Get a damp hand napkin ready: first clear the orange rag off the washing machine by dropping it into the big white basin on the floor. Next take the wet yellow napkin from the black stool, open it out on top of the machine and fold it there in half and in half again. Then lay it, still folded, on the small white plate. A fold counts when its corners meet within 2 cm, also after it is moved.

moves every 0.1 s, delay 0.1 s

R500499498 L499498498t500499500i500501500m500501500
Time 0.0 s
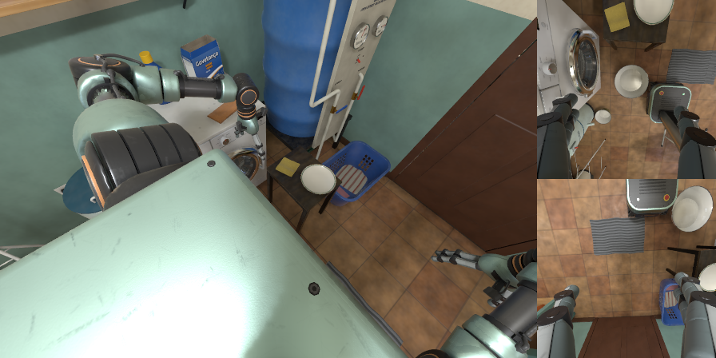C559 R631654264500600500437500578126t500425646i512574647m488574647e572618216 L481652380500600499563500422126t500575645i512426647m488426647e416565343 E551559

L498495511503497499500t500491500i500509500m500509500
L496490531509492498500t500488500i500512500m500512500
L494486543512490497500t500489500i500511500m500511500
L492485547512489496500t500491500i500511500m500511500
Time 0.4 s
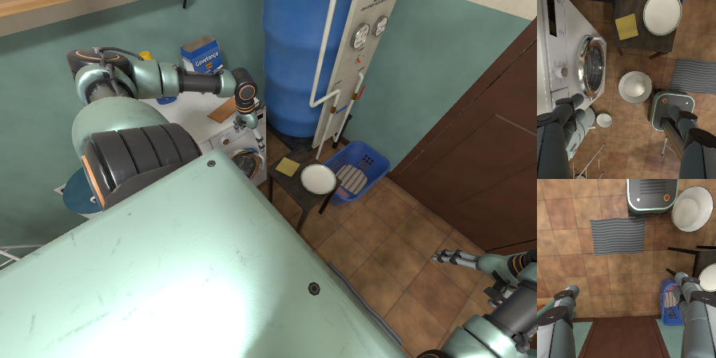C559 R632654264500600500437500578126t500425646i512574647m488574647e572618216 L481650389502600508569504428112t500565646i512436647m488436647e417563345 E551559

L490484548512488496500t500493500i500511500m500511500
L489484545512489497500t500494500i500511500m500511500
L487482545512489497500t500494500i500511500m500511500
L484480545513489497500t500494500i500510500m500510500
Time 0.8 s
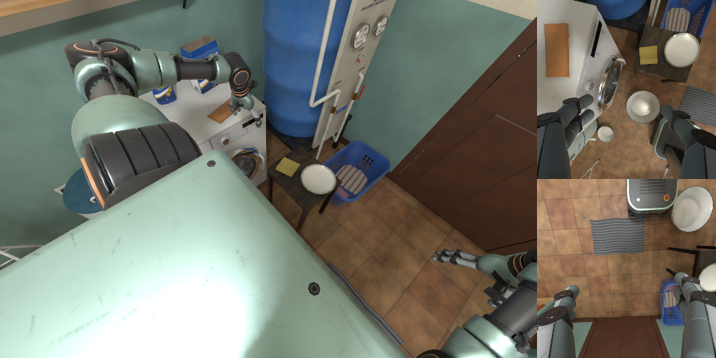C559 R631654264500600500437500578126t500425646i512574647m488574647e572618216 L477644410504597525580512442091t500557646i512448647m488448647e417560346 E551559

L481478544513488497500t500493500i500504500m500504500
L480478542512488496500t500492500i500504500m500504500
L478477542512488496500i500500499m500500499
L476477539512489497500t500496500i500507500m500507500
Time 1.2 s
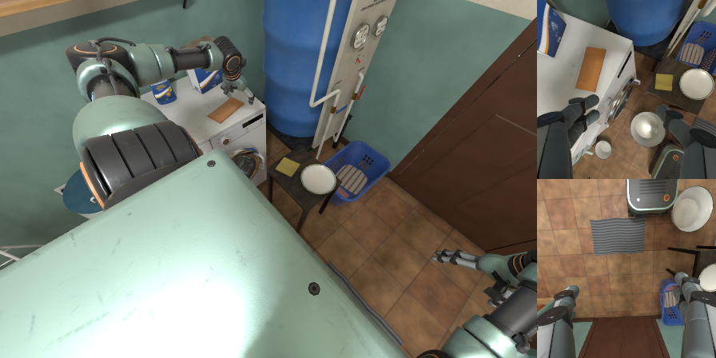C559 R631654264500600500437500578126t500425646i512574647m488574647e572618215 L468635431503591542590516459076t500549646i512455647m488455647e418561346 E551559

L474476536512489497500t500500499i500501500m500501500
L471474536512488497500t500497499
L469474533512487497500t500493500i500505500m500505500
L467474531512488497500t500483499i500513499m500513499
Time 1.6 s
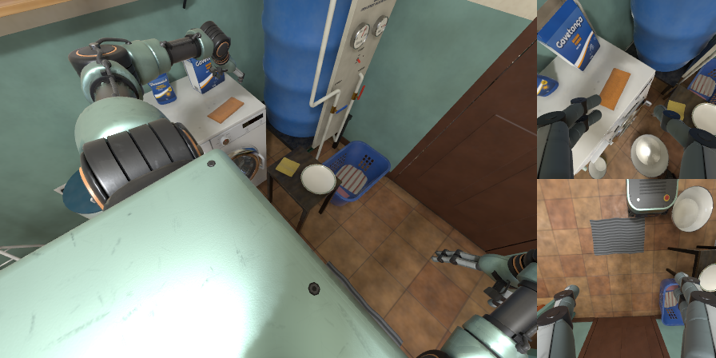C559 R632654264500600500437500578126t500425646i512574647m488574647e573618215 L457625448498582557596517479071t500546645i512458647m488458647e419562346 E551559

L465474529511488497500t500499500i500499500m500499500
L464475526511488497500t500504500
L464477522511488497500
L464478519510489497500
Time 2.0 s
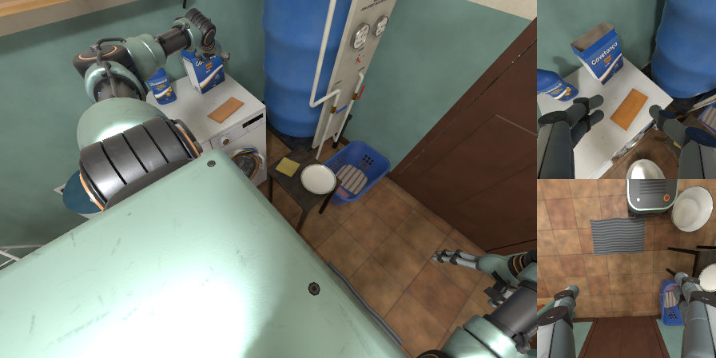C559 R632654264500600500437500578126t500425646i512574647m488574647e573618215 L442614462491572568599514499065t500541645i512459647m488459647e420563347 E551559

L473484512507492498500
L488492503
hold
hold
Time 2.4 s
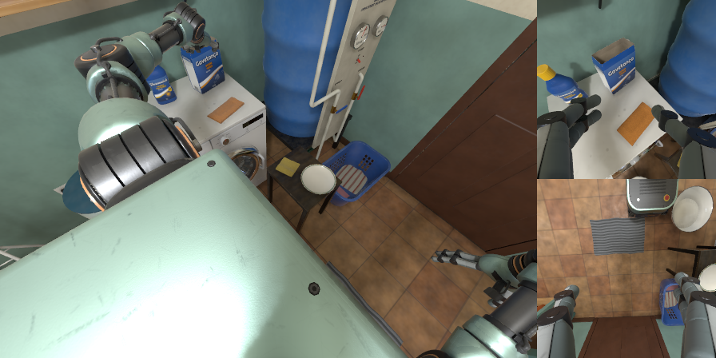C559 R632654264500600500437500578126t500425646i512574647m488574647e573618215 L433609467486567573599511509069t500543646i512457647m488457647e421563347 E551559

hold
L499498497
R499500499
R499502499 L499501497
R500506499e500506501 L500505497e501510500
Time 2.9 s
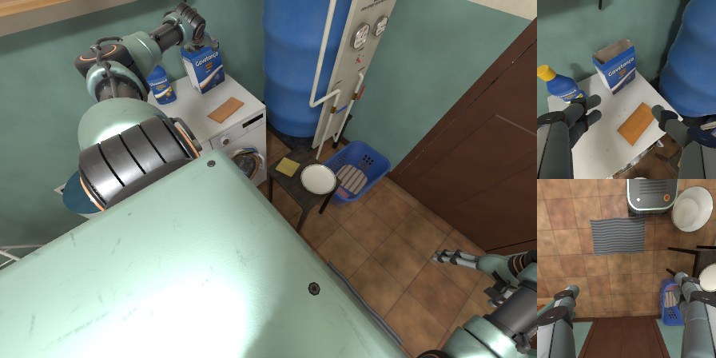C559 R632654264500600500437500578126t500425646i512574647m488574647e572618215 L433609467486567573599511509069t500544646i512457647m488457647e421563347 E551559

R500511499e501512501 L500510497e501515500
R500514498e501516501 L500513498e501519500
R500517499e500518501 L500516498e501521500
R500522499e500520500 L499521497e501525500
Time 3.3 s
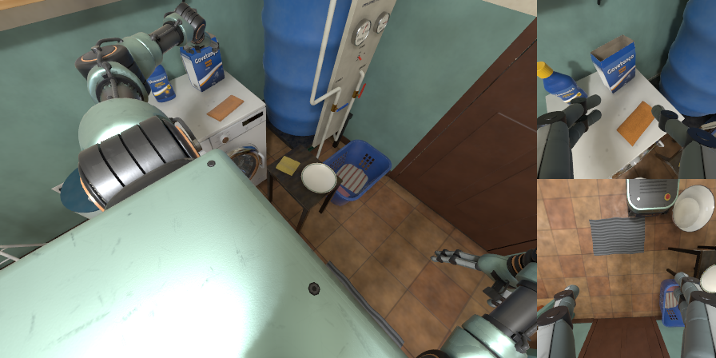C559 R632654264500600500437500578126t500425646i512574647m488574647e572618215 L433609467486567573599511509069t500544646i512457647m488457647e421563347 E551559

R499527498e499522500 L499526497e502528500
R500523498e500521500 L500522497e502526500
R500521498e500520501 L500520497e501524500
R500518499e501519501 L499517497e501521500
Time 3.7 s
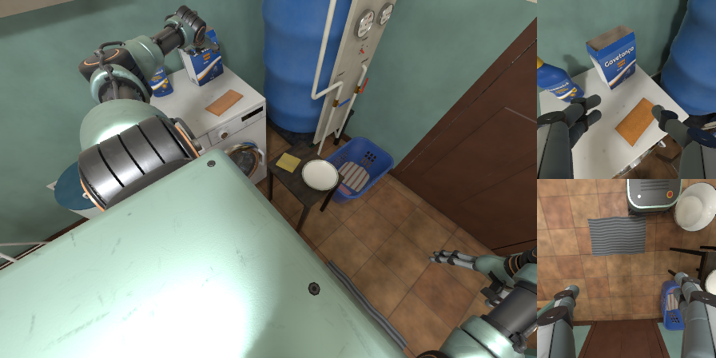C559 R632656264500600500437500578126t500425646i512574647m488574647e572619215 L433611467486567573599511509069t500544646i512457647m488457647e421565347 E551559

R499519499e500520501 L499518497e501522500
R499520499e500521501 L500519497e501523500
R500521498e500521501 L500520497e501524500
R500519499e501520501 L500518497e501523500
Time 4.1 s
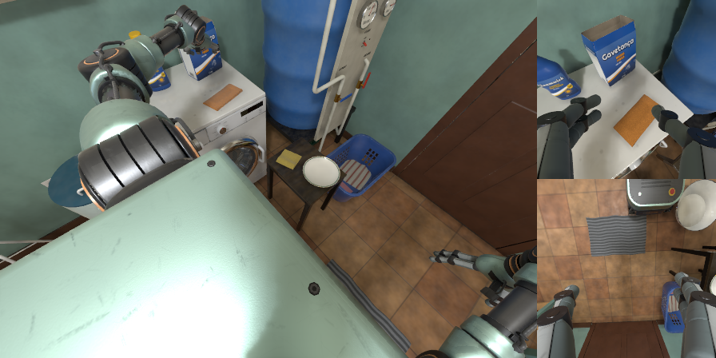C559 R631656264500600500437500578126t500425646i512574647m488574647e572619215 L433611467486567573599511509069t500544646i512457647m488457647e421565347 E551559

R500520499e501520501 L499519497e501523500
R500519499e501520501 L499518498e501522500
R500520498e500520500 L499519497e501524500
R500519498e500520501 L500519497e501523500
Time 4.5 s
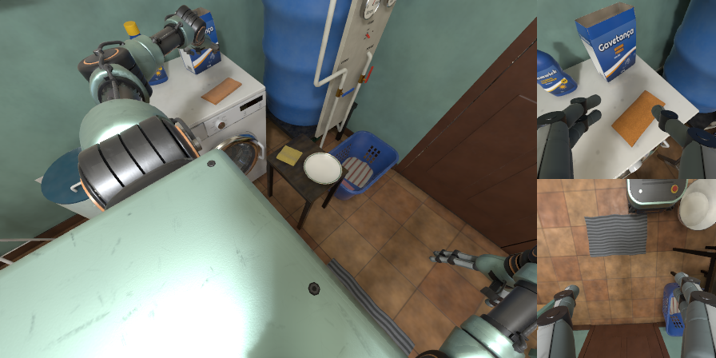C559 R632656264500600500437500578126t500425646i512574647m488574647e572619215 L433611467486567573599511509069t500544646i512457647m488457647e421564347 E551559

R500518499e500520501 L500517497e501522500
R500519499e500520501 L500518498e501523500
R500521499e500521501 L499520498e501524500
R500521499e500521501 L499519497e501523500
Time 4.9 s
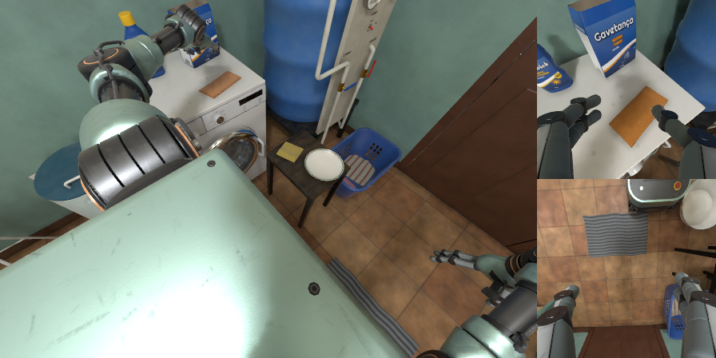C559 R632656264500600500437500578126t500425646i512574647m488574647e572618215 L433611467486567573599511509069t500544646i512457647m488457647e421565347 E551559

R499520499e500521501 L500519497e500522500
R499520498e500521500 L500519497e501524500
R500521498e500521500 L499520498e501524500
R500521499e501521501 L499520498e501524500
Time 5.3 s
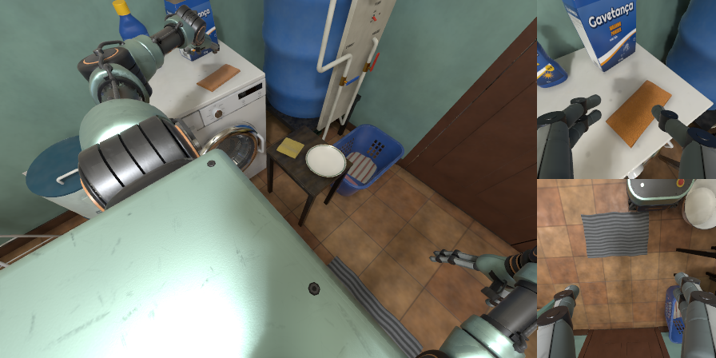C559 R631656264500600500437500578126t500425646i512574647m488574647e572619215 L433611467486567573599511509069t500544646i512457647m488457647e421564347 E551559

R500520499e501521501 L500519498e501523500
R500520499e500521501 L500519497e501523500
R500520499e500520501 L500518497e501522500
R500517499e501519501 L499516498e500520500
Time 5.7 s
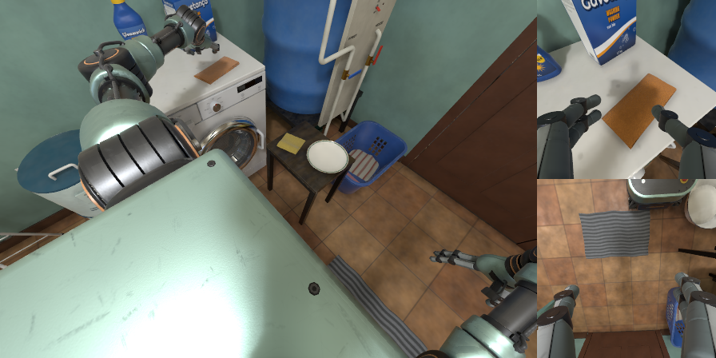C559 R632656264500600500437500578126t500425646i512574647m488574647e572618215 L433611467486567573599511509069t500544646i512457647m488457647e421564347 E551559

R500513499e501519502 L499512498e500517500
R500509499e501513501 L499508498e500512500
Re501505501 L500502497
hold
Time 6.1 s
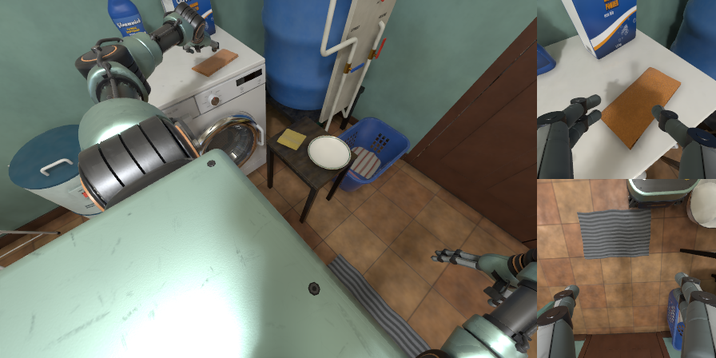C559 R632654264500600500437500578126t500425646i512574647m488574647e573618216 L433609467486567573599511509069t500544646i512457647m488457647e421563347 E551559

hold
hold
L500500498500501500500t500499500i500501500m500501500
L502503499501507501500t500495500i500505500m500505500
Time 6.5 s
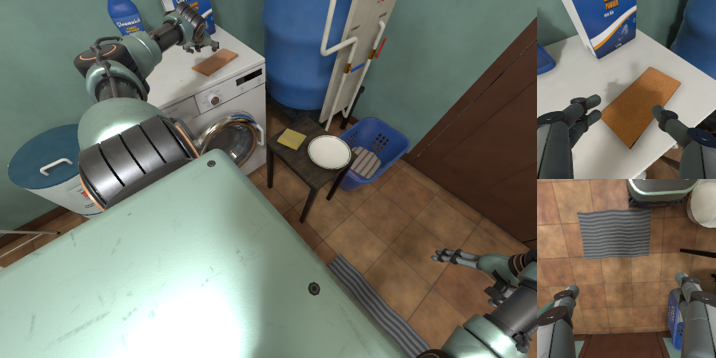C559 R632654264500600500437500578126t500425646i512574647m488574647e573618216 L433609467486567573599511509069t500544646i512457647m488457647e421563348 E551559

L504506500501514502500
L505508499501517503500t500495500i500505500m500505500
L505510500502518503500t500499500i500501500m500501500
L505512500502518503500t500492499i500506499m500506499
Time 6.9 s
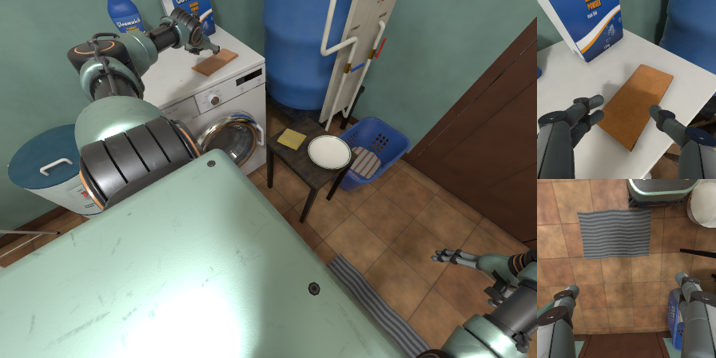C559 R632654264500600500437500578126t500425646i512574647m488574647e573618216 L435612468496566575599514493060t500539646i512462647m488462647e419560347 E551559

L505515500502517503500t500498500i500503500m500503500
L504518500501515502500t500491499i500507499m500507499
L503521500501512502500t500501500i500500501m500500501
L503520499501507502500i500499500m500499500
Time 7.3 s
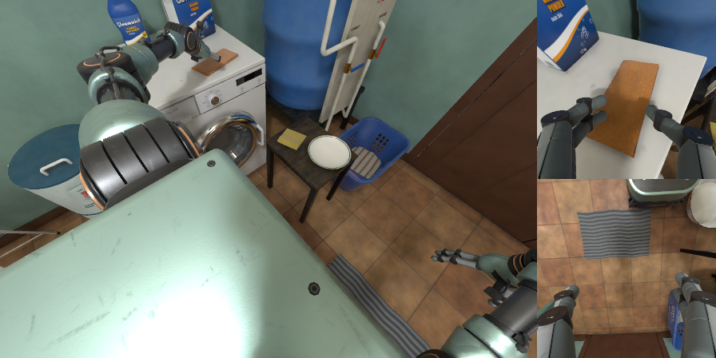C559 R632654264500600500437500578126t500425646i512574647m488574647e573618216 L437619469513565575593518469051t500534645i512466646m488466646e421567347 E551559

L502518498
L500514497
L499510497
L499506498500500500500
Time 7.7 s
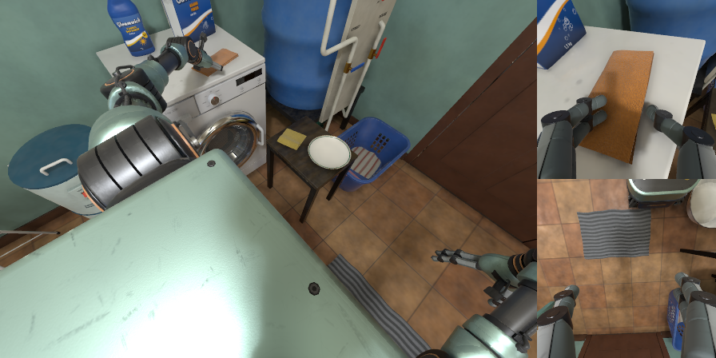C559 R632654264500600500437500578126t500425646i512574647m488574647e573618216 L438627469517564575591519463053t500535645i512465646m488465646e425575347 E551559

L499506498
R499500500 Lt500502501
hold
Lt500497501i500504500m500504500
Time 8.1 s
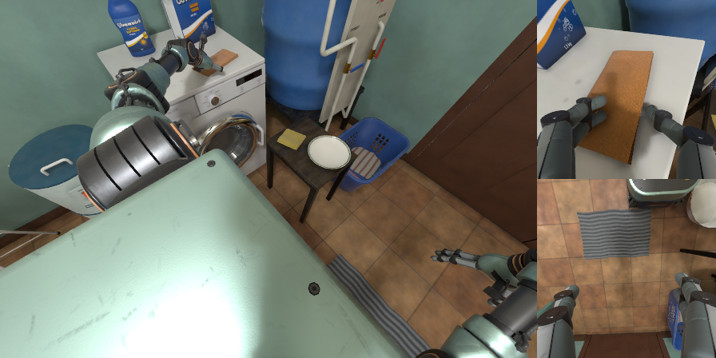C559 R631654264500600500437500578126t500425646i512574647m488574647e572618217 L438627470517563576591519464053t500535645i512465646m488464646e426576348 E551559

Lt500496500i500505500m500505500
Lt500496500
Lt500495500i500505500m500505500
Li500505500m500505500
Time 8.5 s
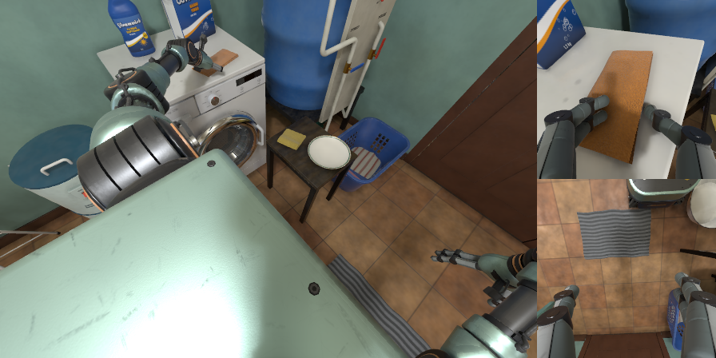C559 R631654264500600500437500578126t500425646i512574647m488574647e572618217 L438627470517563575591519463048t500533645i512469646m488466646e426576348 E551559

Lt500495500i500505500
Lt500495500i500505500m500505500
Li500505500
Lt500495500i500505500m500505500
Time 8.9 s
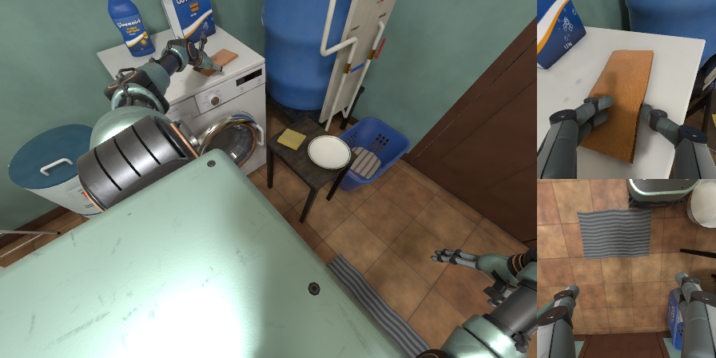C559 R631654264500600500437500578126t500425646i512574647m488574647e572618216 L438627470517563576591519463040t500528645i512475646m488467647e426576348 E551559

Lt500495500i500505500m500501500
Li500505500
Lt500495500i500505500
Lt500495500i500505500
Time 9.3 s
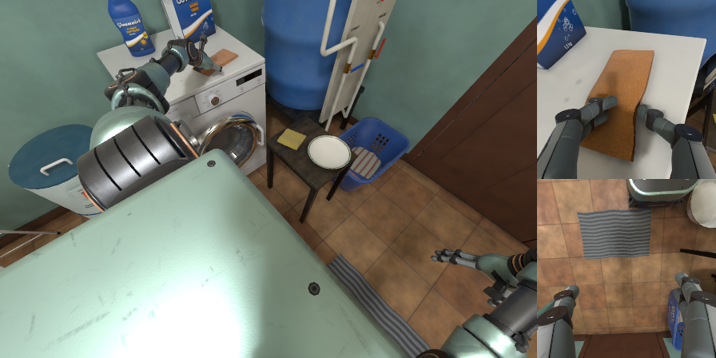C559 R631654264500600500437500578126t500425646i512574647m488574647e572618216 L438627470516563576591520463032t500523645i512480646m488467646e426576347 E551559

Li500505500m500500501
Lt500495500i500505500
Lt500495500i500505500
Lt500495500i500505500
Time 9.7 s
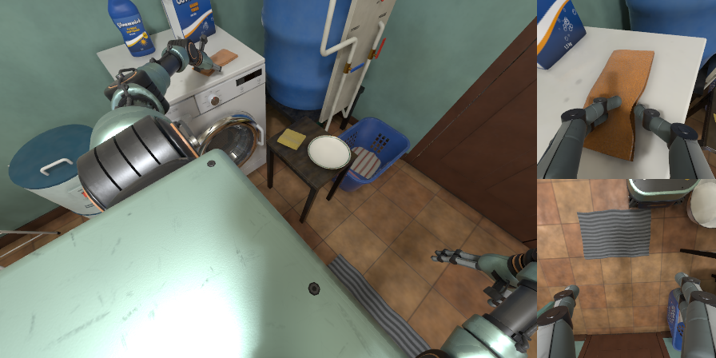C559 R631654264500600500437500578126t500425646i512574647m488574647e572618216 L438627470516563576591520463024t500518645i512486647m488467646e426576347 E551559

Lt500495500i500505500
Lt500495500i500505500
Lt500495500i500505500
Lt500495500i500505500
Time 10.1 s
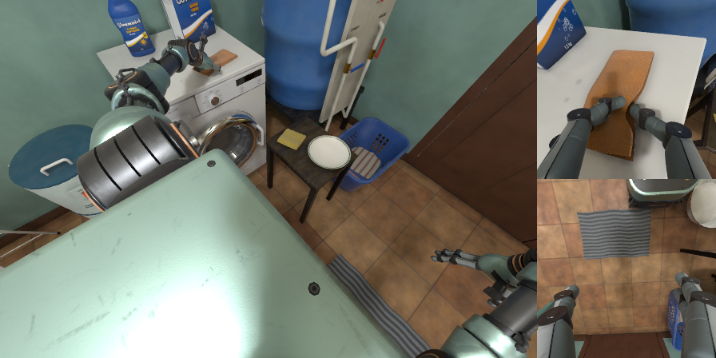C559 R631654264500600500437500578126t500425646i512574647m488574647e572618216 L438627470516563576591520463016t500513646i512491647m488467647e426576347 E551559

Lt500495500i500505500
Lt500495500i500505500
Lt500494500i500505500
Lt500494499
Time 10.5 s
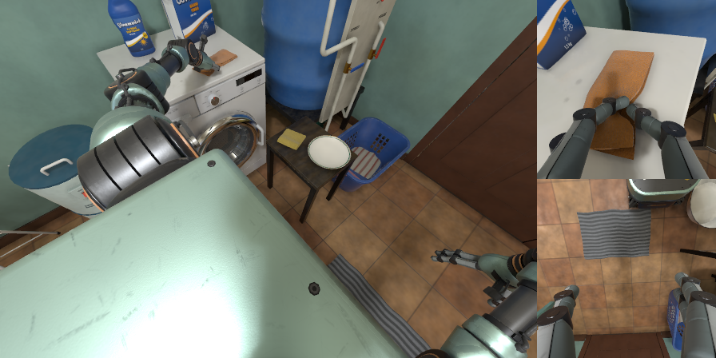C559 R631654264500600500437500578126t500425646i512574647m488574647e572618216 L438627470516563576591520463010t500508646i512496647m488467647e426576347 E551559

Li500502499
L499504498t500493496i500507497m500506499
Lt500488493i500511494m500511498
Lt500484491i500515493m500515497
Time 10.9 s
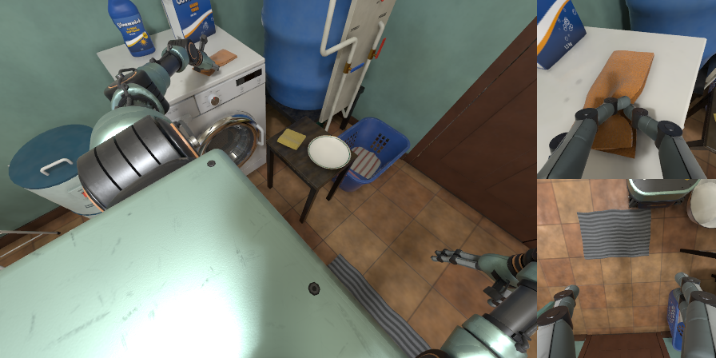C559 R631654264500600500437500578126t500425646i512574647m488574647e572618216 L438627470516563576591520463004t500504645i512497647m488468646e426576347 E551559

L498504498499501500500
L498504497499502501500m500512498
L498504497499502501500
L497504498499502502500
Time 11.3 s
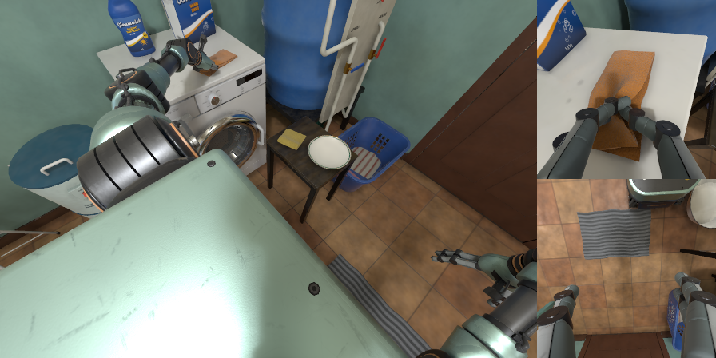C559 R632654264500600500437500578126t500425646i512574647m488574647e573618216 L437627470516563576590522462000t500499643i512498647m488474645e426576347 E551559

L497504498499502502500m500508499
L497504498500502502500
L496504498500503502500
L496504498500503503500t500489494
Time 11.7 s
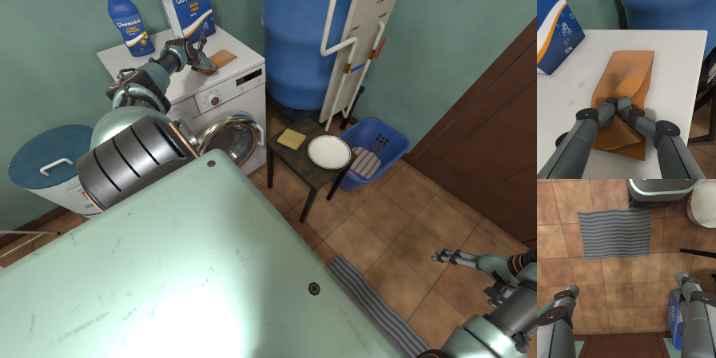C559 R631654264500600500437500578126t500425646i512574647m488574647e572618216 L436627470517563576587526459000t500499643i512498647m488478645e426576348 E551559

L496504498500503504500i500514493m500504499
L496504498500504505500
L496503498500505505500
L496503499500505505500m500503500
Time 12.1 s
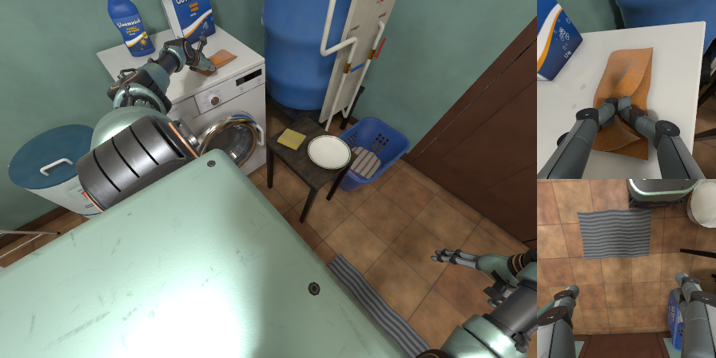C559 R631654264500600500437500578126t500425646i512574647m488574647e572618216 L435628470517563576583533454000t500499643i512498647m488480644e427576348 E551559

L495503499500504505500
L496503499500503504500
L496503499
L496504500t500488494
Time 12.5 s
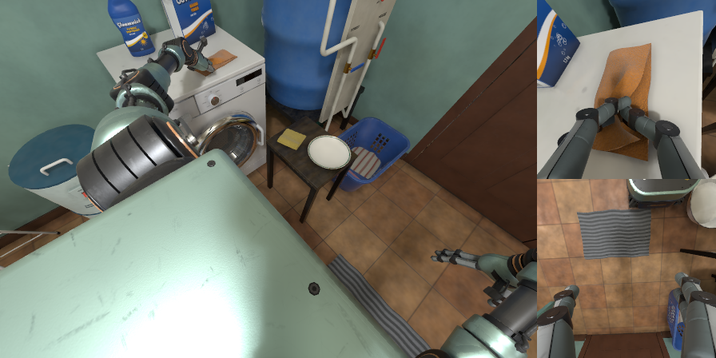C559 R631654264500600500437500578126t500425646i512574647m488574647e572618216 L434628471517564575578539450000t500499643i512498647m488480644e428576348 E551559

L496504500
L496504499
L497504499
hold
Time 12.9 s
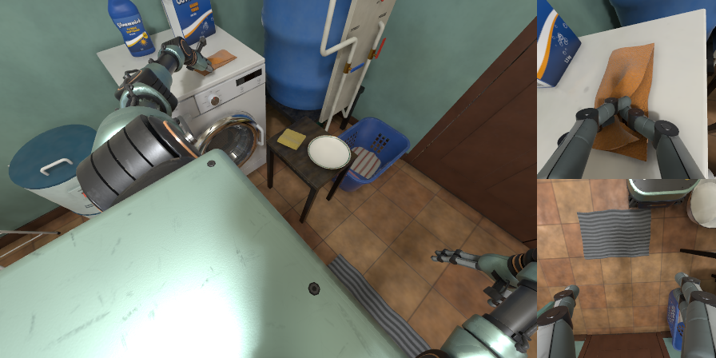C559 R631654264500600500437500578126t500425646i512574647m488574647e572618216 L433628471517564575577539450000t500498643i512498647m488480644e430576349 E551559

Lm500504500
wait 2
L501497499m500504499
L504488501
L506479503
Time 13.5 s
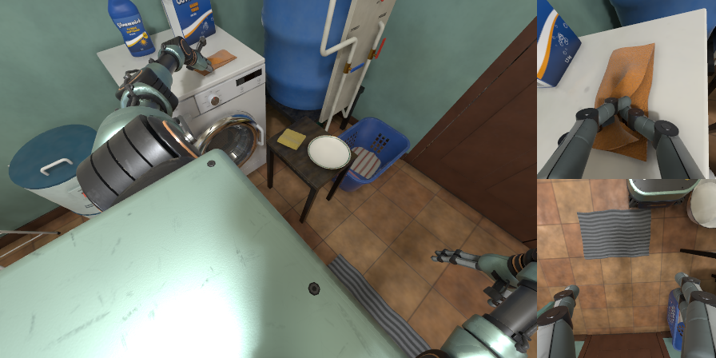C559 R631654264500600500437500578126t500425646i512574647m488574647e572618216 L433628471517564575577539450000t500498643i512498647m488480645e430576350 E551559

R500499499 L508470503
L510466501500498499500
L511463501500496498500
L512463501500493497500
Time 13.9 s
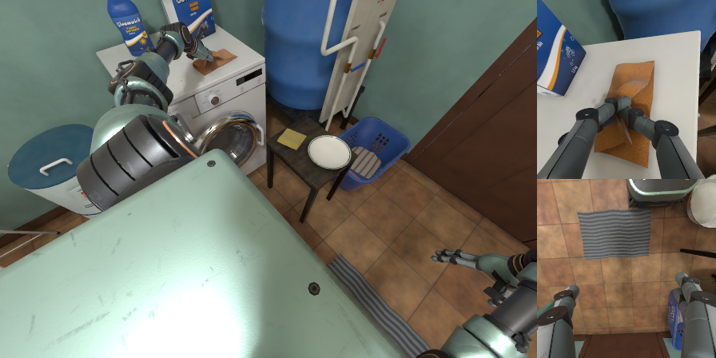C559 R632654264500600500437500578126t500425646i512574647m488574647e573618216 L437617473516564575578538451000t500498643i512498647m488480644e428572349 E551559

L514462501499490495500
L515463500499487494500
L515464499499485493500
L514468498499484493500
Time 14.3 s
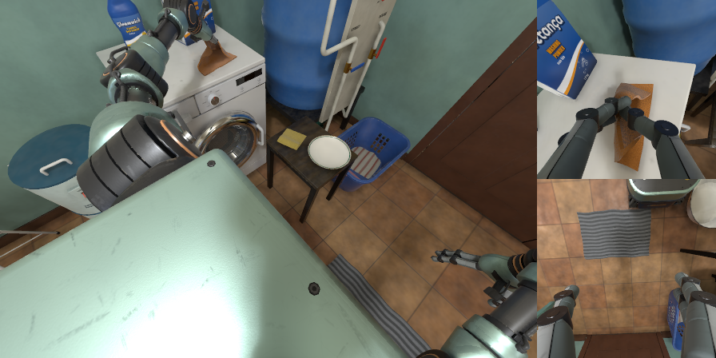C559 R632654264500600500437500578126t500425646i512574647m488574647e573618216 L442602474510565576587532462000t500498643i512498647m488480645e428568350 E551559

L513471498498484493500
L512474498498484493500
L511475497499485493500
L507484497500490496500
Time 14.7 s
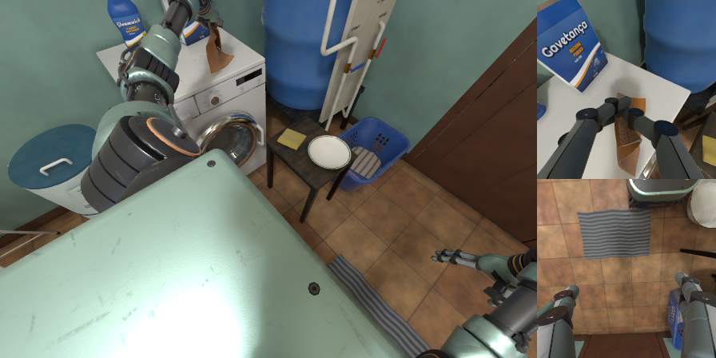C559 R632654264500600500437500578126t500425646i512574647m488574647e573618216 L448590474498566575596521483000t500498643i512498647m488480645e435568354 E551559

hold
hold
hold
hold
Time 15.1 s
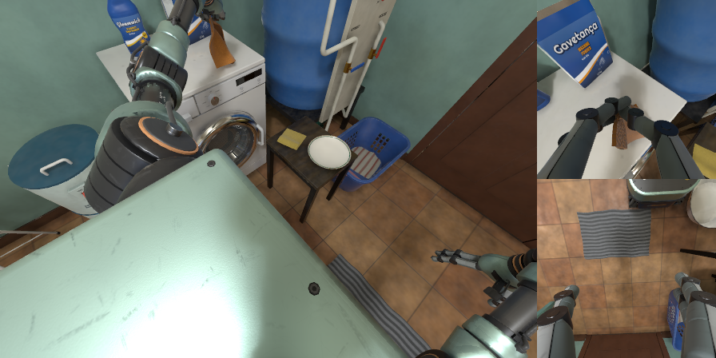C559 R631654264500600500437500578126t500425646i512574647m488574647e572618216 L449586474494567574598518492000t500498643i512498647m488480645e438569355 E551559

L500498498
hold
hold
hold
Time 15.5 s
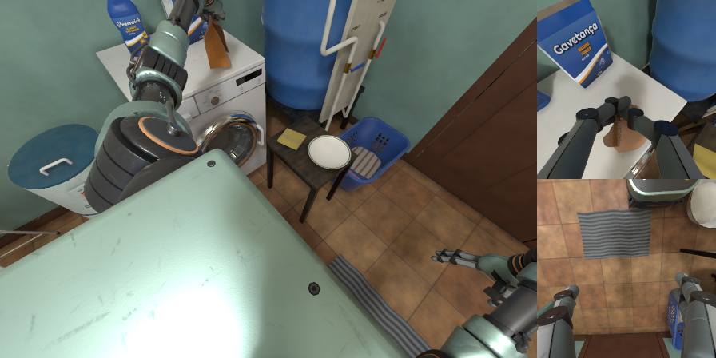C559 R631654264500600500437500578126t500425646i512574647m488574647e572618216 L449586474494567574598518491000t500498643i512498647m488480645e438569355 E551559

hold
hold
hold
hold
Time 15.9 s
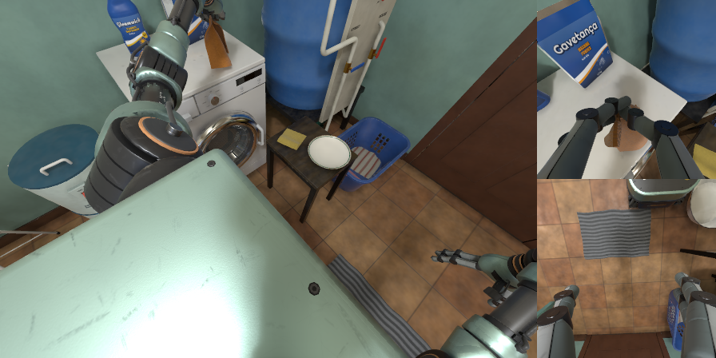C559 R631654264500600500437500578126t500425646i512574647m488574647e572618216 L449586474494567574598518491000t500498643i512498647m488480645e438569355 E551559

hold
hold
hold
hold
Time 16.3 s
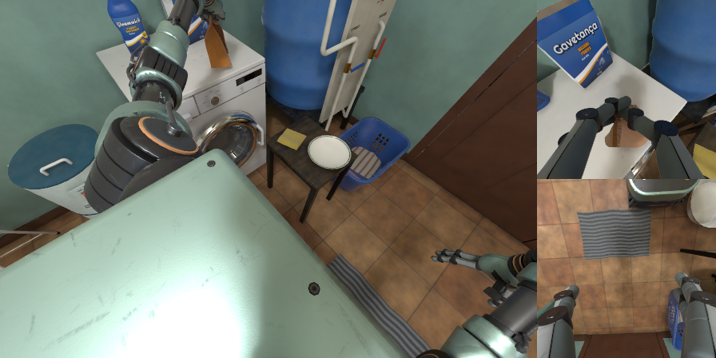C559 R631654264500600500437500578126t500425646i512574647m488574647e572618216 L449586474494567574598518491000t500498643i512498647m488480645e438569355 E551559

hold
hold
hold
hold
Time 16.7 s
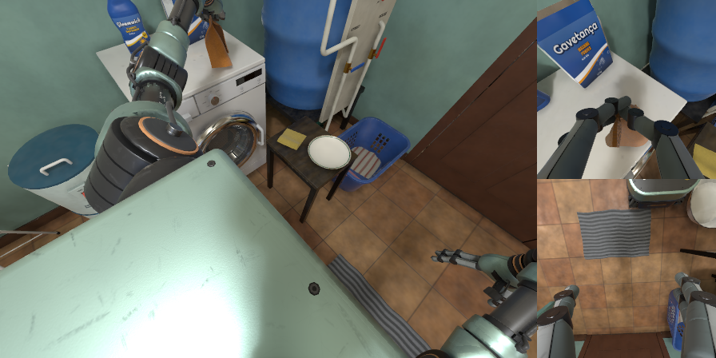C559 R631654264500600500437500578126t500425646i512574647m488574647e572618216 L449586474494567574598518491000t500498643i512498647m488480645e438569355 E551559

hold
hold
hold
hold
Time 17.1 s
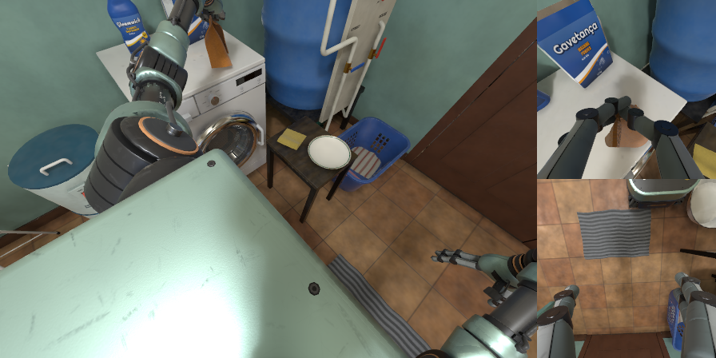C559 R631654264500600500437500578126t500425646i512574647m488574647e572618216 L449586474494567574598518491000t500498643i512498647m488480645e438569355 E551559

hold
hold
hold
hold
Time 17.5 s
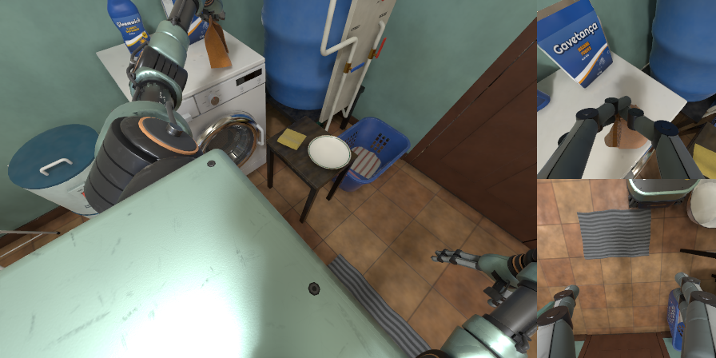C559 R631654264500600500437500578126t500425646i512574647m488574647e572618216 L449586474494567574598518491000t500498643i512498647m488480645e438569355 E551559

hold
hold
hold
hold
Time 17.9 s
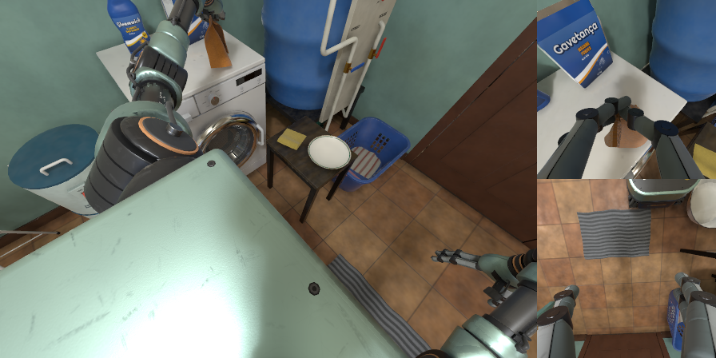C559 R631654264500600500437500578126t500425646i512574647m488574647e572618216 L449586474494567574598518491000t500498643i512498647m488480645e438569355 E551559

hold
hold
hold
hold
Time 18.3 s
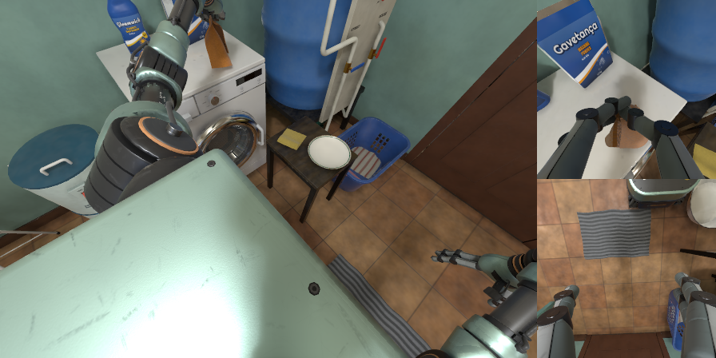C559 R631654264500600500437500578126t500425646i512574647m488574647e572618216 L449586474494567574598518491000t500498643i512498647m488480645e438569355 E551559

hold
hold
hold
hold
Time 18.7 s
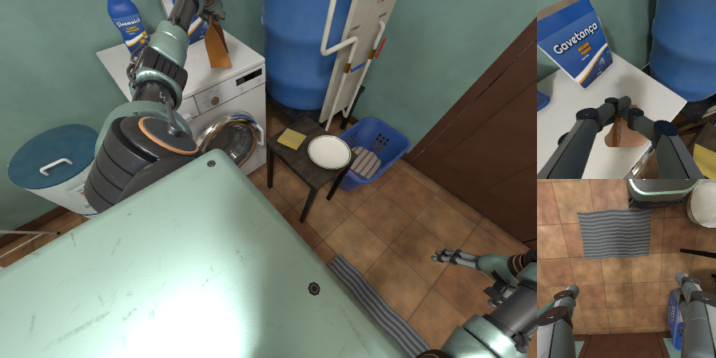C559 R631654264500600500437500578126t500425646i512574647m488574647e572618216 L449586474494567574598518491000t500498643i512498647m488480645e438569355 E551559

hold
hold
hold
L512490490499501500500
L525483481497502500500
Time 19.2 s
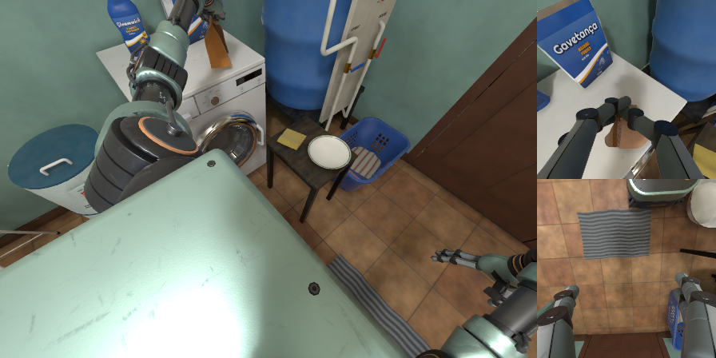C559 R631654264500600500437500578126t500425646i512574647m488574647e572618216 L449586474494567574598518491000t500498643i512498647m488480645e438569355 E551559

L533480475496502500500
L534482473496502500500
L534486471496502499500
L535491467494502499500
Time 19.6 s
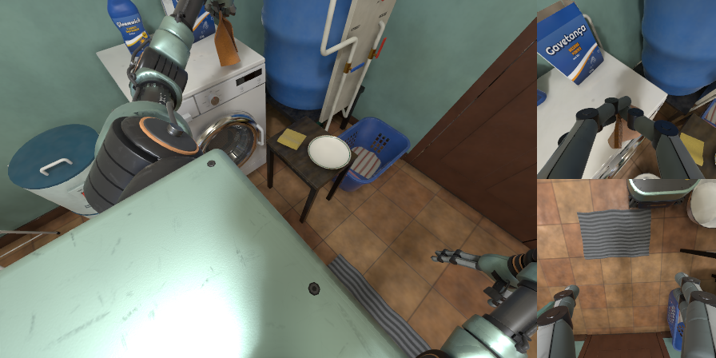C559 R631654264500600500437500578126t500425646i512574647m488574647e572618216 L462579465496570571598518488000t500498643i512498647m488480645e438569355 E551559

L534499462493502499500
L533506459493502499500
L529515459492501499500
L526523461492501499500
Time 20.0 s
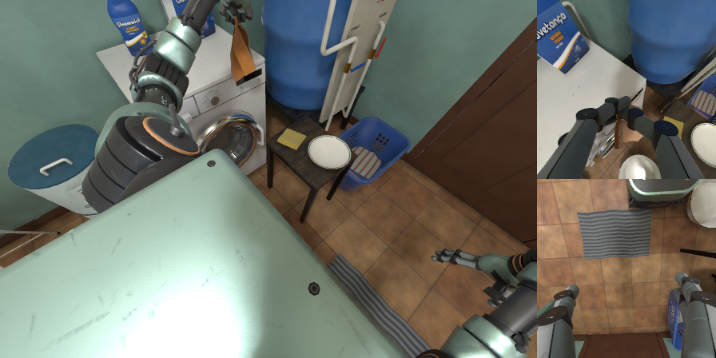C559 R631654264500600500437500578126t500425646i512574647m488574647e572618216 L477579450499576565597516484000t500498643i512498647m488480645e437571354 E551559

L524529463492501499500
L522533464492500499500
L521535466492500499500
L519536468492500499500
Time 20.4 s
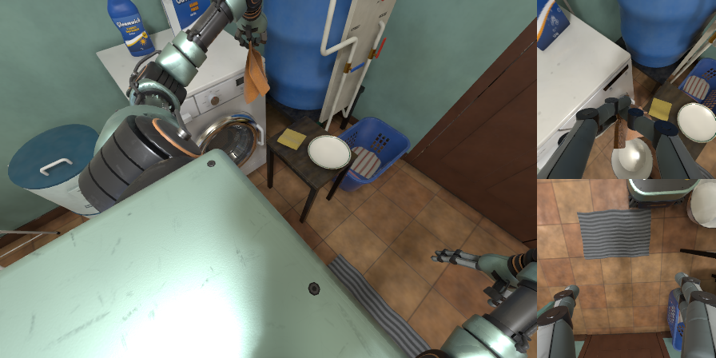C559 R631654264500600500437500578126t500425646i512574647m488574647e572618216 L488591434500583556597513481000t500498643i512498647m488480645e435576351 E551559

L516539468492500499500
L513541469493499500500
L509542469493499500500
L506541471493499499500
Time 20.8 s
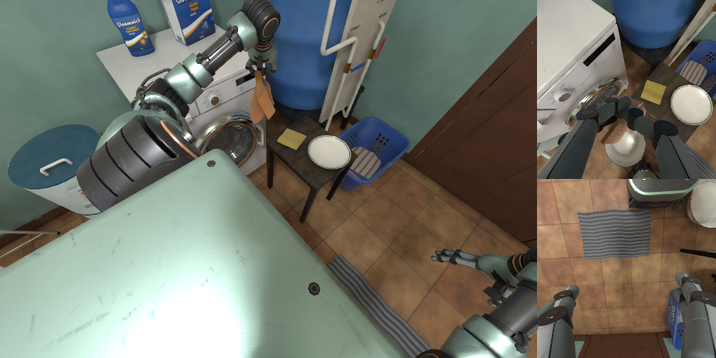C559 R631654264500600500437500578126t500425646i512574647m488574647e572618216 L495609420500589546598510481000t500498643i512498647m488480645e435584348 E551559

L502543471494499499500
L499544471494499500500
L496545470494499500500
L495543471495499499500
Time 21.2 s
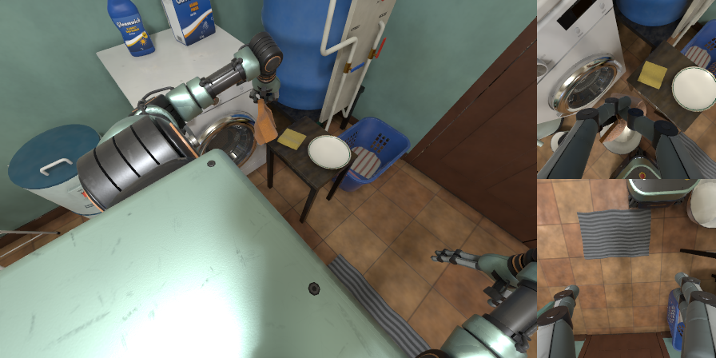C559 R631654264500600500437500578126t500425646i512574647m488574647e572618216 L497628408500593538598508482000t500498643i512498647m488480645e431590343 E551559

L493543472495499499500
L492543472495498500500
L491543472496498500500
L490543472496499500500
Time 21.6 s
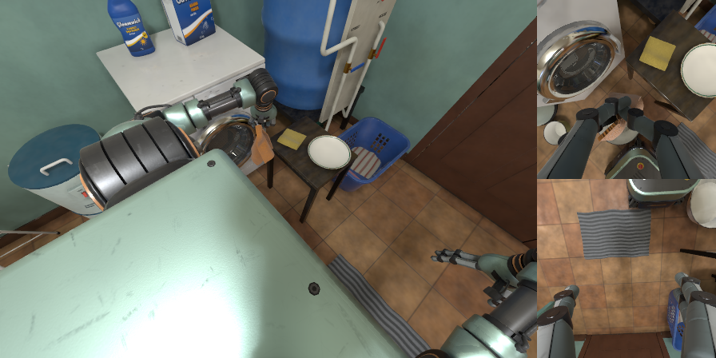C559 R631654264500600500437500578126t500425646i512574647m488574647e572618216 L494648396499595530598506484000t500498643i512498647m488480645e426595336 E551559

L489542473496499500500
L489542473497499500500
L488543472497499499500
L488542472497498499500
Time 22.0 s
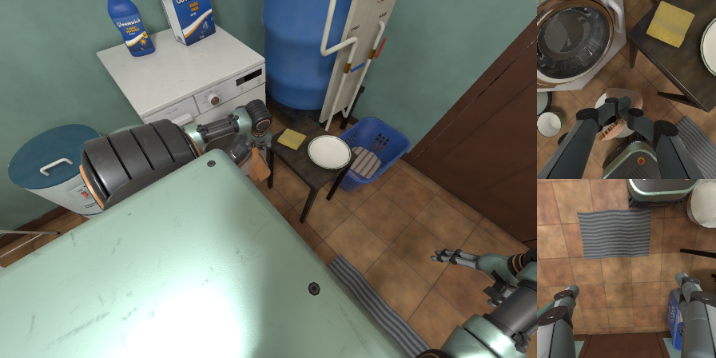C559 R631654264500600500437500578126t500425646i512574647m488574647e572618216 L489668384499597525599505485000t500498643i512498647m488480645e423602327 E551559

L487540473497498500500
L487538473497499500500
L486535474t500489494
L486534474498499500500
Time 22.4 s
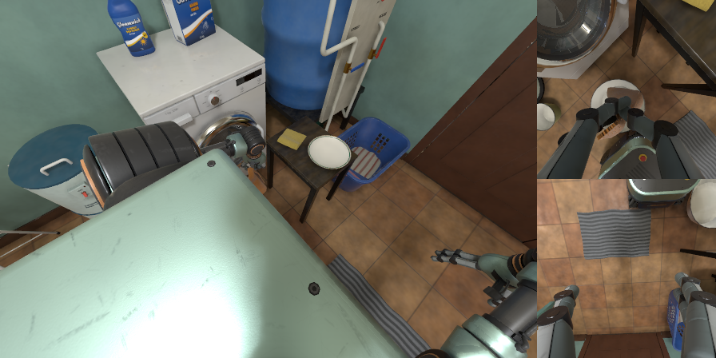C559 R631654264500600500437500578126t500425646i512574647m488574647e572618216 L484685373499598521599504487000t500498643i512498647m488480645e422609316 E551559

L486531477498499500500
L485530477498499500500
L485530477
L485528478499499500500
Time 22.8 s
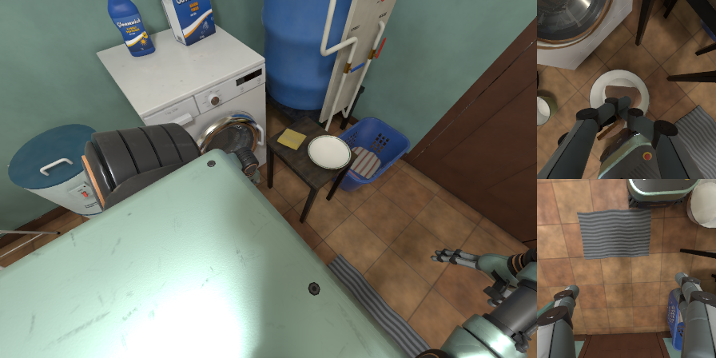C559 R631654264500600500437500578126t500425646i512574647m488574647e572618216 L478700362499598518599503488000t500498643i512498647m488480645e421613306 E551559

L486527479
L485526480499500500500
L486524481498500500500
L485523481
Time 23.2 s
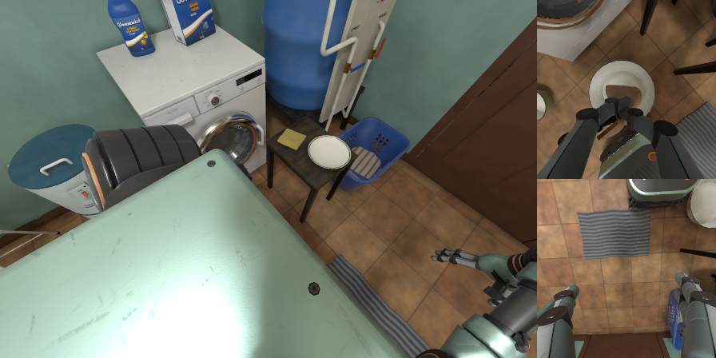C559 R632654264500600500437500578126t500425646i512574647m488574647e572618216 L472713353499599516599503489000t500498643i512498647m488480645e421615298 E551559

L485522481499499500500
L486521482
L487520484
L487518485500499500500
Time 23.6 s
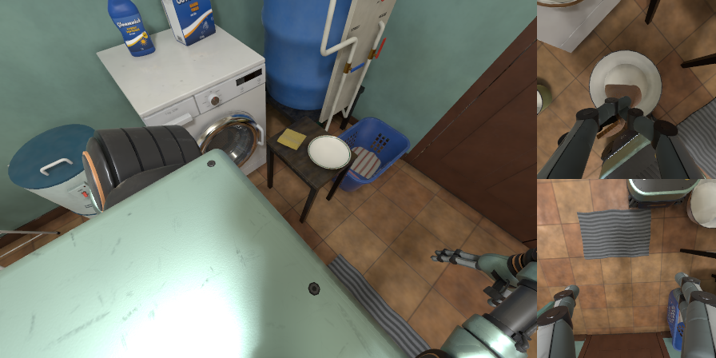C559 R632654264500600500437500578126t500425646i512574647m488574647e573618216 L466723346499599514599503490000t500498643i512498647m488480645e422617292 E551559

L492510491
L497503496
hold
hold
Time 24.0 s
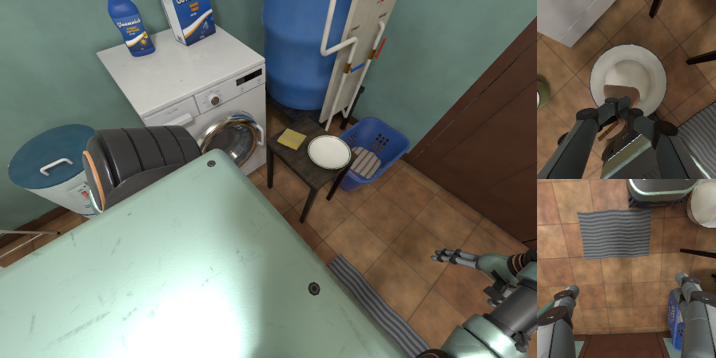C559 R632654264500600500437500578126t500425646i512574647m488574647e573618216 L462728342499599514600503491000t500498643i512498647m488480645e422618290 E551559

hold
hold
hold
hold
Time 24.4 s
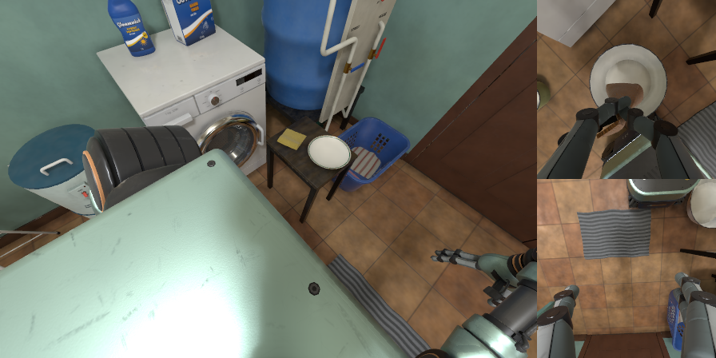C559 R632654264500600500437500578126t500425646i512574647m488574647e573618216 L462728342499599514600503491000t500498643i512498647m488480645e422618289 E551559

hold
hold
L499498499
hold
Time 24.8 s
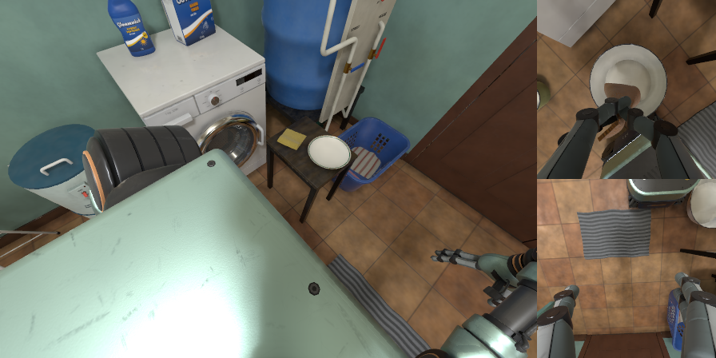C559 R632654264500600500437500578126t500425646i512574647m488574647e573618216 L462728342499599514600503491000t500498643i512498647m488480645e422618290 E551559

hold
L500499500
hold
hold
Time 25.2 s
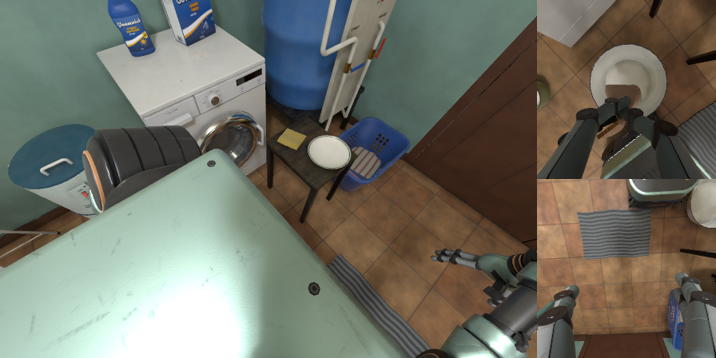C559 R632654264500600500437500578126t500425646i512574647m488574647e573618216 L462728342499599514600503491000t500497643i512498647m488480645e422617290 E551559

hold
hold
hold
hold
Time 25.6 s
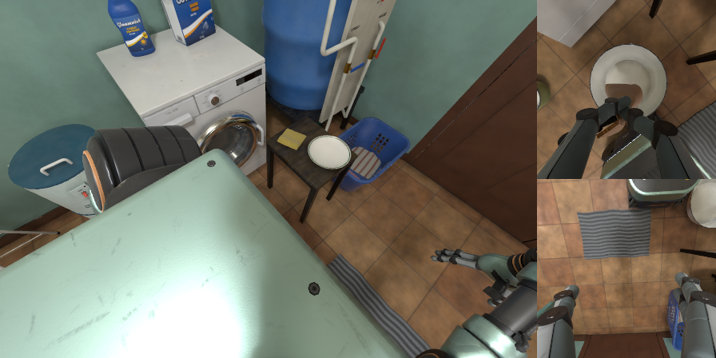C559 R632654264500600500437500578126t500425646i512574647m488574647e573618216 L462728342499599514600503491000t500498643i512498647m488480645e422617290 E551559

hold
hold
hold
hold
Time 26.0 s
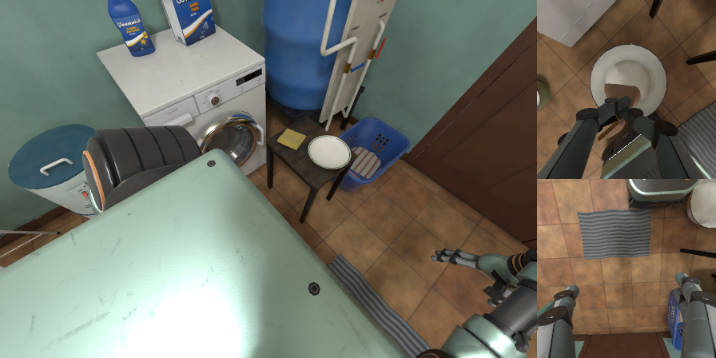C559 R632654264500600500437500578126t500425646i512574647m488574647e573618216 L462728342499599514600503491000t500498643i512498647m488480645e422617290 E551559

hold
hold
hold
hold
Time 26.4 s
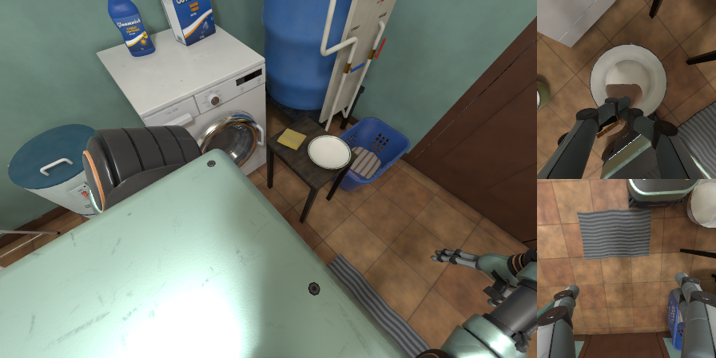C559 R632654264500600500437500578126t500425646i512574647m488574647e573618216 L462728342499599514600503491000t500497643i512498647m488480645e422617290 E551559

hold
hold
hold
hold
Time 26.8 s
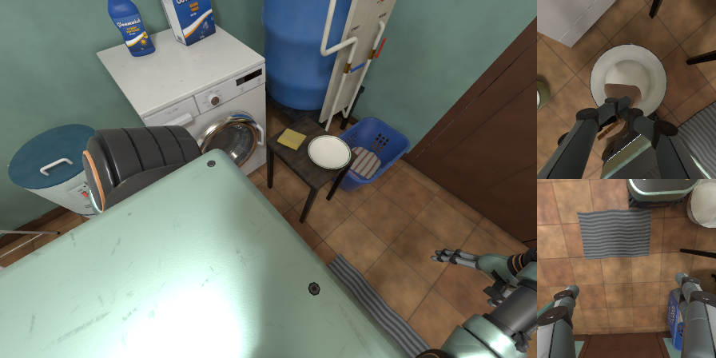C559 R632654264500600500437500578126t500425646i512574647m488574647e573618216 L462728342499599514600503491000t500498643i512498647m488480645e422617290 E551559

hold
hold
hold
hold
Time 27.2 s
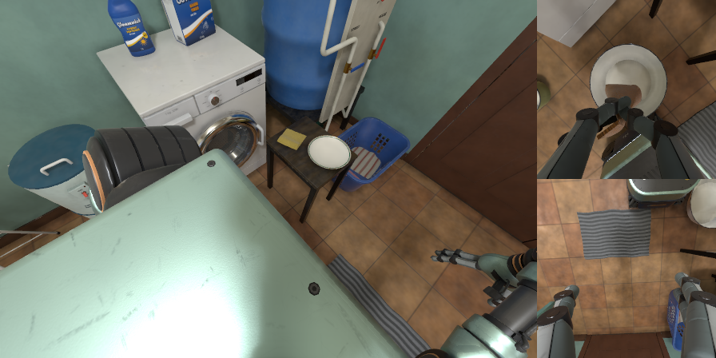C559 R632654264500600500437500578126t500425646i512574647m488574647e573618216 L462728342499599514600503491000t500497643i512498647m488480645e422617290 E551559

hold
hold
hold
hold
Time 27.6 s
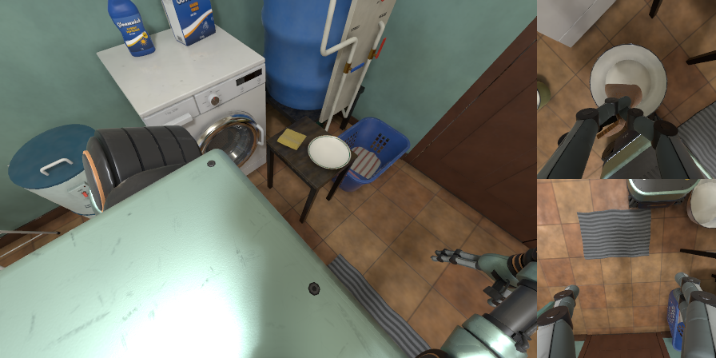C559 R632654264500600500437500578126t500425646i512574647m488574647e573618216 L462728342499599514600503491000t500497643i512498647m488480645e422617290 E551559

hold
R500503499e500503500 L500503499e501504500
R500509499e500509500 L500509499e501510500
R500515499e500516500 L500515500e500516501
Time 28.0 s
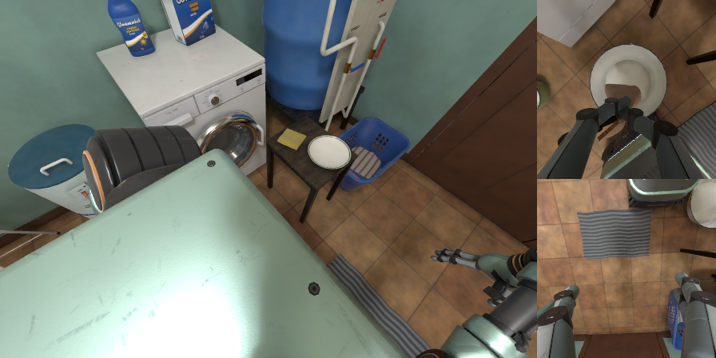C559 R632654264500600500437500578126t500425646i512574647m488574647e573618216 L462728342499599514600503491000t500498643i512498647m488480645e422618290 E551559

R500520499e500521500 L500520500e501521501
R499525499e499522499 L500525500e503524500
R499524499e499521499 L500524499e503523500
R500521500e500521500 L500521499e501521500
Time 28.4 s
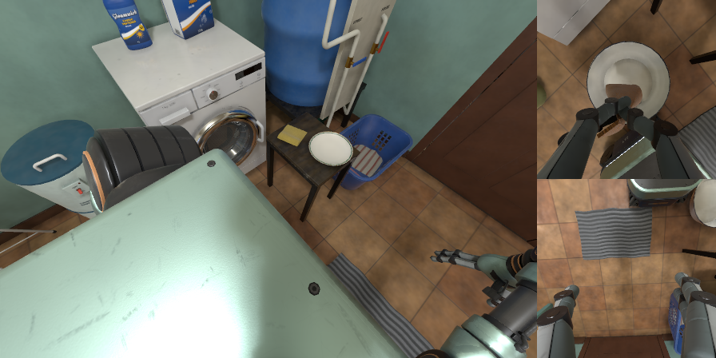C559 R632655264500600500437500578126t500425646i512574647m488574647e572618216 L462729342499599514600503491000t500497643i512498647m488480645e423618290 E551559

R500519500e501521501 L500519499e500521500
R499521499e500521500 L500521500e501522500
R499520499e500521500 L500519500e500521501
R500520499e500521500 L500520499e500521500
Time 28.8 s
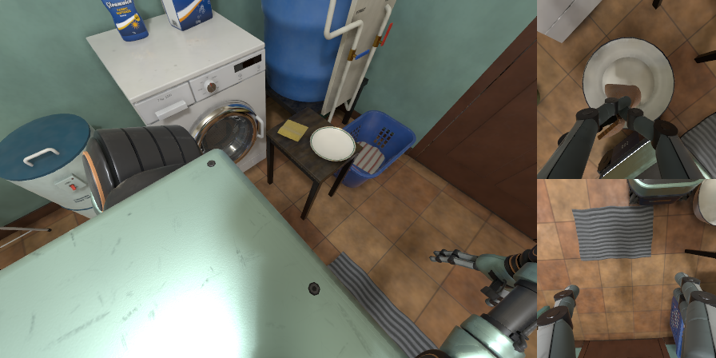C559 R632656264500600500437500578126t500425646i512574647m488574647e572618216 L462730342499599514600503491000t500497643i512498647m488480645e423618290 E551559

R500519499e501520500 L499519499e500520500
R500519499e501520500 L500519500e500520500
R500518499e501520500 L500518500e499520501
R500519500e500521500 L500519499e500521500
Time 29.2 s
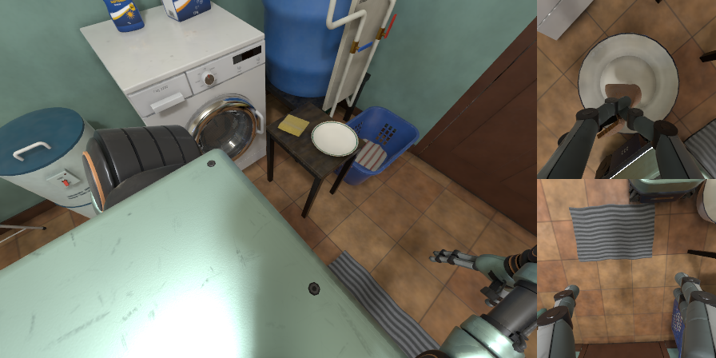C559 R632656264500600500437500578126t500425646i512574647m488574647e572619216 L462730342499599514600503491000t500497643i512498647m488480645e423618290 E551559

R500519500e500521500 L500519499e499520500
R499516499e501520501 L500516500e497519501
R499509499e501515501 L500509500e496514501
R500503499
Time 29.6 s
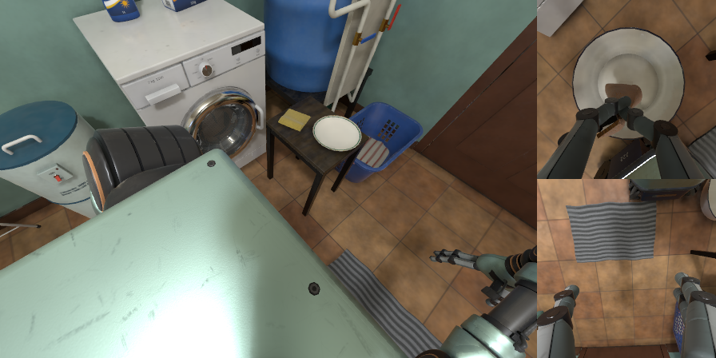C559 R631655264500600500437500578126t500425646i512574647m488574647e572618216 L462729342499599514600503491000t500497643i512498647m488480645e423618290 E551559

L499500500
hold
hold
hold
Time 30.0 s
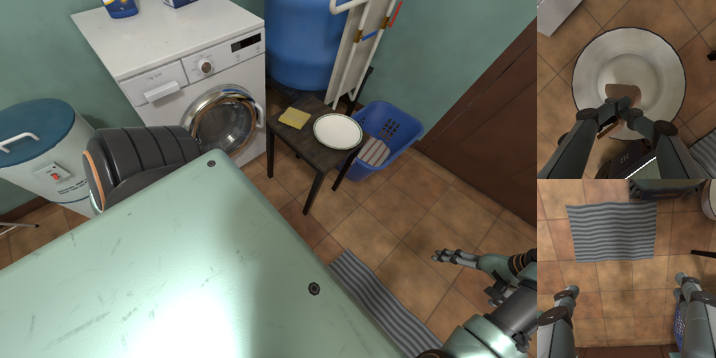C559 R632654264500600500437500578126t500425646i512574647m488574647e573618216 L462728342499599514600503491000t500497643i512498647m488480645e422617290 E551559

hold
hold
hold
hold
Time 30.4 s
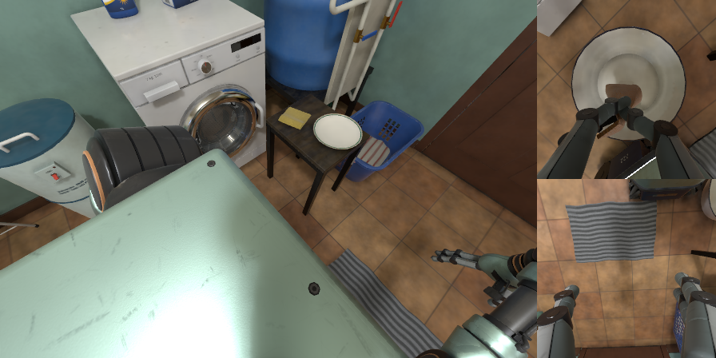C559 R632654264500600500437500578126t500425646i512574647m488574647e573618216 L462728342499599514600503491000t500497643i512498647m488480645e422618290 E551559

hold
Lt500496497i500507496m500502500
Lt500515501i500489499m500496501
Lt500528502i500480500m500491502
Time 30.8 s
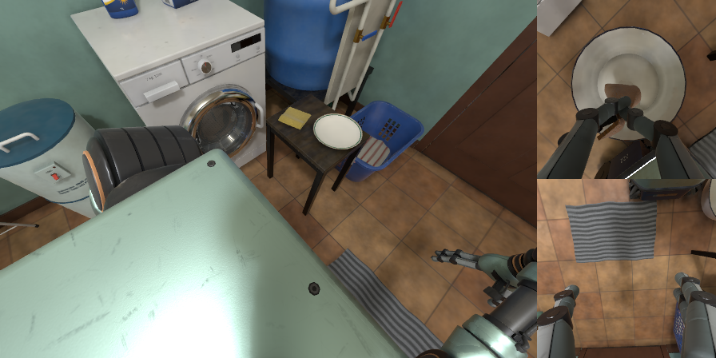C559 R632654264500600500437500578126t500425646i512574647m488574647e573618216 L462728342499599514600503491000t500498643i512498647m488480645e422618290 E551559

Lt500527502i500474500m500490501
Lt500524502i500478501
Lm500496500
hold
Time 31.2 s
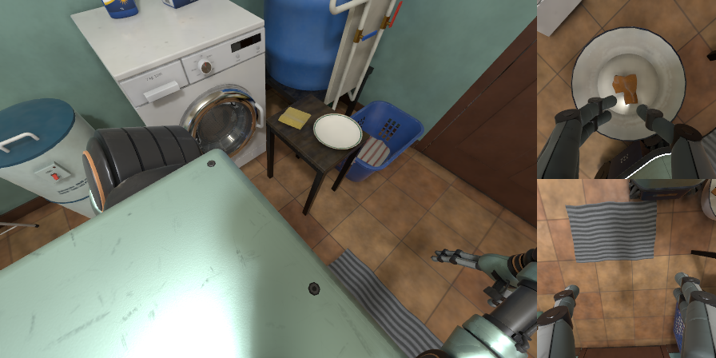C559 R632654264500600500437500578126t500425646i512574647m488574647e573618216 L462728342499599514600503491035t500525645i512476647m488471646e422618290 E551559

Lt500502500
hold
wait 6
L510484507501504500500t500498499i500502499m500501500
L519469515503508500500t500495499i500504499m500503500
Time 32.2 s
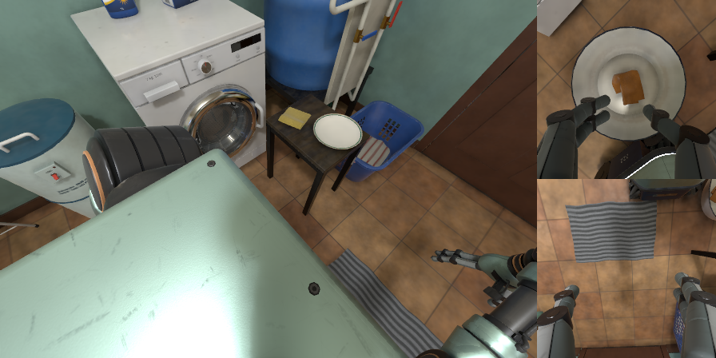C559 R632654264500600500437500578126t500425646i512574647m488574647e573618216 L462728342499599514600503491044t500531646i512470647m488470646e422618290 E551559

L523464519504510500500t500498499i500502499m500501500
L524463520504510500500t500500501i500499500
L524463521504510500500t500502501
L524462521504510500500i500499501
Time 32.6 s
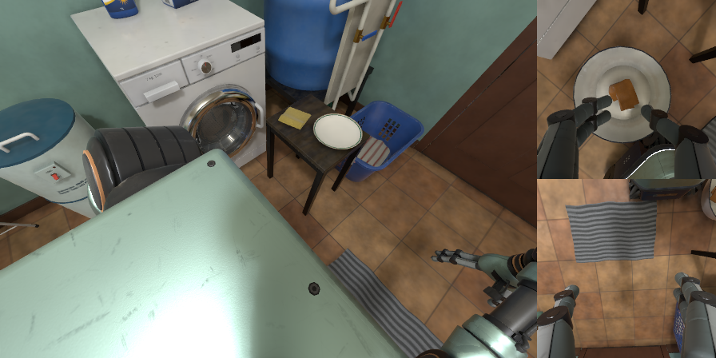C559 R632654264500600500437500578126t500425646i512574647m488574647e573618216 L471714349501598519597504478040t500529645i512472646m488471646e419615294 E551559

L525463521504510499500
L526462523504510499500
L526463523504510499500
L526463524505510499500
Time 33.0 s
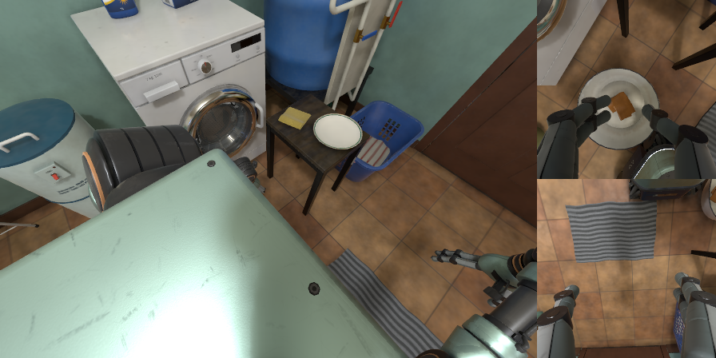C559 R632654264500600500437500578126t500425646i512574647m488574647e573618216 L482698359505597524593505463042t500530646i512471647m488471646e419613302 E551559

L527462525505510498500
L527462525505511498500
L526463526505511498500
L526463527505511497500
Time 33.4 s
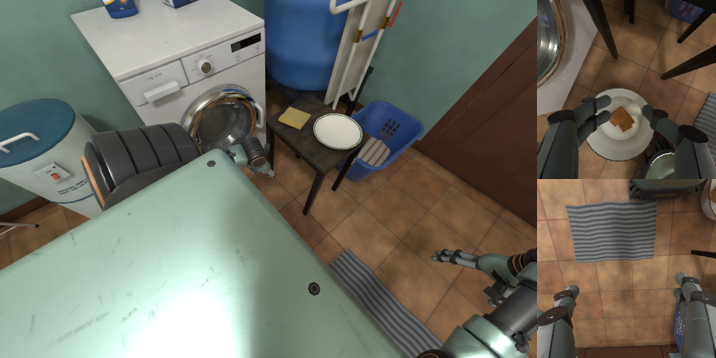C559 R632654264500600500437500578126t500425646i512574647m488574647e573618216 L494682370511595530586506449042t500530646i512471647m488471646e421610312 E551559

L526462528506511497500
L525462529506511497500
L525462531506511496500
L523464533506511496500
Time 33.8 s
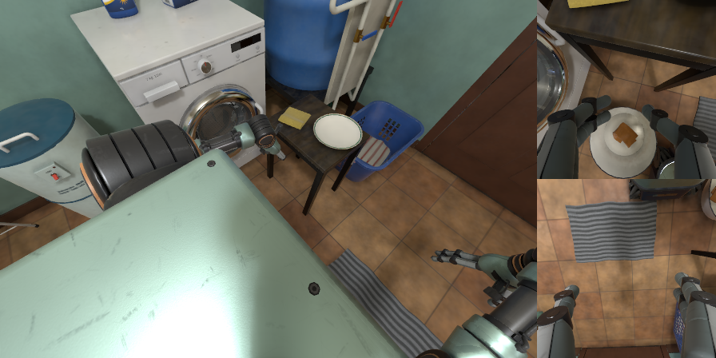C559 R632654264500600500437500578126t500425646i512574647m488574647e572618216 L506666383521591535577507436042t500530646i512471647m488471646e425607322 E551559

L522466533507511496500
L523466534507511495500
L523468536506511495500
L524469539506511495500
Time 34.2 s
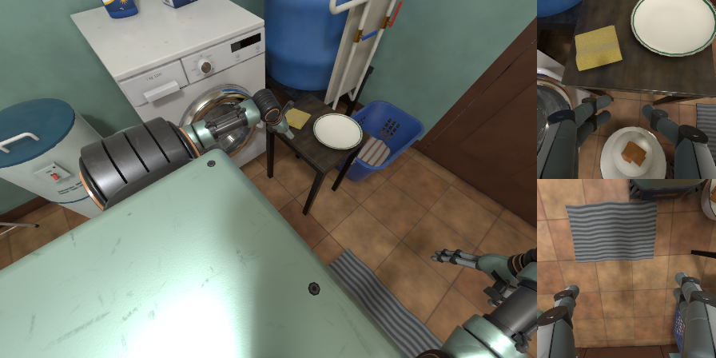C559 R631654264500600500437500578126t500425646i512574647m488574647e572618216 L516651398532586539565509425042t500530646i512471647m488471646e431604331 E551559

L523472539506511495500
L522475539507511495500
L521479539506511495500
L519481539505510495500
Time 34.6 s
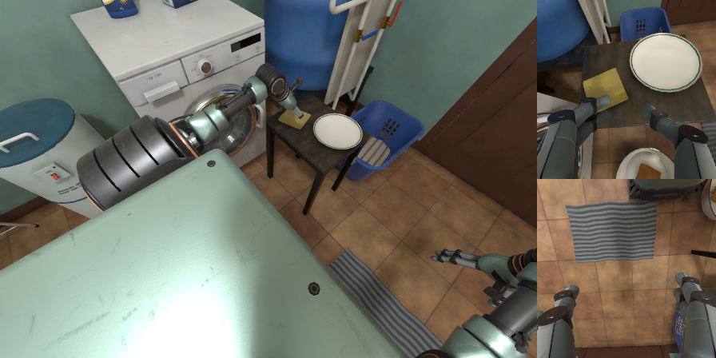C559 R631654264500600500437500578126t500425646i512574647m488574647e572618216 L527639415545580539553511416042t500530646i512471647m488471646e443603338 E551559

L518482539505510495500
L516484538505509495500
L515486537505508495500
L513488534504508496500
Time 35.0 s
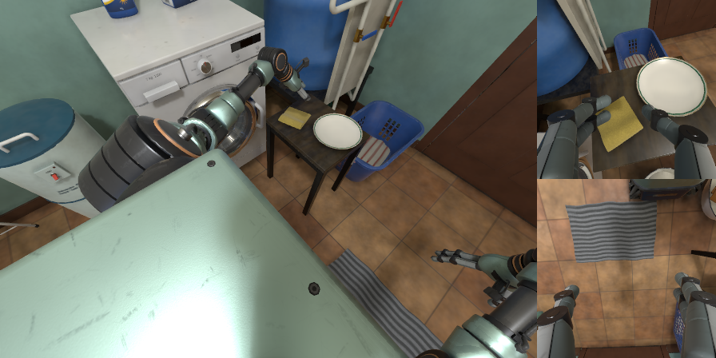C559 R631654264500600500437500578126t500425646i512574647m488574647e572618216 L535631432557574536540513410042t500530646i512471647m488471646e458599345 E551559

L508492521503505498500
hold
L499499499501500500500
hold
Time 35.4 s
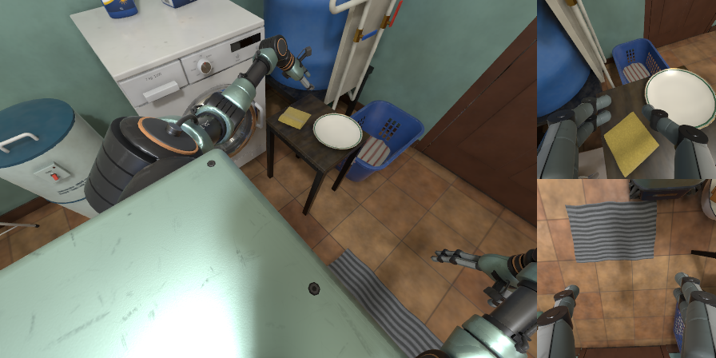C559 R631654264500600500437500578126t500425646i512574647m488574647e572618216 L539628442563570534534515407042t500530646i512471647m488471646e468592350 E551559

hold
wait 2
L499499498
hold
L499498498
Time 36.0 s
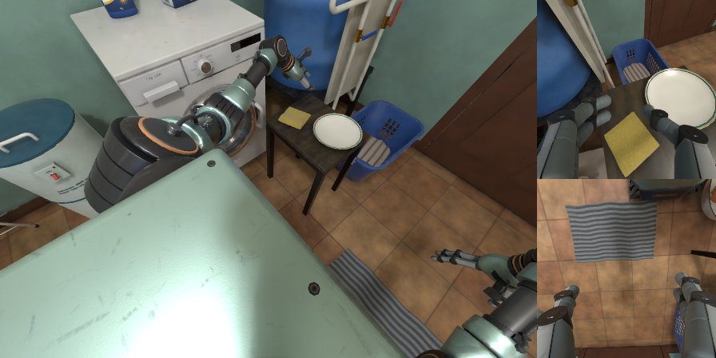C559 R631654264500600500437500578126t500425646i512574647m488574647e572618216 L539629442563570535534516407042t500530646i512471647m488471646e468592350 E551559

hold
hold
hold
R500501500 L500500499
R500506500e501507501 L500505499e502507500
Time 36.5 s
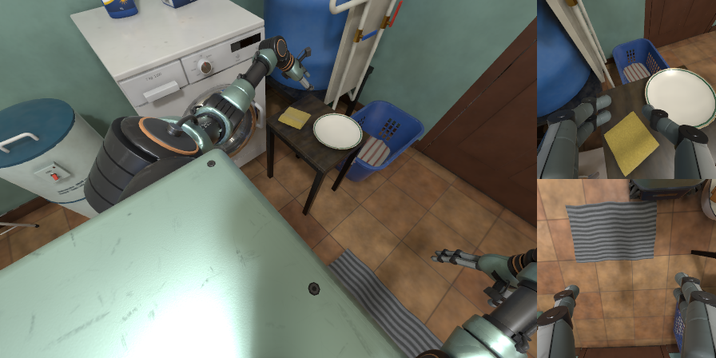C559 R631654264500600500437500578126t500425646i512574647m488574647e572618216 L539628442563570535534516407042t500530646i512471647m488471646e468593349 E551559

R500513499e501515501 L500512498e501515500
R499520499e500520500 L500520498e501520500
R500525499e500521499 L500524499e503521500
R500524499e500521500 L500523499e503521500
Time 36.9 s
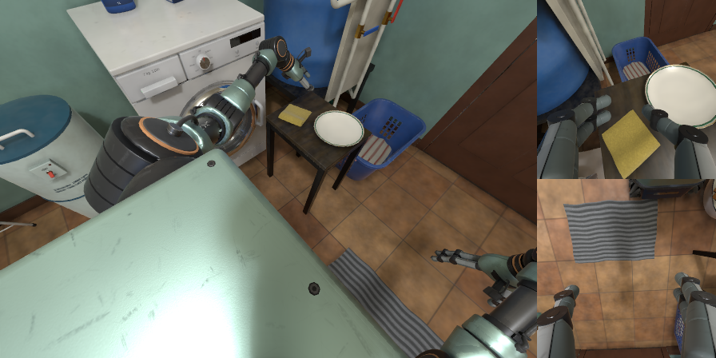C559 R631655264500600500437500578126t500425646i512574647m488574647e572618216 L539629442563570535534516407042t500530646i512471647m488471646e468593349 E551559

R500523499e500521500 L500522499e502521500
R500520499e500520500 L500519499e502520500
R499519499e501520500 L499517499e501520500
R499519499e501521500 L499518499e501521500
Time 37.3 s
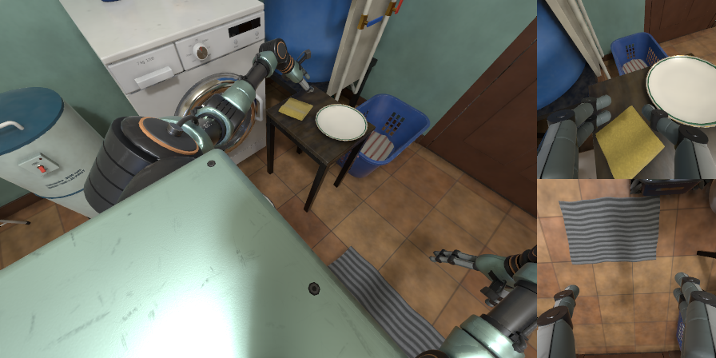C559 R631656264500600500437500578126t500425646i512574647m488574647e572619216 L539630442563570535534516407042t500530646i512471647m488471646e468593349 E551559

R500520499e501521500 L500520499e502521500
R500521499e501521500 L500520499e502521500
R500519499e501520501 L500518499e501520500
R500515499e501520501 L499514499e501520501
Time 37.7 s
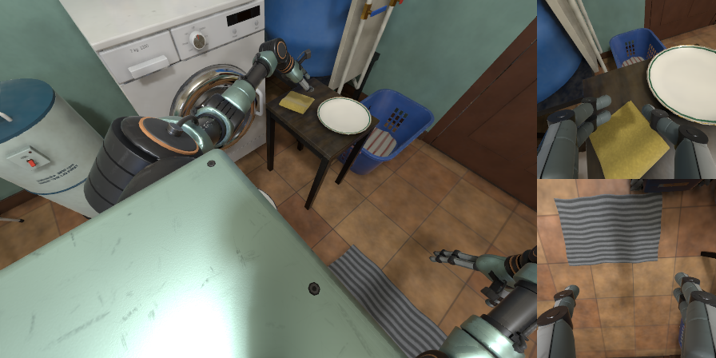C559 R631656264500600500437500578126t500425646i512574647m488574647e572619216 L539630442563570535534516407042t500530646i512471647m488471646e468593349 E551559

R500508500e502514502 L500507499e500514501
hold
hold
hold
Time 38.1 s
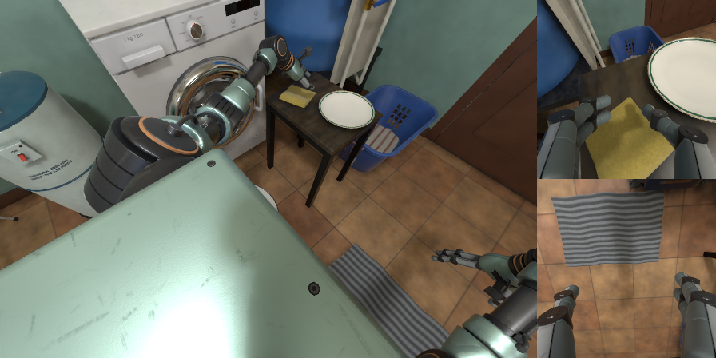C559 R631654264500600500437500578126t500425646i512574647m488574647e572618216 L539628442563570535534516407042t500530646i512471647m488471646e468592349 E551559

hold
L500508503
L500515507
L501517507
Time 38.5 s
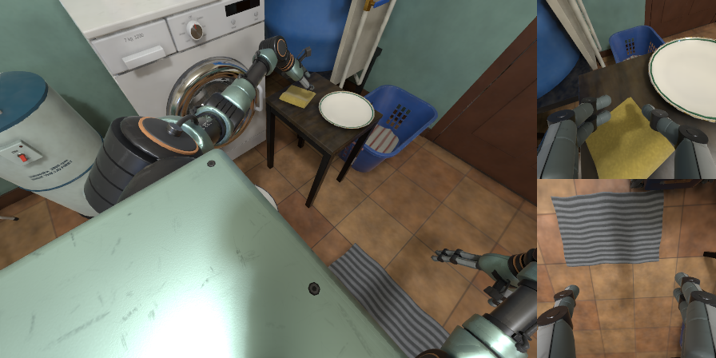C559 R631654264500600500437500578126t500425646i512574647m488574647e572618216 L539630443563570535534516407042t500530646i512471647m488471646e469592350 E551559

L501517504500499499500
L500516501
L499514500
L500510499
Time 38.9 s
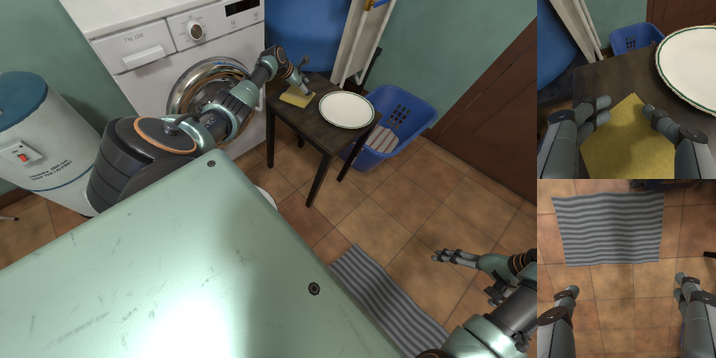C559 R631654264500600500437500578126t500425646i512574647m488574647e572618216 L539638445563569535535515407042t500530646i512471647m488471646e473590350 E551559

L500508498
L500504499
hold
L500502499500500501500
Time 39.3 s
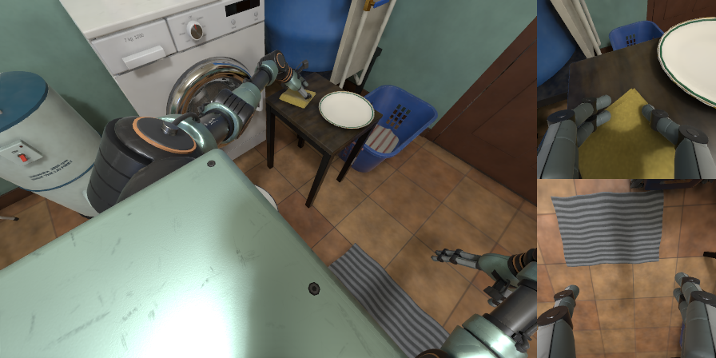C559 R631654264500600500437500578126t500425646i512574647m488574647e572618216 L539641445563569535535515408042t500530646i512471647m488471646e475590351 E551559

hold
Lm500500501
L499502498t500496500i500505500m500504501
Lt500495500i500506500
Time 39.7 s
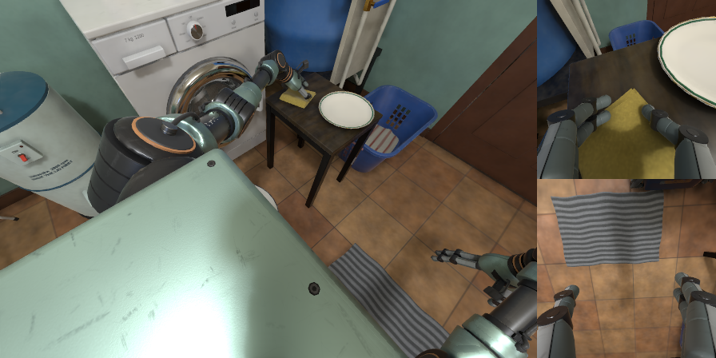C559 R631654264500600500437500578126t500425646i512574647m488574647e572618216 L539641445563569535535515408042t500530646i512471647m488471647e475590351 E551559

Lt500495500m500506500
Lt500495500i500506500m500506500
Lt500495500i500506500m500507499
Lt500495500i500506500m500507499
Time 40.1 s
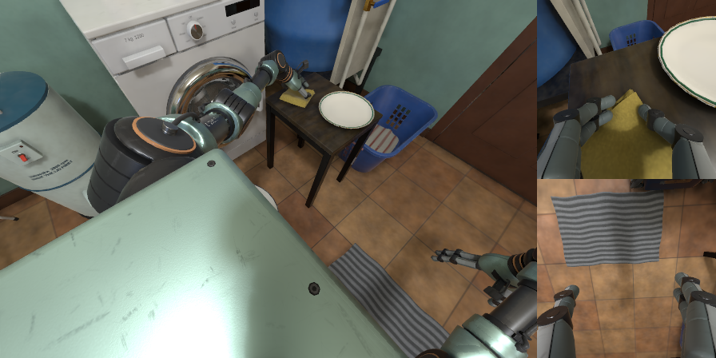C559 R631654264500600500437500578126t500425646i512574647m488574647e572618216 L539641446563569536535516408031t500524646i512478647m488474647e475590351 E551559

Lt500495500i500506500m500507499
Lt500495500i500506500
Lt500495500i500506500m500506500
Lt500495500i500506500
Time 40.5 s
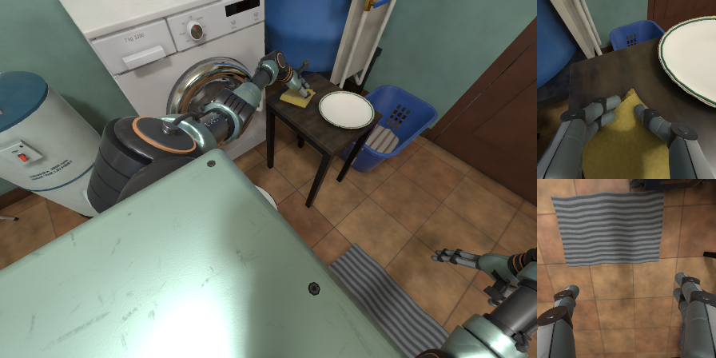C559 R631654264500600500437500578126t500425646i512574647m488574647e572618216 L539641446563569536535516408020t500518646i512485647m488477647e475590351 E551559

Lt500495500i500506500m500506500
Lt500495500i500506500m500507500
Lt500495500i500506499m500507499
Lt500495500i500506499m500502499
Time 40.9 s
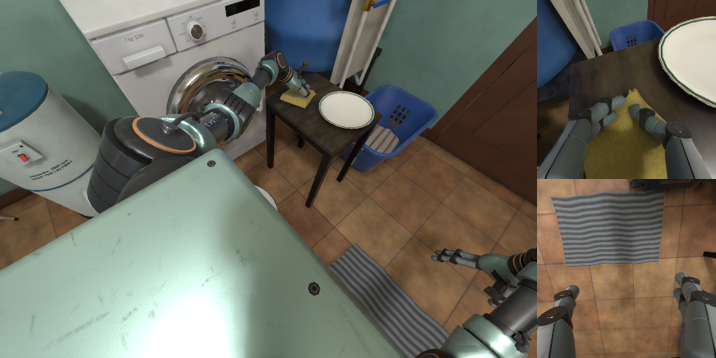C559 R631654264500600500437500578126t500425646i512574647m488574647e572618216 L539641446563569536535516408010t500513646i512491647m488480648e475590351 E551559

Lt500495500i500506500m500501499
Lt500495500i500505500
Lt500495500i500504500
L499502498500501501500t500494500
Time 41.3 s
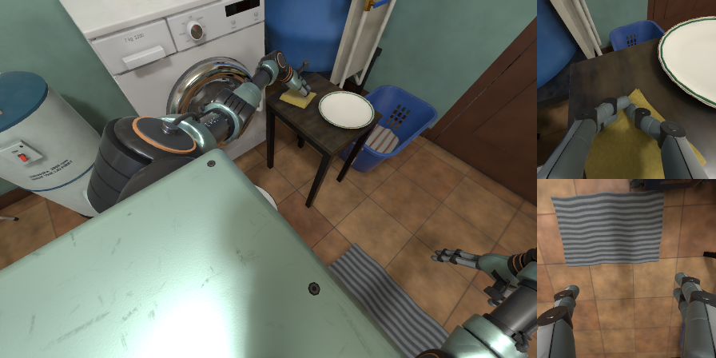C559 R631654264500600500437500578126t500425646i512574647m488574647e572618216 L539641446563569536535516408001t500507646i512497647m488480647e475590351 E551559

L499502498501502501500t500498499
L499502497501503501500t500492496i500508496m500506498
L499502497501503501500t500487493i500513494m500511497
L499502498502503502500t500483491i500515493m500514496
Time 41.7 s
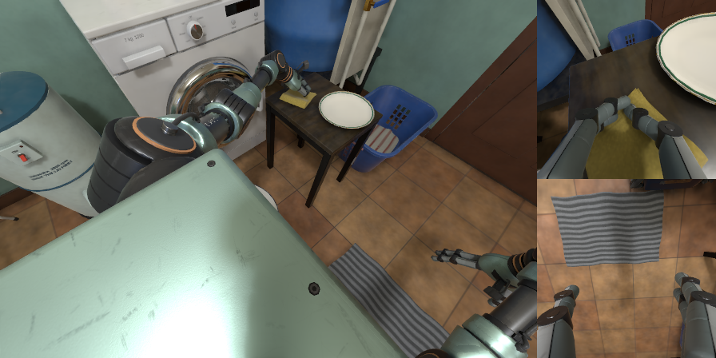C559 R631654264500600500437500578126t500425646i512574647m488574647e572618216 L539641445563569535532519407000t500504645i512497647m488482646e475590351 E551559

L499502498503503502500t500485492i500515493
L500502497503504502500
L500502497503504502500
L500502497503505503500
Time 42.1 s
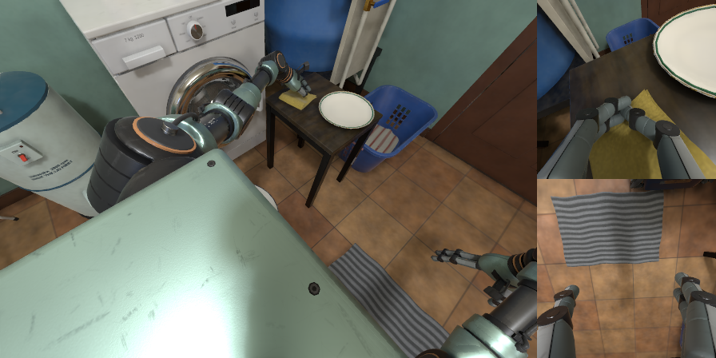C559 R631654264500600500437500578126t500425646i512574647m488574647e572618216 L539641445563569536527524407000t500500644i512498647m488490644e475590350 E551559

L499501497504506503500
L500501497506507504500
L499501498506508504500
L500501498504506503500
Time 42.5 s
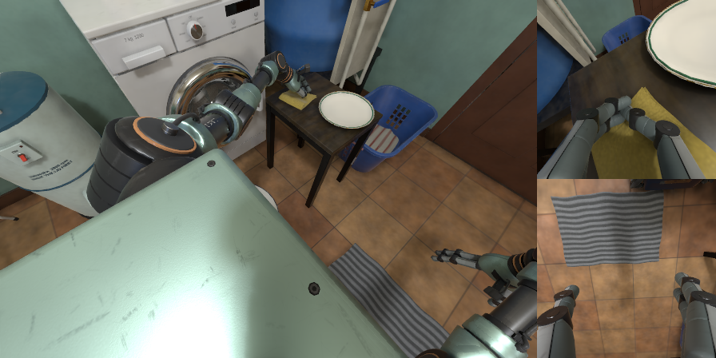C559 R631654264500600500437500578126t500425646i512574647m488574647e572618216 L539641445563569536517533407000t500500644i512498647m488491644e475590350 E551559

L500501498502503502500
hold
L499501498500500500500
hold
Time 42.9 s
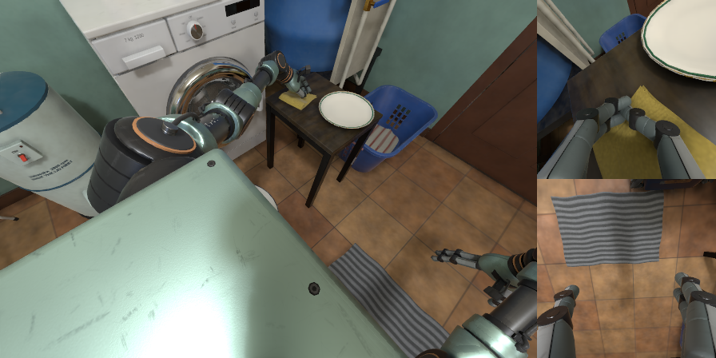C559 R631654264500600500437500578126t500425646i512574647m488574647e572618216 L539641445563569535512536407000t500500644i512498647m488491644e475590350 E551559

L499501498500500500500
hold
hold
L499496499t500493495i500510494m500501499
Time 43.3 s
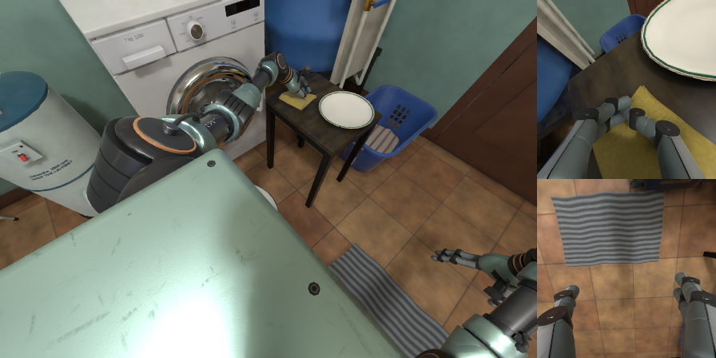C559 R631654264500600500437500578126t500425646i512574647m488574647e572618216 L539641445563569535512536408000t500500644i512498647m488491644e475591350 E551559

L499491498499499500500t500511501i500491499m500489502
L498489498496496498500t500531502i500476500m500479503
L497490497494493496500t500535502i500470500m500472503
L495494496492491495500m500478502
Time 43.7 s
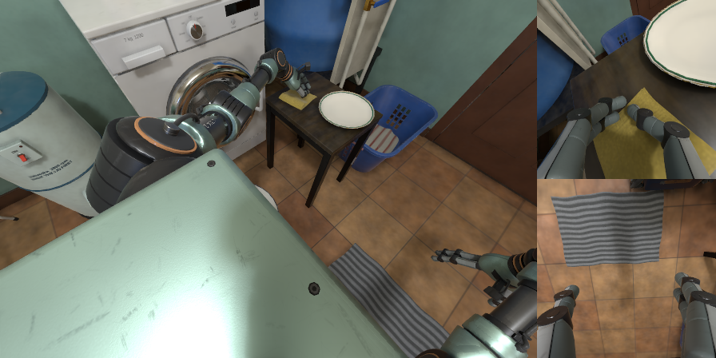C559 R631654264500600500437500578126t500425646i512574647m488574647e572618216 L539639444563570535517532407017t500517645i512486647m488479646e473591350 E551559

L494497496490489494500t500517500i500480500m500487500
L495497496490489494500
L496498496491490495500
L497498497494494497500
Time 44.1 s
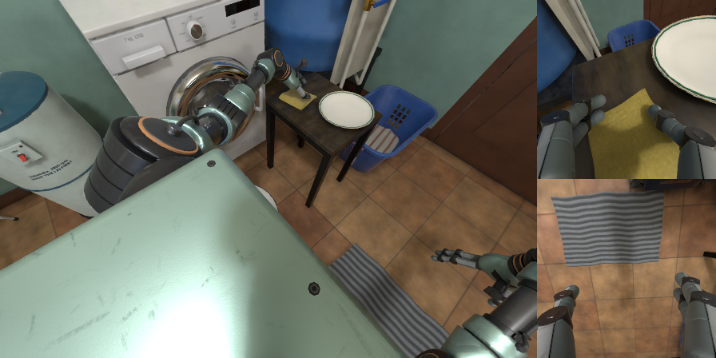C559 R631654264500600500437500578126t500425646i512574647m488574647e572618216 L537638443563569535533517407060t500539646i512463647m488462647e470593349 E551559

L499498498498498499500
hold
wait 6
L500499499
L500503499
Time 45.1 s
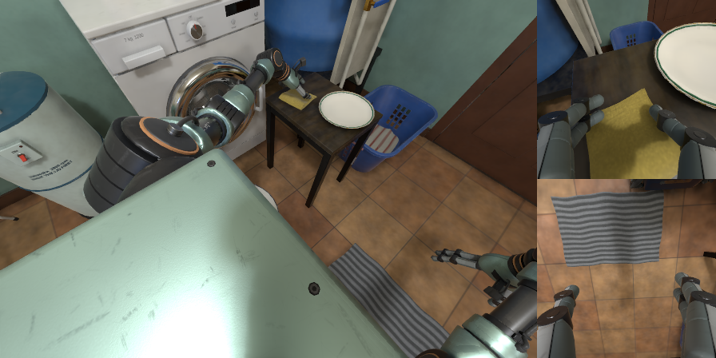C559 R631654264500600500437500578126t500425646i512574647m488574647e572618216 L536638443563570535537513408062t500540646i512461647m488461646e469593349 E551559

L500507499
L500508499
L500507499
L499505499
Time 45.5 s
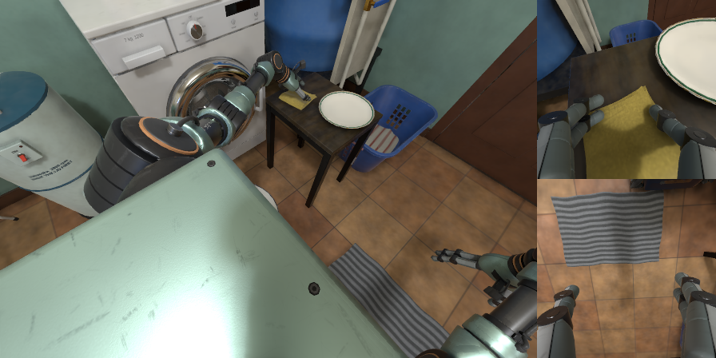C559 R631654264500600500437500578126t500425646i512574647m488574647e572618216 L536641443563569535537513408062t500540646i512461647m488461646e470593349 E551559

L499507498t500501500
Lt500503500
L499506498t500504500
L499506499
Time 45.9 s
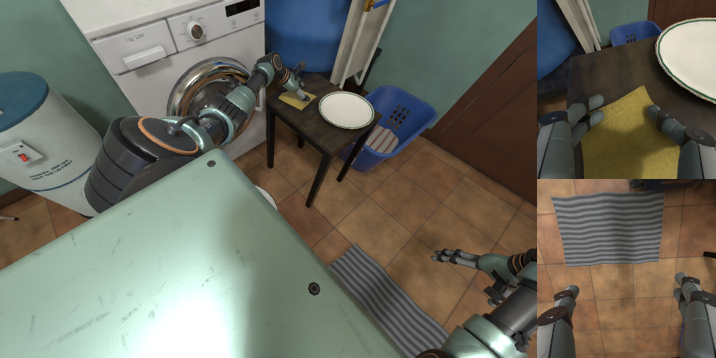C559 R632654264500600500437500578126t500425646i512574647m488574647e573618217 L537641443563569535537512408059t500537645i512461647m488461646e470593350 E551559

Lt500505501
Lt500505501
Lt500498501i500504500m500504500
Lt500496501i500505500m500505500
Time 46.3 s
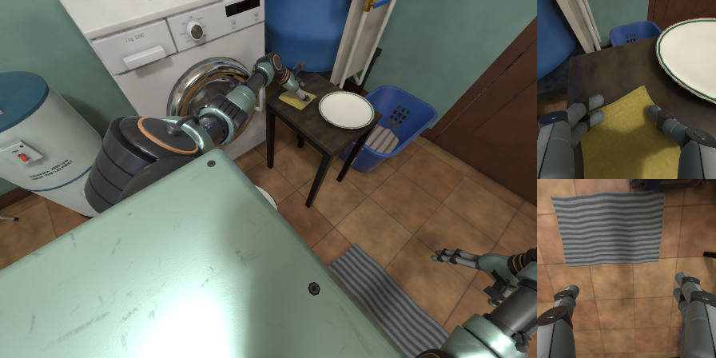C559 R632654265500600500437500578126t500425646i512574647m488574647e573618217 L537641444564569535537512408059t500538645i512461647m488461646e471593350 E551559

Lt500496501
Lt500496500i500505499m500505500
Lt500495500i500505500m500505500
Lt500495500i500505500m500505500
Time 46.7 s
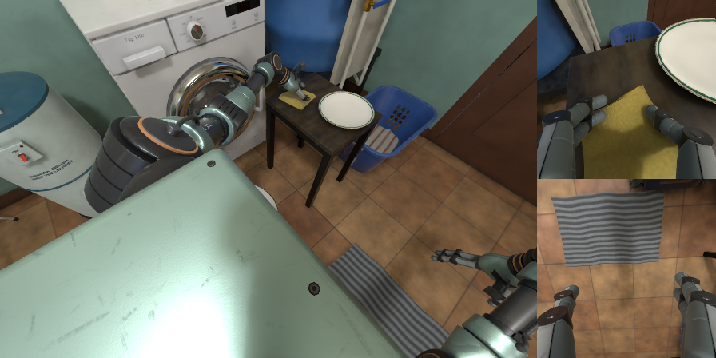C559 R632654265500600500437500578126t500425646i512574647m488574647e573618217 L537641443564569535537512408052t500534645i512467647m488464647e470593350 E551559

Lt500495500i500505500
Lt500495500i500505500m500505500
Lt500495500i500505500
Lt500495500i500505500m500505500
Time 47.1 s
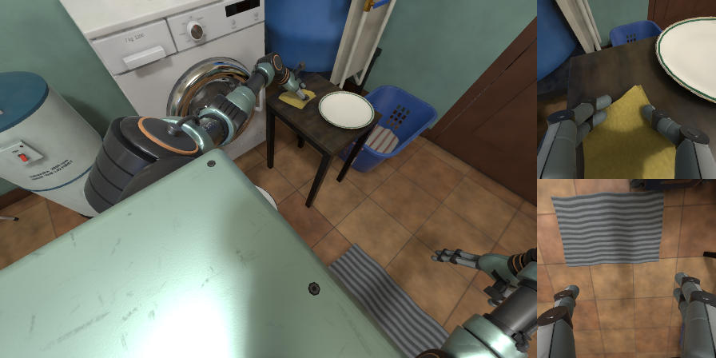C559 R632654265500600500437500578126t500425646i512574647m488574647e573618217 L537641444563569535537513408044t500530645i512472647m488465647e470593349 E551559

Lt500495500i500505500m500501500
Lt500495500i500505500
Lt500495500i500505500
Lt500495500i500505500m500501500
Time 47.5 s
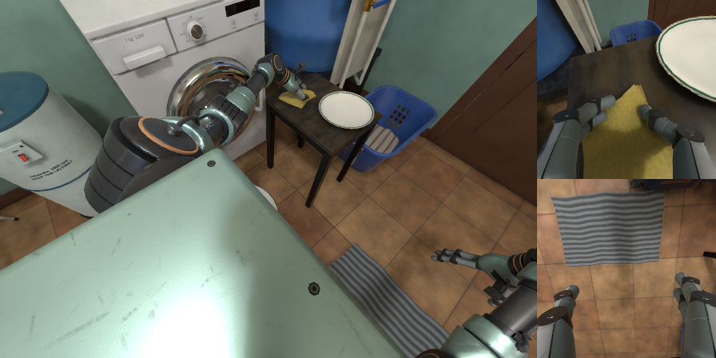C559 R632654264500600500437500578126t500425646i512574647m488574647e573618217 L537641444563569536537514408036t500525645i512478647m488465646e470593349 E551559

Lt500495500i500505500m500500501
Lt500495500i500505500
Lt500495500i500505500
Lt500495500i500505500
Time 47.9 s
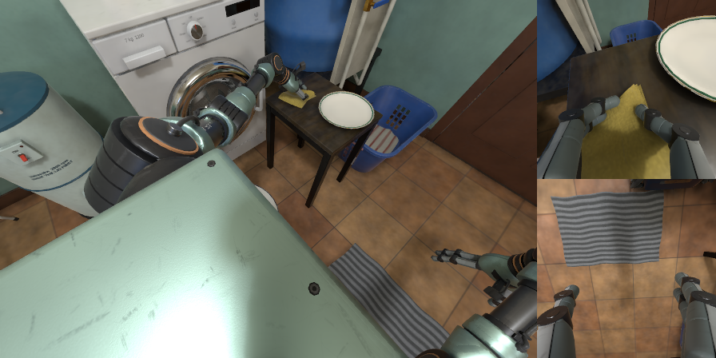C559 R632654264500600500437500578126t500425646i512574647m488574647e573618217 L537641444563569536537514408029t500520646i512483647m488464647e470594349 E551559

Lt500495500i500505500
Lt500495500i500505500m500501500
Lt500494500i500505500
Lt500494500i500505500
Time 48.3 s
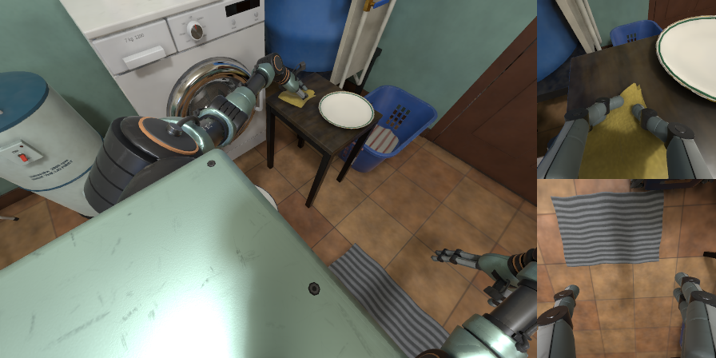C559 R631654264500600500437500578126t500425646i512574647m488574647e572618217 L537641444563569536537514408022t500515646i512489647m488464647e470594349 E551559

Lt500494500i500506500m500501500
Lt500493499i500506500m500501500
Lt500493499i500506500m500501500
Lt500493499i500506499m500501500
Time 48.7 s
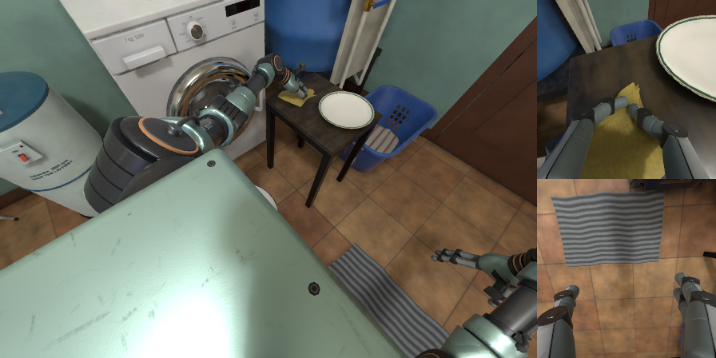C559 R631654264500600500437500578126t500425646i512574647m488574647e572618217 L537641444563569536537514408013t500509646i512495647m488463646e470594349 E551559

Lt500494499
Lt500494499
Lt500494497i500506497m500505500
Lt500489494i500511495m500510499
Lt500485491i500515493m500515498
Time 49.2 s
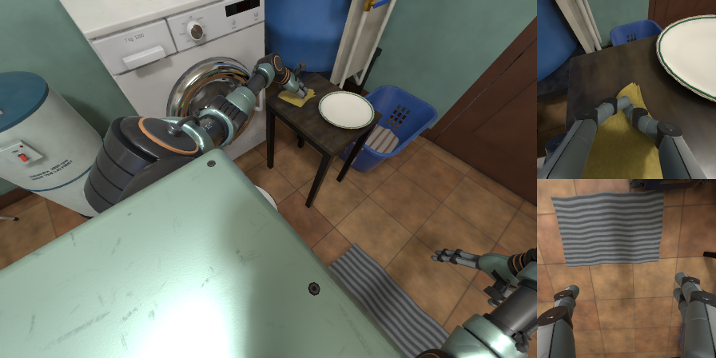C559 R631654264500600500437500578126t500425646i512574647m488574647e572618216 L537641444563569536537514408007t500504646i512497647m488463646e470594349 E551559

L498504499499500500500
L498504499499501500500
L497505500499501501500
L497505500499501501500i500514493
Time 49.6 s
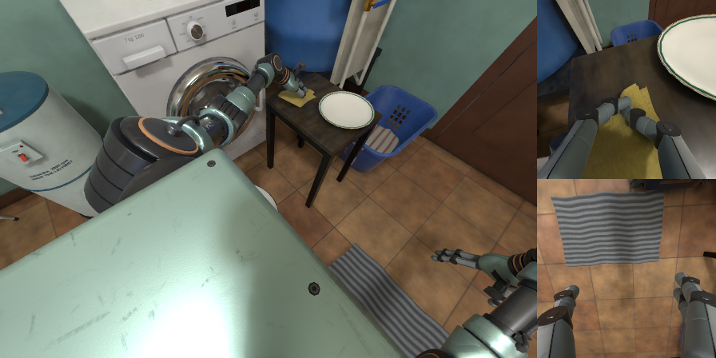C559 R631654264500600500437500578126t500425646i512574647m488574647e572618216 L536641444563569536536515408000t500500643i512498647m488471645e470593349 E551559

L498505500500501501500t500488494
L497505500500502501500
L497504500500502501500
L497504501500502501500m500504500
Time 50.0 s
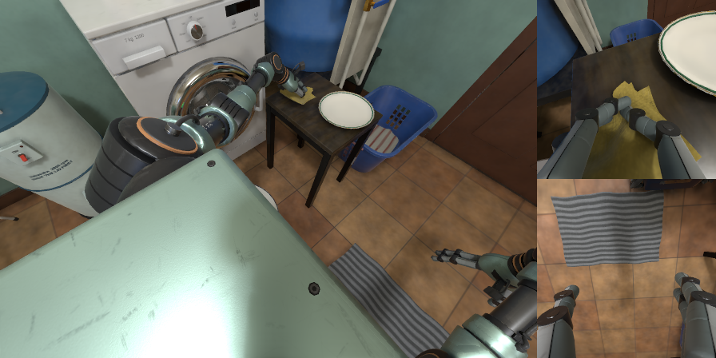C559 R631654264500600500437500578126t500425646i512574647m488574647e572618217 L536641445563569536534517408000t500500643i512498647m488475644e471592350 E551559

L497504501501502501500t500488494m500504500
L497504501501502502500
L496504501501503502500
L497504500501503502500t500488493m500504500
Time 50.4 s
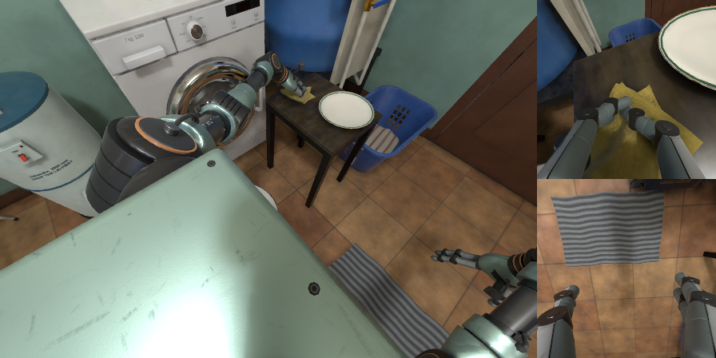C559 R631654264500600500437500578126t500425646i512574647m488574647e572618216 L535642446563569536531520407000t500499644i512498647m488476644e472591351 E551559

L497504501502503502500
L497503501503503502500
L497503500503504502500
L497503500503505503500t500488493
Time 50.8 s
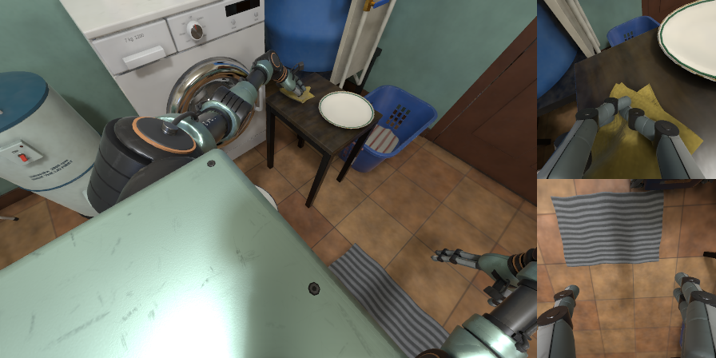C559 R631654264500600500437500578126t500425646i512574647m488574647e572618216 L535642447563569536526525407000t500499644i512498647m488476645e473589351 E551559

L497503501504505503500
L498502501505506503500
L498502501504506503500
L498502501504505503500
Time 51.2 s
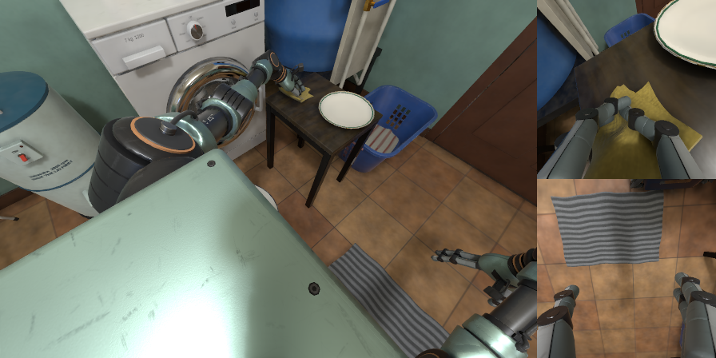C559 R631654264500600500437500578126t500425646i512574647m488574647e572618216 L534642448563569536518532407000t500499643i512498647m488476645e474587352 E551559

L498502501
L498502501501501501500
hold
hold
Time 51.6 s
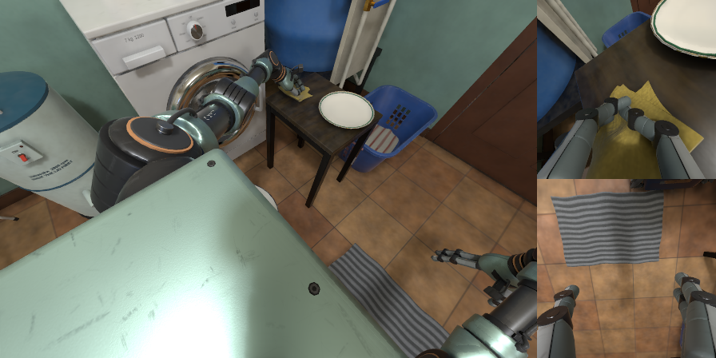C559 R631654264500600500437500578126t500425646i512574647m488574647e572618216 L533642449563569536513536408000t500498643i512498647m488476645e476584354 E551559

L499502498
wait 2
L498494497
L496486497
L495478496t500488494
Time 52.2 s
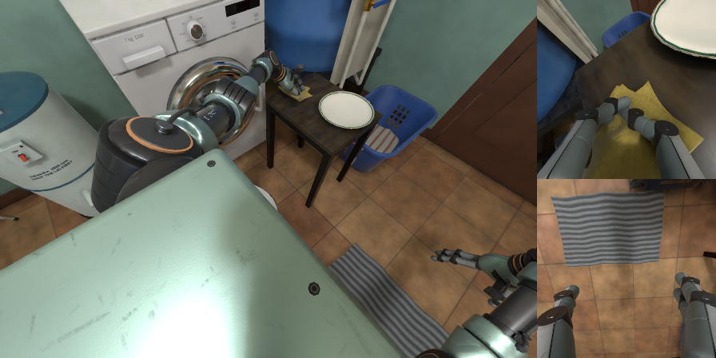C559 R631654264500600500437500578126t500425646i512574647m488574647e572618216 L533642449563569535512536408000t500498643i512498647m488477645e475585353 E551559

L496473495
L495470494500499500500
L494468494500498500500m500502499
L493466493500496500500
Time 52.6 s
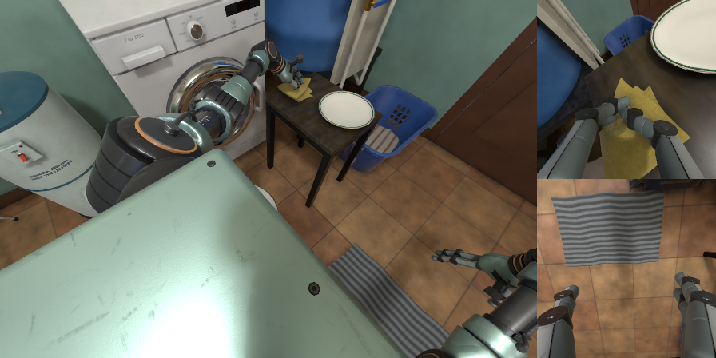C559 R631654264500600500437500578126t500425646i512574647m488574647e572618216 L531632447562570536513536408000t500497643i512498647m488480644e468589351 E551559

L493466493500494499500
L492464492500491499500m500501500
L491462492500489500500
L491462492500488500500
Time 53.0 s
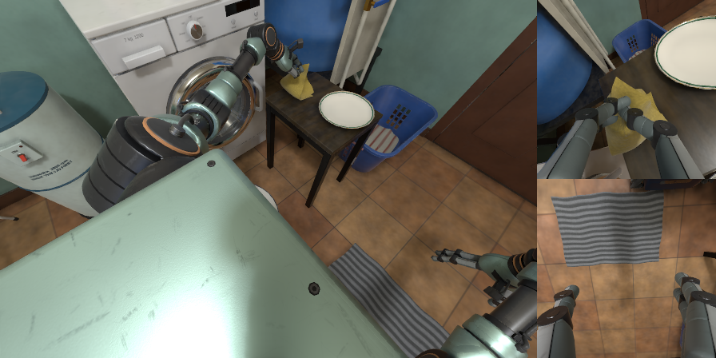C559 R631654264500600500437500578126t500425646i512574647m488574647e572618216 L528618445559569541521536409000t500497643i512498647m488481644e458590351 E551559

L491461492500487499500
L491461493500487499500
L491459495500486500500
L491461497500484500500
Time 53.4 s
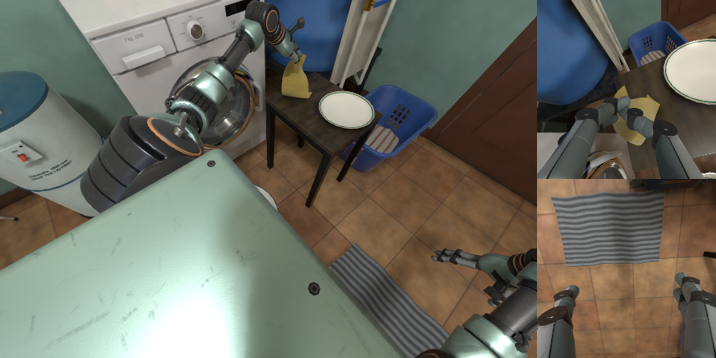C559 R631654264500600500437500578126t500425646i512574647m488574647e572618216 L524601442550569552538536415000t500497643i512498647m488481644e451588351 E551559

L490464499500484500500
L490467500500484500500
L491468501500484500500t500492494i500511493
L491470501500484500500
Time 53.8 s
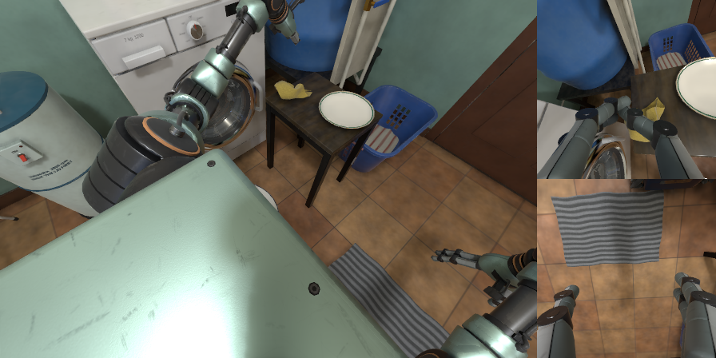C559 R631654264500600500437500578126t500425646i512574647m488574647e572618216 L520586442537569562557536426000t500497643i512498647m488481644e453585353 E551559

L492473501500485500500
L495483500500490500500t500498498i500507496m500496501
Lt500505501i500502499m500490502
Lt500505501i500501499
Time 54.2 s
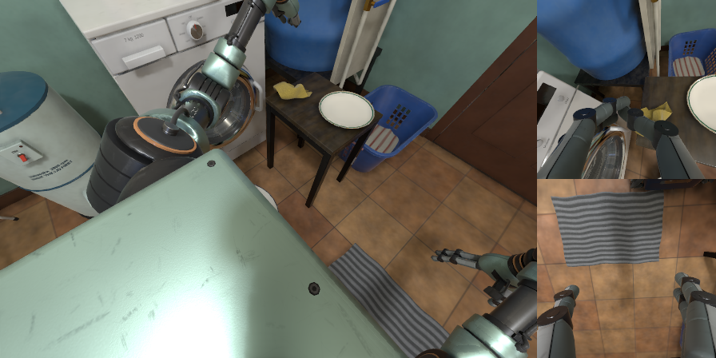C559 R631654264500600500437500578126t500425646i512574647m488574647e572618216 L516576443524569568571535439000t500498643i512497646m488481644e461583355 E551559

Lt500504501i500501500
hold
Lt500505502i500498501m500502501
Lm500503501
Li500497501m500504501
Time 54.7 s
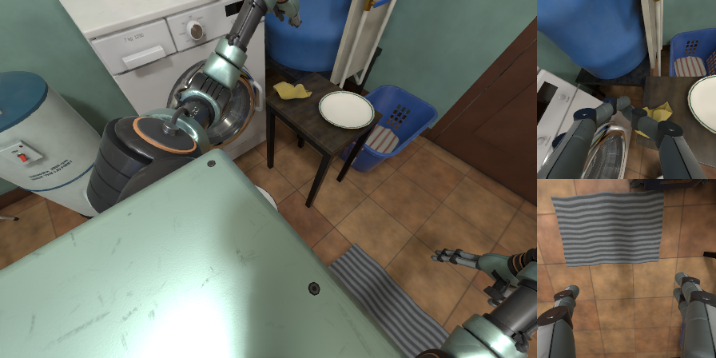C559 R631654264500600500437500578126t500425646i512574647m488574647e572618216 L516576443523570568571536439001t500502643i512497647m488472646e461583355 E551559

L502505500499501499500t500519501i500483500m500508500
L506517501497503498500t500520500i500482500m500498500
L510526502495504497500t500527500i500470500m500488500
L511527502494504497500t500524500i500474500m500483500
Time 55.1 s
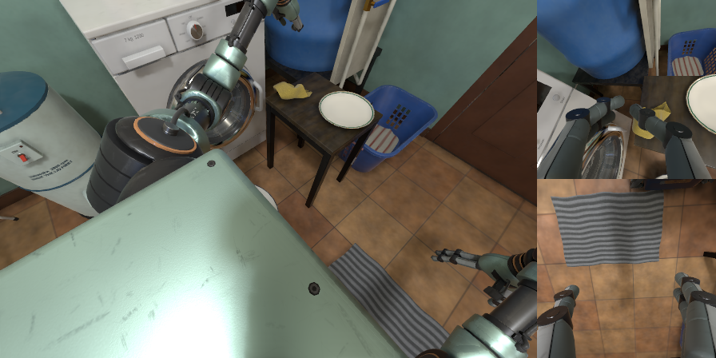C559 R631654264500600500437500578126t500425646i512574647m488574647e572618216 L517580444526571566570533437018t500517645i512485647m488478647e461583355 E551559

L510527501494504497500
L510527501494504496500i500491499
L509526502495504497500
L510526502495505497500m500499500
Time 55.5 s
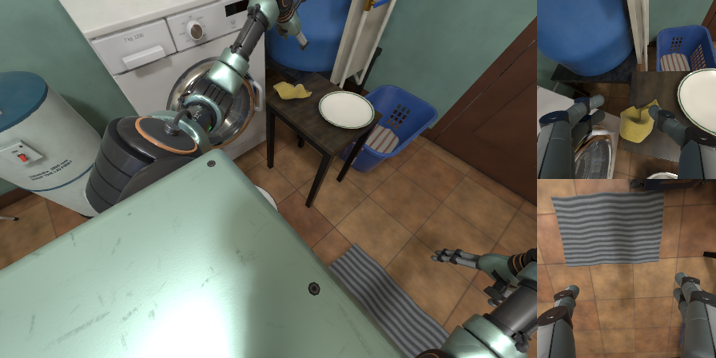C559 R631654264500600500437500578126t500425646i512574647m488574647e572618216 L522592445533575558568524430061t500540645i512461647m488462647e462586353 E551559

L510525501495505497500t500500501i500501500
L509524501495504497500i500501500
L509524502495503497500t500499500
L509525502495503497500
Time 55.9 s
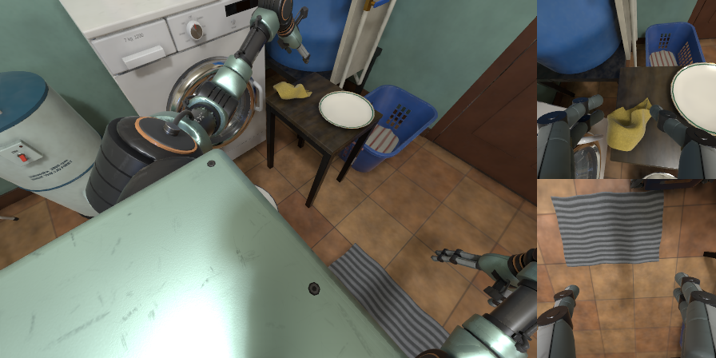C559 R631654264500600500437500578126t500425646i512574647m488574647e572618216 L527604446540578549564515424063t500541646i512461647m488461647e465587353 E551559

L507519501496503497500
L503507499
hold
hold
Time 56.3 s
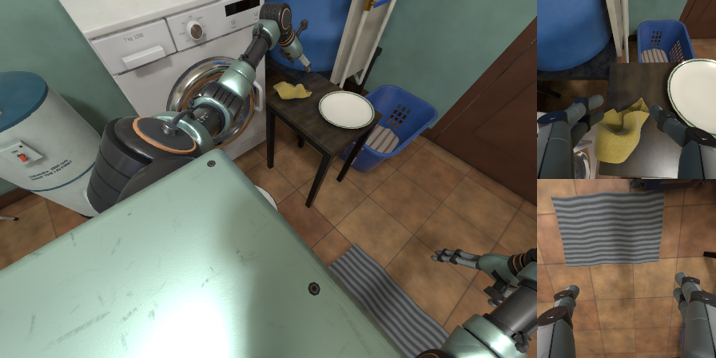C559 R631654264500600500437500578126t500425646i512574647m488574647e572618216 L530612446545579543561508421062t500540645i512461647m488461647e468587353 E551559

hold
L509505502501502503500t500492500i500508500m500508500
L518511504501503505500t500488500i500512500m500512500
L522514503501504505500t500488500i500512500m500512500
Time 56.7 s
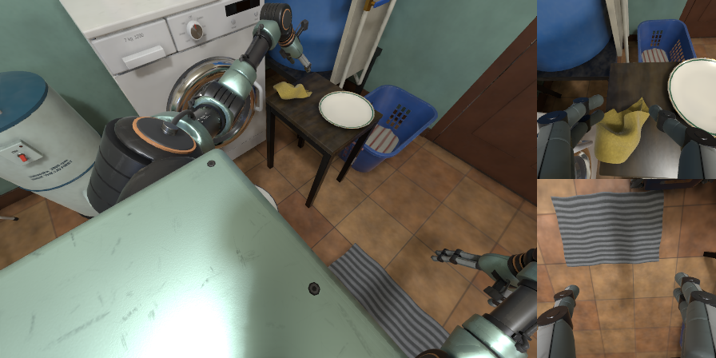C559 R632654264500600500437500578126t500425646i512574647m488574647e573618216 L531613447544579543560510421060t500539645i512462647m488462647e471587353 E551559

L520515502502504505500t500488500i500512500m500512500
L516517502502503504500t500496499i500503499m500503499
L513519501502502503500t500488496i500510497m500510497
L509520500501502503500t500498500i500502500m500502500
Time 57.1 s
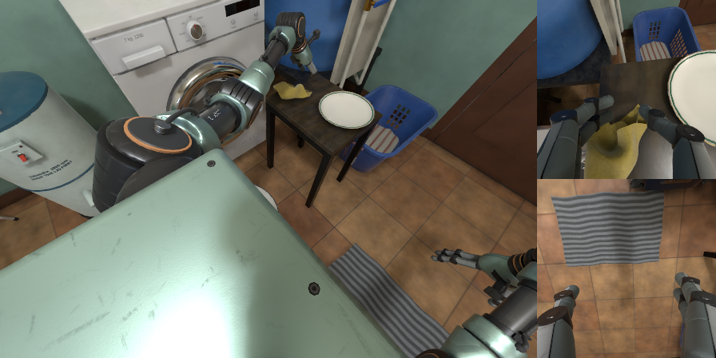C559 R631654264500600500437500578126t500425646i512574647m488574647e572618216 L539621448541581542555515418032t500525645i512475647m488475647e482583353 E551559

L506521499t500489497i500509498m500509498
L501520499t500502502i500500501m500500501
L499519498t500495499i500504499m500504499
L498517497t500505502i500498501m500497501
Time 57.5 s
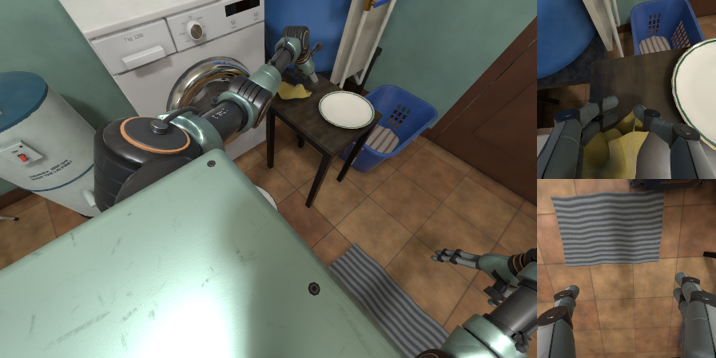C559 R631654264500600500437500578126t500425646i512574647m488574647e572618216 L542630449539582542553517417018t500517643i512481645m488482645e486582352 E551559

L497513496i500498501m500498501
L497506497
hold
L500498499
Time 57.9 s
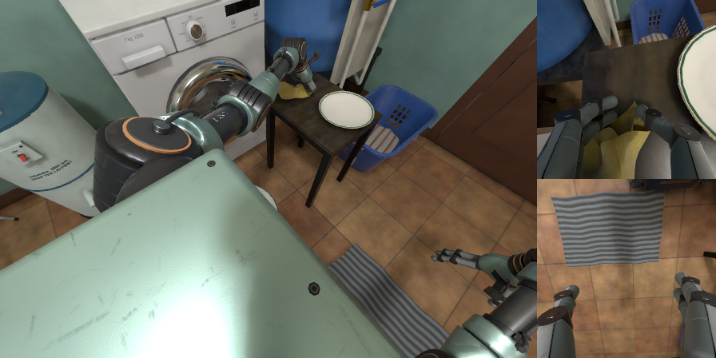C559 R631654264500600500437500578126t500425646i512574647m488574647e572618216 L541637448539582542553517417025t500521645i512480646m488480646e485584351 E551559

hold
hold
L498501498
L497505497
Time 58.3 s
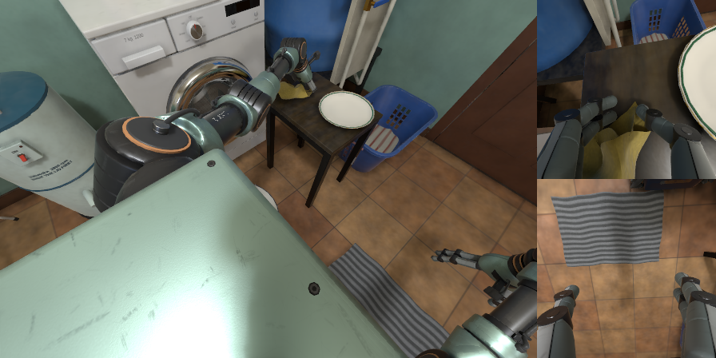C559 R631654264500600500437500578126t500425646i512574647m488574647e572618216 L541637448539582542553517417025t500522645i512479646m488479646e485584351 E551559

L496506497500499500500
L496505498
L496505498500499499500
L496505498
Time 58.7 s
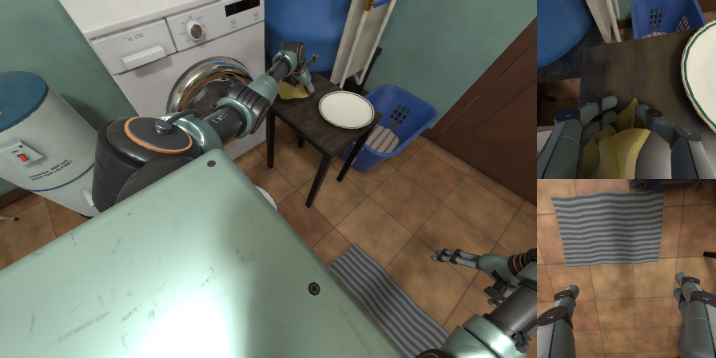C559 R631654264500600500437500578126t500425646i512574647m488574647e572618216 L540639448539582542554517417025t500522645i512479646m488479646e484586350 E551559

L498502498
hold
hold
hold
hold
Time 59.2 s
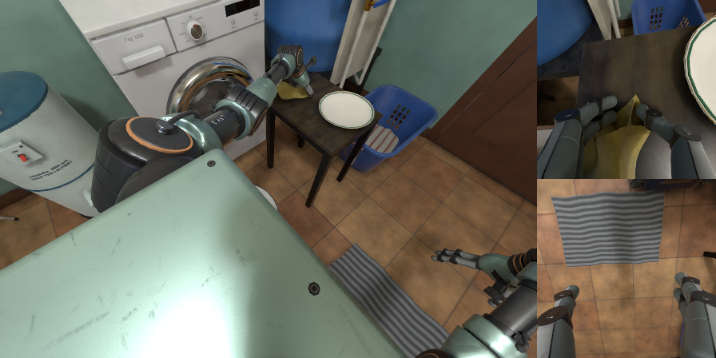C559 R631654264500600500437500578126t500425646i512574647m488574647e572618216 L539641447539582542554516418025t500521645i512479646m488479646e483587350 E551559

Lt500501501
hold
Lt500496500i500504500m500504500
Lt500496500
Lt500495500i500504500m500505500
Lt500496500i500504500m500505500
Lt500496500i500504500m500505500
Lt500496500i500504500m500505500
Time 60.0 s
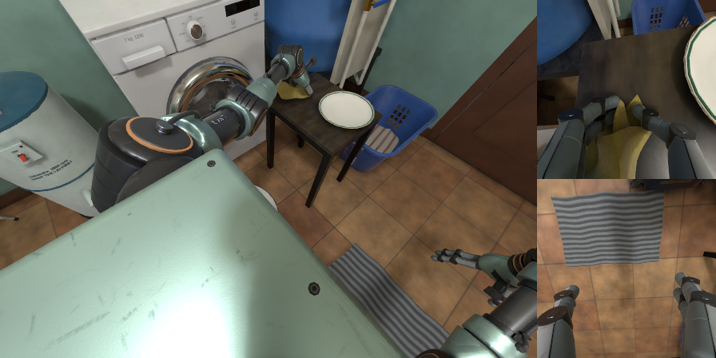C559 R631654264500600500437500578126t500425646i512574647m488574647e572618216 L539641447539582542554516418016t500516645i512483646m488483647e483587350 E551559

Lt500496500i500504500m500505500
Lt500496500i500504500m500505500
Lt500496500i500504500m500506499
Lt500496500i500504500m500506499
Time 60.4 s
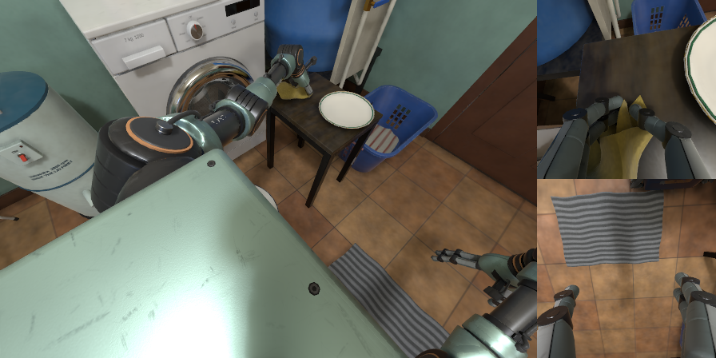C559 R631654264500600500437500578126t500425646i512574647m488574647e572618216 L539641447539582542554517418007t500512645i512488646m488487647e483587350 E551559

Lt500496500i500504500m500506499
Lt500496500i500504500m500506500
Lt500496500i500505500
Lt500495500i500505500m500506500
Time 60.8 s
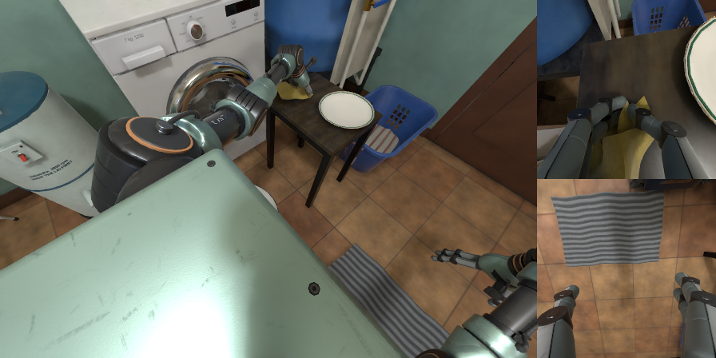C559 R631654264500600500437500578126t500425646i512574647m488574647e572618216 L539641448539582542554517418000t500508646i512492647m488490647e483587350 E551559

Lt500494500i500506500m500507499
Li500506499m500508499
Lt500497499i500503499m500504499
Lt500486493i500512495m500512495
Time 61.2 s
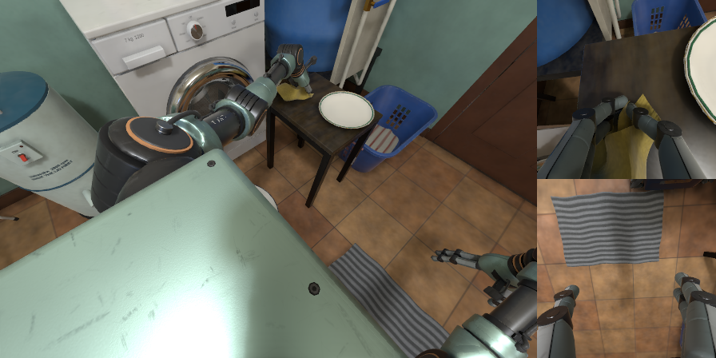C559 R631654264500600500437500578126t500425646i512574647m488574647e572618216 L539640448539582543554517418000t500506647i512494648m488492648e483587350 E551559

L500502498t500476486i500520490m500520490
Lt500470480i500525486m500526486
L500501497500501501500t500472482m500524487
L501501497501503502500
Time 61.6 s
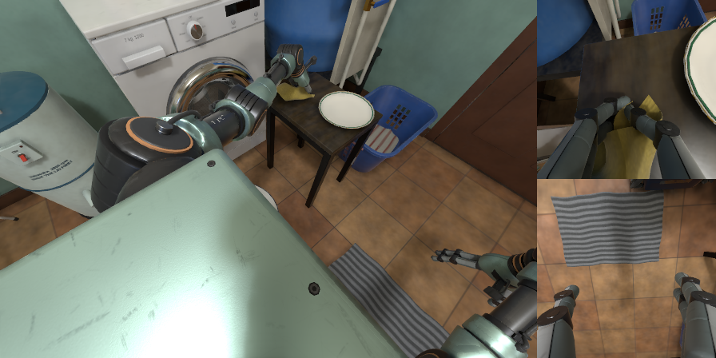C559 R631654264500600500437500578126t500425646i512574647m488574647e572618216 L539641448539582542554517418000t500502645i512497647m488497646e483587350 E551559

L503501496502505502500t500474483
L503501496502506502500
L503501496503507503500
L503501496504508504500
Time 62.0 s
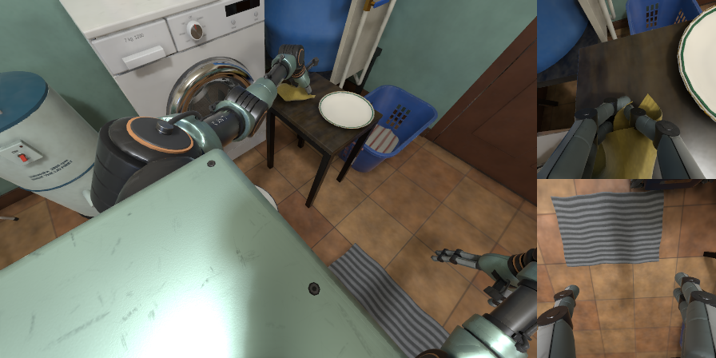C559 R631654264500600500437500578126t500425646i512574647m488574647e572618216 L540641447539582542547521415000t500502645i512497647m488497646e483588350 E551559

L503501495504508505500
L502501495503507503500
L502501496502505502500
Li500521488
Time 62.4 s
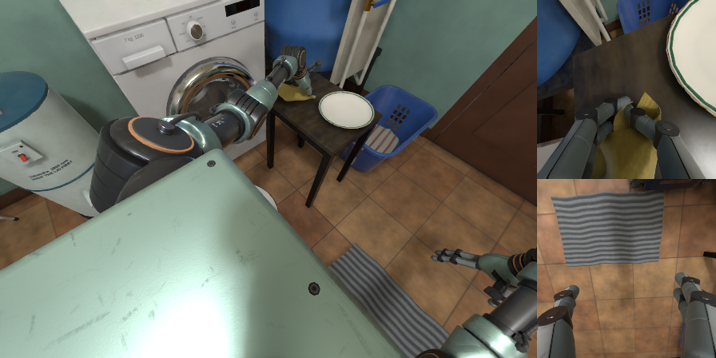C559 R631654264500600500437500578126t500425646i512574647m488574647e572618216 L541641445539582542537528411000t500501645i512498647m488497646e483589349 E551559

hold
L500501498
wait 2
L501493499
L502485499
L503478500t500477485i500519489m500519490
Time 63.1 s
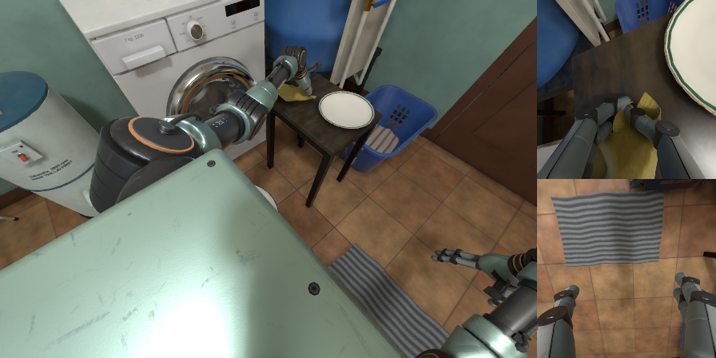C559 R631654264500600500437500578126t500425646i512574647m488574647e572618216 L541640445539582542536529411000t500501645i512497647m488497646e483589349 E551559

L502474499t500483490i500515492m500515493
L500470499t500488494i500510495m500510496
L499468499500499500500
L497466498500498500500
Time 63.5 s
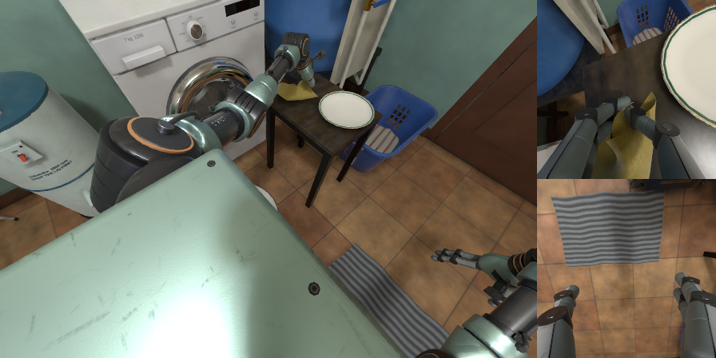C559 R631654264500600500437500578126t500425646i512574647m488574647e572618216 L542630445539582542536529411000t500501645i512498647m488497646e482588350 E551559

L495466497500497500500
L493465497500496500500
L492464496500496500500
L490462496500495500500
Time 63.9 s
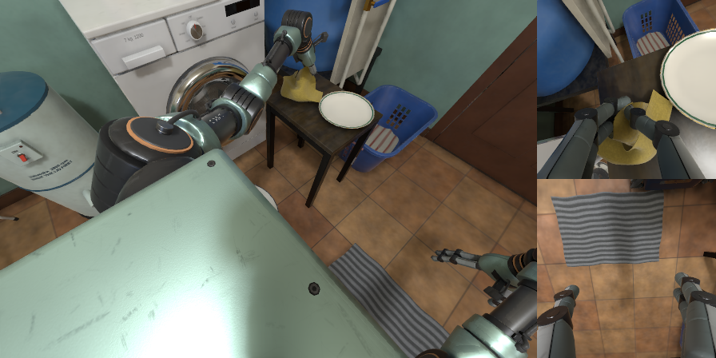C559 R631654264500600500437500578126t500425646i512574647m488574647e572618216 L540616444537582544540528413000t500502645i512497647m488497647e481586351 E551559

L489462496500494500500
L490461496500493500500
L490459496501493499500
L489458496501493499500
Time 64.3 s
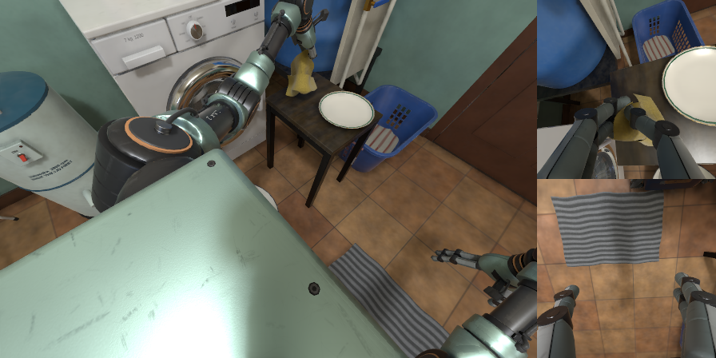C559 R631654264500600500437500578126t500425646i512574647m488574647e572618216 L536600443533582547547528417000t500502645i512497647m488498646e479584353 E551559

L489460496501493500500
L490461497502493499500
L489462498503492499500
L488463497503492499500
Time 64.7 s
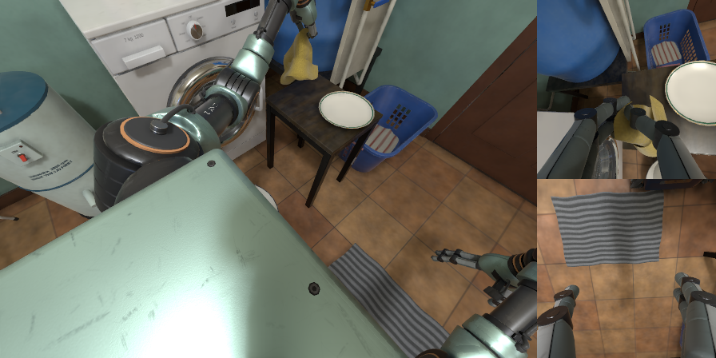C559 R631654264500600500437500578126t500425646i512574647m488574647e572618216 L531583442529580552556530423000t500502645i512496647m488498646e479579355 E551559

L489463497503492499500
L489464498503491499500
L489466498503491499500
L489466498504491498500
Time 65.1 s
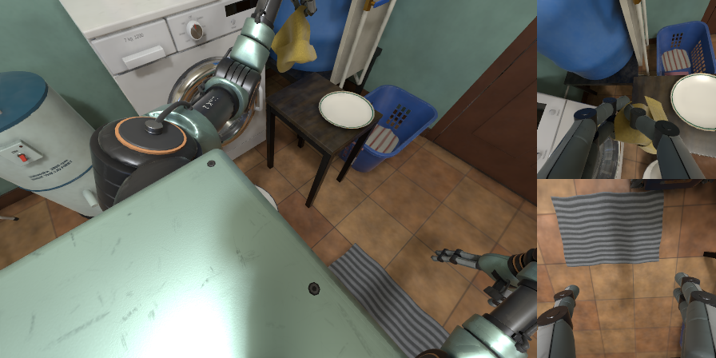C559 R631654264500600500437500578126t500425646i512574647m488574647e572618216 L526568442524578559566532432000t500502646i512496647m488498646e480574357 E551559

L490469498504492498500
L493481498502495499500
hold
hold
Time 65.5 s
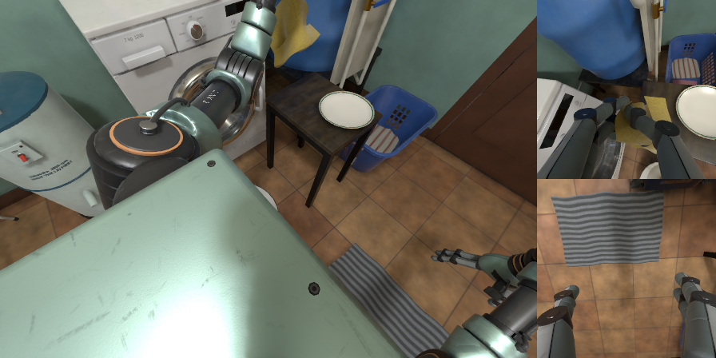C559 R631654264500600500437500578126t500425646i512574647m488574647e572618216 L522556442519574564573533441000t500502646i512496647m488499646e482570358 E551559

hold
hold
hold
hold
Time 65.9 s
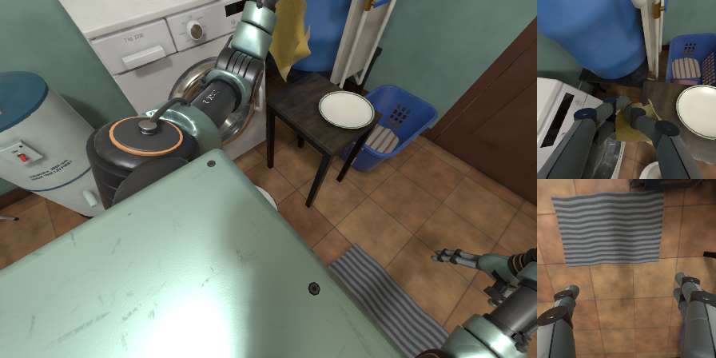C559 R631654264500600500437500578126t500425646i512574647m488574647e572618216 L522556442518574564573533441000t500502646i512496647m488499646e482570358 E551559

hold
hold
hold
hold
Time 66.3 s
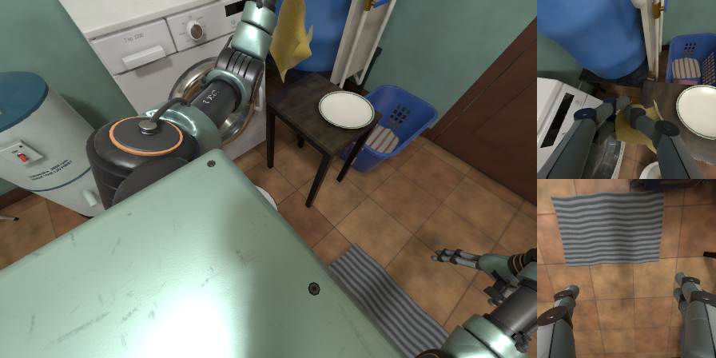C559 R631654264500600500437500578126t500425646i512574647m488574647e572618216 L522556442519574564573533441000t500502646i512496647m488499646e482570357 E551559

hold
hold
hold
hold
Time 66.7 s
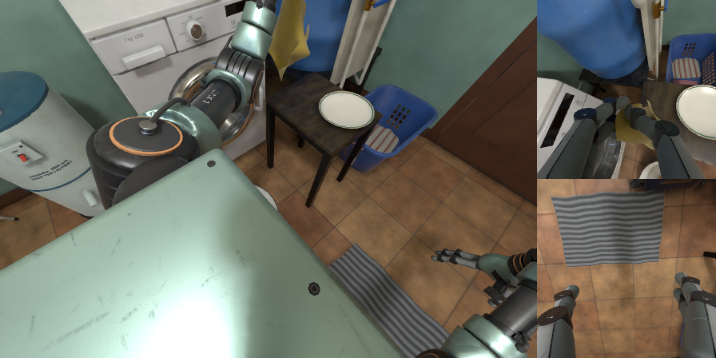C559 R631654264500600500437500578126t500425646i512574647m488574647e572618216 L522556442519574564573533441000t500502646i512496647m488499646e482570357 E551559

hold
hold
hold
hold
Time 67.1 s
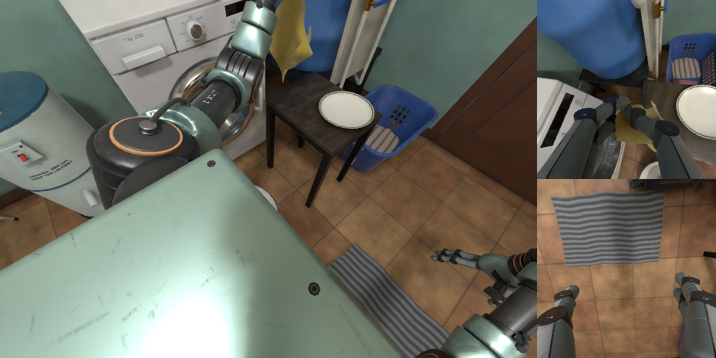C559 R631654264500600500437500578126t500425646i512574647m488574647e572618216 L522556442519574564573533441000t500502646i512496647m488499646e482570358 E551559

hold
hold
hold
hold
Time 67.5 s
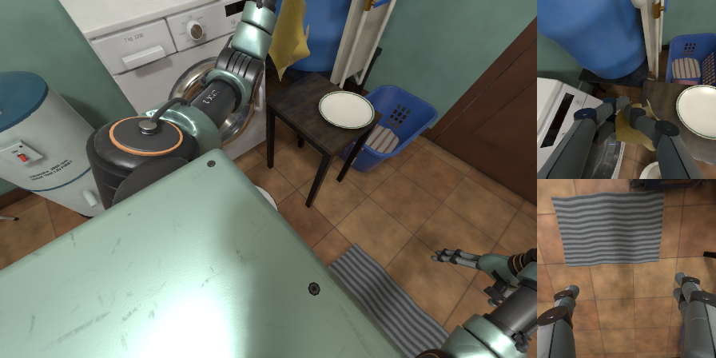C559 R631654264500600500437500578126t500425646i512574647m488574647e572618216 L522556442519574564573533441000t500502646i512496647m488499646e482570358 E551559

hold
hold
hold
hold
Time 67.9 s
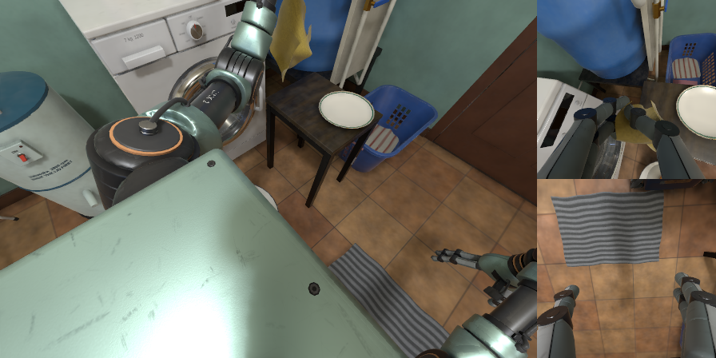C559 R631654264500600500437500578126t500425646i512574647m488574647e572618216 L522556442519574564573533441000t500502646i512496647m488499646e482570358 E551559

hold
hold
hold
hold
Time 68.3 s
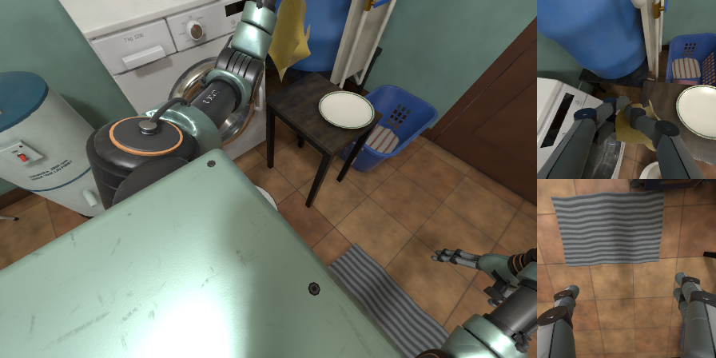C559 R631654264500600500437500578126t500425646i512574647m488574647e572618216 L522556442519574564573533441000t500502646i512496647m488499646e482570358 E551559

hold
hold
hold
hold
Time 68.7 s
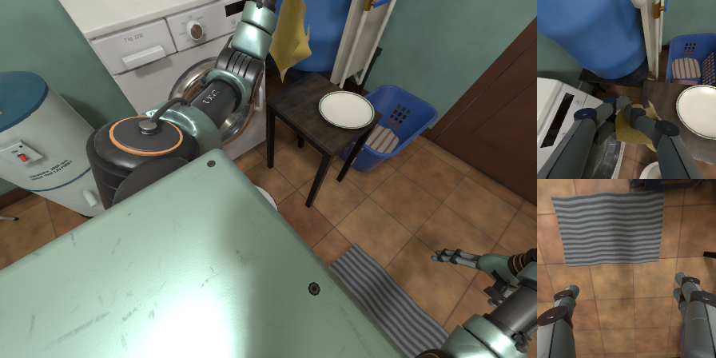C559 R631654264500600500437500578126t500425646i512574647m488574647e572618216 L522556442519574564573533441000t500502646i512496647m488499646e482570358 E551559

hold
hold
hold
hold
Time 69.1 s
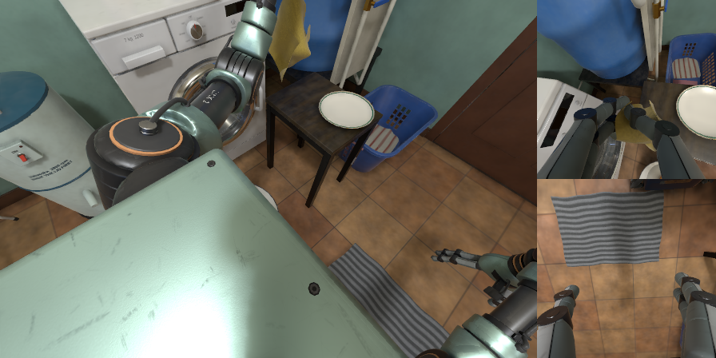C559 R631654264500600500437500578126t500425646i512574647m488574647e572618216 L522556442519574564573533441000t500502646i512496647m488499646e482570358 E551559

hold
hold
hold
hold
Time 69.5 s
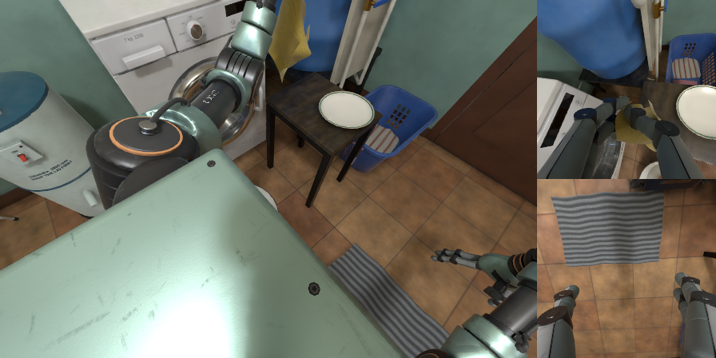C559 R631654264500600500437500578126t500425646i512574647m488574647e572618216 L522556442519574564573533441000t500502646i512496647m488499646e482570358 E551559

hold
hold
hold
hold
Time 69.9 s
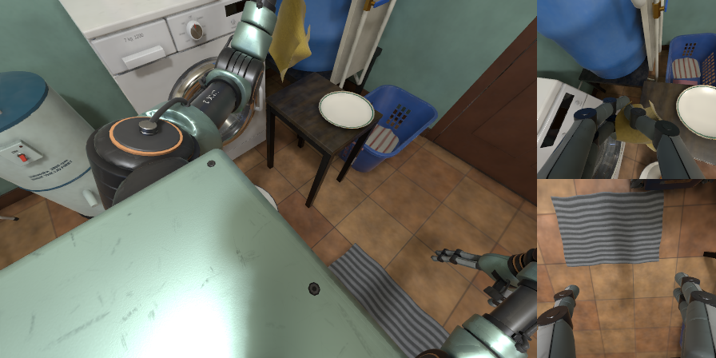C559 R631654264500600500437500578126t500425646i512574647m488574647e572618216 L522556442519574564573533441000t500502646i512496647m488499646e482570358 E551559

hold
hold
hold
hold
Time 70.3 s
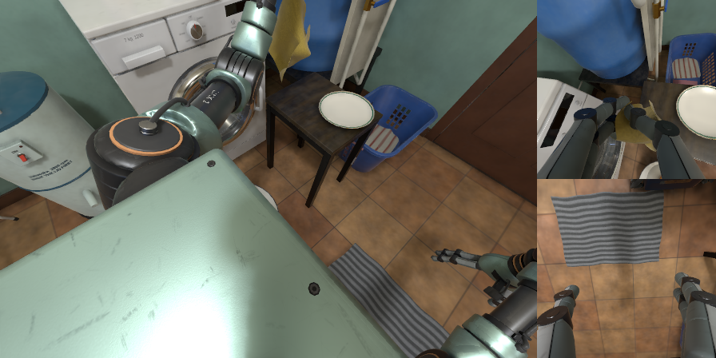C559 R631654264500600500437500578126t500425646i512574647m488574647e572618216 L522556442519574564573533441000t500502646i512496647m488499646e482570358 E551559

hold
hold
hold
R500498499 L500497499
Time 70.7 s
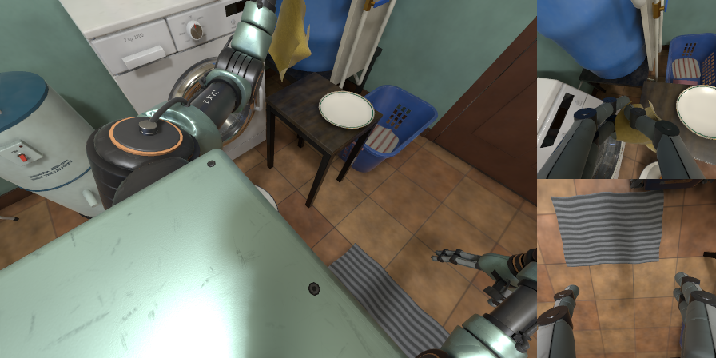C559 R631654264500600500437500578126t500425646i512574647m488574647e572618216 L522556442519574564573533441000t500502646i512496647m488499646e482570358 E551559

R500495499e501495500 L500494499e502496500
R500491499e500490500 L500490498e501491499
R500486499e500485500 L500485498e501487499
R499482499e500482500 L499481499e501483500
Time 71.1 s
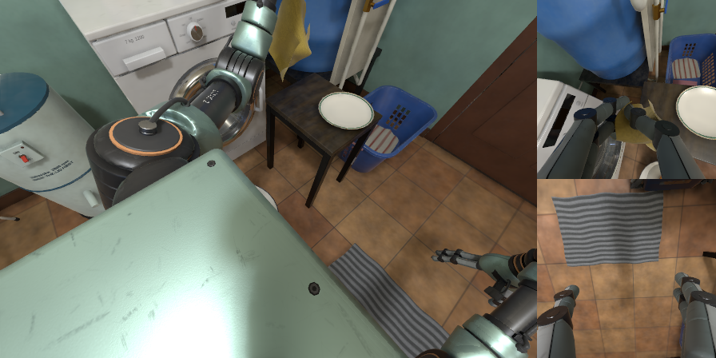C559 R631654264500600500437500578126t500425646i512574647m488574647e572618216 L522556442519574564573533441000t500502646i512496647m488499646e482569357 E551559

R500478499e501479501 L499477499e502479500
R500474500e502478501 L500473499e504476500
R500474499e502478501 L500473498e504476500
R499477499e501479501 L500476498e503478500
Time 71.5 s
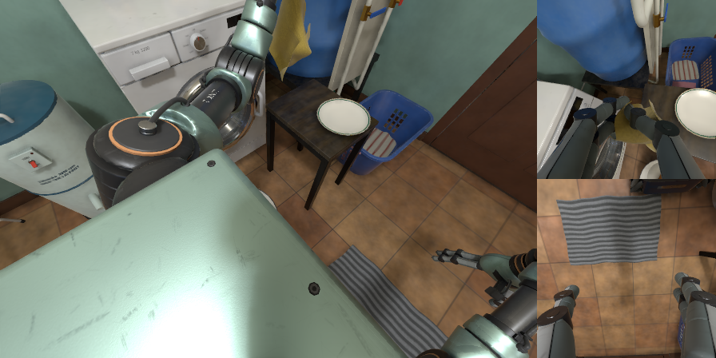C559 R631653264500600500437500578126t500425646i512574647m488574647e573618216 L522555442519574564573533441000t500502646i512496647m488499646e482569358 E551559

R500480499e500479500 L500479499e501480500
R500479500e501479501 L500478499e502479500
R500479499e501479501 L499478498e501480500
R500479499e500479500 L500479498e501481500
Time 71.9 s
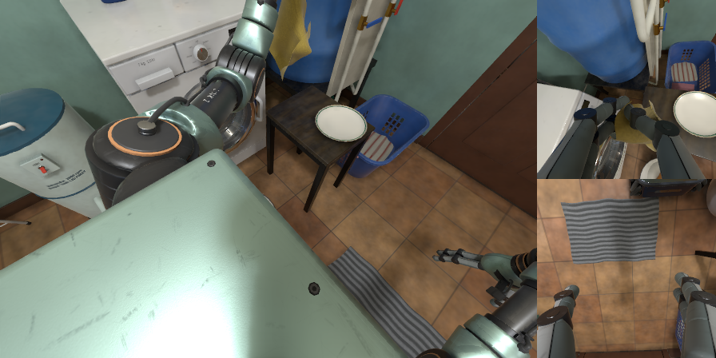C559 R631652264500600500437500578126t500425646i512574647m488574647e573618216 L522554442518574564573533441000t500502646i512496647m488499646e483568358 E551559

R499479499e500479500 L500479499e501480499
R500479499e500478500 L500479499e501480499
R500479499e501479500 L499478498e501480500
R500480499e501480501 L499479498e501480500
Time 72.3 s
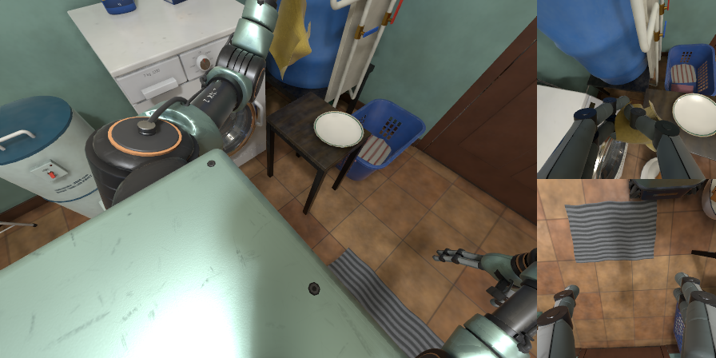C559 R631652264500600500437500578126t500425646i512574647m488574647e572618216 L522554442519574564573533441000t500502646i512496647m488499646e482568358 E551559

R500478500e501479501 L500477499e502479500
R499479499e501479501 L500478499e502479500
R499478499e501479501 L500477498e502479500
R500480499e501479500 L499479498e501480500
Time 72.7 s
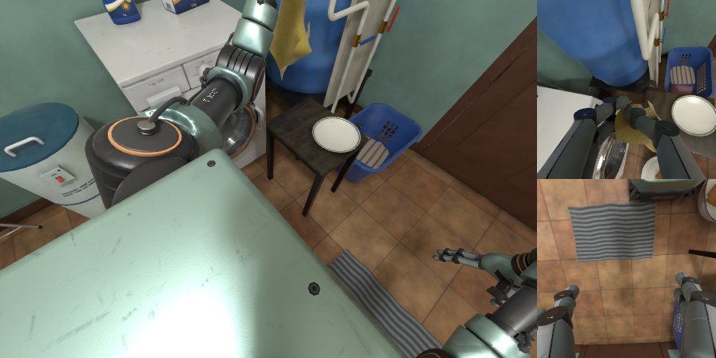C559 R631652264500600500437500578126t500425646i512574647m488574647e573618216 L522554442519574564573533441000t500502646i512496647m488499646e482568358 E551559

R500480499e501479500 L500479498e501481499
R500478499e501478501 L500477499e502479500
R500479499e501479501 L500478499e502480500
R500479499e501479501 L499478498e502479500
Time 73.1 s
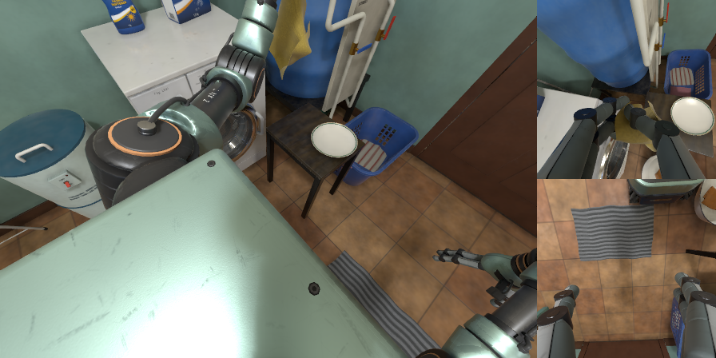C559 R631652264500600500437500578126t500425646i512574647m488574647e572618216 L522554442518574564573533441000t500502646i512496647m488499646e482568357 E551559

R500480499e501479500 L499479498e501481499
R499480499e501479500 L499480498e501481499
R499479499e500479500 L500479499e502480499
R500481499e500479500 L500480499e501481499
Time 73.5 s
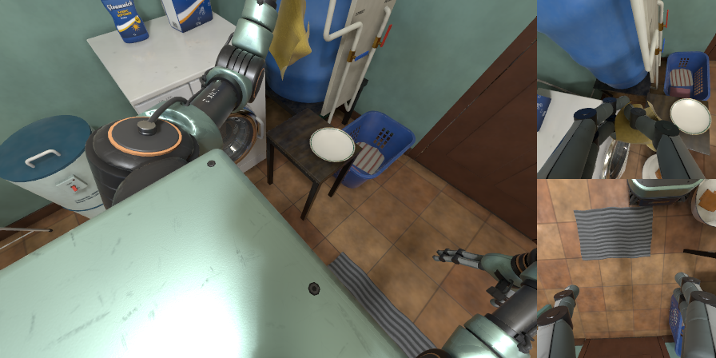C559 R631652264500600500437500578126t500425646i512574647m488574647e572618216 L522554441518574564573533441000t500502646i512496647m488499646e482568358 E551559

R500486499e500480500 L500484498e499484499
R500490499e500486500 L499489498e499490499
Re501493500
hold
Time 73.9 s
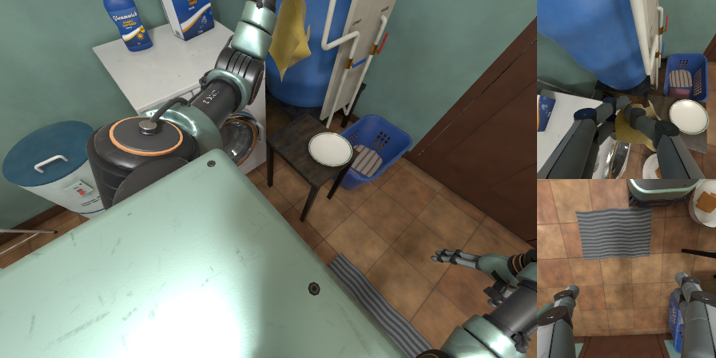C559 R631654264500600500437500578126t500425646i512574647m488574647e572618216 L522556441519574564573533441000t500502646i512496647m488499646e481570357 E551559

hold
R500498499
L500497498
hold
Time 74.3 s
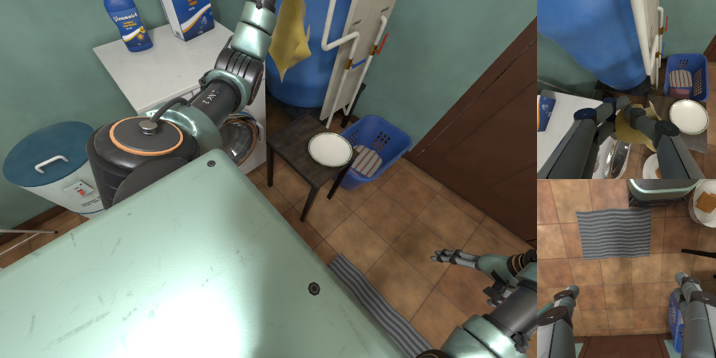C559 R631654264500600500437500578126t500425646i512574647m488574647e572618216 L522556442518574564573533441000t500502646i512496647m488499646e481570357 E551559

hold
hold
E506488
E520462
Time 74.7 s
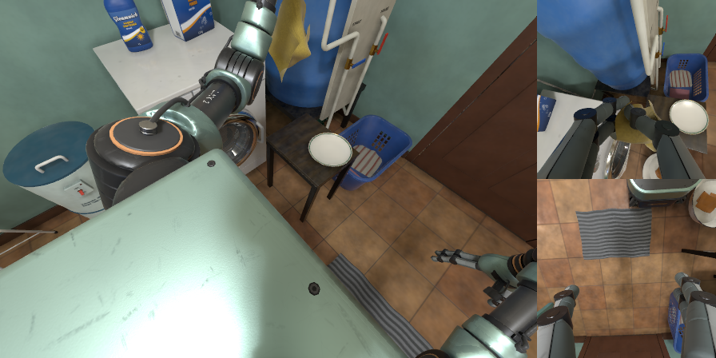C559 R631654264500600500437500578126t500425646i512574647m488574647e572618216 L522556441519574564573533441000t500502646i512496647m488499646e482570357 E551559

E536432
E546412
E545413
E533436
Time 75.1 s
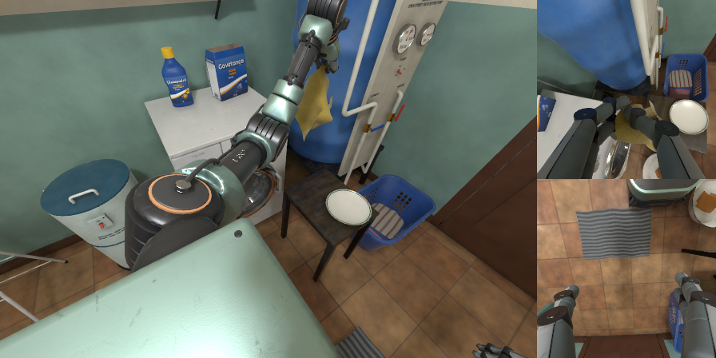C543 R634659241500600500449500586126t500425646i512574647m488574647e569624202 L552561432528574561564533431000t500502646i512496647m488499646e500575355 E559543

hold
hold
hold
hold
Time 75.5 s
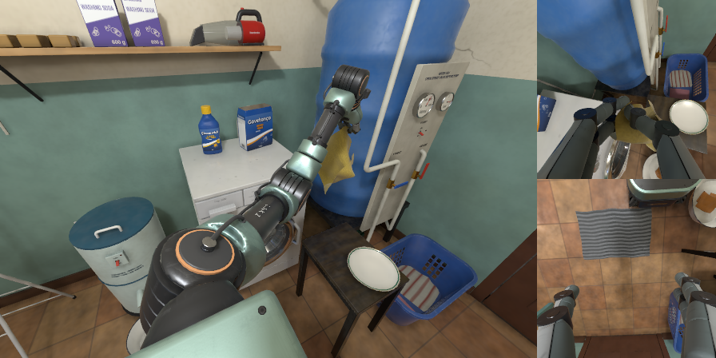C533 R635663227500600500457500590126t500425646i512574647m488574647e566627194 L570565425533574558558533425000t500502646i512496647m488499646e511578353 E564533

hold
hold
L484496514502493500500
L469495530503487499500
L463496535503486499500
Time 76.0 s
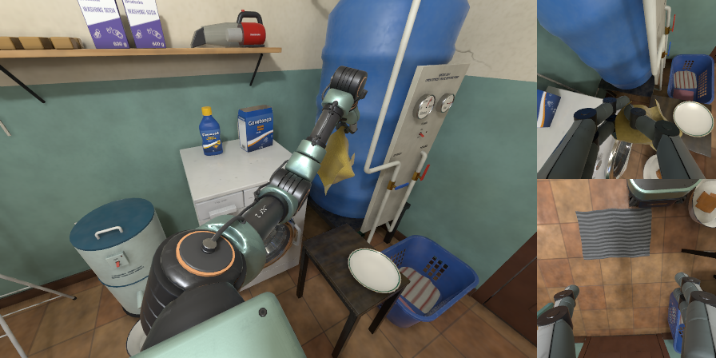C533 R635663227500600500457500590126t500425646i512574647m488574647e566627194 L565564430529573562562534430000t500502646i512496647m488499646e510578354 E564533

L463497534503487500500t500486492i500513494m500509495
L463498533503487500500
L463498531503487500500
L461498530504487500500t500483490i500515492m500511494
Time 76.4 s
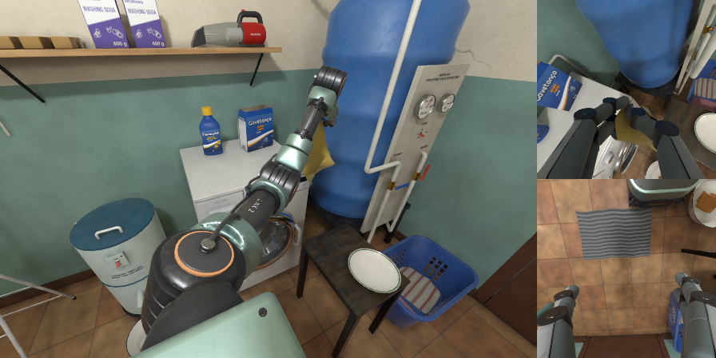C533 R635663227500600500457500590126t500425646i512574647m488574647e566627194 L550564445517571569575536444000t500502646i512496647m488499646e504575357 E564533

L458497529504487500500t500486492i500513494m500509495
L457497527504487500500t500483490i500515492m500511494
L456498525505487501500t500486492i500513494m500509495
L456499523505488501500t500483491i500515493m500511495
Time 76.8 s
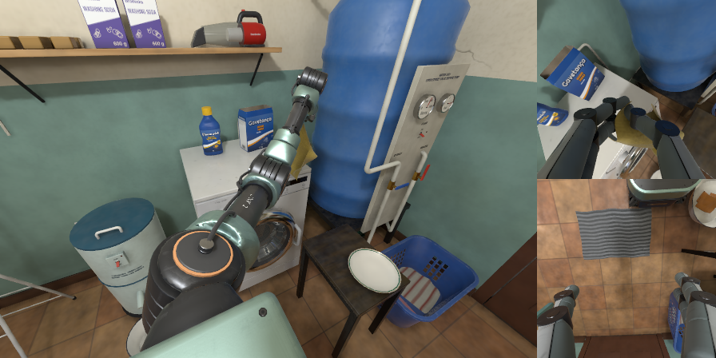C533 R635663227500600500457500590126t500425646i512574647m488574647e566627194 L532563459503567574584539462000t500502646i512496647m488499646e498571359 E564533

L455499522505488501500t500486492i500513494m500509496
L453498521505489501500t500487493i500512494m500508496
L453498519505489501500i500512495
L451499518505489501500
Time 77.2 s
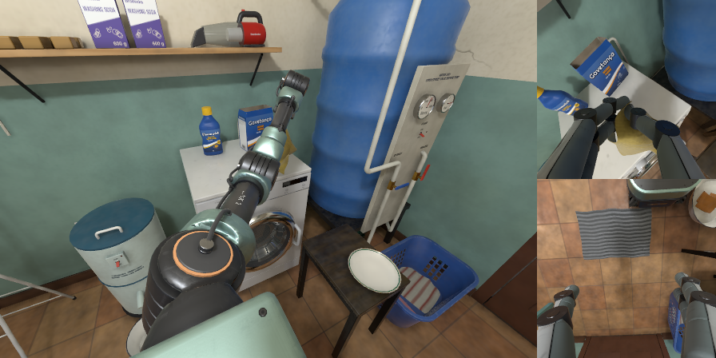C533 R635663227500600500457500590126t500425646i512574647m488574647e566627194 L511564469489562578588542479000t500502646i512496647m488499646e492569361 E564533

L451499516505489502500
L449499514505489502500
L450499512506490502500
L449499511506490502500
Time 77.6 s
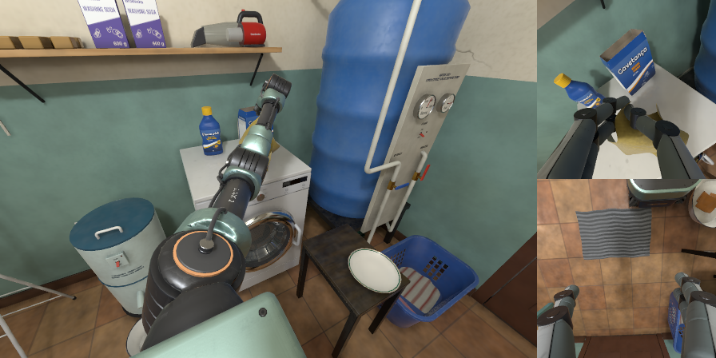C533 R635663227500600500457500590126t500425646i512574647m488574647e566627194 L490564477475556579589545497000t500502646i512496647m488499646e485567362 E564533

L449499509506491502500
L448500507505491502500
L448500506505491502500
L449499504506491502500
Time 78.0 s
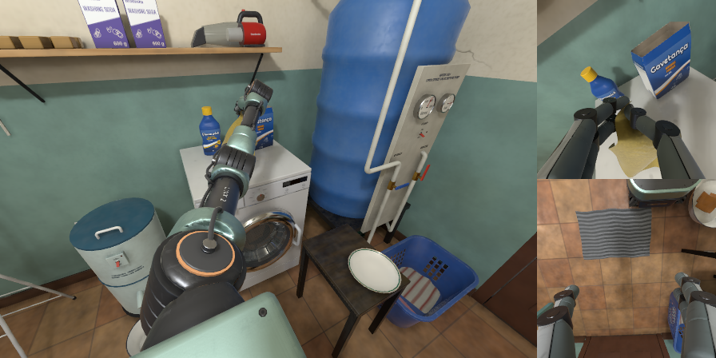C533 R635663227500600500457500590126t500425646i512574647m488574647e566627194 L468564482462548579587547513000t500502646i512496647m488499646e476566363 E564533

L448499502506491503500
L448499500506492503500
L452500498505493502500
L465502497504495502500
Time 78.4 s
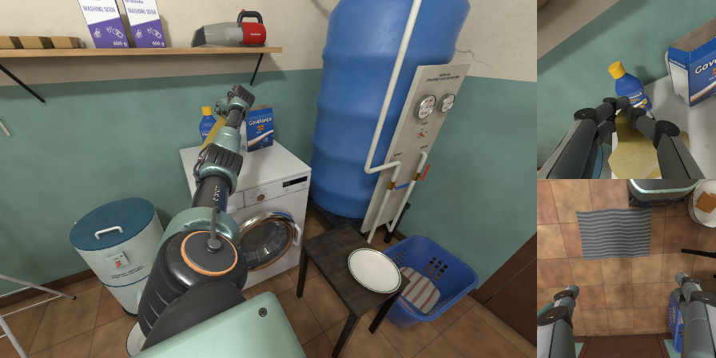C533 R635663227500600500457500590126t500425646i512574647m488574647e566627194 L445564483451540577583549528000t500502646i512496647m488499646e468565363 E564533

L482504497502497501500
L493502497
hold
hold
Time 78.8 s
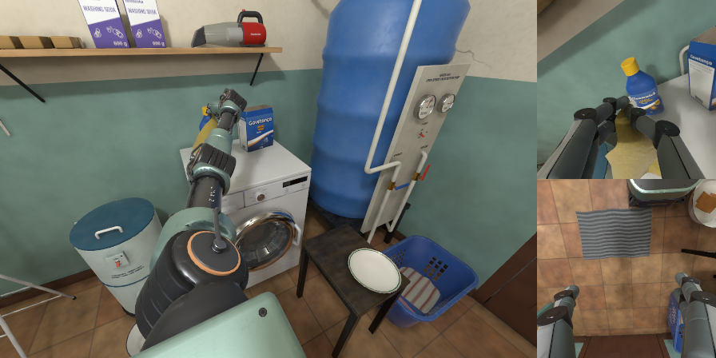C533 R635663227500600500457500590126t500425646i512574647m488574647e567627194 L438566483447537576581549532000t500502646i512496647m488499646e463565362 E564533

hold
hold
hold
hold
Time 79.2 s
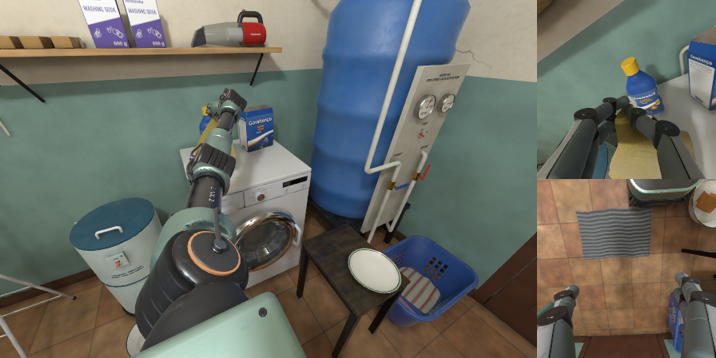C533 R635663227500600500457500590126t500425646i512574647m488574647e567627194 L438566483447537576581549532000t500502646i512496647m488499646e463565362 E564533

L500498497
hold
hold
hold
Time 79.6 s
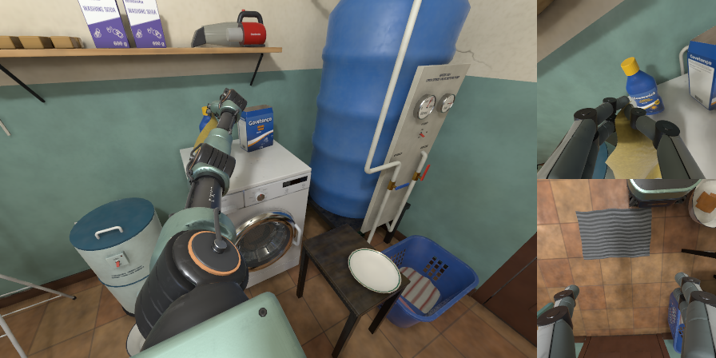C533 R635663227500600500457500590126t500425646i512574647m488574647e567627194 L438566483447538576581549532000t500502646i512496647m488499646e463565362 E564533

hold
hold
hold
hold
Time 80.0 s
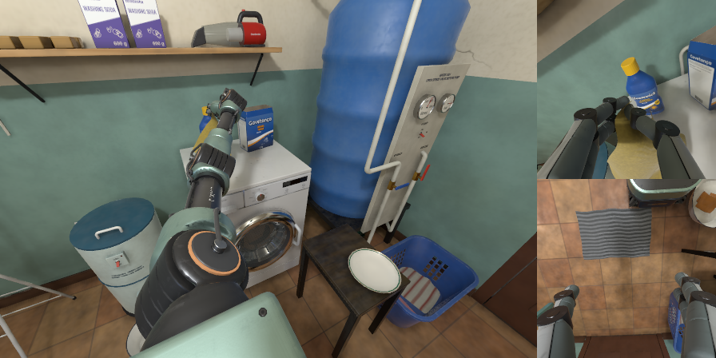C533 R635663227500600500457500590126t500425646i512574647m488574647e567627194 L438566483447538576581549532000t500502646i512496647m488499646e463565362 E564533

hold
hold
hold
hold
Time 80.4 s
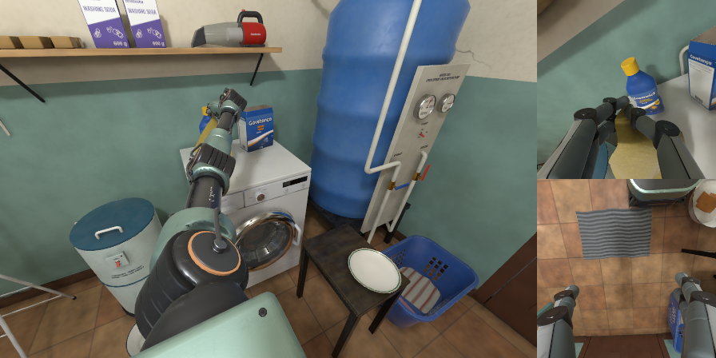C533 R635663227500600500457500590126t500425646i512574647m488574647e567627194 L438566483447538576581549532000t500502646i512496647m488499646e463565362 E564533

hold
hold
hold
hold
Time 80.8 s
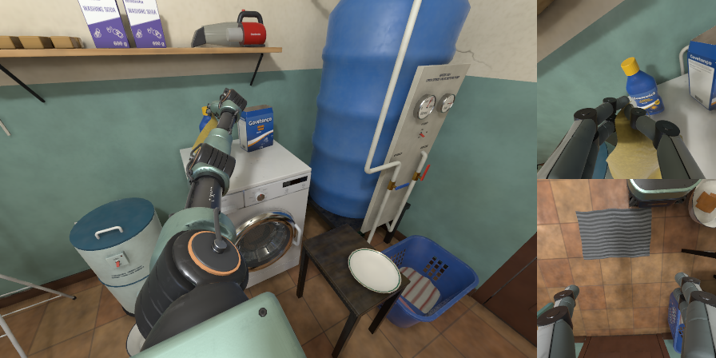C533 R635663227500600500457500590126t500425646i512574647m488574647e567627194 L438566483447538576581549532000t500502646i512496647m488499646e463565362 E564533

hold
hold
hold
hold
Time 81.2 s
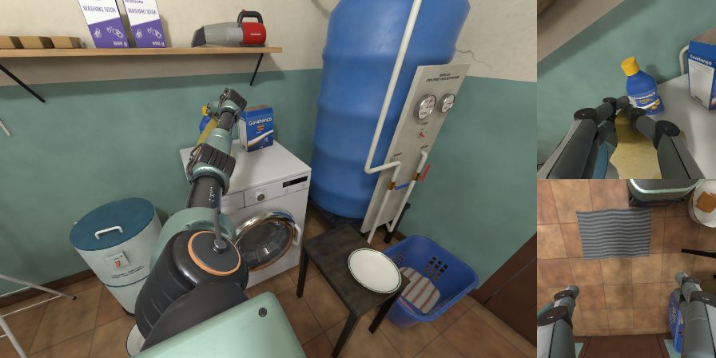C533 R635663227500600500457500590126t500425646i512574647m488574647e567627194 L438566483447538576581549532000t500502646i512496647m488499646e463565362 E564533

hold
hold
hold
hold
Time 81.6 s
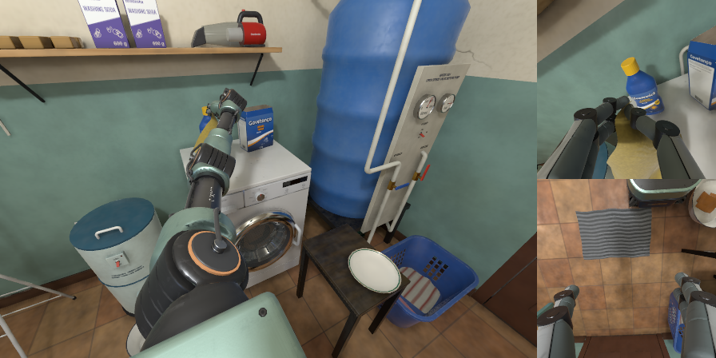C533 R635663227500600500457500590126t500425646i512574647m488574647e567627194 L438566483447538576581549532000t500502646i512496647m488499646e463565362 E564533

hold
hold
hold
hold
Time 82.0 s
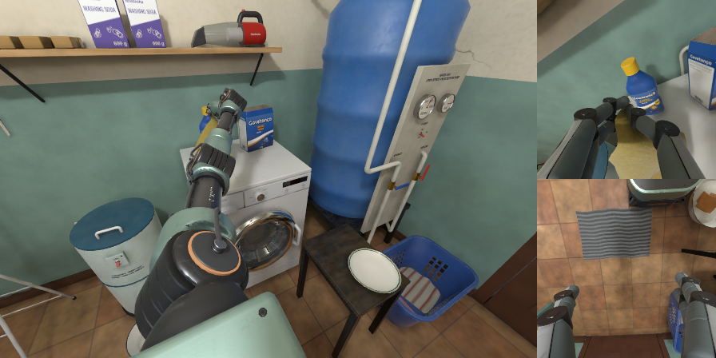C533 R635663227500600500457500590126t500425646i512574647m488574647e567627194 L438566483447538576581549532000t500502646i512496647m488499646e463565362 E564533

hold
hold
hold
hold
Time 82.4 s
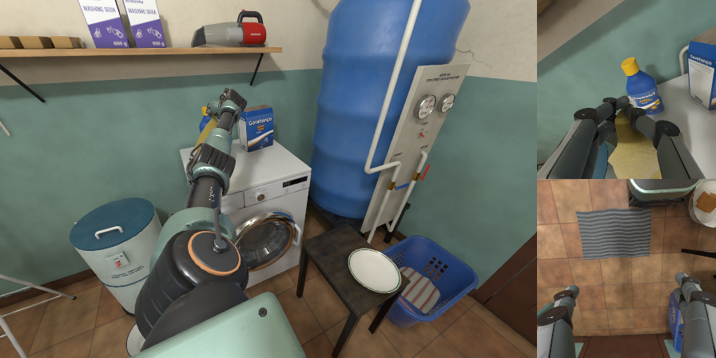C533 R635663227500600500457500590126t500425646i512574647m488574647e567627194 L438566483447538576581549532000t500502646i512496647m488499646e463565362 E564533

hold
hold
hold
hold
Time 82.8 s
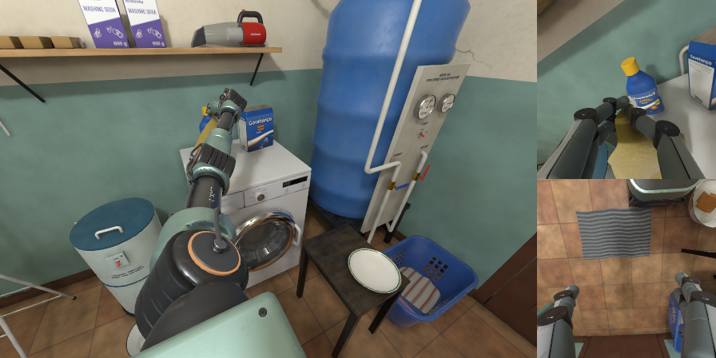C533 R635663227500600500457500590126t500425646i512574647m488574647e567627194 L438566483447538576581549532000t500502646i512496647m488499646e463565362 E564533

hold
hold
hold
hold
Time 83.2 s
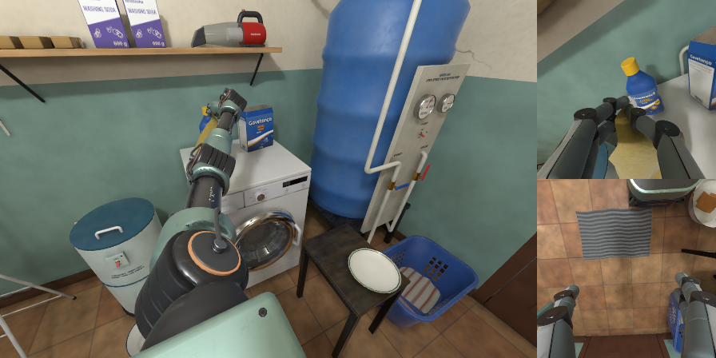C533 R635663227500600500457500590126t500425646i512574647m488574647e567627194 L438566483447538576581549532000t500502646i512496647m488499646e463565362 E564533

hold
hold
hold
hold
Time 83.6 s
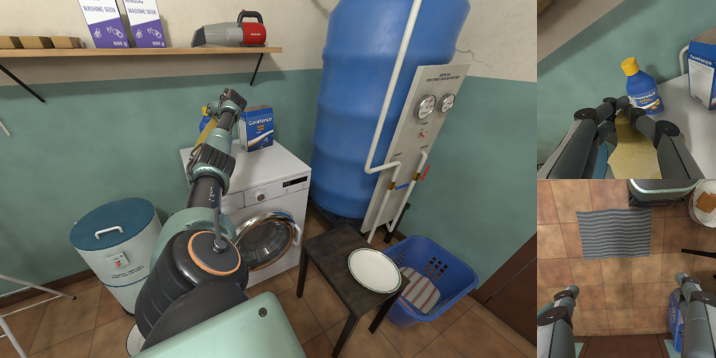C533 R635663227500600500457500590126t500425646i512574647m488574647e567627194 L438566483447538576581549532000t500502646i512496647m488499646e463565362 E564533

hold
hold
hold
hold
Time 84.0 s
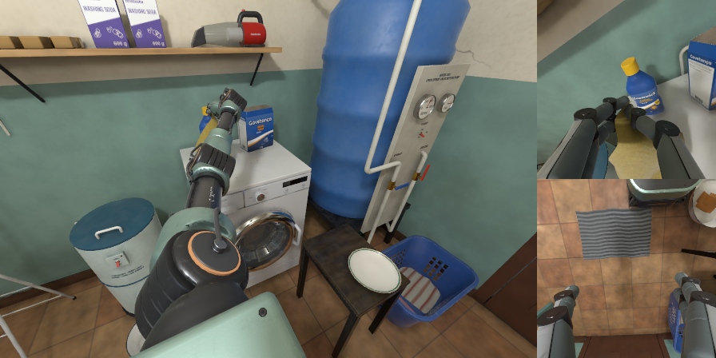C533 R635663227500600500457500590126t500425646i512574647m488574647e567627194 L438566483447538576581549532000t500502646i512496647m488499646e463565362 E564533

hold
hold
hold
hold
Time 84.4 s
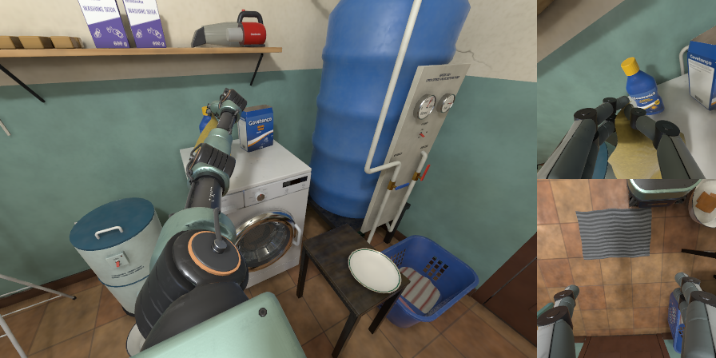C533 R635663227500600500457500590126t500425646i512574647m488574647e567627194 L438566483447538576581549532000t500502646i512496647m488499646e463565362 E564533

hold
L505511497499501500500
L510522497497502501500
L513527498496503501500
L515527498496503501500
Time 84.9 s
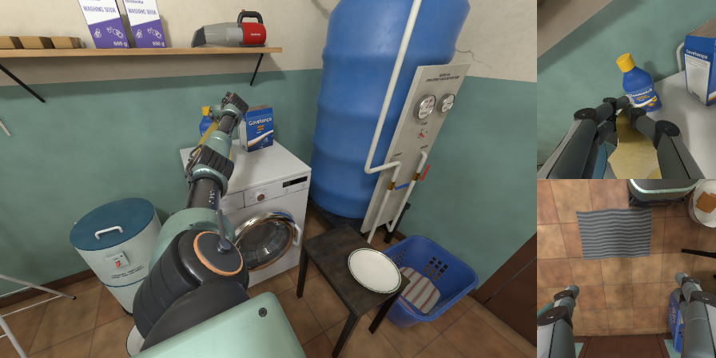C533 R635663227500600500457500590126t500425646i512574647m488574647e567627194 L440571483448539576581551530000t500502646i512496647m488499646e461567361 E564533

L515526497497504501500
L517526497496505501500
L517526497496506502500
L520526497496507502500
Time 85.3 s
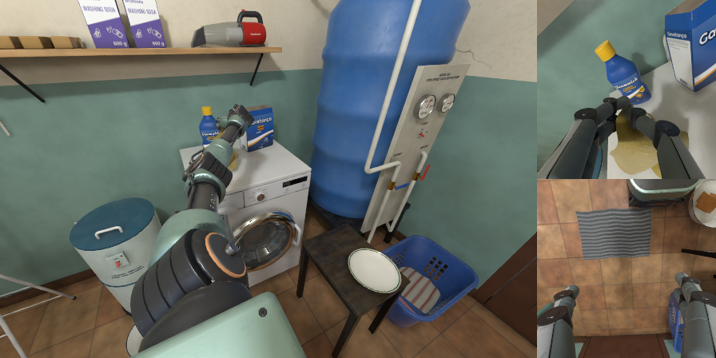C533 R635663227500600500457500590126t500425646i512574647m488574647e567627194 L447583483452542577581554522000t500502646i512496647m488499646e460571360 E564533

L520525497497508502500
L521525496497509502500
L522525495496510504500
L524524495496511504500
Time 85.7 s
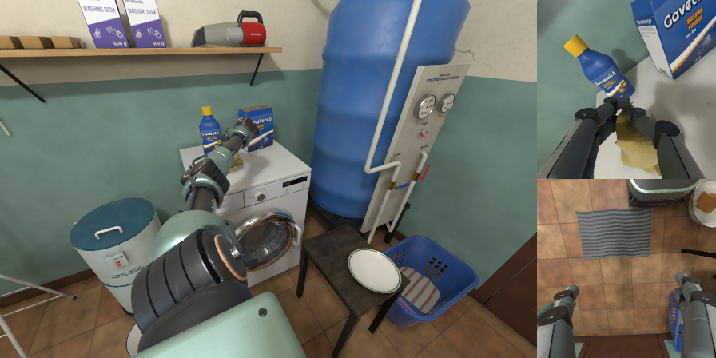C533 R635663227500600500457500590126t500425646i512574647m488574647e566627194 L456595482459544580581558509000t500502646i512497647m488498646e457575359 E564533

L526523495497512505500
L526522495497513505500
L528521495497514505500
L530520496498514505500
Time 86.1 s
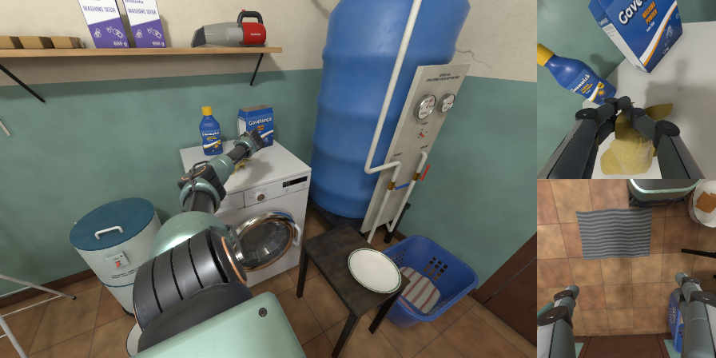C533 R635663227500600500457500590126t500425646i512574647m488574647e566627194 L468606481470546584577564493000t500502645i512498647m488497646e455578358 E564533

L531518497498513505500
L532516498498513505500
L532514499499513504500
L532513499500513504500
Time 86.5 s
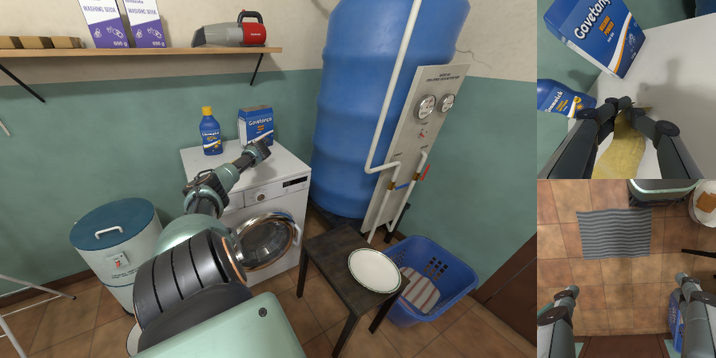C533 R635663227500600500457500590126t500425646i512574647m488574647e567627194 L482615481484547587568569476000t500502645i512499647m488496647e458584357 E564533

L531511499500512503500
L531510500500511503500
L530509501500510503500
L530508501500510503500
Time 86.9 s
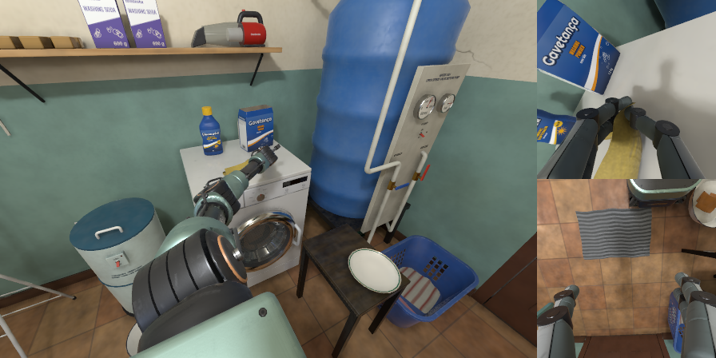C533 R635663227500600500457500590126t500425646i512574647m488574647e567627194 L496620481497547588559572464000t500502645i512499647m488496647e466589356 E564533

L529506501500510502500
L528505501501510502500
L526503502501509502500
L524502502500508502500
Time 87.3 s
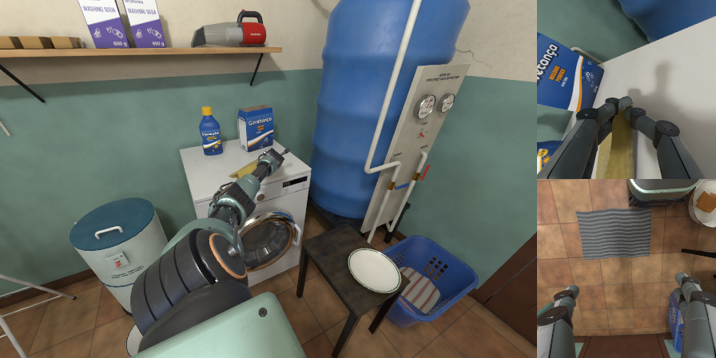C533 R635663227500600500457500590126t500425646i512574647m488574647e566627194 L509624482508547588551574456000t500502645i512499646m488496647e475591356 E564533

L516500500500505501500
hold
hold
hold
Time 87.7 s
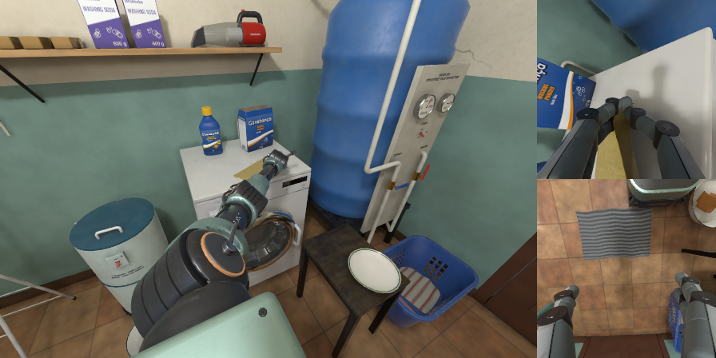C533 R635663227500600500457500590126t500425646i512574647m488574647e566627194 L516625483514547587546575452000t500502645i512499646m488495647e482590357 E564533

hold
hold
hold
L499497499
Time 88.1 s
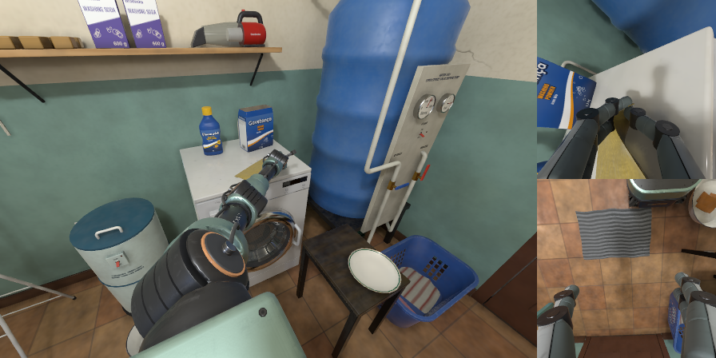C533 R635663227500600500457500590126t500425646i512574647m488574647e566627194 L516625483514547587546575452000t500502645i512499646m488495647e482590357 E564533

hold
hold
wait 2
R499497499 L499496498
R499492499e501492500 L499491498e501493500
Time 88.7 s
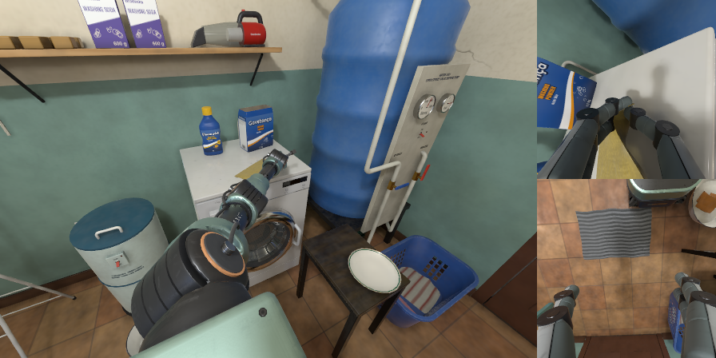C533 R635663227500600500457500590126t500425646i512574647m488574647e566627194 L516625484514547587546575452000t500502645i512499646m488495647e483589357 E564533

R500484499e501484500 L499483498e501484500
R500477499e501478501 L499475497e500479500
R499473498e502477501 L499471497e499479500
R499474499e501478501 L499473498e501478500
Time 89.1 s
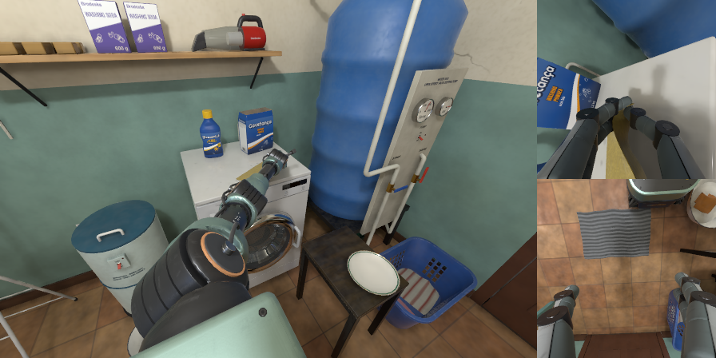C533 R635662227500600500457500590126t500425646i512574647m488574647e566627194 L516624483514547587546575452000t500502645i512499646m488495647e482589357 E564533

R500479499e501479501 L500479498e503479500
R500480499e501479501 L501479498e503479500
R500480499e501479500 L500478498e502480500
R499479499e500479501 L499477498e501480500
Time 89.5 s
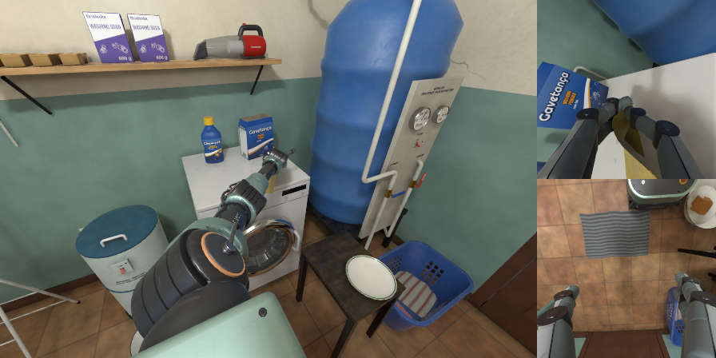C533 R635661227500600500457500590126t500425646i512574647m488574647e567627194 L516623483514547587546575452000t500502645i512499646m488495647e482589357 E564533

R499481499e500480500 L499479498e502480500
R499483499e500480500 L499482498e504480500
R500490499e499484500 L500489498e505484499
R500496499 Le504491500
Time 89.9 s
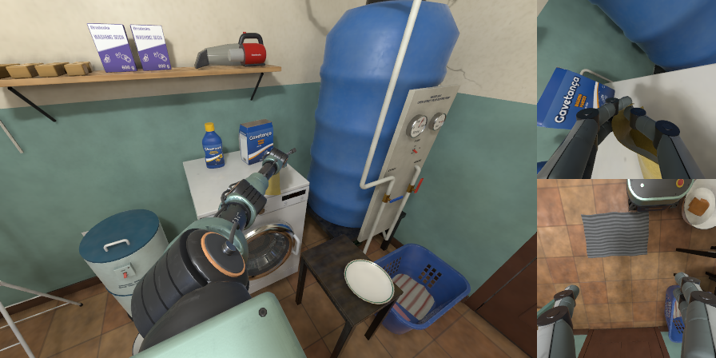C533 R635662227500600500457500590126t500425646i512574647m488574647e567627194 L516624484514547587546575452000t500502645i512499646m488495647e482589357 E564533

hold
L499498498
hold
hold
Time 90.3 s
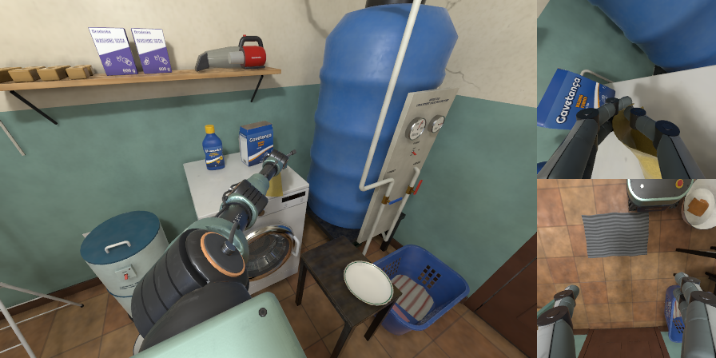C533 R635663227500600500457500590126t500425646i512574647m488574647e566627194 L516625483514547587546575452000t500502645i512499646m488495647e482589357 E564533

hold
hold
hold
L499498498
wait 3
L491498499503499498500
L482498501505498496500
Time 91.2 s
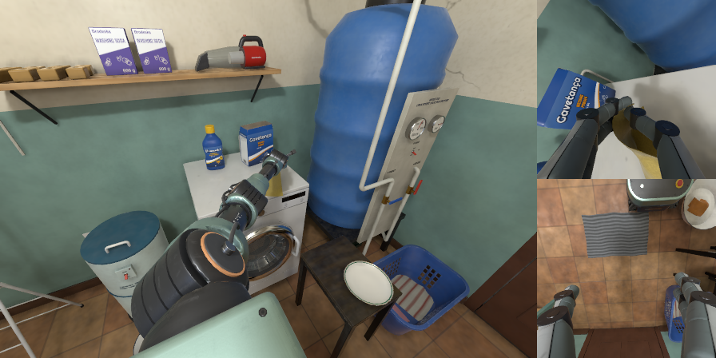C533 R635663227500600500457500590126t500425646i512574647m488574647e566627194 L516625484514546587546575453000t500502645i512499646m488495647e482589357 E564533

L476499502506498495500
L476499502506498495500
L476500502506497496500
L475500501506496496500
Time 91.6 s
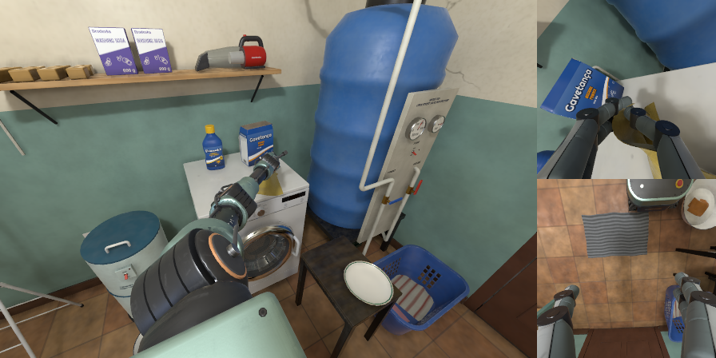C533 R635663227500600500457500590126t500425646i512574647m488574647e566627194 L506625485514538591553575461000t500502645i512499646m488496647e475591356 E564533

L473500500506495496500
L472500500506495496500
L470501499505495497500
L469501498505494497500
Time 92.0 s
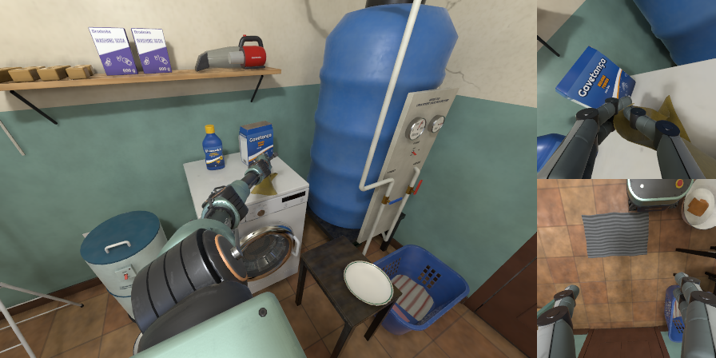C533 R635663227500600500457500590126t500425646i512574647m488574647e566627194 L494626487509529595560575471000t500502645i512499646m488496647e469593355 E564533

L469501496505494498500
L467501495504493498500
L467502494503492499500
L467504493503491500500
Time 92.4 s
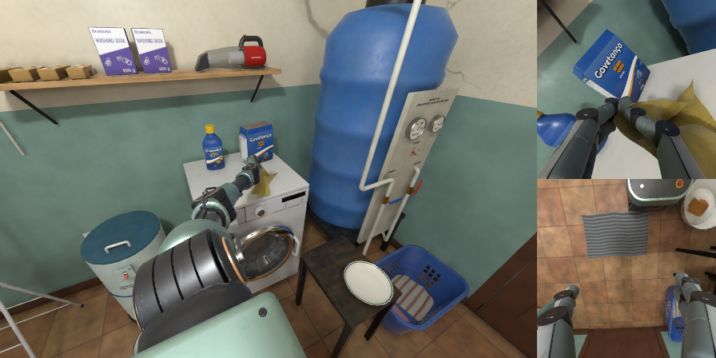C533 R635663227500600500457500590126t500425646i512574647m488574647e566627194 L480627486500523597564575482000t500502645i512499647m488496647e462593354 E564533

L467504492502490502500
L467504491500490504500
L468506490499489505500
L470506490499489505500
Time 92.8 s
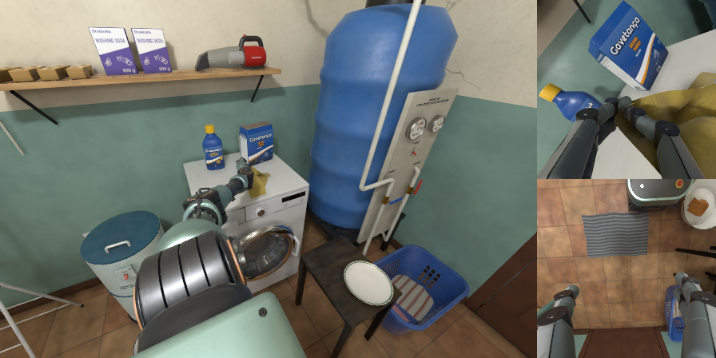C533 R635663227500600500457500590126t500425646i512574647m488574647e566627194 L466630483485522597562578492000t500502646i512499647m488497647e456593353 E564533

L482503493499493503500
L493500496
hold
hold
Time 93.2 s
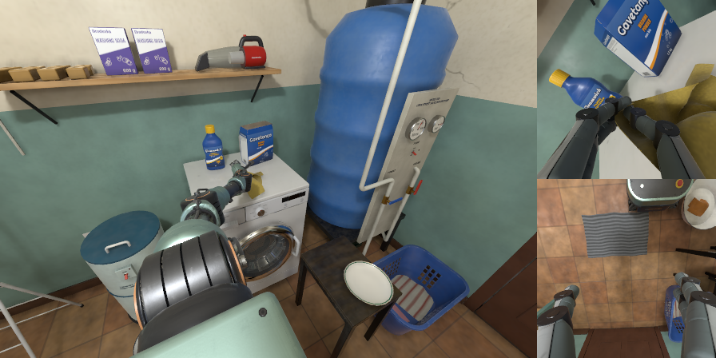C533 R635663227500600500457500590126t500425646i512574647m488574647e567627194 L459632481477522595560580496000t500502645i512499647m488497647e455593352 E564533

hold
hold
L491498493499497496500
L483499489497494492500
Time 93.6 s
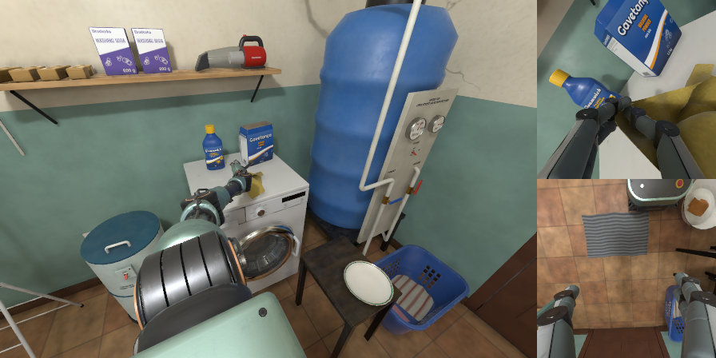C533 R635663227500600500457500590126t500425646i512574647m488574647e566627194 L459632481476522595561579496000t500502645i512499647m488497647e455593352 E564533

L479500486497493491500
L478502484498492492500
L478504483499493493500
L478506483500494495500
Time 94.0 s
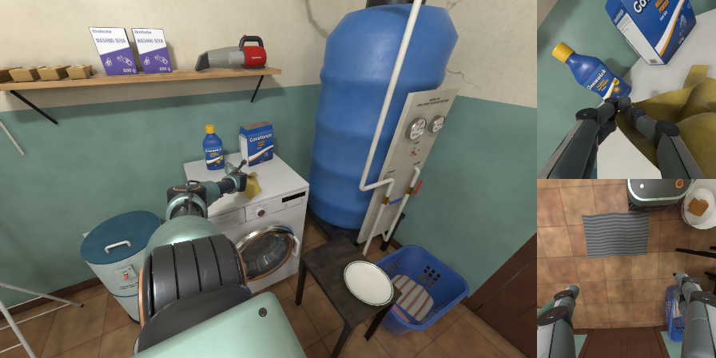C533 R635663227500600500457500590126t500425646i512574647m488574647e567627194 L450633475470529591570572501000t500502645i512498647m488497646e447587352 E564533

L477508481502495499500
L477511479504495502500
L479514479506494504500
L479516480508494506500
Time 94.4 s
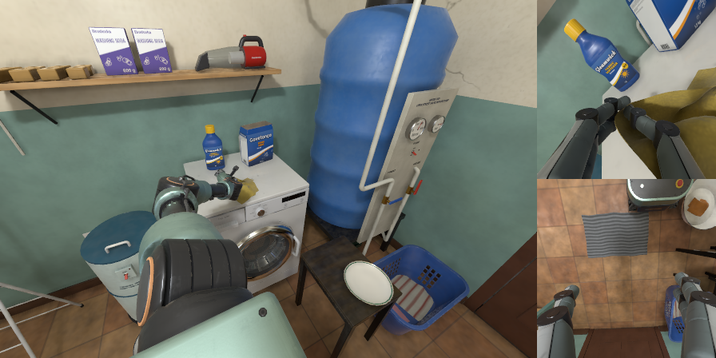C533 R635663227500600500457500590126t500425646i512574647m488574647e567627194 L440638468463525589570571509000t500502646i512497647m488498646e441581351 E564533

L478515484506494504500
L475513488502495500500
L472512492499495496500
L470511495498493494500
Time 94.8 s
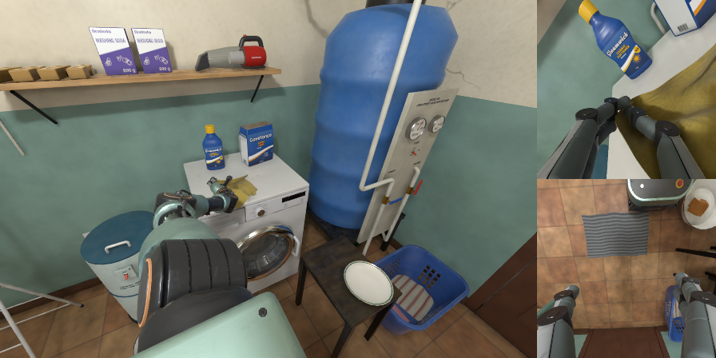C533 R635663227500600500457500590126t500425646i512574647m488574647e567627194 L430645462455519587567572519000t500502646i512497647m488498646e439590347 E564533

L472509497498491491500
L473509498498490489500
L478506498500490488500
L483505498502489487500
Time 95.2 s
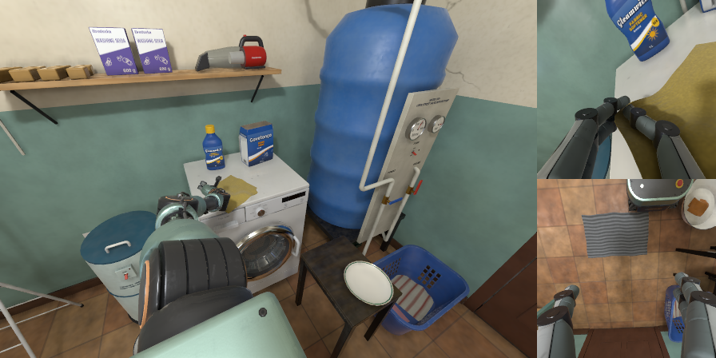C533 R635663227500600500457500590126t500425646i512574647m488574647e567627194 L418650461447528580573563526000t500502646i512496648m488498646e440592347 E564533

L487503499503489488500
L490502499503489488500i500512494
L492501500503489487500
L492500500503490488500
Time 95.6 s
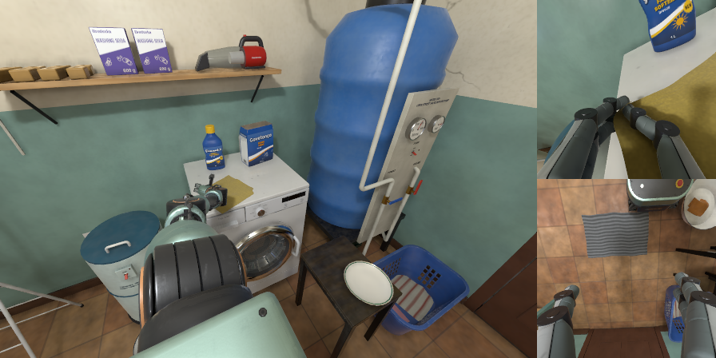C533 R635663227500600500457500590126t500425646i512574647m488574647e567627194 L413652461441535573578547541000t500502646i512496648m488499646e446594348 E564533

L495499499502494493500
hold
hold
hold
L499498498i500512494m500507497
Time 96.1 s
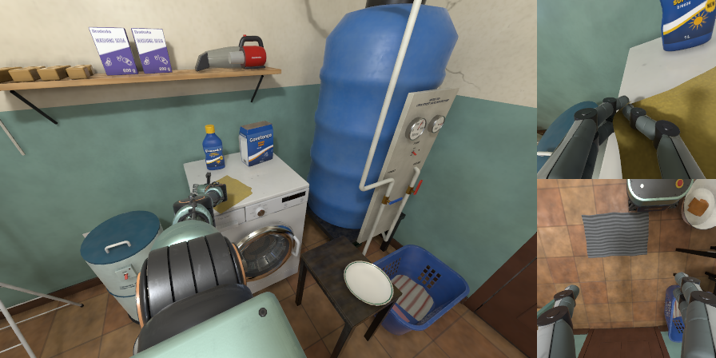C533 R635663227500600500457500590126t500425646i512574647m488574647e567627194 L411653461439539569579540548000t500502646i512495648m488499646e450595350 E564533

L498498497t500495496i500505496m500501499
L497498496t500511499i500492498m500488500
L496497496t500515500i500487499m500486501
L494497497t500522501i500484499m500478501
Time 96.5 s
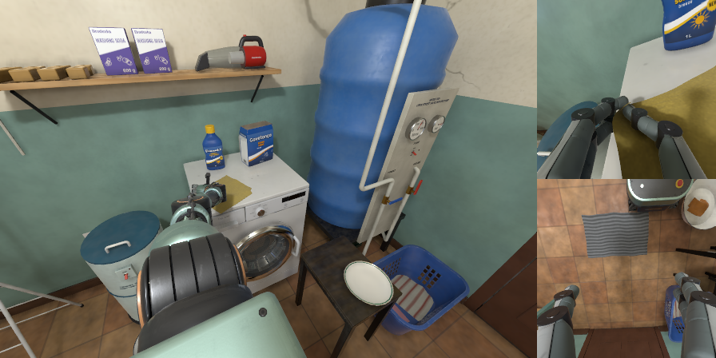C533 R635663227500600500457500590126t500425646i512574647m488574647e567627194 L410653461439539569578540547000t500506644i512492646m488495645e449595349 E564533

L493497497t500517501i500485500m500483501
L493497496t500509500i500491500m500490500
L493496495t500503500i500496500m500497500
L493494495
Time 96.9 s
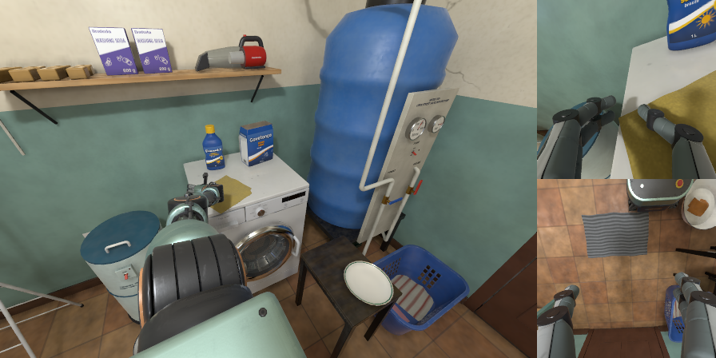C533 R635663227500600500457500590126t500425646i512574647m488574647e567627194 L407652460439539569579540548030t500524645i512477646m488477646e447593349 E564533

L494493495
hold
hold
hold
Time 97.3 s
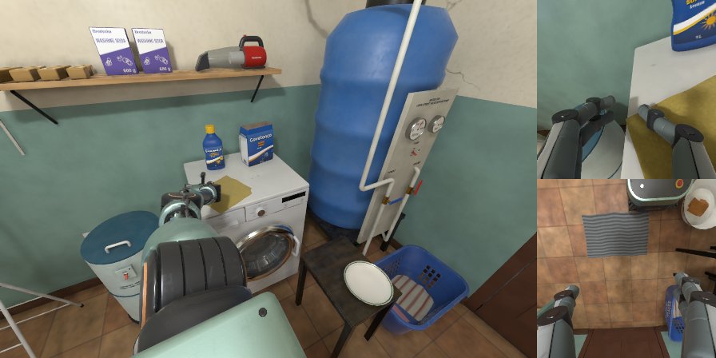C533 R635663227500600500457500590126t500425646i512574647m488574647e567627194 L406651459439539569579540547030t500525645i512477646m488477646e443590348 E564533

hold
L517490506499504499500t500505500i500495500m500495500
L535483513497508498500t500513500i500487500m500487500
L544482515496509497500t500514500i500486500m500486500
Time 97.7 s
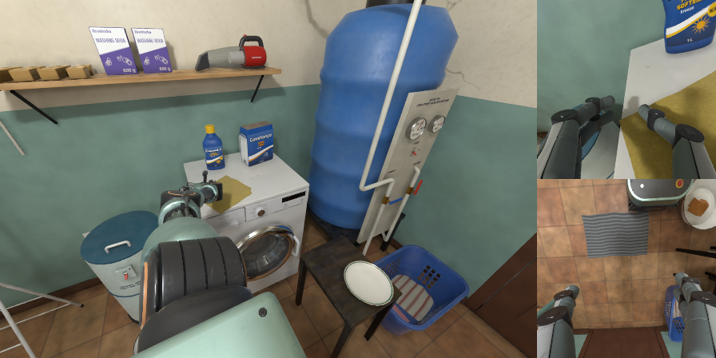C533 R635663227500600500457500590126t500425646i512574647m488574647e567627194 L411649461442540571581539544035t500527645i512475646m488475646e442589349 E564533

L545487513497508495500m500489500
L546489511497508494500
L547491507497507493500
L547494503497507493500
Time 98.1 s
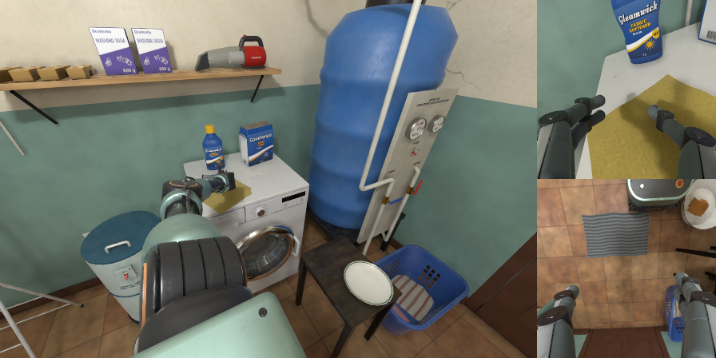C533 R635663227500600500457500590126t500425646i512574647m488574647e567627194 L431644467454548575588535532059t500539645i512463646m488463646e443584352 E564533

L548495501496507492500
L548498497495506491500
L547500494495506491500
L547503490495506491500
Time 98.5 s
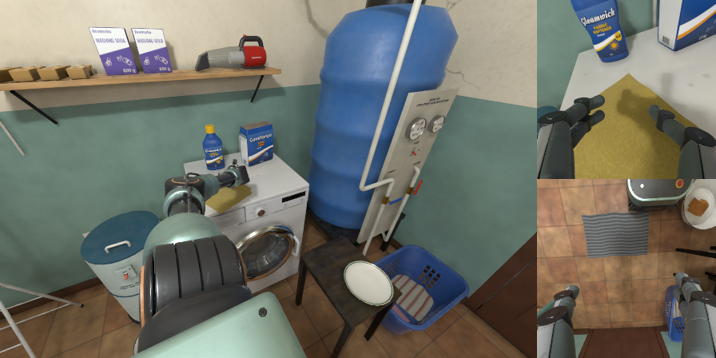C533 R635663227500600500457500590126t500425646i512574647m488574647e567627194 L453644467467557575594526521059t500539645i512463646m488462646e445582353 E564533

L546505487494505491500
L541507485494503491500
L535507486494503492500
L520504491496502495500
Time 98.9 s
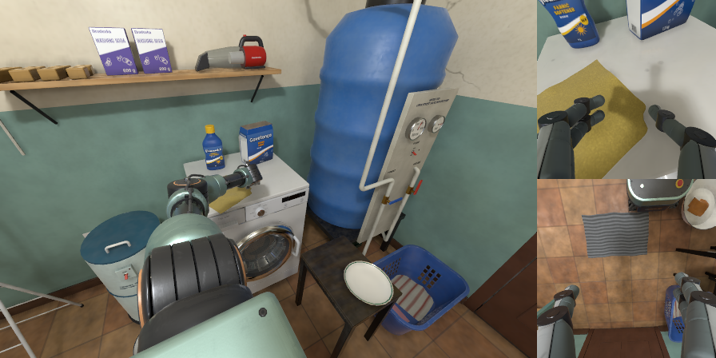C533 R635663227500600500457500590126t500425646i512574647m488574647e566627194 L472647462480567571598515513060t500539645i512463646m488462646e447584353 E564533

L506500496
hold
hold
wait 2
L490499500504495501500
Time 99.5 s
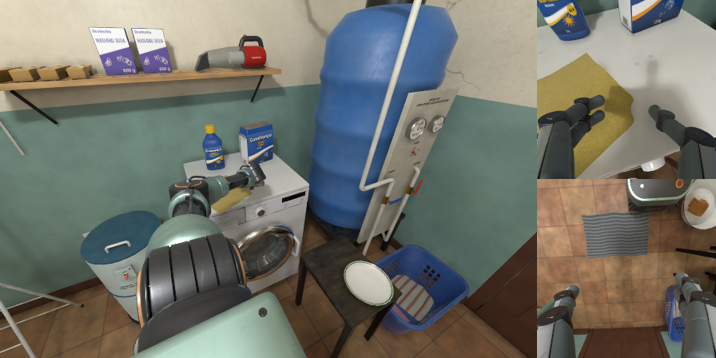C533 R635663227500600500457500590126t500425646i512574647m488574647e567627194 L476648461483570570599512512060t500539645i512463646m488462646e448585353 E564533

L481500502507489503500
L477501503508487503500
L478501503508487503500
L476502503508487504500
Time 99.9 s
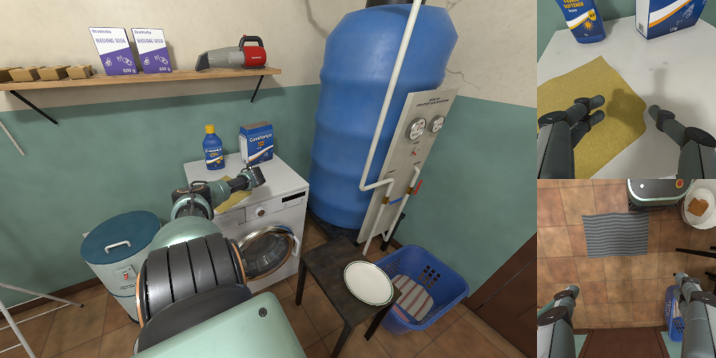C533 R635663227500600500457500590126t500425646i512574647m488574647e567627194 L469648463472563572596514525060t500539645i512463646m488462646e450589352 E564533

L475504502508488503500
L475508501506491502500
L478511500504495502500
L484512499
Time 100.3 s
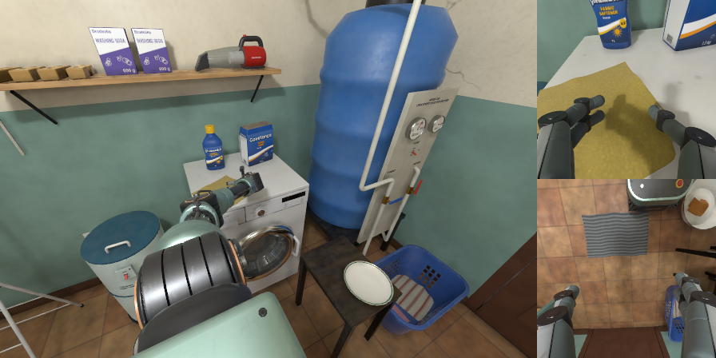C533 R635663227500600500457500590126t500425646i512574647m488574647e566627194 L458651464457554572589514542060t500539645i512463646m488462646e455595351 E564533

L491510499
L497507499
L499504498
L500502498
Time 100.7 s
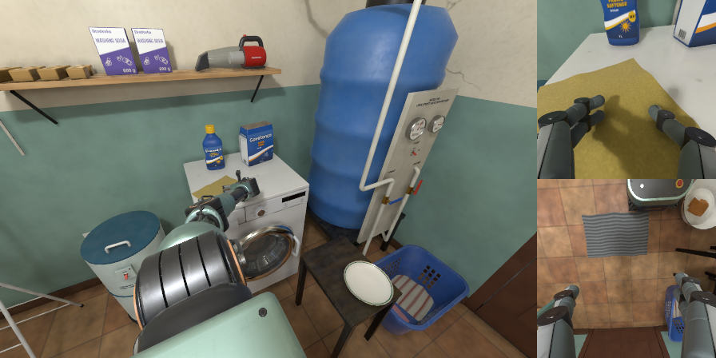C533 R635663227500600500457500590126t500425646i512574647m488574647e567627194 L454656465455553572589515544060t500539645i512463646m488462646e458598350 E564533

hold
L502501498500501500500
L504501497500503500500
L507501496499504500500
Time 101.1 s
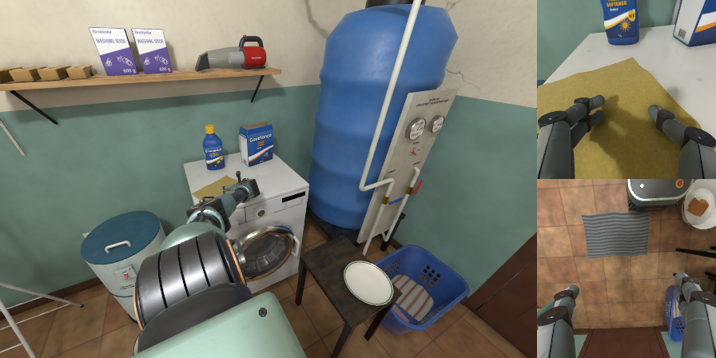C533 R635663227500600500457500590126t500425646i512574647m488574647e567627194 L454656465456552573589514544059t500538645i512463646m488462646e458599351 E564533

L509501496499505500500t500502500
L511500496499507500500t500503500
L513501495499508500500
L515501495500509500500t500504501
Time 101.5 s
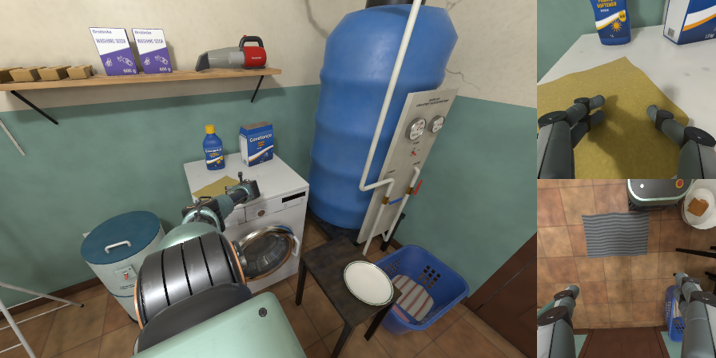C533 R635663227500600500457500590126t500425646i512574647m488574647e567627194 L458656464461552576592514537057t500537645i512463646m488462646e455598350 E564533

L517501494500510500500
L519501494499510500500t500505501
L520501495499510500500
L520501495499511500500
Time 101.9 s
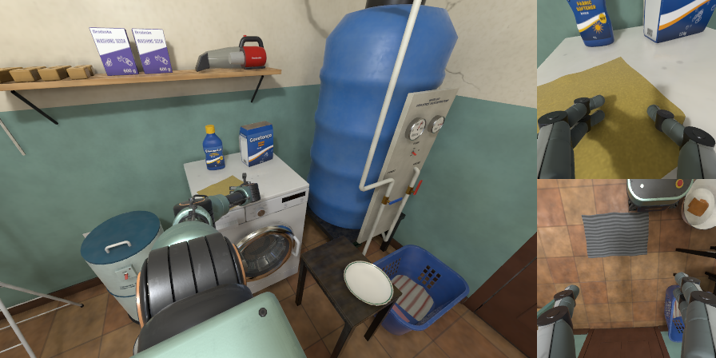C533 R635663227500600500457500590126t500425646i512574647m488574647e567627194 L465656463472552580596514525058t500537645i512463646m488462646e450596349 E564533

L520501495499511500500t500505500
L518501495499509501500t500506500
L516501495499508501500
L514501495499507500500
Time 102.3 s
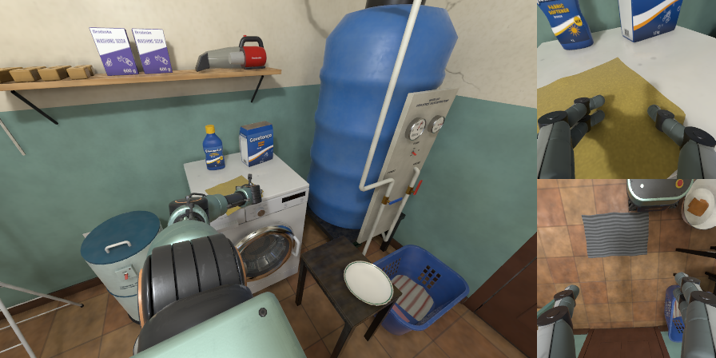C533 R635663228500600500457500590126t500425646i512574647m488574647e567627195 L474656462484552584598514511059t500538645i512463646m488462646e447595349 E564533

L512501495500507500500
L510501496500506500500
L509501497499504500500t500505501
L505501497499502501500
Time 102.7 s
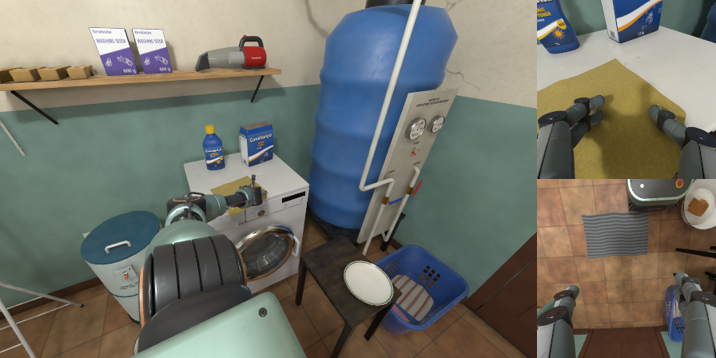C533 R635663227500600500457500590126t500425646i512574647m488574647e567627194 L479656460492552585599514501060t500539645i512463646m488462646e446594349 E564533

hold
hold
Lt500504500
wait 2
L500501498499503500500
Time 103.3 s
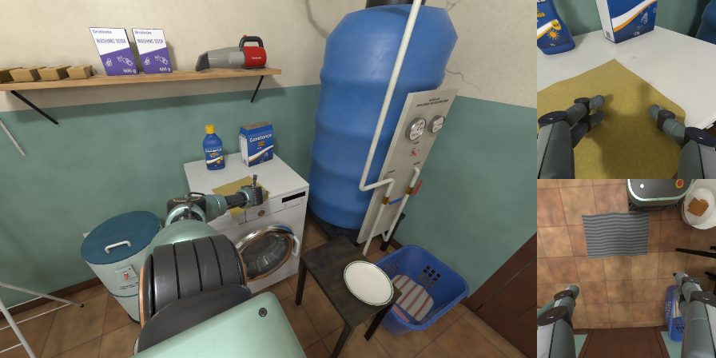C533 R635663228500600500457500590126t500425646i512574647m488574647e567627194 L480656460493552585599514500060t500540646i512463646m488462646e446594349 E564533

L500501497499505500500t500503500
L500500496499507501500
L500500496499508501500
L501500496499508501500
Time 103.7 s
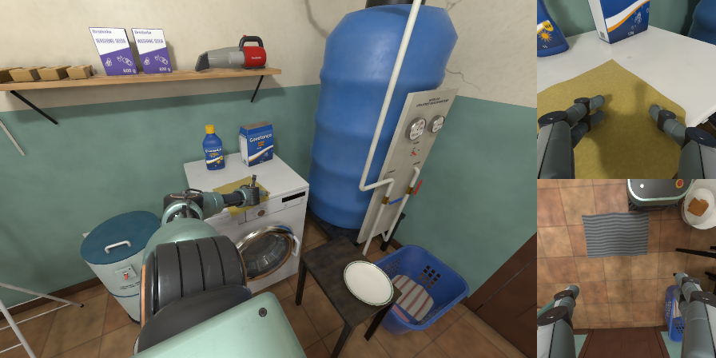C533 R635663227500600500457500590126t500425646i512574647m488574647e567627194 L481656460499553585599514492061t500540646i512463646m488462646e444591349 E564533

L501500495498509501500
L501500495498509500500t500502500
L501500495499509500500
L501500496499509501500t500501500
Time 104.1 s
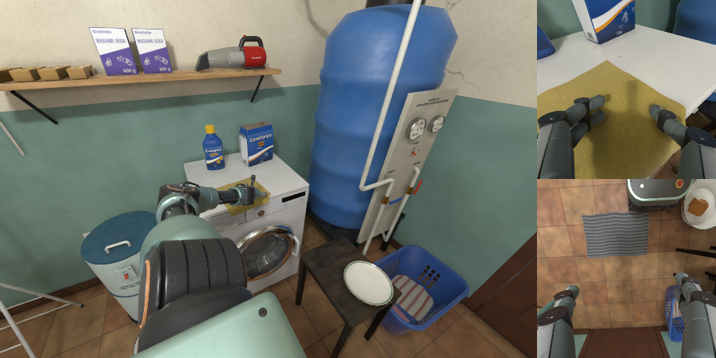C533 R635663227500600500457500590126t500425646i512574647m488574647e567627194 L482656459510554583597514480061t500540645i512463646m488462646e441586350 E564533

L501500496499509501500
L501500496499508501500
L500500495499506501500
hold
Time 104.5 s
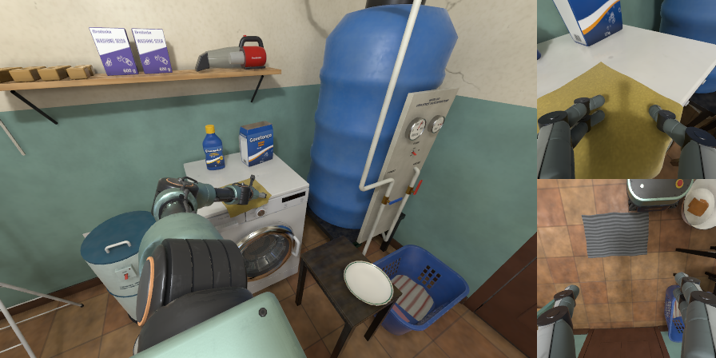C533 R635663227500600500457500590126t500425646i512574647m488574647e567627194 L482656458519555581594514469060t500539645i512463646m488462646e440582351 E564533

hold
L500501497499501500500t500501501
hold
hold
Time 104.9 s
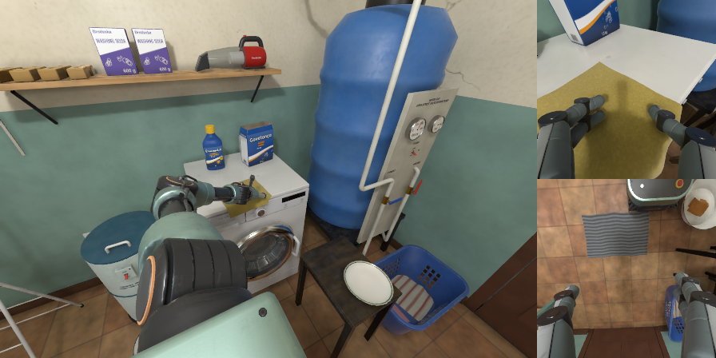C533 R635663227500600500457500590126t500425646i512574647m488574647e567627194 L483656458521556580593513467059t500539645i512463646m488462646e440581351 E564533

hold
L500500496499500501500t500503500
L501500494498500502500
L502500493497500502500
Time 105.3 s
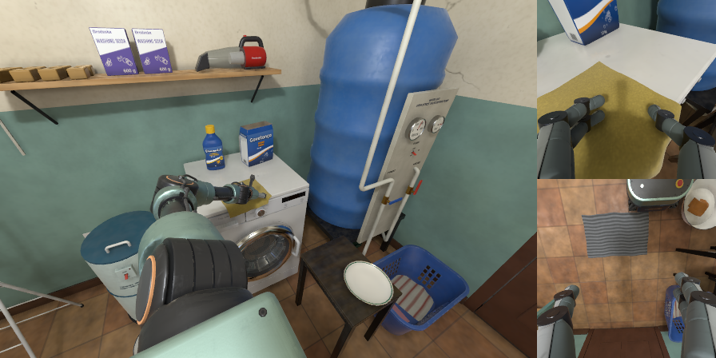C533 R635663227500600500457500590126t500425646i512574647m488574647e567627194 L483656458521556580593513467059t500538646i512463646m488462646e440580351 E564533

L502500492496500502500
Lt500504500
hold
Lt500504500
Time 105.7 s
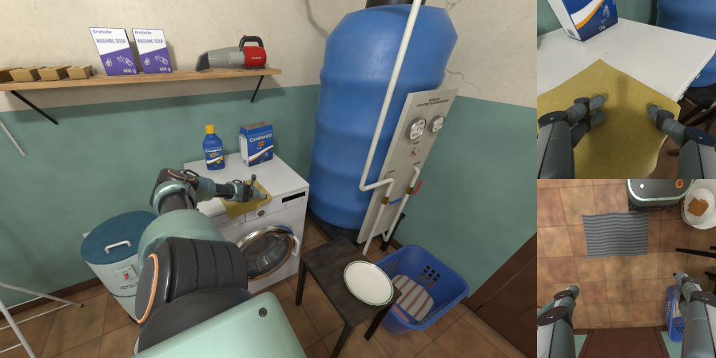C533 R635663227500600500457500590126t500425646i512574647m488574647e567627194 L484656456519560578593513467059t500538645i512463646m488462646e440577353 E564533

Lt500505500
hold
hold
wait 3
L499500498499501500500t500505501
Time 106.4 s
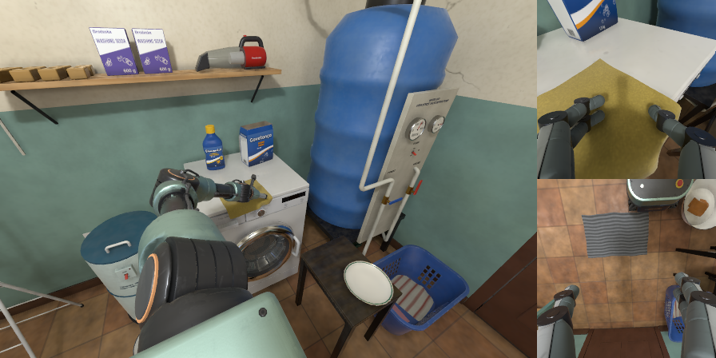C533 R635663227500600500457500590126t500425646i512574647m488574647e567627194 L484656456519560578593513467059t500539645i512463646m488462646e441577353 E564533

L498501500498501499500
L498501502498502500500
L497501504498502500500
L497501505498502501500t500502500
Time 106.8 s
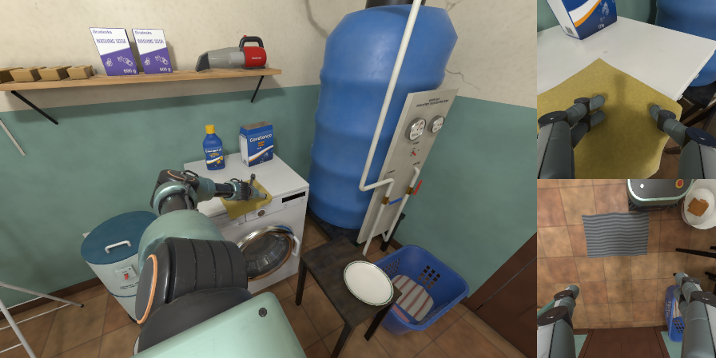C533 R635663228500600500457500590126t500425646i512574647m488574647e567627195 L483656457521561576593511465062t500541646i512463646m488462646e441578353 E564533

L497501506498503501500
L497501506498503501500t500499500
L497501506499503502500t500498500
R499499499 L498501503499502501500t500494500i500504500m500505500
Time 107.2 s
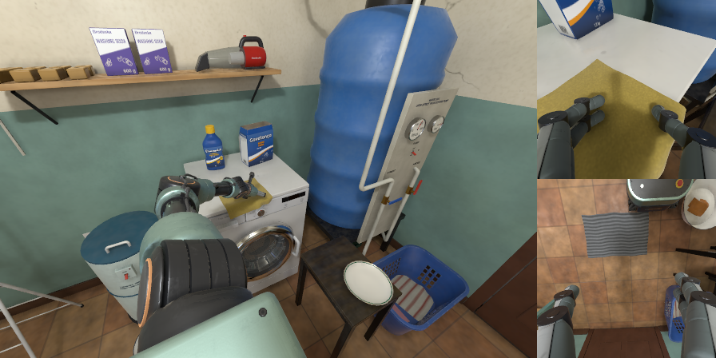C533 R635663228500600500457500590126t500425646i512574647m488574647e567627195 L482656460525563573591510461064t500544646i512463646m488462646e442581352 E564533

Lt500486498i500510499m500510499
L498501499500500501500t500479497i500516498m500516498
Lt500485497
Lt500508501i500491501m500495501
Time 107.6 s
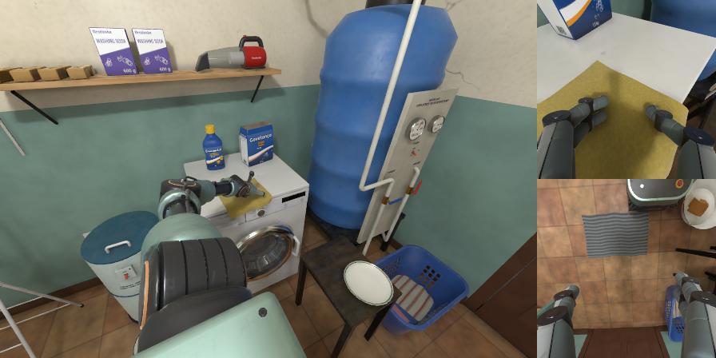C533 R635663227500600500457500590126t500425646i512574647m488574647e567627194 L482656461526564573590511459046t500532644i512471645m488466646e443583352 E564533

Lt500513502m500490501
Lm500487502
Lm500488501
Lt500503500
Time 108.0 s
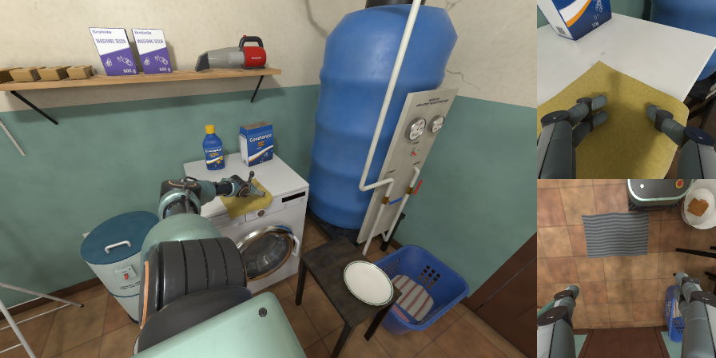C533 R635663227500600500457500590126t500425646i512574647m488574647e566627194 L482656461525564573590511459055t500537645i512464646m488464646e442583352 E564533

Lm500494500
L499500498t500503501m500497500
Lt500503501m500499500
Lt500503501m500502500
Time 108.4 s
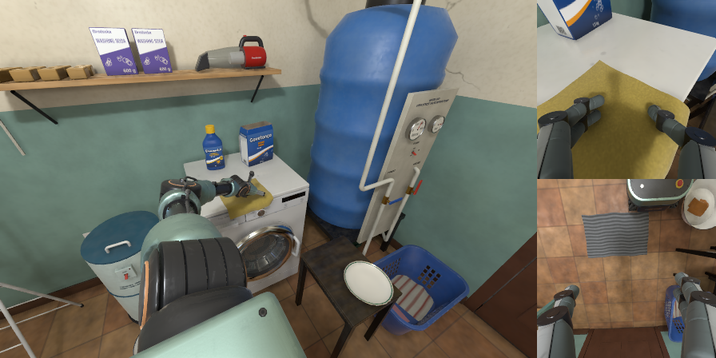C533 R635663227500600500457500590126t500425646i512574647m488574647e567627194 L482656461526564573591510459062t500538645i512462646m488457647e443583352 E564533

Lm500505500
hold
Lt500503500
Lm500503500
L500500499500500501500t500504500
L499500500500501502500
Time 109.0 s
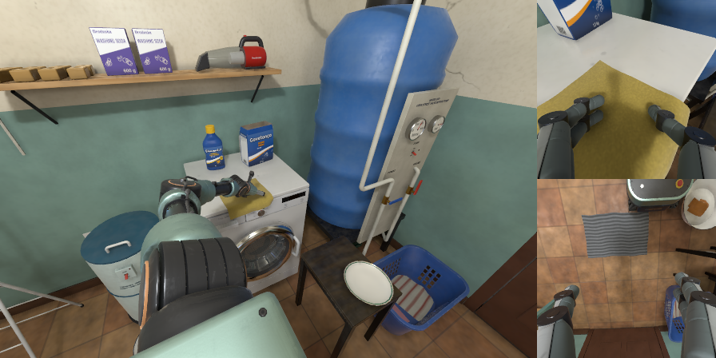C533 R635663227500600500457500590126t500425646i512574647m488574647e567627194 L482656461526564573591510459060t500539645i512462646m488460647e442583352 E564533

L499499501500501503500
L499499502
L498500502499500501500
L497500502499499501500t500501501
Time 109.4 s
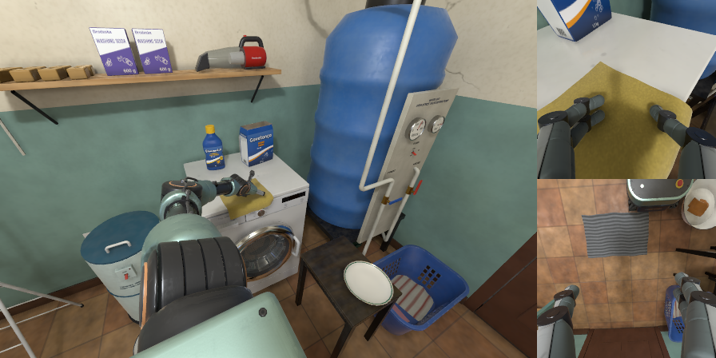C533 R635663227500600500457500590126t500425646i512574647m488574647e567627194 L482656462525564572590513458062t500541645i512462646m488462647e443584352 E564533

L497500503t500499501
L497500503499499501500
L496500503t500497500
L497501502499499501500
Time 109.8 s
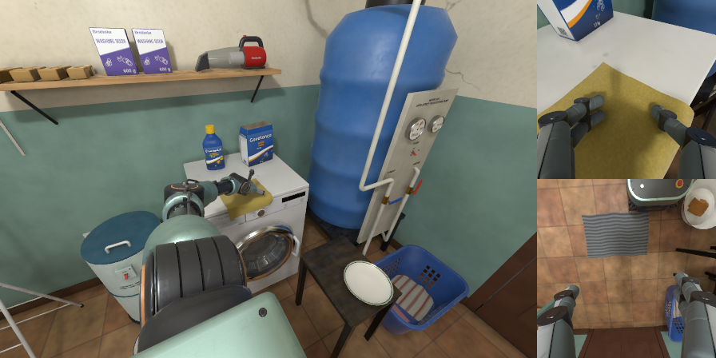C533 R635663227500600500457500590126t500425646i512574647m488574647e567627194 L481656463524566572590512459063t500543646i512462646m488462647e445586352 E564533

L497501502t500496500
hold
L498500500t500496500
Lt500497499
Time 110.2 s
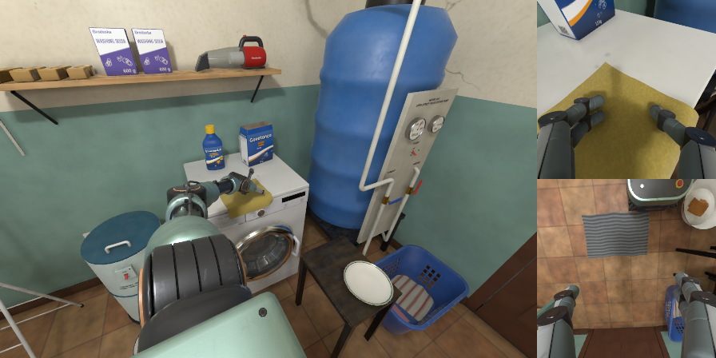C533 R635663227500600500457500590126t500425646i512574647m488574647e566627194 L481656465523566571591512459061t500540646i512462646m488462647e446587352 E564533

hold
Lt500498499
hold
L498497499500500501500
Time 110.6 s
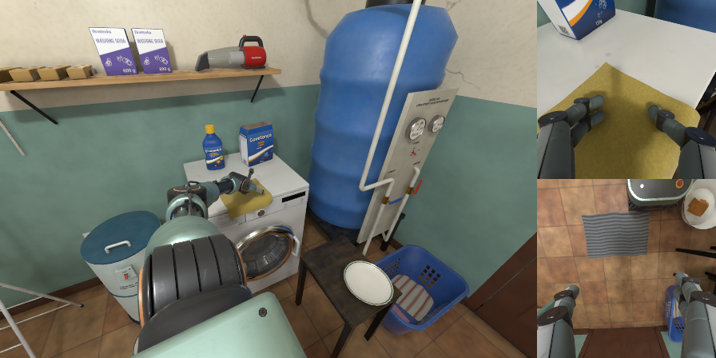C533 R635663227500600500457500590126t500425646i512574647m488574647e566627194 L480656465523566571591512459059t500538645i512462646m488462647e447587352 E564533

L498489499
L499481500502502505500t500501500
L500477502506508516500
L502476502510514526500
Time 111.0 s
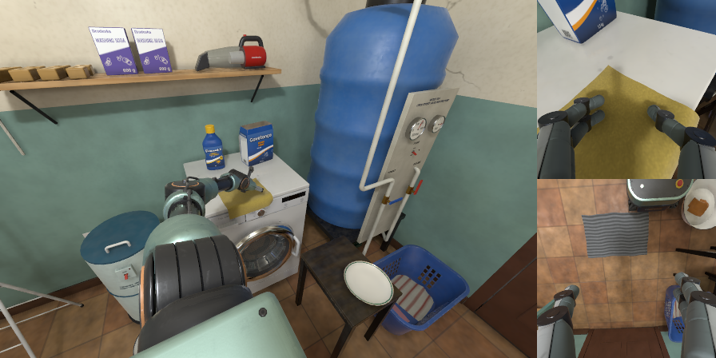C533 R635663227500600500457500590126t500425646i512574647m488574647e567627194 L480653465521566572590516459058t500537645i512462646m488462647e445583352 E564533

L505476500512519533500
L506479498512522537500
L506483497511524540500
L504487496510523541500
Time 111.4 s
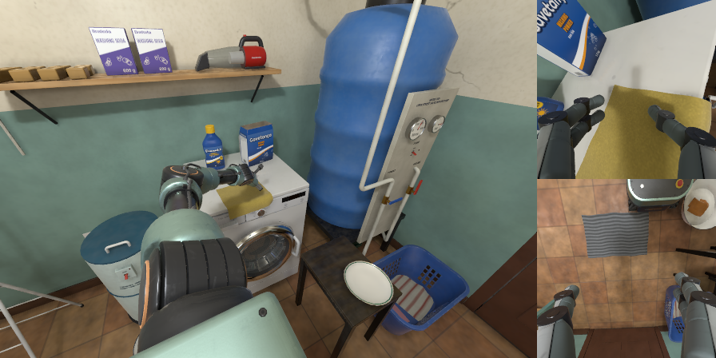C533 R635663227500600500457500590126t500425646i512574647m488574647e566627194 L482644466511562578559559445059t500538645i512462646m488462647e444574355 E564533

L501490496509522540500
L499491496509522540500
L497493495510521541500
L497495494511520542500
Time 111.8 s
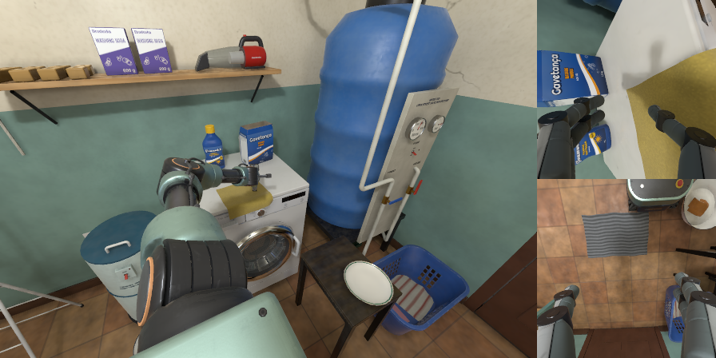C533 R635663227500600500457500590126t500425646i512574647m488574647e566627194 L483639466503555584493584446059t500538645i512462646m488462647e444570356 E564533

L496496494511519542500
L494495494511517541500
L493492495512516542500
L492489496513514542500
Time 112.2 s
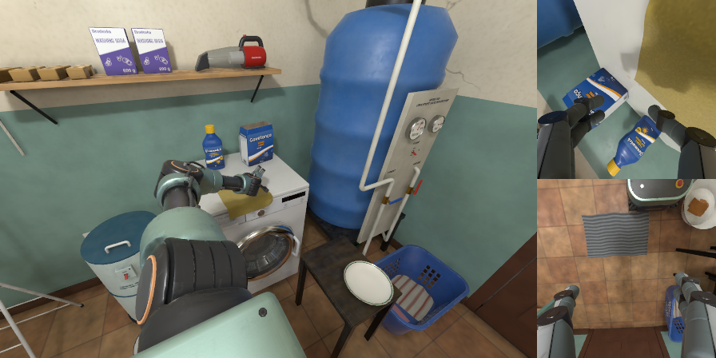C533 R635663227500600500457500590126t500425646i512574647m488574647e566627194 L481638464498540591431566470059t500538645i512462646m488462647e443572354 E564533

L490488497513510543500
L487490497512507545500
L486493494511503546500
L486497490508500547500
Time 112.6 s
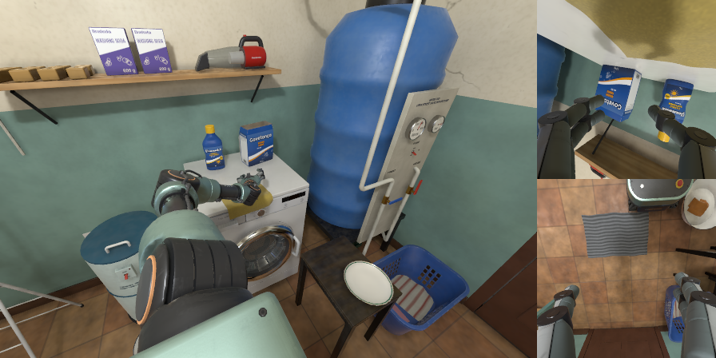C533 R635663227500600500457500590126t500425646i512574647m488574647e566627194 L477633464494521598401512492059t500538645i512462646m488462647e441578352 E564533

L488500486504496546500
L490502485501493546500
L494505485497492546500
L496506487493490543500
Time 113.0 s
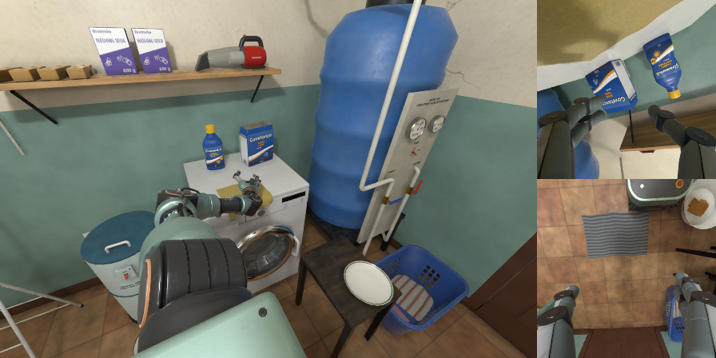C533 R635663227500600500457500590126t500425646i512574647m488574647e567627194 L472634459481505598417446487059t500538645i512462646m488462647e440590347 E564533

L495506489490489543500
L494507492486488543500
L494509494482487542500
L495508496483489533500
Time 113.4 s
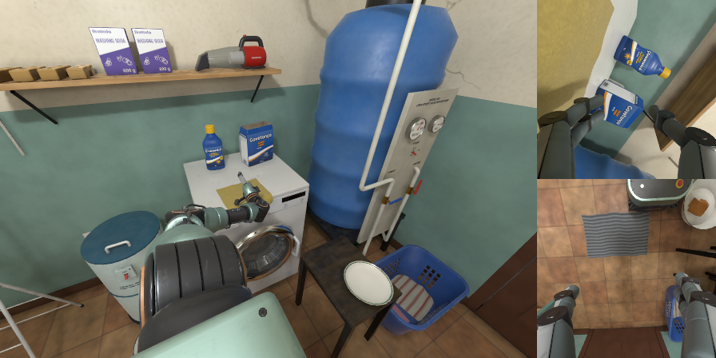C533 R635663227500600500457500590126t500425646i512574647m488574647e567627194 L469637455464502593468406490059t500538645i512462646m488462647e446601344 E564533

L497504497490494518500
hold
hold
L499498498500500500500i500494501m500494500
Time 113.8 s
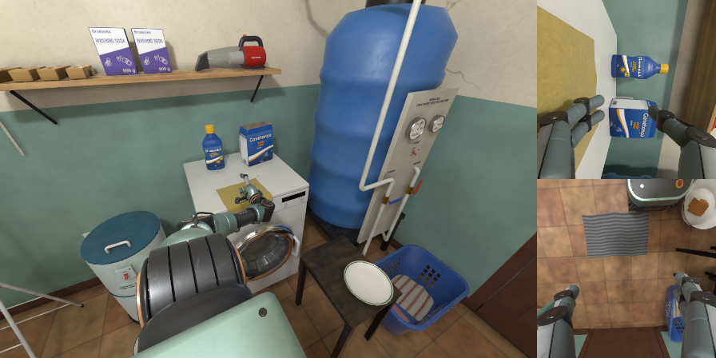C533 R635663227500600500457500590126t500425646i512574647m488574647e566627194 L468640454453504588499400504059t500538645i512462646m488462647e451606343 E564533

Li500482500m500481500
L500498499m500483500
Li500480498m500480498
Li500480496m500480496
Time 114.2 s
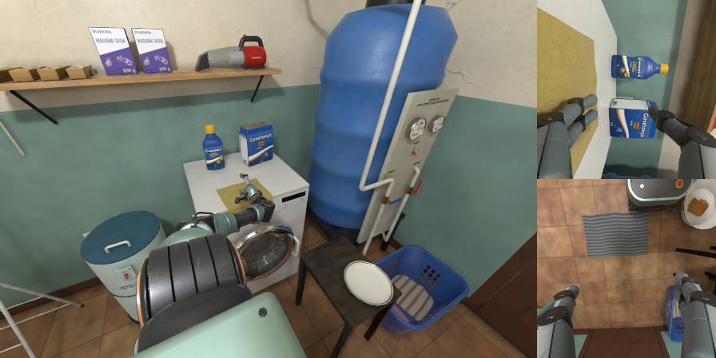C533 R635663227500600500457500590126t500425646i512574647m488574647e566627194 L468640454453504588499400504072t500538645i512449647m488449647e451606343 E564533

Li500480495m500480495
Li500481494m500481494
Li500485495m500485495
Li500489496m500488496
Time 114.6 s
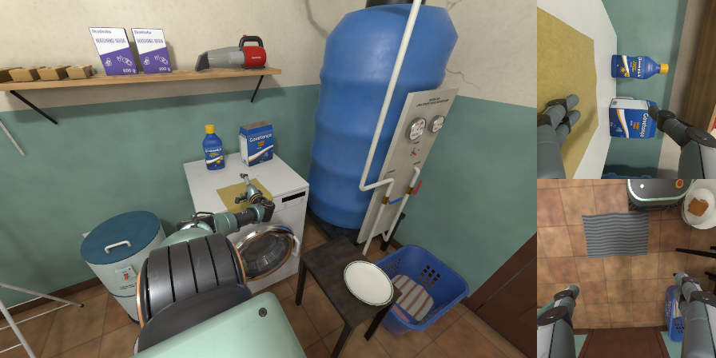C533 R635663227500600500457500590126t500425646i512574647m488574647e566627194 L468640454453504588499400504095t500538645i512427642m488427643e452606343 E564533

Li500491497m500490497
Li500491497m500490496
Li500491496m500489495
Li500490496m500489494
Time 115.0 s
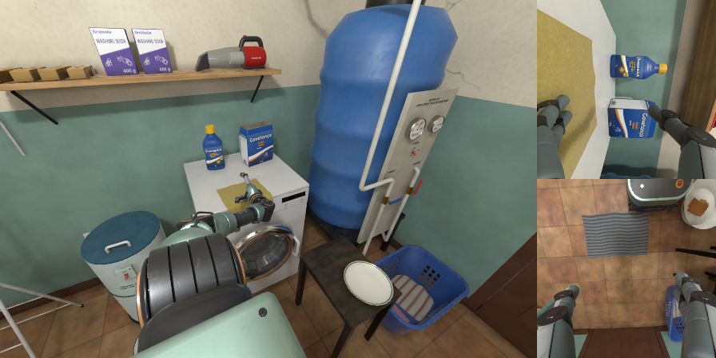C533 R635663227500600500457500590126t500425646i512574647m488574647e566627194 L468639454453503588499400503103t500539645i512418640m488418641e452606343 E564533

L499502500i500490495m500489494
L498502501i500490495m500489494
L497503503499501500500i500488494m500489494
L496504504500502500500i500489494m500489494
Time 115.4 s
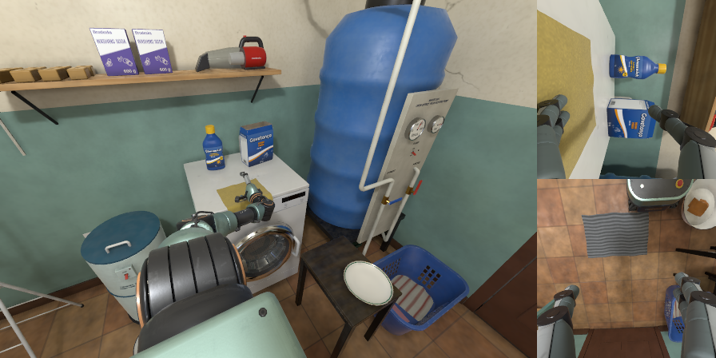C533 R635663228500600500457500590126t500425646i512574647m488574647e566627195 L468638455453503588499400503106t500539645i512415640m488416640e452606344 E564533

L495505506i500488493m500489494
L494506507499501499500i500486491m500489494
L494506506499501499500m500488493
L494506505500502500500i500486490m500487491
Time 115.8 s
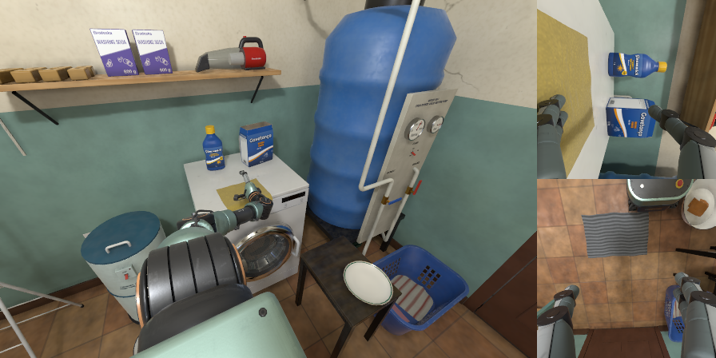C533 R635663228500600500457500590126t500425646i512574647m488574647e566627195 L467637458455503589499400503108t500539645i512413640m488413640e452605345 E564533

L495508503500501500500i500485489m500486490
L496508502m500486490
Lm500487491
Lm500487491
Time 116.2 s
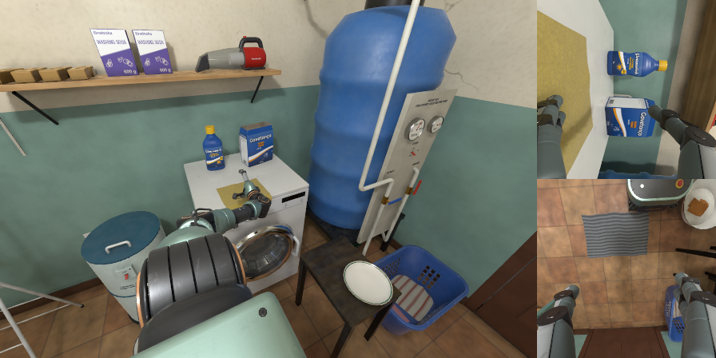C533 R635663228500600500457500590126t500425646i512574647m488574647e566627195 L466637459457503590499400503111t500539645i512411639m488411639e451604346 E564533

Lm500486490
Lm500486489
Li500487490m500487490
Li500487490m500490492
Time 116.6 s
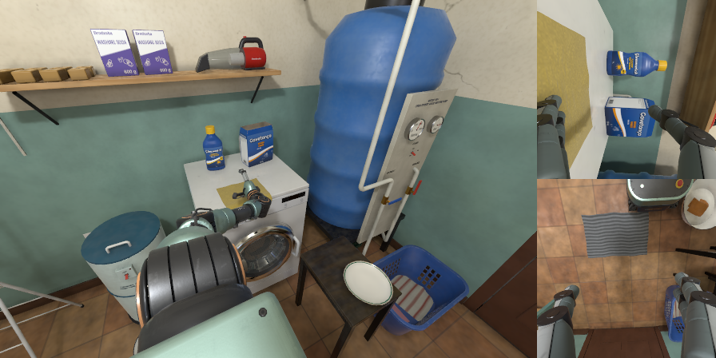C533 R635663228500600500457500590126t500425646i512574647m488574647e566627196 L466636460457503590499400503112t500539645i512410638m488410639e451604346 E564533

Lm500491493
Lm500489492
Lm500486489
Lm500487490
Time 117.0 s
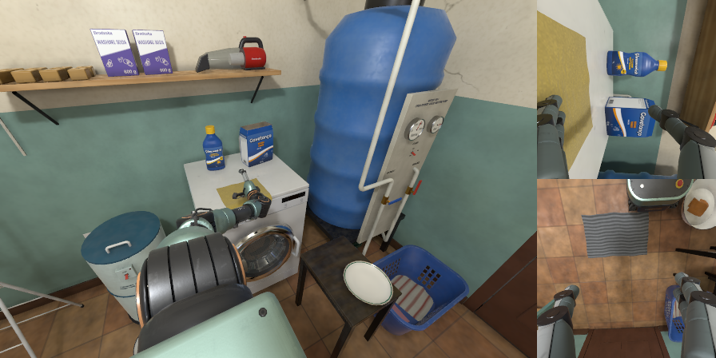C533 R635663228500600500457500590126t500425646i512574647m488574647e566627196 L466637459457503590499400503111t500539645i512410639m488411639e451604346 E564533

Lm500490492
hold
Lt500509502i500505503m500507503
Lt500522500i500527508m500526506
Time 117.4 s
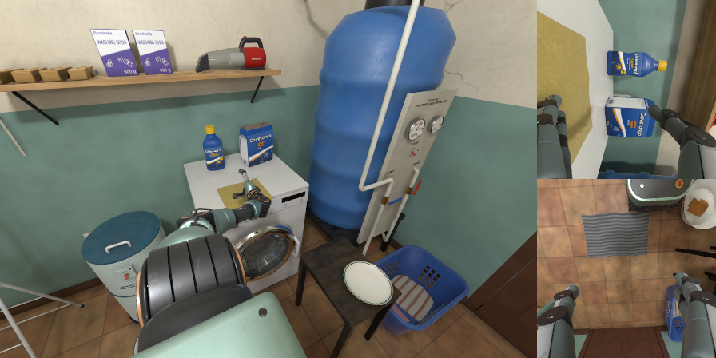C533 R635663228500600500457500590126t500425646i512574647m488574647e566627196 L466636459457503590499400503111t500539645i512410638m488411640e451604346 E564533

Lt500521500i500526507m500525505
Li500520504m500518501
Li500507501m500507499
Lt500503500i500501500m500499500
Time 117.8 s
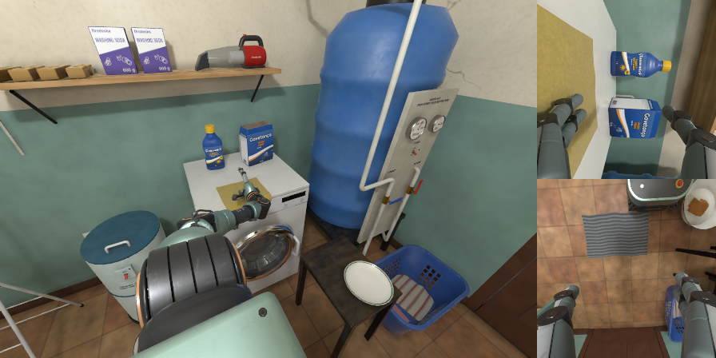C533 R635663227500600500457500590126t500425646i512574647m488574647e567627194 L466640458457504590499400504106t500559646i512436646m488437647e452605343 E564533

Lt500497501i500505501m500503501
Lt500502500i500502500m500501500
Lt500495501i500506501m500506501
Lt500501499i500500499m500500499
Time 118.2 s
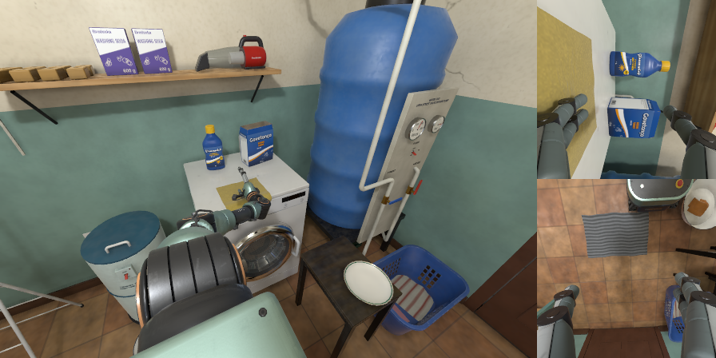C533 R635663227500600500457500590126t500425646i512574647m488574647e566627194 L465639458457504590499400503104t500560646i512440647m488439647e452605344 E564533

Lt500494501i500504501m500503501
Lt500502499i500498499m500499499
Li500499500
hold
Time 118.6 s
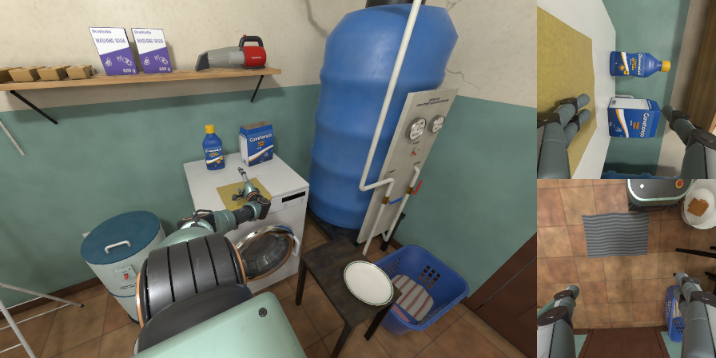C533 R635663227500600500457500590126t500425646i512574647m488574647e566627194 L466639458457504590499400503099t500558646i512442647m488442647e452605344 E564533

Li500499500
Lm500499500
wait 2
L501506497
L501513496501500500500
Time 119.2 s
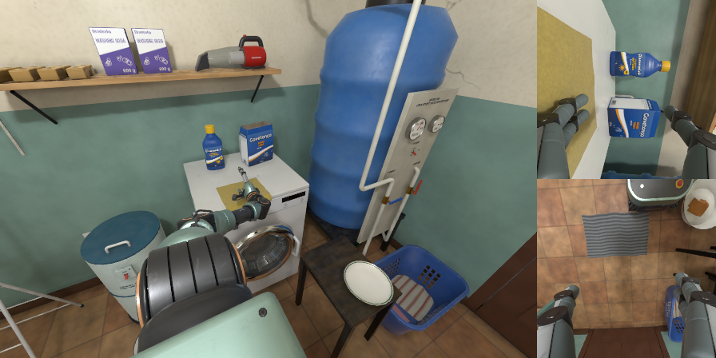C533 R635663227500600500457500590126t500425646i512574647m488574647e566627194 L466639458457503590499400503104t500561645i512440647m488440647e452605344 E564533

L501513496
L500509497
L500507498
Li500496499m500495499
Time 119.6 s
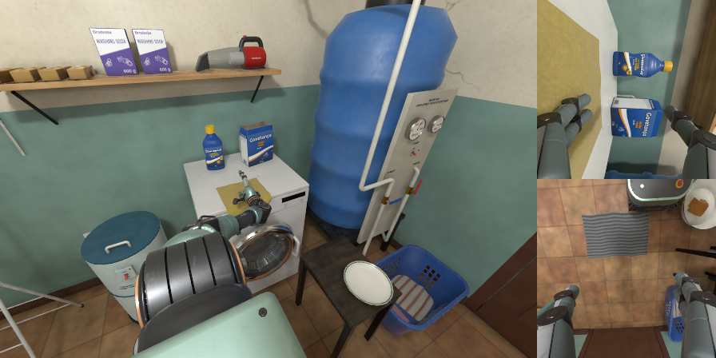C533 R635663227500600500457500590126t500425646i512574647m488574647e566627195 L466644458457502590499400502099t500561645i512444648m488445648e455609343 E564533

Li500494498m500493498
L499504499i500492498m500491498
Li500491498m500490498
L499504499499500499500i500490497m500489497
L498506501496500498500i500489497m500488497
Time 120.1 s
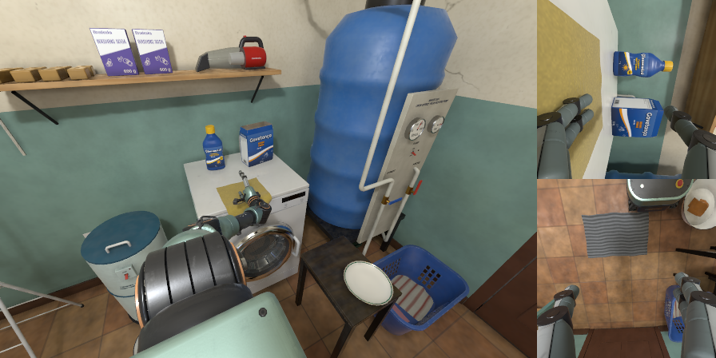C533 R635663228500600500457500590126t500425646i512574647m488574647e566627195 L466644458457502590499400503098t500561645i512445648m488446648e456609343 E564533

L497507503493500496500i500488497m500487497
L496508504494500496500i500487497m500487497
L496508505496500498500i500487497m500486496
L495508507i500487497m500486496
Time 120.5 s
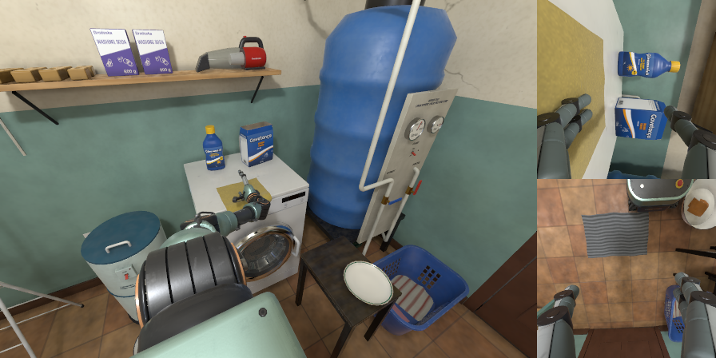C533 R635663228500600500457500590126t500425646i512574647m488574647e566627195 L465644460457510590496401509100t500561645i512444647m488444648e454606345 E564533

L494509509i500487497m500486496
L493510510
L493510509m500487496
L492510508i500489497m500487496
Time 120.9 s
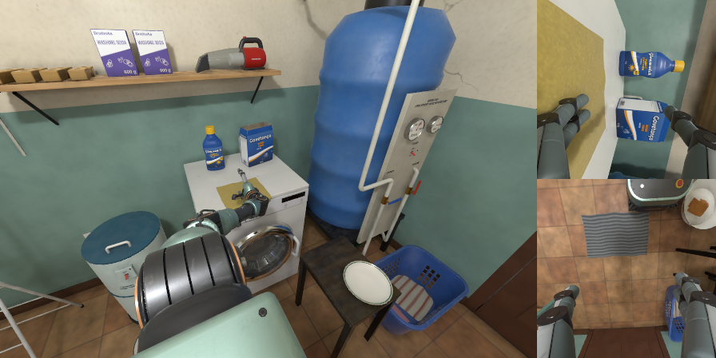C533 R635663228500600500457500590126t500425646i512574647m488574647e566627196 L464644464457512589495401511103t500561645i512441647m488441647e456606347 E564533

L493510507500500500500m500487496
L494510504
Lm500487497
hold
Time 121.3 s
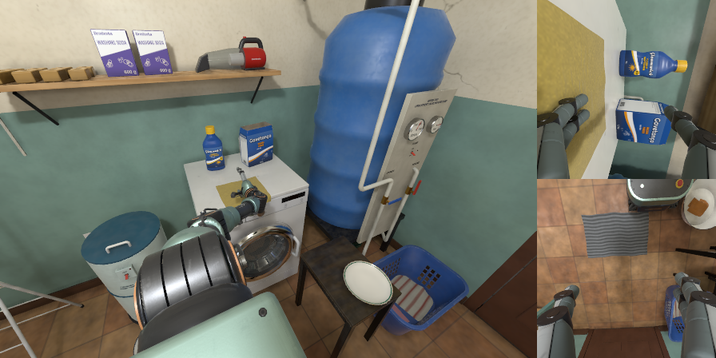C533 R635663228500600500457500590126t500425646i512574647m488574647e566627196 L463643467457514589495401512104t500561645i512440647m488441647e458605348 E564533

hold
L496511500m500487496
hold
Lm500488496
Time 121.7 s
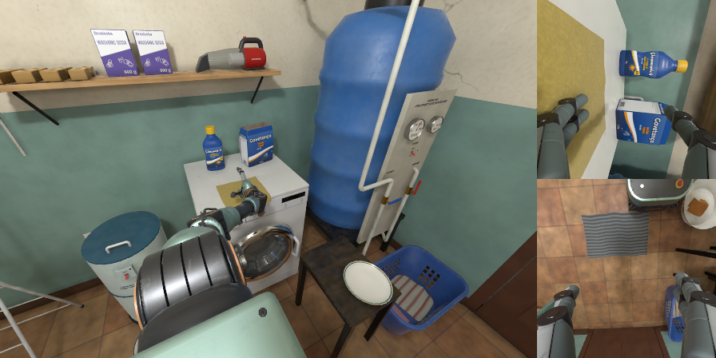C533 R635663228500600500457500590126t500425646i512574647m488574647e566627196 L463643467457514589495401512104t500561645i512440647m488440647e458605348 E564533

hold
hold
L495510502
L494509504i500491497
L493509506
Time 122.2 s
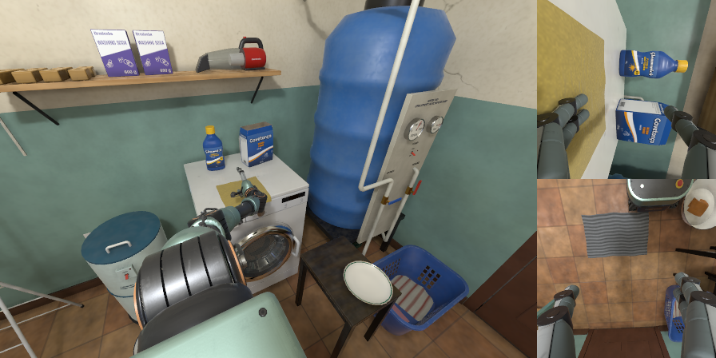C533 R635663228500600500457500590126t500425646i512574647m488574647e566627196 L463643467457514589495401513104t500561645i512439647m488440647e459605348 E564533

L493509506
hold
hold
hold
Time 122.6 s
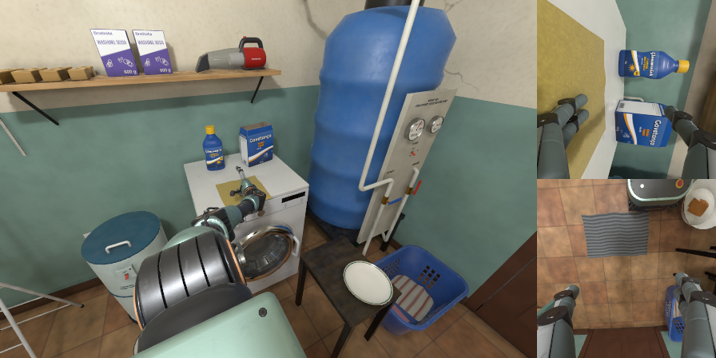C533 R635663228500600500457500590126t500425646i512574647m488574647e566627196 L462643469457514589495401512105t500561645i512439647m488440647e461605349 E564533

Li500492497m500489496
L497509499t500492500i500506499m500505499
L498509497t500488500i500512500m500511500
L499507495i500513500m500512500
L499503495t500493500i500513500m500512500
L499496496t500496500i500512500m500512500
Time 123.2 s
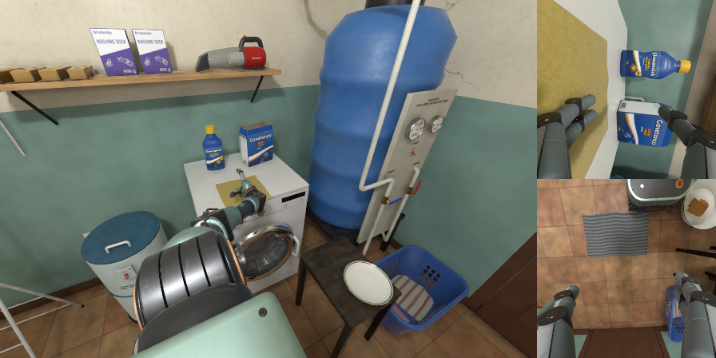C533 R635663227500600500457500590126t500425646i512574647m488574647e566627195 L462645467457514589495401513081t500551645i512453646m488453647e460605347 E564533

L499489497t500496500i500512500m500512500
L503482495502500501500t500493500i500512500m500512500
L509481490503500501500t500491500i500511500m500511500
L517484485504500501500t500490500i500505500m500505500
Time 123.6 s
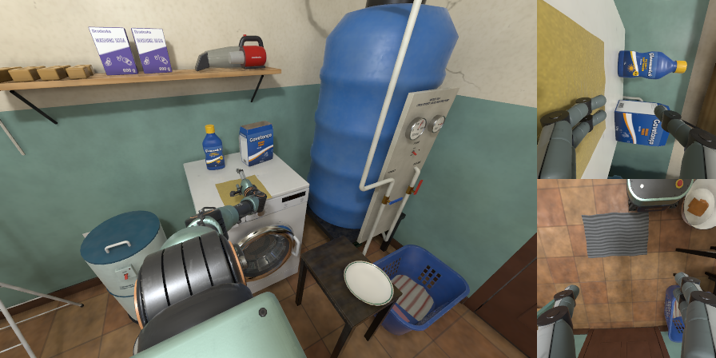C533 R635663227500600500457500590126t500425646i512574647m488574647e566627194 L463642465457512589495401511063t500546645i512466646m488466647e457604346 E564533

L524491481504500502500t500488500i500505500m500505500
L529498480504500502500t500488500
L532500480503500501500t500498500i500503500m500504499
L533501481503500501500t500490498i500510498m500510498
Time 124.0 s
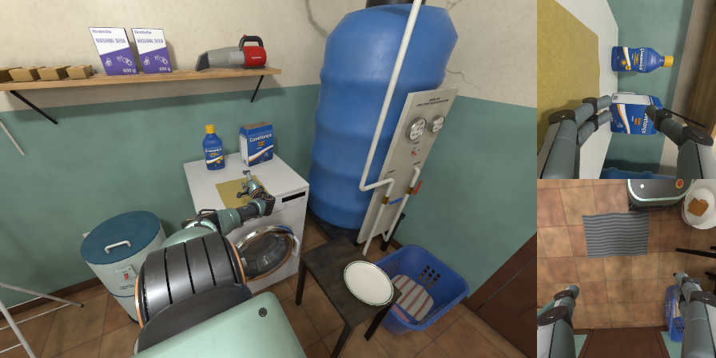C533 R635663227500600500457500590126t500425646i512574647m488574647e567627194 L472638459457507590498400506043t500533645i512473646m488473647e456606344 E564533

L534501480503500502500t500498500i500501500m500501500
L535502480503500501500t500489498i500506499m500506499
L535504480502500501500t500500501i500496501m500495501
L534507480502500501500i500496501
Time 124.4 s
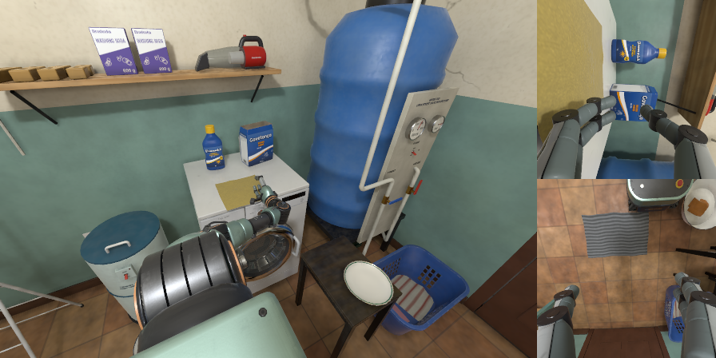C533 R635663227500600500457500590126t500425646i512574647m488574647e566627194 L487639451457502590499400502032t500527645i512478646m488478646e463614340 E564533

L531511481
L526514483m500498500
L520516485
L512513489
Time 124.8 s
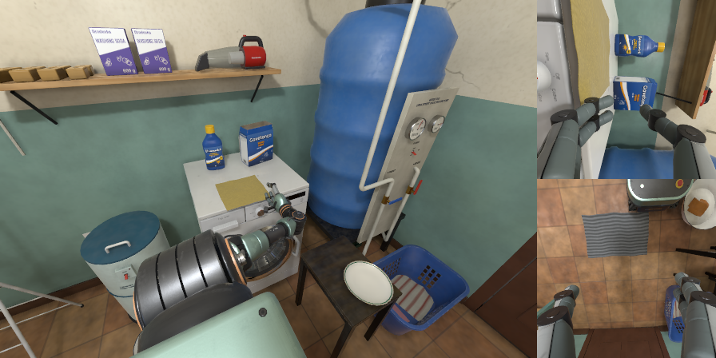C533 R635663227500600500457500590126t500425646i512574647m488574647e566627194 L501644443457501590500400501036t500527645i512474647m488474647e474620335 E564533

L504506495
hold
hold
hold
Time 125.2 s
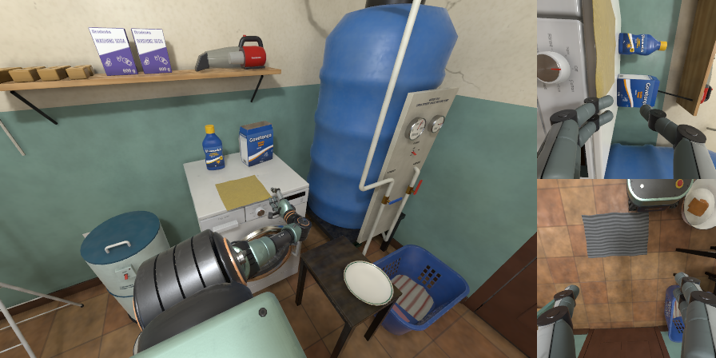C533 R635663227500600500457500590126t500425646i512574647m488574647e566627194 L504648441457501590500400501036t500527645i512474647m488474646e478622333 E564533

hold
hold
L499499500
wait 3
R500502499 L499500498
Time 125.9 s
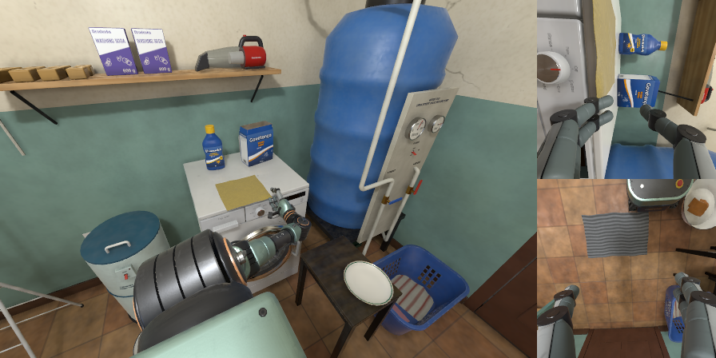C533 R635663227500600500457500590126t500425646i512574647m488574647e566627194 L504648441457501590500400501036t500527645i512474647m488474646e478622333 E564533

R500508499e501508500 L499507498e503508500
R499517499e501516500 L499516499e503517500
R499522499e500521500 L500522499e504521500
R500524499e500521500 L500523499e505521500
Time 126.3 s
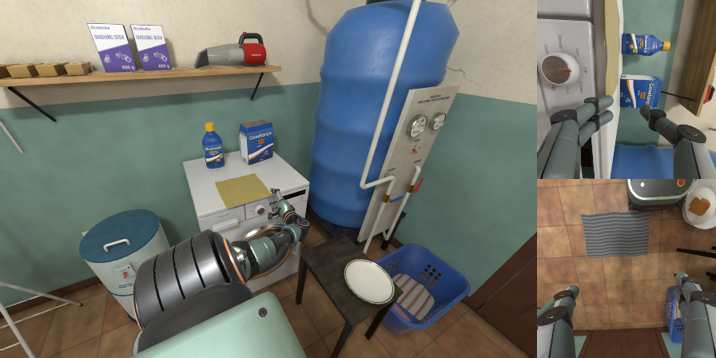C533 R635664227500600500457500590126t500425646i512574647m488574647e566626194 L504649441457501590500400501036t500527645i512474647m488474646e478621333 E564533

R500521499e501520500 L500519499e503520500
R499515499e502520501 L499513499e499520501
R499506499e502512501 L499505499e498513501
hold
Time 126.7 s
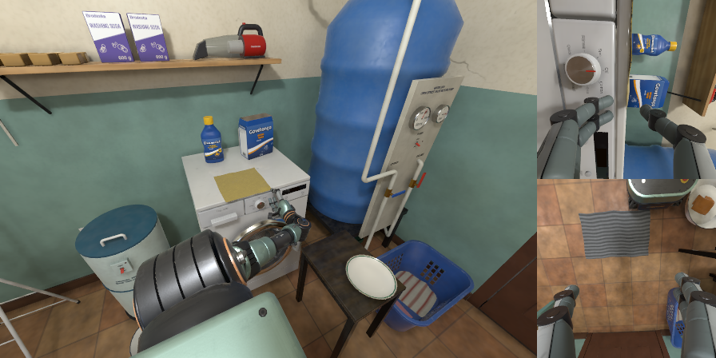C533 R635663227500600500457500590126t500425646i512574647m488574647e566626194 L504649441457501590500400501036t500527645i512474647m488474646e478621333 E564533

hold
hold
hold
L495499506501500500500t500496500i500505500m500504500
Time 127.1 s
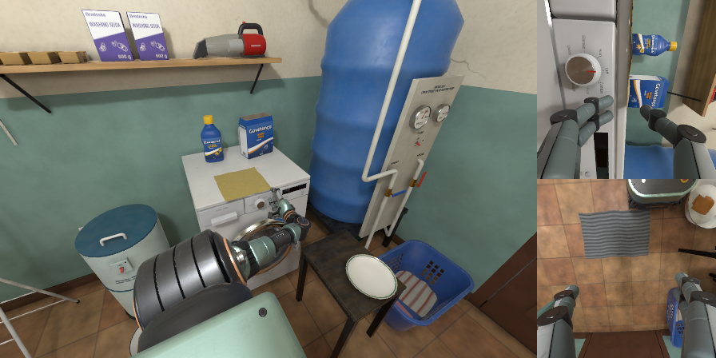C533 R635663227500600500457500590126t500425646i512574647m488574647e566627194 L504648441457501590500400501036t500527645i512474647m488474646e478622333 E564533

L491498514t500488500i500512500m500512500
L490497516t500488500i500512500
L492498513t500497499i500503499m500502499
L494497509t500489496i500510497m500509497
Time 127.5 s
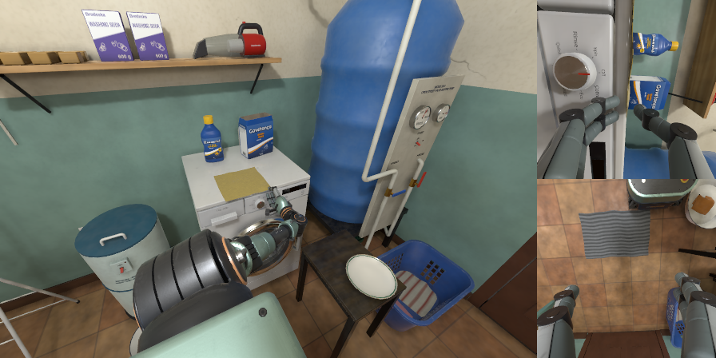C533 R635663227500600500457500590126t500425646i512574647m488574647e566627194 L500648447457500590500400500016t500517645i512484647m488484647e479620335 E564533

L495496506t500497499i500503499m500502499
Lt500487496i500510497m500510498
Lt500483492i500514494m500514495
Lt500503503i500498502m500499502
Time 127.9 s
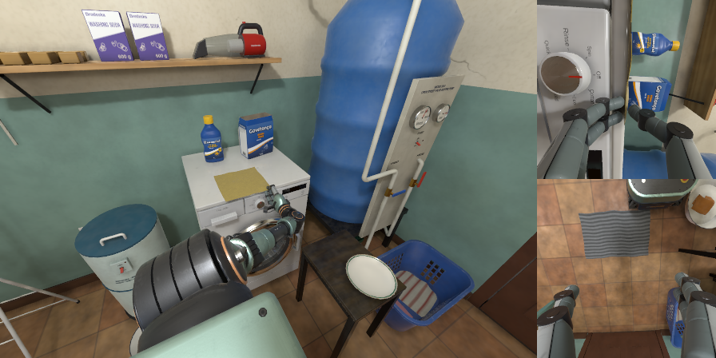C533 R635663227500600500457500590126t500425646i512574647m488574647e566627194 L499648450457500590500400500002t500509642i512491644m488489644e480618337 E564533

Lt500502502i500499501m500498501
Lt500499500i500502500m500501500
Lt500504501i500497501m500497501
hold
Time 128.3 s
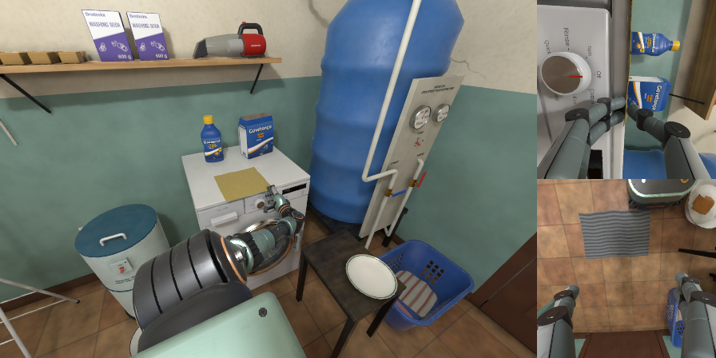C533 R635663227500600500457500590126t500425646i512574647m488574647e566627194 L499648449457500590500400500001t500509643i512491645m488490645e480618337 E564533

hold
L500498498
hold
L500499499
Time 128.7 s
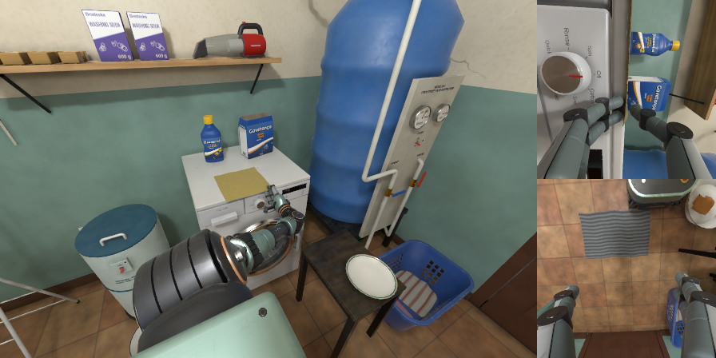C533 R635663227500600500457500590126t500425646i512574647m488574647e566627194 L499648449457500590500400500009t500513645i512487646m488487646e480618337 E564533

hold
Lt500494500i500507499m500507499
hold
Li500506499
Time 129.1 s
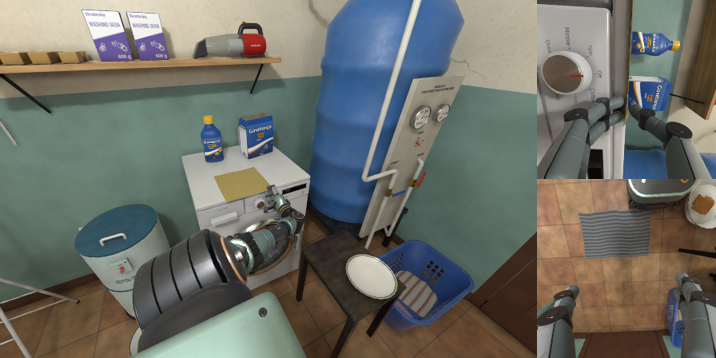C533 R635663227500600500457500590126t500425646i512574647m488574647e566627194 L499648449457500590500400500004t500511645i512490646m488490646e481618337 E564533

hold
hold
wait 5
L500498497
L501497495
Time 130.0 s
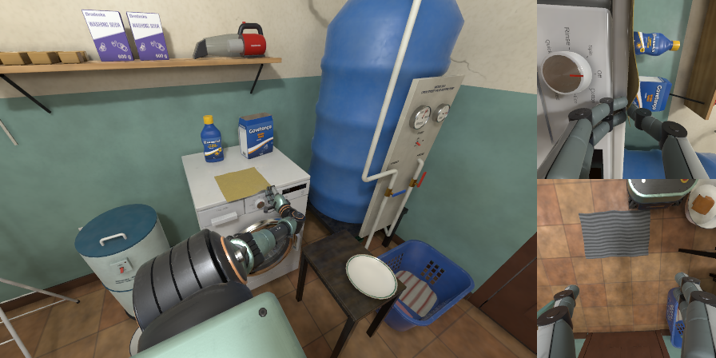C533 R635663227500600500457500590126t500425646i512574647m488574647e566627194 L499648449457500590500400500000t500508645i512493646m488493645e481618337 E564533

L502497493
L502498493
hold
hold
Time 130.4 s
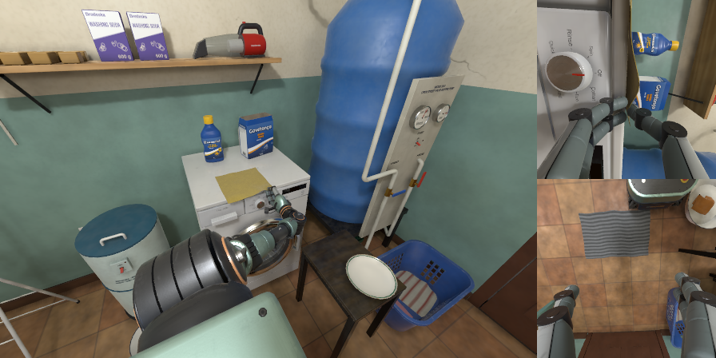C533 R635663227500600500457500590126t500425646i512574647m488574647e566627194 L500647447457500590500400500000t500508645i512493646m488493645e479619336 E564533

hold
hold
L496491502495499493500
L493484506489499487500
L491481510486500484500
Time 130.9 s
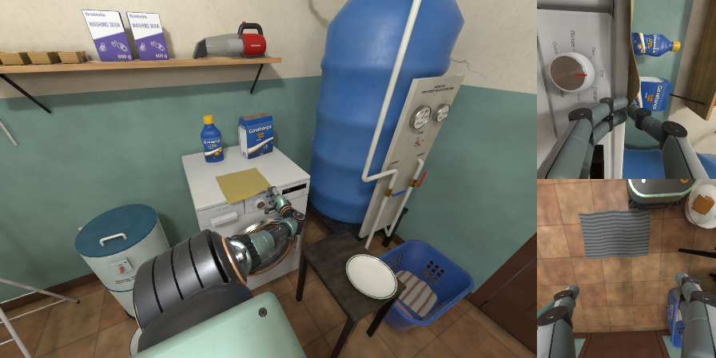C533 R635663227500600500457500590126t500425646i512574647m488574647e566627194 L500647448456504590497400503000t500508645i512493646m488493645e477619337 E564533

L489483513485500482500
L487482515485499478500
L485483515486497475500
L484483511492493471500
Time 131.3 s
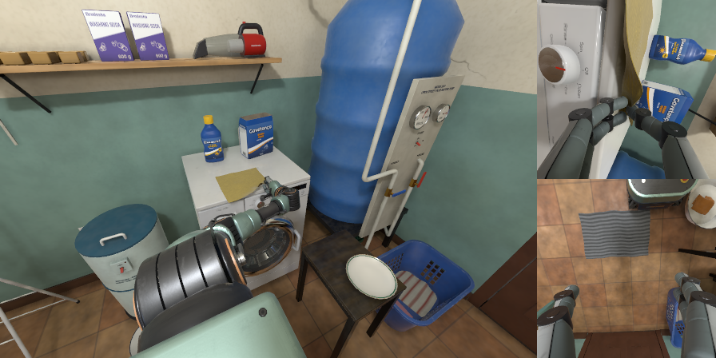C533 R635663227500600500457500590126t500425646i512574647m488574647e566627194 L495640453461534586470407523000t500508645i512494646m488494645e465608345 E564533

L484484507499488468500
L485486503507483468500
L487490500512479471500
L489493498514477473500
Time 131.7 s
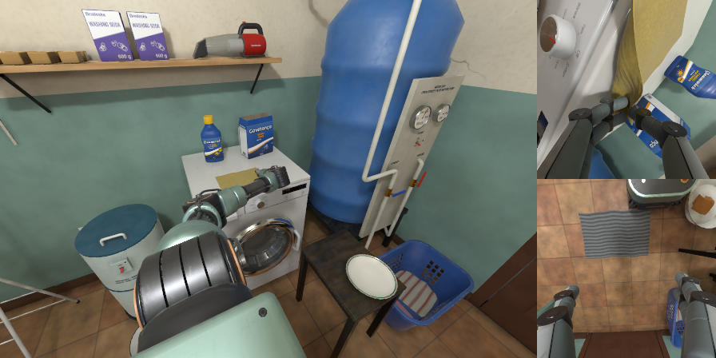C533 R635663227500600500457500590126t500425646i512574647m488574647e566627194 L489634457468552579430431516000t500508645i512494645m488494645e456594352 E564533

L490494498516476475500
L489494497517475476500
L489494496518476475500
L488494495520477476500
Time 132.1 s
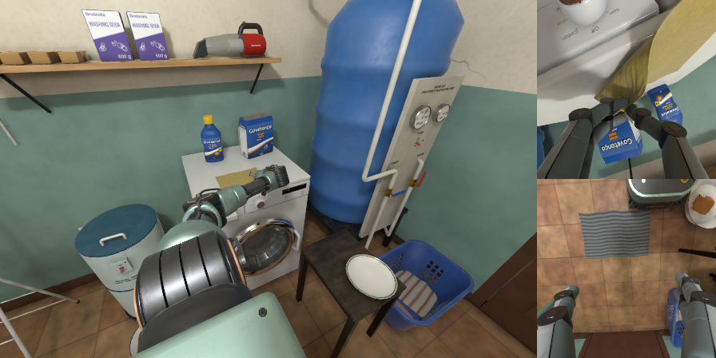C533 R635663227500600500457500590126t500425646i512574647m488574647e566627194 L485632457459548578410464474000t500508645i512494645m488494645e457595352 E564533

L488494494520479478500
L493496495513487487500
L497497498
L499498499501499499500
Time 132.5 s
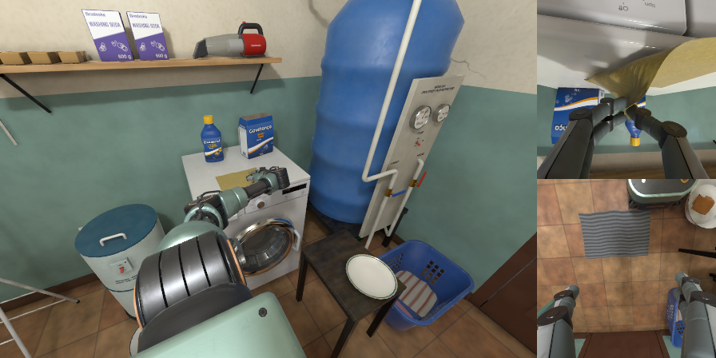C533 R635663227500600500457500590126t500425646i512574647m488574647e566627194 L480630456450542576416500445000t500508645i512494645m488494645e457596351 E564533

hold
hold
hold
hold
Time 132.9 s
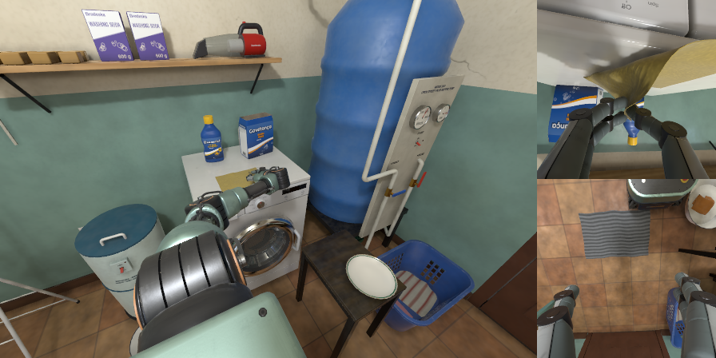C533 R635663227500600500457500590126t500425646i512574647m488574647e566627194 L480630456450542576417501444000t500508645i512494645m488494645e457597351 E564533

hold
hold
Lt500498499i500502499m500502499
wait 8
L501495496510509506500
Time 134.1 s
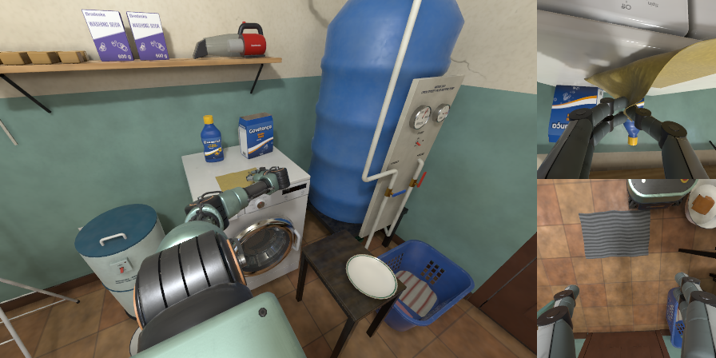C533 R635663227500600500457500590126t500425646i512574647m488574647e566627194 L480630456450542576417501445000t500508645i512494645m488494645e457597351 E564533

L503491494521518512500
L503491492526523514500
L503490493527522512500
L502492494527520508500
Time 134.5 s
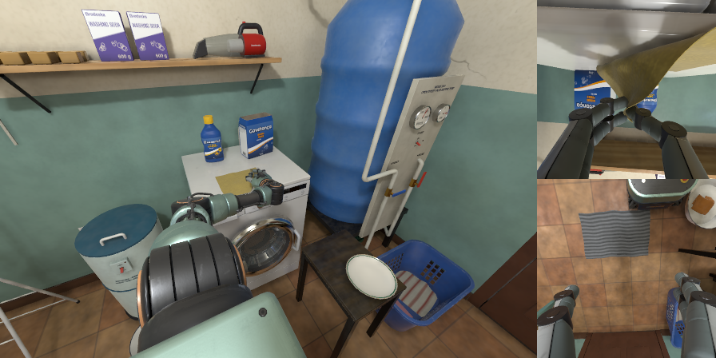C533 R635663227500600500457500590126t500425646i512574647m488574647e566627194 L481627455464514592407500464000t500508645i512494645m488494645e447595348 E564533

L501493495526518505500
L496495494523513499500
L486498491519504487500
L477500489514498477500
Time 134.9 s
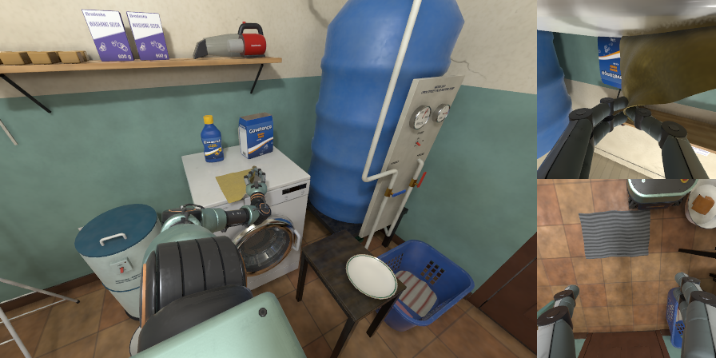C533 R635663227500600500457500590126t500425646i512574647m488574647e566627194 L482624453488476596401503489000t500508645i512494645m488494645e443600343 E564533

L473500488509495474500
L470501488506495473500
L470501488505495473500
L469501488504494472500
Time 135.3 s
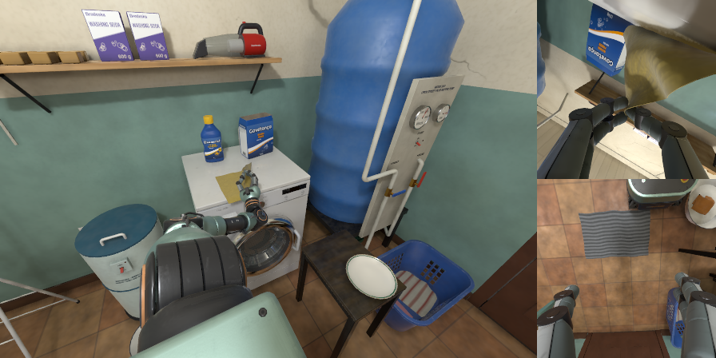C533 R635663227500600500457500590126t500425646i512574647m488574647e566627194 L471625448473469591409539487000t500508645i512494645m488494645e443603341 E564533

L471501489504494472500
L471502488506495470500
L472504488507495468500
L476506486508496467500
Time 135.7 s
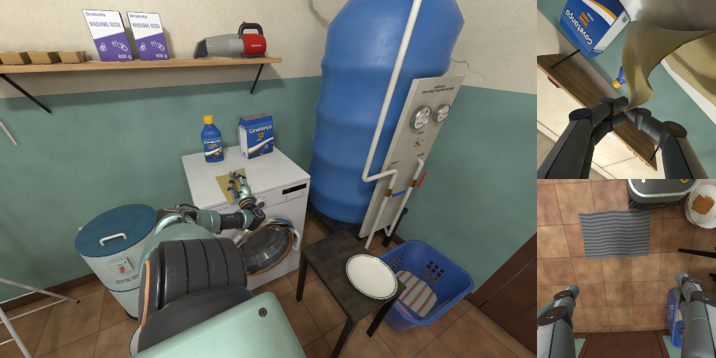C533 R635663227500600500457500590126t500425646i512574647m488574647e566627194 L458626444455478587435575485000t500508645i512494645m488494645e439597343 E564533

L484510482509497468500
L491512479509498471500
L496513479507499476500
L499512480506500480500
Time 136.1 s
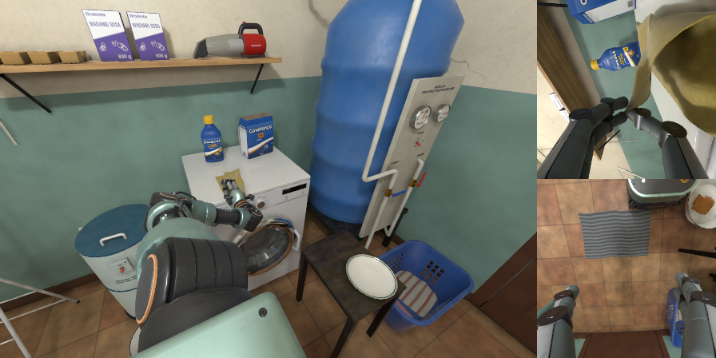C533 R635663227500600500457500590126t500425646i512574647m488574647e567627194 L450632437444492583476597494000t500508645i512494645m488494645e436588345 E564533

L501511480505500483500
L502510481505500485500
L503510483505500486500
L503510484504500487500
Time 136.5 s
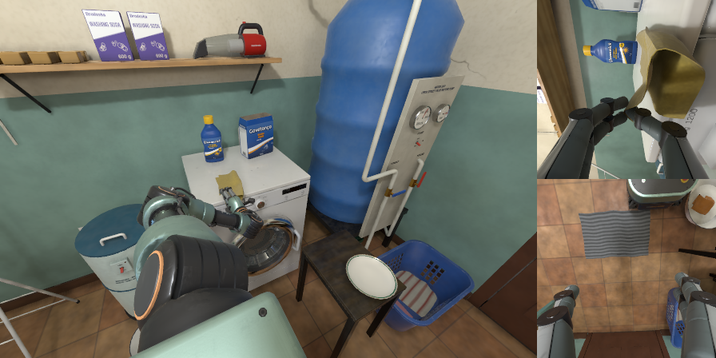C533 R635663227500600500457500590126t500425646i512574647m488574647e567627194 L451637429443500582502600501000t500508645i512494645m488494645e434585346 E564533

L503509485504500488500
L502506488503500491500
L501502493502500495500
hold
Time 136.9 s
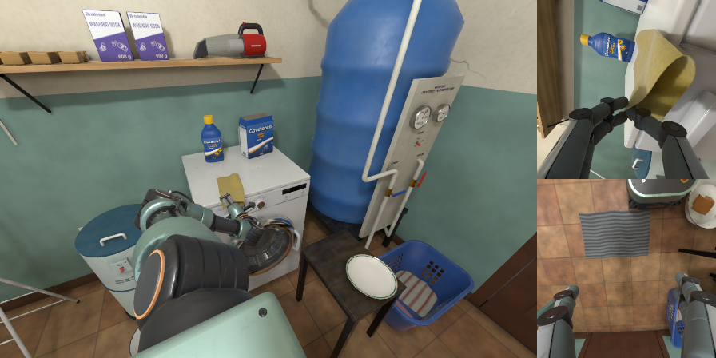C533 R635663227500600500457500590126t500425646i512574647m488574647e567627194 L452642423444505583520598507000t500508645i512494645m488494645e433586344 E564533

L500499499
hold
hold
hold
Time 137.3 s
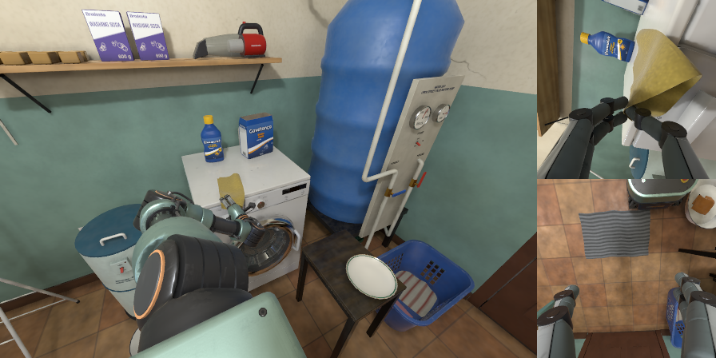C533 R635663227500600500457500590126t500425646i512574647m488574647e567627194 L452642422444506583521597508000t500508645i512494645m488494645e433587344 E564533

hold
hold
hold
hold
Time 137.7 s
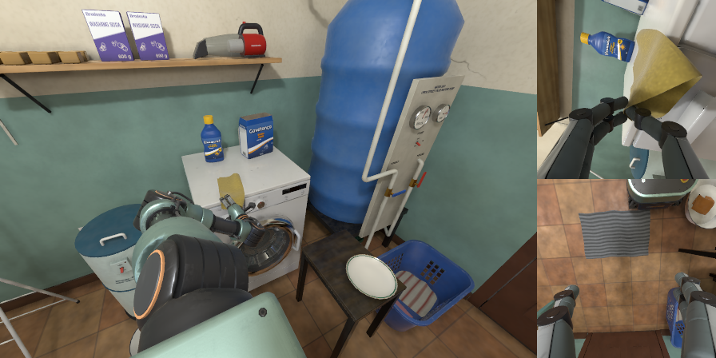C533 R635663227500600500457500590126t500425646i512574647m488574647e567627194 L452642422444505583521598508000t500508645i512494645m488494645e433587344 E564533

hold
L499499499t500507501i500492502m500492502
L499499500t500517501i500482502m500482502
L499499500t500522500i500477501m500477501
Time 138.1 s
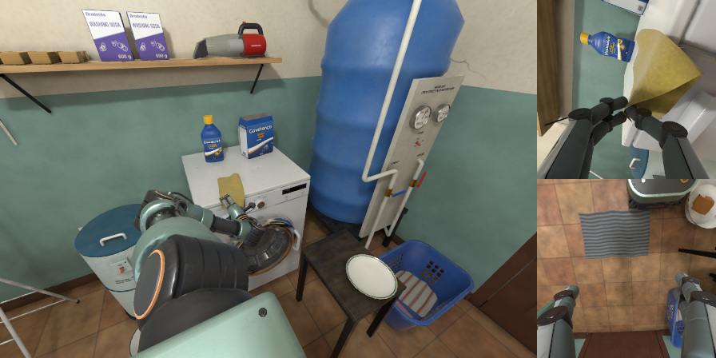C533 R635663227500600500457500590126t500425646i512574647m488574647e567627194 L452642423444505583521598508002t500510645i512492646m488491646e433587344 E564533

L499500499t500515500i500485500m500485500
L500500497t500506500m500493500
L502499494i500499500
L505499490
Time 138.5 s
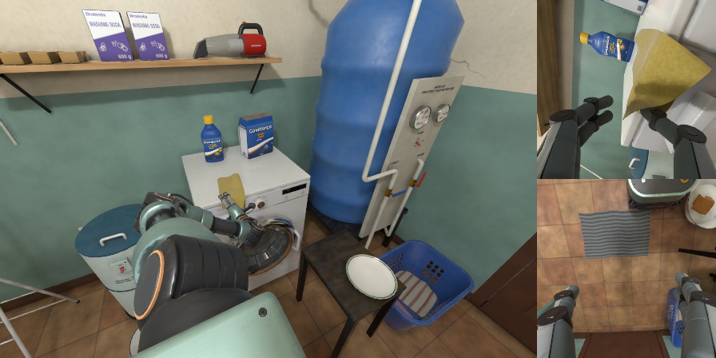C533 R635663227500600500457500590126t500425646i512574647m488574647e567627194 L452643422444505583521598508037t500528646i512474646m488474646e432588343 E564533

L507499488
L508498486
L509496484
L509496484
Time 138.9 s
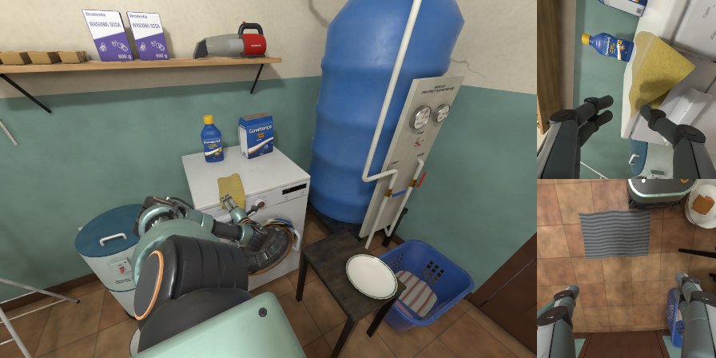C533 R635663227500600500457500590126t500425646i512574647m488574647e567627194 L456643417444505583521598508036t500527646i512474647m488474647e432590342 E564533

L507496487
L504496492
hold
L500498499
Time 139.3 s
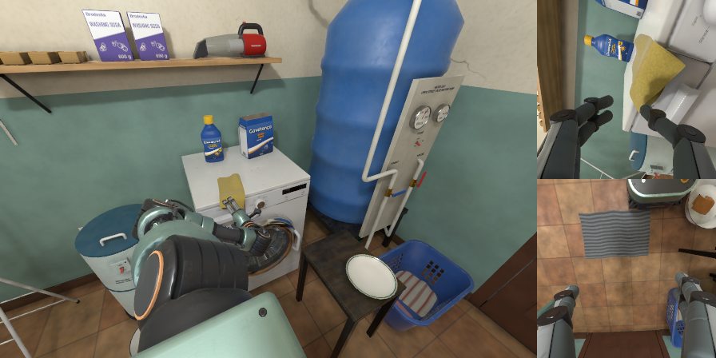C533 R635663227500600500457500590126t500425646i512574647m488574647e567627194 L458642413444505583521598508036t500527646i512474647m488474647e431591341 E564533

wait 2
L506497500491500515500t500504500i500496500m500496500
L512495502482500530500t500512500i500487500m500488500
L514493503478499536500t500520500i500479500m500480500
L515492504476499538500t500525500i500474500m500475500
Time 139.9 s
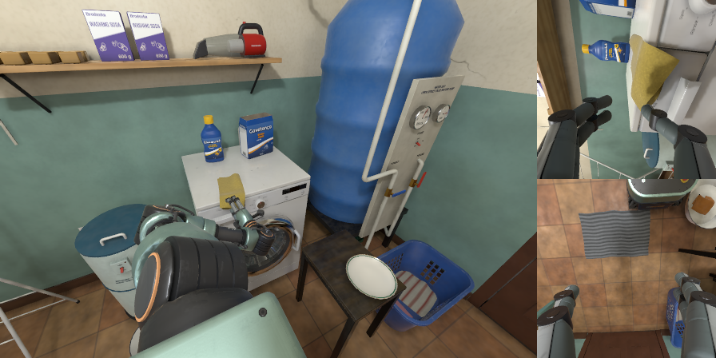C533 R635663227500600500457500590126t500425646i512574647m488574647e567627194 L461641414443504582500600495043t500531646i512471647m488470647e433595339 E564533

L516491505475499537500t500524500i500476500m500476500
L516491506475499537500
L516490507475499536500t500508499
L515489508474499537500
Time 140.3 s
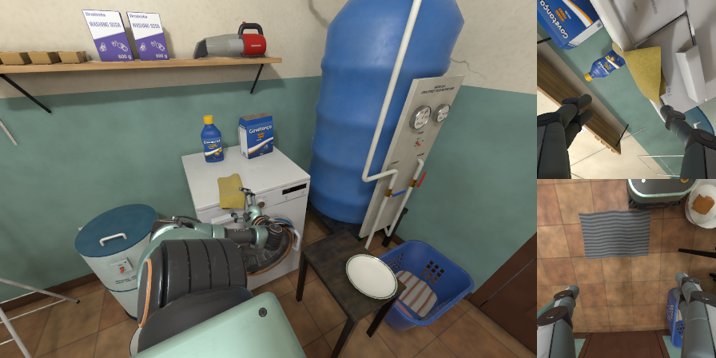C533 R635663227500600500457500590126t500425646i512574647m488574647e566627194 L468638416440501580450577461098t500558646i512443647m488443647e438604337 E564533

L514488509474498536500
L513487511474496536500
L512487513474496535500
L512487514473496536500
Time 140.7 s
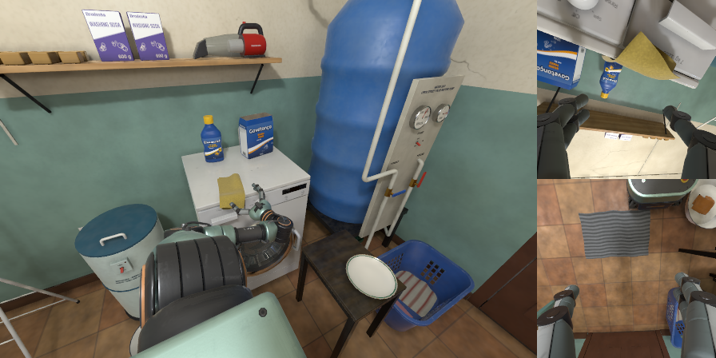C533 R635663227500600500457500590126t500425646i512574647m488574647e566627194 L474633421437499578424521438103t500560645i512440647m488440647e446609337 E564533

L510488515474496535500
L508487517474497536500
L506487519475499536500
L504487522475501538500
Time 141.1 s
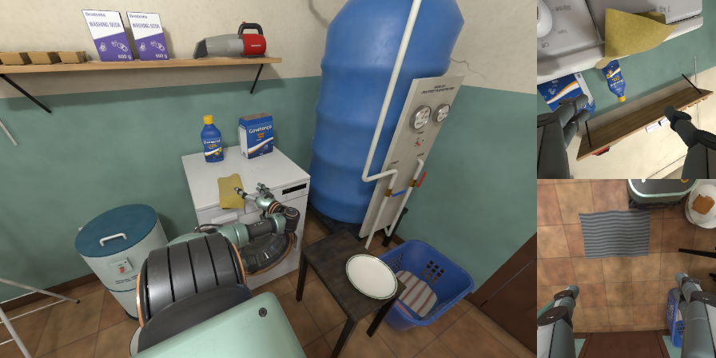C533 R635663227500600500457500590126t500425646i512574647m488574647e566627194 L479628428434495575433458439103t500561645i512440647m488440647e455613338 E564533

L500488528476504537500
L495489534478506535500
L490490537480509533500
L488492538483511531500
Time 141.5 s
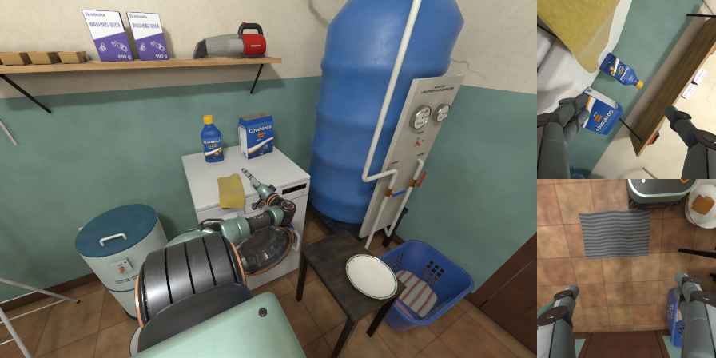C533 R635663227500600500457500590126t500425646i512574647m488574647e566627194 L479623441442488581468412465103t500561645i512440647m488440647e456610341 E564533

L485494537487513526500
L482495536491517520500
L480496535495522512500
L479497534498527505500
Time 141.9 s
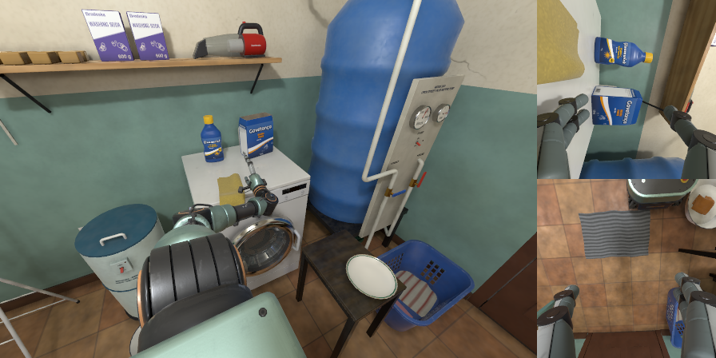C533 R635663227500600500457500590126t500425646i512574647m488574647e566627194 L474621458465486593501401486103t500561645i512440647m488440647e448599346 E564533

L482498523499528501500
L487499510498528499500
L490500502498526499500
L491500498498522499500
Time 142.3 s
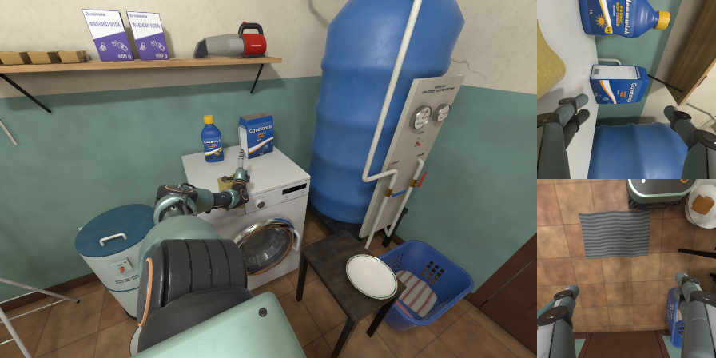C533 R635663227500600500457500590126t500425646i512574647m488574647e567627194 L467621469505487599501401487103t500561645i512440647m488440647e439584349 E564533

L490501496498520499500
L489502492497520500500
L488503488497519500500
L491501489498514500500
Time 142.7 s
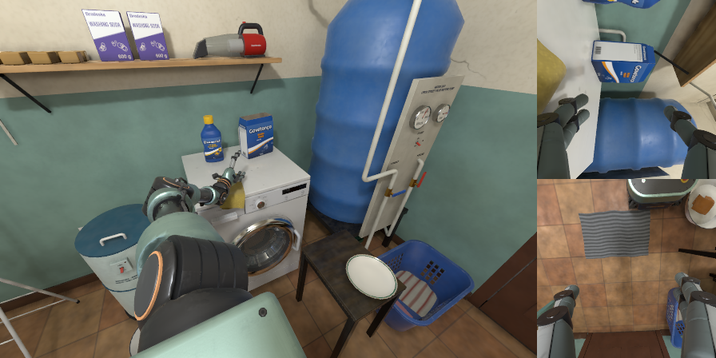C533 R635663227500600500457500590126t500425646i512574647m488574647e567627194 L464622468536491593497400491103t500561645i512440647m488440647e437580349 E564533

L496500493
hold
L501498498500500500500
hold
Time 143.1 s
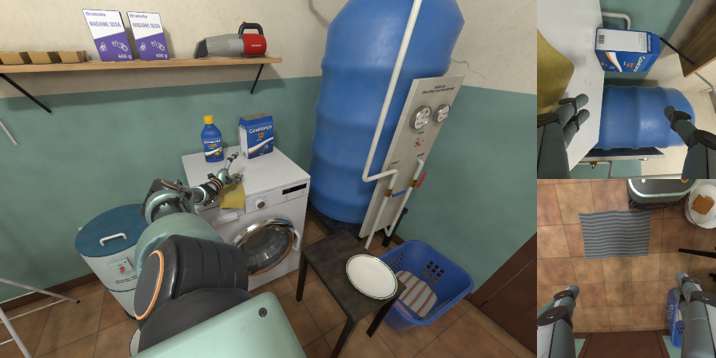C533 R635663227500600500457500590126t500425646i512574647m488574647e567627194 L462623465547492588496400493103t500561645i512440647m488440647e436582348 E564533

hold
L501500501496500502500
L504503505491500505500
L507506507490500505500
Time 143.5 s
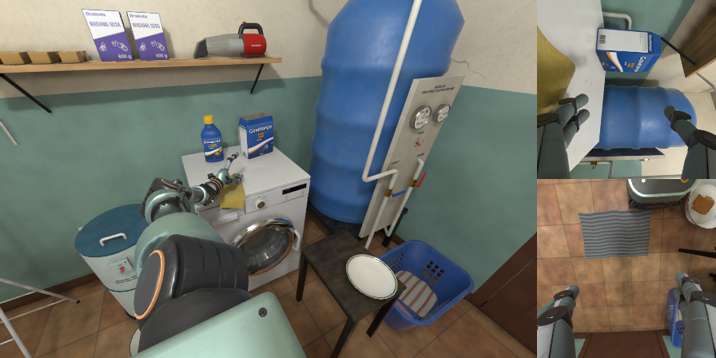C533 R635663227500600500457500590126t500425646i512574647m488574647e567627194 L462623466547495588498400496103t500561645i512440647m488440647e436580349 E564533

L508507507491500505500
L507507506493500504500
L507506504496500502500
L506506501
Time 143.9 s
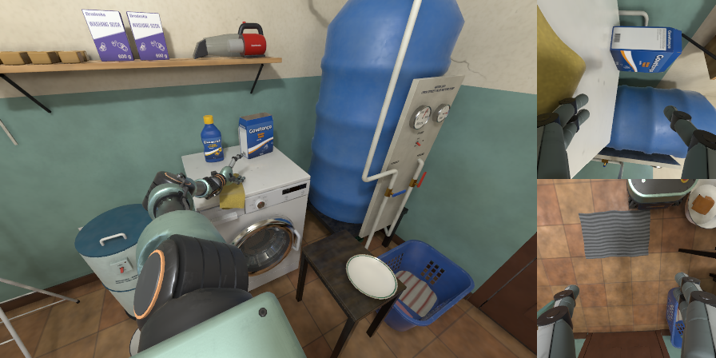C533 R635663227500600500457500590126t500425646i512574647m488574647e567627194 L466627469547510588505401509103t500561645i512440647m488440647e438579350 E564533

L503505499
L502505498
L500505498
L500505498
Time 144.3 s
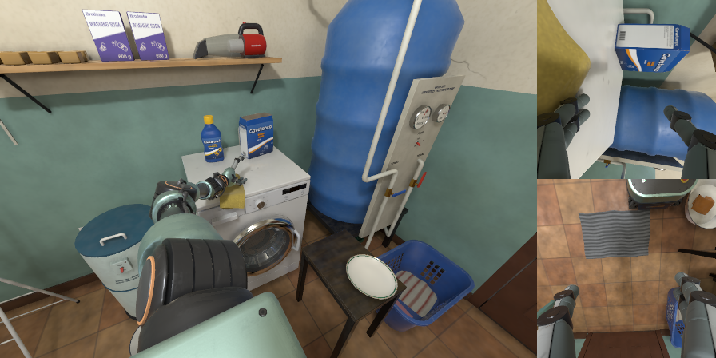C533 R635663227500600500457500590126t500425646i512574647m488574647e567627194 L468630470547512588505401510102t500561645i512442647m488441647e439584350 E564533

Li500496499m500497499
L500504499i500494498m500495498
Li500493498m500494498
Li500491498m500492498
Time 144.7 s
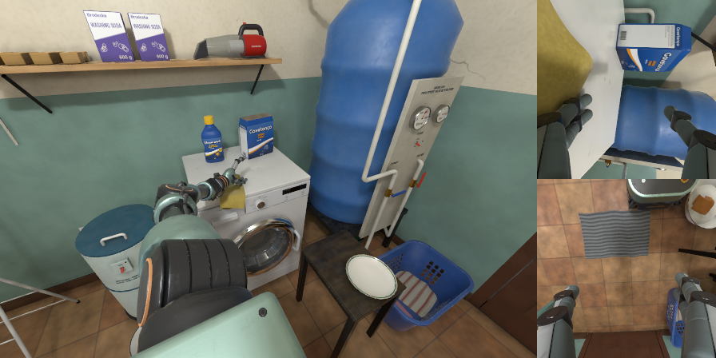C533 R635663228500600500457500590126t500425646i512574647m488574647e567627195 L468631471547512587506401511099t500561645i512445648m488445648e440585350 E564533

Li500490498m500491498
L499503501500499499500i500489497m500490498
L498504504500497499500i500489497m500490498
L497504506501495499500i500489497m500490498
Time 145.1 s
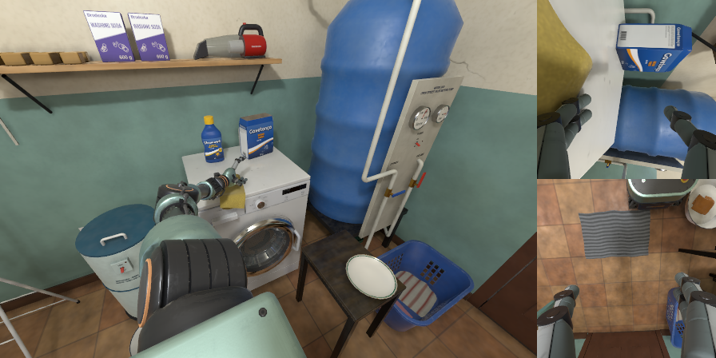C533 R635663228500600500457500590126t500425646i512574647m488574647e567627195 L468630472546513588506401511101t500561645i512443647m488443647e440585351 E564533

L496505508501495500500i500489497m500490498
L494505509501494500500i500489497
L494505508501493499500
L494506505501494500500
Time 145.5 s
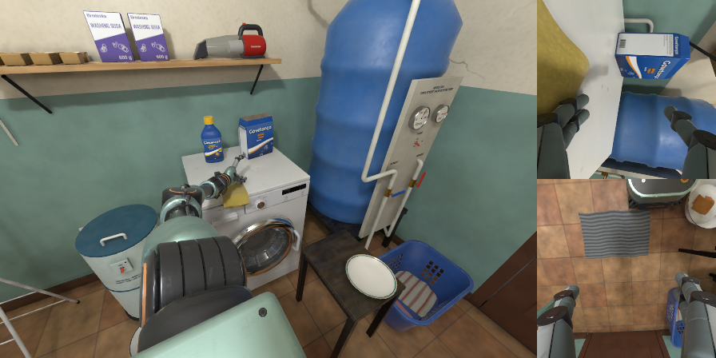C533 R635663228500600500457500590126t500425646i512574647m488574647e566627195 L466630475539512591505401511103t500561645i512441646m488440647e443588351 E564533

R499499500 Li500490498
hold
Li500490498m500493497
hold
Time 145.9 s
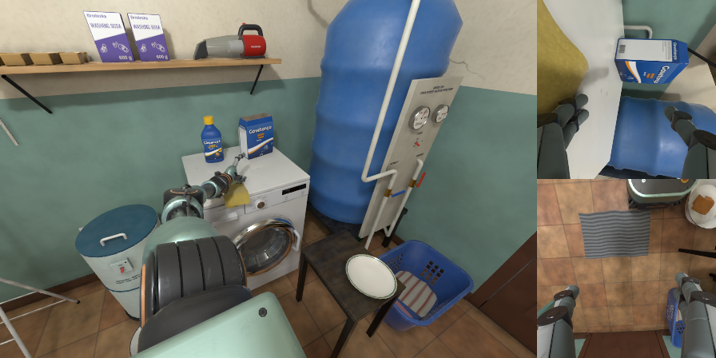C533 R635663228500600500457500590126t500425646i512574647m488574647e566627195 L466630477536512592504401512104t500561645i512440647m488439647e444588351 E564533

hold
Lm500493498
hold
hold
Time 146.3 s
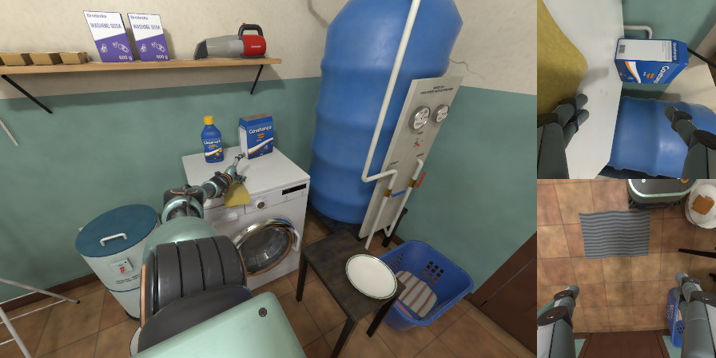C533 R635663228500600500457500590126t500425646i512574647m488574647e566627195 L466630477536512592504401511104t500561645i512439647m488440646e444588351 E564533

hold
hold
hold
Li500492497
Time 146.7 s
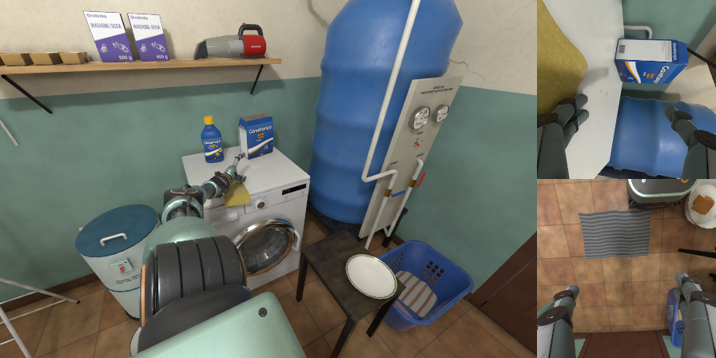C533 R635663228500600500457500590126t500425646i512574647m488574647e566627195 L466630477536512592504401511104t500561645i512439647m488440646e444588351 E564533

Lm500493499
hold
hold
hold
L494506503501495500500m500494498
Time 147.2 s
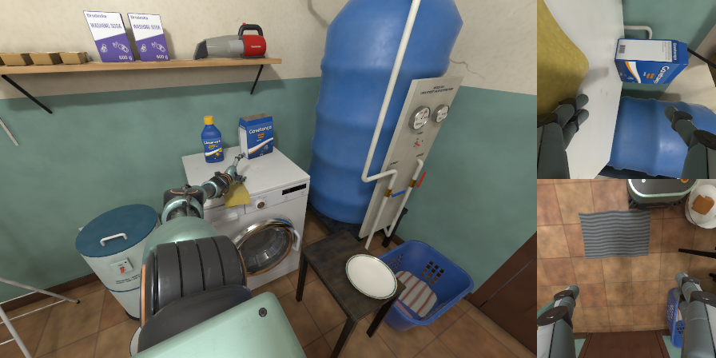C533 R635663228500600500457500590126t500425646i512574647m488574647e566627195 L466630477536512592504401512104t500561645i512441647m488439647e444588351 E564533

L491505507501490500500
L490505507501489500500
L490506506501489500500i500491498m500495499
L490506504501489501500
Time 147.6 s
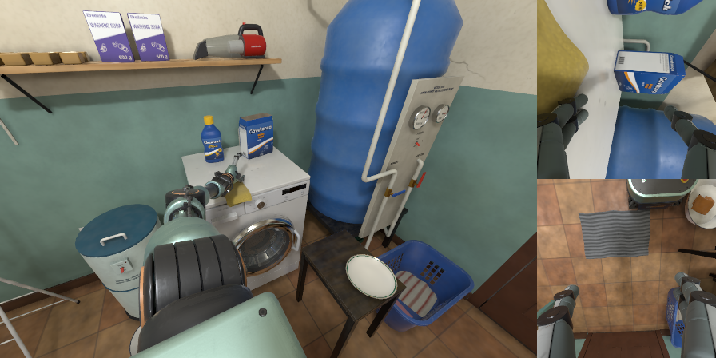C533 R635663228500600500457500590126t500425646i512574647m488574647e566627195 L463630479524512596502401512104t500561645i512440646m488439647e445589351 E564533

L490506503500490501500
R499499501 L491506502500491500500i500492498m500496499
L492506501501492500500
L492505500501492500500
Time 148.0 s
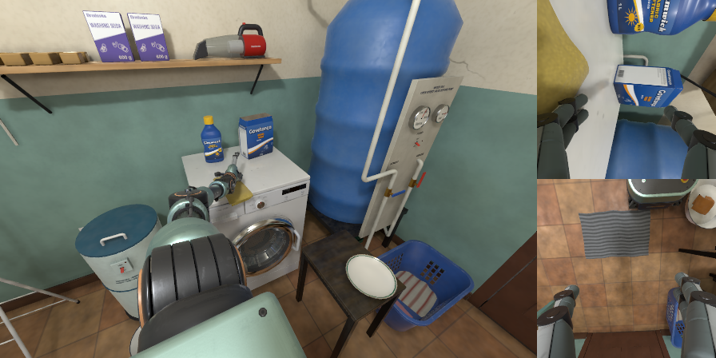C533 R635663228500600500457500590126t500425646i512574647m488574647e566627195 L460630481511512599500401512105t500561645i512440647m488439647e447590352 E564533

L490506500500491501500
L489506499500490501500i500492498m500497499
L489506498500490501500m500497498
L492505497500493500500
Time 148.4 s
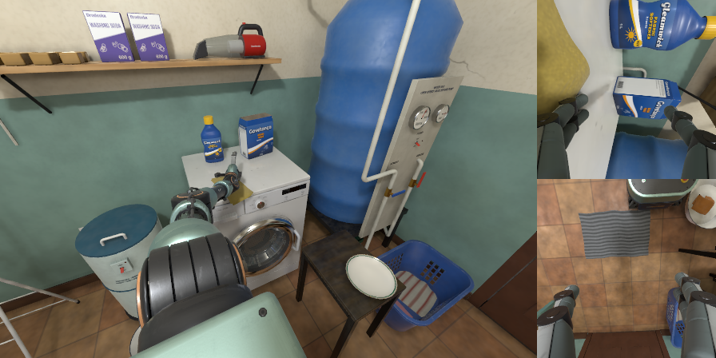C533 R635663228500600500457500590126t500425646i512574647m488574647e566627195 L456630482498512599499401512104t500561645i512440647m488440647e449592352 E564533

hold
hold
Li500491497
L497505498m500494499
L496505498500497501500
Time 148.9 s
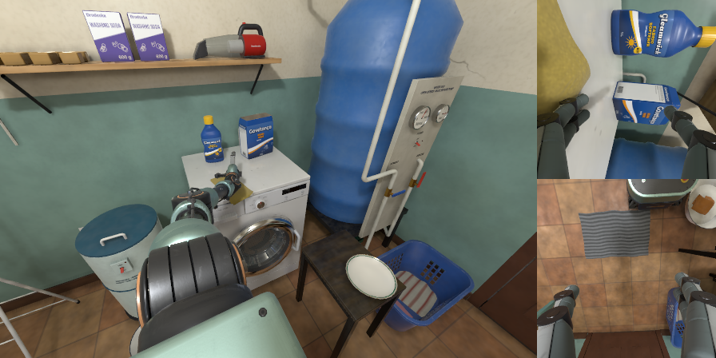C533 R635663228500600500457500590126t500425646i512574647m488574647e566627195 L456630482494512599498401512103t500561645i512441647m488441646e449592352 E564533

L495505497500494501500
L495505497501492501500
L495505497500492501500
L495505497500492500500i500491497
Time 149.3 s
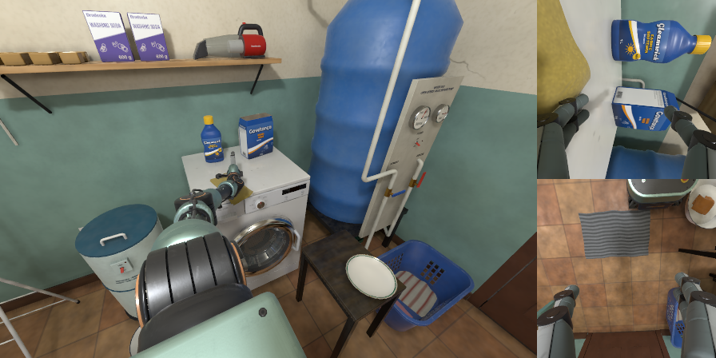C533 R635663228500600500457500590126t500425646i512574647m488574647e566627195 L455630482485512598498401511103t500561645i512441647m488440647e451593352 E564533

L496505497500492500500
hold
L497505498500498501500i500490497
hold
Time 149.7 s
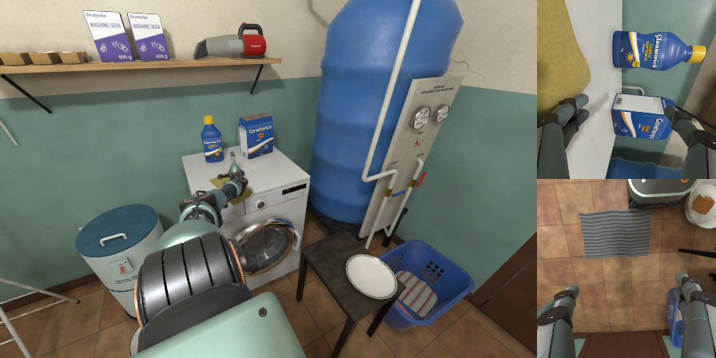C533 R635663228500600500457500590126t500425646i512574647m488574647e566627195 L454630481477512597497401511103t500561645i512441647m488440646e454594352 E564533

Lm500495499
hold
L500505496500499500500
L503506495500498500500
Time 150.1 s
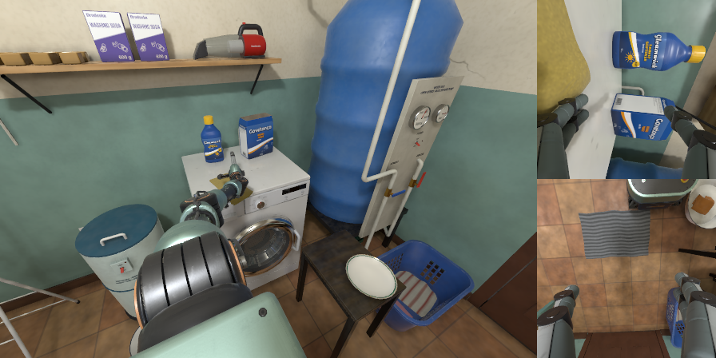C533 R635663228500600500457500590126t500425646i512574647m488574647e566627195 L454630482476512596497401511104t500561645i512440646m488440647e454595352 E564533

L505506494500497500500i500490498m500495499
L507505494
L505505495499499500500
R500499500
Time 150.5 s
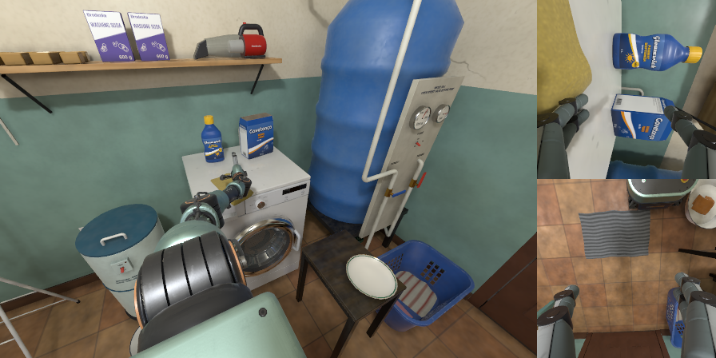C533 R635663228500600500457500590126t500425646i512574647m488574647e567627195 L456630480474511596497401511104t500561645i512440647m488440647e455595352 E564533

hold
R499499500
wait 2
Li500491497
L500505498
R499494500e500495500 L500500498e502498499
R500486500e500487500 L500492498e502490499
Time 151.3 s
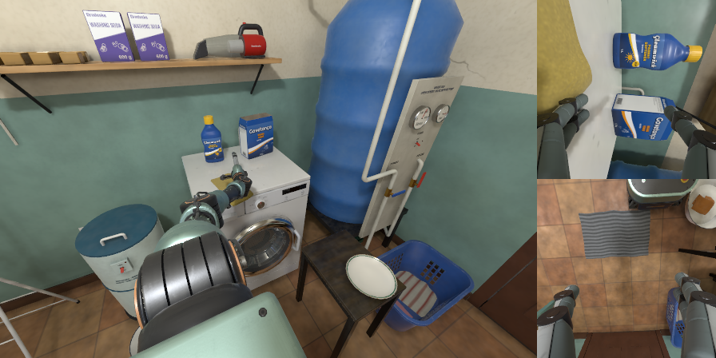C533 R635663228500600500457500590126t500425646i512574647m488574647e567627195 L456630480473512596498401511104t500561645i512440647m488440647e455595352 E564533

R500479500e501480500 L499482498e500482499
R499475499e501478500 L498474497i500497499m500502500e498477500
R499475497e501478500 L499472497i500505501m500504500e498477500
R500480497e500479500 L499478497i500508502m500504501e502481500
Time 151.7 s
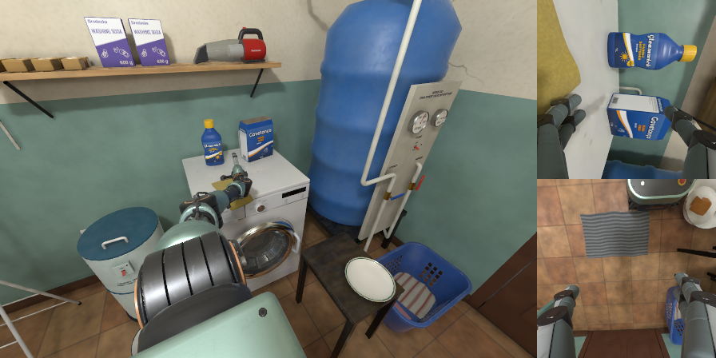C533 R635662227500600500457500590126t500425646i512574647m488574647e567627194 L456631479473512596497401512110t500561645i512432644m488436646e454595351 E564533

R500487499e499483500 L500486498e506487499
hold
Lm500501500
hold
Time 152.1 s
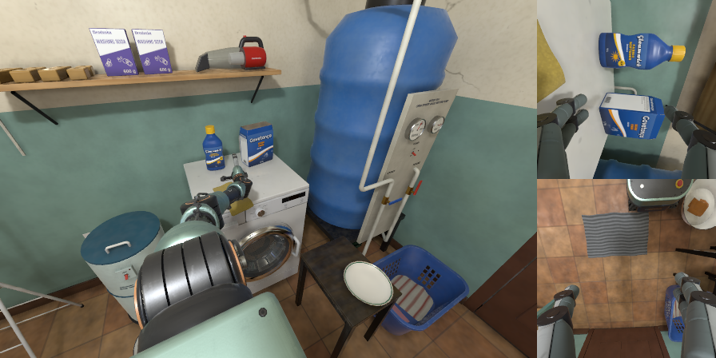C533 R635663227500600500457500590126t500425646i512574647m488574647e566627194 L456632479473512596497401512105t500561645i512439646m488439647e455596351 E564533

hold
L499497498
L502497492501498500500t500494500i500508500m500508500
L509498479502495500500t500489500i500513500m500512500
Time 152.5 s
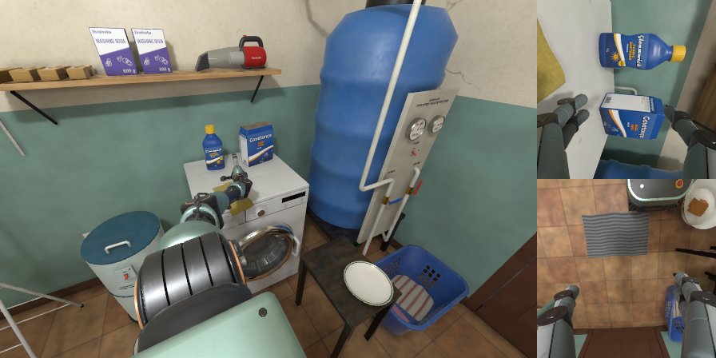C533 R635663227500600500457500590126t500425646i512574647m488574647e566627194 L456632479473512596497401512104t500561645i512439646m488440646e455596351 E564533

L515499467502493500500i500513500m500512500
L518501460502493501500t500492500i500513500m500512500
L519502456503493501500t500495500i500513500m500512500
L520503454503494500500t500495500i500512500m500512500
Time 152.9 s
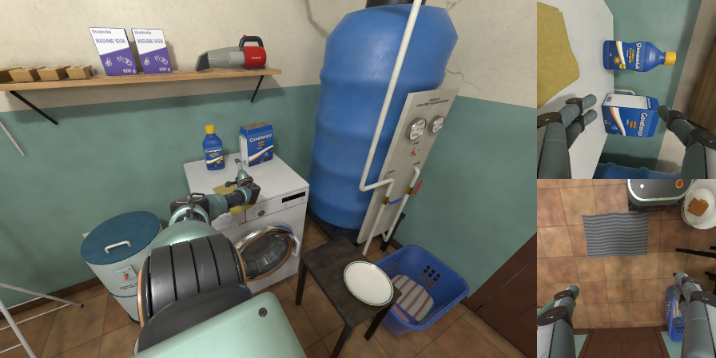C533 R635663227500600500457500590126t500425646i512574647m488574647e567627194 L462632467465510593497400509080t500550645i512453646m488453646e447595348 E564533

L520505452502497501500t500494500i500511500m500512500
L518509448502499501500t500492500i500505500m500505500
L514512447503500501500t500491500i500504500m500505500
L509515449503501500500i500501500m500501500
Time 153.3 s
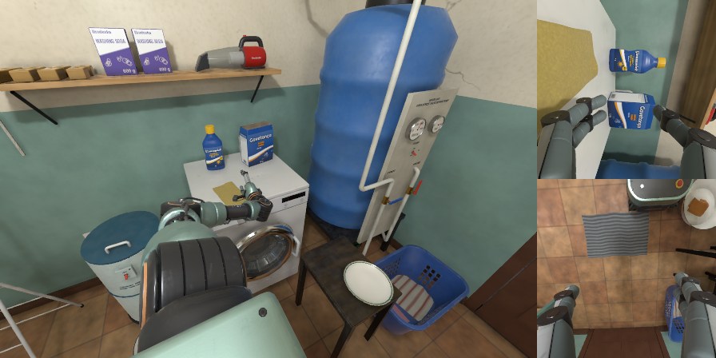C533 R635663227500600500457500590126t500425646i512574647m488574647e566627194 L470635447461506592498400506061t500544645i512466646m488466647e441595345 E564533

L503520451502503500500t500495499i500506499m500507499
L496525456501506500500t500498500i500501500m500501500
L489529461500510500500t500495500i500504500m500504500
L484529468499514500500t500485497i500510498m500510498
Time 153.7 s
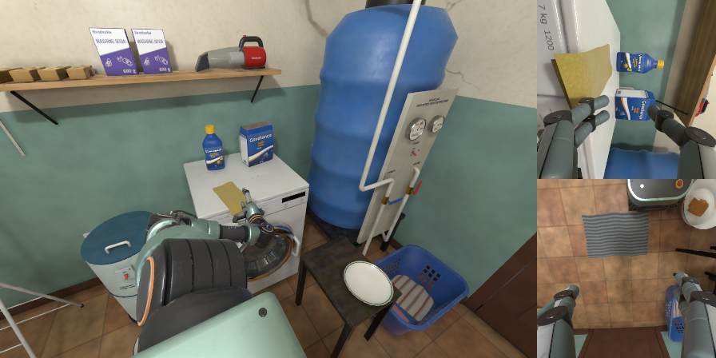C533 R635663227500600500457500590126t500425646i512574647m488574647e566627194 L472644426465504594498400503050t500537645i512469646m488470646e434600338 E564533

L479529474498517500500t500499500i500501500m500500501
L476527480497519499500t500501501i500497501m500496501
L475523486497519499500m500493501
L475519490498517500500
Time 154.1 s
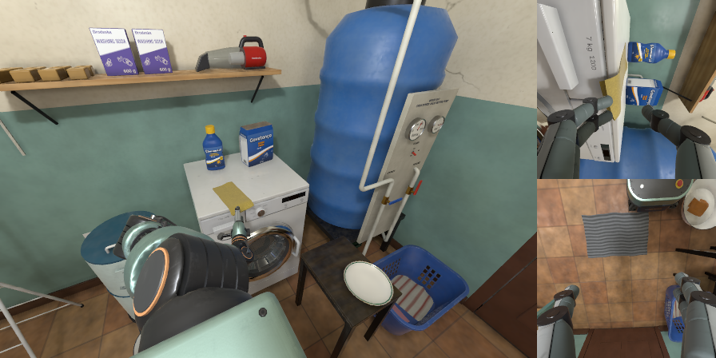C533 R635663227500600500457500590126t500425646i512574647m488574647e567627194 L465657415488506599499400506042t500531645i512472646m488472647e424595332 E564533

L481513494499513500500i500498500
L490505496
L497500498
L500499499500500500500
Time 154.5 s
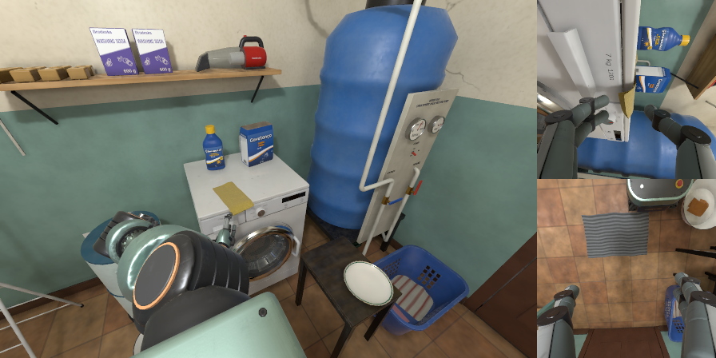C533 R635663227500600500457500590126t500425646i512574647m488574647e567627194 L457663413507508599500400508048t500533646i512468647m488468647e420591329 E564533

hold
hold
R499500499 L500497499
R499504499e500505500 L500497499e501495507
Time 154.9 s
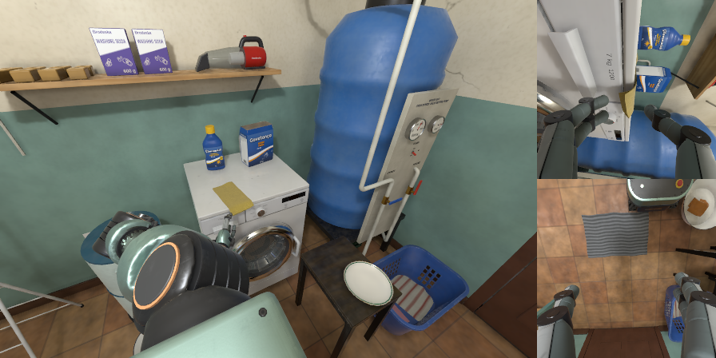C533 R635663227500600500457500590126t500425646i512574647m488574647e567627194 L457663413507508599500400508048t500533646i512468647m488468647e419591329 E564533

R500509499e500510500 Le502493513
R500513499e500514500 Le504492518
R500514499e500515500 Le507490520
R499513499e500514500 Le509491520
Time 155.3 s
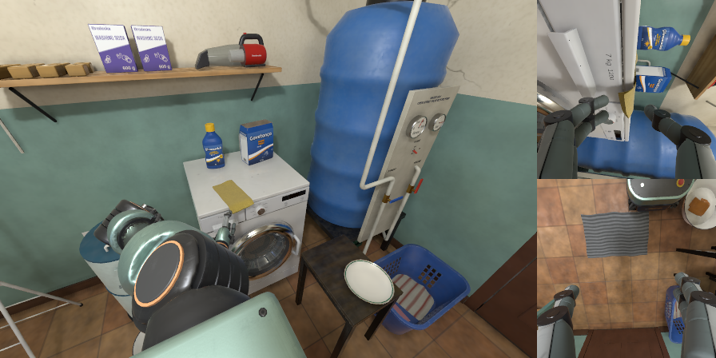C533 R635663227500600500457500590126t500425646i512574647m488574647e567627194 L457659413507508599500400508048t500533646i512468647m488468647e420585334 E564533

R499509499e500511500 L499499499e509493516
R500504499 L499499499500500500500e506497509
hold
hold
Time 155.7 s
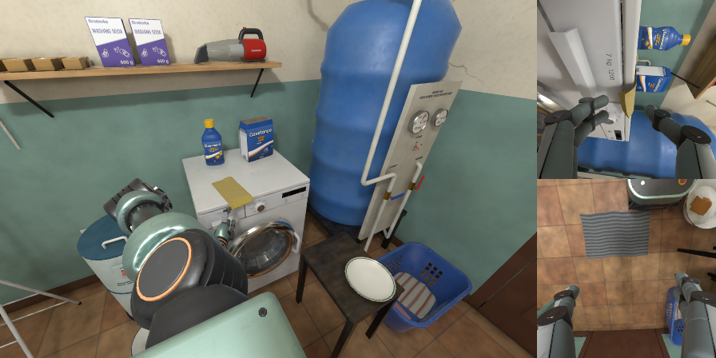C533 R635663227500600500457500590126t500425646i512574647m488574647e567627194 L457655413507508599500400508048t500533646i512468647m488468647e424577340 E564533

R499500498
hold
L500499499
L501500503
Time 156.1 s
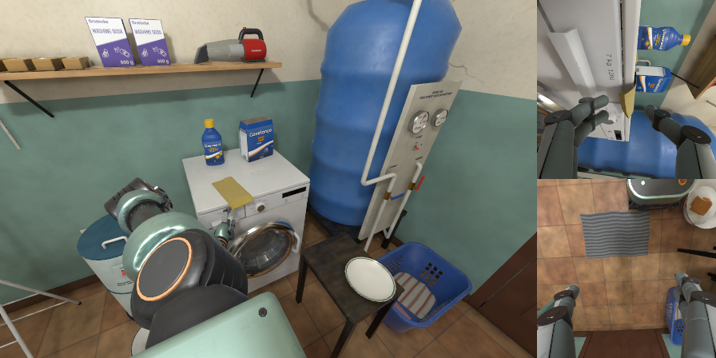C533 R635663227500600500457500590126t500425646i512574647m488574647e567627194 L457655413507509599500400509048t500533646i512468647m488468647e424577340 E564533

L502501510501501500500
L502502514
L502502515501501500500
L502501514
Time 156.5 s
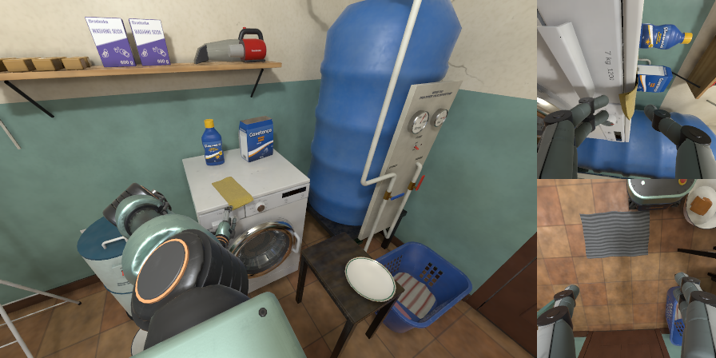C533 R635663227500600500457500590126t500425646i512574647m488574647e567627194 L458656417508508599500400508048t500533646i512468647m488468647e423580339 E564533

L502500514
L501499513
L500498511
L500498510
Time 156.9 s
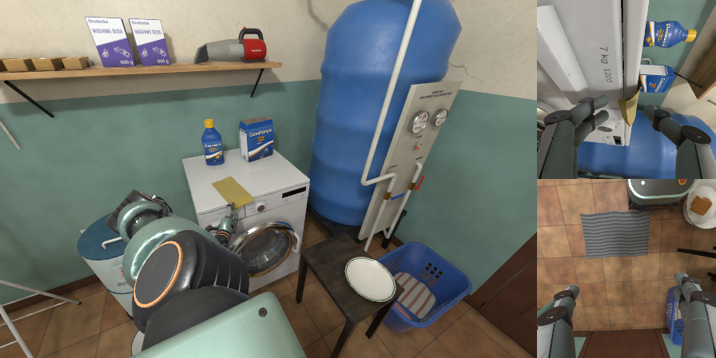C533 R635663227500600500457500590126t500425646i512574647m488574647e567627194 L459656423509507599500400507048t500533646i512468647m488468647e424584338 E564533

L500499510
L499499506
hold
L500498499
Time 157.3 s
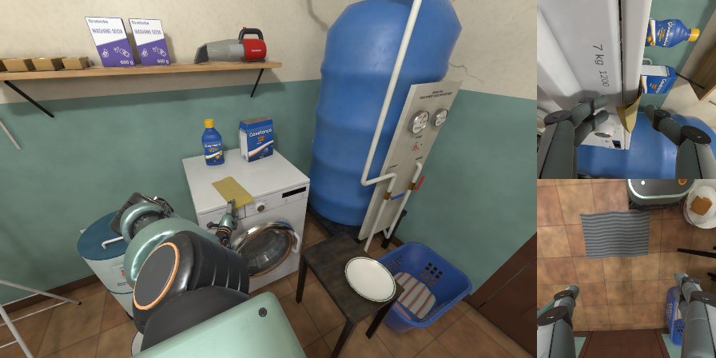C533 R635663227500600500457500590126t500425646i512574647m488574647e567627194 L459656428509507599500400507048t500533646i512468647m488468647e425585338 E564533

hold
Lt500499500i500501500m500501500
L500499500501496500500t500490500i500509500m500509500
L501499501502490500500t500488500i500512500m500512500
L501499502501486500500t500487500i500512500m500512500
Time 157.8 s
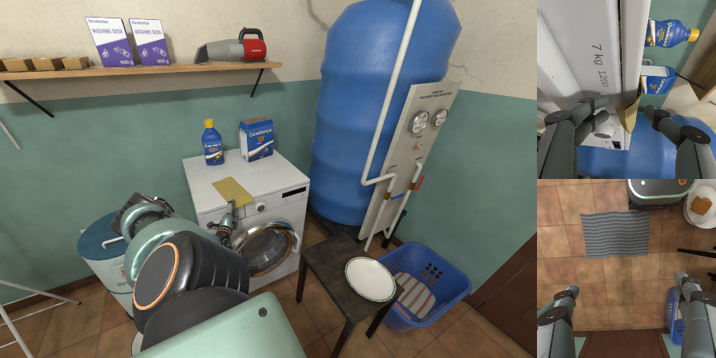C533 R635663227500600500457500590126t500425646i512574647m488574647e567627194 L459656428507507600500400507045t500531646i512470647m488469647e425586338 E564533

L501499501501487500500t500488500i500512500m500512500
L501499500501491500500t500496499i500503499m500503499
L500497499t500486495i500511497m500510497
L499496499t500477489i500518493m500518493
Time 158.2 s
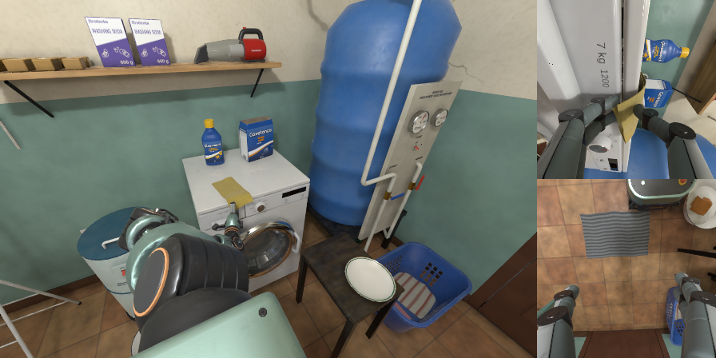C533 R635663227500600500457500590126t500425646i512574647m488574647e567627194 L459657429489505599499400505017t500517646i512483647m488483647e427594335 E564533

L499494499t500474487i500521492m500521492
L500494499500500500500
L500494499t500486493i500512495m500512495
L500494499t500490495i500509497m500509497
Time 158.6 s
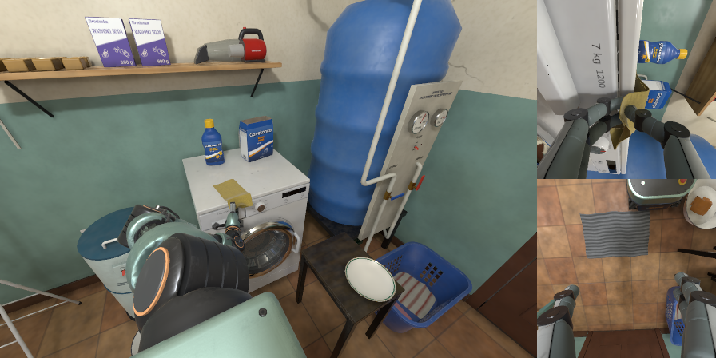C533 R635663227500600500457500590126t500425646i512574647m488574647e567627194 L459655429488505599499400505000t500506641i512491644m488491644e427592337 E564533

L500494499t500492497i500507498m500507498
L500494499t500495498i500506498m500505499
L499495499t500496499i500504499m500504499
L499496499t500498500i500503500m500502500
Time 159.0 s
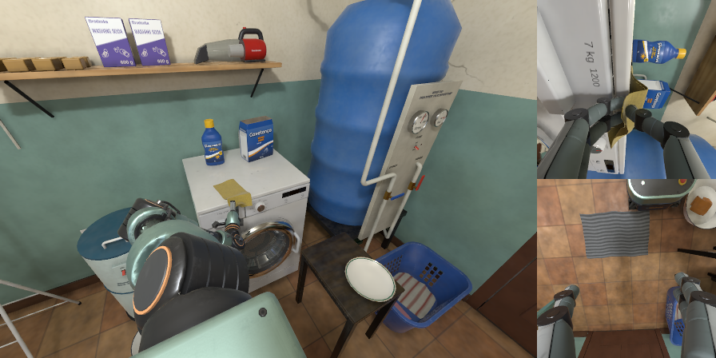C533 R635663227500600500457500590126t500425646i512574647m488574647e567627194 L460653429489505599499400505000t500507642i512491645m488490645e427589339 E564533

Lt500500501i500501500m500501500
Lt500501501i500501500m500501500
Lm500501500
Lt500501501i500500501
Lt500501501m500500501
Lt500502501
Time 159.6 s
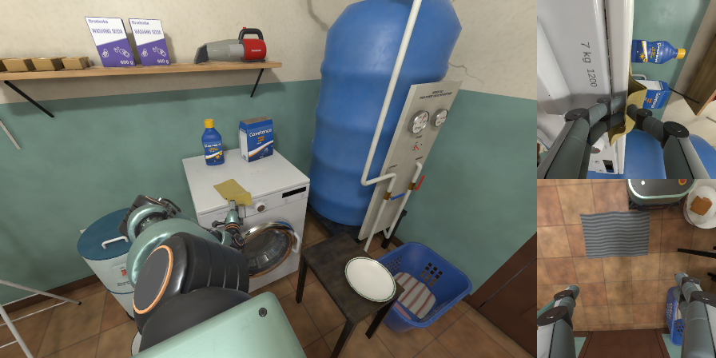C533 R635663227500600500457500590126t500425646i512574647m488574647e567627194 L459653429488505599499400505001t500508644i512490646m488490646e427588339 E564533

Lt500501501
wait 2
Lt500499500m500501500
Lt500497499i500504499m500504499
hold
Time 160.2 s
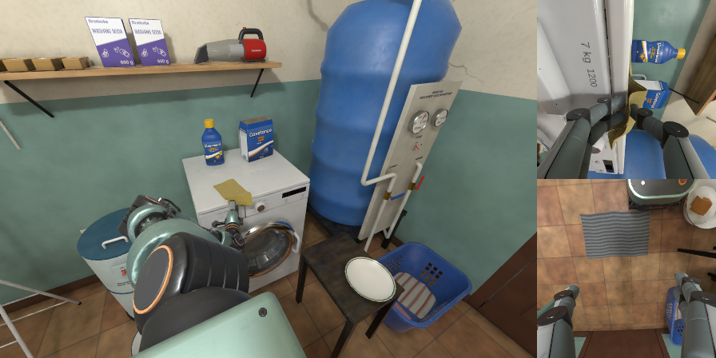C533 R635663227500600500457500590126t500425646i512574647m488574647e567627194 L459653429488505599499400505003t500510645i512490647m488490647e427588339 E564533

hold
hold
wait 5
L502496494505500495500
L506494490511499489500
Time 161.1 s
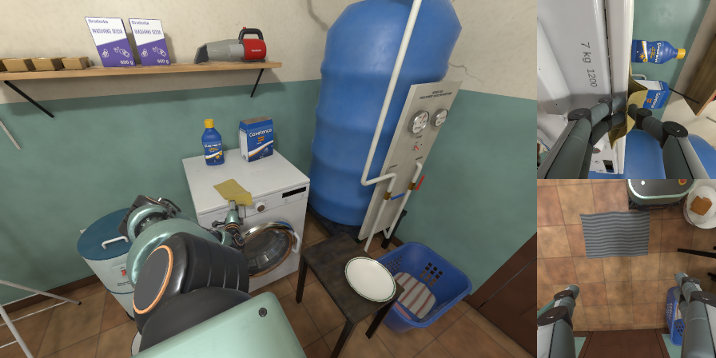C533 R635663227500600500457500590126t500425646i512574647m488574647e567627194 L460652429489504599499400504001t500509645i512492646m488491646e427588339 E564533

L508493490512498486500
L508494492510498486500
L508495496508496485500
L508496500505495484500
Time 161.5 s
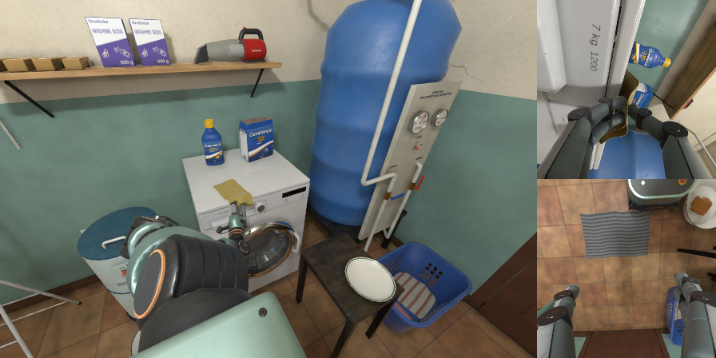C533 R635663227500600500457500590126t500425646i512574647m488574647e567627194 L463650425485492599479403489001t500509645i512492646m488491646e427598333 E564533

L508497503501494483500
L509497505499494483500
L510496507497494483500
L510497508496494483500
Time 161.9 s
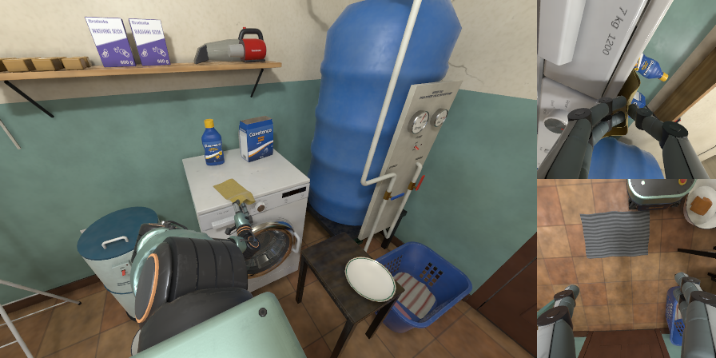C533 R635663227500600500457500590126t500425646i512574647m488574647e567627194 L466649427474495597457411484001t500509645i512492646m488491646e431602333 E564533

L513497509496495486500
L515497510497495491500
L516498511496493499500
L516500511494492505500
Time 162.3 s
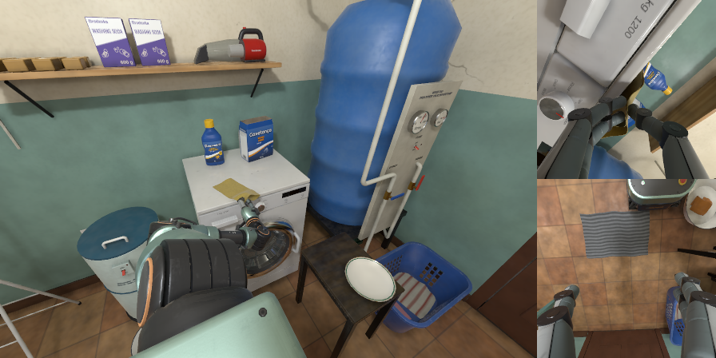C533 R635663227500600500457500590126t500425646i512574647m488574647e567627194 L472649432466506594443419485001t500509645i512492646m488491646e436603336 E564533

L514501509493491510500
L512501506492490512500
L510500505492489513500
L508500504493490513500
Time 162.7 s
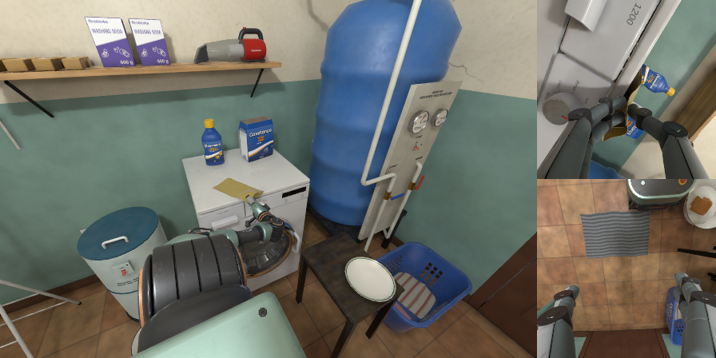C533 R635663227500600500457500590126t500425646i512574647m488574647e566627194 L478650436452510587458410487001t500509645i512492646m488491646e449613335 E564533

L507501503494490513500
L506501503494490514500
L506501503493491514500
L506501503493491514500
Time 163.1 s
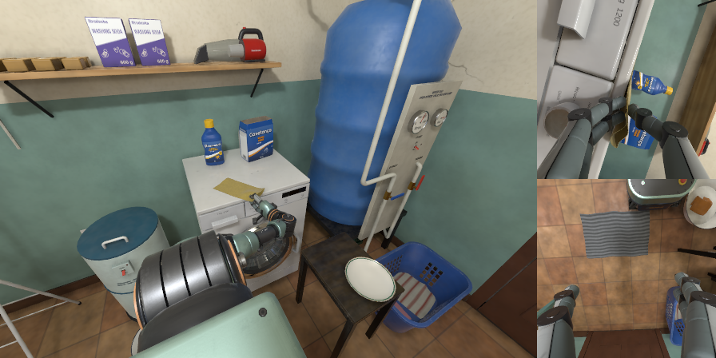C533 R635663227500600500457500590126t500425646i512574647m488574647e566627194 L480651438437507578479403492001t500509645i512492646m488491646e466619335 E564533

L505501502494491514500
L505501501494492513500
L504500500496495508500
hold
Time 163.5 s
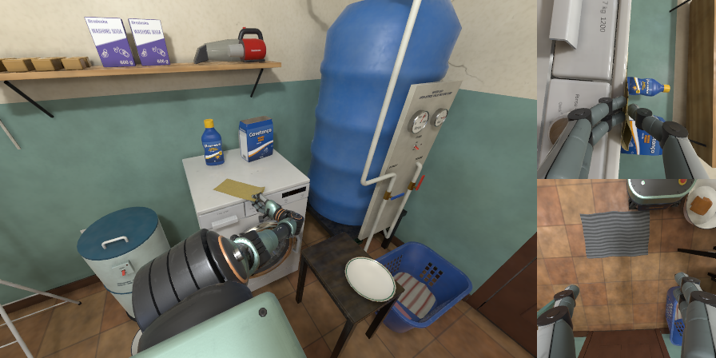C533 R635663227500600500457500590126t500425646i512574647m488574647e566627194 L483652439428500569499400500001t500509645i512492646m488491646e485617337 E564533

hold
hold
hold
hold
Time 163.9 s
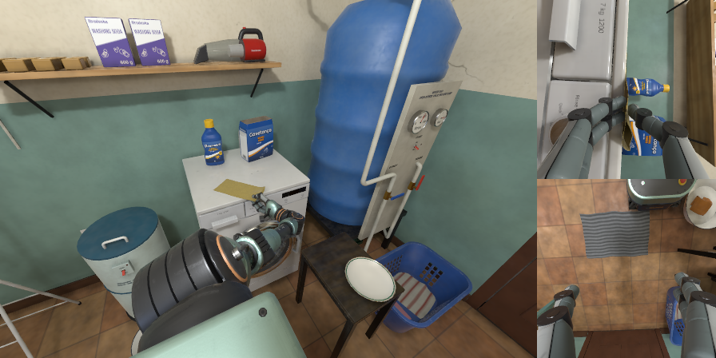C533 R635663227500600500457500590126t500425646i512574647m488574647e566627194 L483652439427500568500400500001t500509645i512492646m488491646e488616338 E564533

Lt500505500i500495500m500495500
L499497499t500511500i500489500m500489500
L499496499t500512500i500488500m500489500
L499496498500501500500t500506500i500493500m500494500
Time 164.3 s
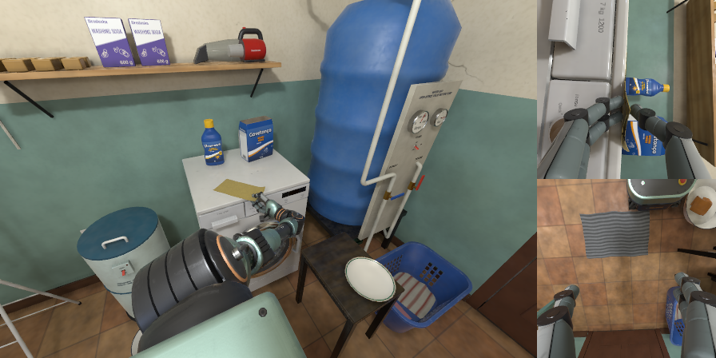C533 R635663227500600500457500590126t500425646i512574647m488574647e566627194 L483652439427500569500400500013t500516645i512486646m488486646e487616338 E564533

L498497497500508500500i500498500
L497498497500515500500t500499500i500501500
L496498497501519500500m500501500
L497498496501522500500
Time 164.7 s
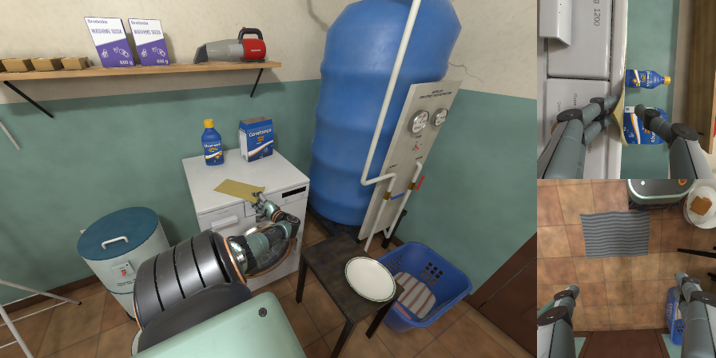C533 R635663227500600500457500590126t500425646i512574647m488574647e566627194 L482651439438500579500400500020t500519645i512482646m488482646e476620335 E564533

L497498496500525500500
L497498497500526501500
L497498497500526500500
L496499497500526500500
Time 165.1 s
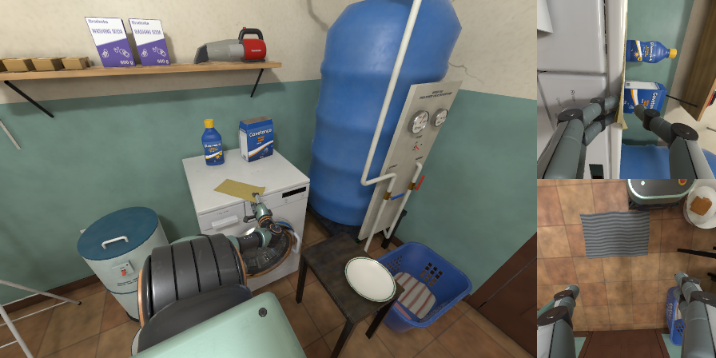C533 R635663227500600500457500590126t500425646i512574647m488574647e566627194 L482651438471500596500400500020t500519645i512482646m488482646e451616333 E564533

L496499497500526500500
L496499498500526500500
L496499498500526500500
L495499498500526500500
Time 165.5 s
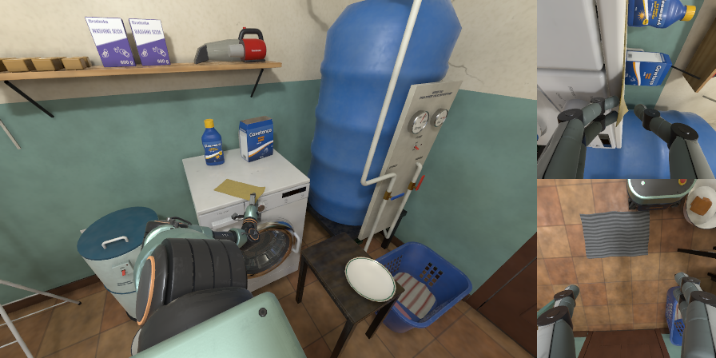C533 R635663227500600500457500590126t500425646i512574647m488574647e567627194 L482651438509500600500400500020t500519645i512482646m488483646e434602336 E564533

L495499498500523500500
L497499499500513500500
hold
hold
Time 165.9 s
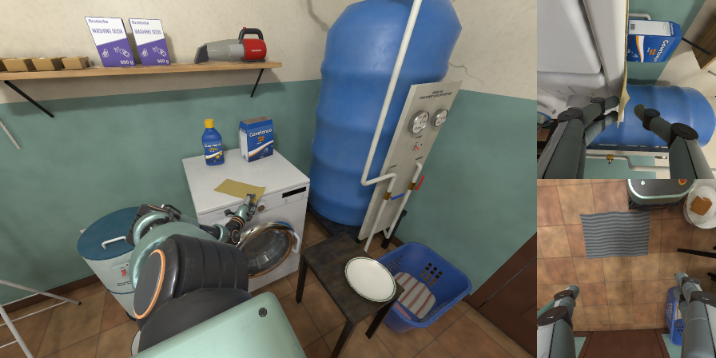C533 R635663227500600500457500590126t500425646i512574647m488574647e567627194 L481652437535500594500400500020t500519645i512482646m488483646e430593338 E564533

hold
hold
Lt500488499i500511499m500511499
hold
Li500510499
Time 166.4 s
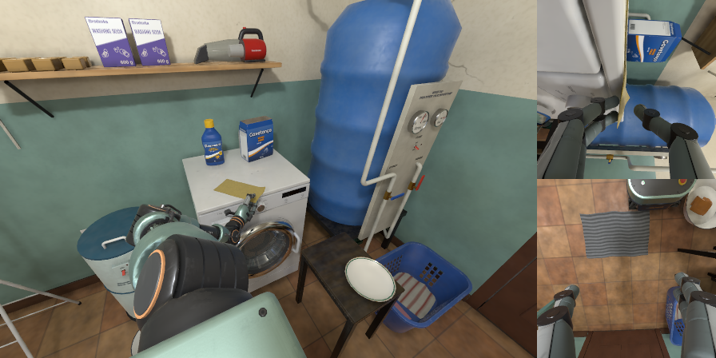C533 R635663227500600500457500590126t500425646i512574647m488574647e567627194 L481651437535500594500400500016t500517645i512484646m488484646e429593338 E564533

hold
hold
hold
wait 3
L505497502500495500500
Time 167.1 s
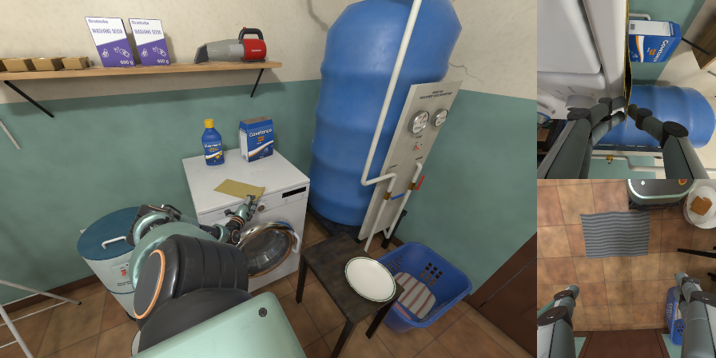C533 R635663227500600500457500590126t500425646i512574647m488574647e567627194 L481651437535500594500400500001t500509645i512491646m488491646e429593338 E564533

L511496506501490500500
L515496509501487500500
L517497510500485500500
L518496510500484500500
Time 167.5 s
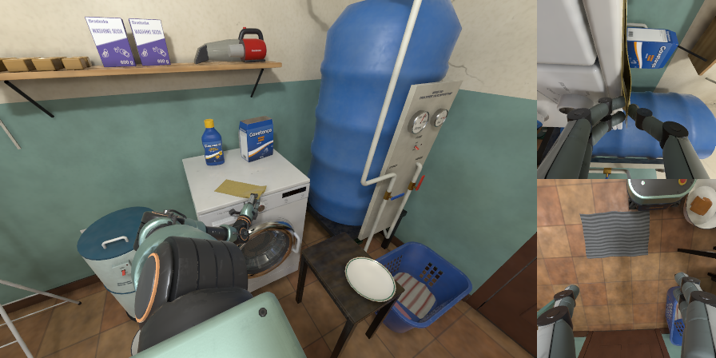C533 R635663227500600500457500590126t500425646i512574647m488574647e567627194 L485651440523499597500400499001t500509645i512491646m488491646e433599337 E564533

L518496510500484500500
L519497510499484500500
L520497510499484500500
L519497509499483500500
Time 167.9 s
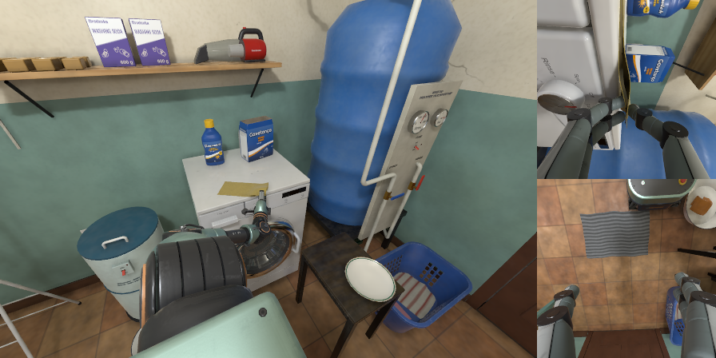C533 R635663227500600500457500590126t500425646i512574647m488574647e567627194 L492650445499500600500400500001t500509645i512491646m488491646e446611336 E564533

L519498509499483499500
L518498508498483499500
L516498506498485500500
L510498503499491500500
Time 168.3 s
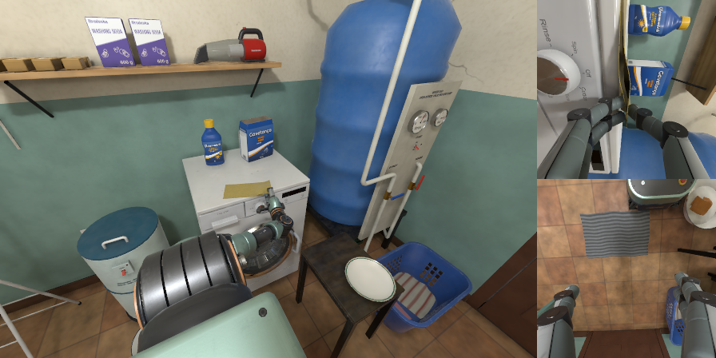C533 R635663227500600500457500590126t500425646i512574647m488574647e566627194 L500650449474503597499400503001t500509645i512491646m488491646e468619336 E564533

hold
hold
hold
hold
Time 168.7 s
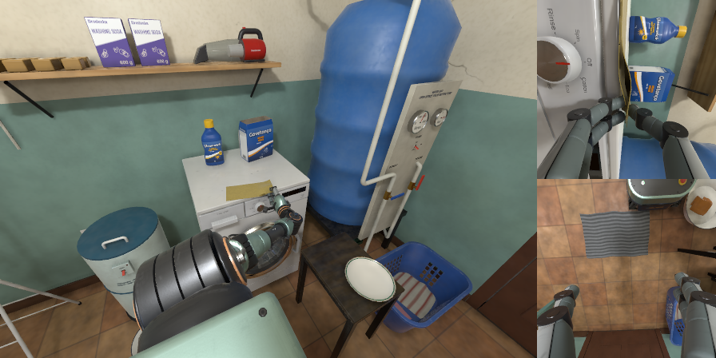C533 R635663227500600500457500590126t500425646i512574647m488574647e566627194 L502650450466504594499400504001t500509645i512491646m488491646e476619336 E564533

hold
R500500499 L500497499
R500502499e501503500 Le500503501
R499506499e501507500 Le497506501
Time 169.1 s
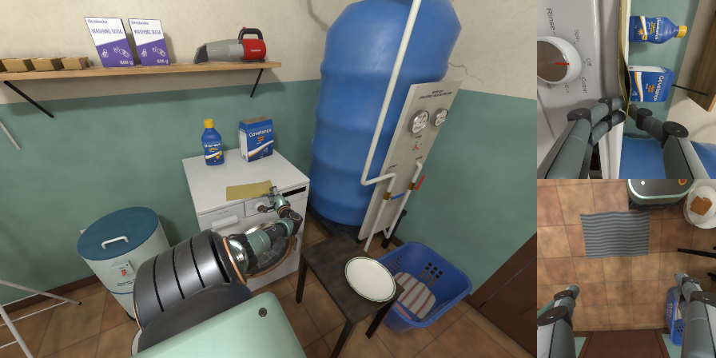C533 R635663227500600500457500590126t500425646i512574647m488574647e566627194 L502650450467504594499400503001t500509645i512491646m488491646e476619336 E564533

R499510499e501511500 Le494510502
R500513499e501514500 Le492512503
R500516499e501516500 Le491514503
R500517499e501518500 Le491514504
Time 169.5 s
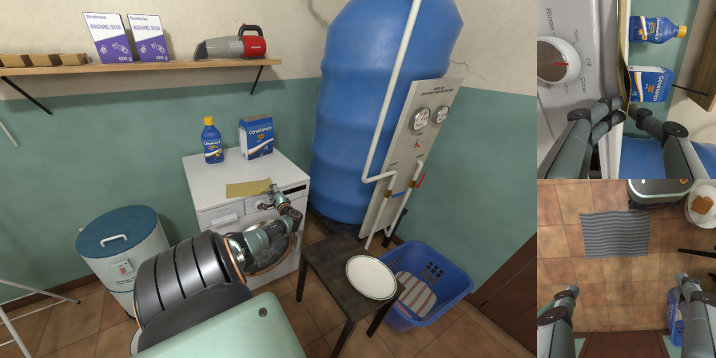C533 R635663227500600500457500590126t500425646i512574647m488574647e566627194 L502646450466504594499400504001t500509645i512491646m488491646e473618337 E564533

R499518499e501519500 Le491514504
R499519499e501520500 L499497499e491514505
R500519499e501520500 Le492514505
R500518499e501519500 Le492514505
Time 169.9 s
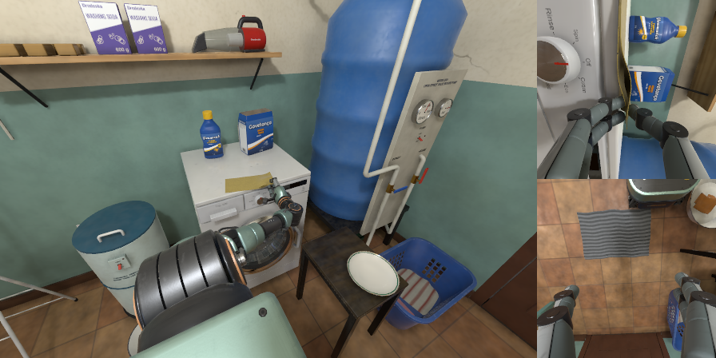C533 R635663227500600500457500590126t500425646i512574647m488574647e566627194 L502637451467504594499400504001t500509645i512491646m488491646e469616339 E564533

R500516499e501517500 Le494512505
R499514499e501515500 Le496510504
R499511499e501512500 L499499498e498509503
R500508499e501508500 Le499507502
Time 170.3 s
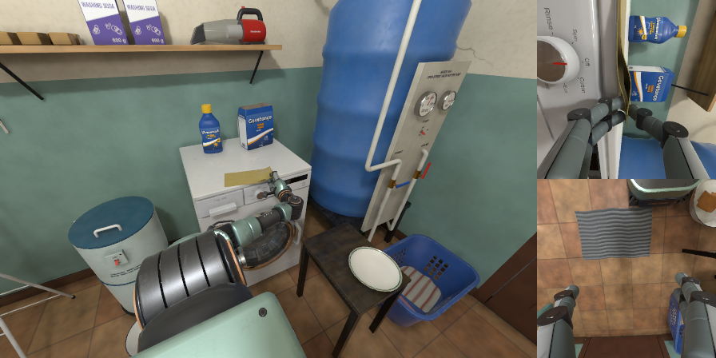C533 R635663227500600500457500590126t500425646i512574647m488574647e566627194 L502629451467504594499400504001t500509645i512491646m488491646e465613341 E564533

R500504499e501504500 L500499499
hold
hold
hold
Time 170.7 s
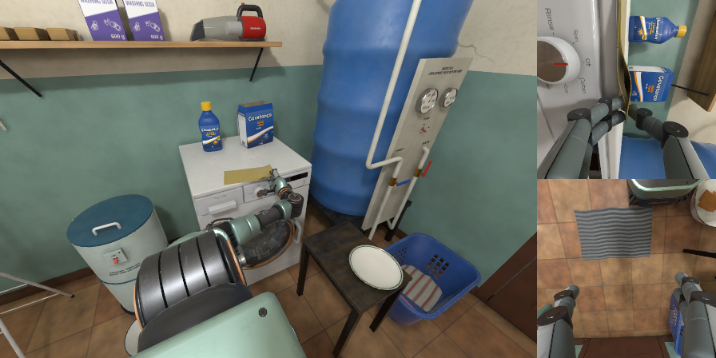C533 R635663227500600500457500590126t500425646i512574647m488574647e566627194 L502627451467504594499400504001t500509645i512491646m488491646e464612342 E564533

L502498501501496500500
L506498503501492500500
L509498504500491500500
L508498503500492500500
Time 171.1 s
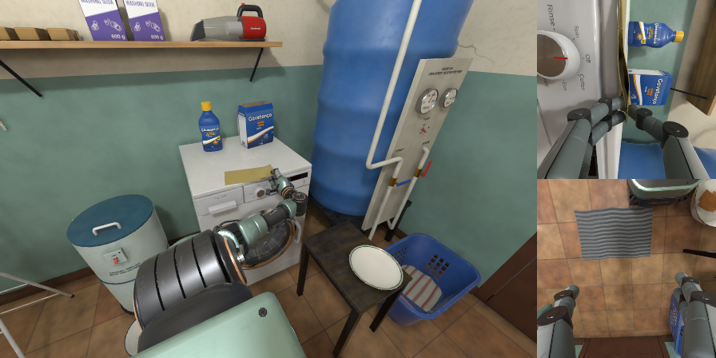C533 R635663227500600500457500590126t500425646i512574647m488574647e566627194 L504627452460503592499400503001t500509645i512491646m488491646e470613342 E564533

L504498501
hold
L499498499
hold
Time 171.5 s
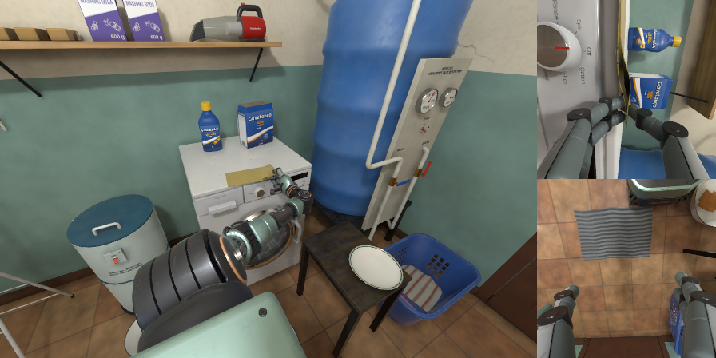C533 R635663227500600500457500590126t500425646i512574647m488574647e566627194 L505627453455503589499400503001t500509645i512491646m488491646e479614342 E564533

hold
hold
L500495502499498499500
L500492505497496498500
L500491505497495498500
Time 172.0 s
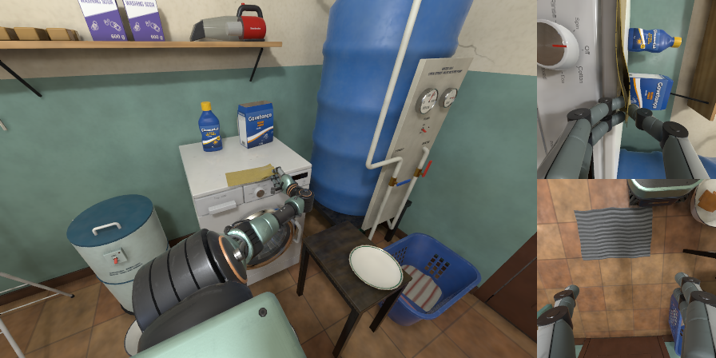C533 R635663227500600500457500590126t500425646i512574647m488574647e566627194 L506626454453505588497400504001t500509645i512491646m488491646e480613342 E564533

L500493504497496499500
L500495502498497499500
hold
hold
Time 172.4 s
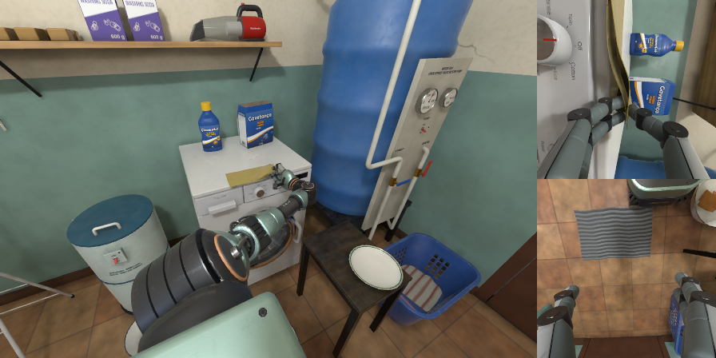C533 R635663227500600500457500590126t500425646i512574647m488574647e566627194 L506624455449509585495400508001t500509645i512491646m488491646e485610344 E564533

hold
L500496502499499499500
L500493506498498498500
L500492507498497498500
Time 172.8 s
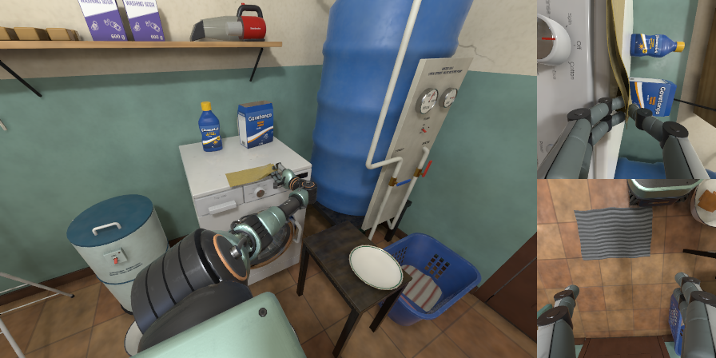C533 R635663227500600500457500590126t500425646i512574647m488574647e566627194 L506623456448510585494401509001t500509645i512491646m488491646e486610345 E564533

L500493506498497499500
L500495502498499499500
hold
hold
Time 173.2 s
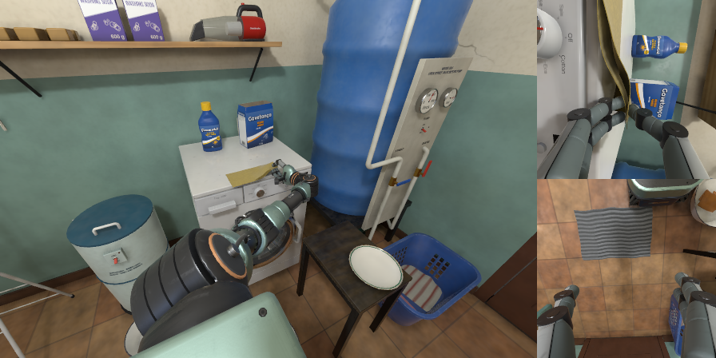C533 R635663227500600500457500590126t500425646i512574647m488574647e566627194 L506622459446514583492401512001t500509645i512491646m488491646e490606346 E564533

hold
hold
L496492498507498491500
L493485497513496481500
L490482496517496476500
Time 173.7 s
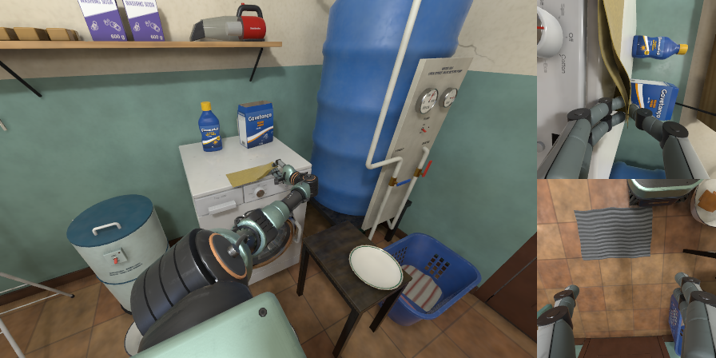C533 R635663227500600500457500590126t500425646i512574647m488574647e566627194 L505621459446513583487401507001t500509645i512491646m488491646e489606347 E564533

L488481494519496475500
L485483493521495472500
L483485491523495471500
L481489490524496471500
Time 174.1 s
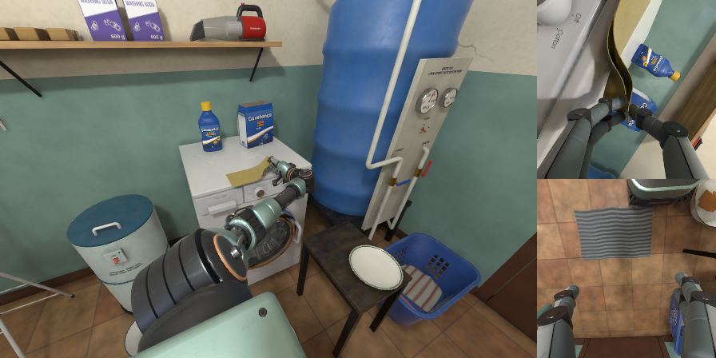C533 R635663227500600500457500590126t500425646i512574647m488574647e566627194 L501614457445512583451415480001t500509645i512492646m488491646e481606348 E564533

L479493489524496471500
L476496488525496470500
L474497486525496470500
L472497486524496471500
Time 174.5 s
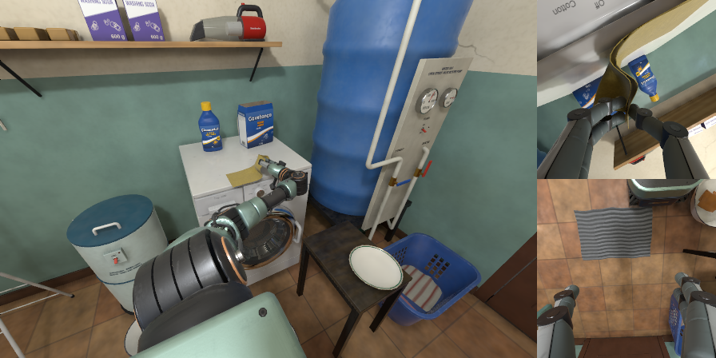C533 R635663227500600500457500590126t500425646i512574647m488574647e566627194 L492611453444506582424456452001t500509645i512492646m488491646e468605348 E564533

L472497486523496472500
L472498486523496473500
L472499486522496473500
L473501486521497474500
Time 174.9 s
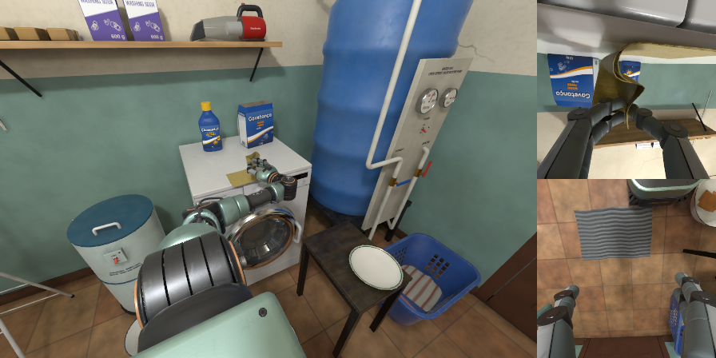C533 R635663227500600500457500590126t500425646i512574647m488574647e567627194 L480610447441502581420509441001t500509645i512492646m488491646e454599349 E564533

L475503486519497476500
L479507486516497480500
L483510488514498483500
L485511490511499486500
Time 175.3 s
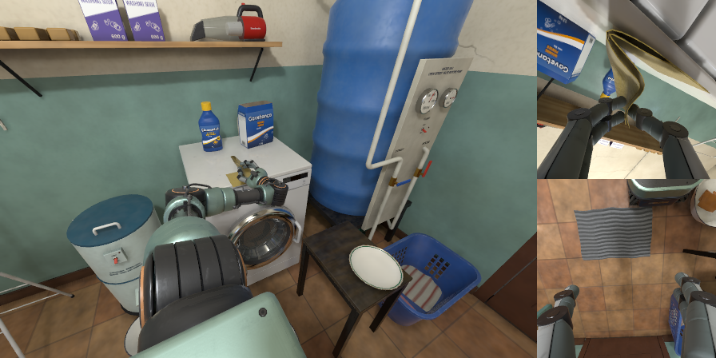C533 R635663227500600500457500590126t500425646i512574647m488574647e567627194 L470612441438500578433551446001t500509645i512492646m488491646e445588351 E564533

L487511490509499487500
L489510491508499489500
L490509492508499490500
L493504494
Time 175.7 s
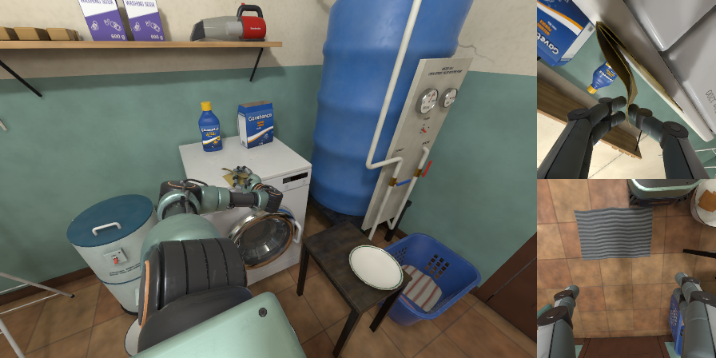C533 R635663227500600500457500590126t500425646i512574647m488574647e567627194 L464618438437501578445570455001t500509645i512492646m488491646e442584351 E564533

L497500497
hold
hold
hold
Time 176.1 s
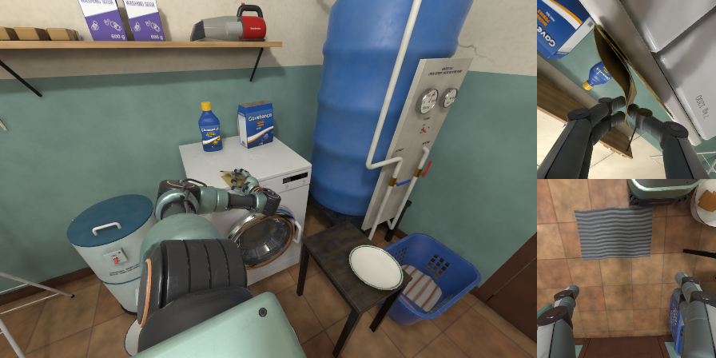C533 R635663227500600500457500590126t500425646i512574647m488574647e567627194 L462620437436501577449574457001t500509645i512492646m488491646e441583351 E564533

Lt500506501i500494501m500495501
Lt500516500i500484500m500484500
Lt500525500i500474500m500475500
Lt500520500i500480500m500480500
Lt500511500i500488500m500488500
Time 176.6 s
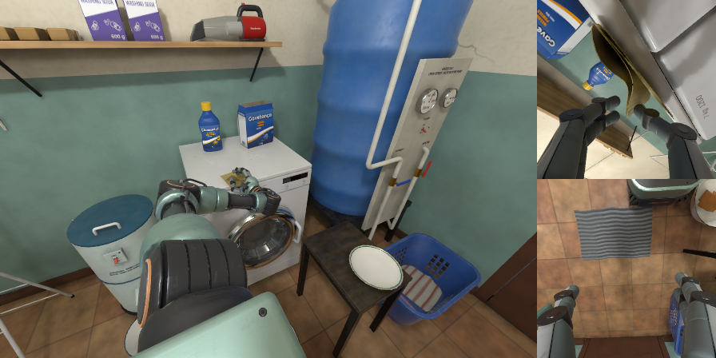C533 R635663227500600500457500590126t500425646i512574647m488574647e567627194 L462619437436501577448574457026t500523646i512479646m488479646e441583351 E564533

Lt500503500i500497500m500496500
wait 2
L499498498
L499498492501499499500
L498497486501498499500
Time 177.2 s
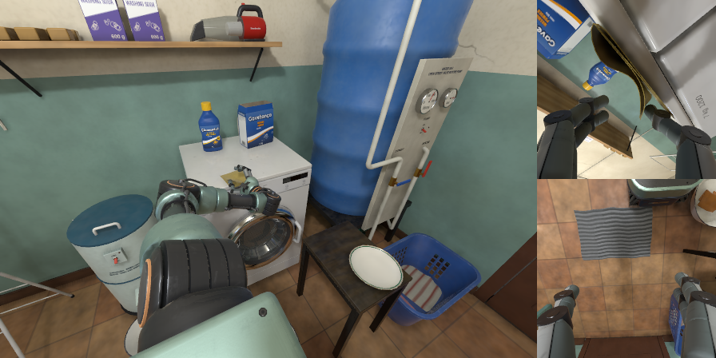C533 R635663227500600500457500590126t500425646i512574647m488574647e567627194 L462619437436501577448574457048t500533646i512468646m488468646e441583351 E564533

L497497482501497499500
L498498481502496498500
L502499481505497494500
L505501481508498491500
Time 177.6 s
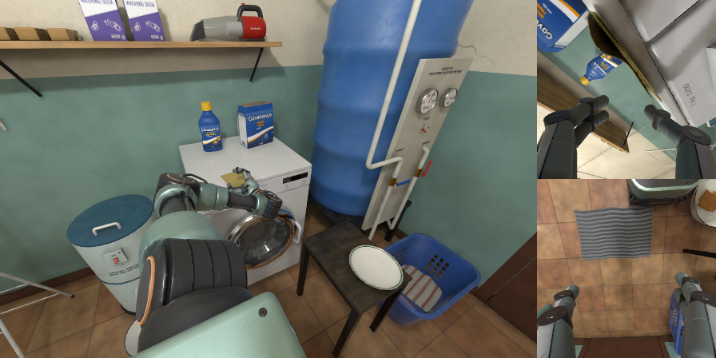C533 R635663227500600500457500590126t500425646i512574647m488574647e567627194 L462619430434500575452576457048t500533646i512468646m488468646e441580352 E564533

L506502483510499489500
L505503487511500488500
L503504490512502487500
L502505493512502487500
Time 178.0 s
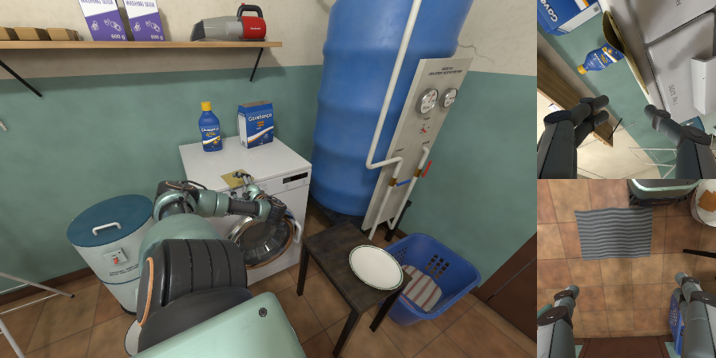C533 R635663227500600500457500590126t500425646i512574647m488574647e567627194 L465621423433501574465588467048t500533646i512468646m488468646e440584350 E564533

L502505495512502487500
L502505496511502488500
L503506498511502488500
L503507499510502488500
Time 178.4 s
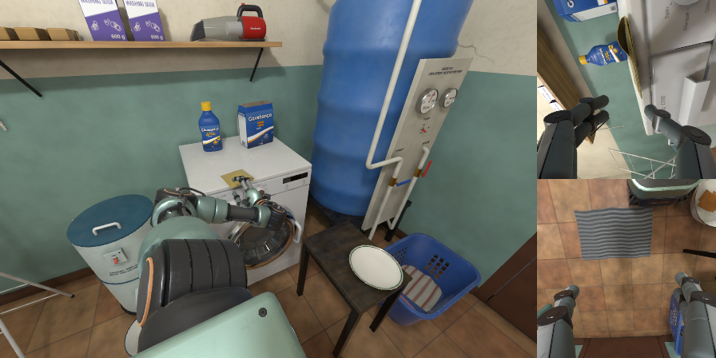C533 R635663227500600500457500590126t500425646i512574647m488574647e567627194 L466624421435500576482597484048t500533646i512468646m488468646e439588348 E564533

L502504499507501492500
hold
hold
hold
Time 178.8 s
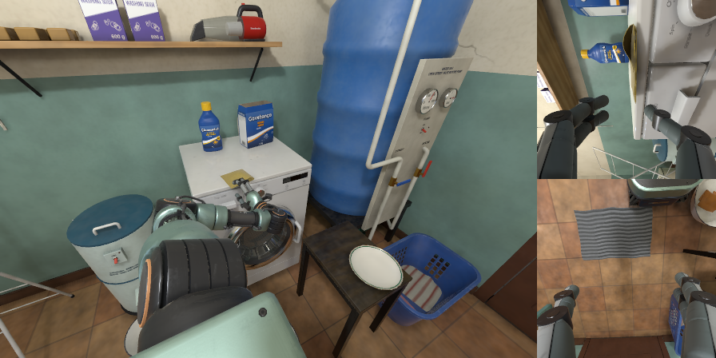C533 R635663227500600500457500590126t500425646i512574647m488574647e567627194 L467626422436500577494600495048t500533646i512468646m488468646e439593345 E564533

L499499499
R499497499
R499494499e500494500 Le500503495
R500490499e500489500 L499499498e501504492
R500488499e500487500 Le502505490
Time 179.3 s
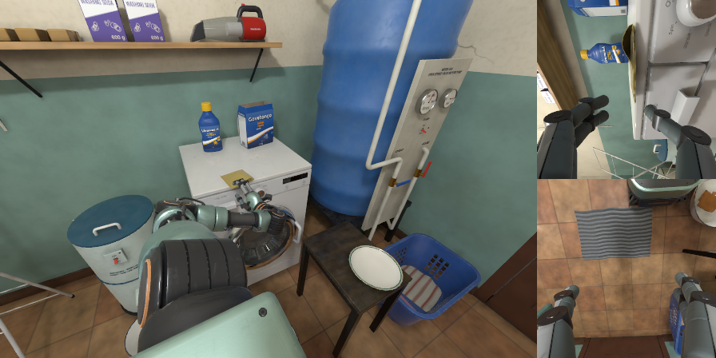C533 R635663227500600500457500590126t500425646i512574647m488574647e566628194 L467627422436500577494600494048t500533646i512468646m488468646e439594345 E564533

R500487499e500486500 Le503506489
R500484499e500483500 Le505505488
R500481499e500481500 Le506503487
R499480499e500480500 Le507502487
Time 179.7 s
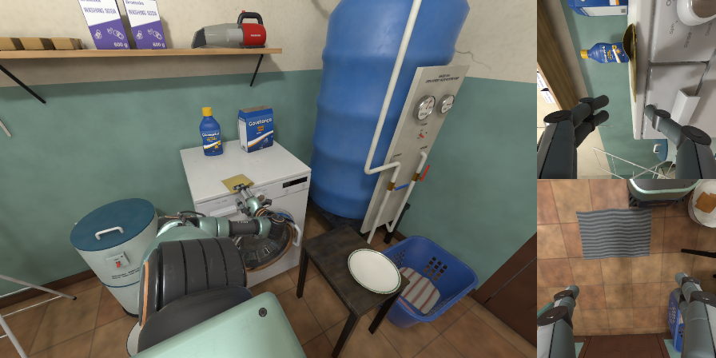C533 R635663227500600500457500590126t500425646i512574647m488574647e567628194 L467634422436500577494600494048t500533646i512468646m488468646e440603340 E564533

R499479499e500479500 Le508500487
R499479499e500479500 Le509498488
R500479499e501479500 Le509497489
R500477499e501479500 Le510495489
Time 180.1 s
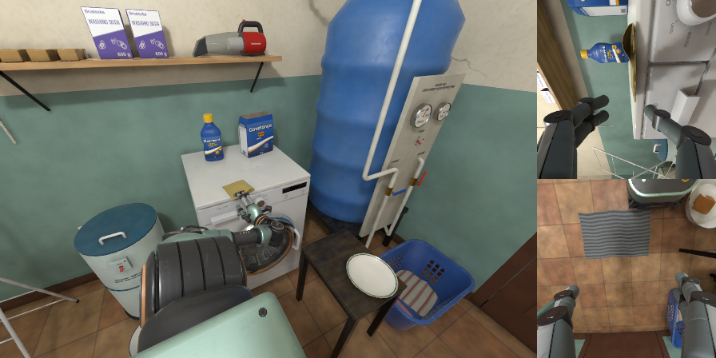C533 R635663227500600500457500590126t500425646i512574647m488574647e566628194 L467643421436500577494600494048t500533646i512468646m488468646e444611335 E564533

R499478499e501479500 Le510495490
R499479499e500479500 Le511493491
R500481499e500479500 Le512492491
R500483499e500481500 Le511492493
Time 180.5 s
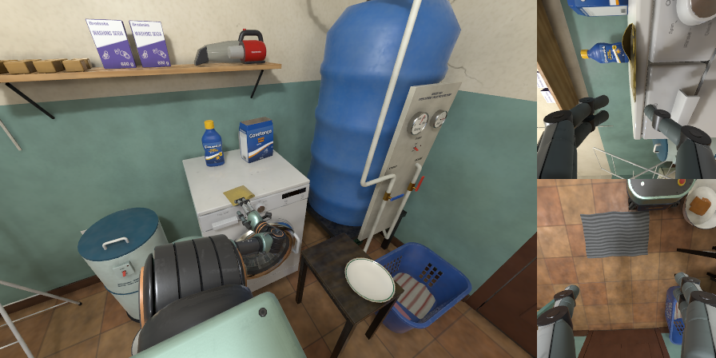C533 R635663227500600500457500590126t500425646i512574647m488574647e567628194 L467652422436500577494600495048t500533646i512468646m488468646e448618331 E564533

R500485499e500484500 Le509493494
R499487499e500487500 L500498499e508493496
R499489499e500490500 Le506494497
R499491499e501492500
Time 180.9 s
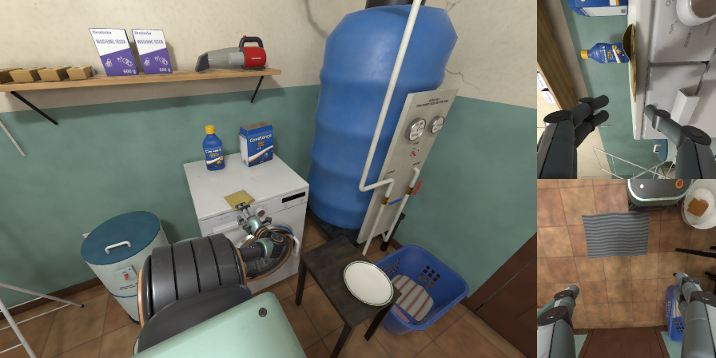C533 R635663227500600500457500590126t500425646i512574647m488574647e566628194 L467658422436500577494600495048t500533646i512468646m488468646e452621328 E564533

R500494499e501495500
hold
hold
hold
L500497501495501494500t500498500i500502500m500501500
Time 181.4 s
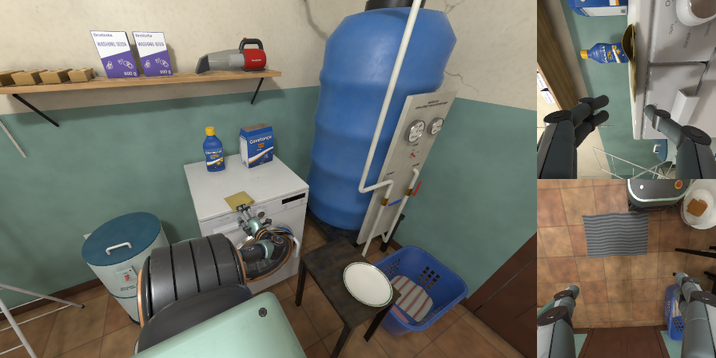C533 R635663227500600500457500590126t500425646i512574647m488574647e566627194 L467660422436500577494600495048t500533646i512468646m488468646e454622327 E564533

L502497503489502489500t500490500i500510500m500510500
R499499498 L502497504487503487500t500488500i500512500m500512500
L501499505487503486500t500497499i500502500m500502500
L499499507487502486500t500488496i500509498m500509498
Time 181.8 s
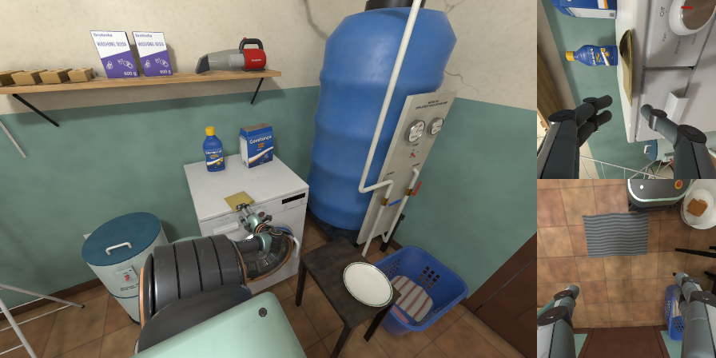C533 R635663227500600500457500590126t500425646i512574647m488574647e566627194 L468660423440518578506598482034t500526646i512475647m488475646e447615332 E564533

L498499510487502486500t500497500i500502500m500501500
L496500513487502487500t500487497i500510498m500510498
L493500516487502488500t500502502i500500501m500501501
L491499516490501491500t500495499i500505499m500505499
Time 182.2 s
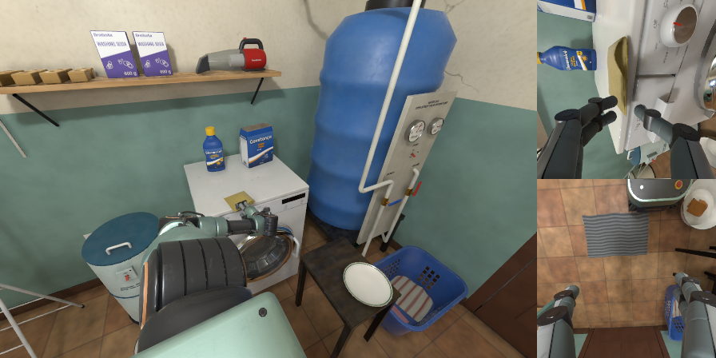C533 R635663227500600500457500590126t500425646i512574647m488574647e566627194 L467661427448544574524590464021t500518644i512481646m488480646e440600342 E564533

L491499514493500495500t500506502i500497501m500498501
L492499512496499497500t500504501
L493499509498500498500
L495498504499500499500
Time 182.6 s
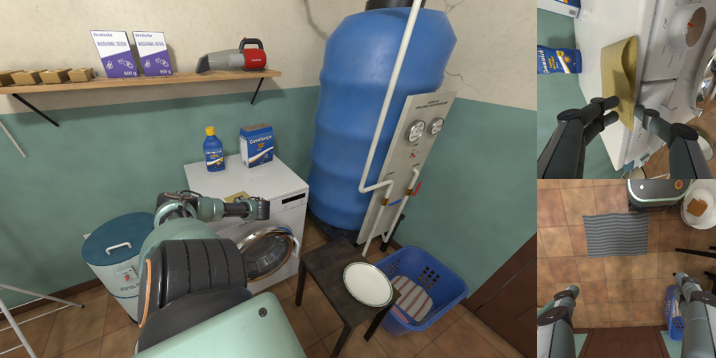C533 R635663227500600500457500590126t500425646i512574647m488574647e567627194 L464662434453556568532583454021t500519645i512482646m488482646e440590347 E564533

L498498500
hold
hold
L499500499
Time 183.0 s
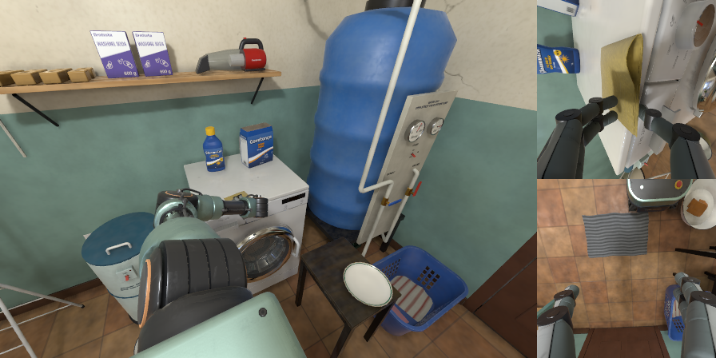C533 R635663227500600500457500590126t500425646i512574647m488574647e567627194 L463662436454557568533582453023t500521645i512480646m488481646e440589348 E564533

L499502499
L500502498
L500501498
L497500497
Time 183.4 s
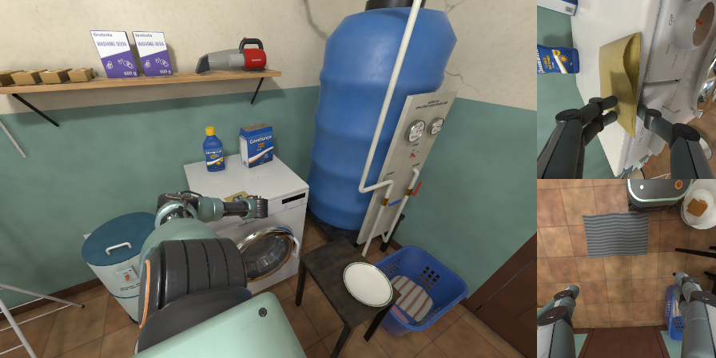C533 R635663227500600500457500590126t500425646i512574647m488574647e567627194 L463663436454557568533582453023t500521645i512480646m488481646e440591347 E564533

L495499496
L495499495
L495498495
L496496496
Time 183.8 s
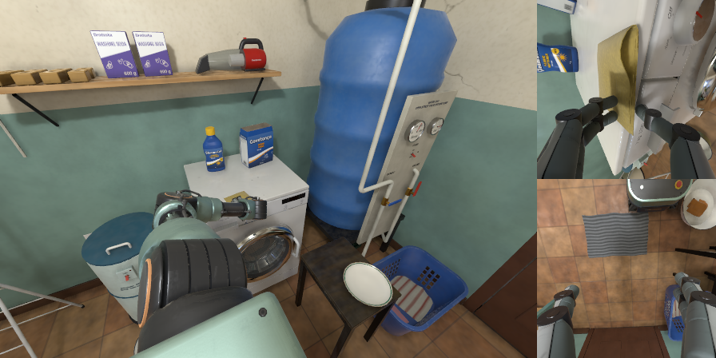C533 R635663227500600500457500590126t500425646i512574647m488574647e567627194 L462664435454557568533582453023t500521645i512480646m488481646e439589347 E564533

L498495498
L499494500
L499494500
hold
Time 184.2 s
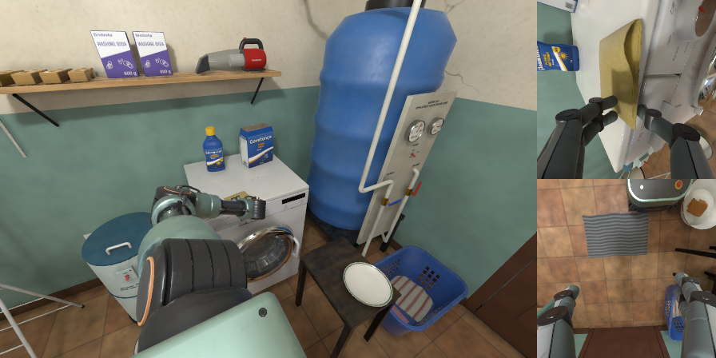C533 R635663227500600500457500590126t500425646i512574647m488574647e567627194 L461662434454557568533582453023t500521645i512480646m488481646e439586348 E564533

L499497499
hold
hold
L499496498t500496500i500504500m500503500
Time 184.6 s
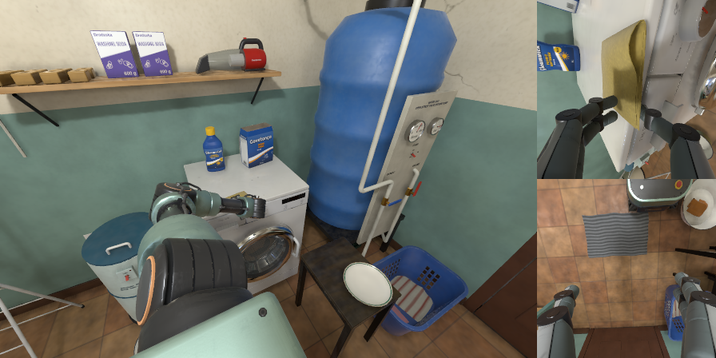C533 R635663227500600500457500590126t500425646i512574647m488574647e567627194 L461662434454557568533582453024t500521645i512480646m488481646e439584349 E564533

L499493498t500495500m500504500
L499492497i500505500
L500492497t500499500i500501500m500500501
Lt500493498i500505499m500505499
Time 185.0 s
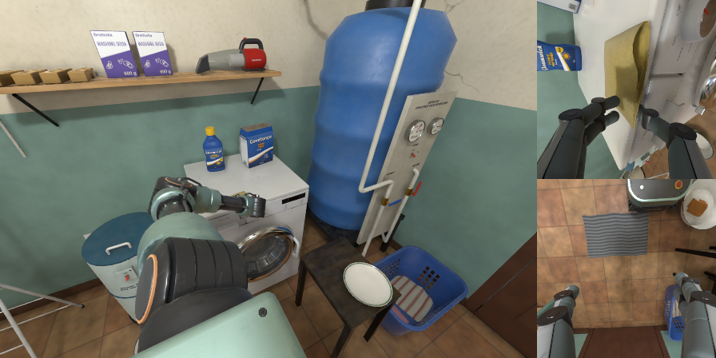C533 R635663227500600500457500590126t500425646i512574647m488574647e567627194 L460660434454557568533582453016t500517645i512484646m488484646e439580351 E564533

Lt500499500i500502500m500502500
Lt500494498i500505498m500505498
Lt500502501i500499501m500499501
Li500499501m500500501
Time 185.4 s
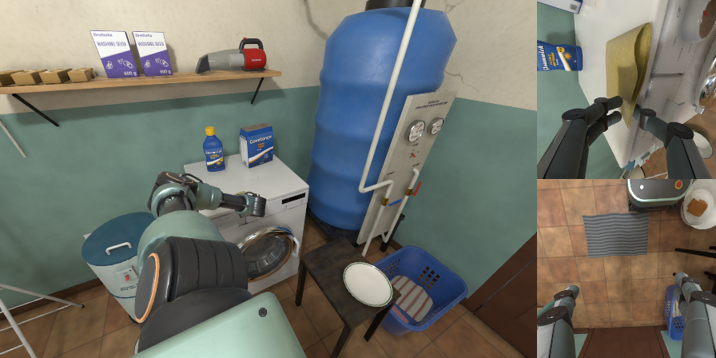C533 R635663227500600500457500590126t500425646i512574647m488574647e567627194 L461659434454557568533582453008t500513644i512488645m488487646e439578351 E564533

Lm500499501
hold
hold
Lt500497500i500503500m500503500
Lt500494500i500506500m500506500
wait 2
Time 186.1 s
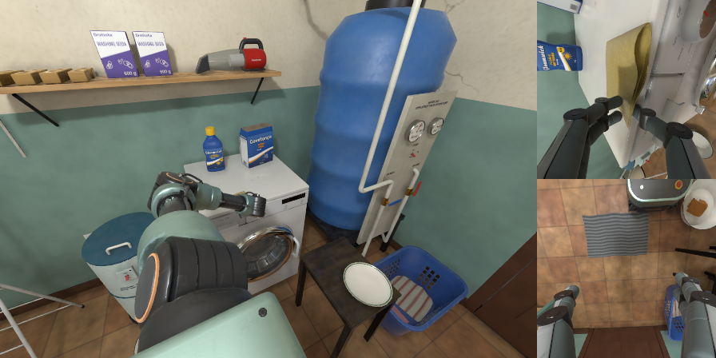C533 R635663227500600500457500590126t500425646i512574647m488574647e567627194 L461659434454557568533582453008t500513645i512488647m488488647e439578351 E564533

Lt500498500
Lt500497500
Lt500495499
Lt500494498
Lt500493497
hold
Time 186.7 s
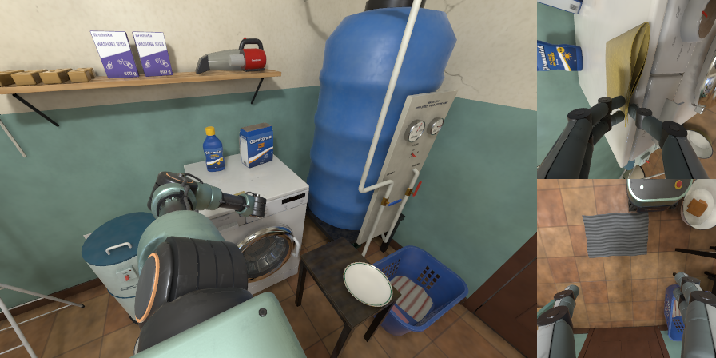C533 R635663227500600500457500590126t500425646i512574647m488574647e566627194 L461659434454557568533582453003t500510646i512490647m488490647e439578351 E564533

Lt500492496
hold
Lt500492495
Lt500497498
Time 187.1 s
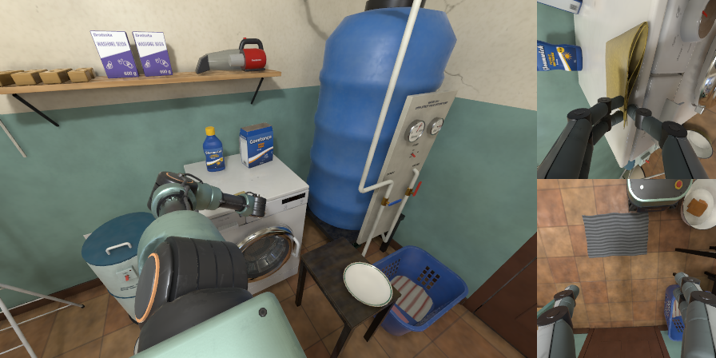C533 R635663227500600500457500590126t500425646i512574647m488574647e566627194 L461659434454557568532582453002t500508645i512489648m488490647e439578351 E564533

Lt500500499
L500497498t500501501
L503493496499500503500
L507489495499501506500
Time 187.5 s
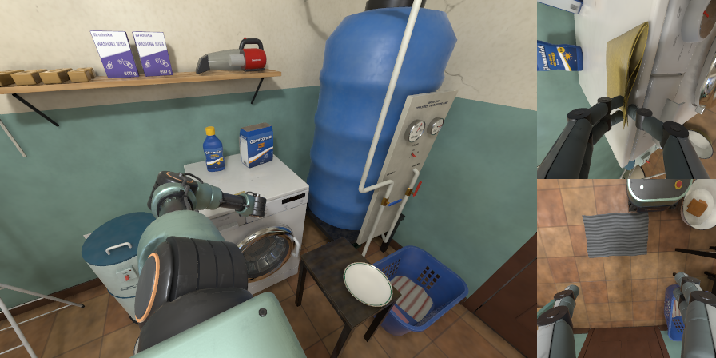C533 R635663227500600500457500590126t500425646i512574647m488574647e567627194 L461659434453557568532582453002t500509645i512490648m488490647e439578351 E564533

L510486494499501508500
L512484493498501509500
L514482493497503510500
L516482493497504511500
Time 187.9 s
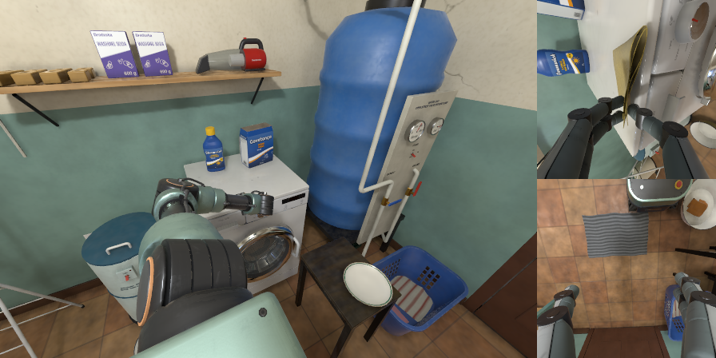C533 R635663227500600500457500590126t500425646i512574647m488574647e567627194 L466653432448553567521584450002t500510646i512490647m488491647e440582351 E564533

L518480493496506511500
L521479493494508511500
L522478495493510512500
L522479495493511512500
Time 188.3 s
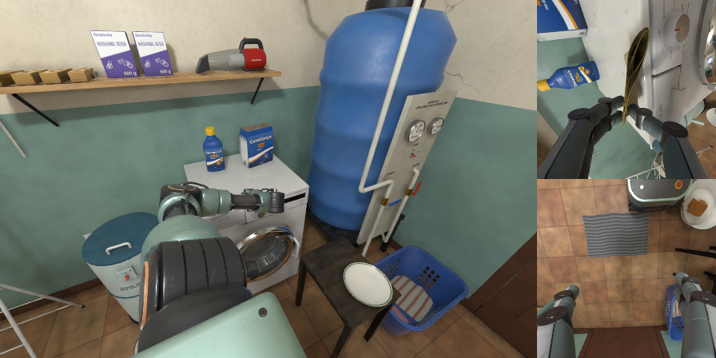C533 R635663227500600500457500590126t500425646i512574647m488574647e566627194 L474645429447550568501581442002t500510646i512490647m488491647e442586350 E564533

L521480495492512512500
L521481496492513511500
L522482496492513510500
L523484496492513510500
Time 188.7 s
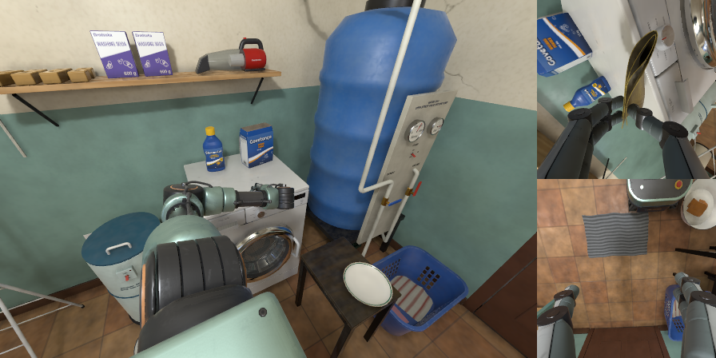C533 R635663227500600500457500590126t500425646i512574647m488574647e566627194 L484637428451549572476572435002t500510646i512490647m488491647e444586351 E564533

L526487495492514510500
L528491493492515509500
L532495491493515508500
L536497489494516508500
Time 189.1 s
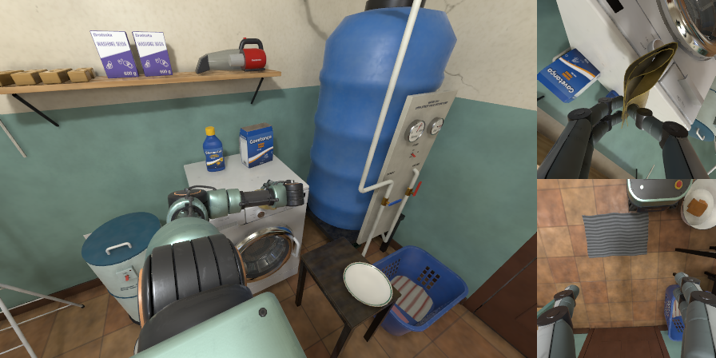C533 R635663227500600500457500590126t500425646i512574647m488574647e566627194 L496633426460552575453559434002t500510646i512490647m488491647e447590351 E564533

L539498486494517507500
L540498485494517507500
L542499484495517507500
L544500482495518506500
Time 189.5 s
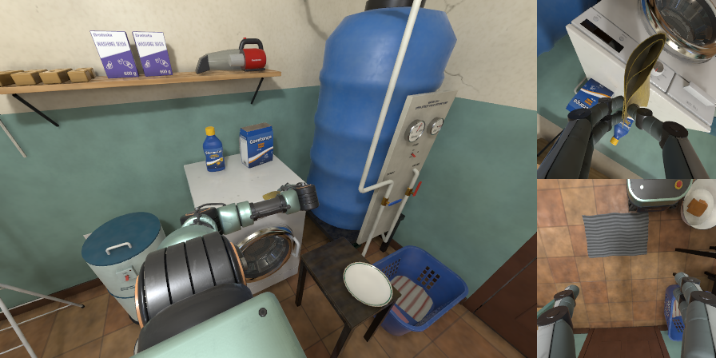C533 R635663227500600500457500590126t500425646i512574647m488574647e566627194 L514632421473556579432547443002t500510646i512490647m488491647e454603346 E564533

L545499481495518506500
L545499480496517506500
L547499479496517505500
L549499478497518505500
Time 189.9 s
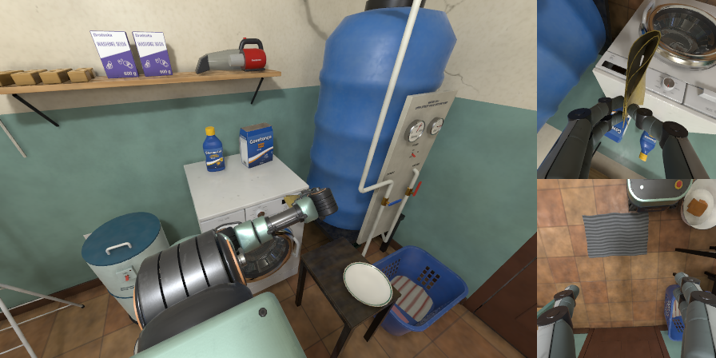C533 R635663227500600500457500590126t500425646i512574647m488574647e566627194 L534633413489560579416537461002t500510646i512490647m488491647e467615339 E564533

L548500478497517505500
L548501478497517505500
L549500478498517504500
L550500478498517503500
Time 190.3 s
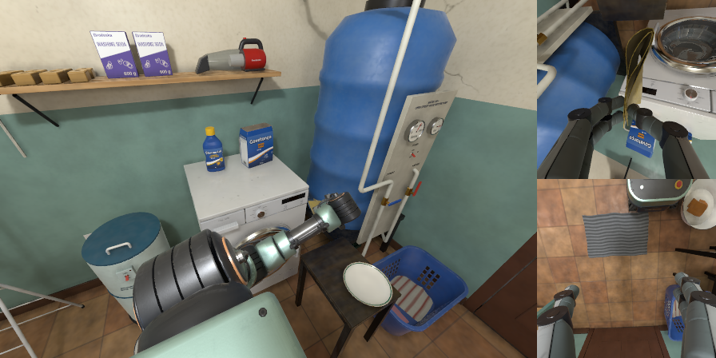C533 R635663227500600500457500590126t500425646i512574647m488574647e566627194 L556634404504563577406529482002t500510646i512490647m488491647e483624330 E564533

L550501478498516503500
L549503478499515503500
L549505478499515502500
L548506479499515502500
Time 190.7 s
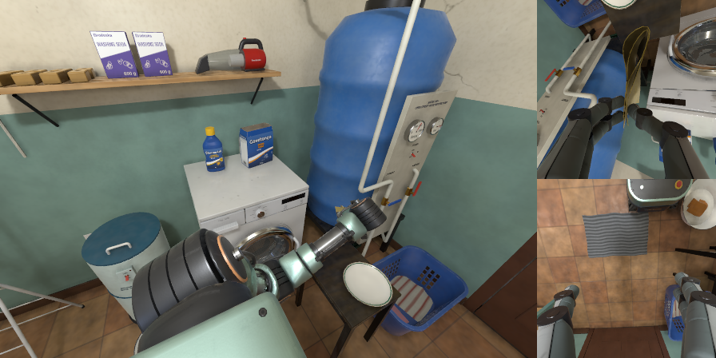C533 R635663227500600500457500590126t500425646i512574647m488574647e566627194 L578635395519566573403524504002t500510646i512490647m488491647e499626321 E564533

L548507478499515501500
L546508479499514501500
L546509479499514501500
L546509479499513500500
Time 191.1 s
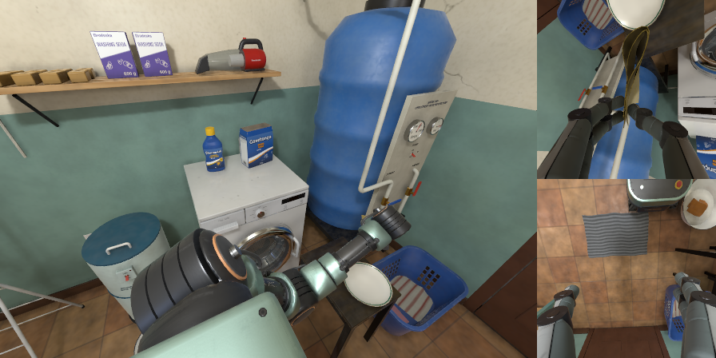C533 R635663227500600500457500590126t500425646i512574647m488574647e566627194 L599639386532567566405522524002t500510646i512490647m488491647e511625313 E564533

L546508480499513500500
L546507480499513500500
L545507481499512500500
L541506482500511501500
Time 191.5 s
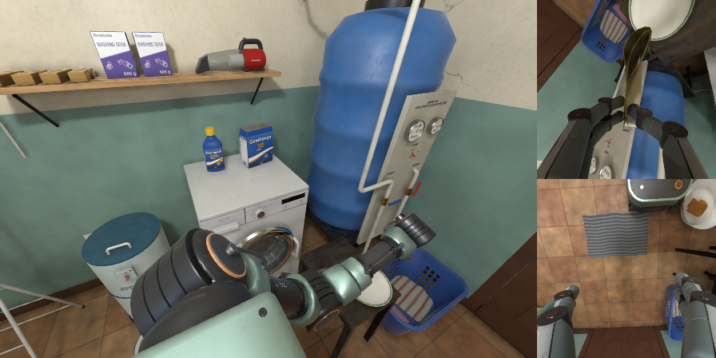C533 R635663227500600500457500590126t500425646i512574647m488574647e566627194 L620643377544569558411521541002t500510646i512490647m488491647e523619309 E564533

L537504484500509501500
L531503486499508500500
L527502489499507500500
L521502491500505500500
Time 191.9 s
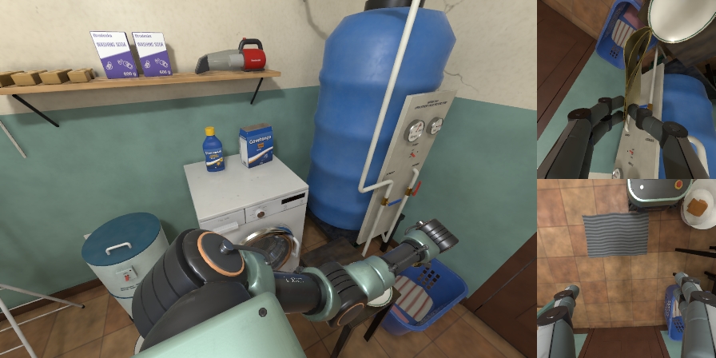C533 R635663227500600500457500590126t500425646i512574647m488574647e565627194 L636645371550569552417521552002t500510646i512490647m488491647e533610307 E564533

L513500494500503500500
hold
hold
hold
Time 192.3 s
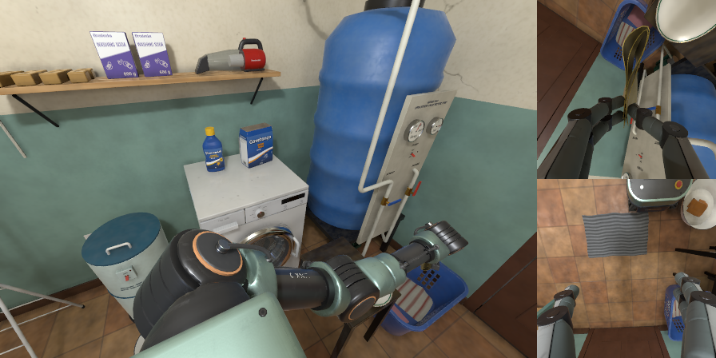C533 R634663227500600500457500590126t500425646i512574647m488574647e565627194 L641646369552570550419520555002t500510646i512490647m488491647e537605308 E564533

hold
hold
L498499500
L498500501
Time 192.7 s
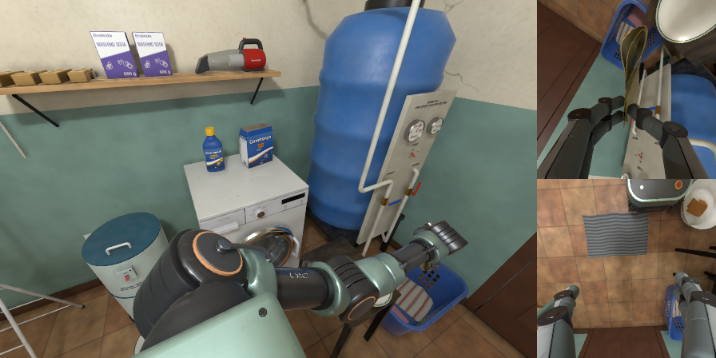C533 R635663227500600500457500590126t500425646i512574647m488574647e566627194 L641646369552570550419520555002t500510646i512490647m488491647e537605308 E564533

hold
hold
hold
hold
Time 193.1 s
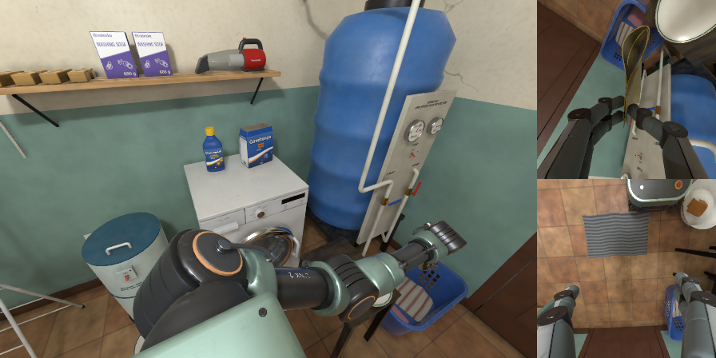C533 R635663227500600500457500590126t500425646i512574647m488574647e566627194 L641646369552570550419520555002t500510646i512490647m488491647e537605308 E564533

hold
hold
hold
hold
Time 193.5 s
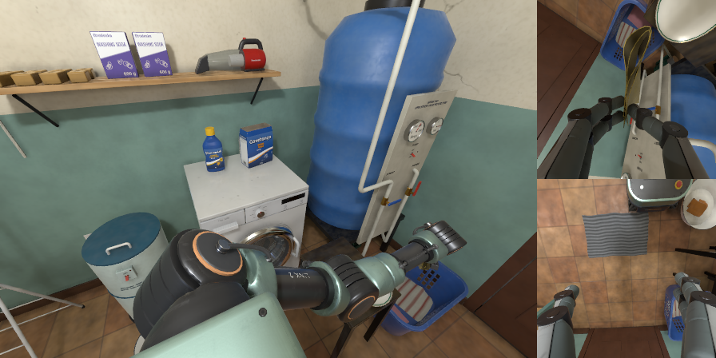C533 R635663227500600500457500590126t500425646i512574647m488574647e566627194 L641646369552570550419520555002t500510646i512490647m488491647e537605308 E564533

hold
hold
hold
hold
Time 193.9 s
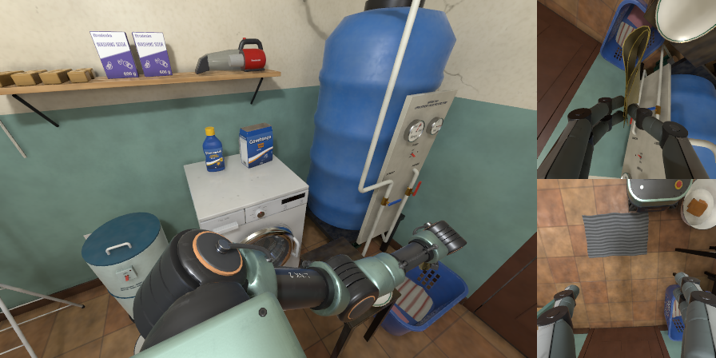C533 R635663227500600500457500590126t500425646i512574647m488574647e566627194 L641646369552570550419520555002t500510646i512490647m488491647e537605308 E564533

hold
hold
hold
R499499500
R499502500 L498501499
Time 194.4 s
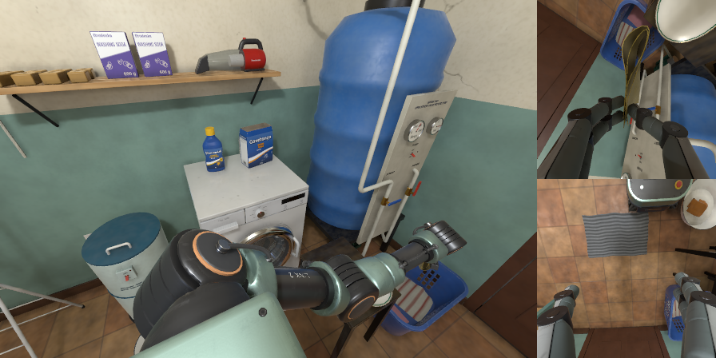C533 R635663227500600500457500590126t500425646i512574647m488574647e566627194 L641646369552570550419520555002t500510646i512490647m488491647e537605308 E564533

R499506500e501506501 L498506499e501506501
R499512499e502513501 L498512500e501512501
R499516500e502518501 L499516500e501517501
R500521500e501520500 L499520500e502519501
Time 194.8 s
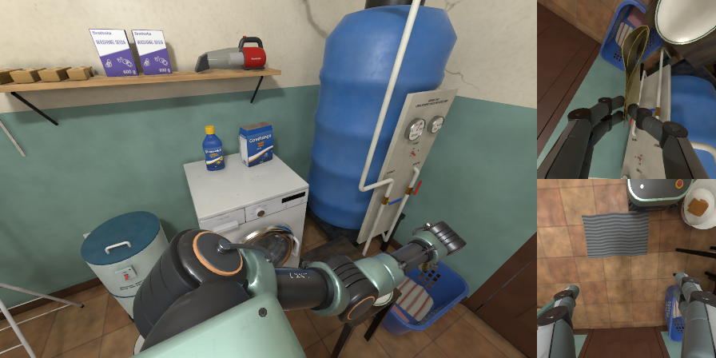C533 R635663227500600500457500590126t500425646i512574647m488574647e566627194 L641647369552570550419520555002t500510646i512490647m488491647e537605308 E564533

R499525500e500521500 L499524499e501519501
R499525499e500521500 L499525499e501518501
R499522499e501521500 L499522499e501519501
R499520499e502520500 L498519500e501519501
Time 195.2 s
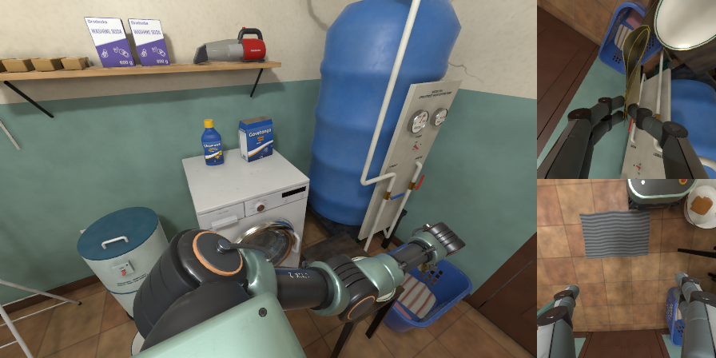C533 R635665227500600500457500590126t500425646i512574647m488574647e565628194 L641648369552570550419520555002t500510646i512490647m488491647e537605308 E564533

R499520500e501520501 L498519500e501519501
R499520500e501520501 L499519500e501518501
R499521500e501521501 L499520499e502519501
R499521499e501521500 L499521499e501520501
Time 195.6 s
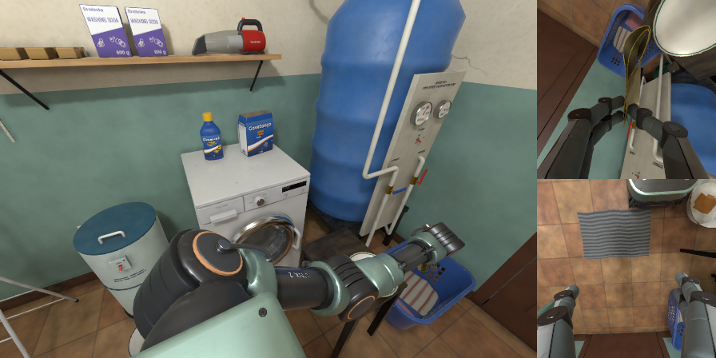C533 R635665227500600500457500590126t500425646i512574647m488574647e565628194 L641648369552570550419520555002t500510646i512490647m488491647e537605308 E564533

R499521499e501521500 L499521499e501520501
R499519500e502521501 L498519499e501520501
R499518500e502519501 L499517500e501519501
R499520500e501520500 L499520500e501519501
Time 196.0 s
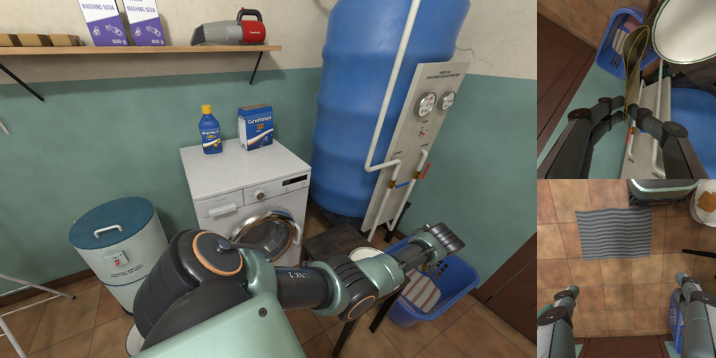C533 R635665227500600500457500590126t500425646i512574647m488574647e565628194 L641648369552570550419520555002t500510646i512490647m488491647e537605308 E564533

R499521499e501521500 L499521500e501520501
R500521500e501521500 L498520499e501520501
R500520500e501520500 L499520499e501519501
R499521500e501521500 L499521499e501520501
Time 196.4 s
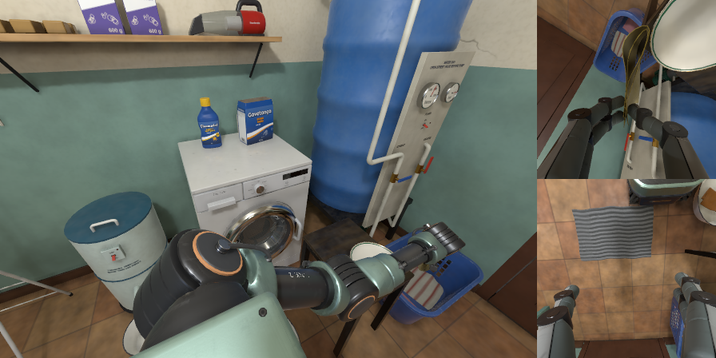C533 R635665227500600500457500590126t500425646i512574647m488574647e565627194 L641648369552570550419520555002t500510646i512490647m488491647e537605308 E564533

R499520500e501521500 L499520500e501520501
R499518500e501520501 L499517500e501520501
R499514499e502520501 L498514500e501520501
R499509499e502513501 L499508499e501513501
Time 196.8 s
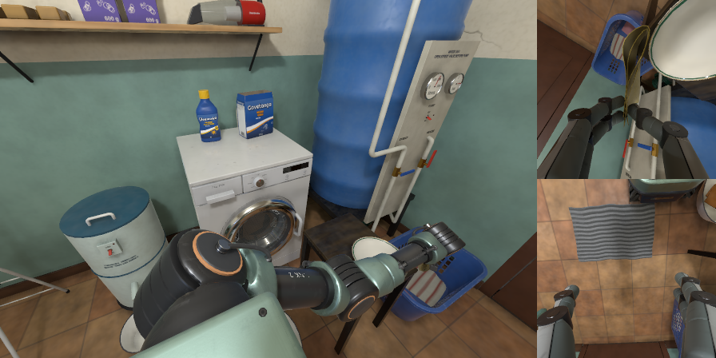C533 R635664227500600500457500590126t500425646i512574647m488574647e565627194 L641648369552570550419520555002t500510646i512490647m488491647e537605308 E564533

L499503499e501504501
R500500500
hold
hold
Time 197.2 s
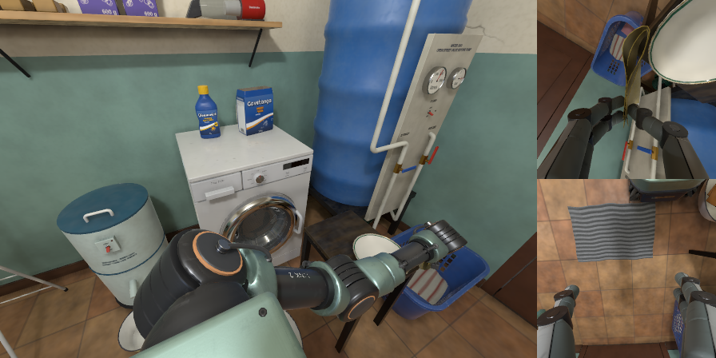C533 R635663227500600500457500590126t500425646i512574647m488574647e566627194 L641646369552570550419520555002t500510646i512490647m488491647e537605308 E564533

hold
hold
hold
L495501502497501493500
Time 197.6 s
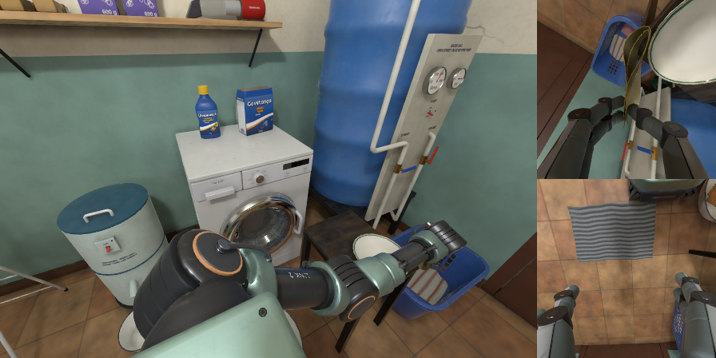C533 R635663227500600500457500590126t500425646i512574647m488574647e566627194 L641646369552570550419520555002t500510646i512490647m488491647e537605308 E564533

L492504503494503487500
L490506505492504485500
L491505504492504484500
L491506504492503484500
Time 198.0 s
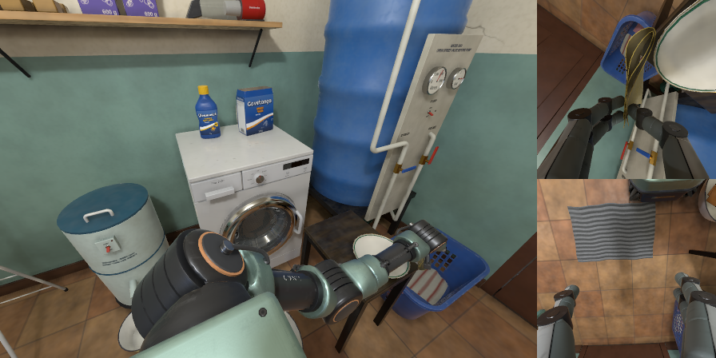C533 R635663227500600500457500590126t500425646i512574647m488574647e566627194 L639648370563565543425536556002t500510646i512490647m488491647e530612310 E564533

L490506504491503485500
L489506505491503485500
L488508505491503485500
L488509506491502486500
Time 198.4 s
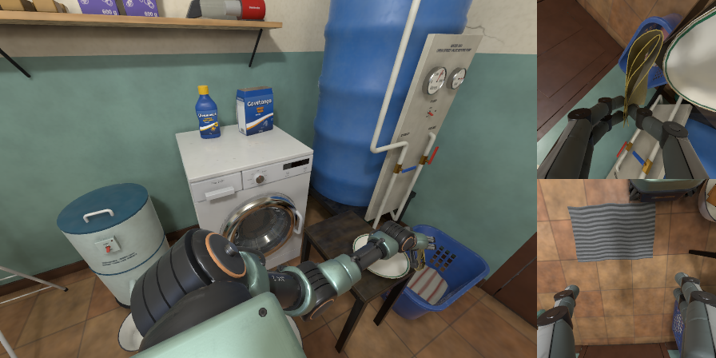C533 R635663227500600500457500590126t500425646i512574647m488574647e566627194 L635650372578553532439559553002t500510646i512490647m488491647e520619314 E564533

L487510506491501486500
L485511507491501487500
L483513508491500489500
L483512508493498492500
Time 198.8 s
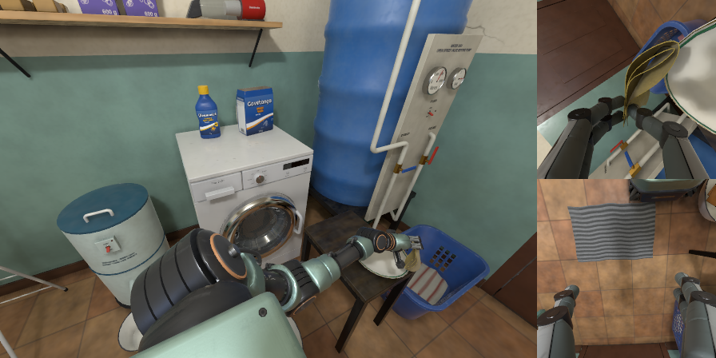C533 R635663227500600500457500590126t500425646i512574647m488574647e566627194 L630655375588540524453576545002t500510646i512490647m488491647e512622318 E564533

L483513508494497496500
L484512507494497500500
L484512507494496502500
L484512507494495504500
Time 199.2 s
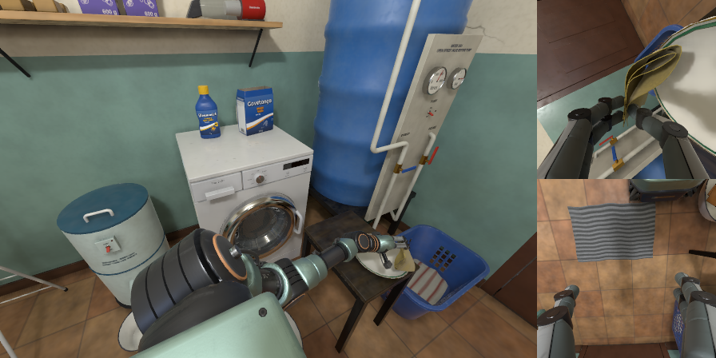C533 R635663227500600500457500590126t500425646i512574647m488574647e566627194 L623661379590537523457583535002t500510646i512490647m488491647e507624320 E564533

L484513507493495505500
L485512508494496504500
L485512508495496504500
L485512507497497504500
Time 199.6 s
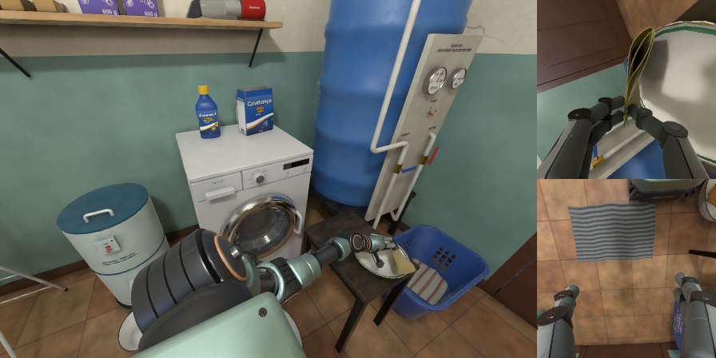C533 R635663227500600500457500590126t500425646i512574647m488574647e566627194 L617667382586544526450583524002t500510646i512490647m488491647e503624321 E564533

L485511508499498503500
L486511508501499503500
L486510508502499503500
L488508507502500504500
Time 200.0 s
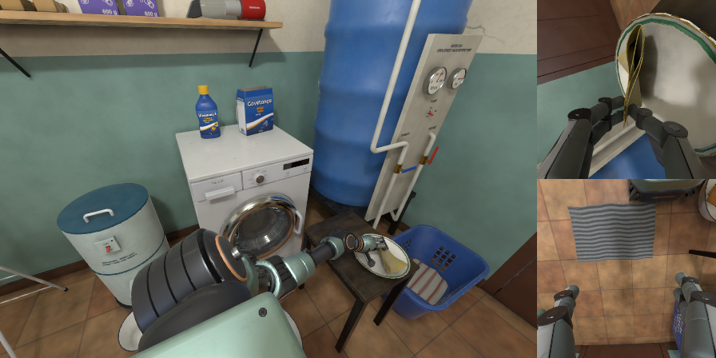C533 R635663227500600500457500590126t500425646i512574647m488574647e566627194 L610673386583549527445581520002t500510646i512490647m488491647e501625323 E564533

L489507507503500504500
L490506507503500504500
L490506505503501504500
L494503503
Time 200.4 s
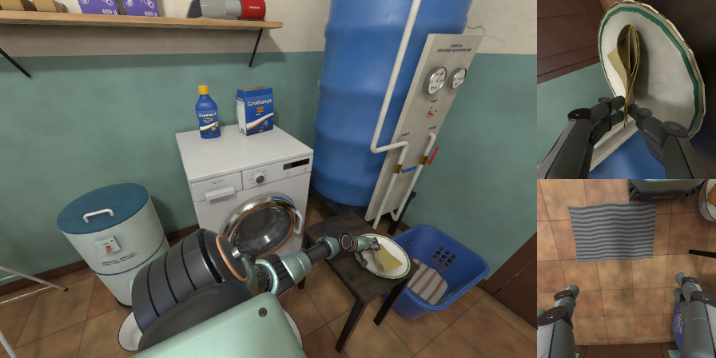C533 R635663227500600500457500590126t500425646i512574647m488574647e566627194 L606677389580553529440577523002t500510646i512490647m488491647e499624324 E564533

hold
hold
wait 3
L500498498
L501498498
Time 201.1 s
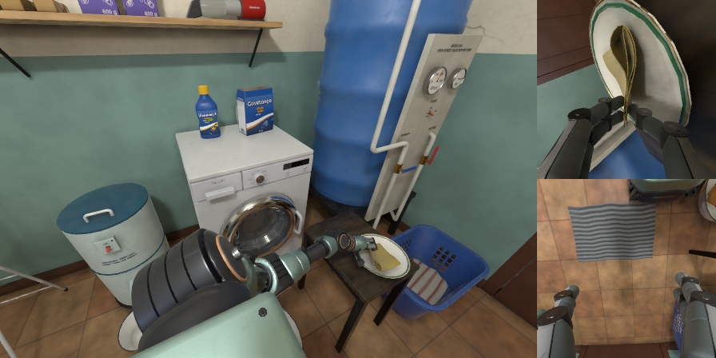C533 R635663227500600500457500590126t500425646i512574647m488574647e566627194 L604678390579554530439575525002t500510646i512490647m488491647e499624324 E564533

hold
hold
L499498499
Lt500504499i500497499m500497499
Lt500514499i500487499m500487499
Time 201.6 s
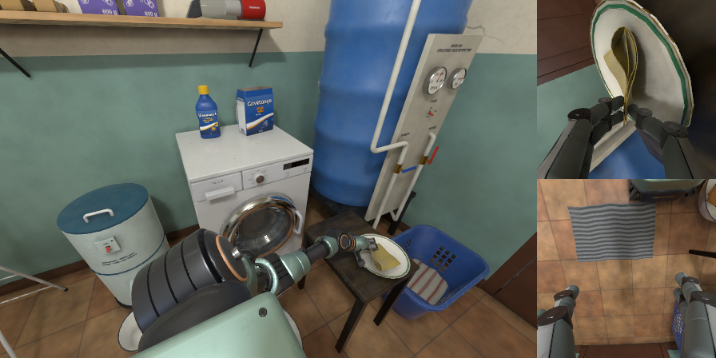C533 R635663227500600500457500590126t500425646i512574647m488574647e566627194 L605678390579554530439575525002t500510646i512490647m488491647e499624324 E564533

Lt500524499i500478499m500478499
Lt500526500i500475500m500475500
Lt500526500i500473500m500473500
Lt500525500i500473500m500473500
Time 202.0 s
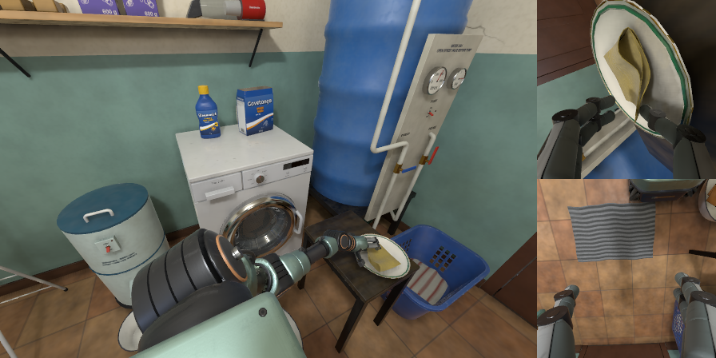C533 R635663227500600500457500590126t500425646i512574647m488574647e566627194 L604678390579554530439575525040t500530645i512473646m488473646e499624324 E564533

Lt500523500i500477500m500476500
Lt500523499i500485500
Lt500520498
Lt500520497
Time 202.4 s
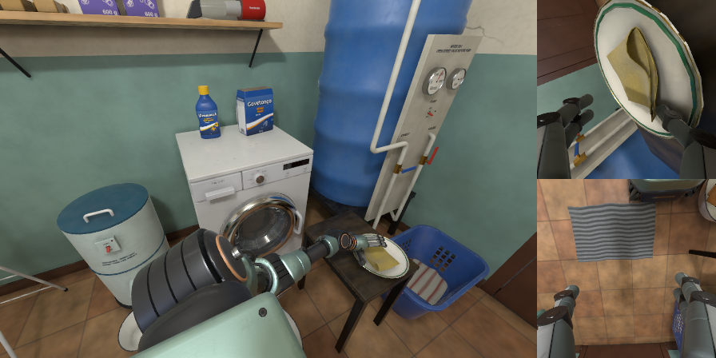C533 R635663228500600500457500590126t500425646i512574647m488574647e566627195 L605677390579554530439575525089t500551646i512445647m488445647e499624325 E564533

Lt500520496
L496506500t500520495
Lt500520495
Lt500520495
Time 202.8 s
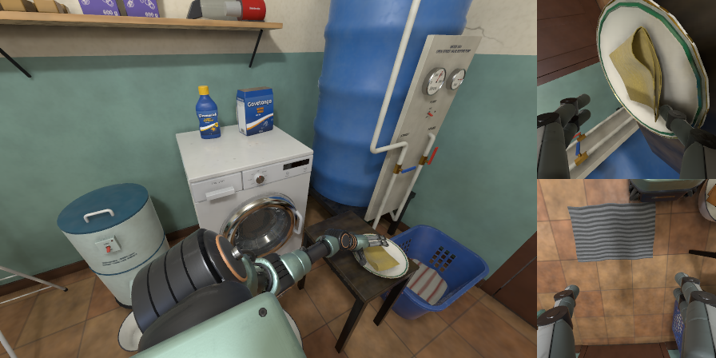C533 R635663228500600500457500590126t500425646i512574647m488574647e566627195 L606676391579553530440576525096t500555646i512443647m488442647e500624325 E564533

L494507500t500521495
L489507501
L483506504t500520495
L479505506498500502500t500519494
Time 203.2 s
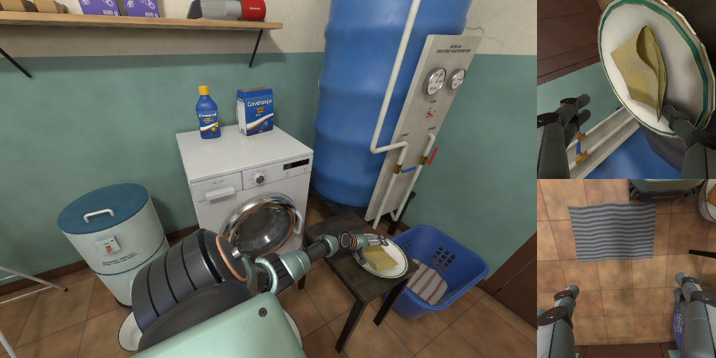C533 R635663228500600500457500590126t500425646i512574647m488574647e566627195 L605675391579553530440576525098t500558646i512443647m488442647e499624325 E564533

L476502507496501502500
L473497506493501503500t500517495
L472492506491501504500t500514496
L472485505491501505500t500509498
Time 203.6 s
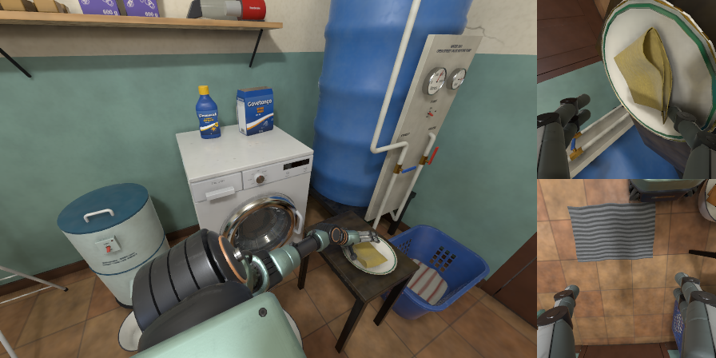C533 R635663228500600500457500590126t500425646i512574647m488574647e566627195 L596674393578557527438575522107t500567643i512443647m488442647e491624328 E564533

L474479503492501504500t500503499
R499499499 L476475500493501504500t500498501
L479473499493502504500t500489503
L481472498494501503500t500487504
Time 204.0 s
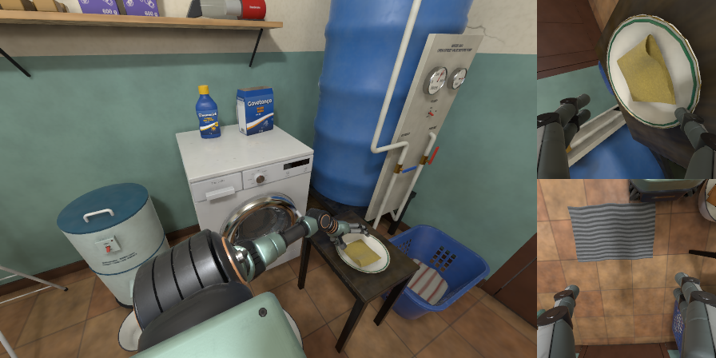C533 R635663227500600500457500590126t500425646i512574647m488574647e566627194 L585667394574565518433573514114t500574642i512443647m488442647e480621334 E564533

L482471498495501503500t500488503
L484469497495501503500
L487470495495501502500
L493481496
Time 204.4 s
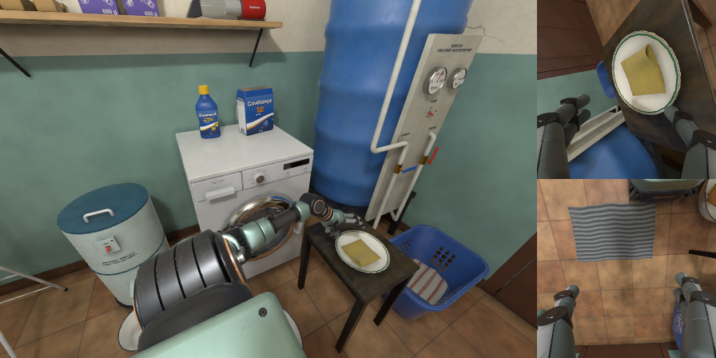C533 R635663227500600500457500590126t500425646i512574647m488574647e566627194 L577655394571569512430570509101t500560645i512443647m488442647e471615340 E564533

L497493498
hold
hold
hold
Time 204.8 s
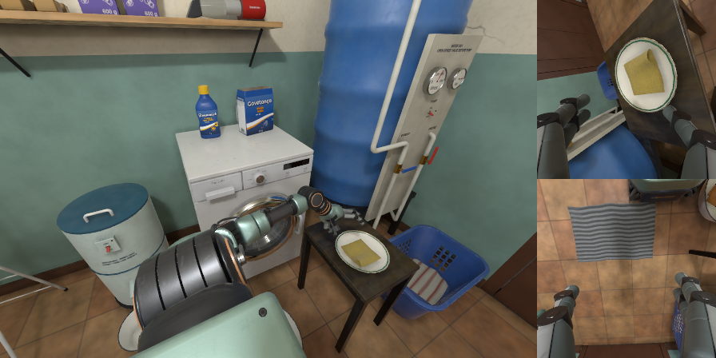C533 R635663227500600500457500590126t500425646i512574647m488574647e566627194 L576650393571570509429570508100t500559645i512443647m488442647e468612342 E564533

hold
hold
L499499500
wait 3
L498508508
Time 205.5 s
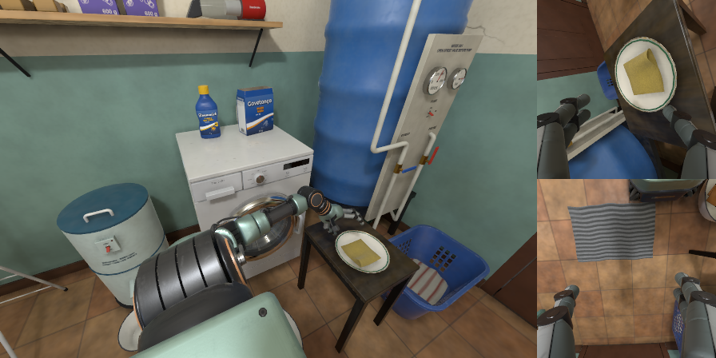C533 R635663227500600500457500590126t500425646i512574647m488574647e566627194 L575650393571570509429570508100t500559645i512443647m488442647e468612343 E564533

L496518516
L497524517
L499525515
L501527509
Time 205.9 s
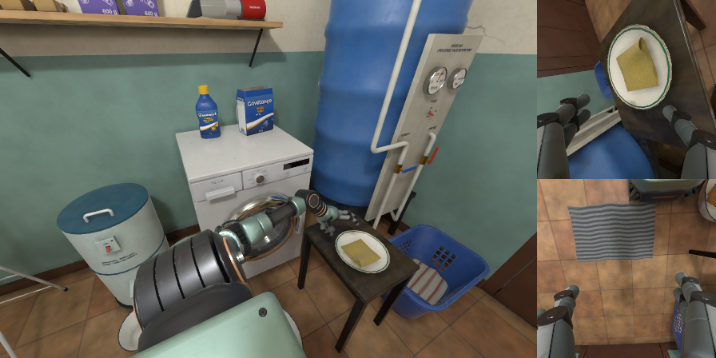C533 R635663227500600500457500590126t500425646i512574647m488574647e566627194 L574659399571570509429570508100t500559645i512443647m488442647e472613342 E564533

L503528505
L506524501
L506521499500500501500
L505516497
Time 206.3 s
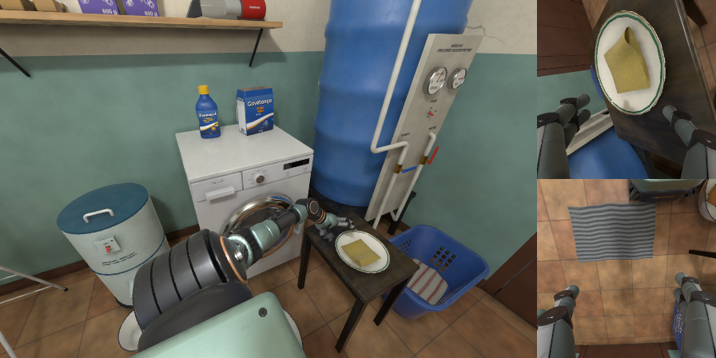C533 R635663227500600500457500590126t500425646i512574647m488574647e566627194 L576670401571570509429570508100t500559645i512443647m488442647e480616339 E564533

L505513496
L503506497
hold
hold
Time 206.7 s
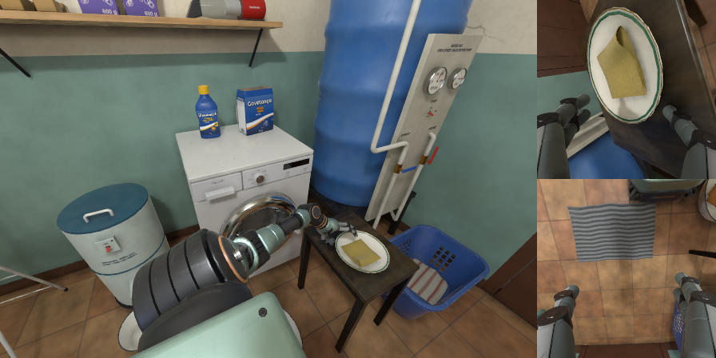C533 R635663227500600500457500590126t500425646i512574647m488574647e566627194 L578675401570571509429570508100t500559645i512443647m488442647e484617338 E564533

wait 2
L502497498
L505496497
L508496496
L509497496
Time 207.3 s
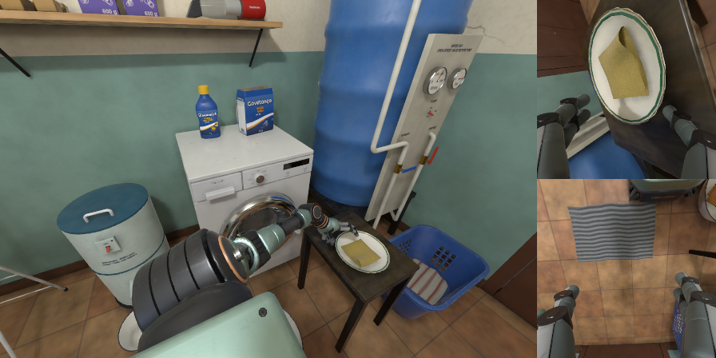C533 R635663227500600500457500590126t500425646i512574647m488574647e566627194 L579675400570571509429570507100t500559645i512443647m488442647e485617338 E564533

L511498496
L513499495
L515498494
L516499494
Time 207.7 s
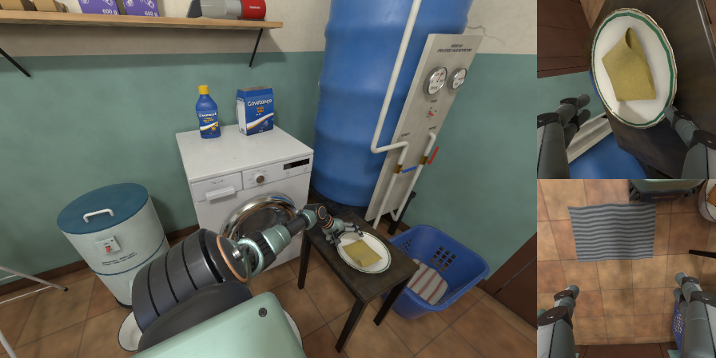C533 R635663227500600500457500590126t500425646i512574647m488574647e566627194 L584674399570571509429570508101t500561645i512443647m488442647e489617337 E564533

L517498494
L518499493t500498501
L519498493t500497501
L518499494
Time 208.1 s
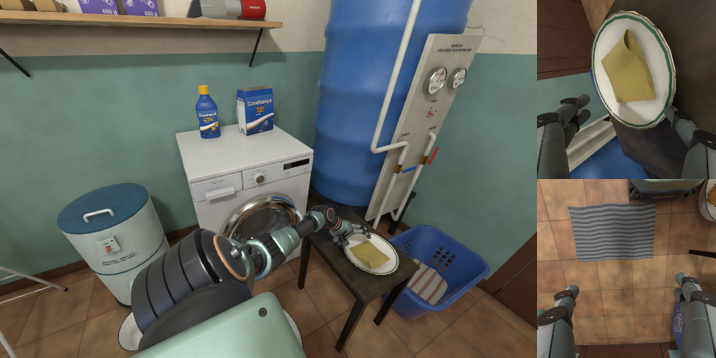C533 R635663227500600500457500590126t500425646i512574647m488574647e566627194 L591674397570571509429570508101t500561645i512443647m488442647e496617335 E564533

L515498495t500497500
L511498495
L501498498
L493496501
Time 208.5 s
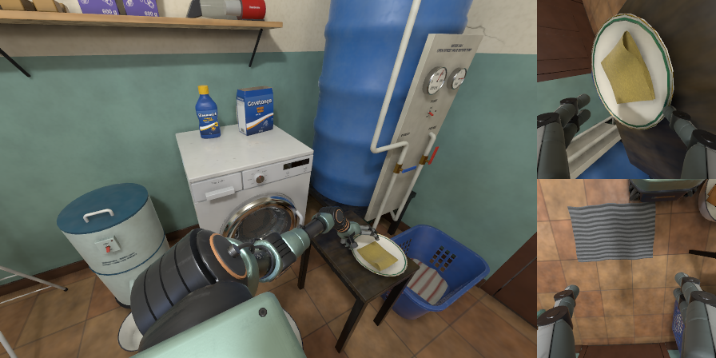C533 R635663227500600500457500590126t500425646i512574647m488574647e566627194 L598674394570571509429570508100t500559645i512443647m488442647e501616334 E564533

L488492503
L487489503t500501500
L490483502
L491478502
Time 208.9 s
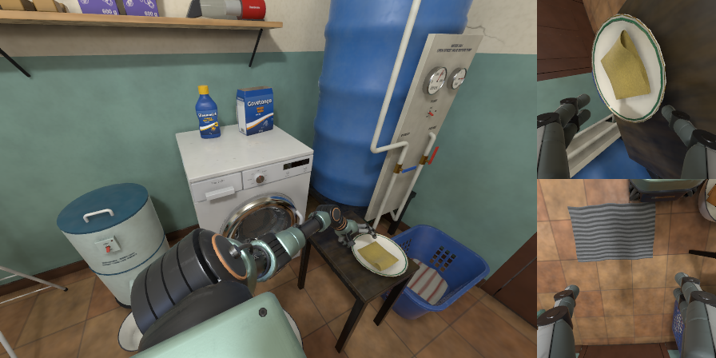C533 R635663227500600500457500590126t500425646i512574647m488574647e566627194 L594672396570571509429570508099t500558645i512443647m488442647e497617335 E564533

L491472502
L488470502
L486471500
L485474499
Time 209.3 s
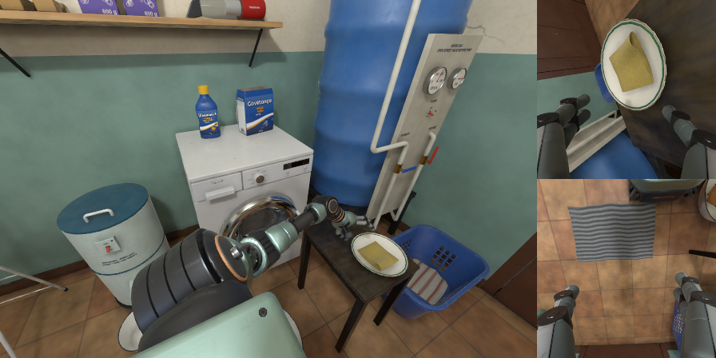C533 R635663227500600500457500590126t500425646i512574647m488574647e566627194 L590661397570571509429570508099t500559646i512443647m488442647e490616338 E564533

L485475499
L485477498
L490486498
hold
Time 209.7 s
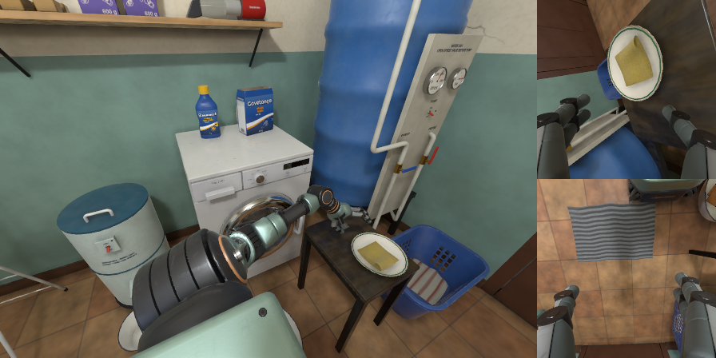C533 R635663227500600500457500590126t500425646i512574647m488574647e566627194 L583651397570571509429570508099t500559646i512443647m488442647e480614341 E564533

hold
hold
hold
hold
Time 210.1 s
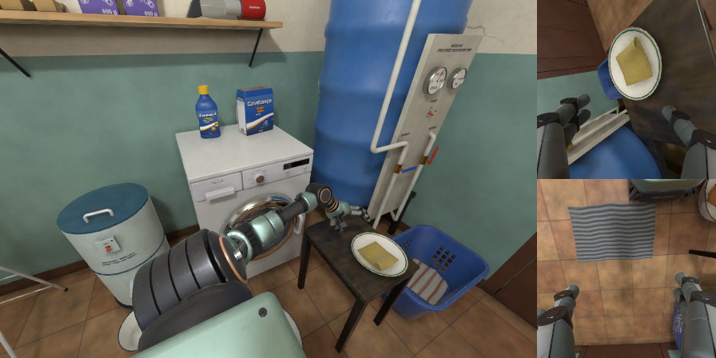C533 R635663227500600500457500590126t500425646i512574647m488574647e566627194 L583650396570571509429570508099t500559646i512443647m488442647e479614342 E564533

hold
hold
hold
hold
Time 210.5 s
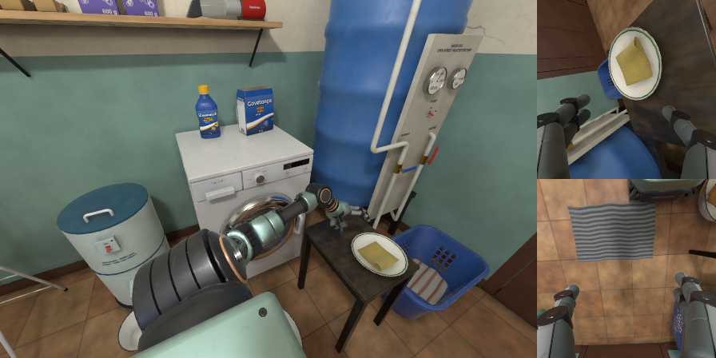C533 R635663227500600500457500590126t500425646i512574647m488574647e566627194 L583650396570571509429570508099t500559646i512443647m488442647e479614342 E564533

hold
hold
hold
hold
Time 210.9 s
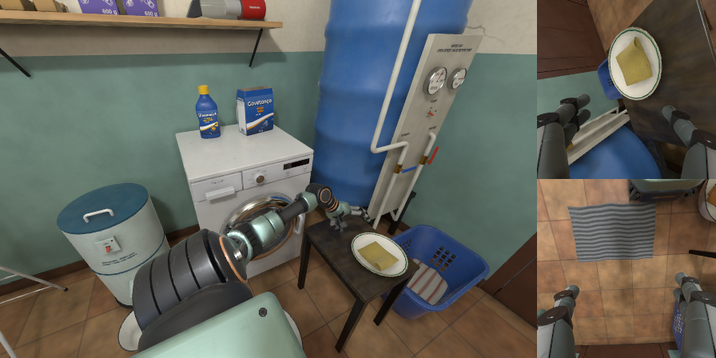C533 R635663227500600500457500590126t500425646i512574647m488574647e566627194 L583650396570571509429570508099t500559646i512443647m488442647e479614342 E564533

done
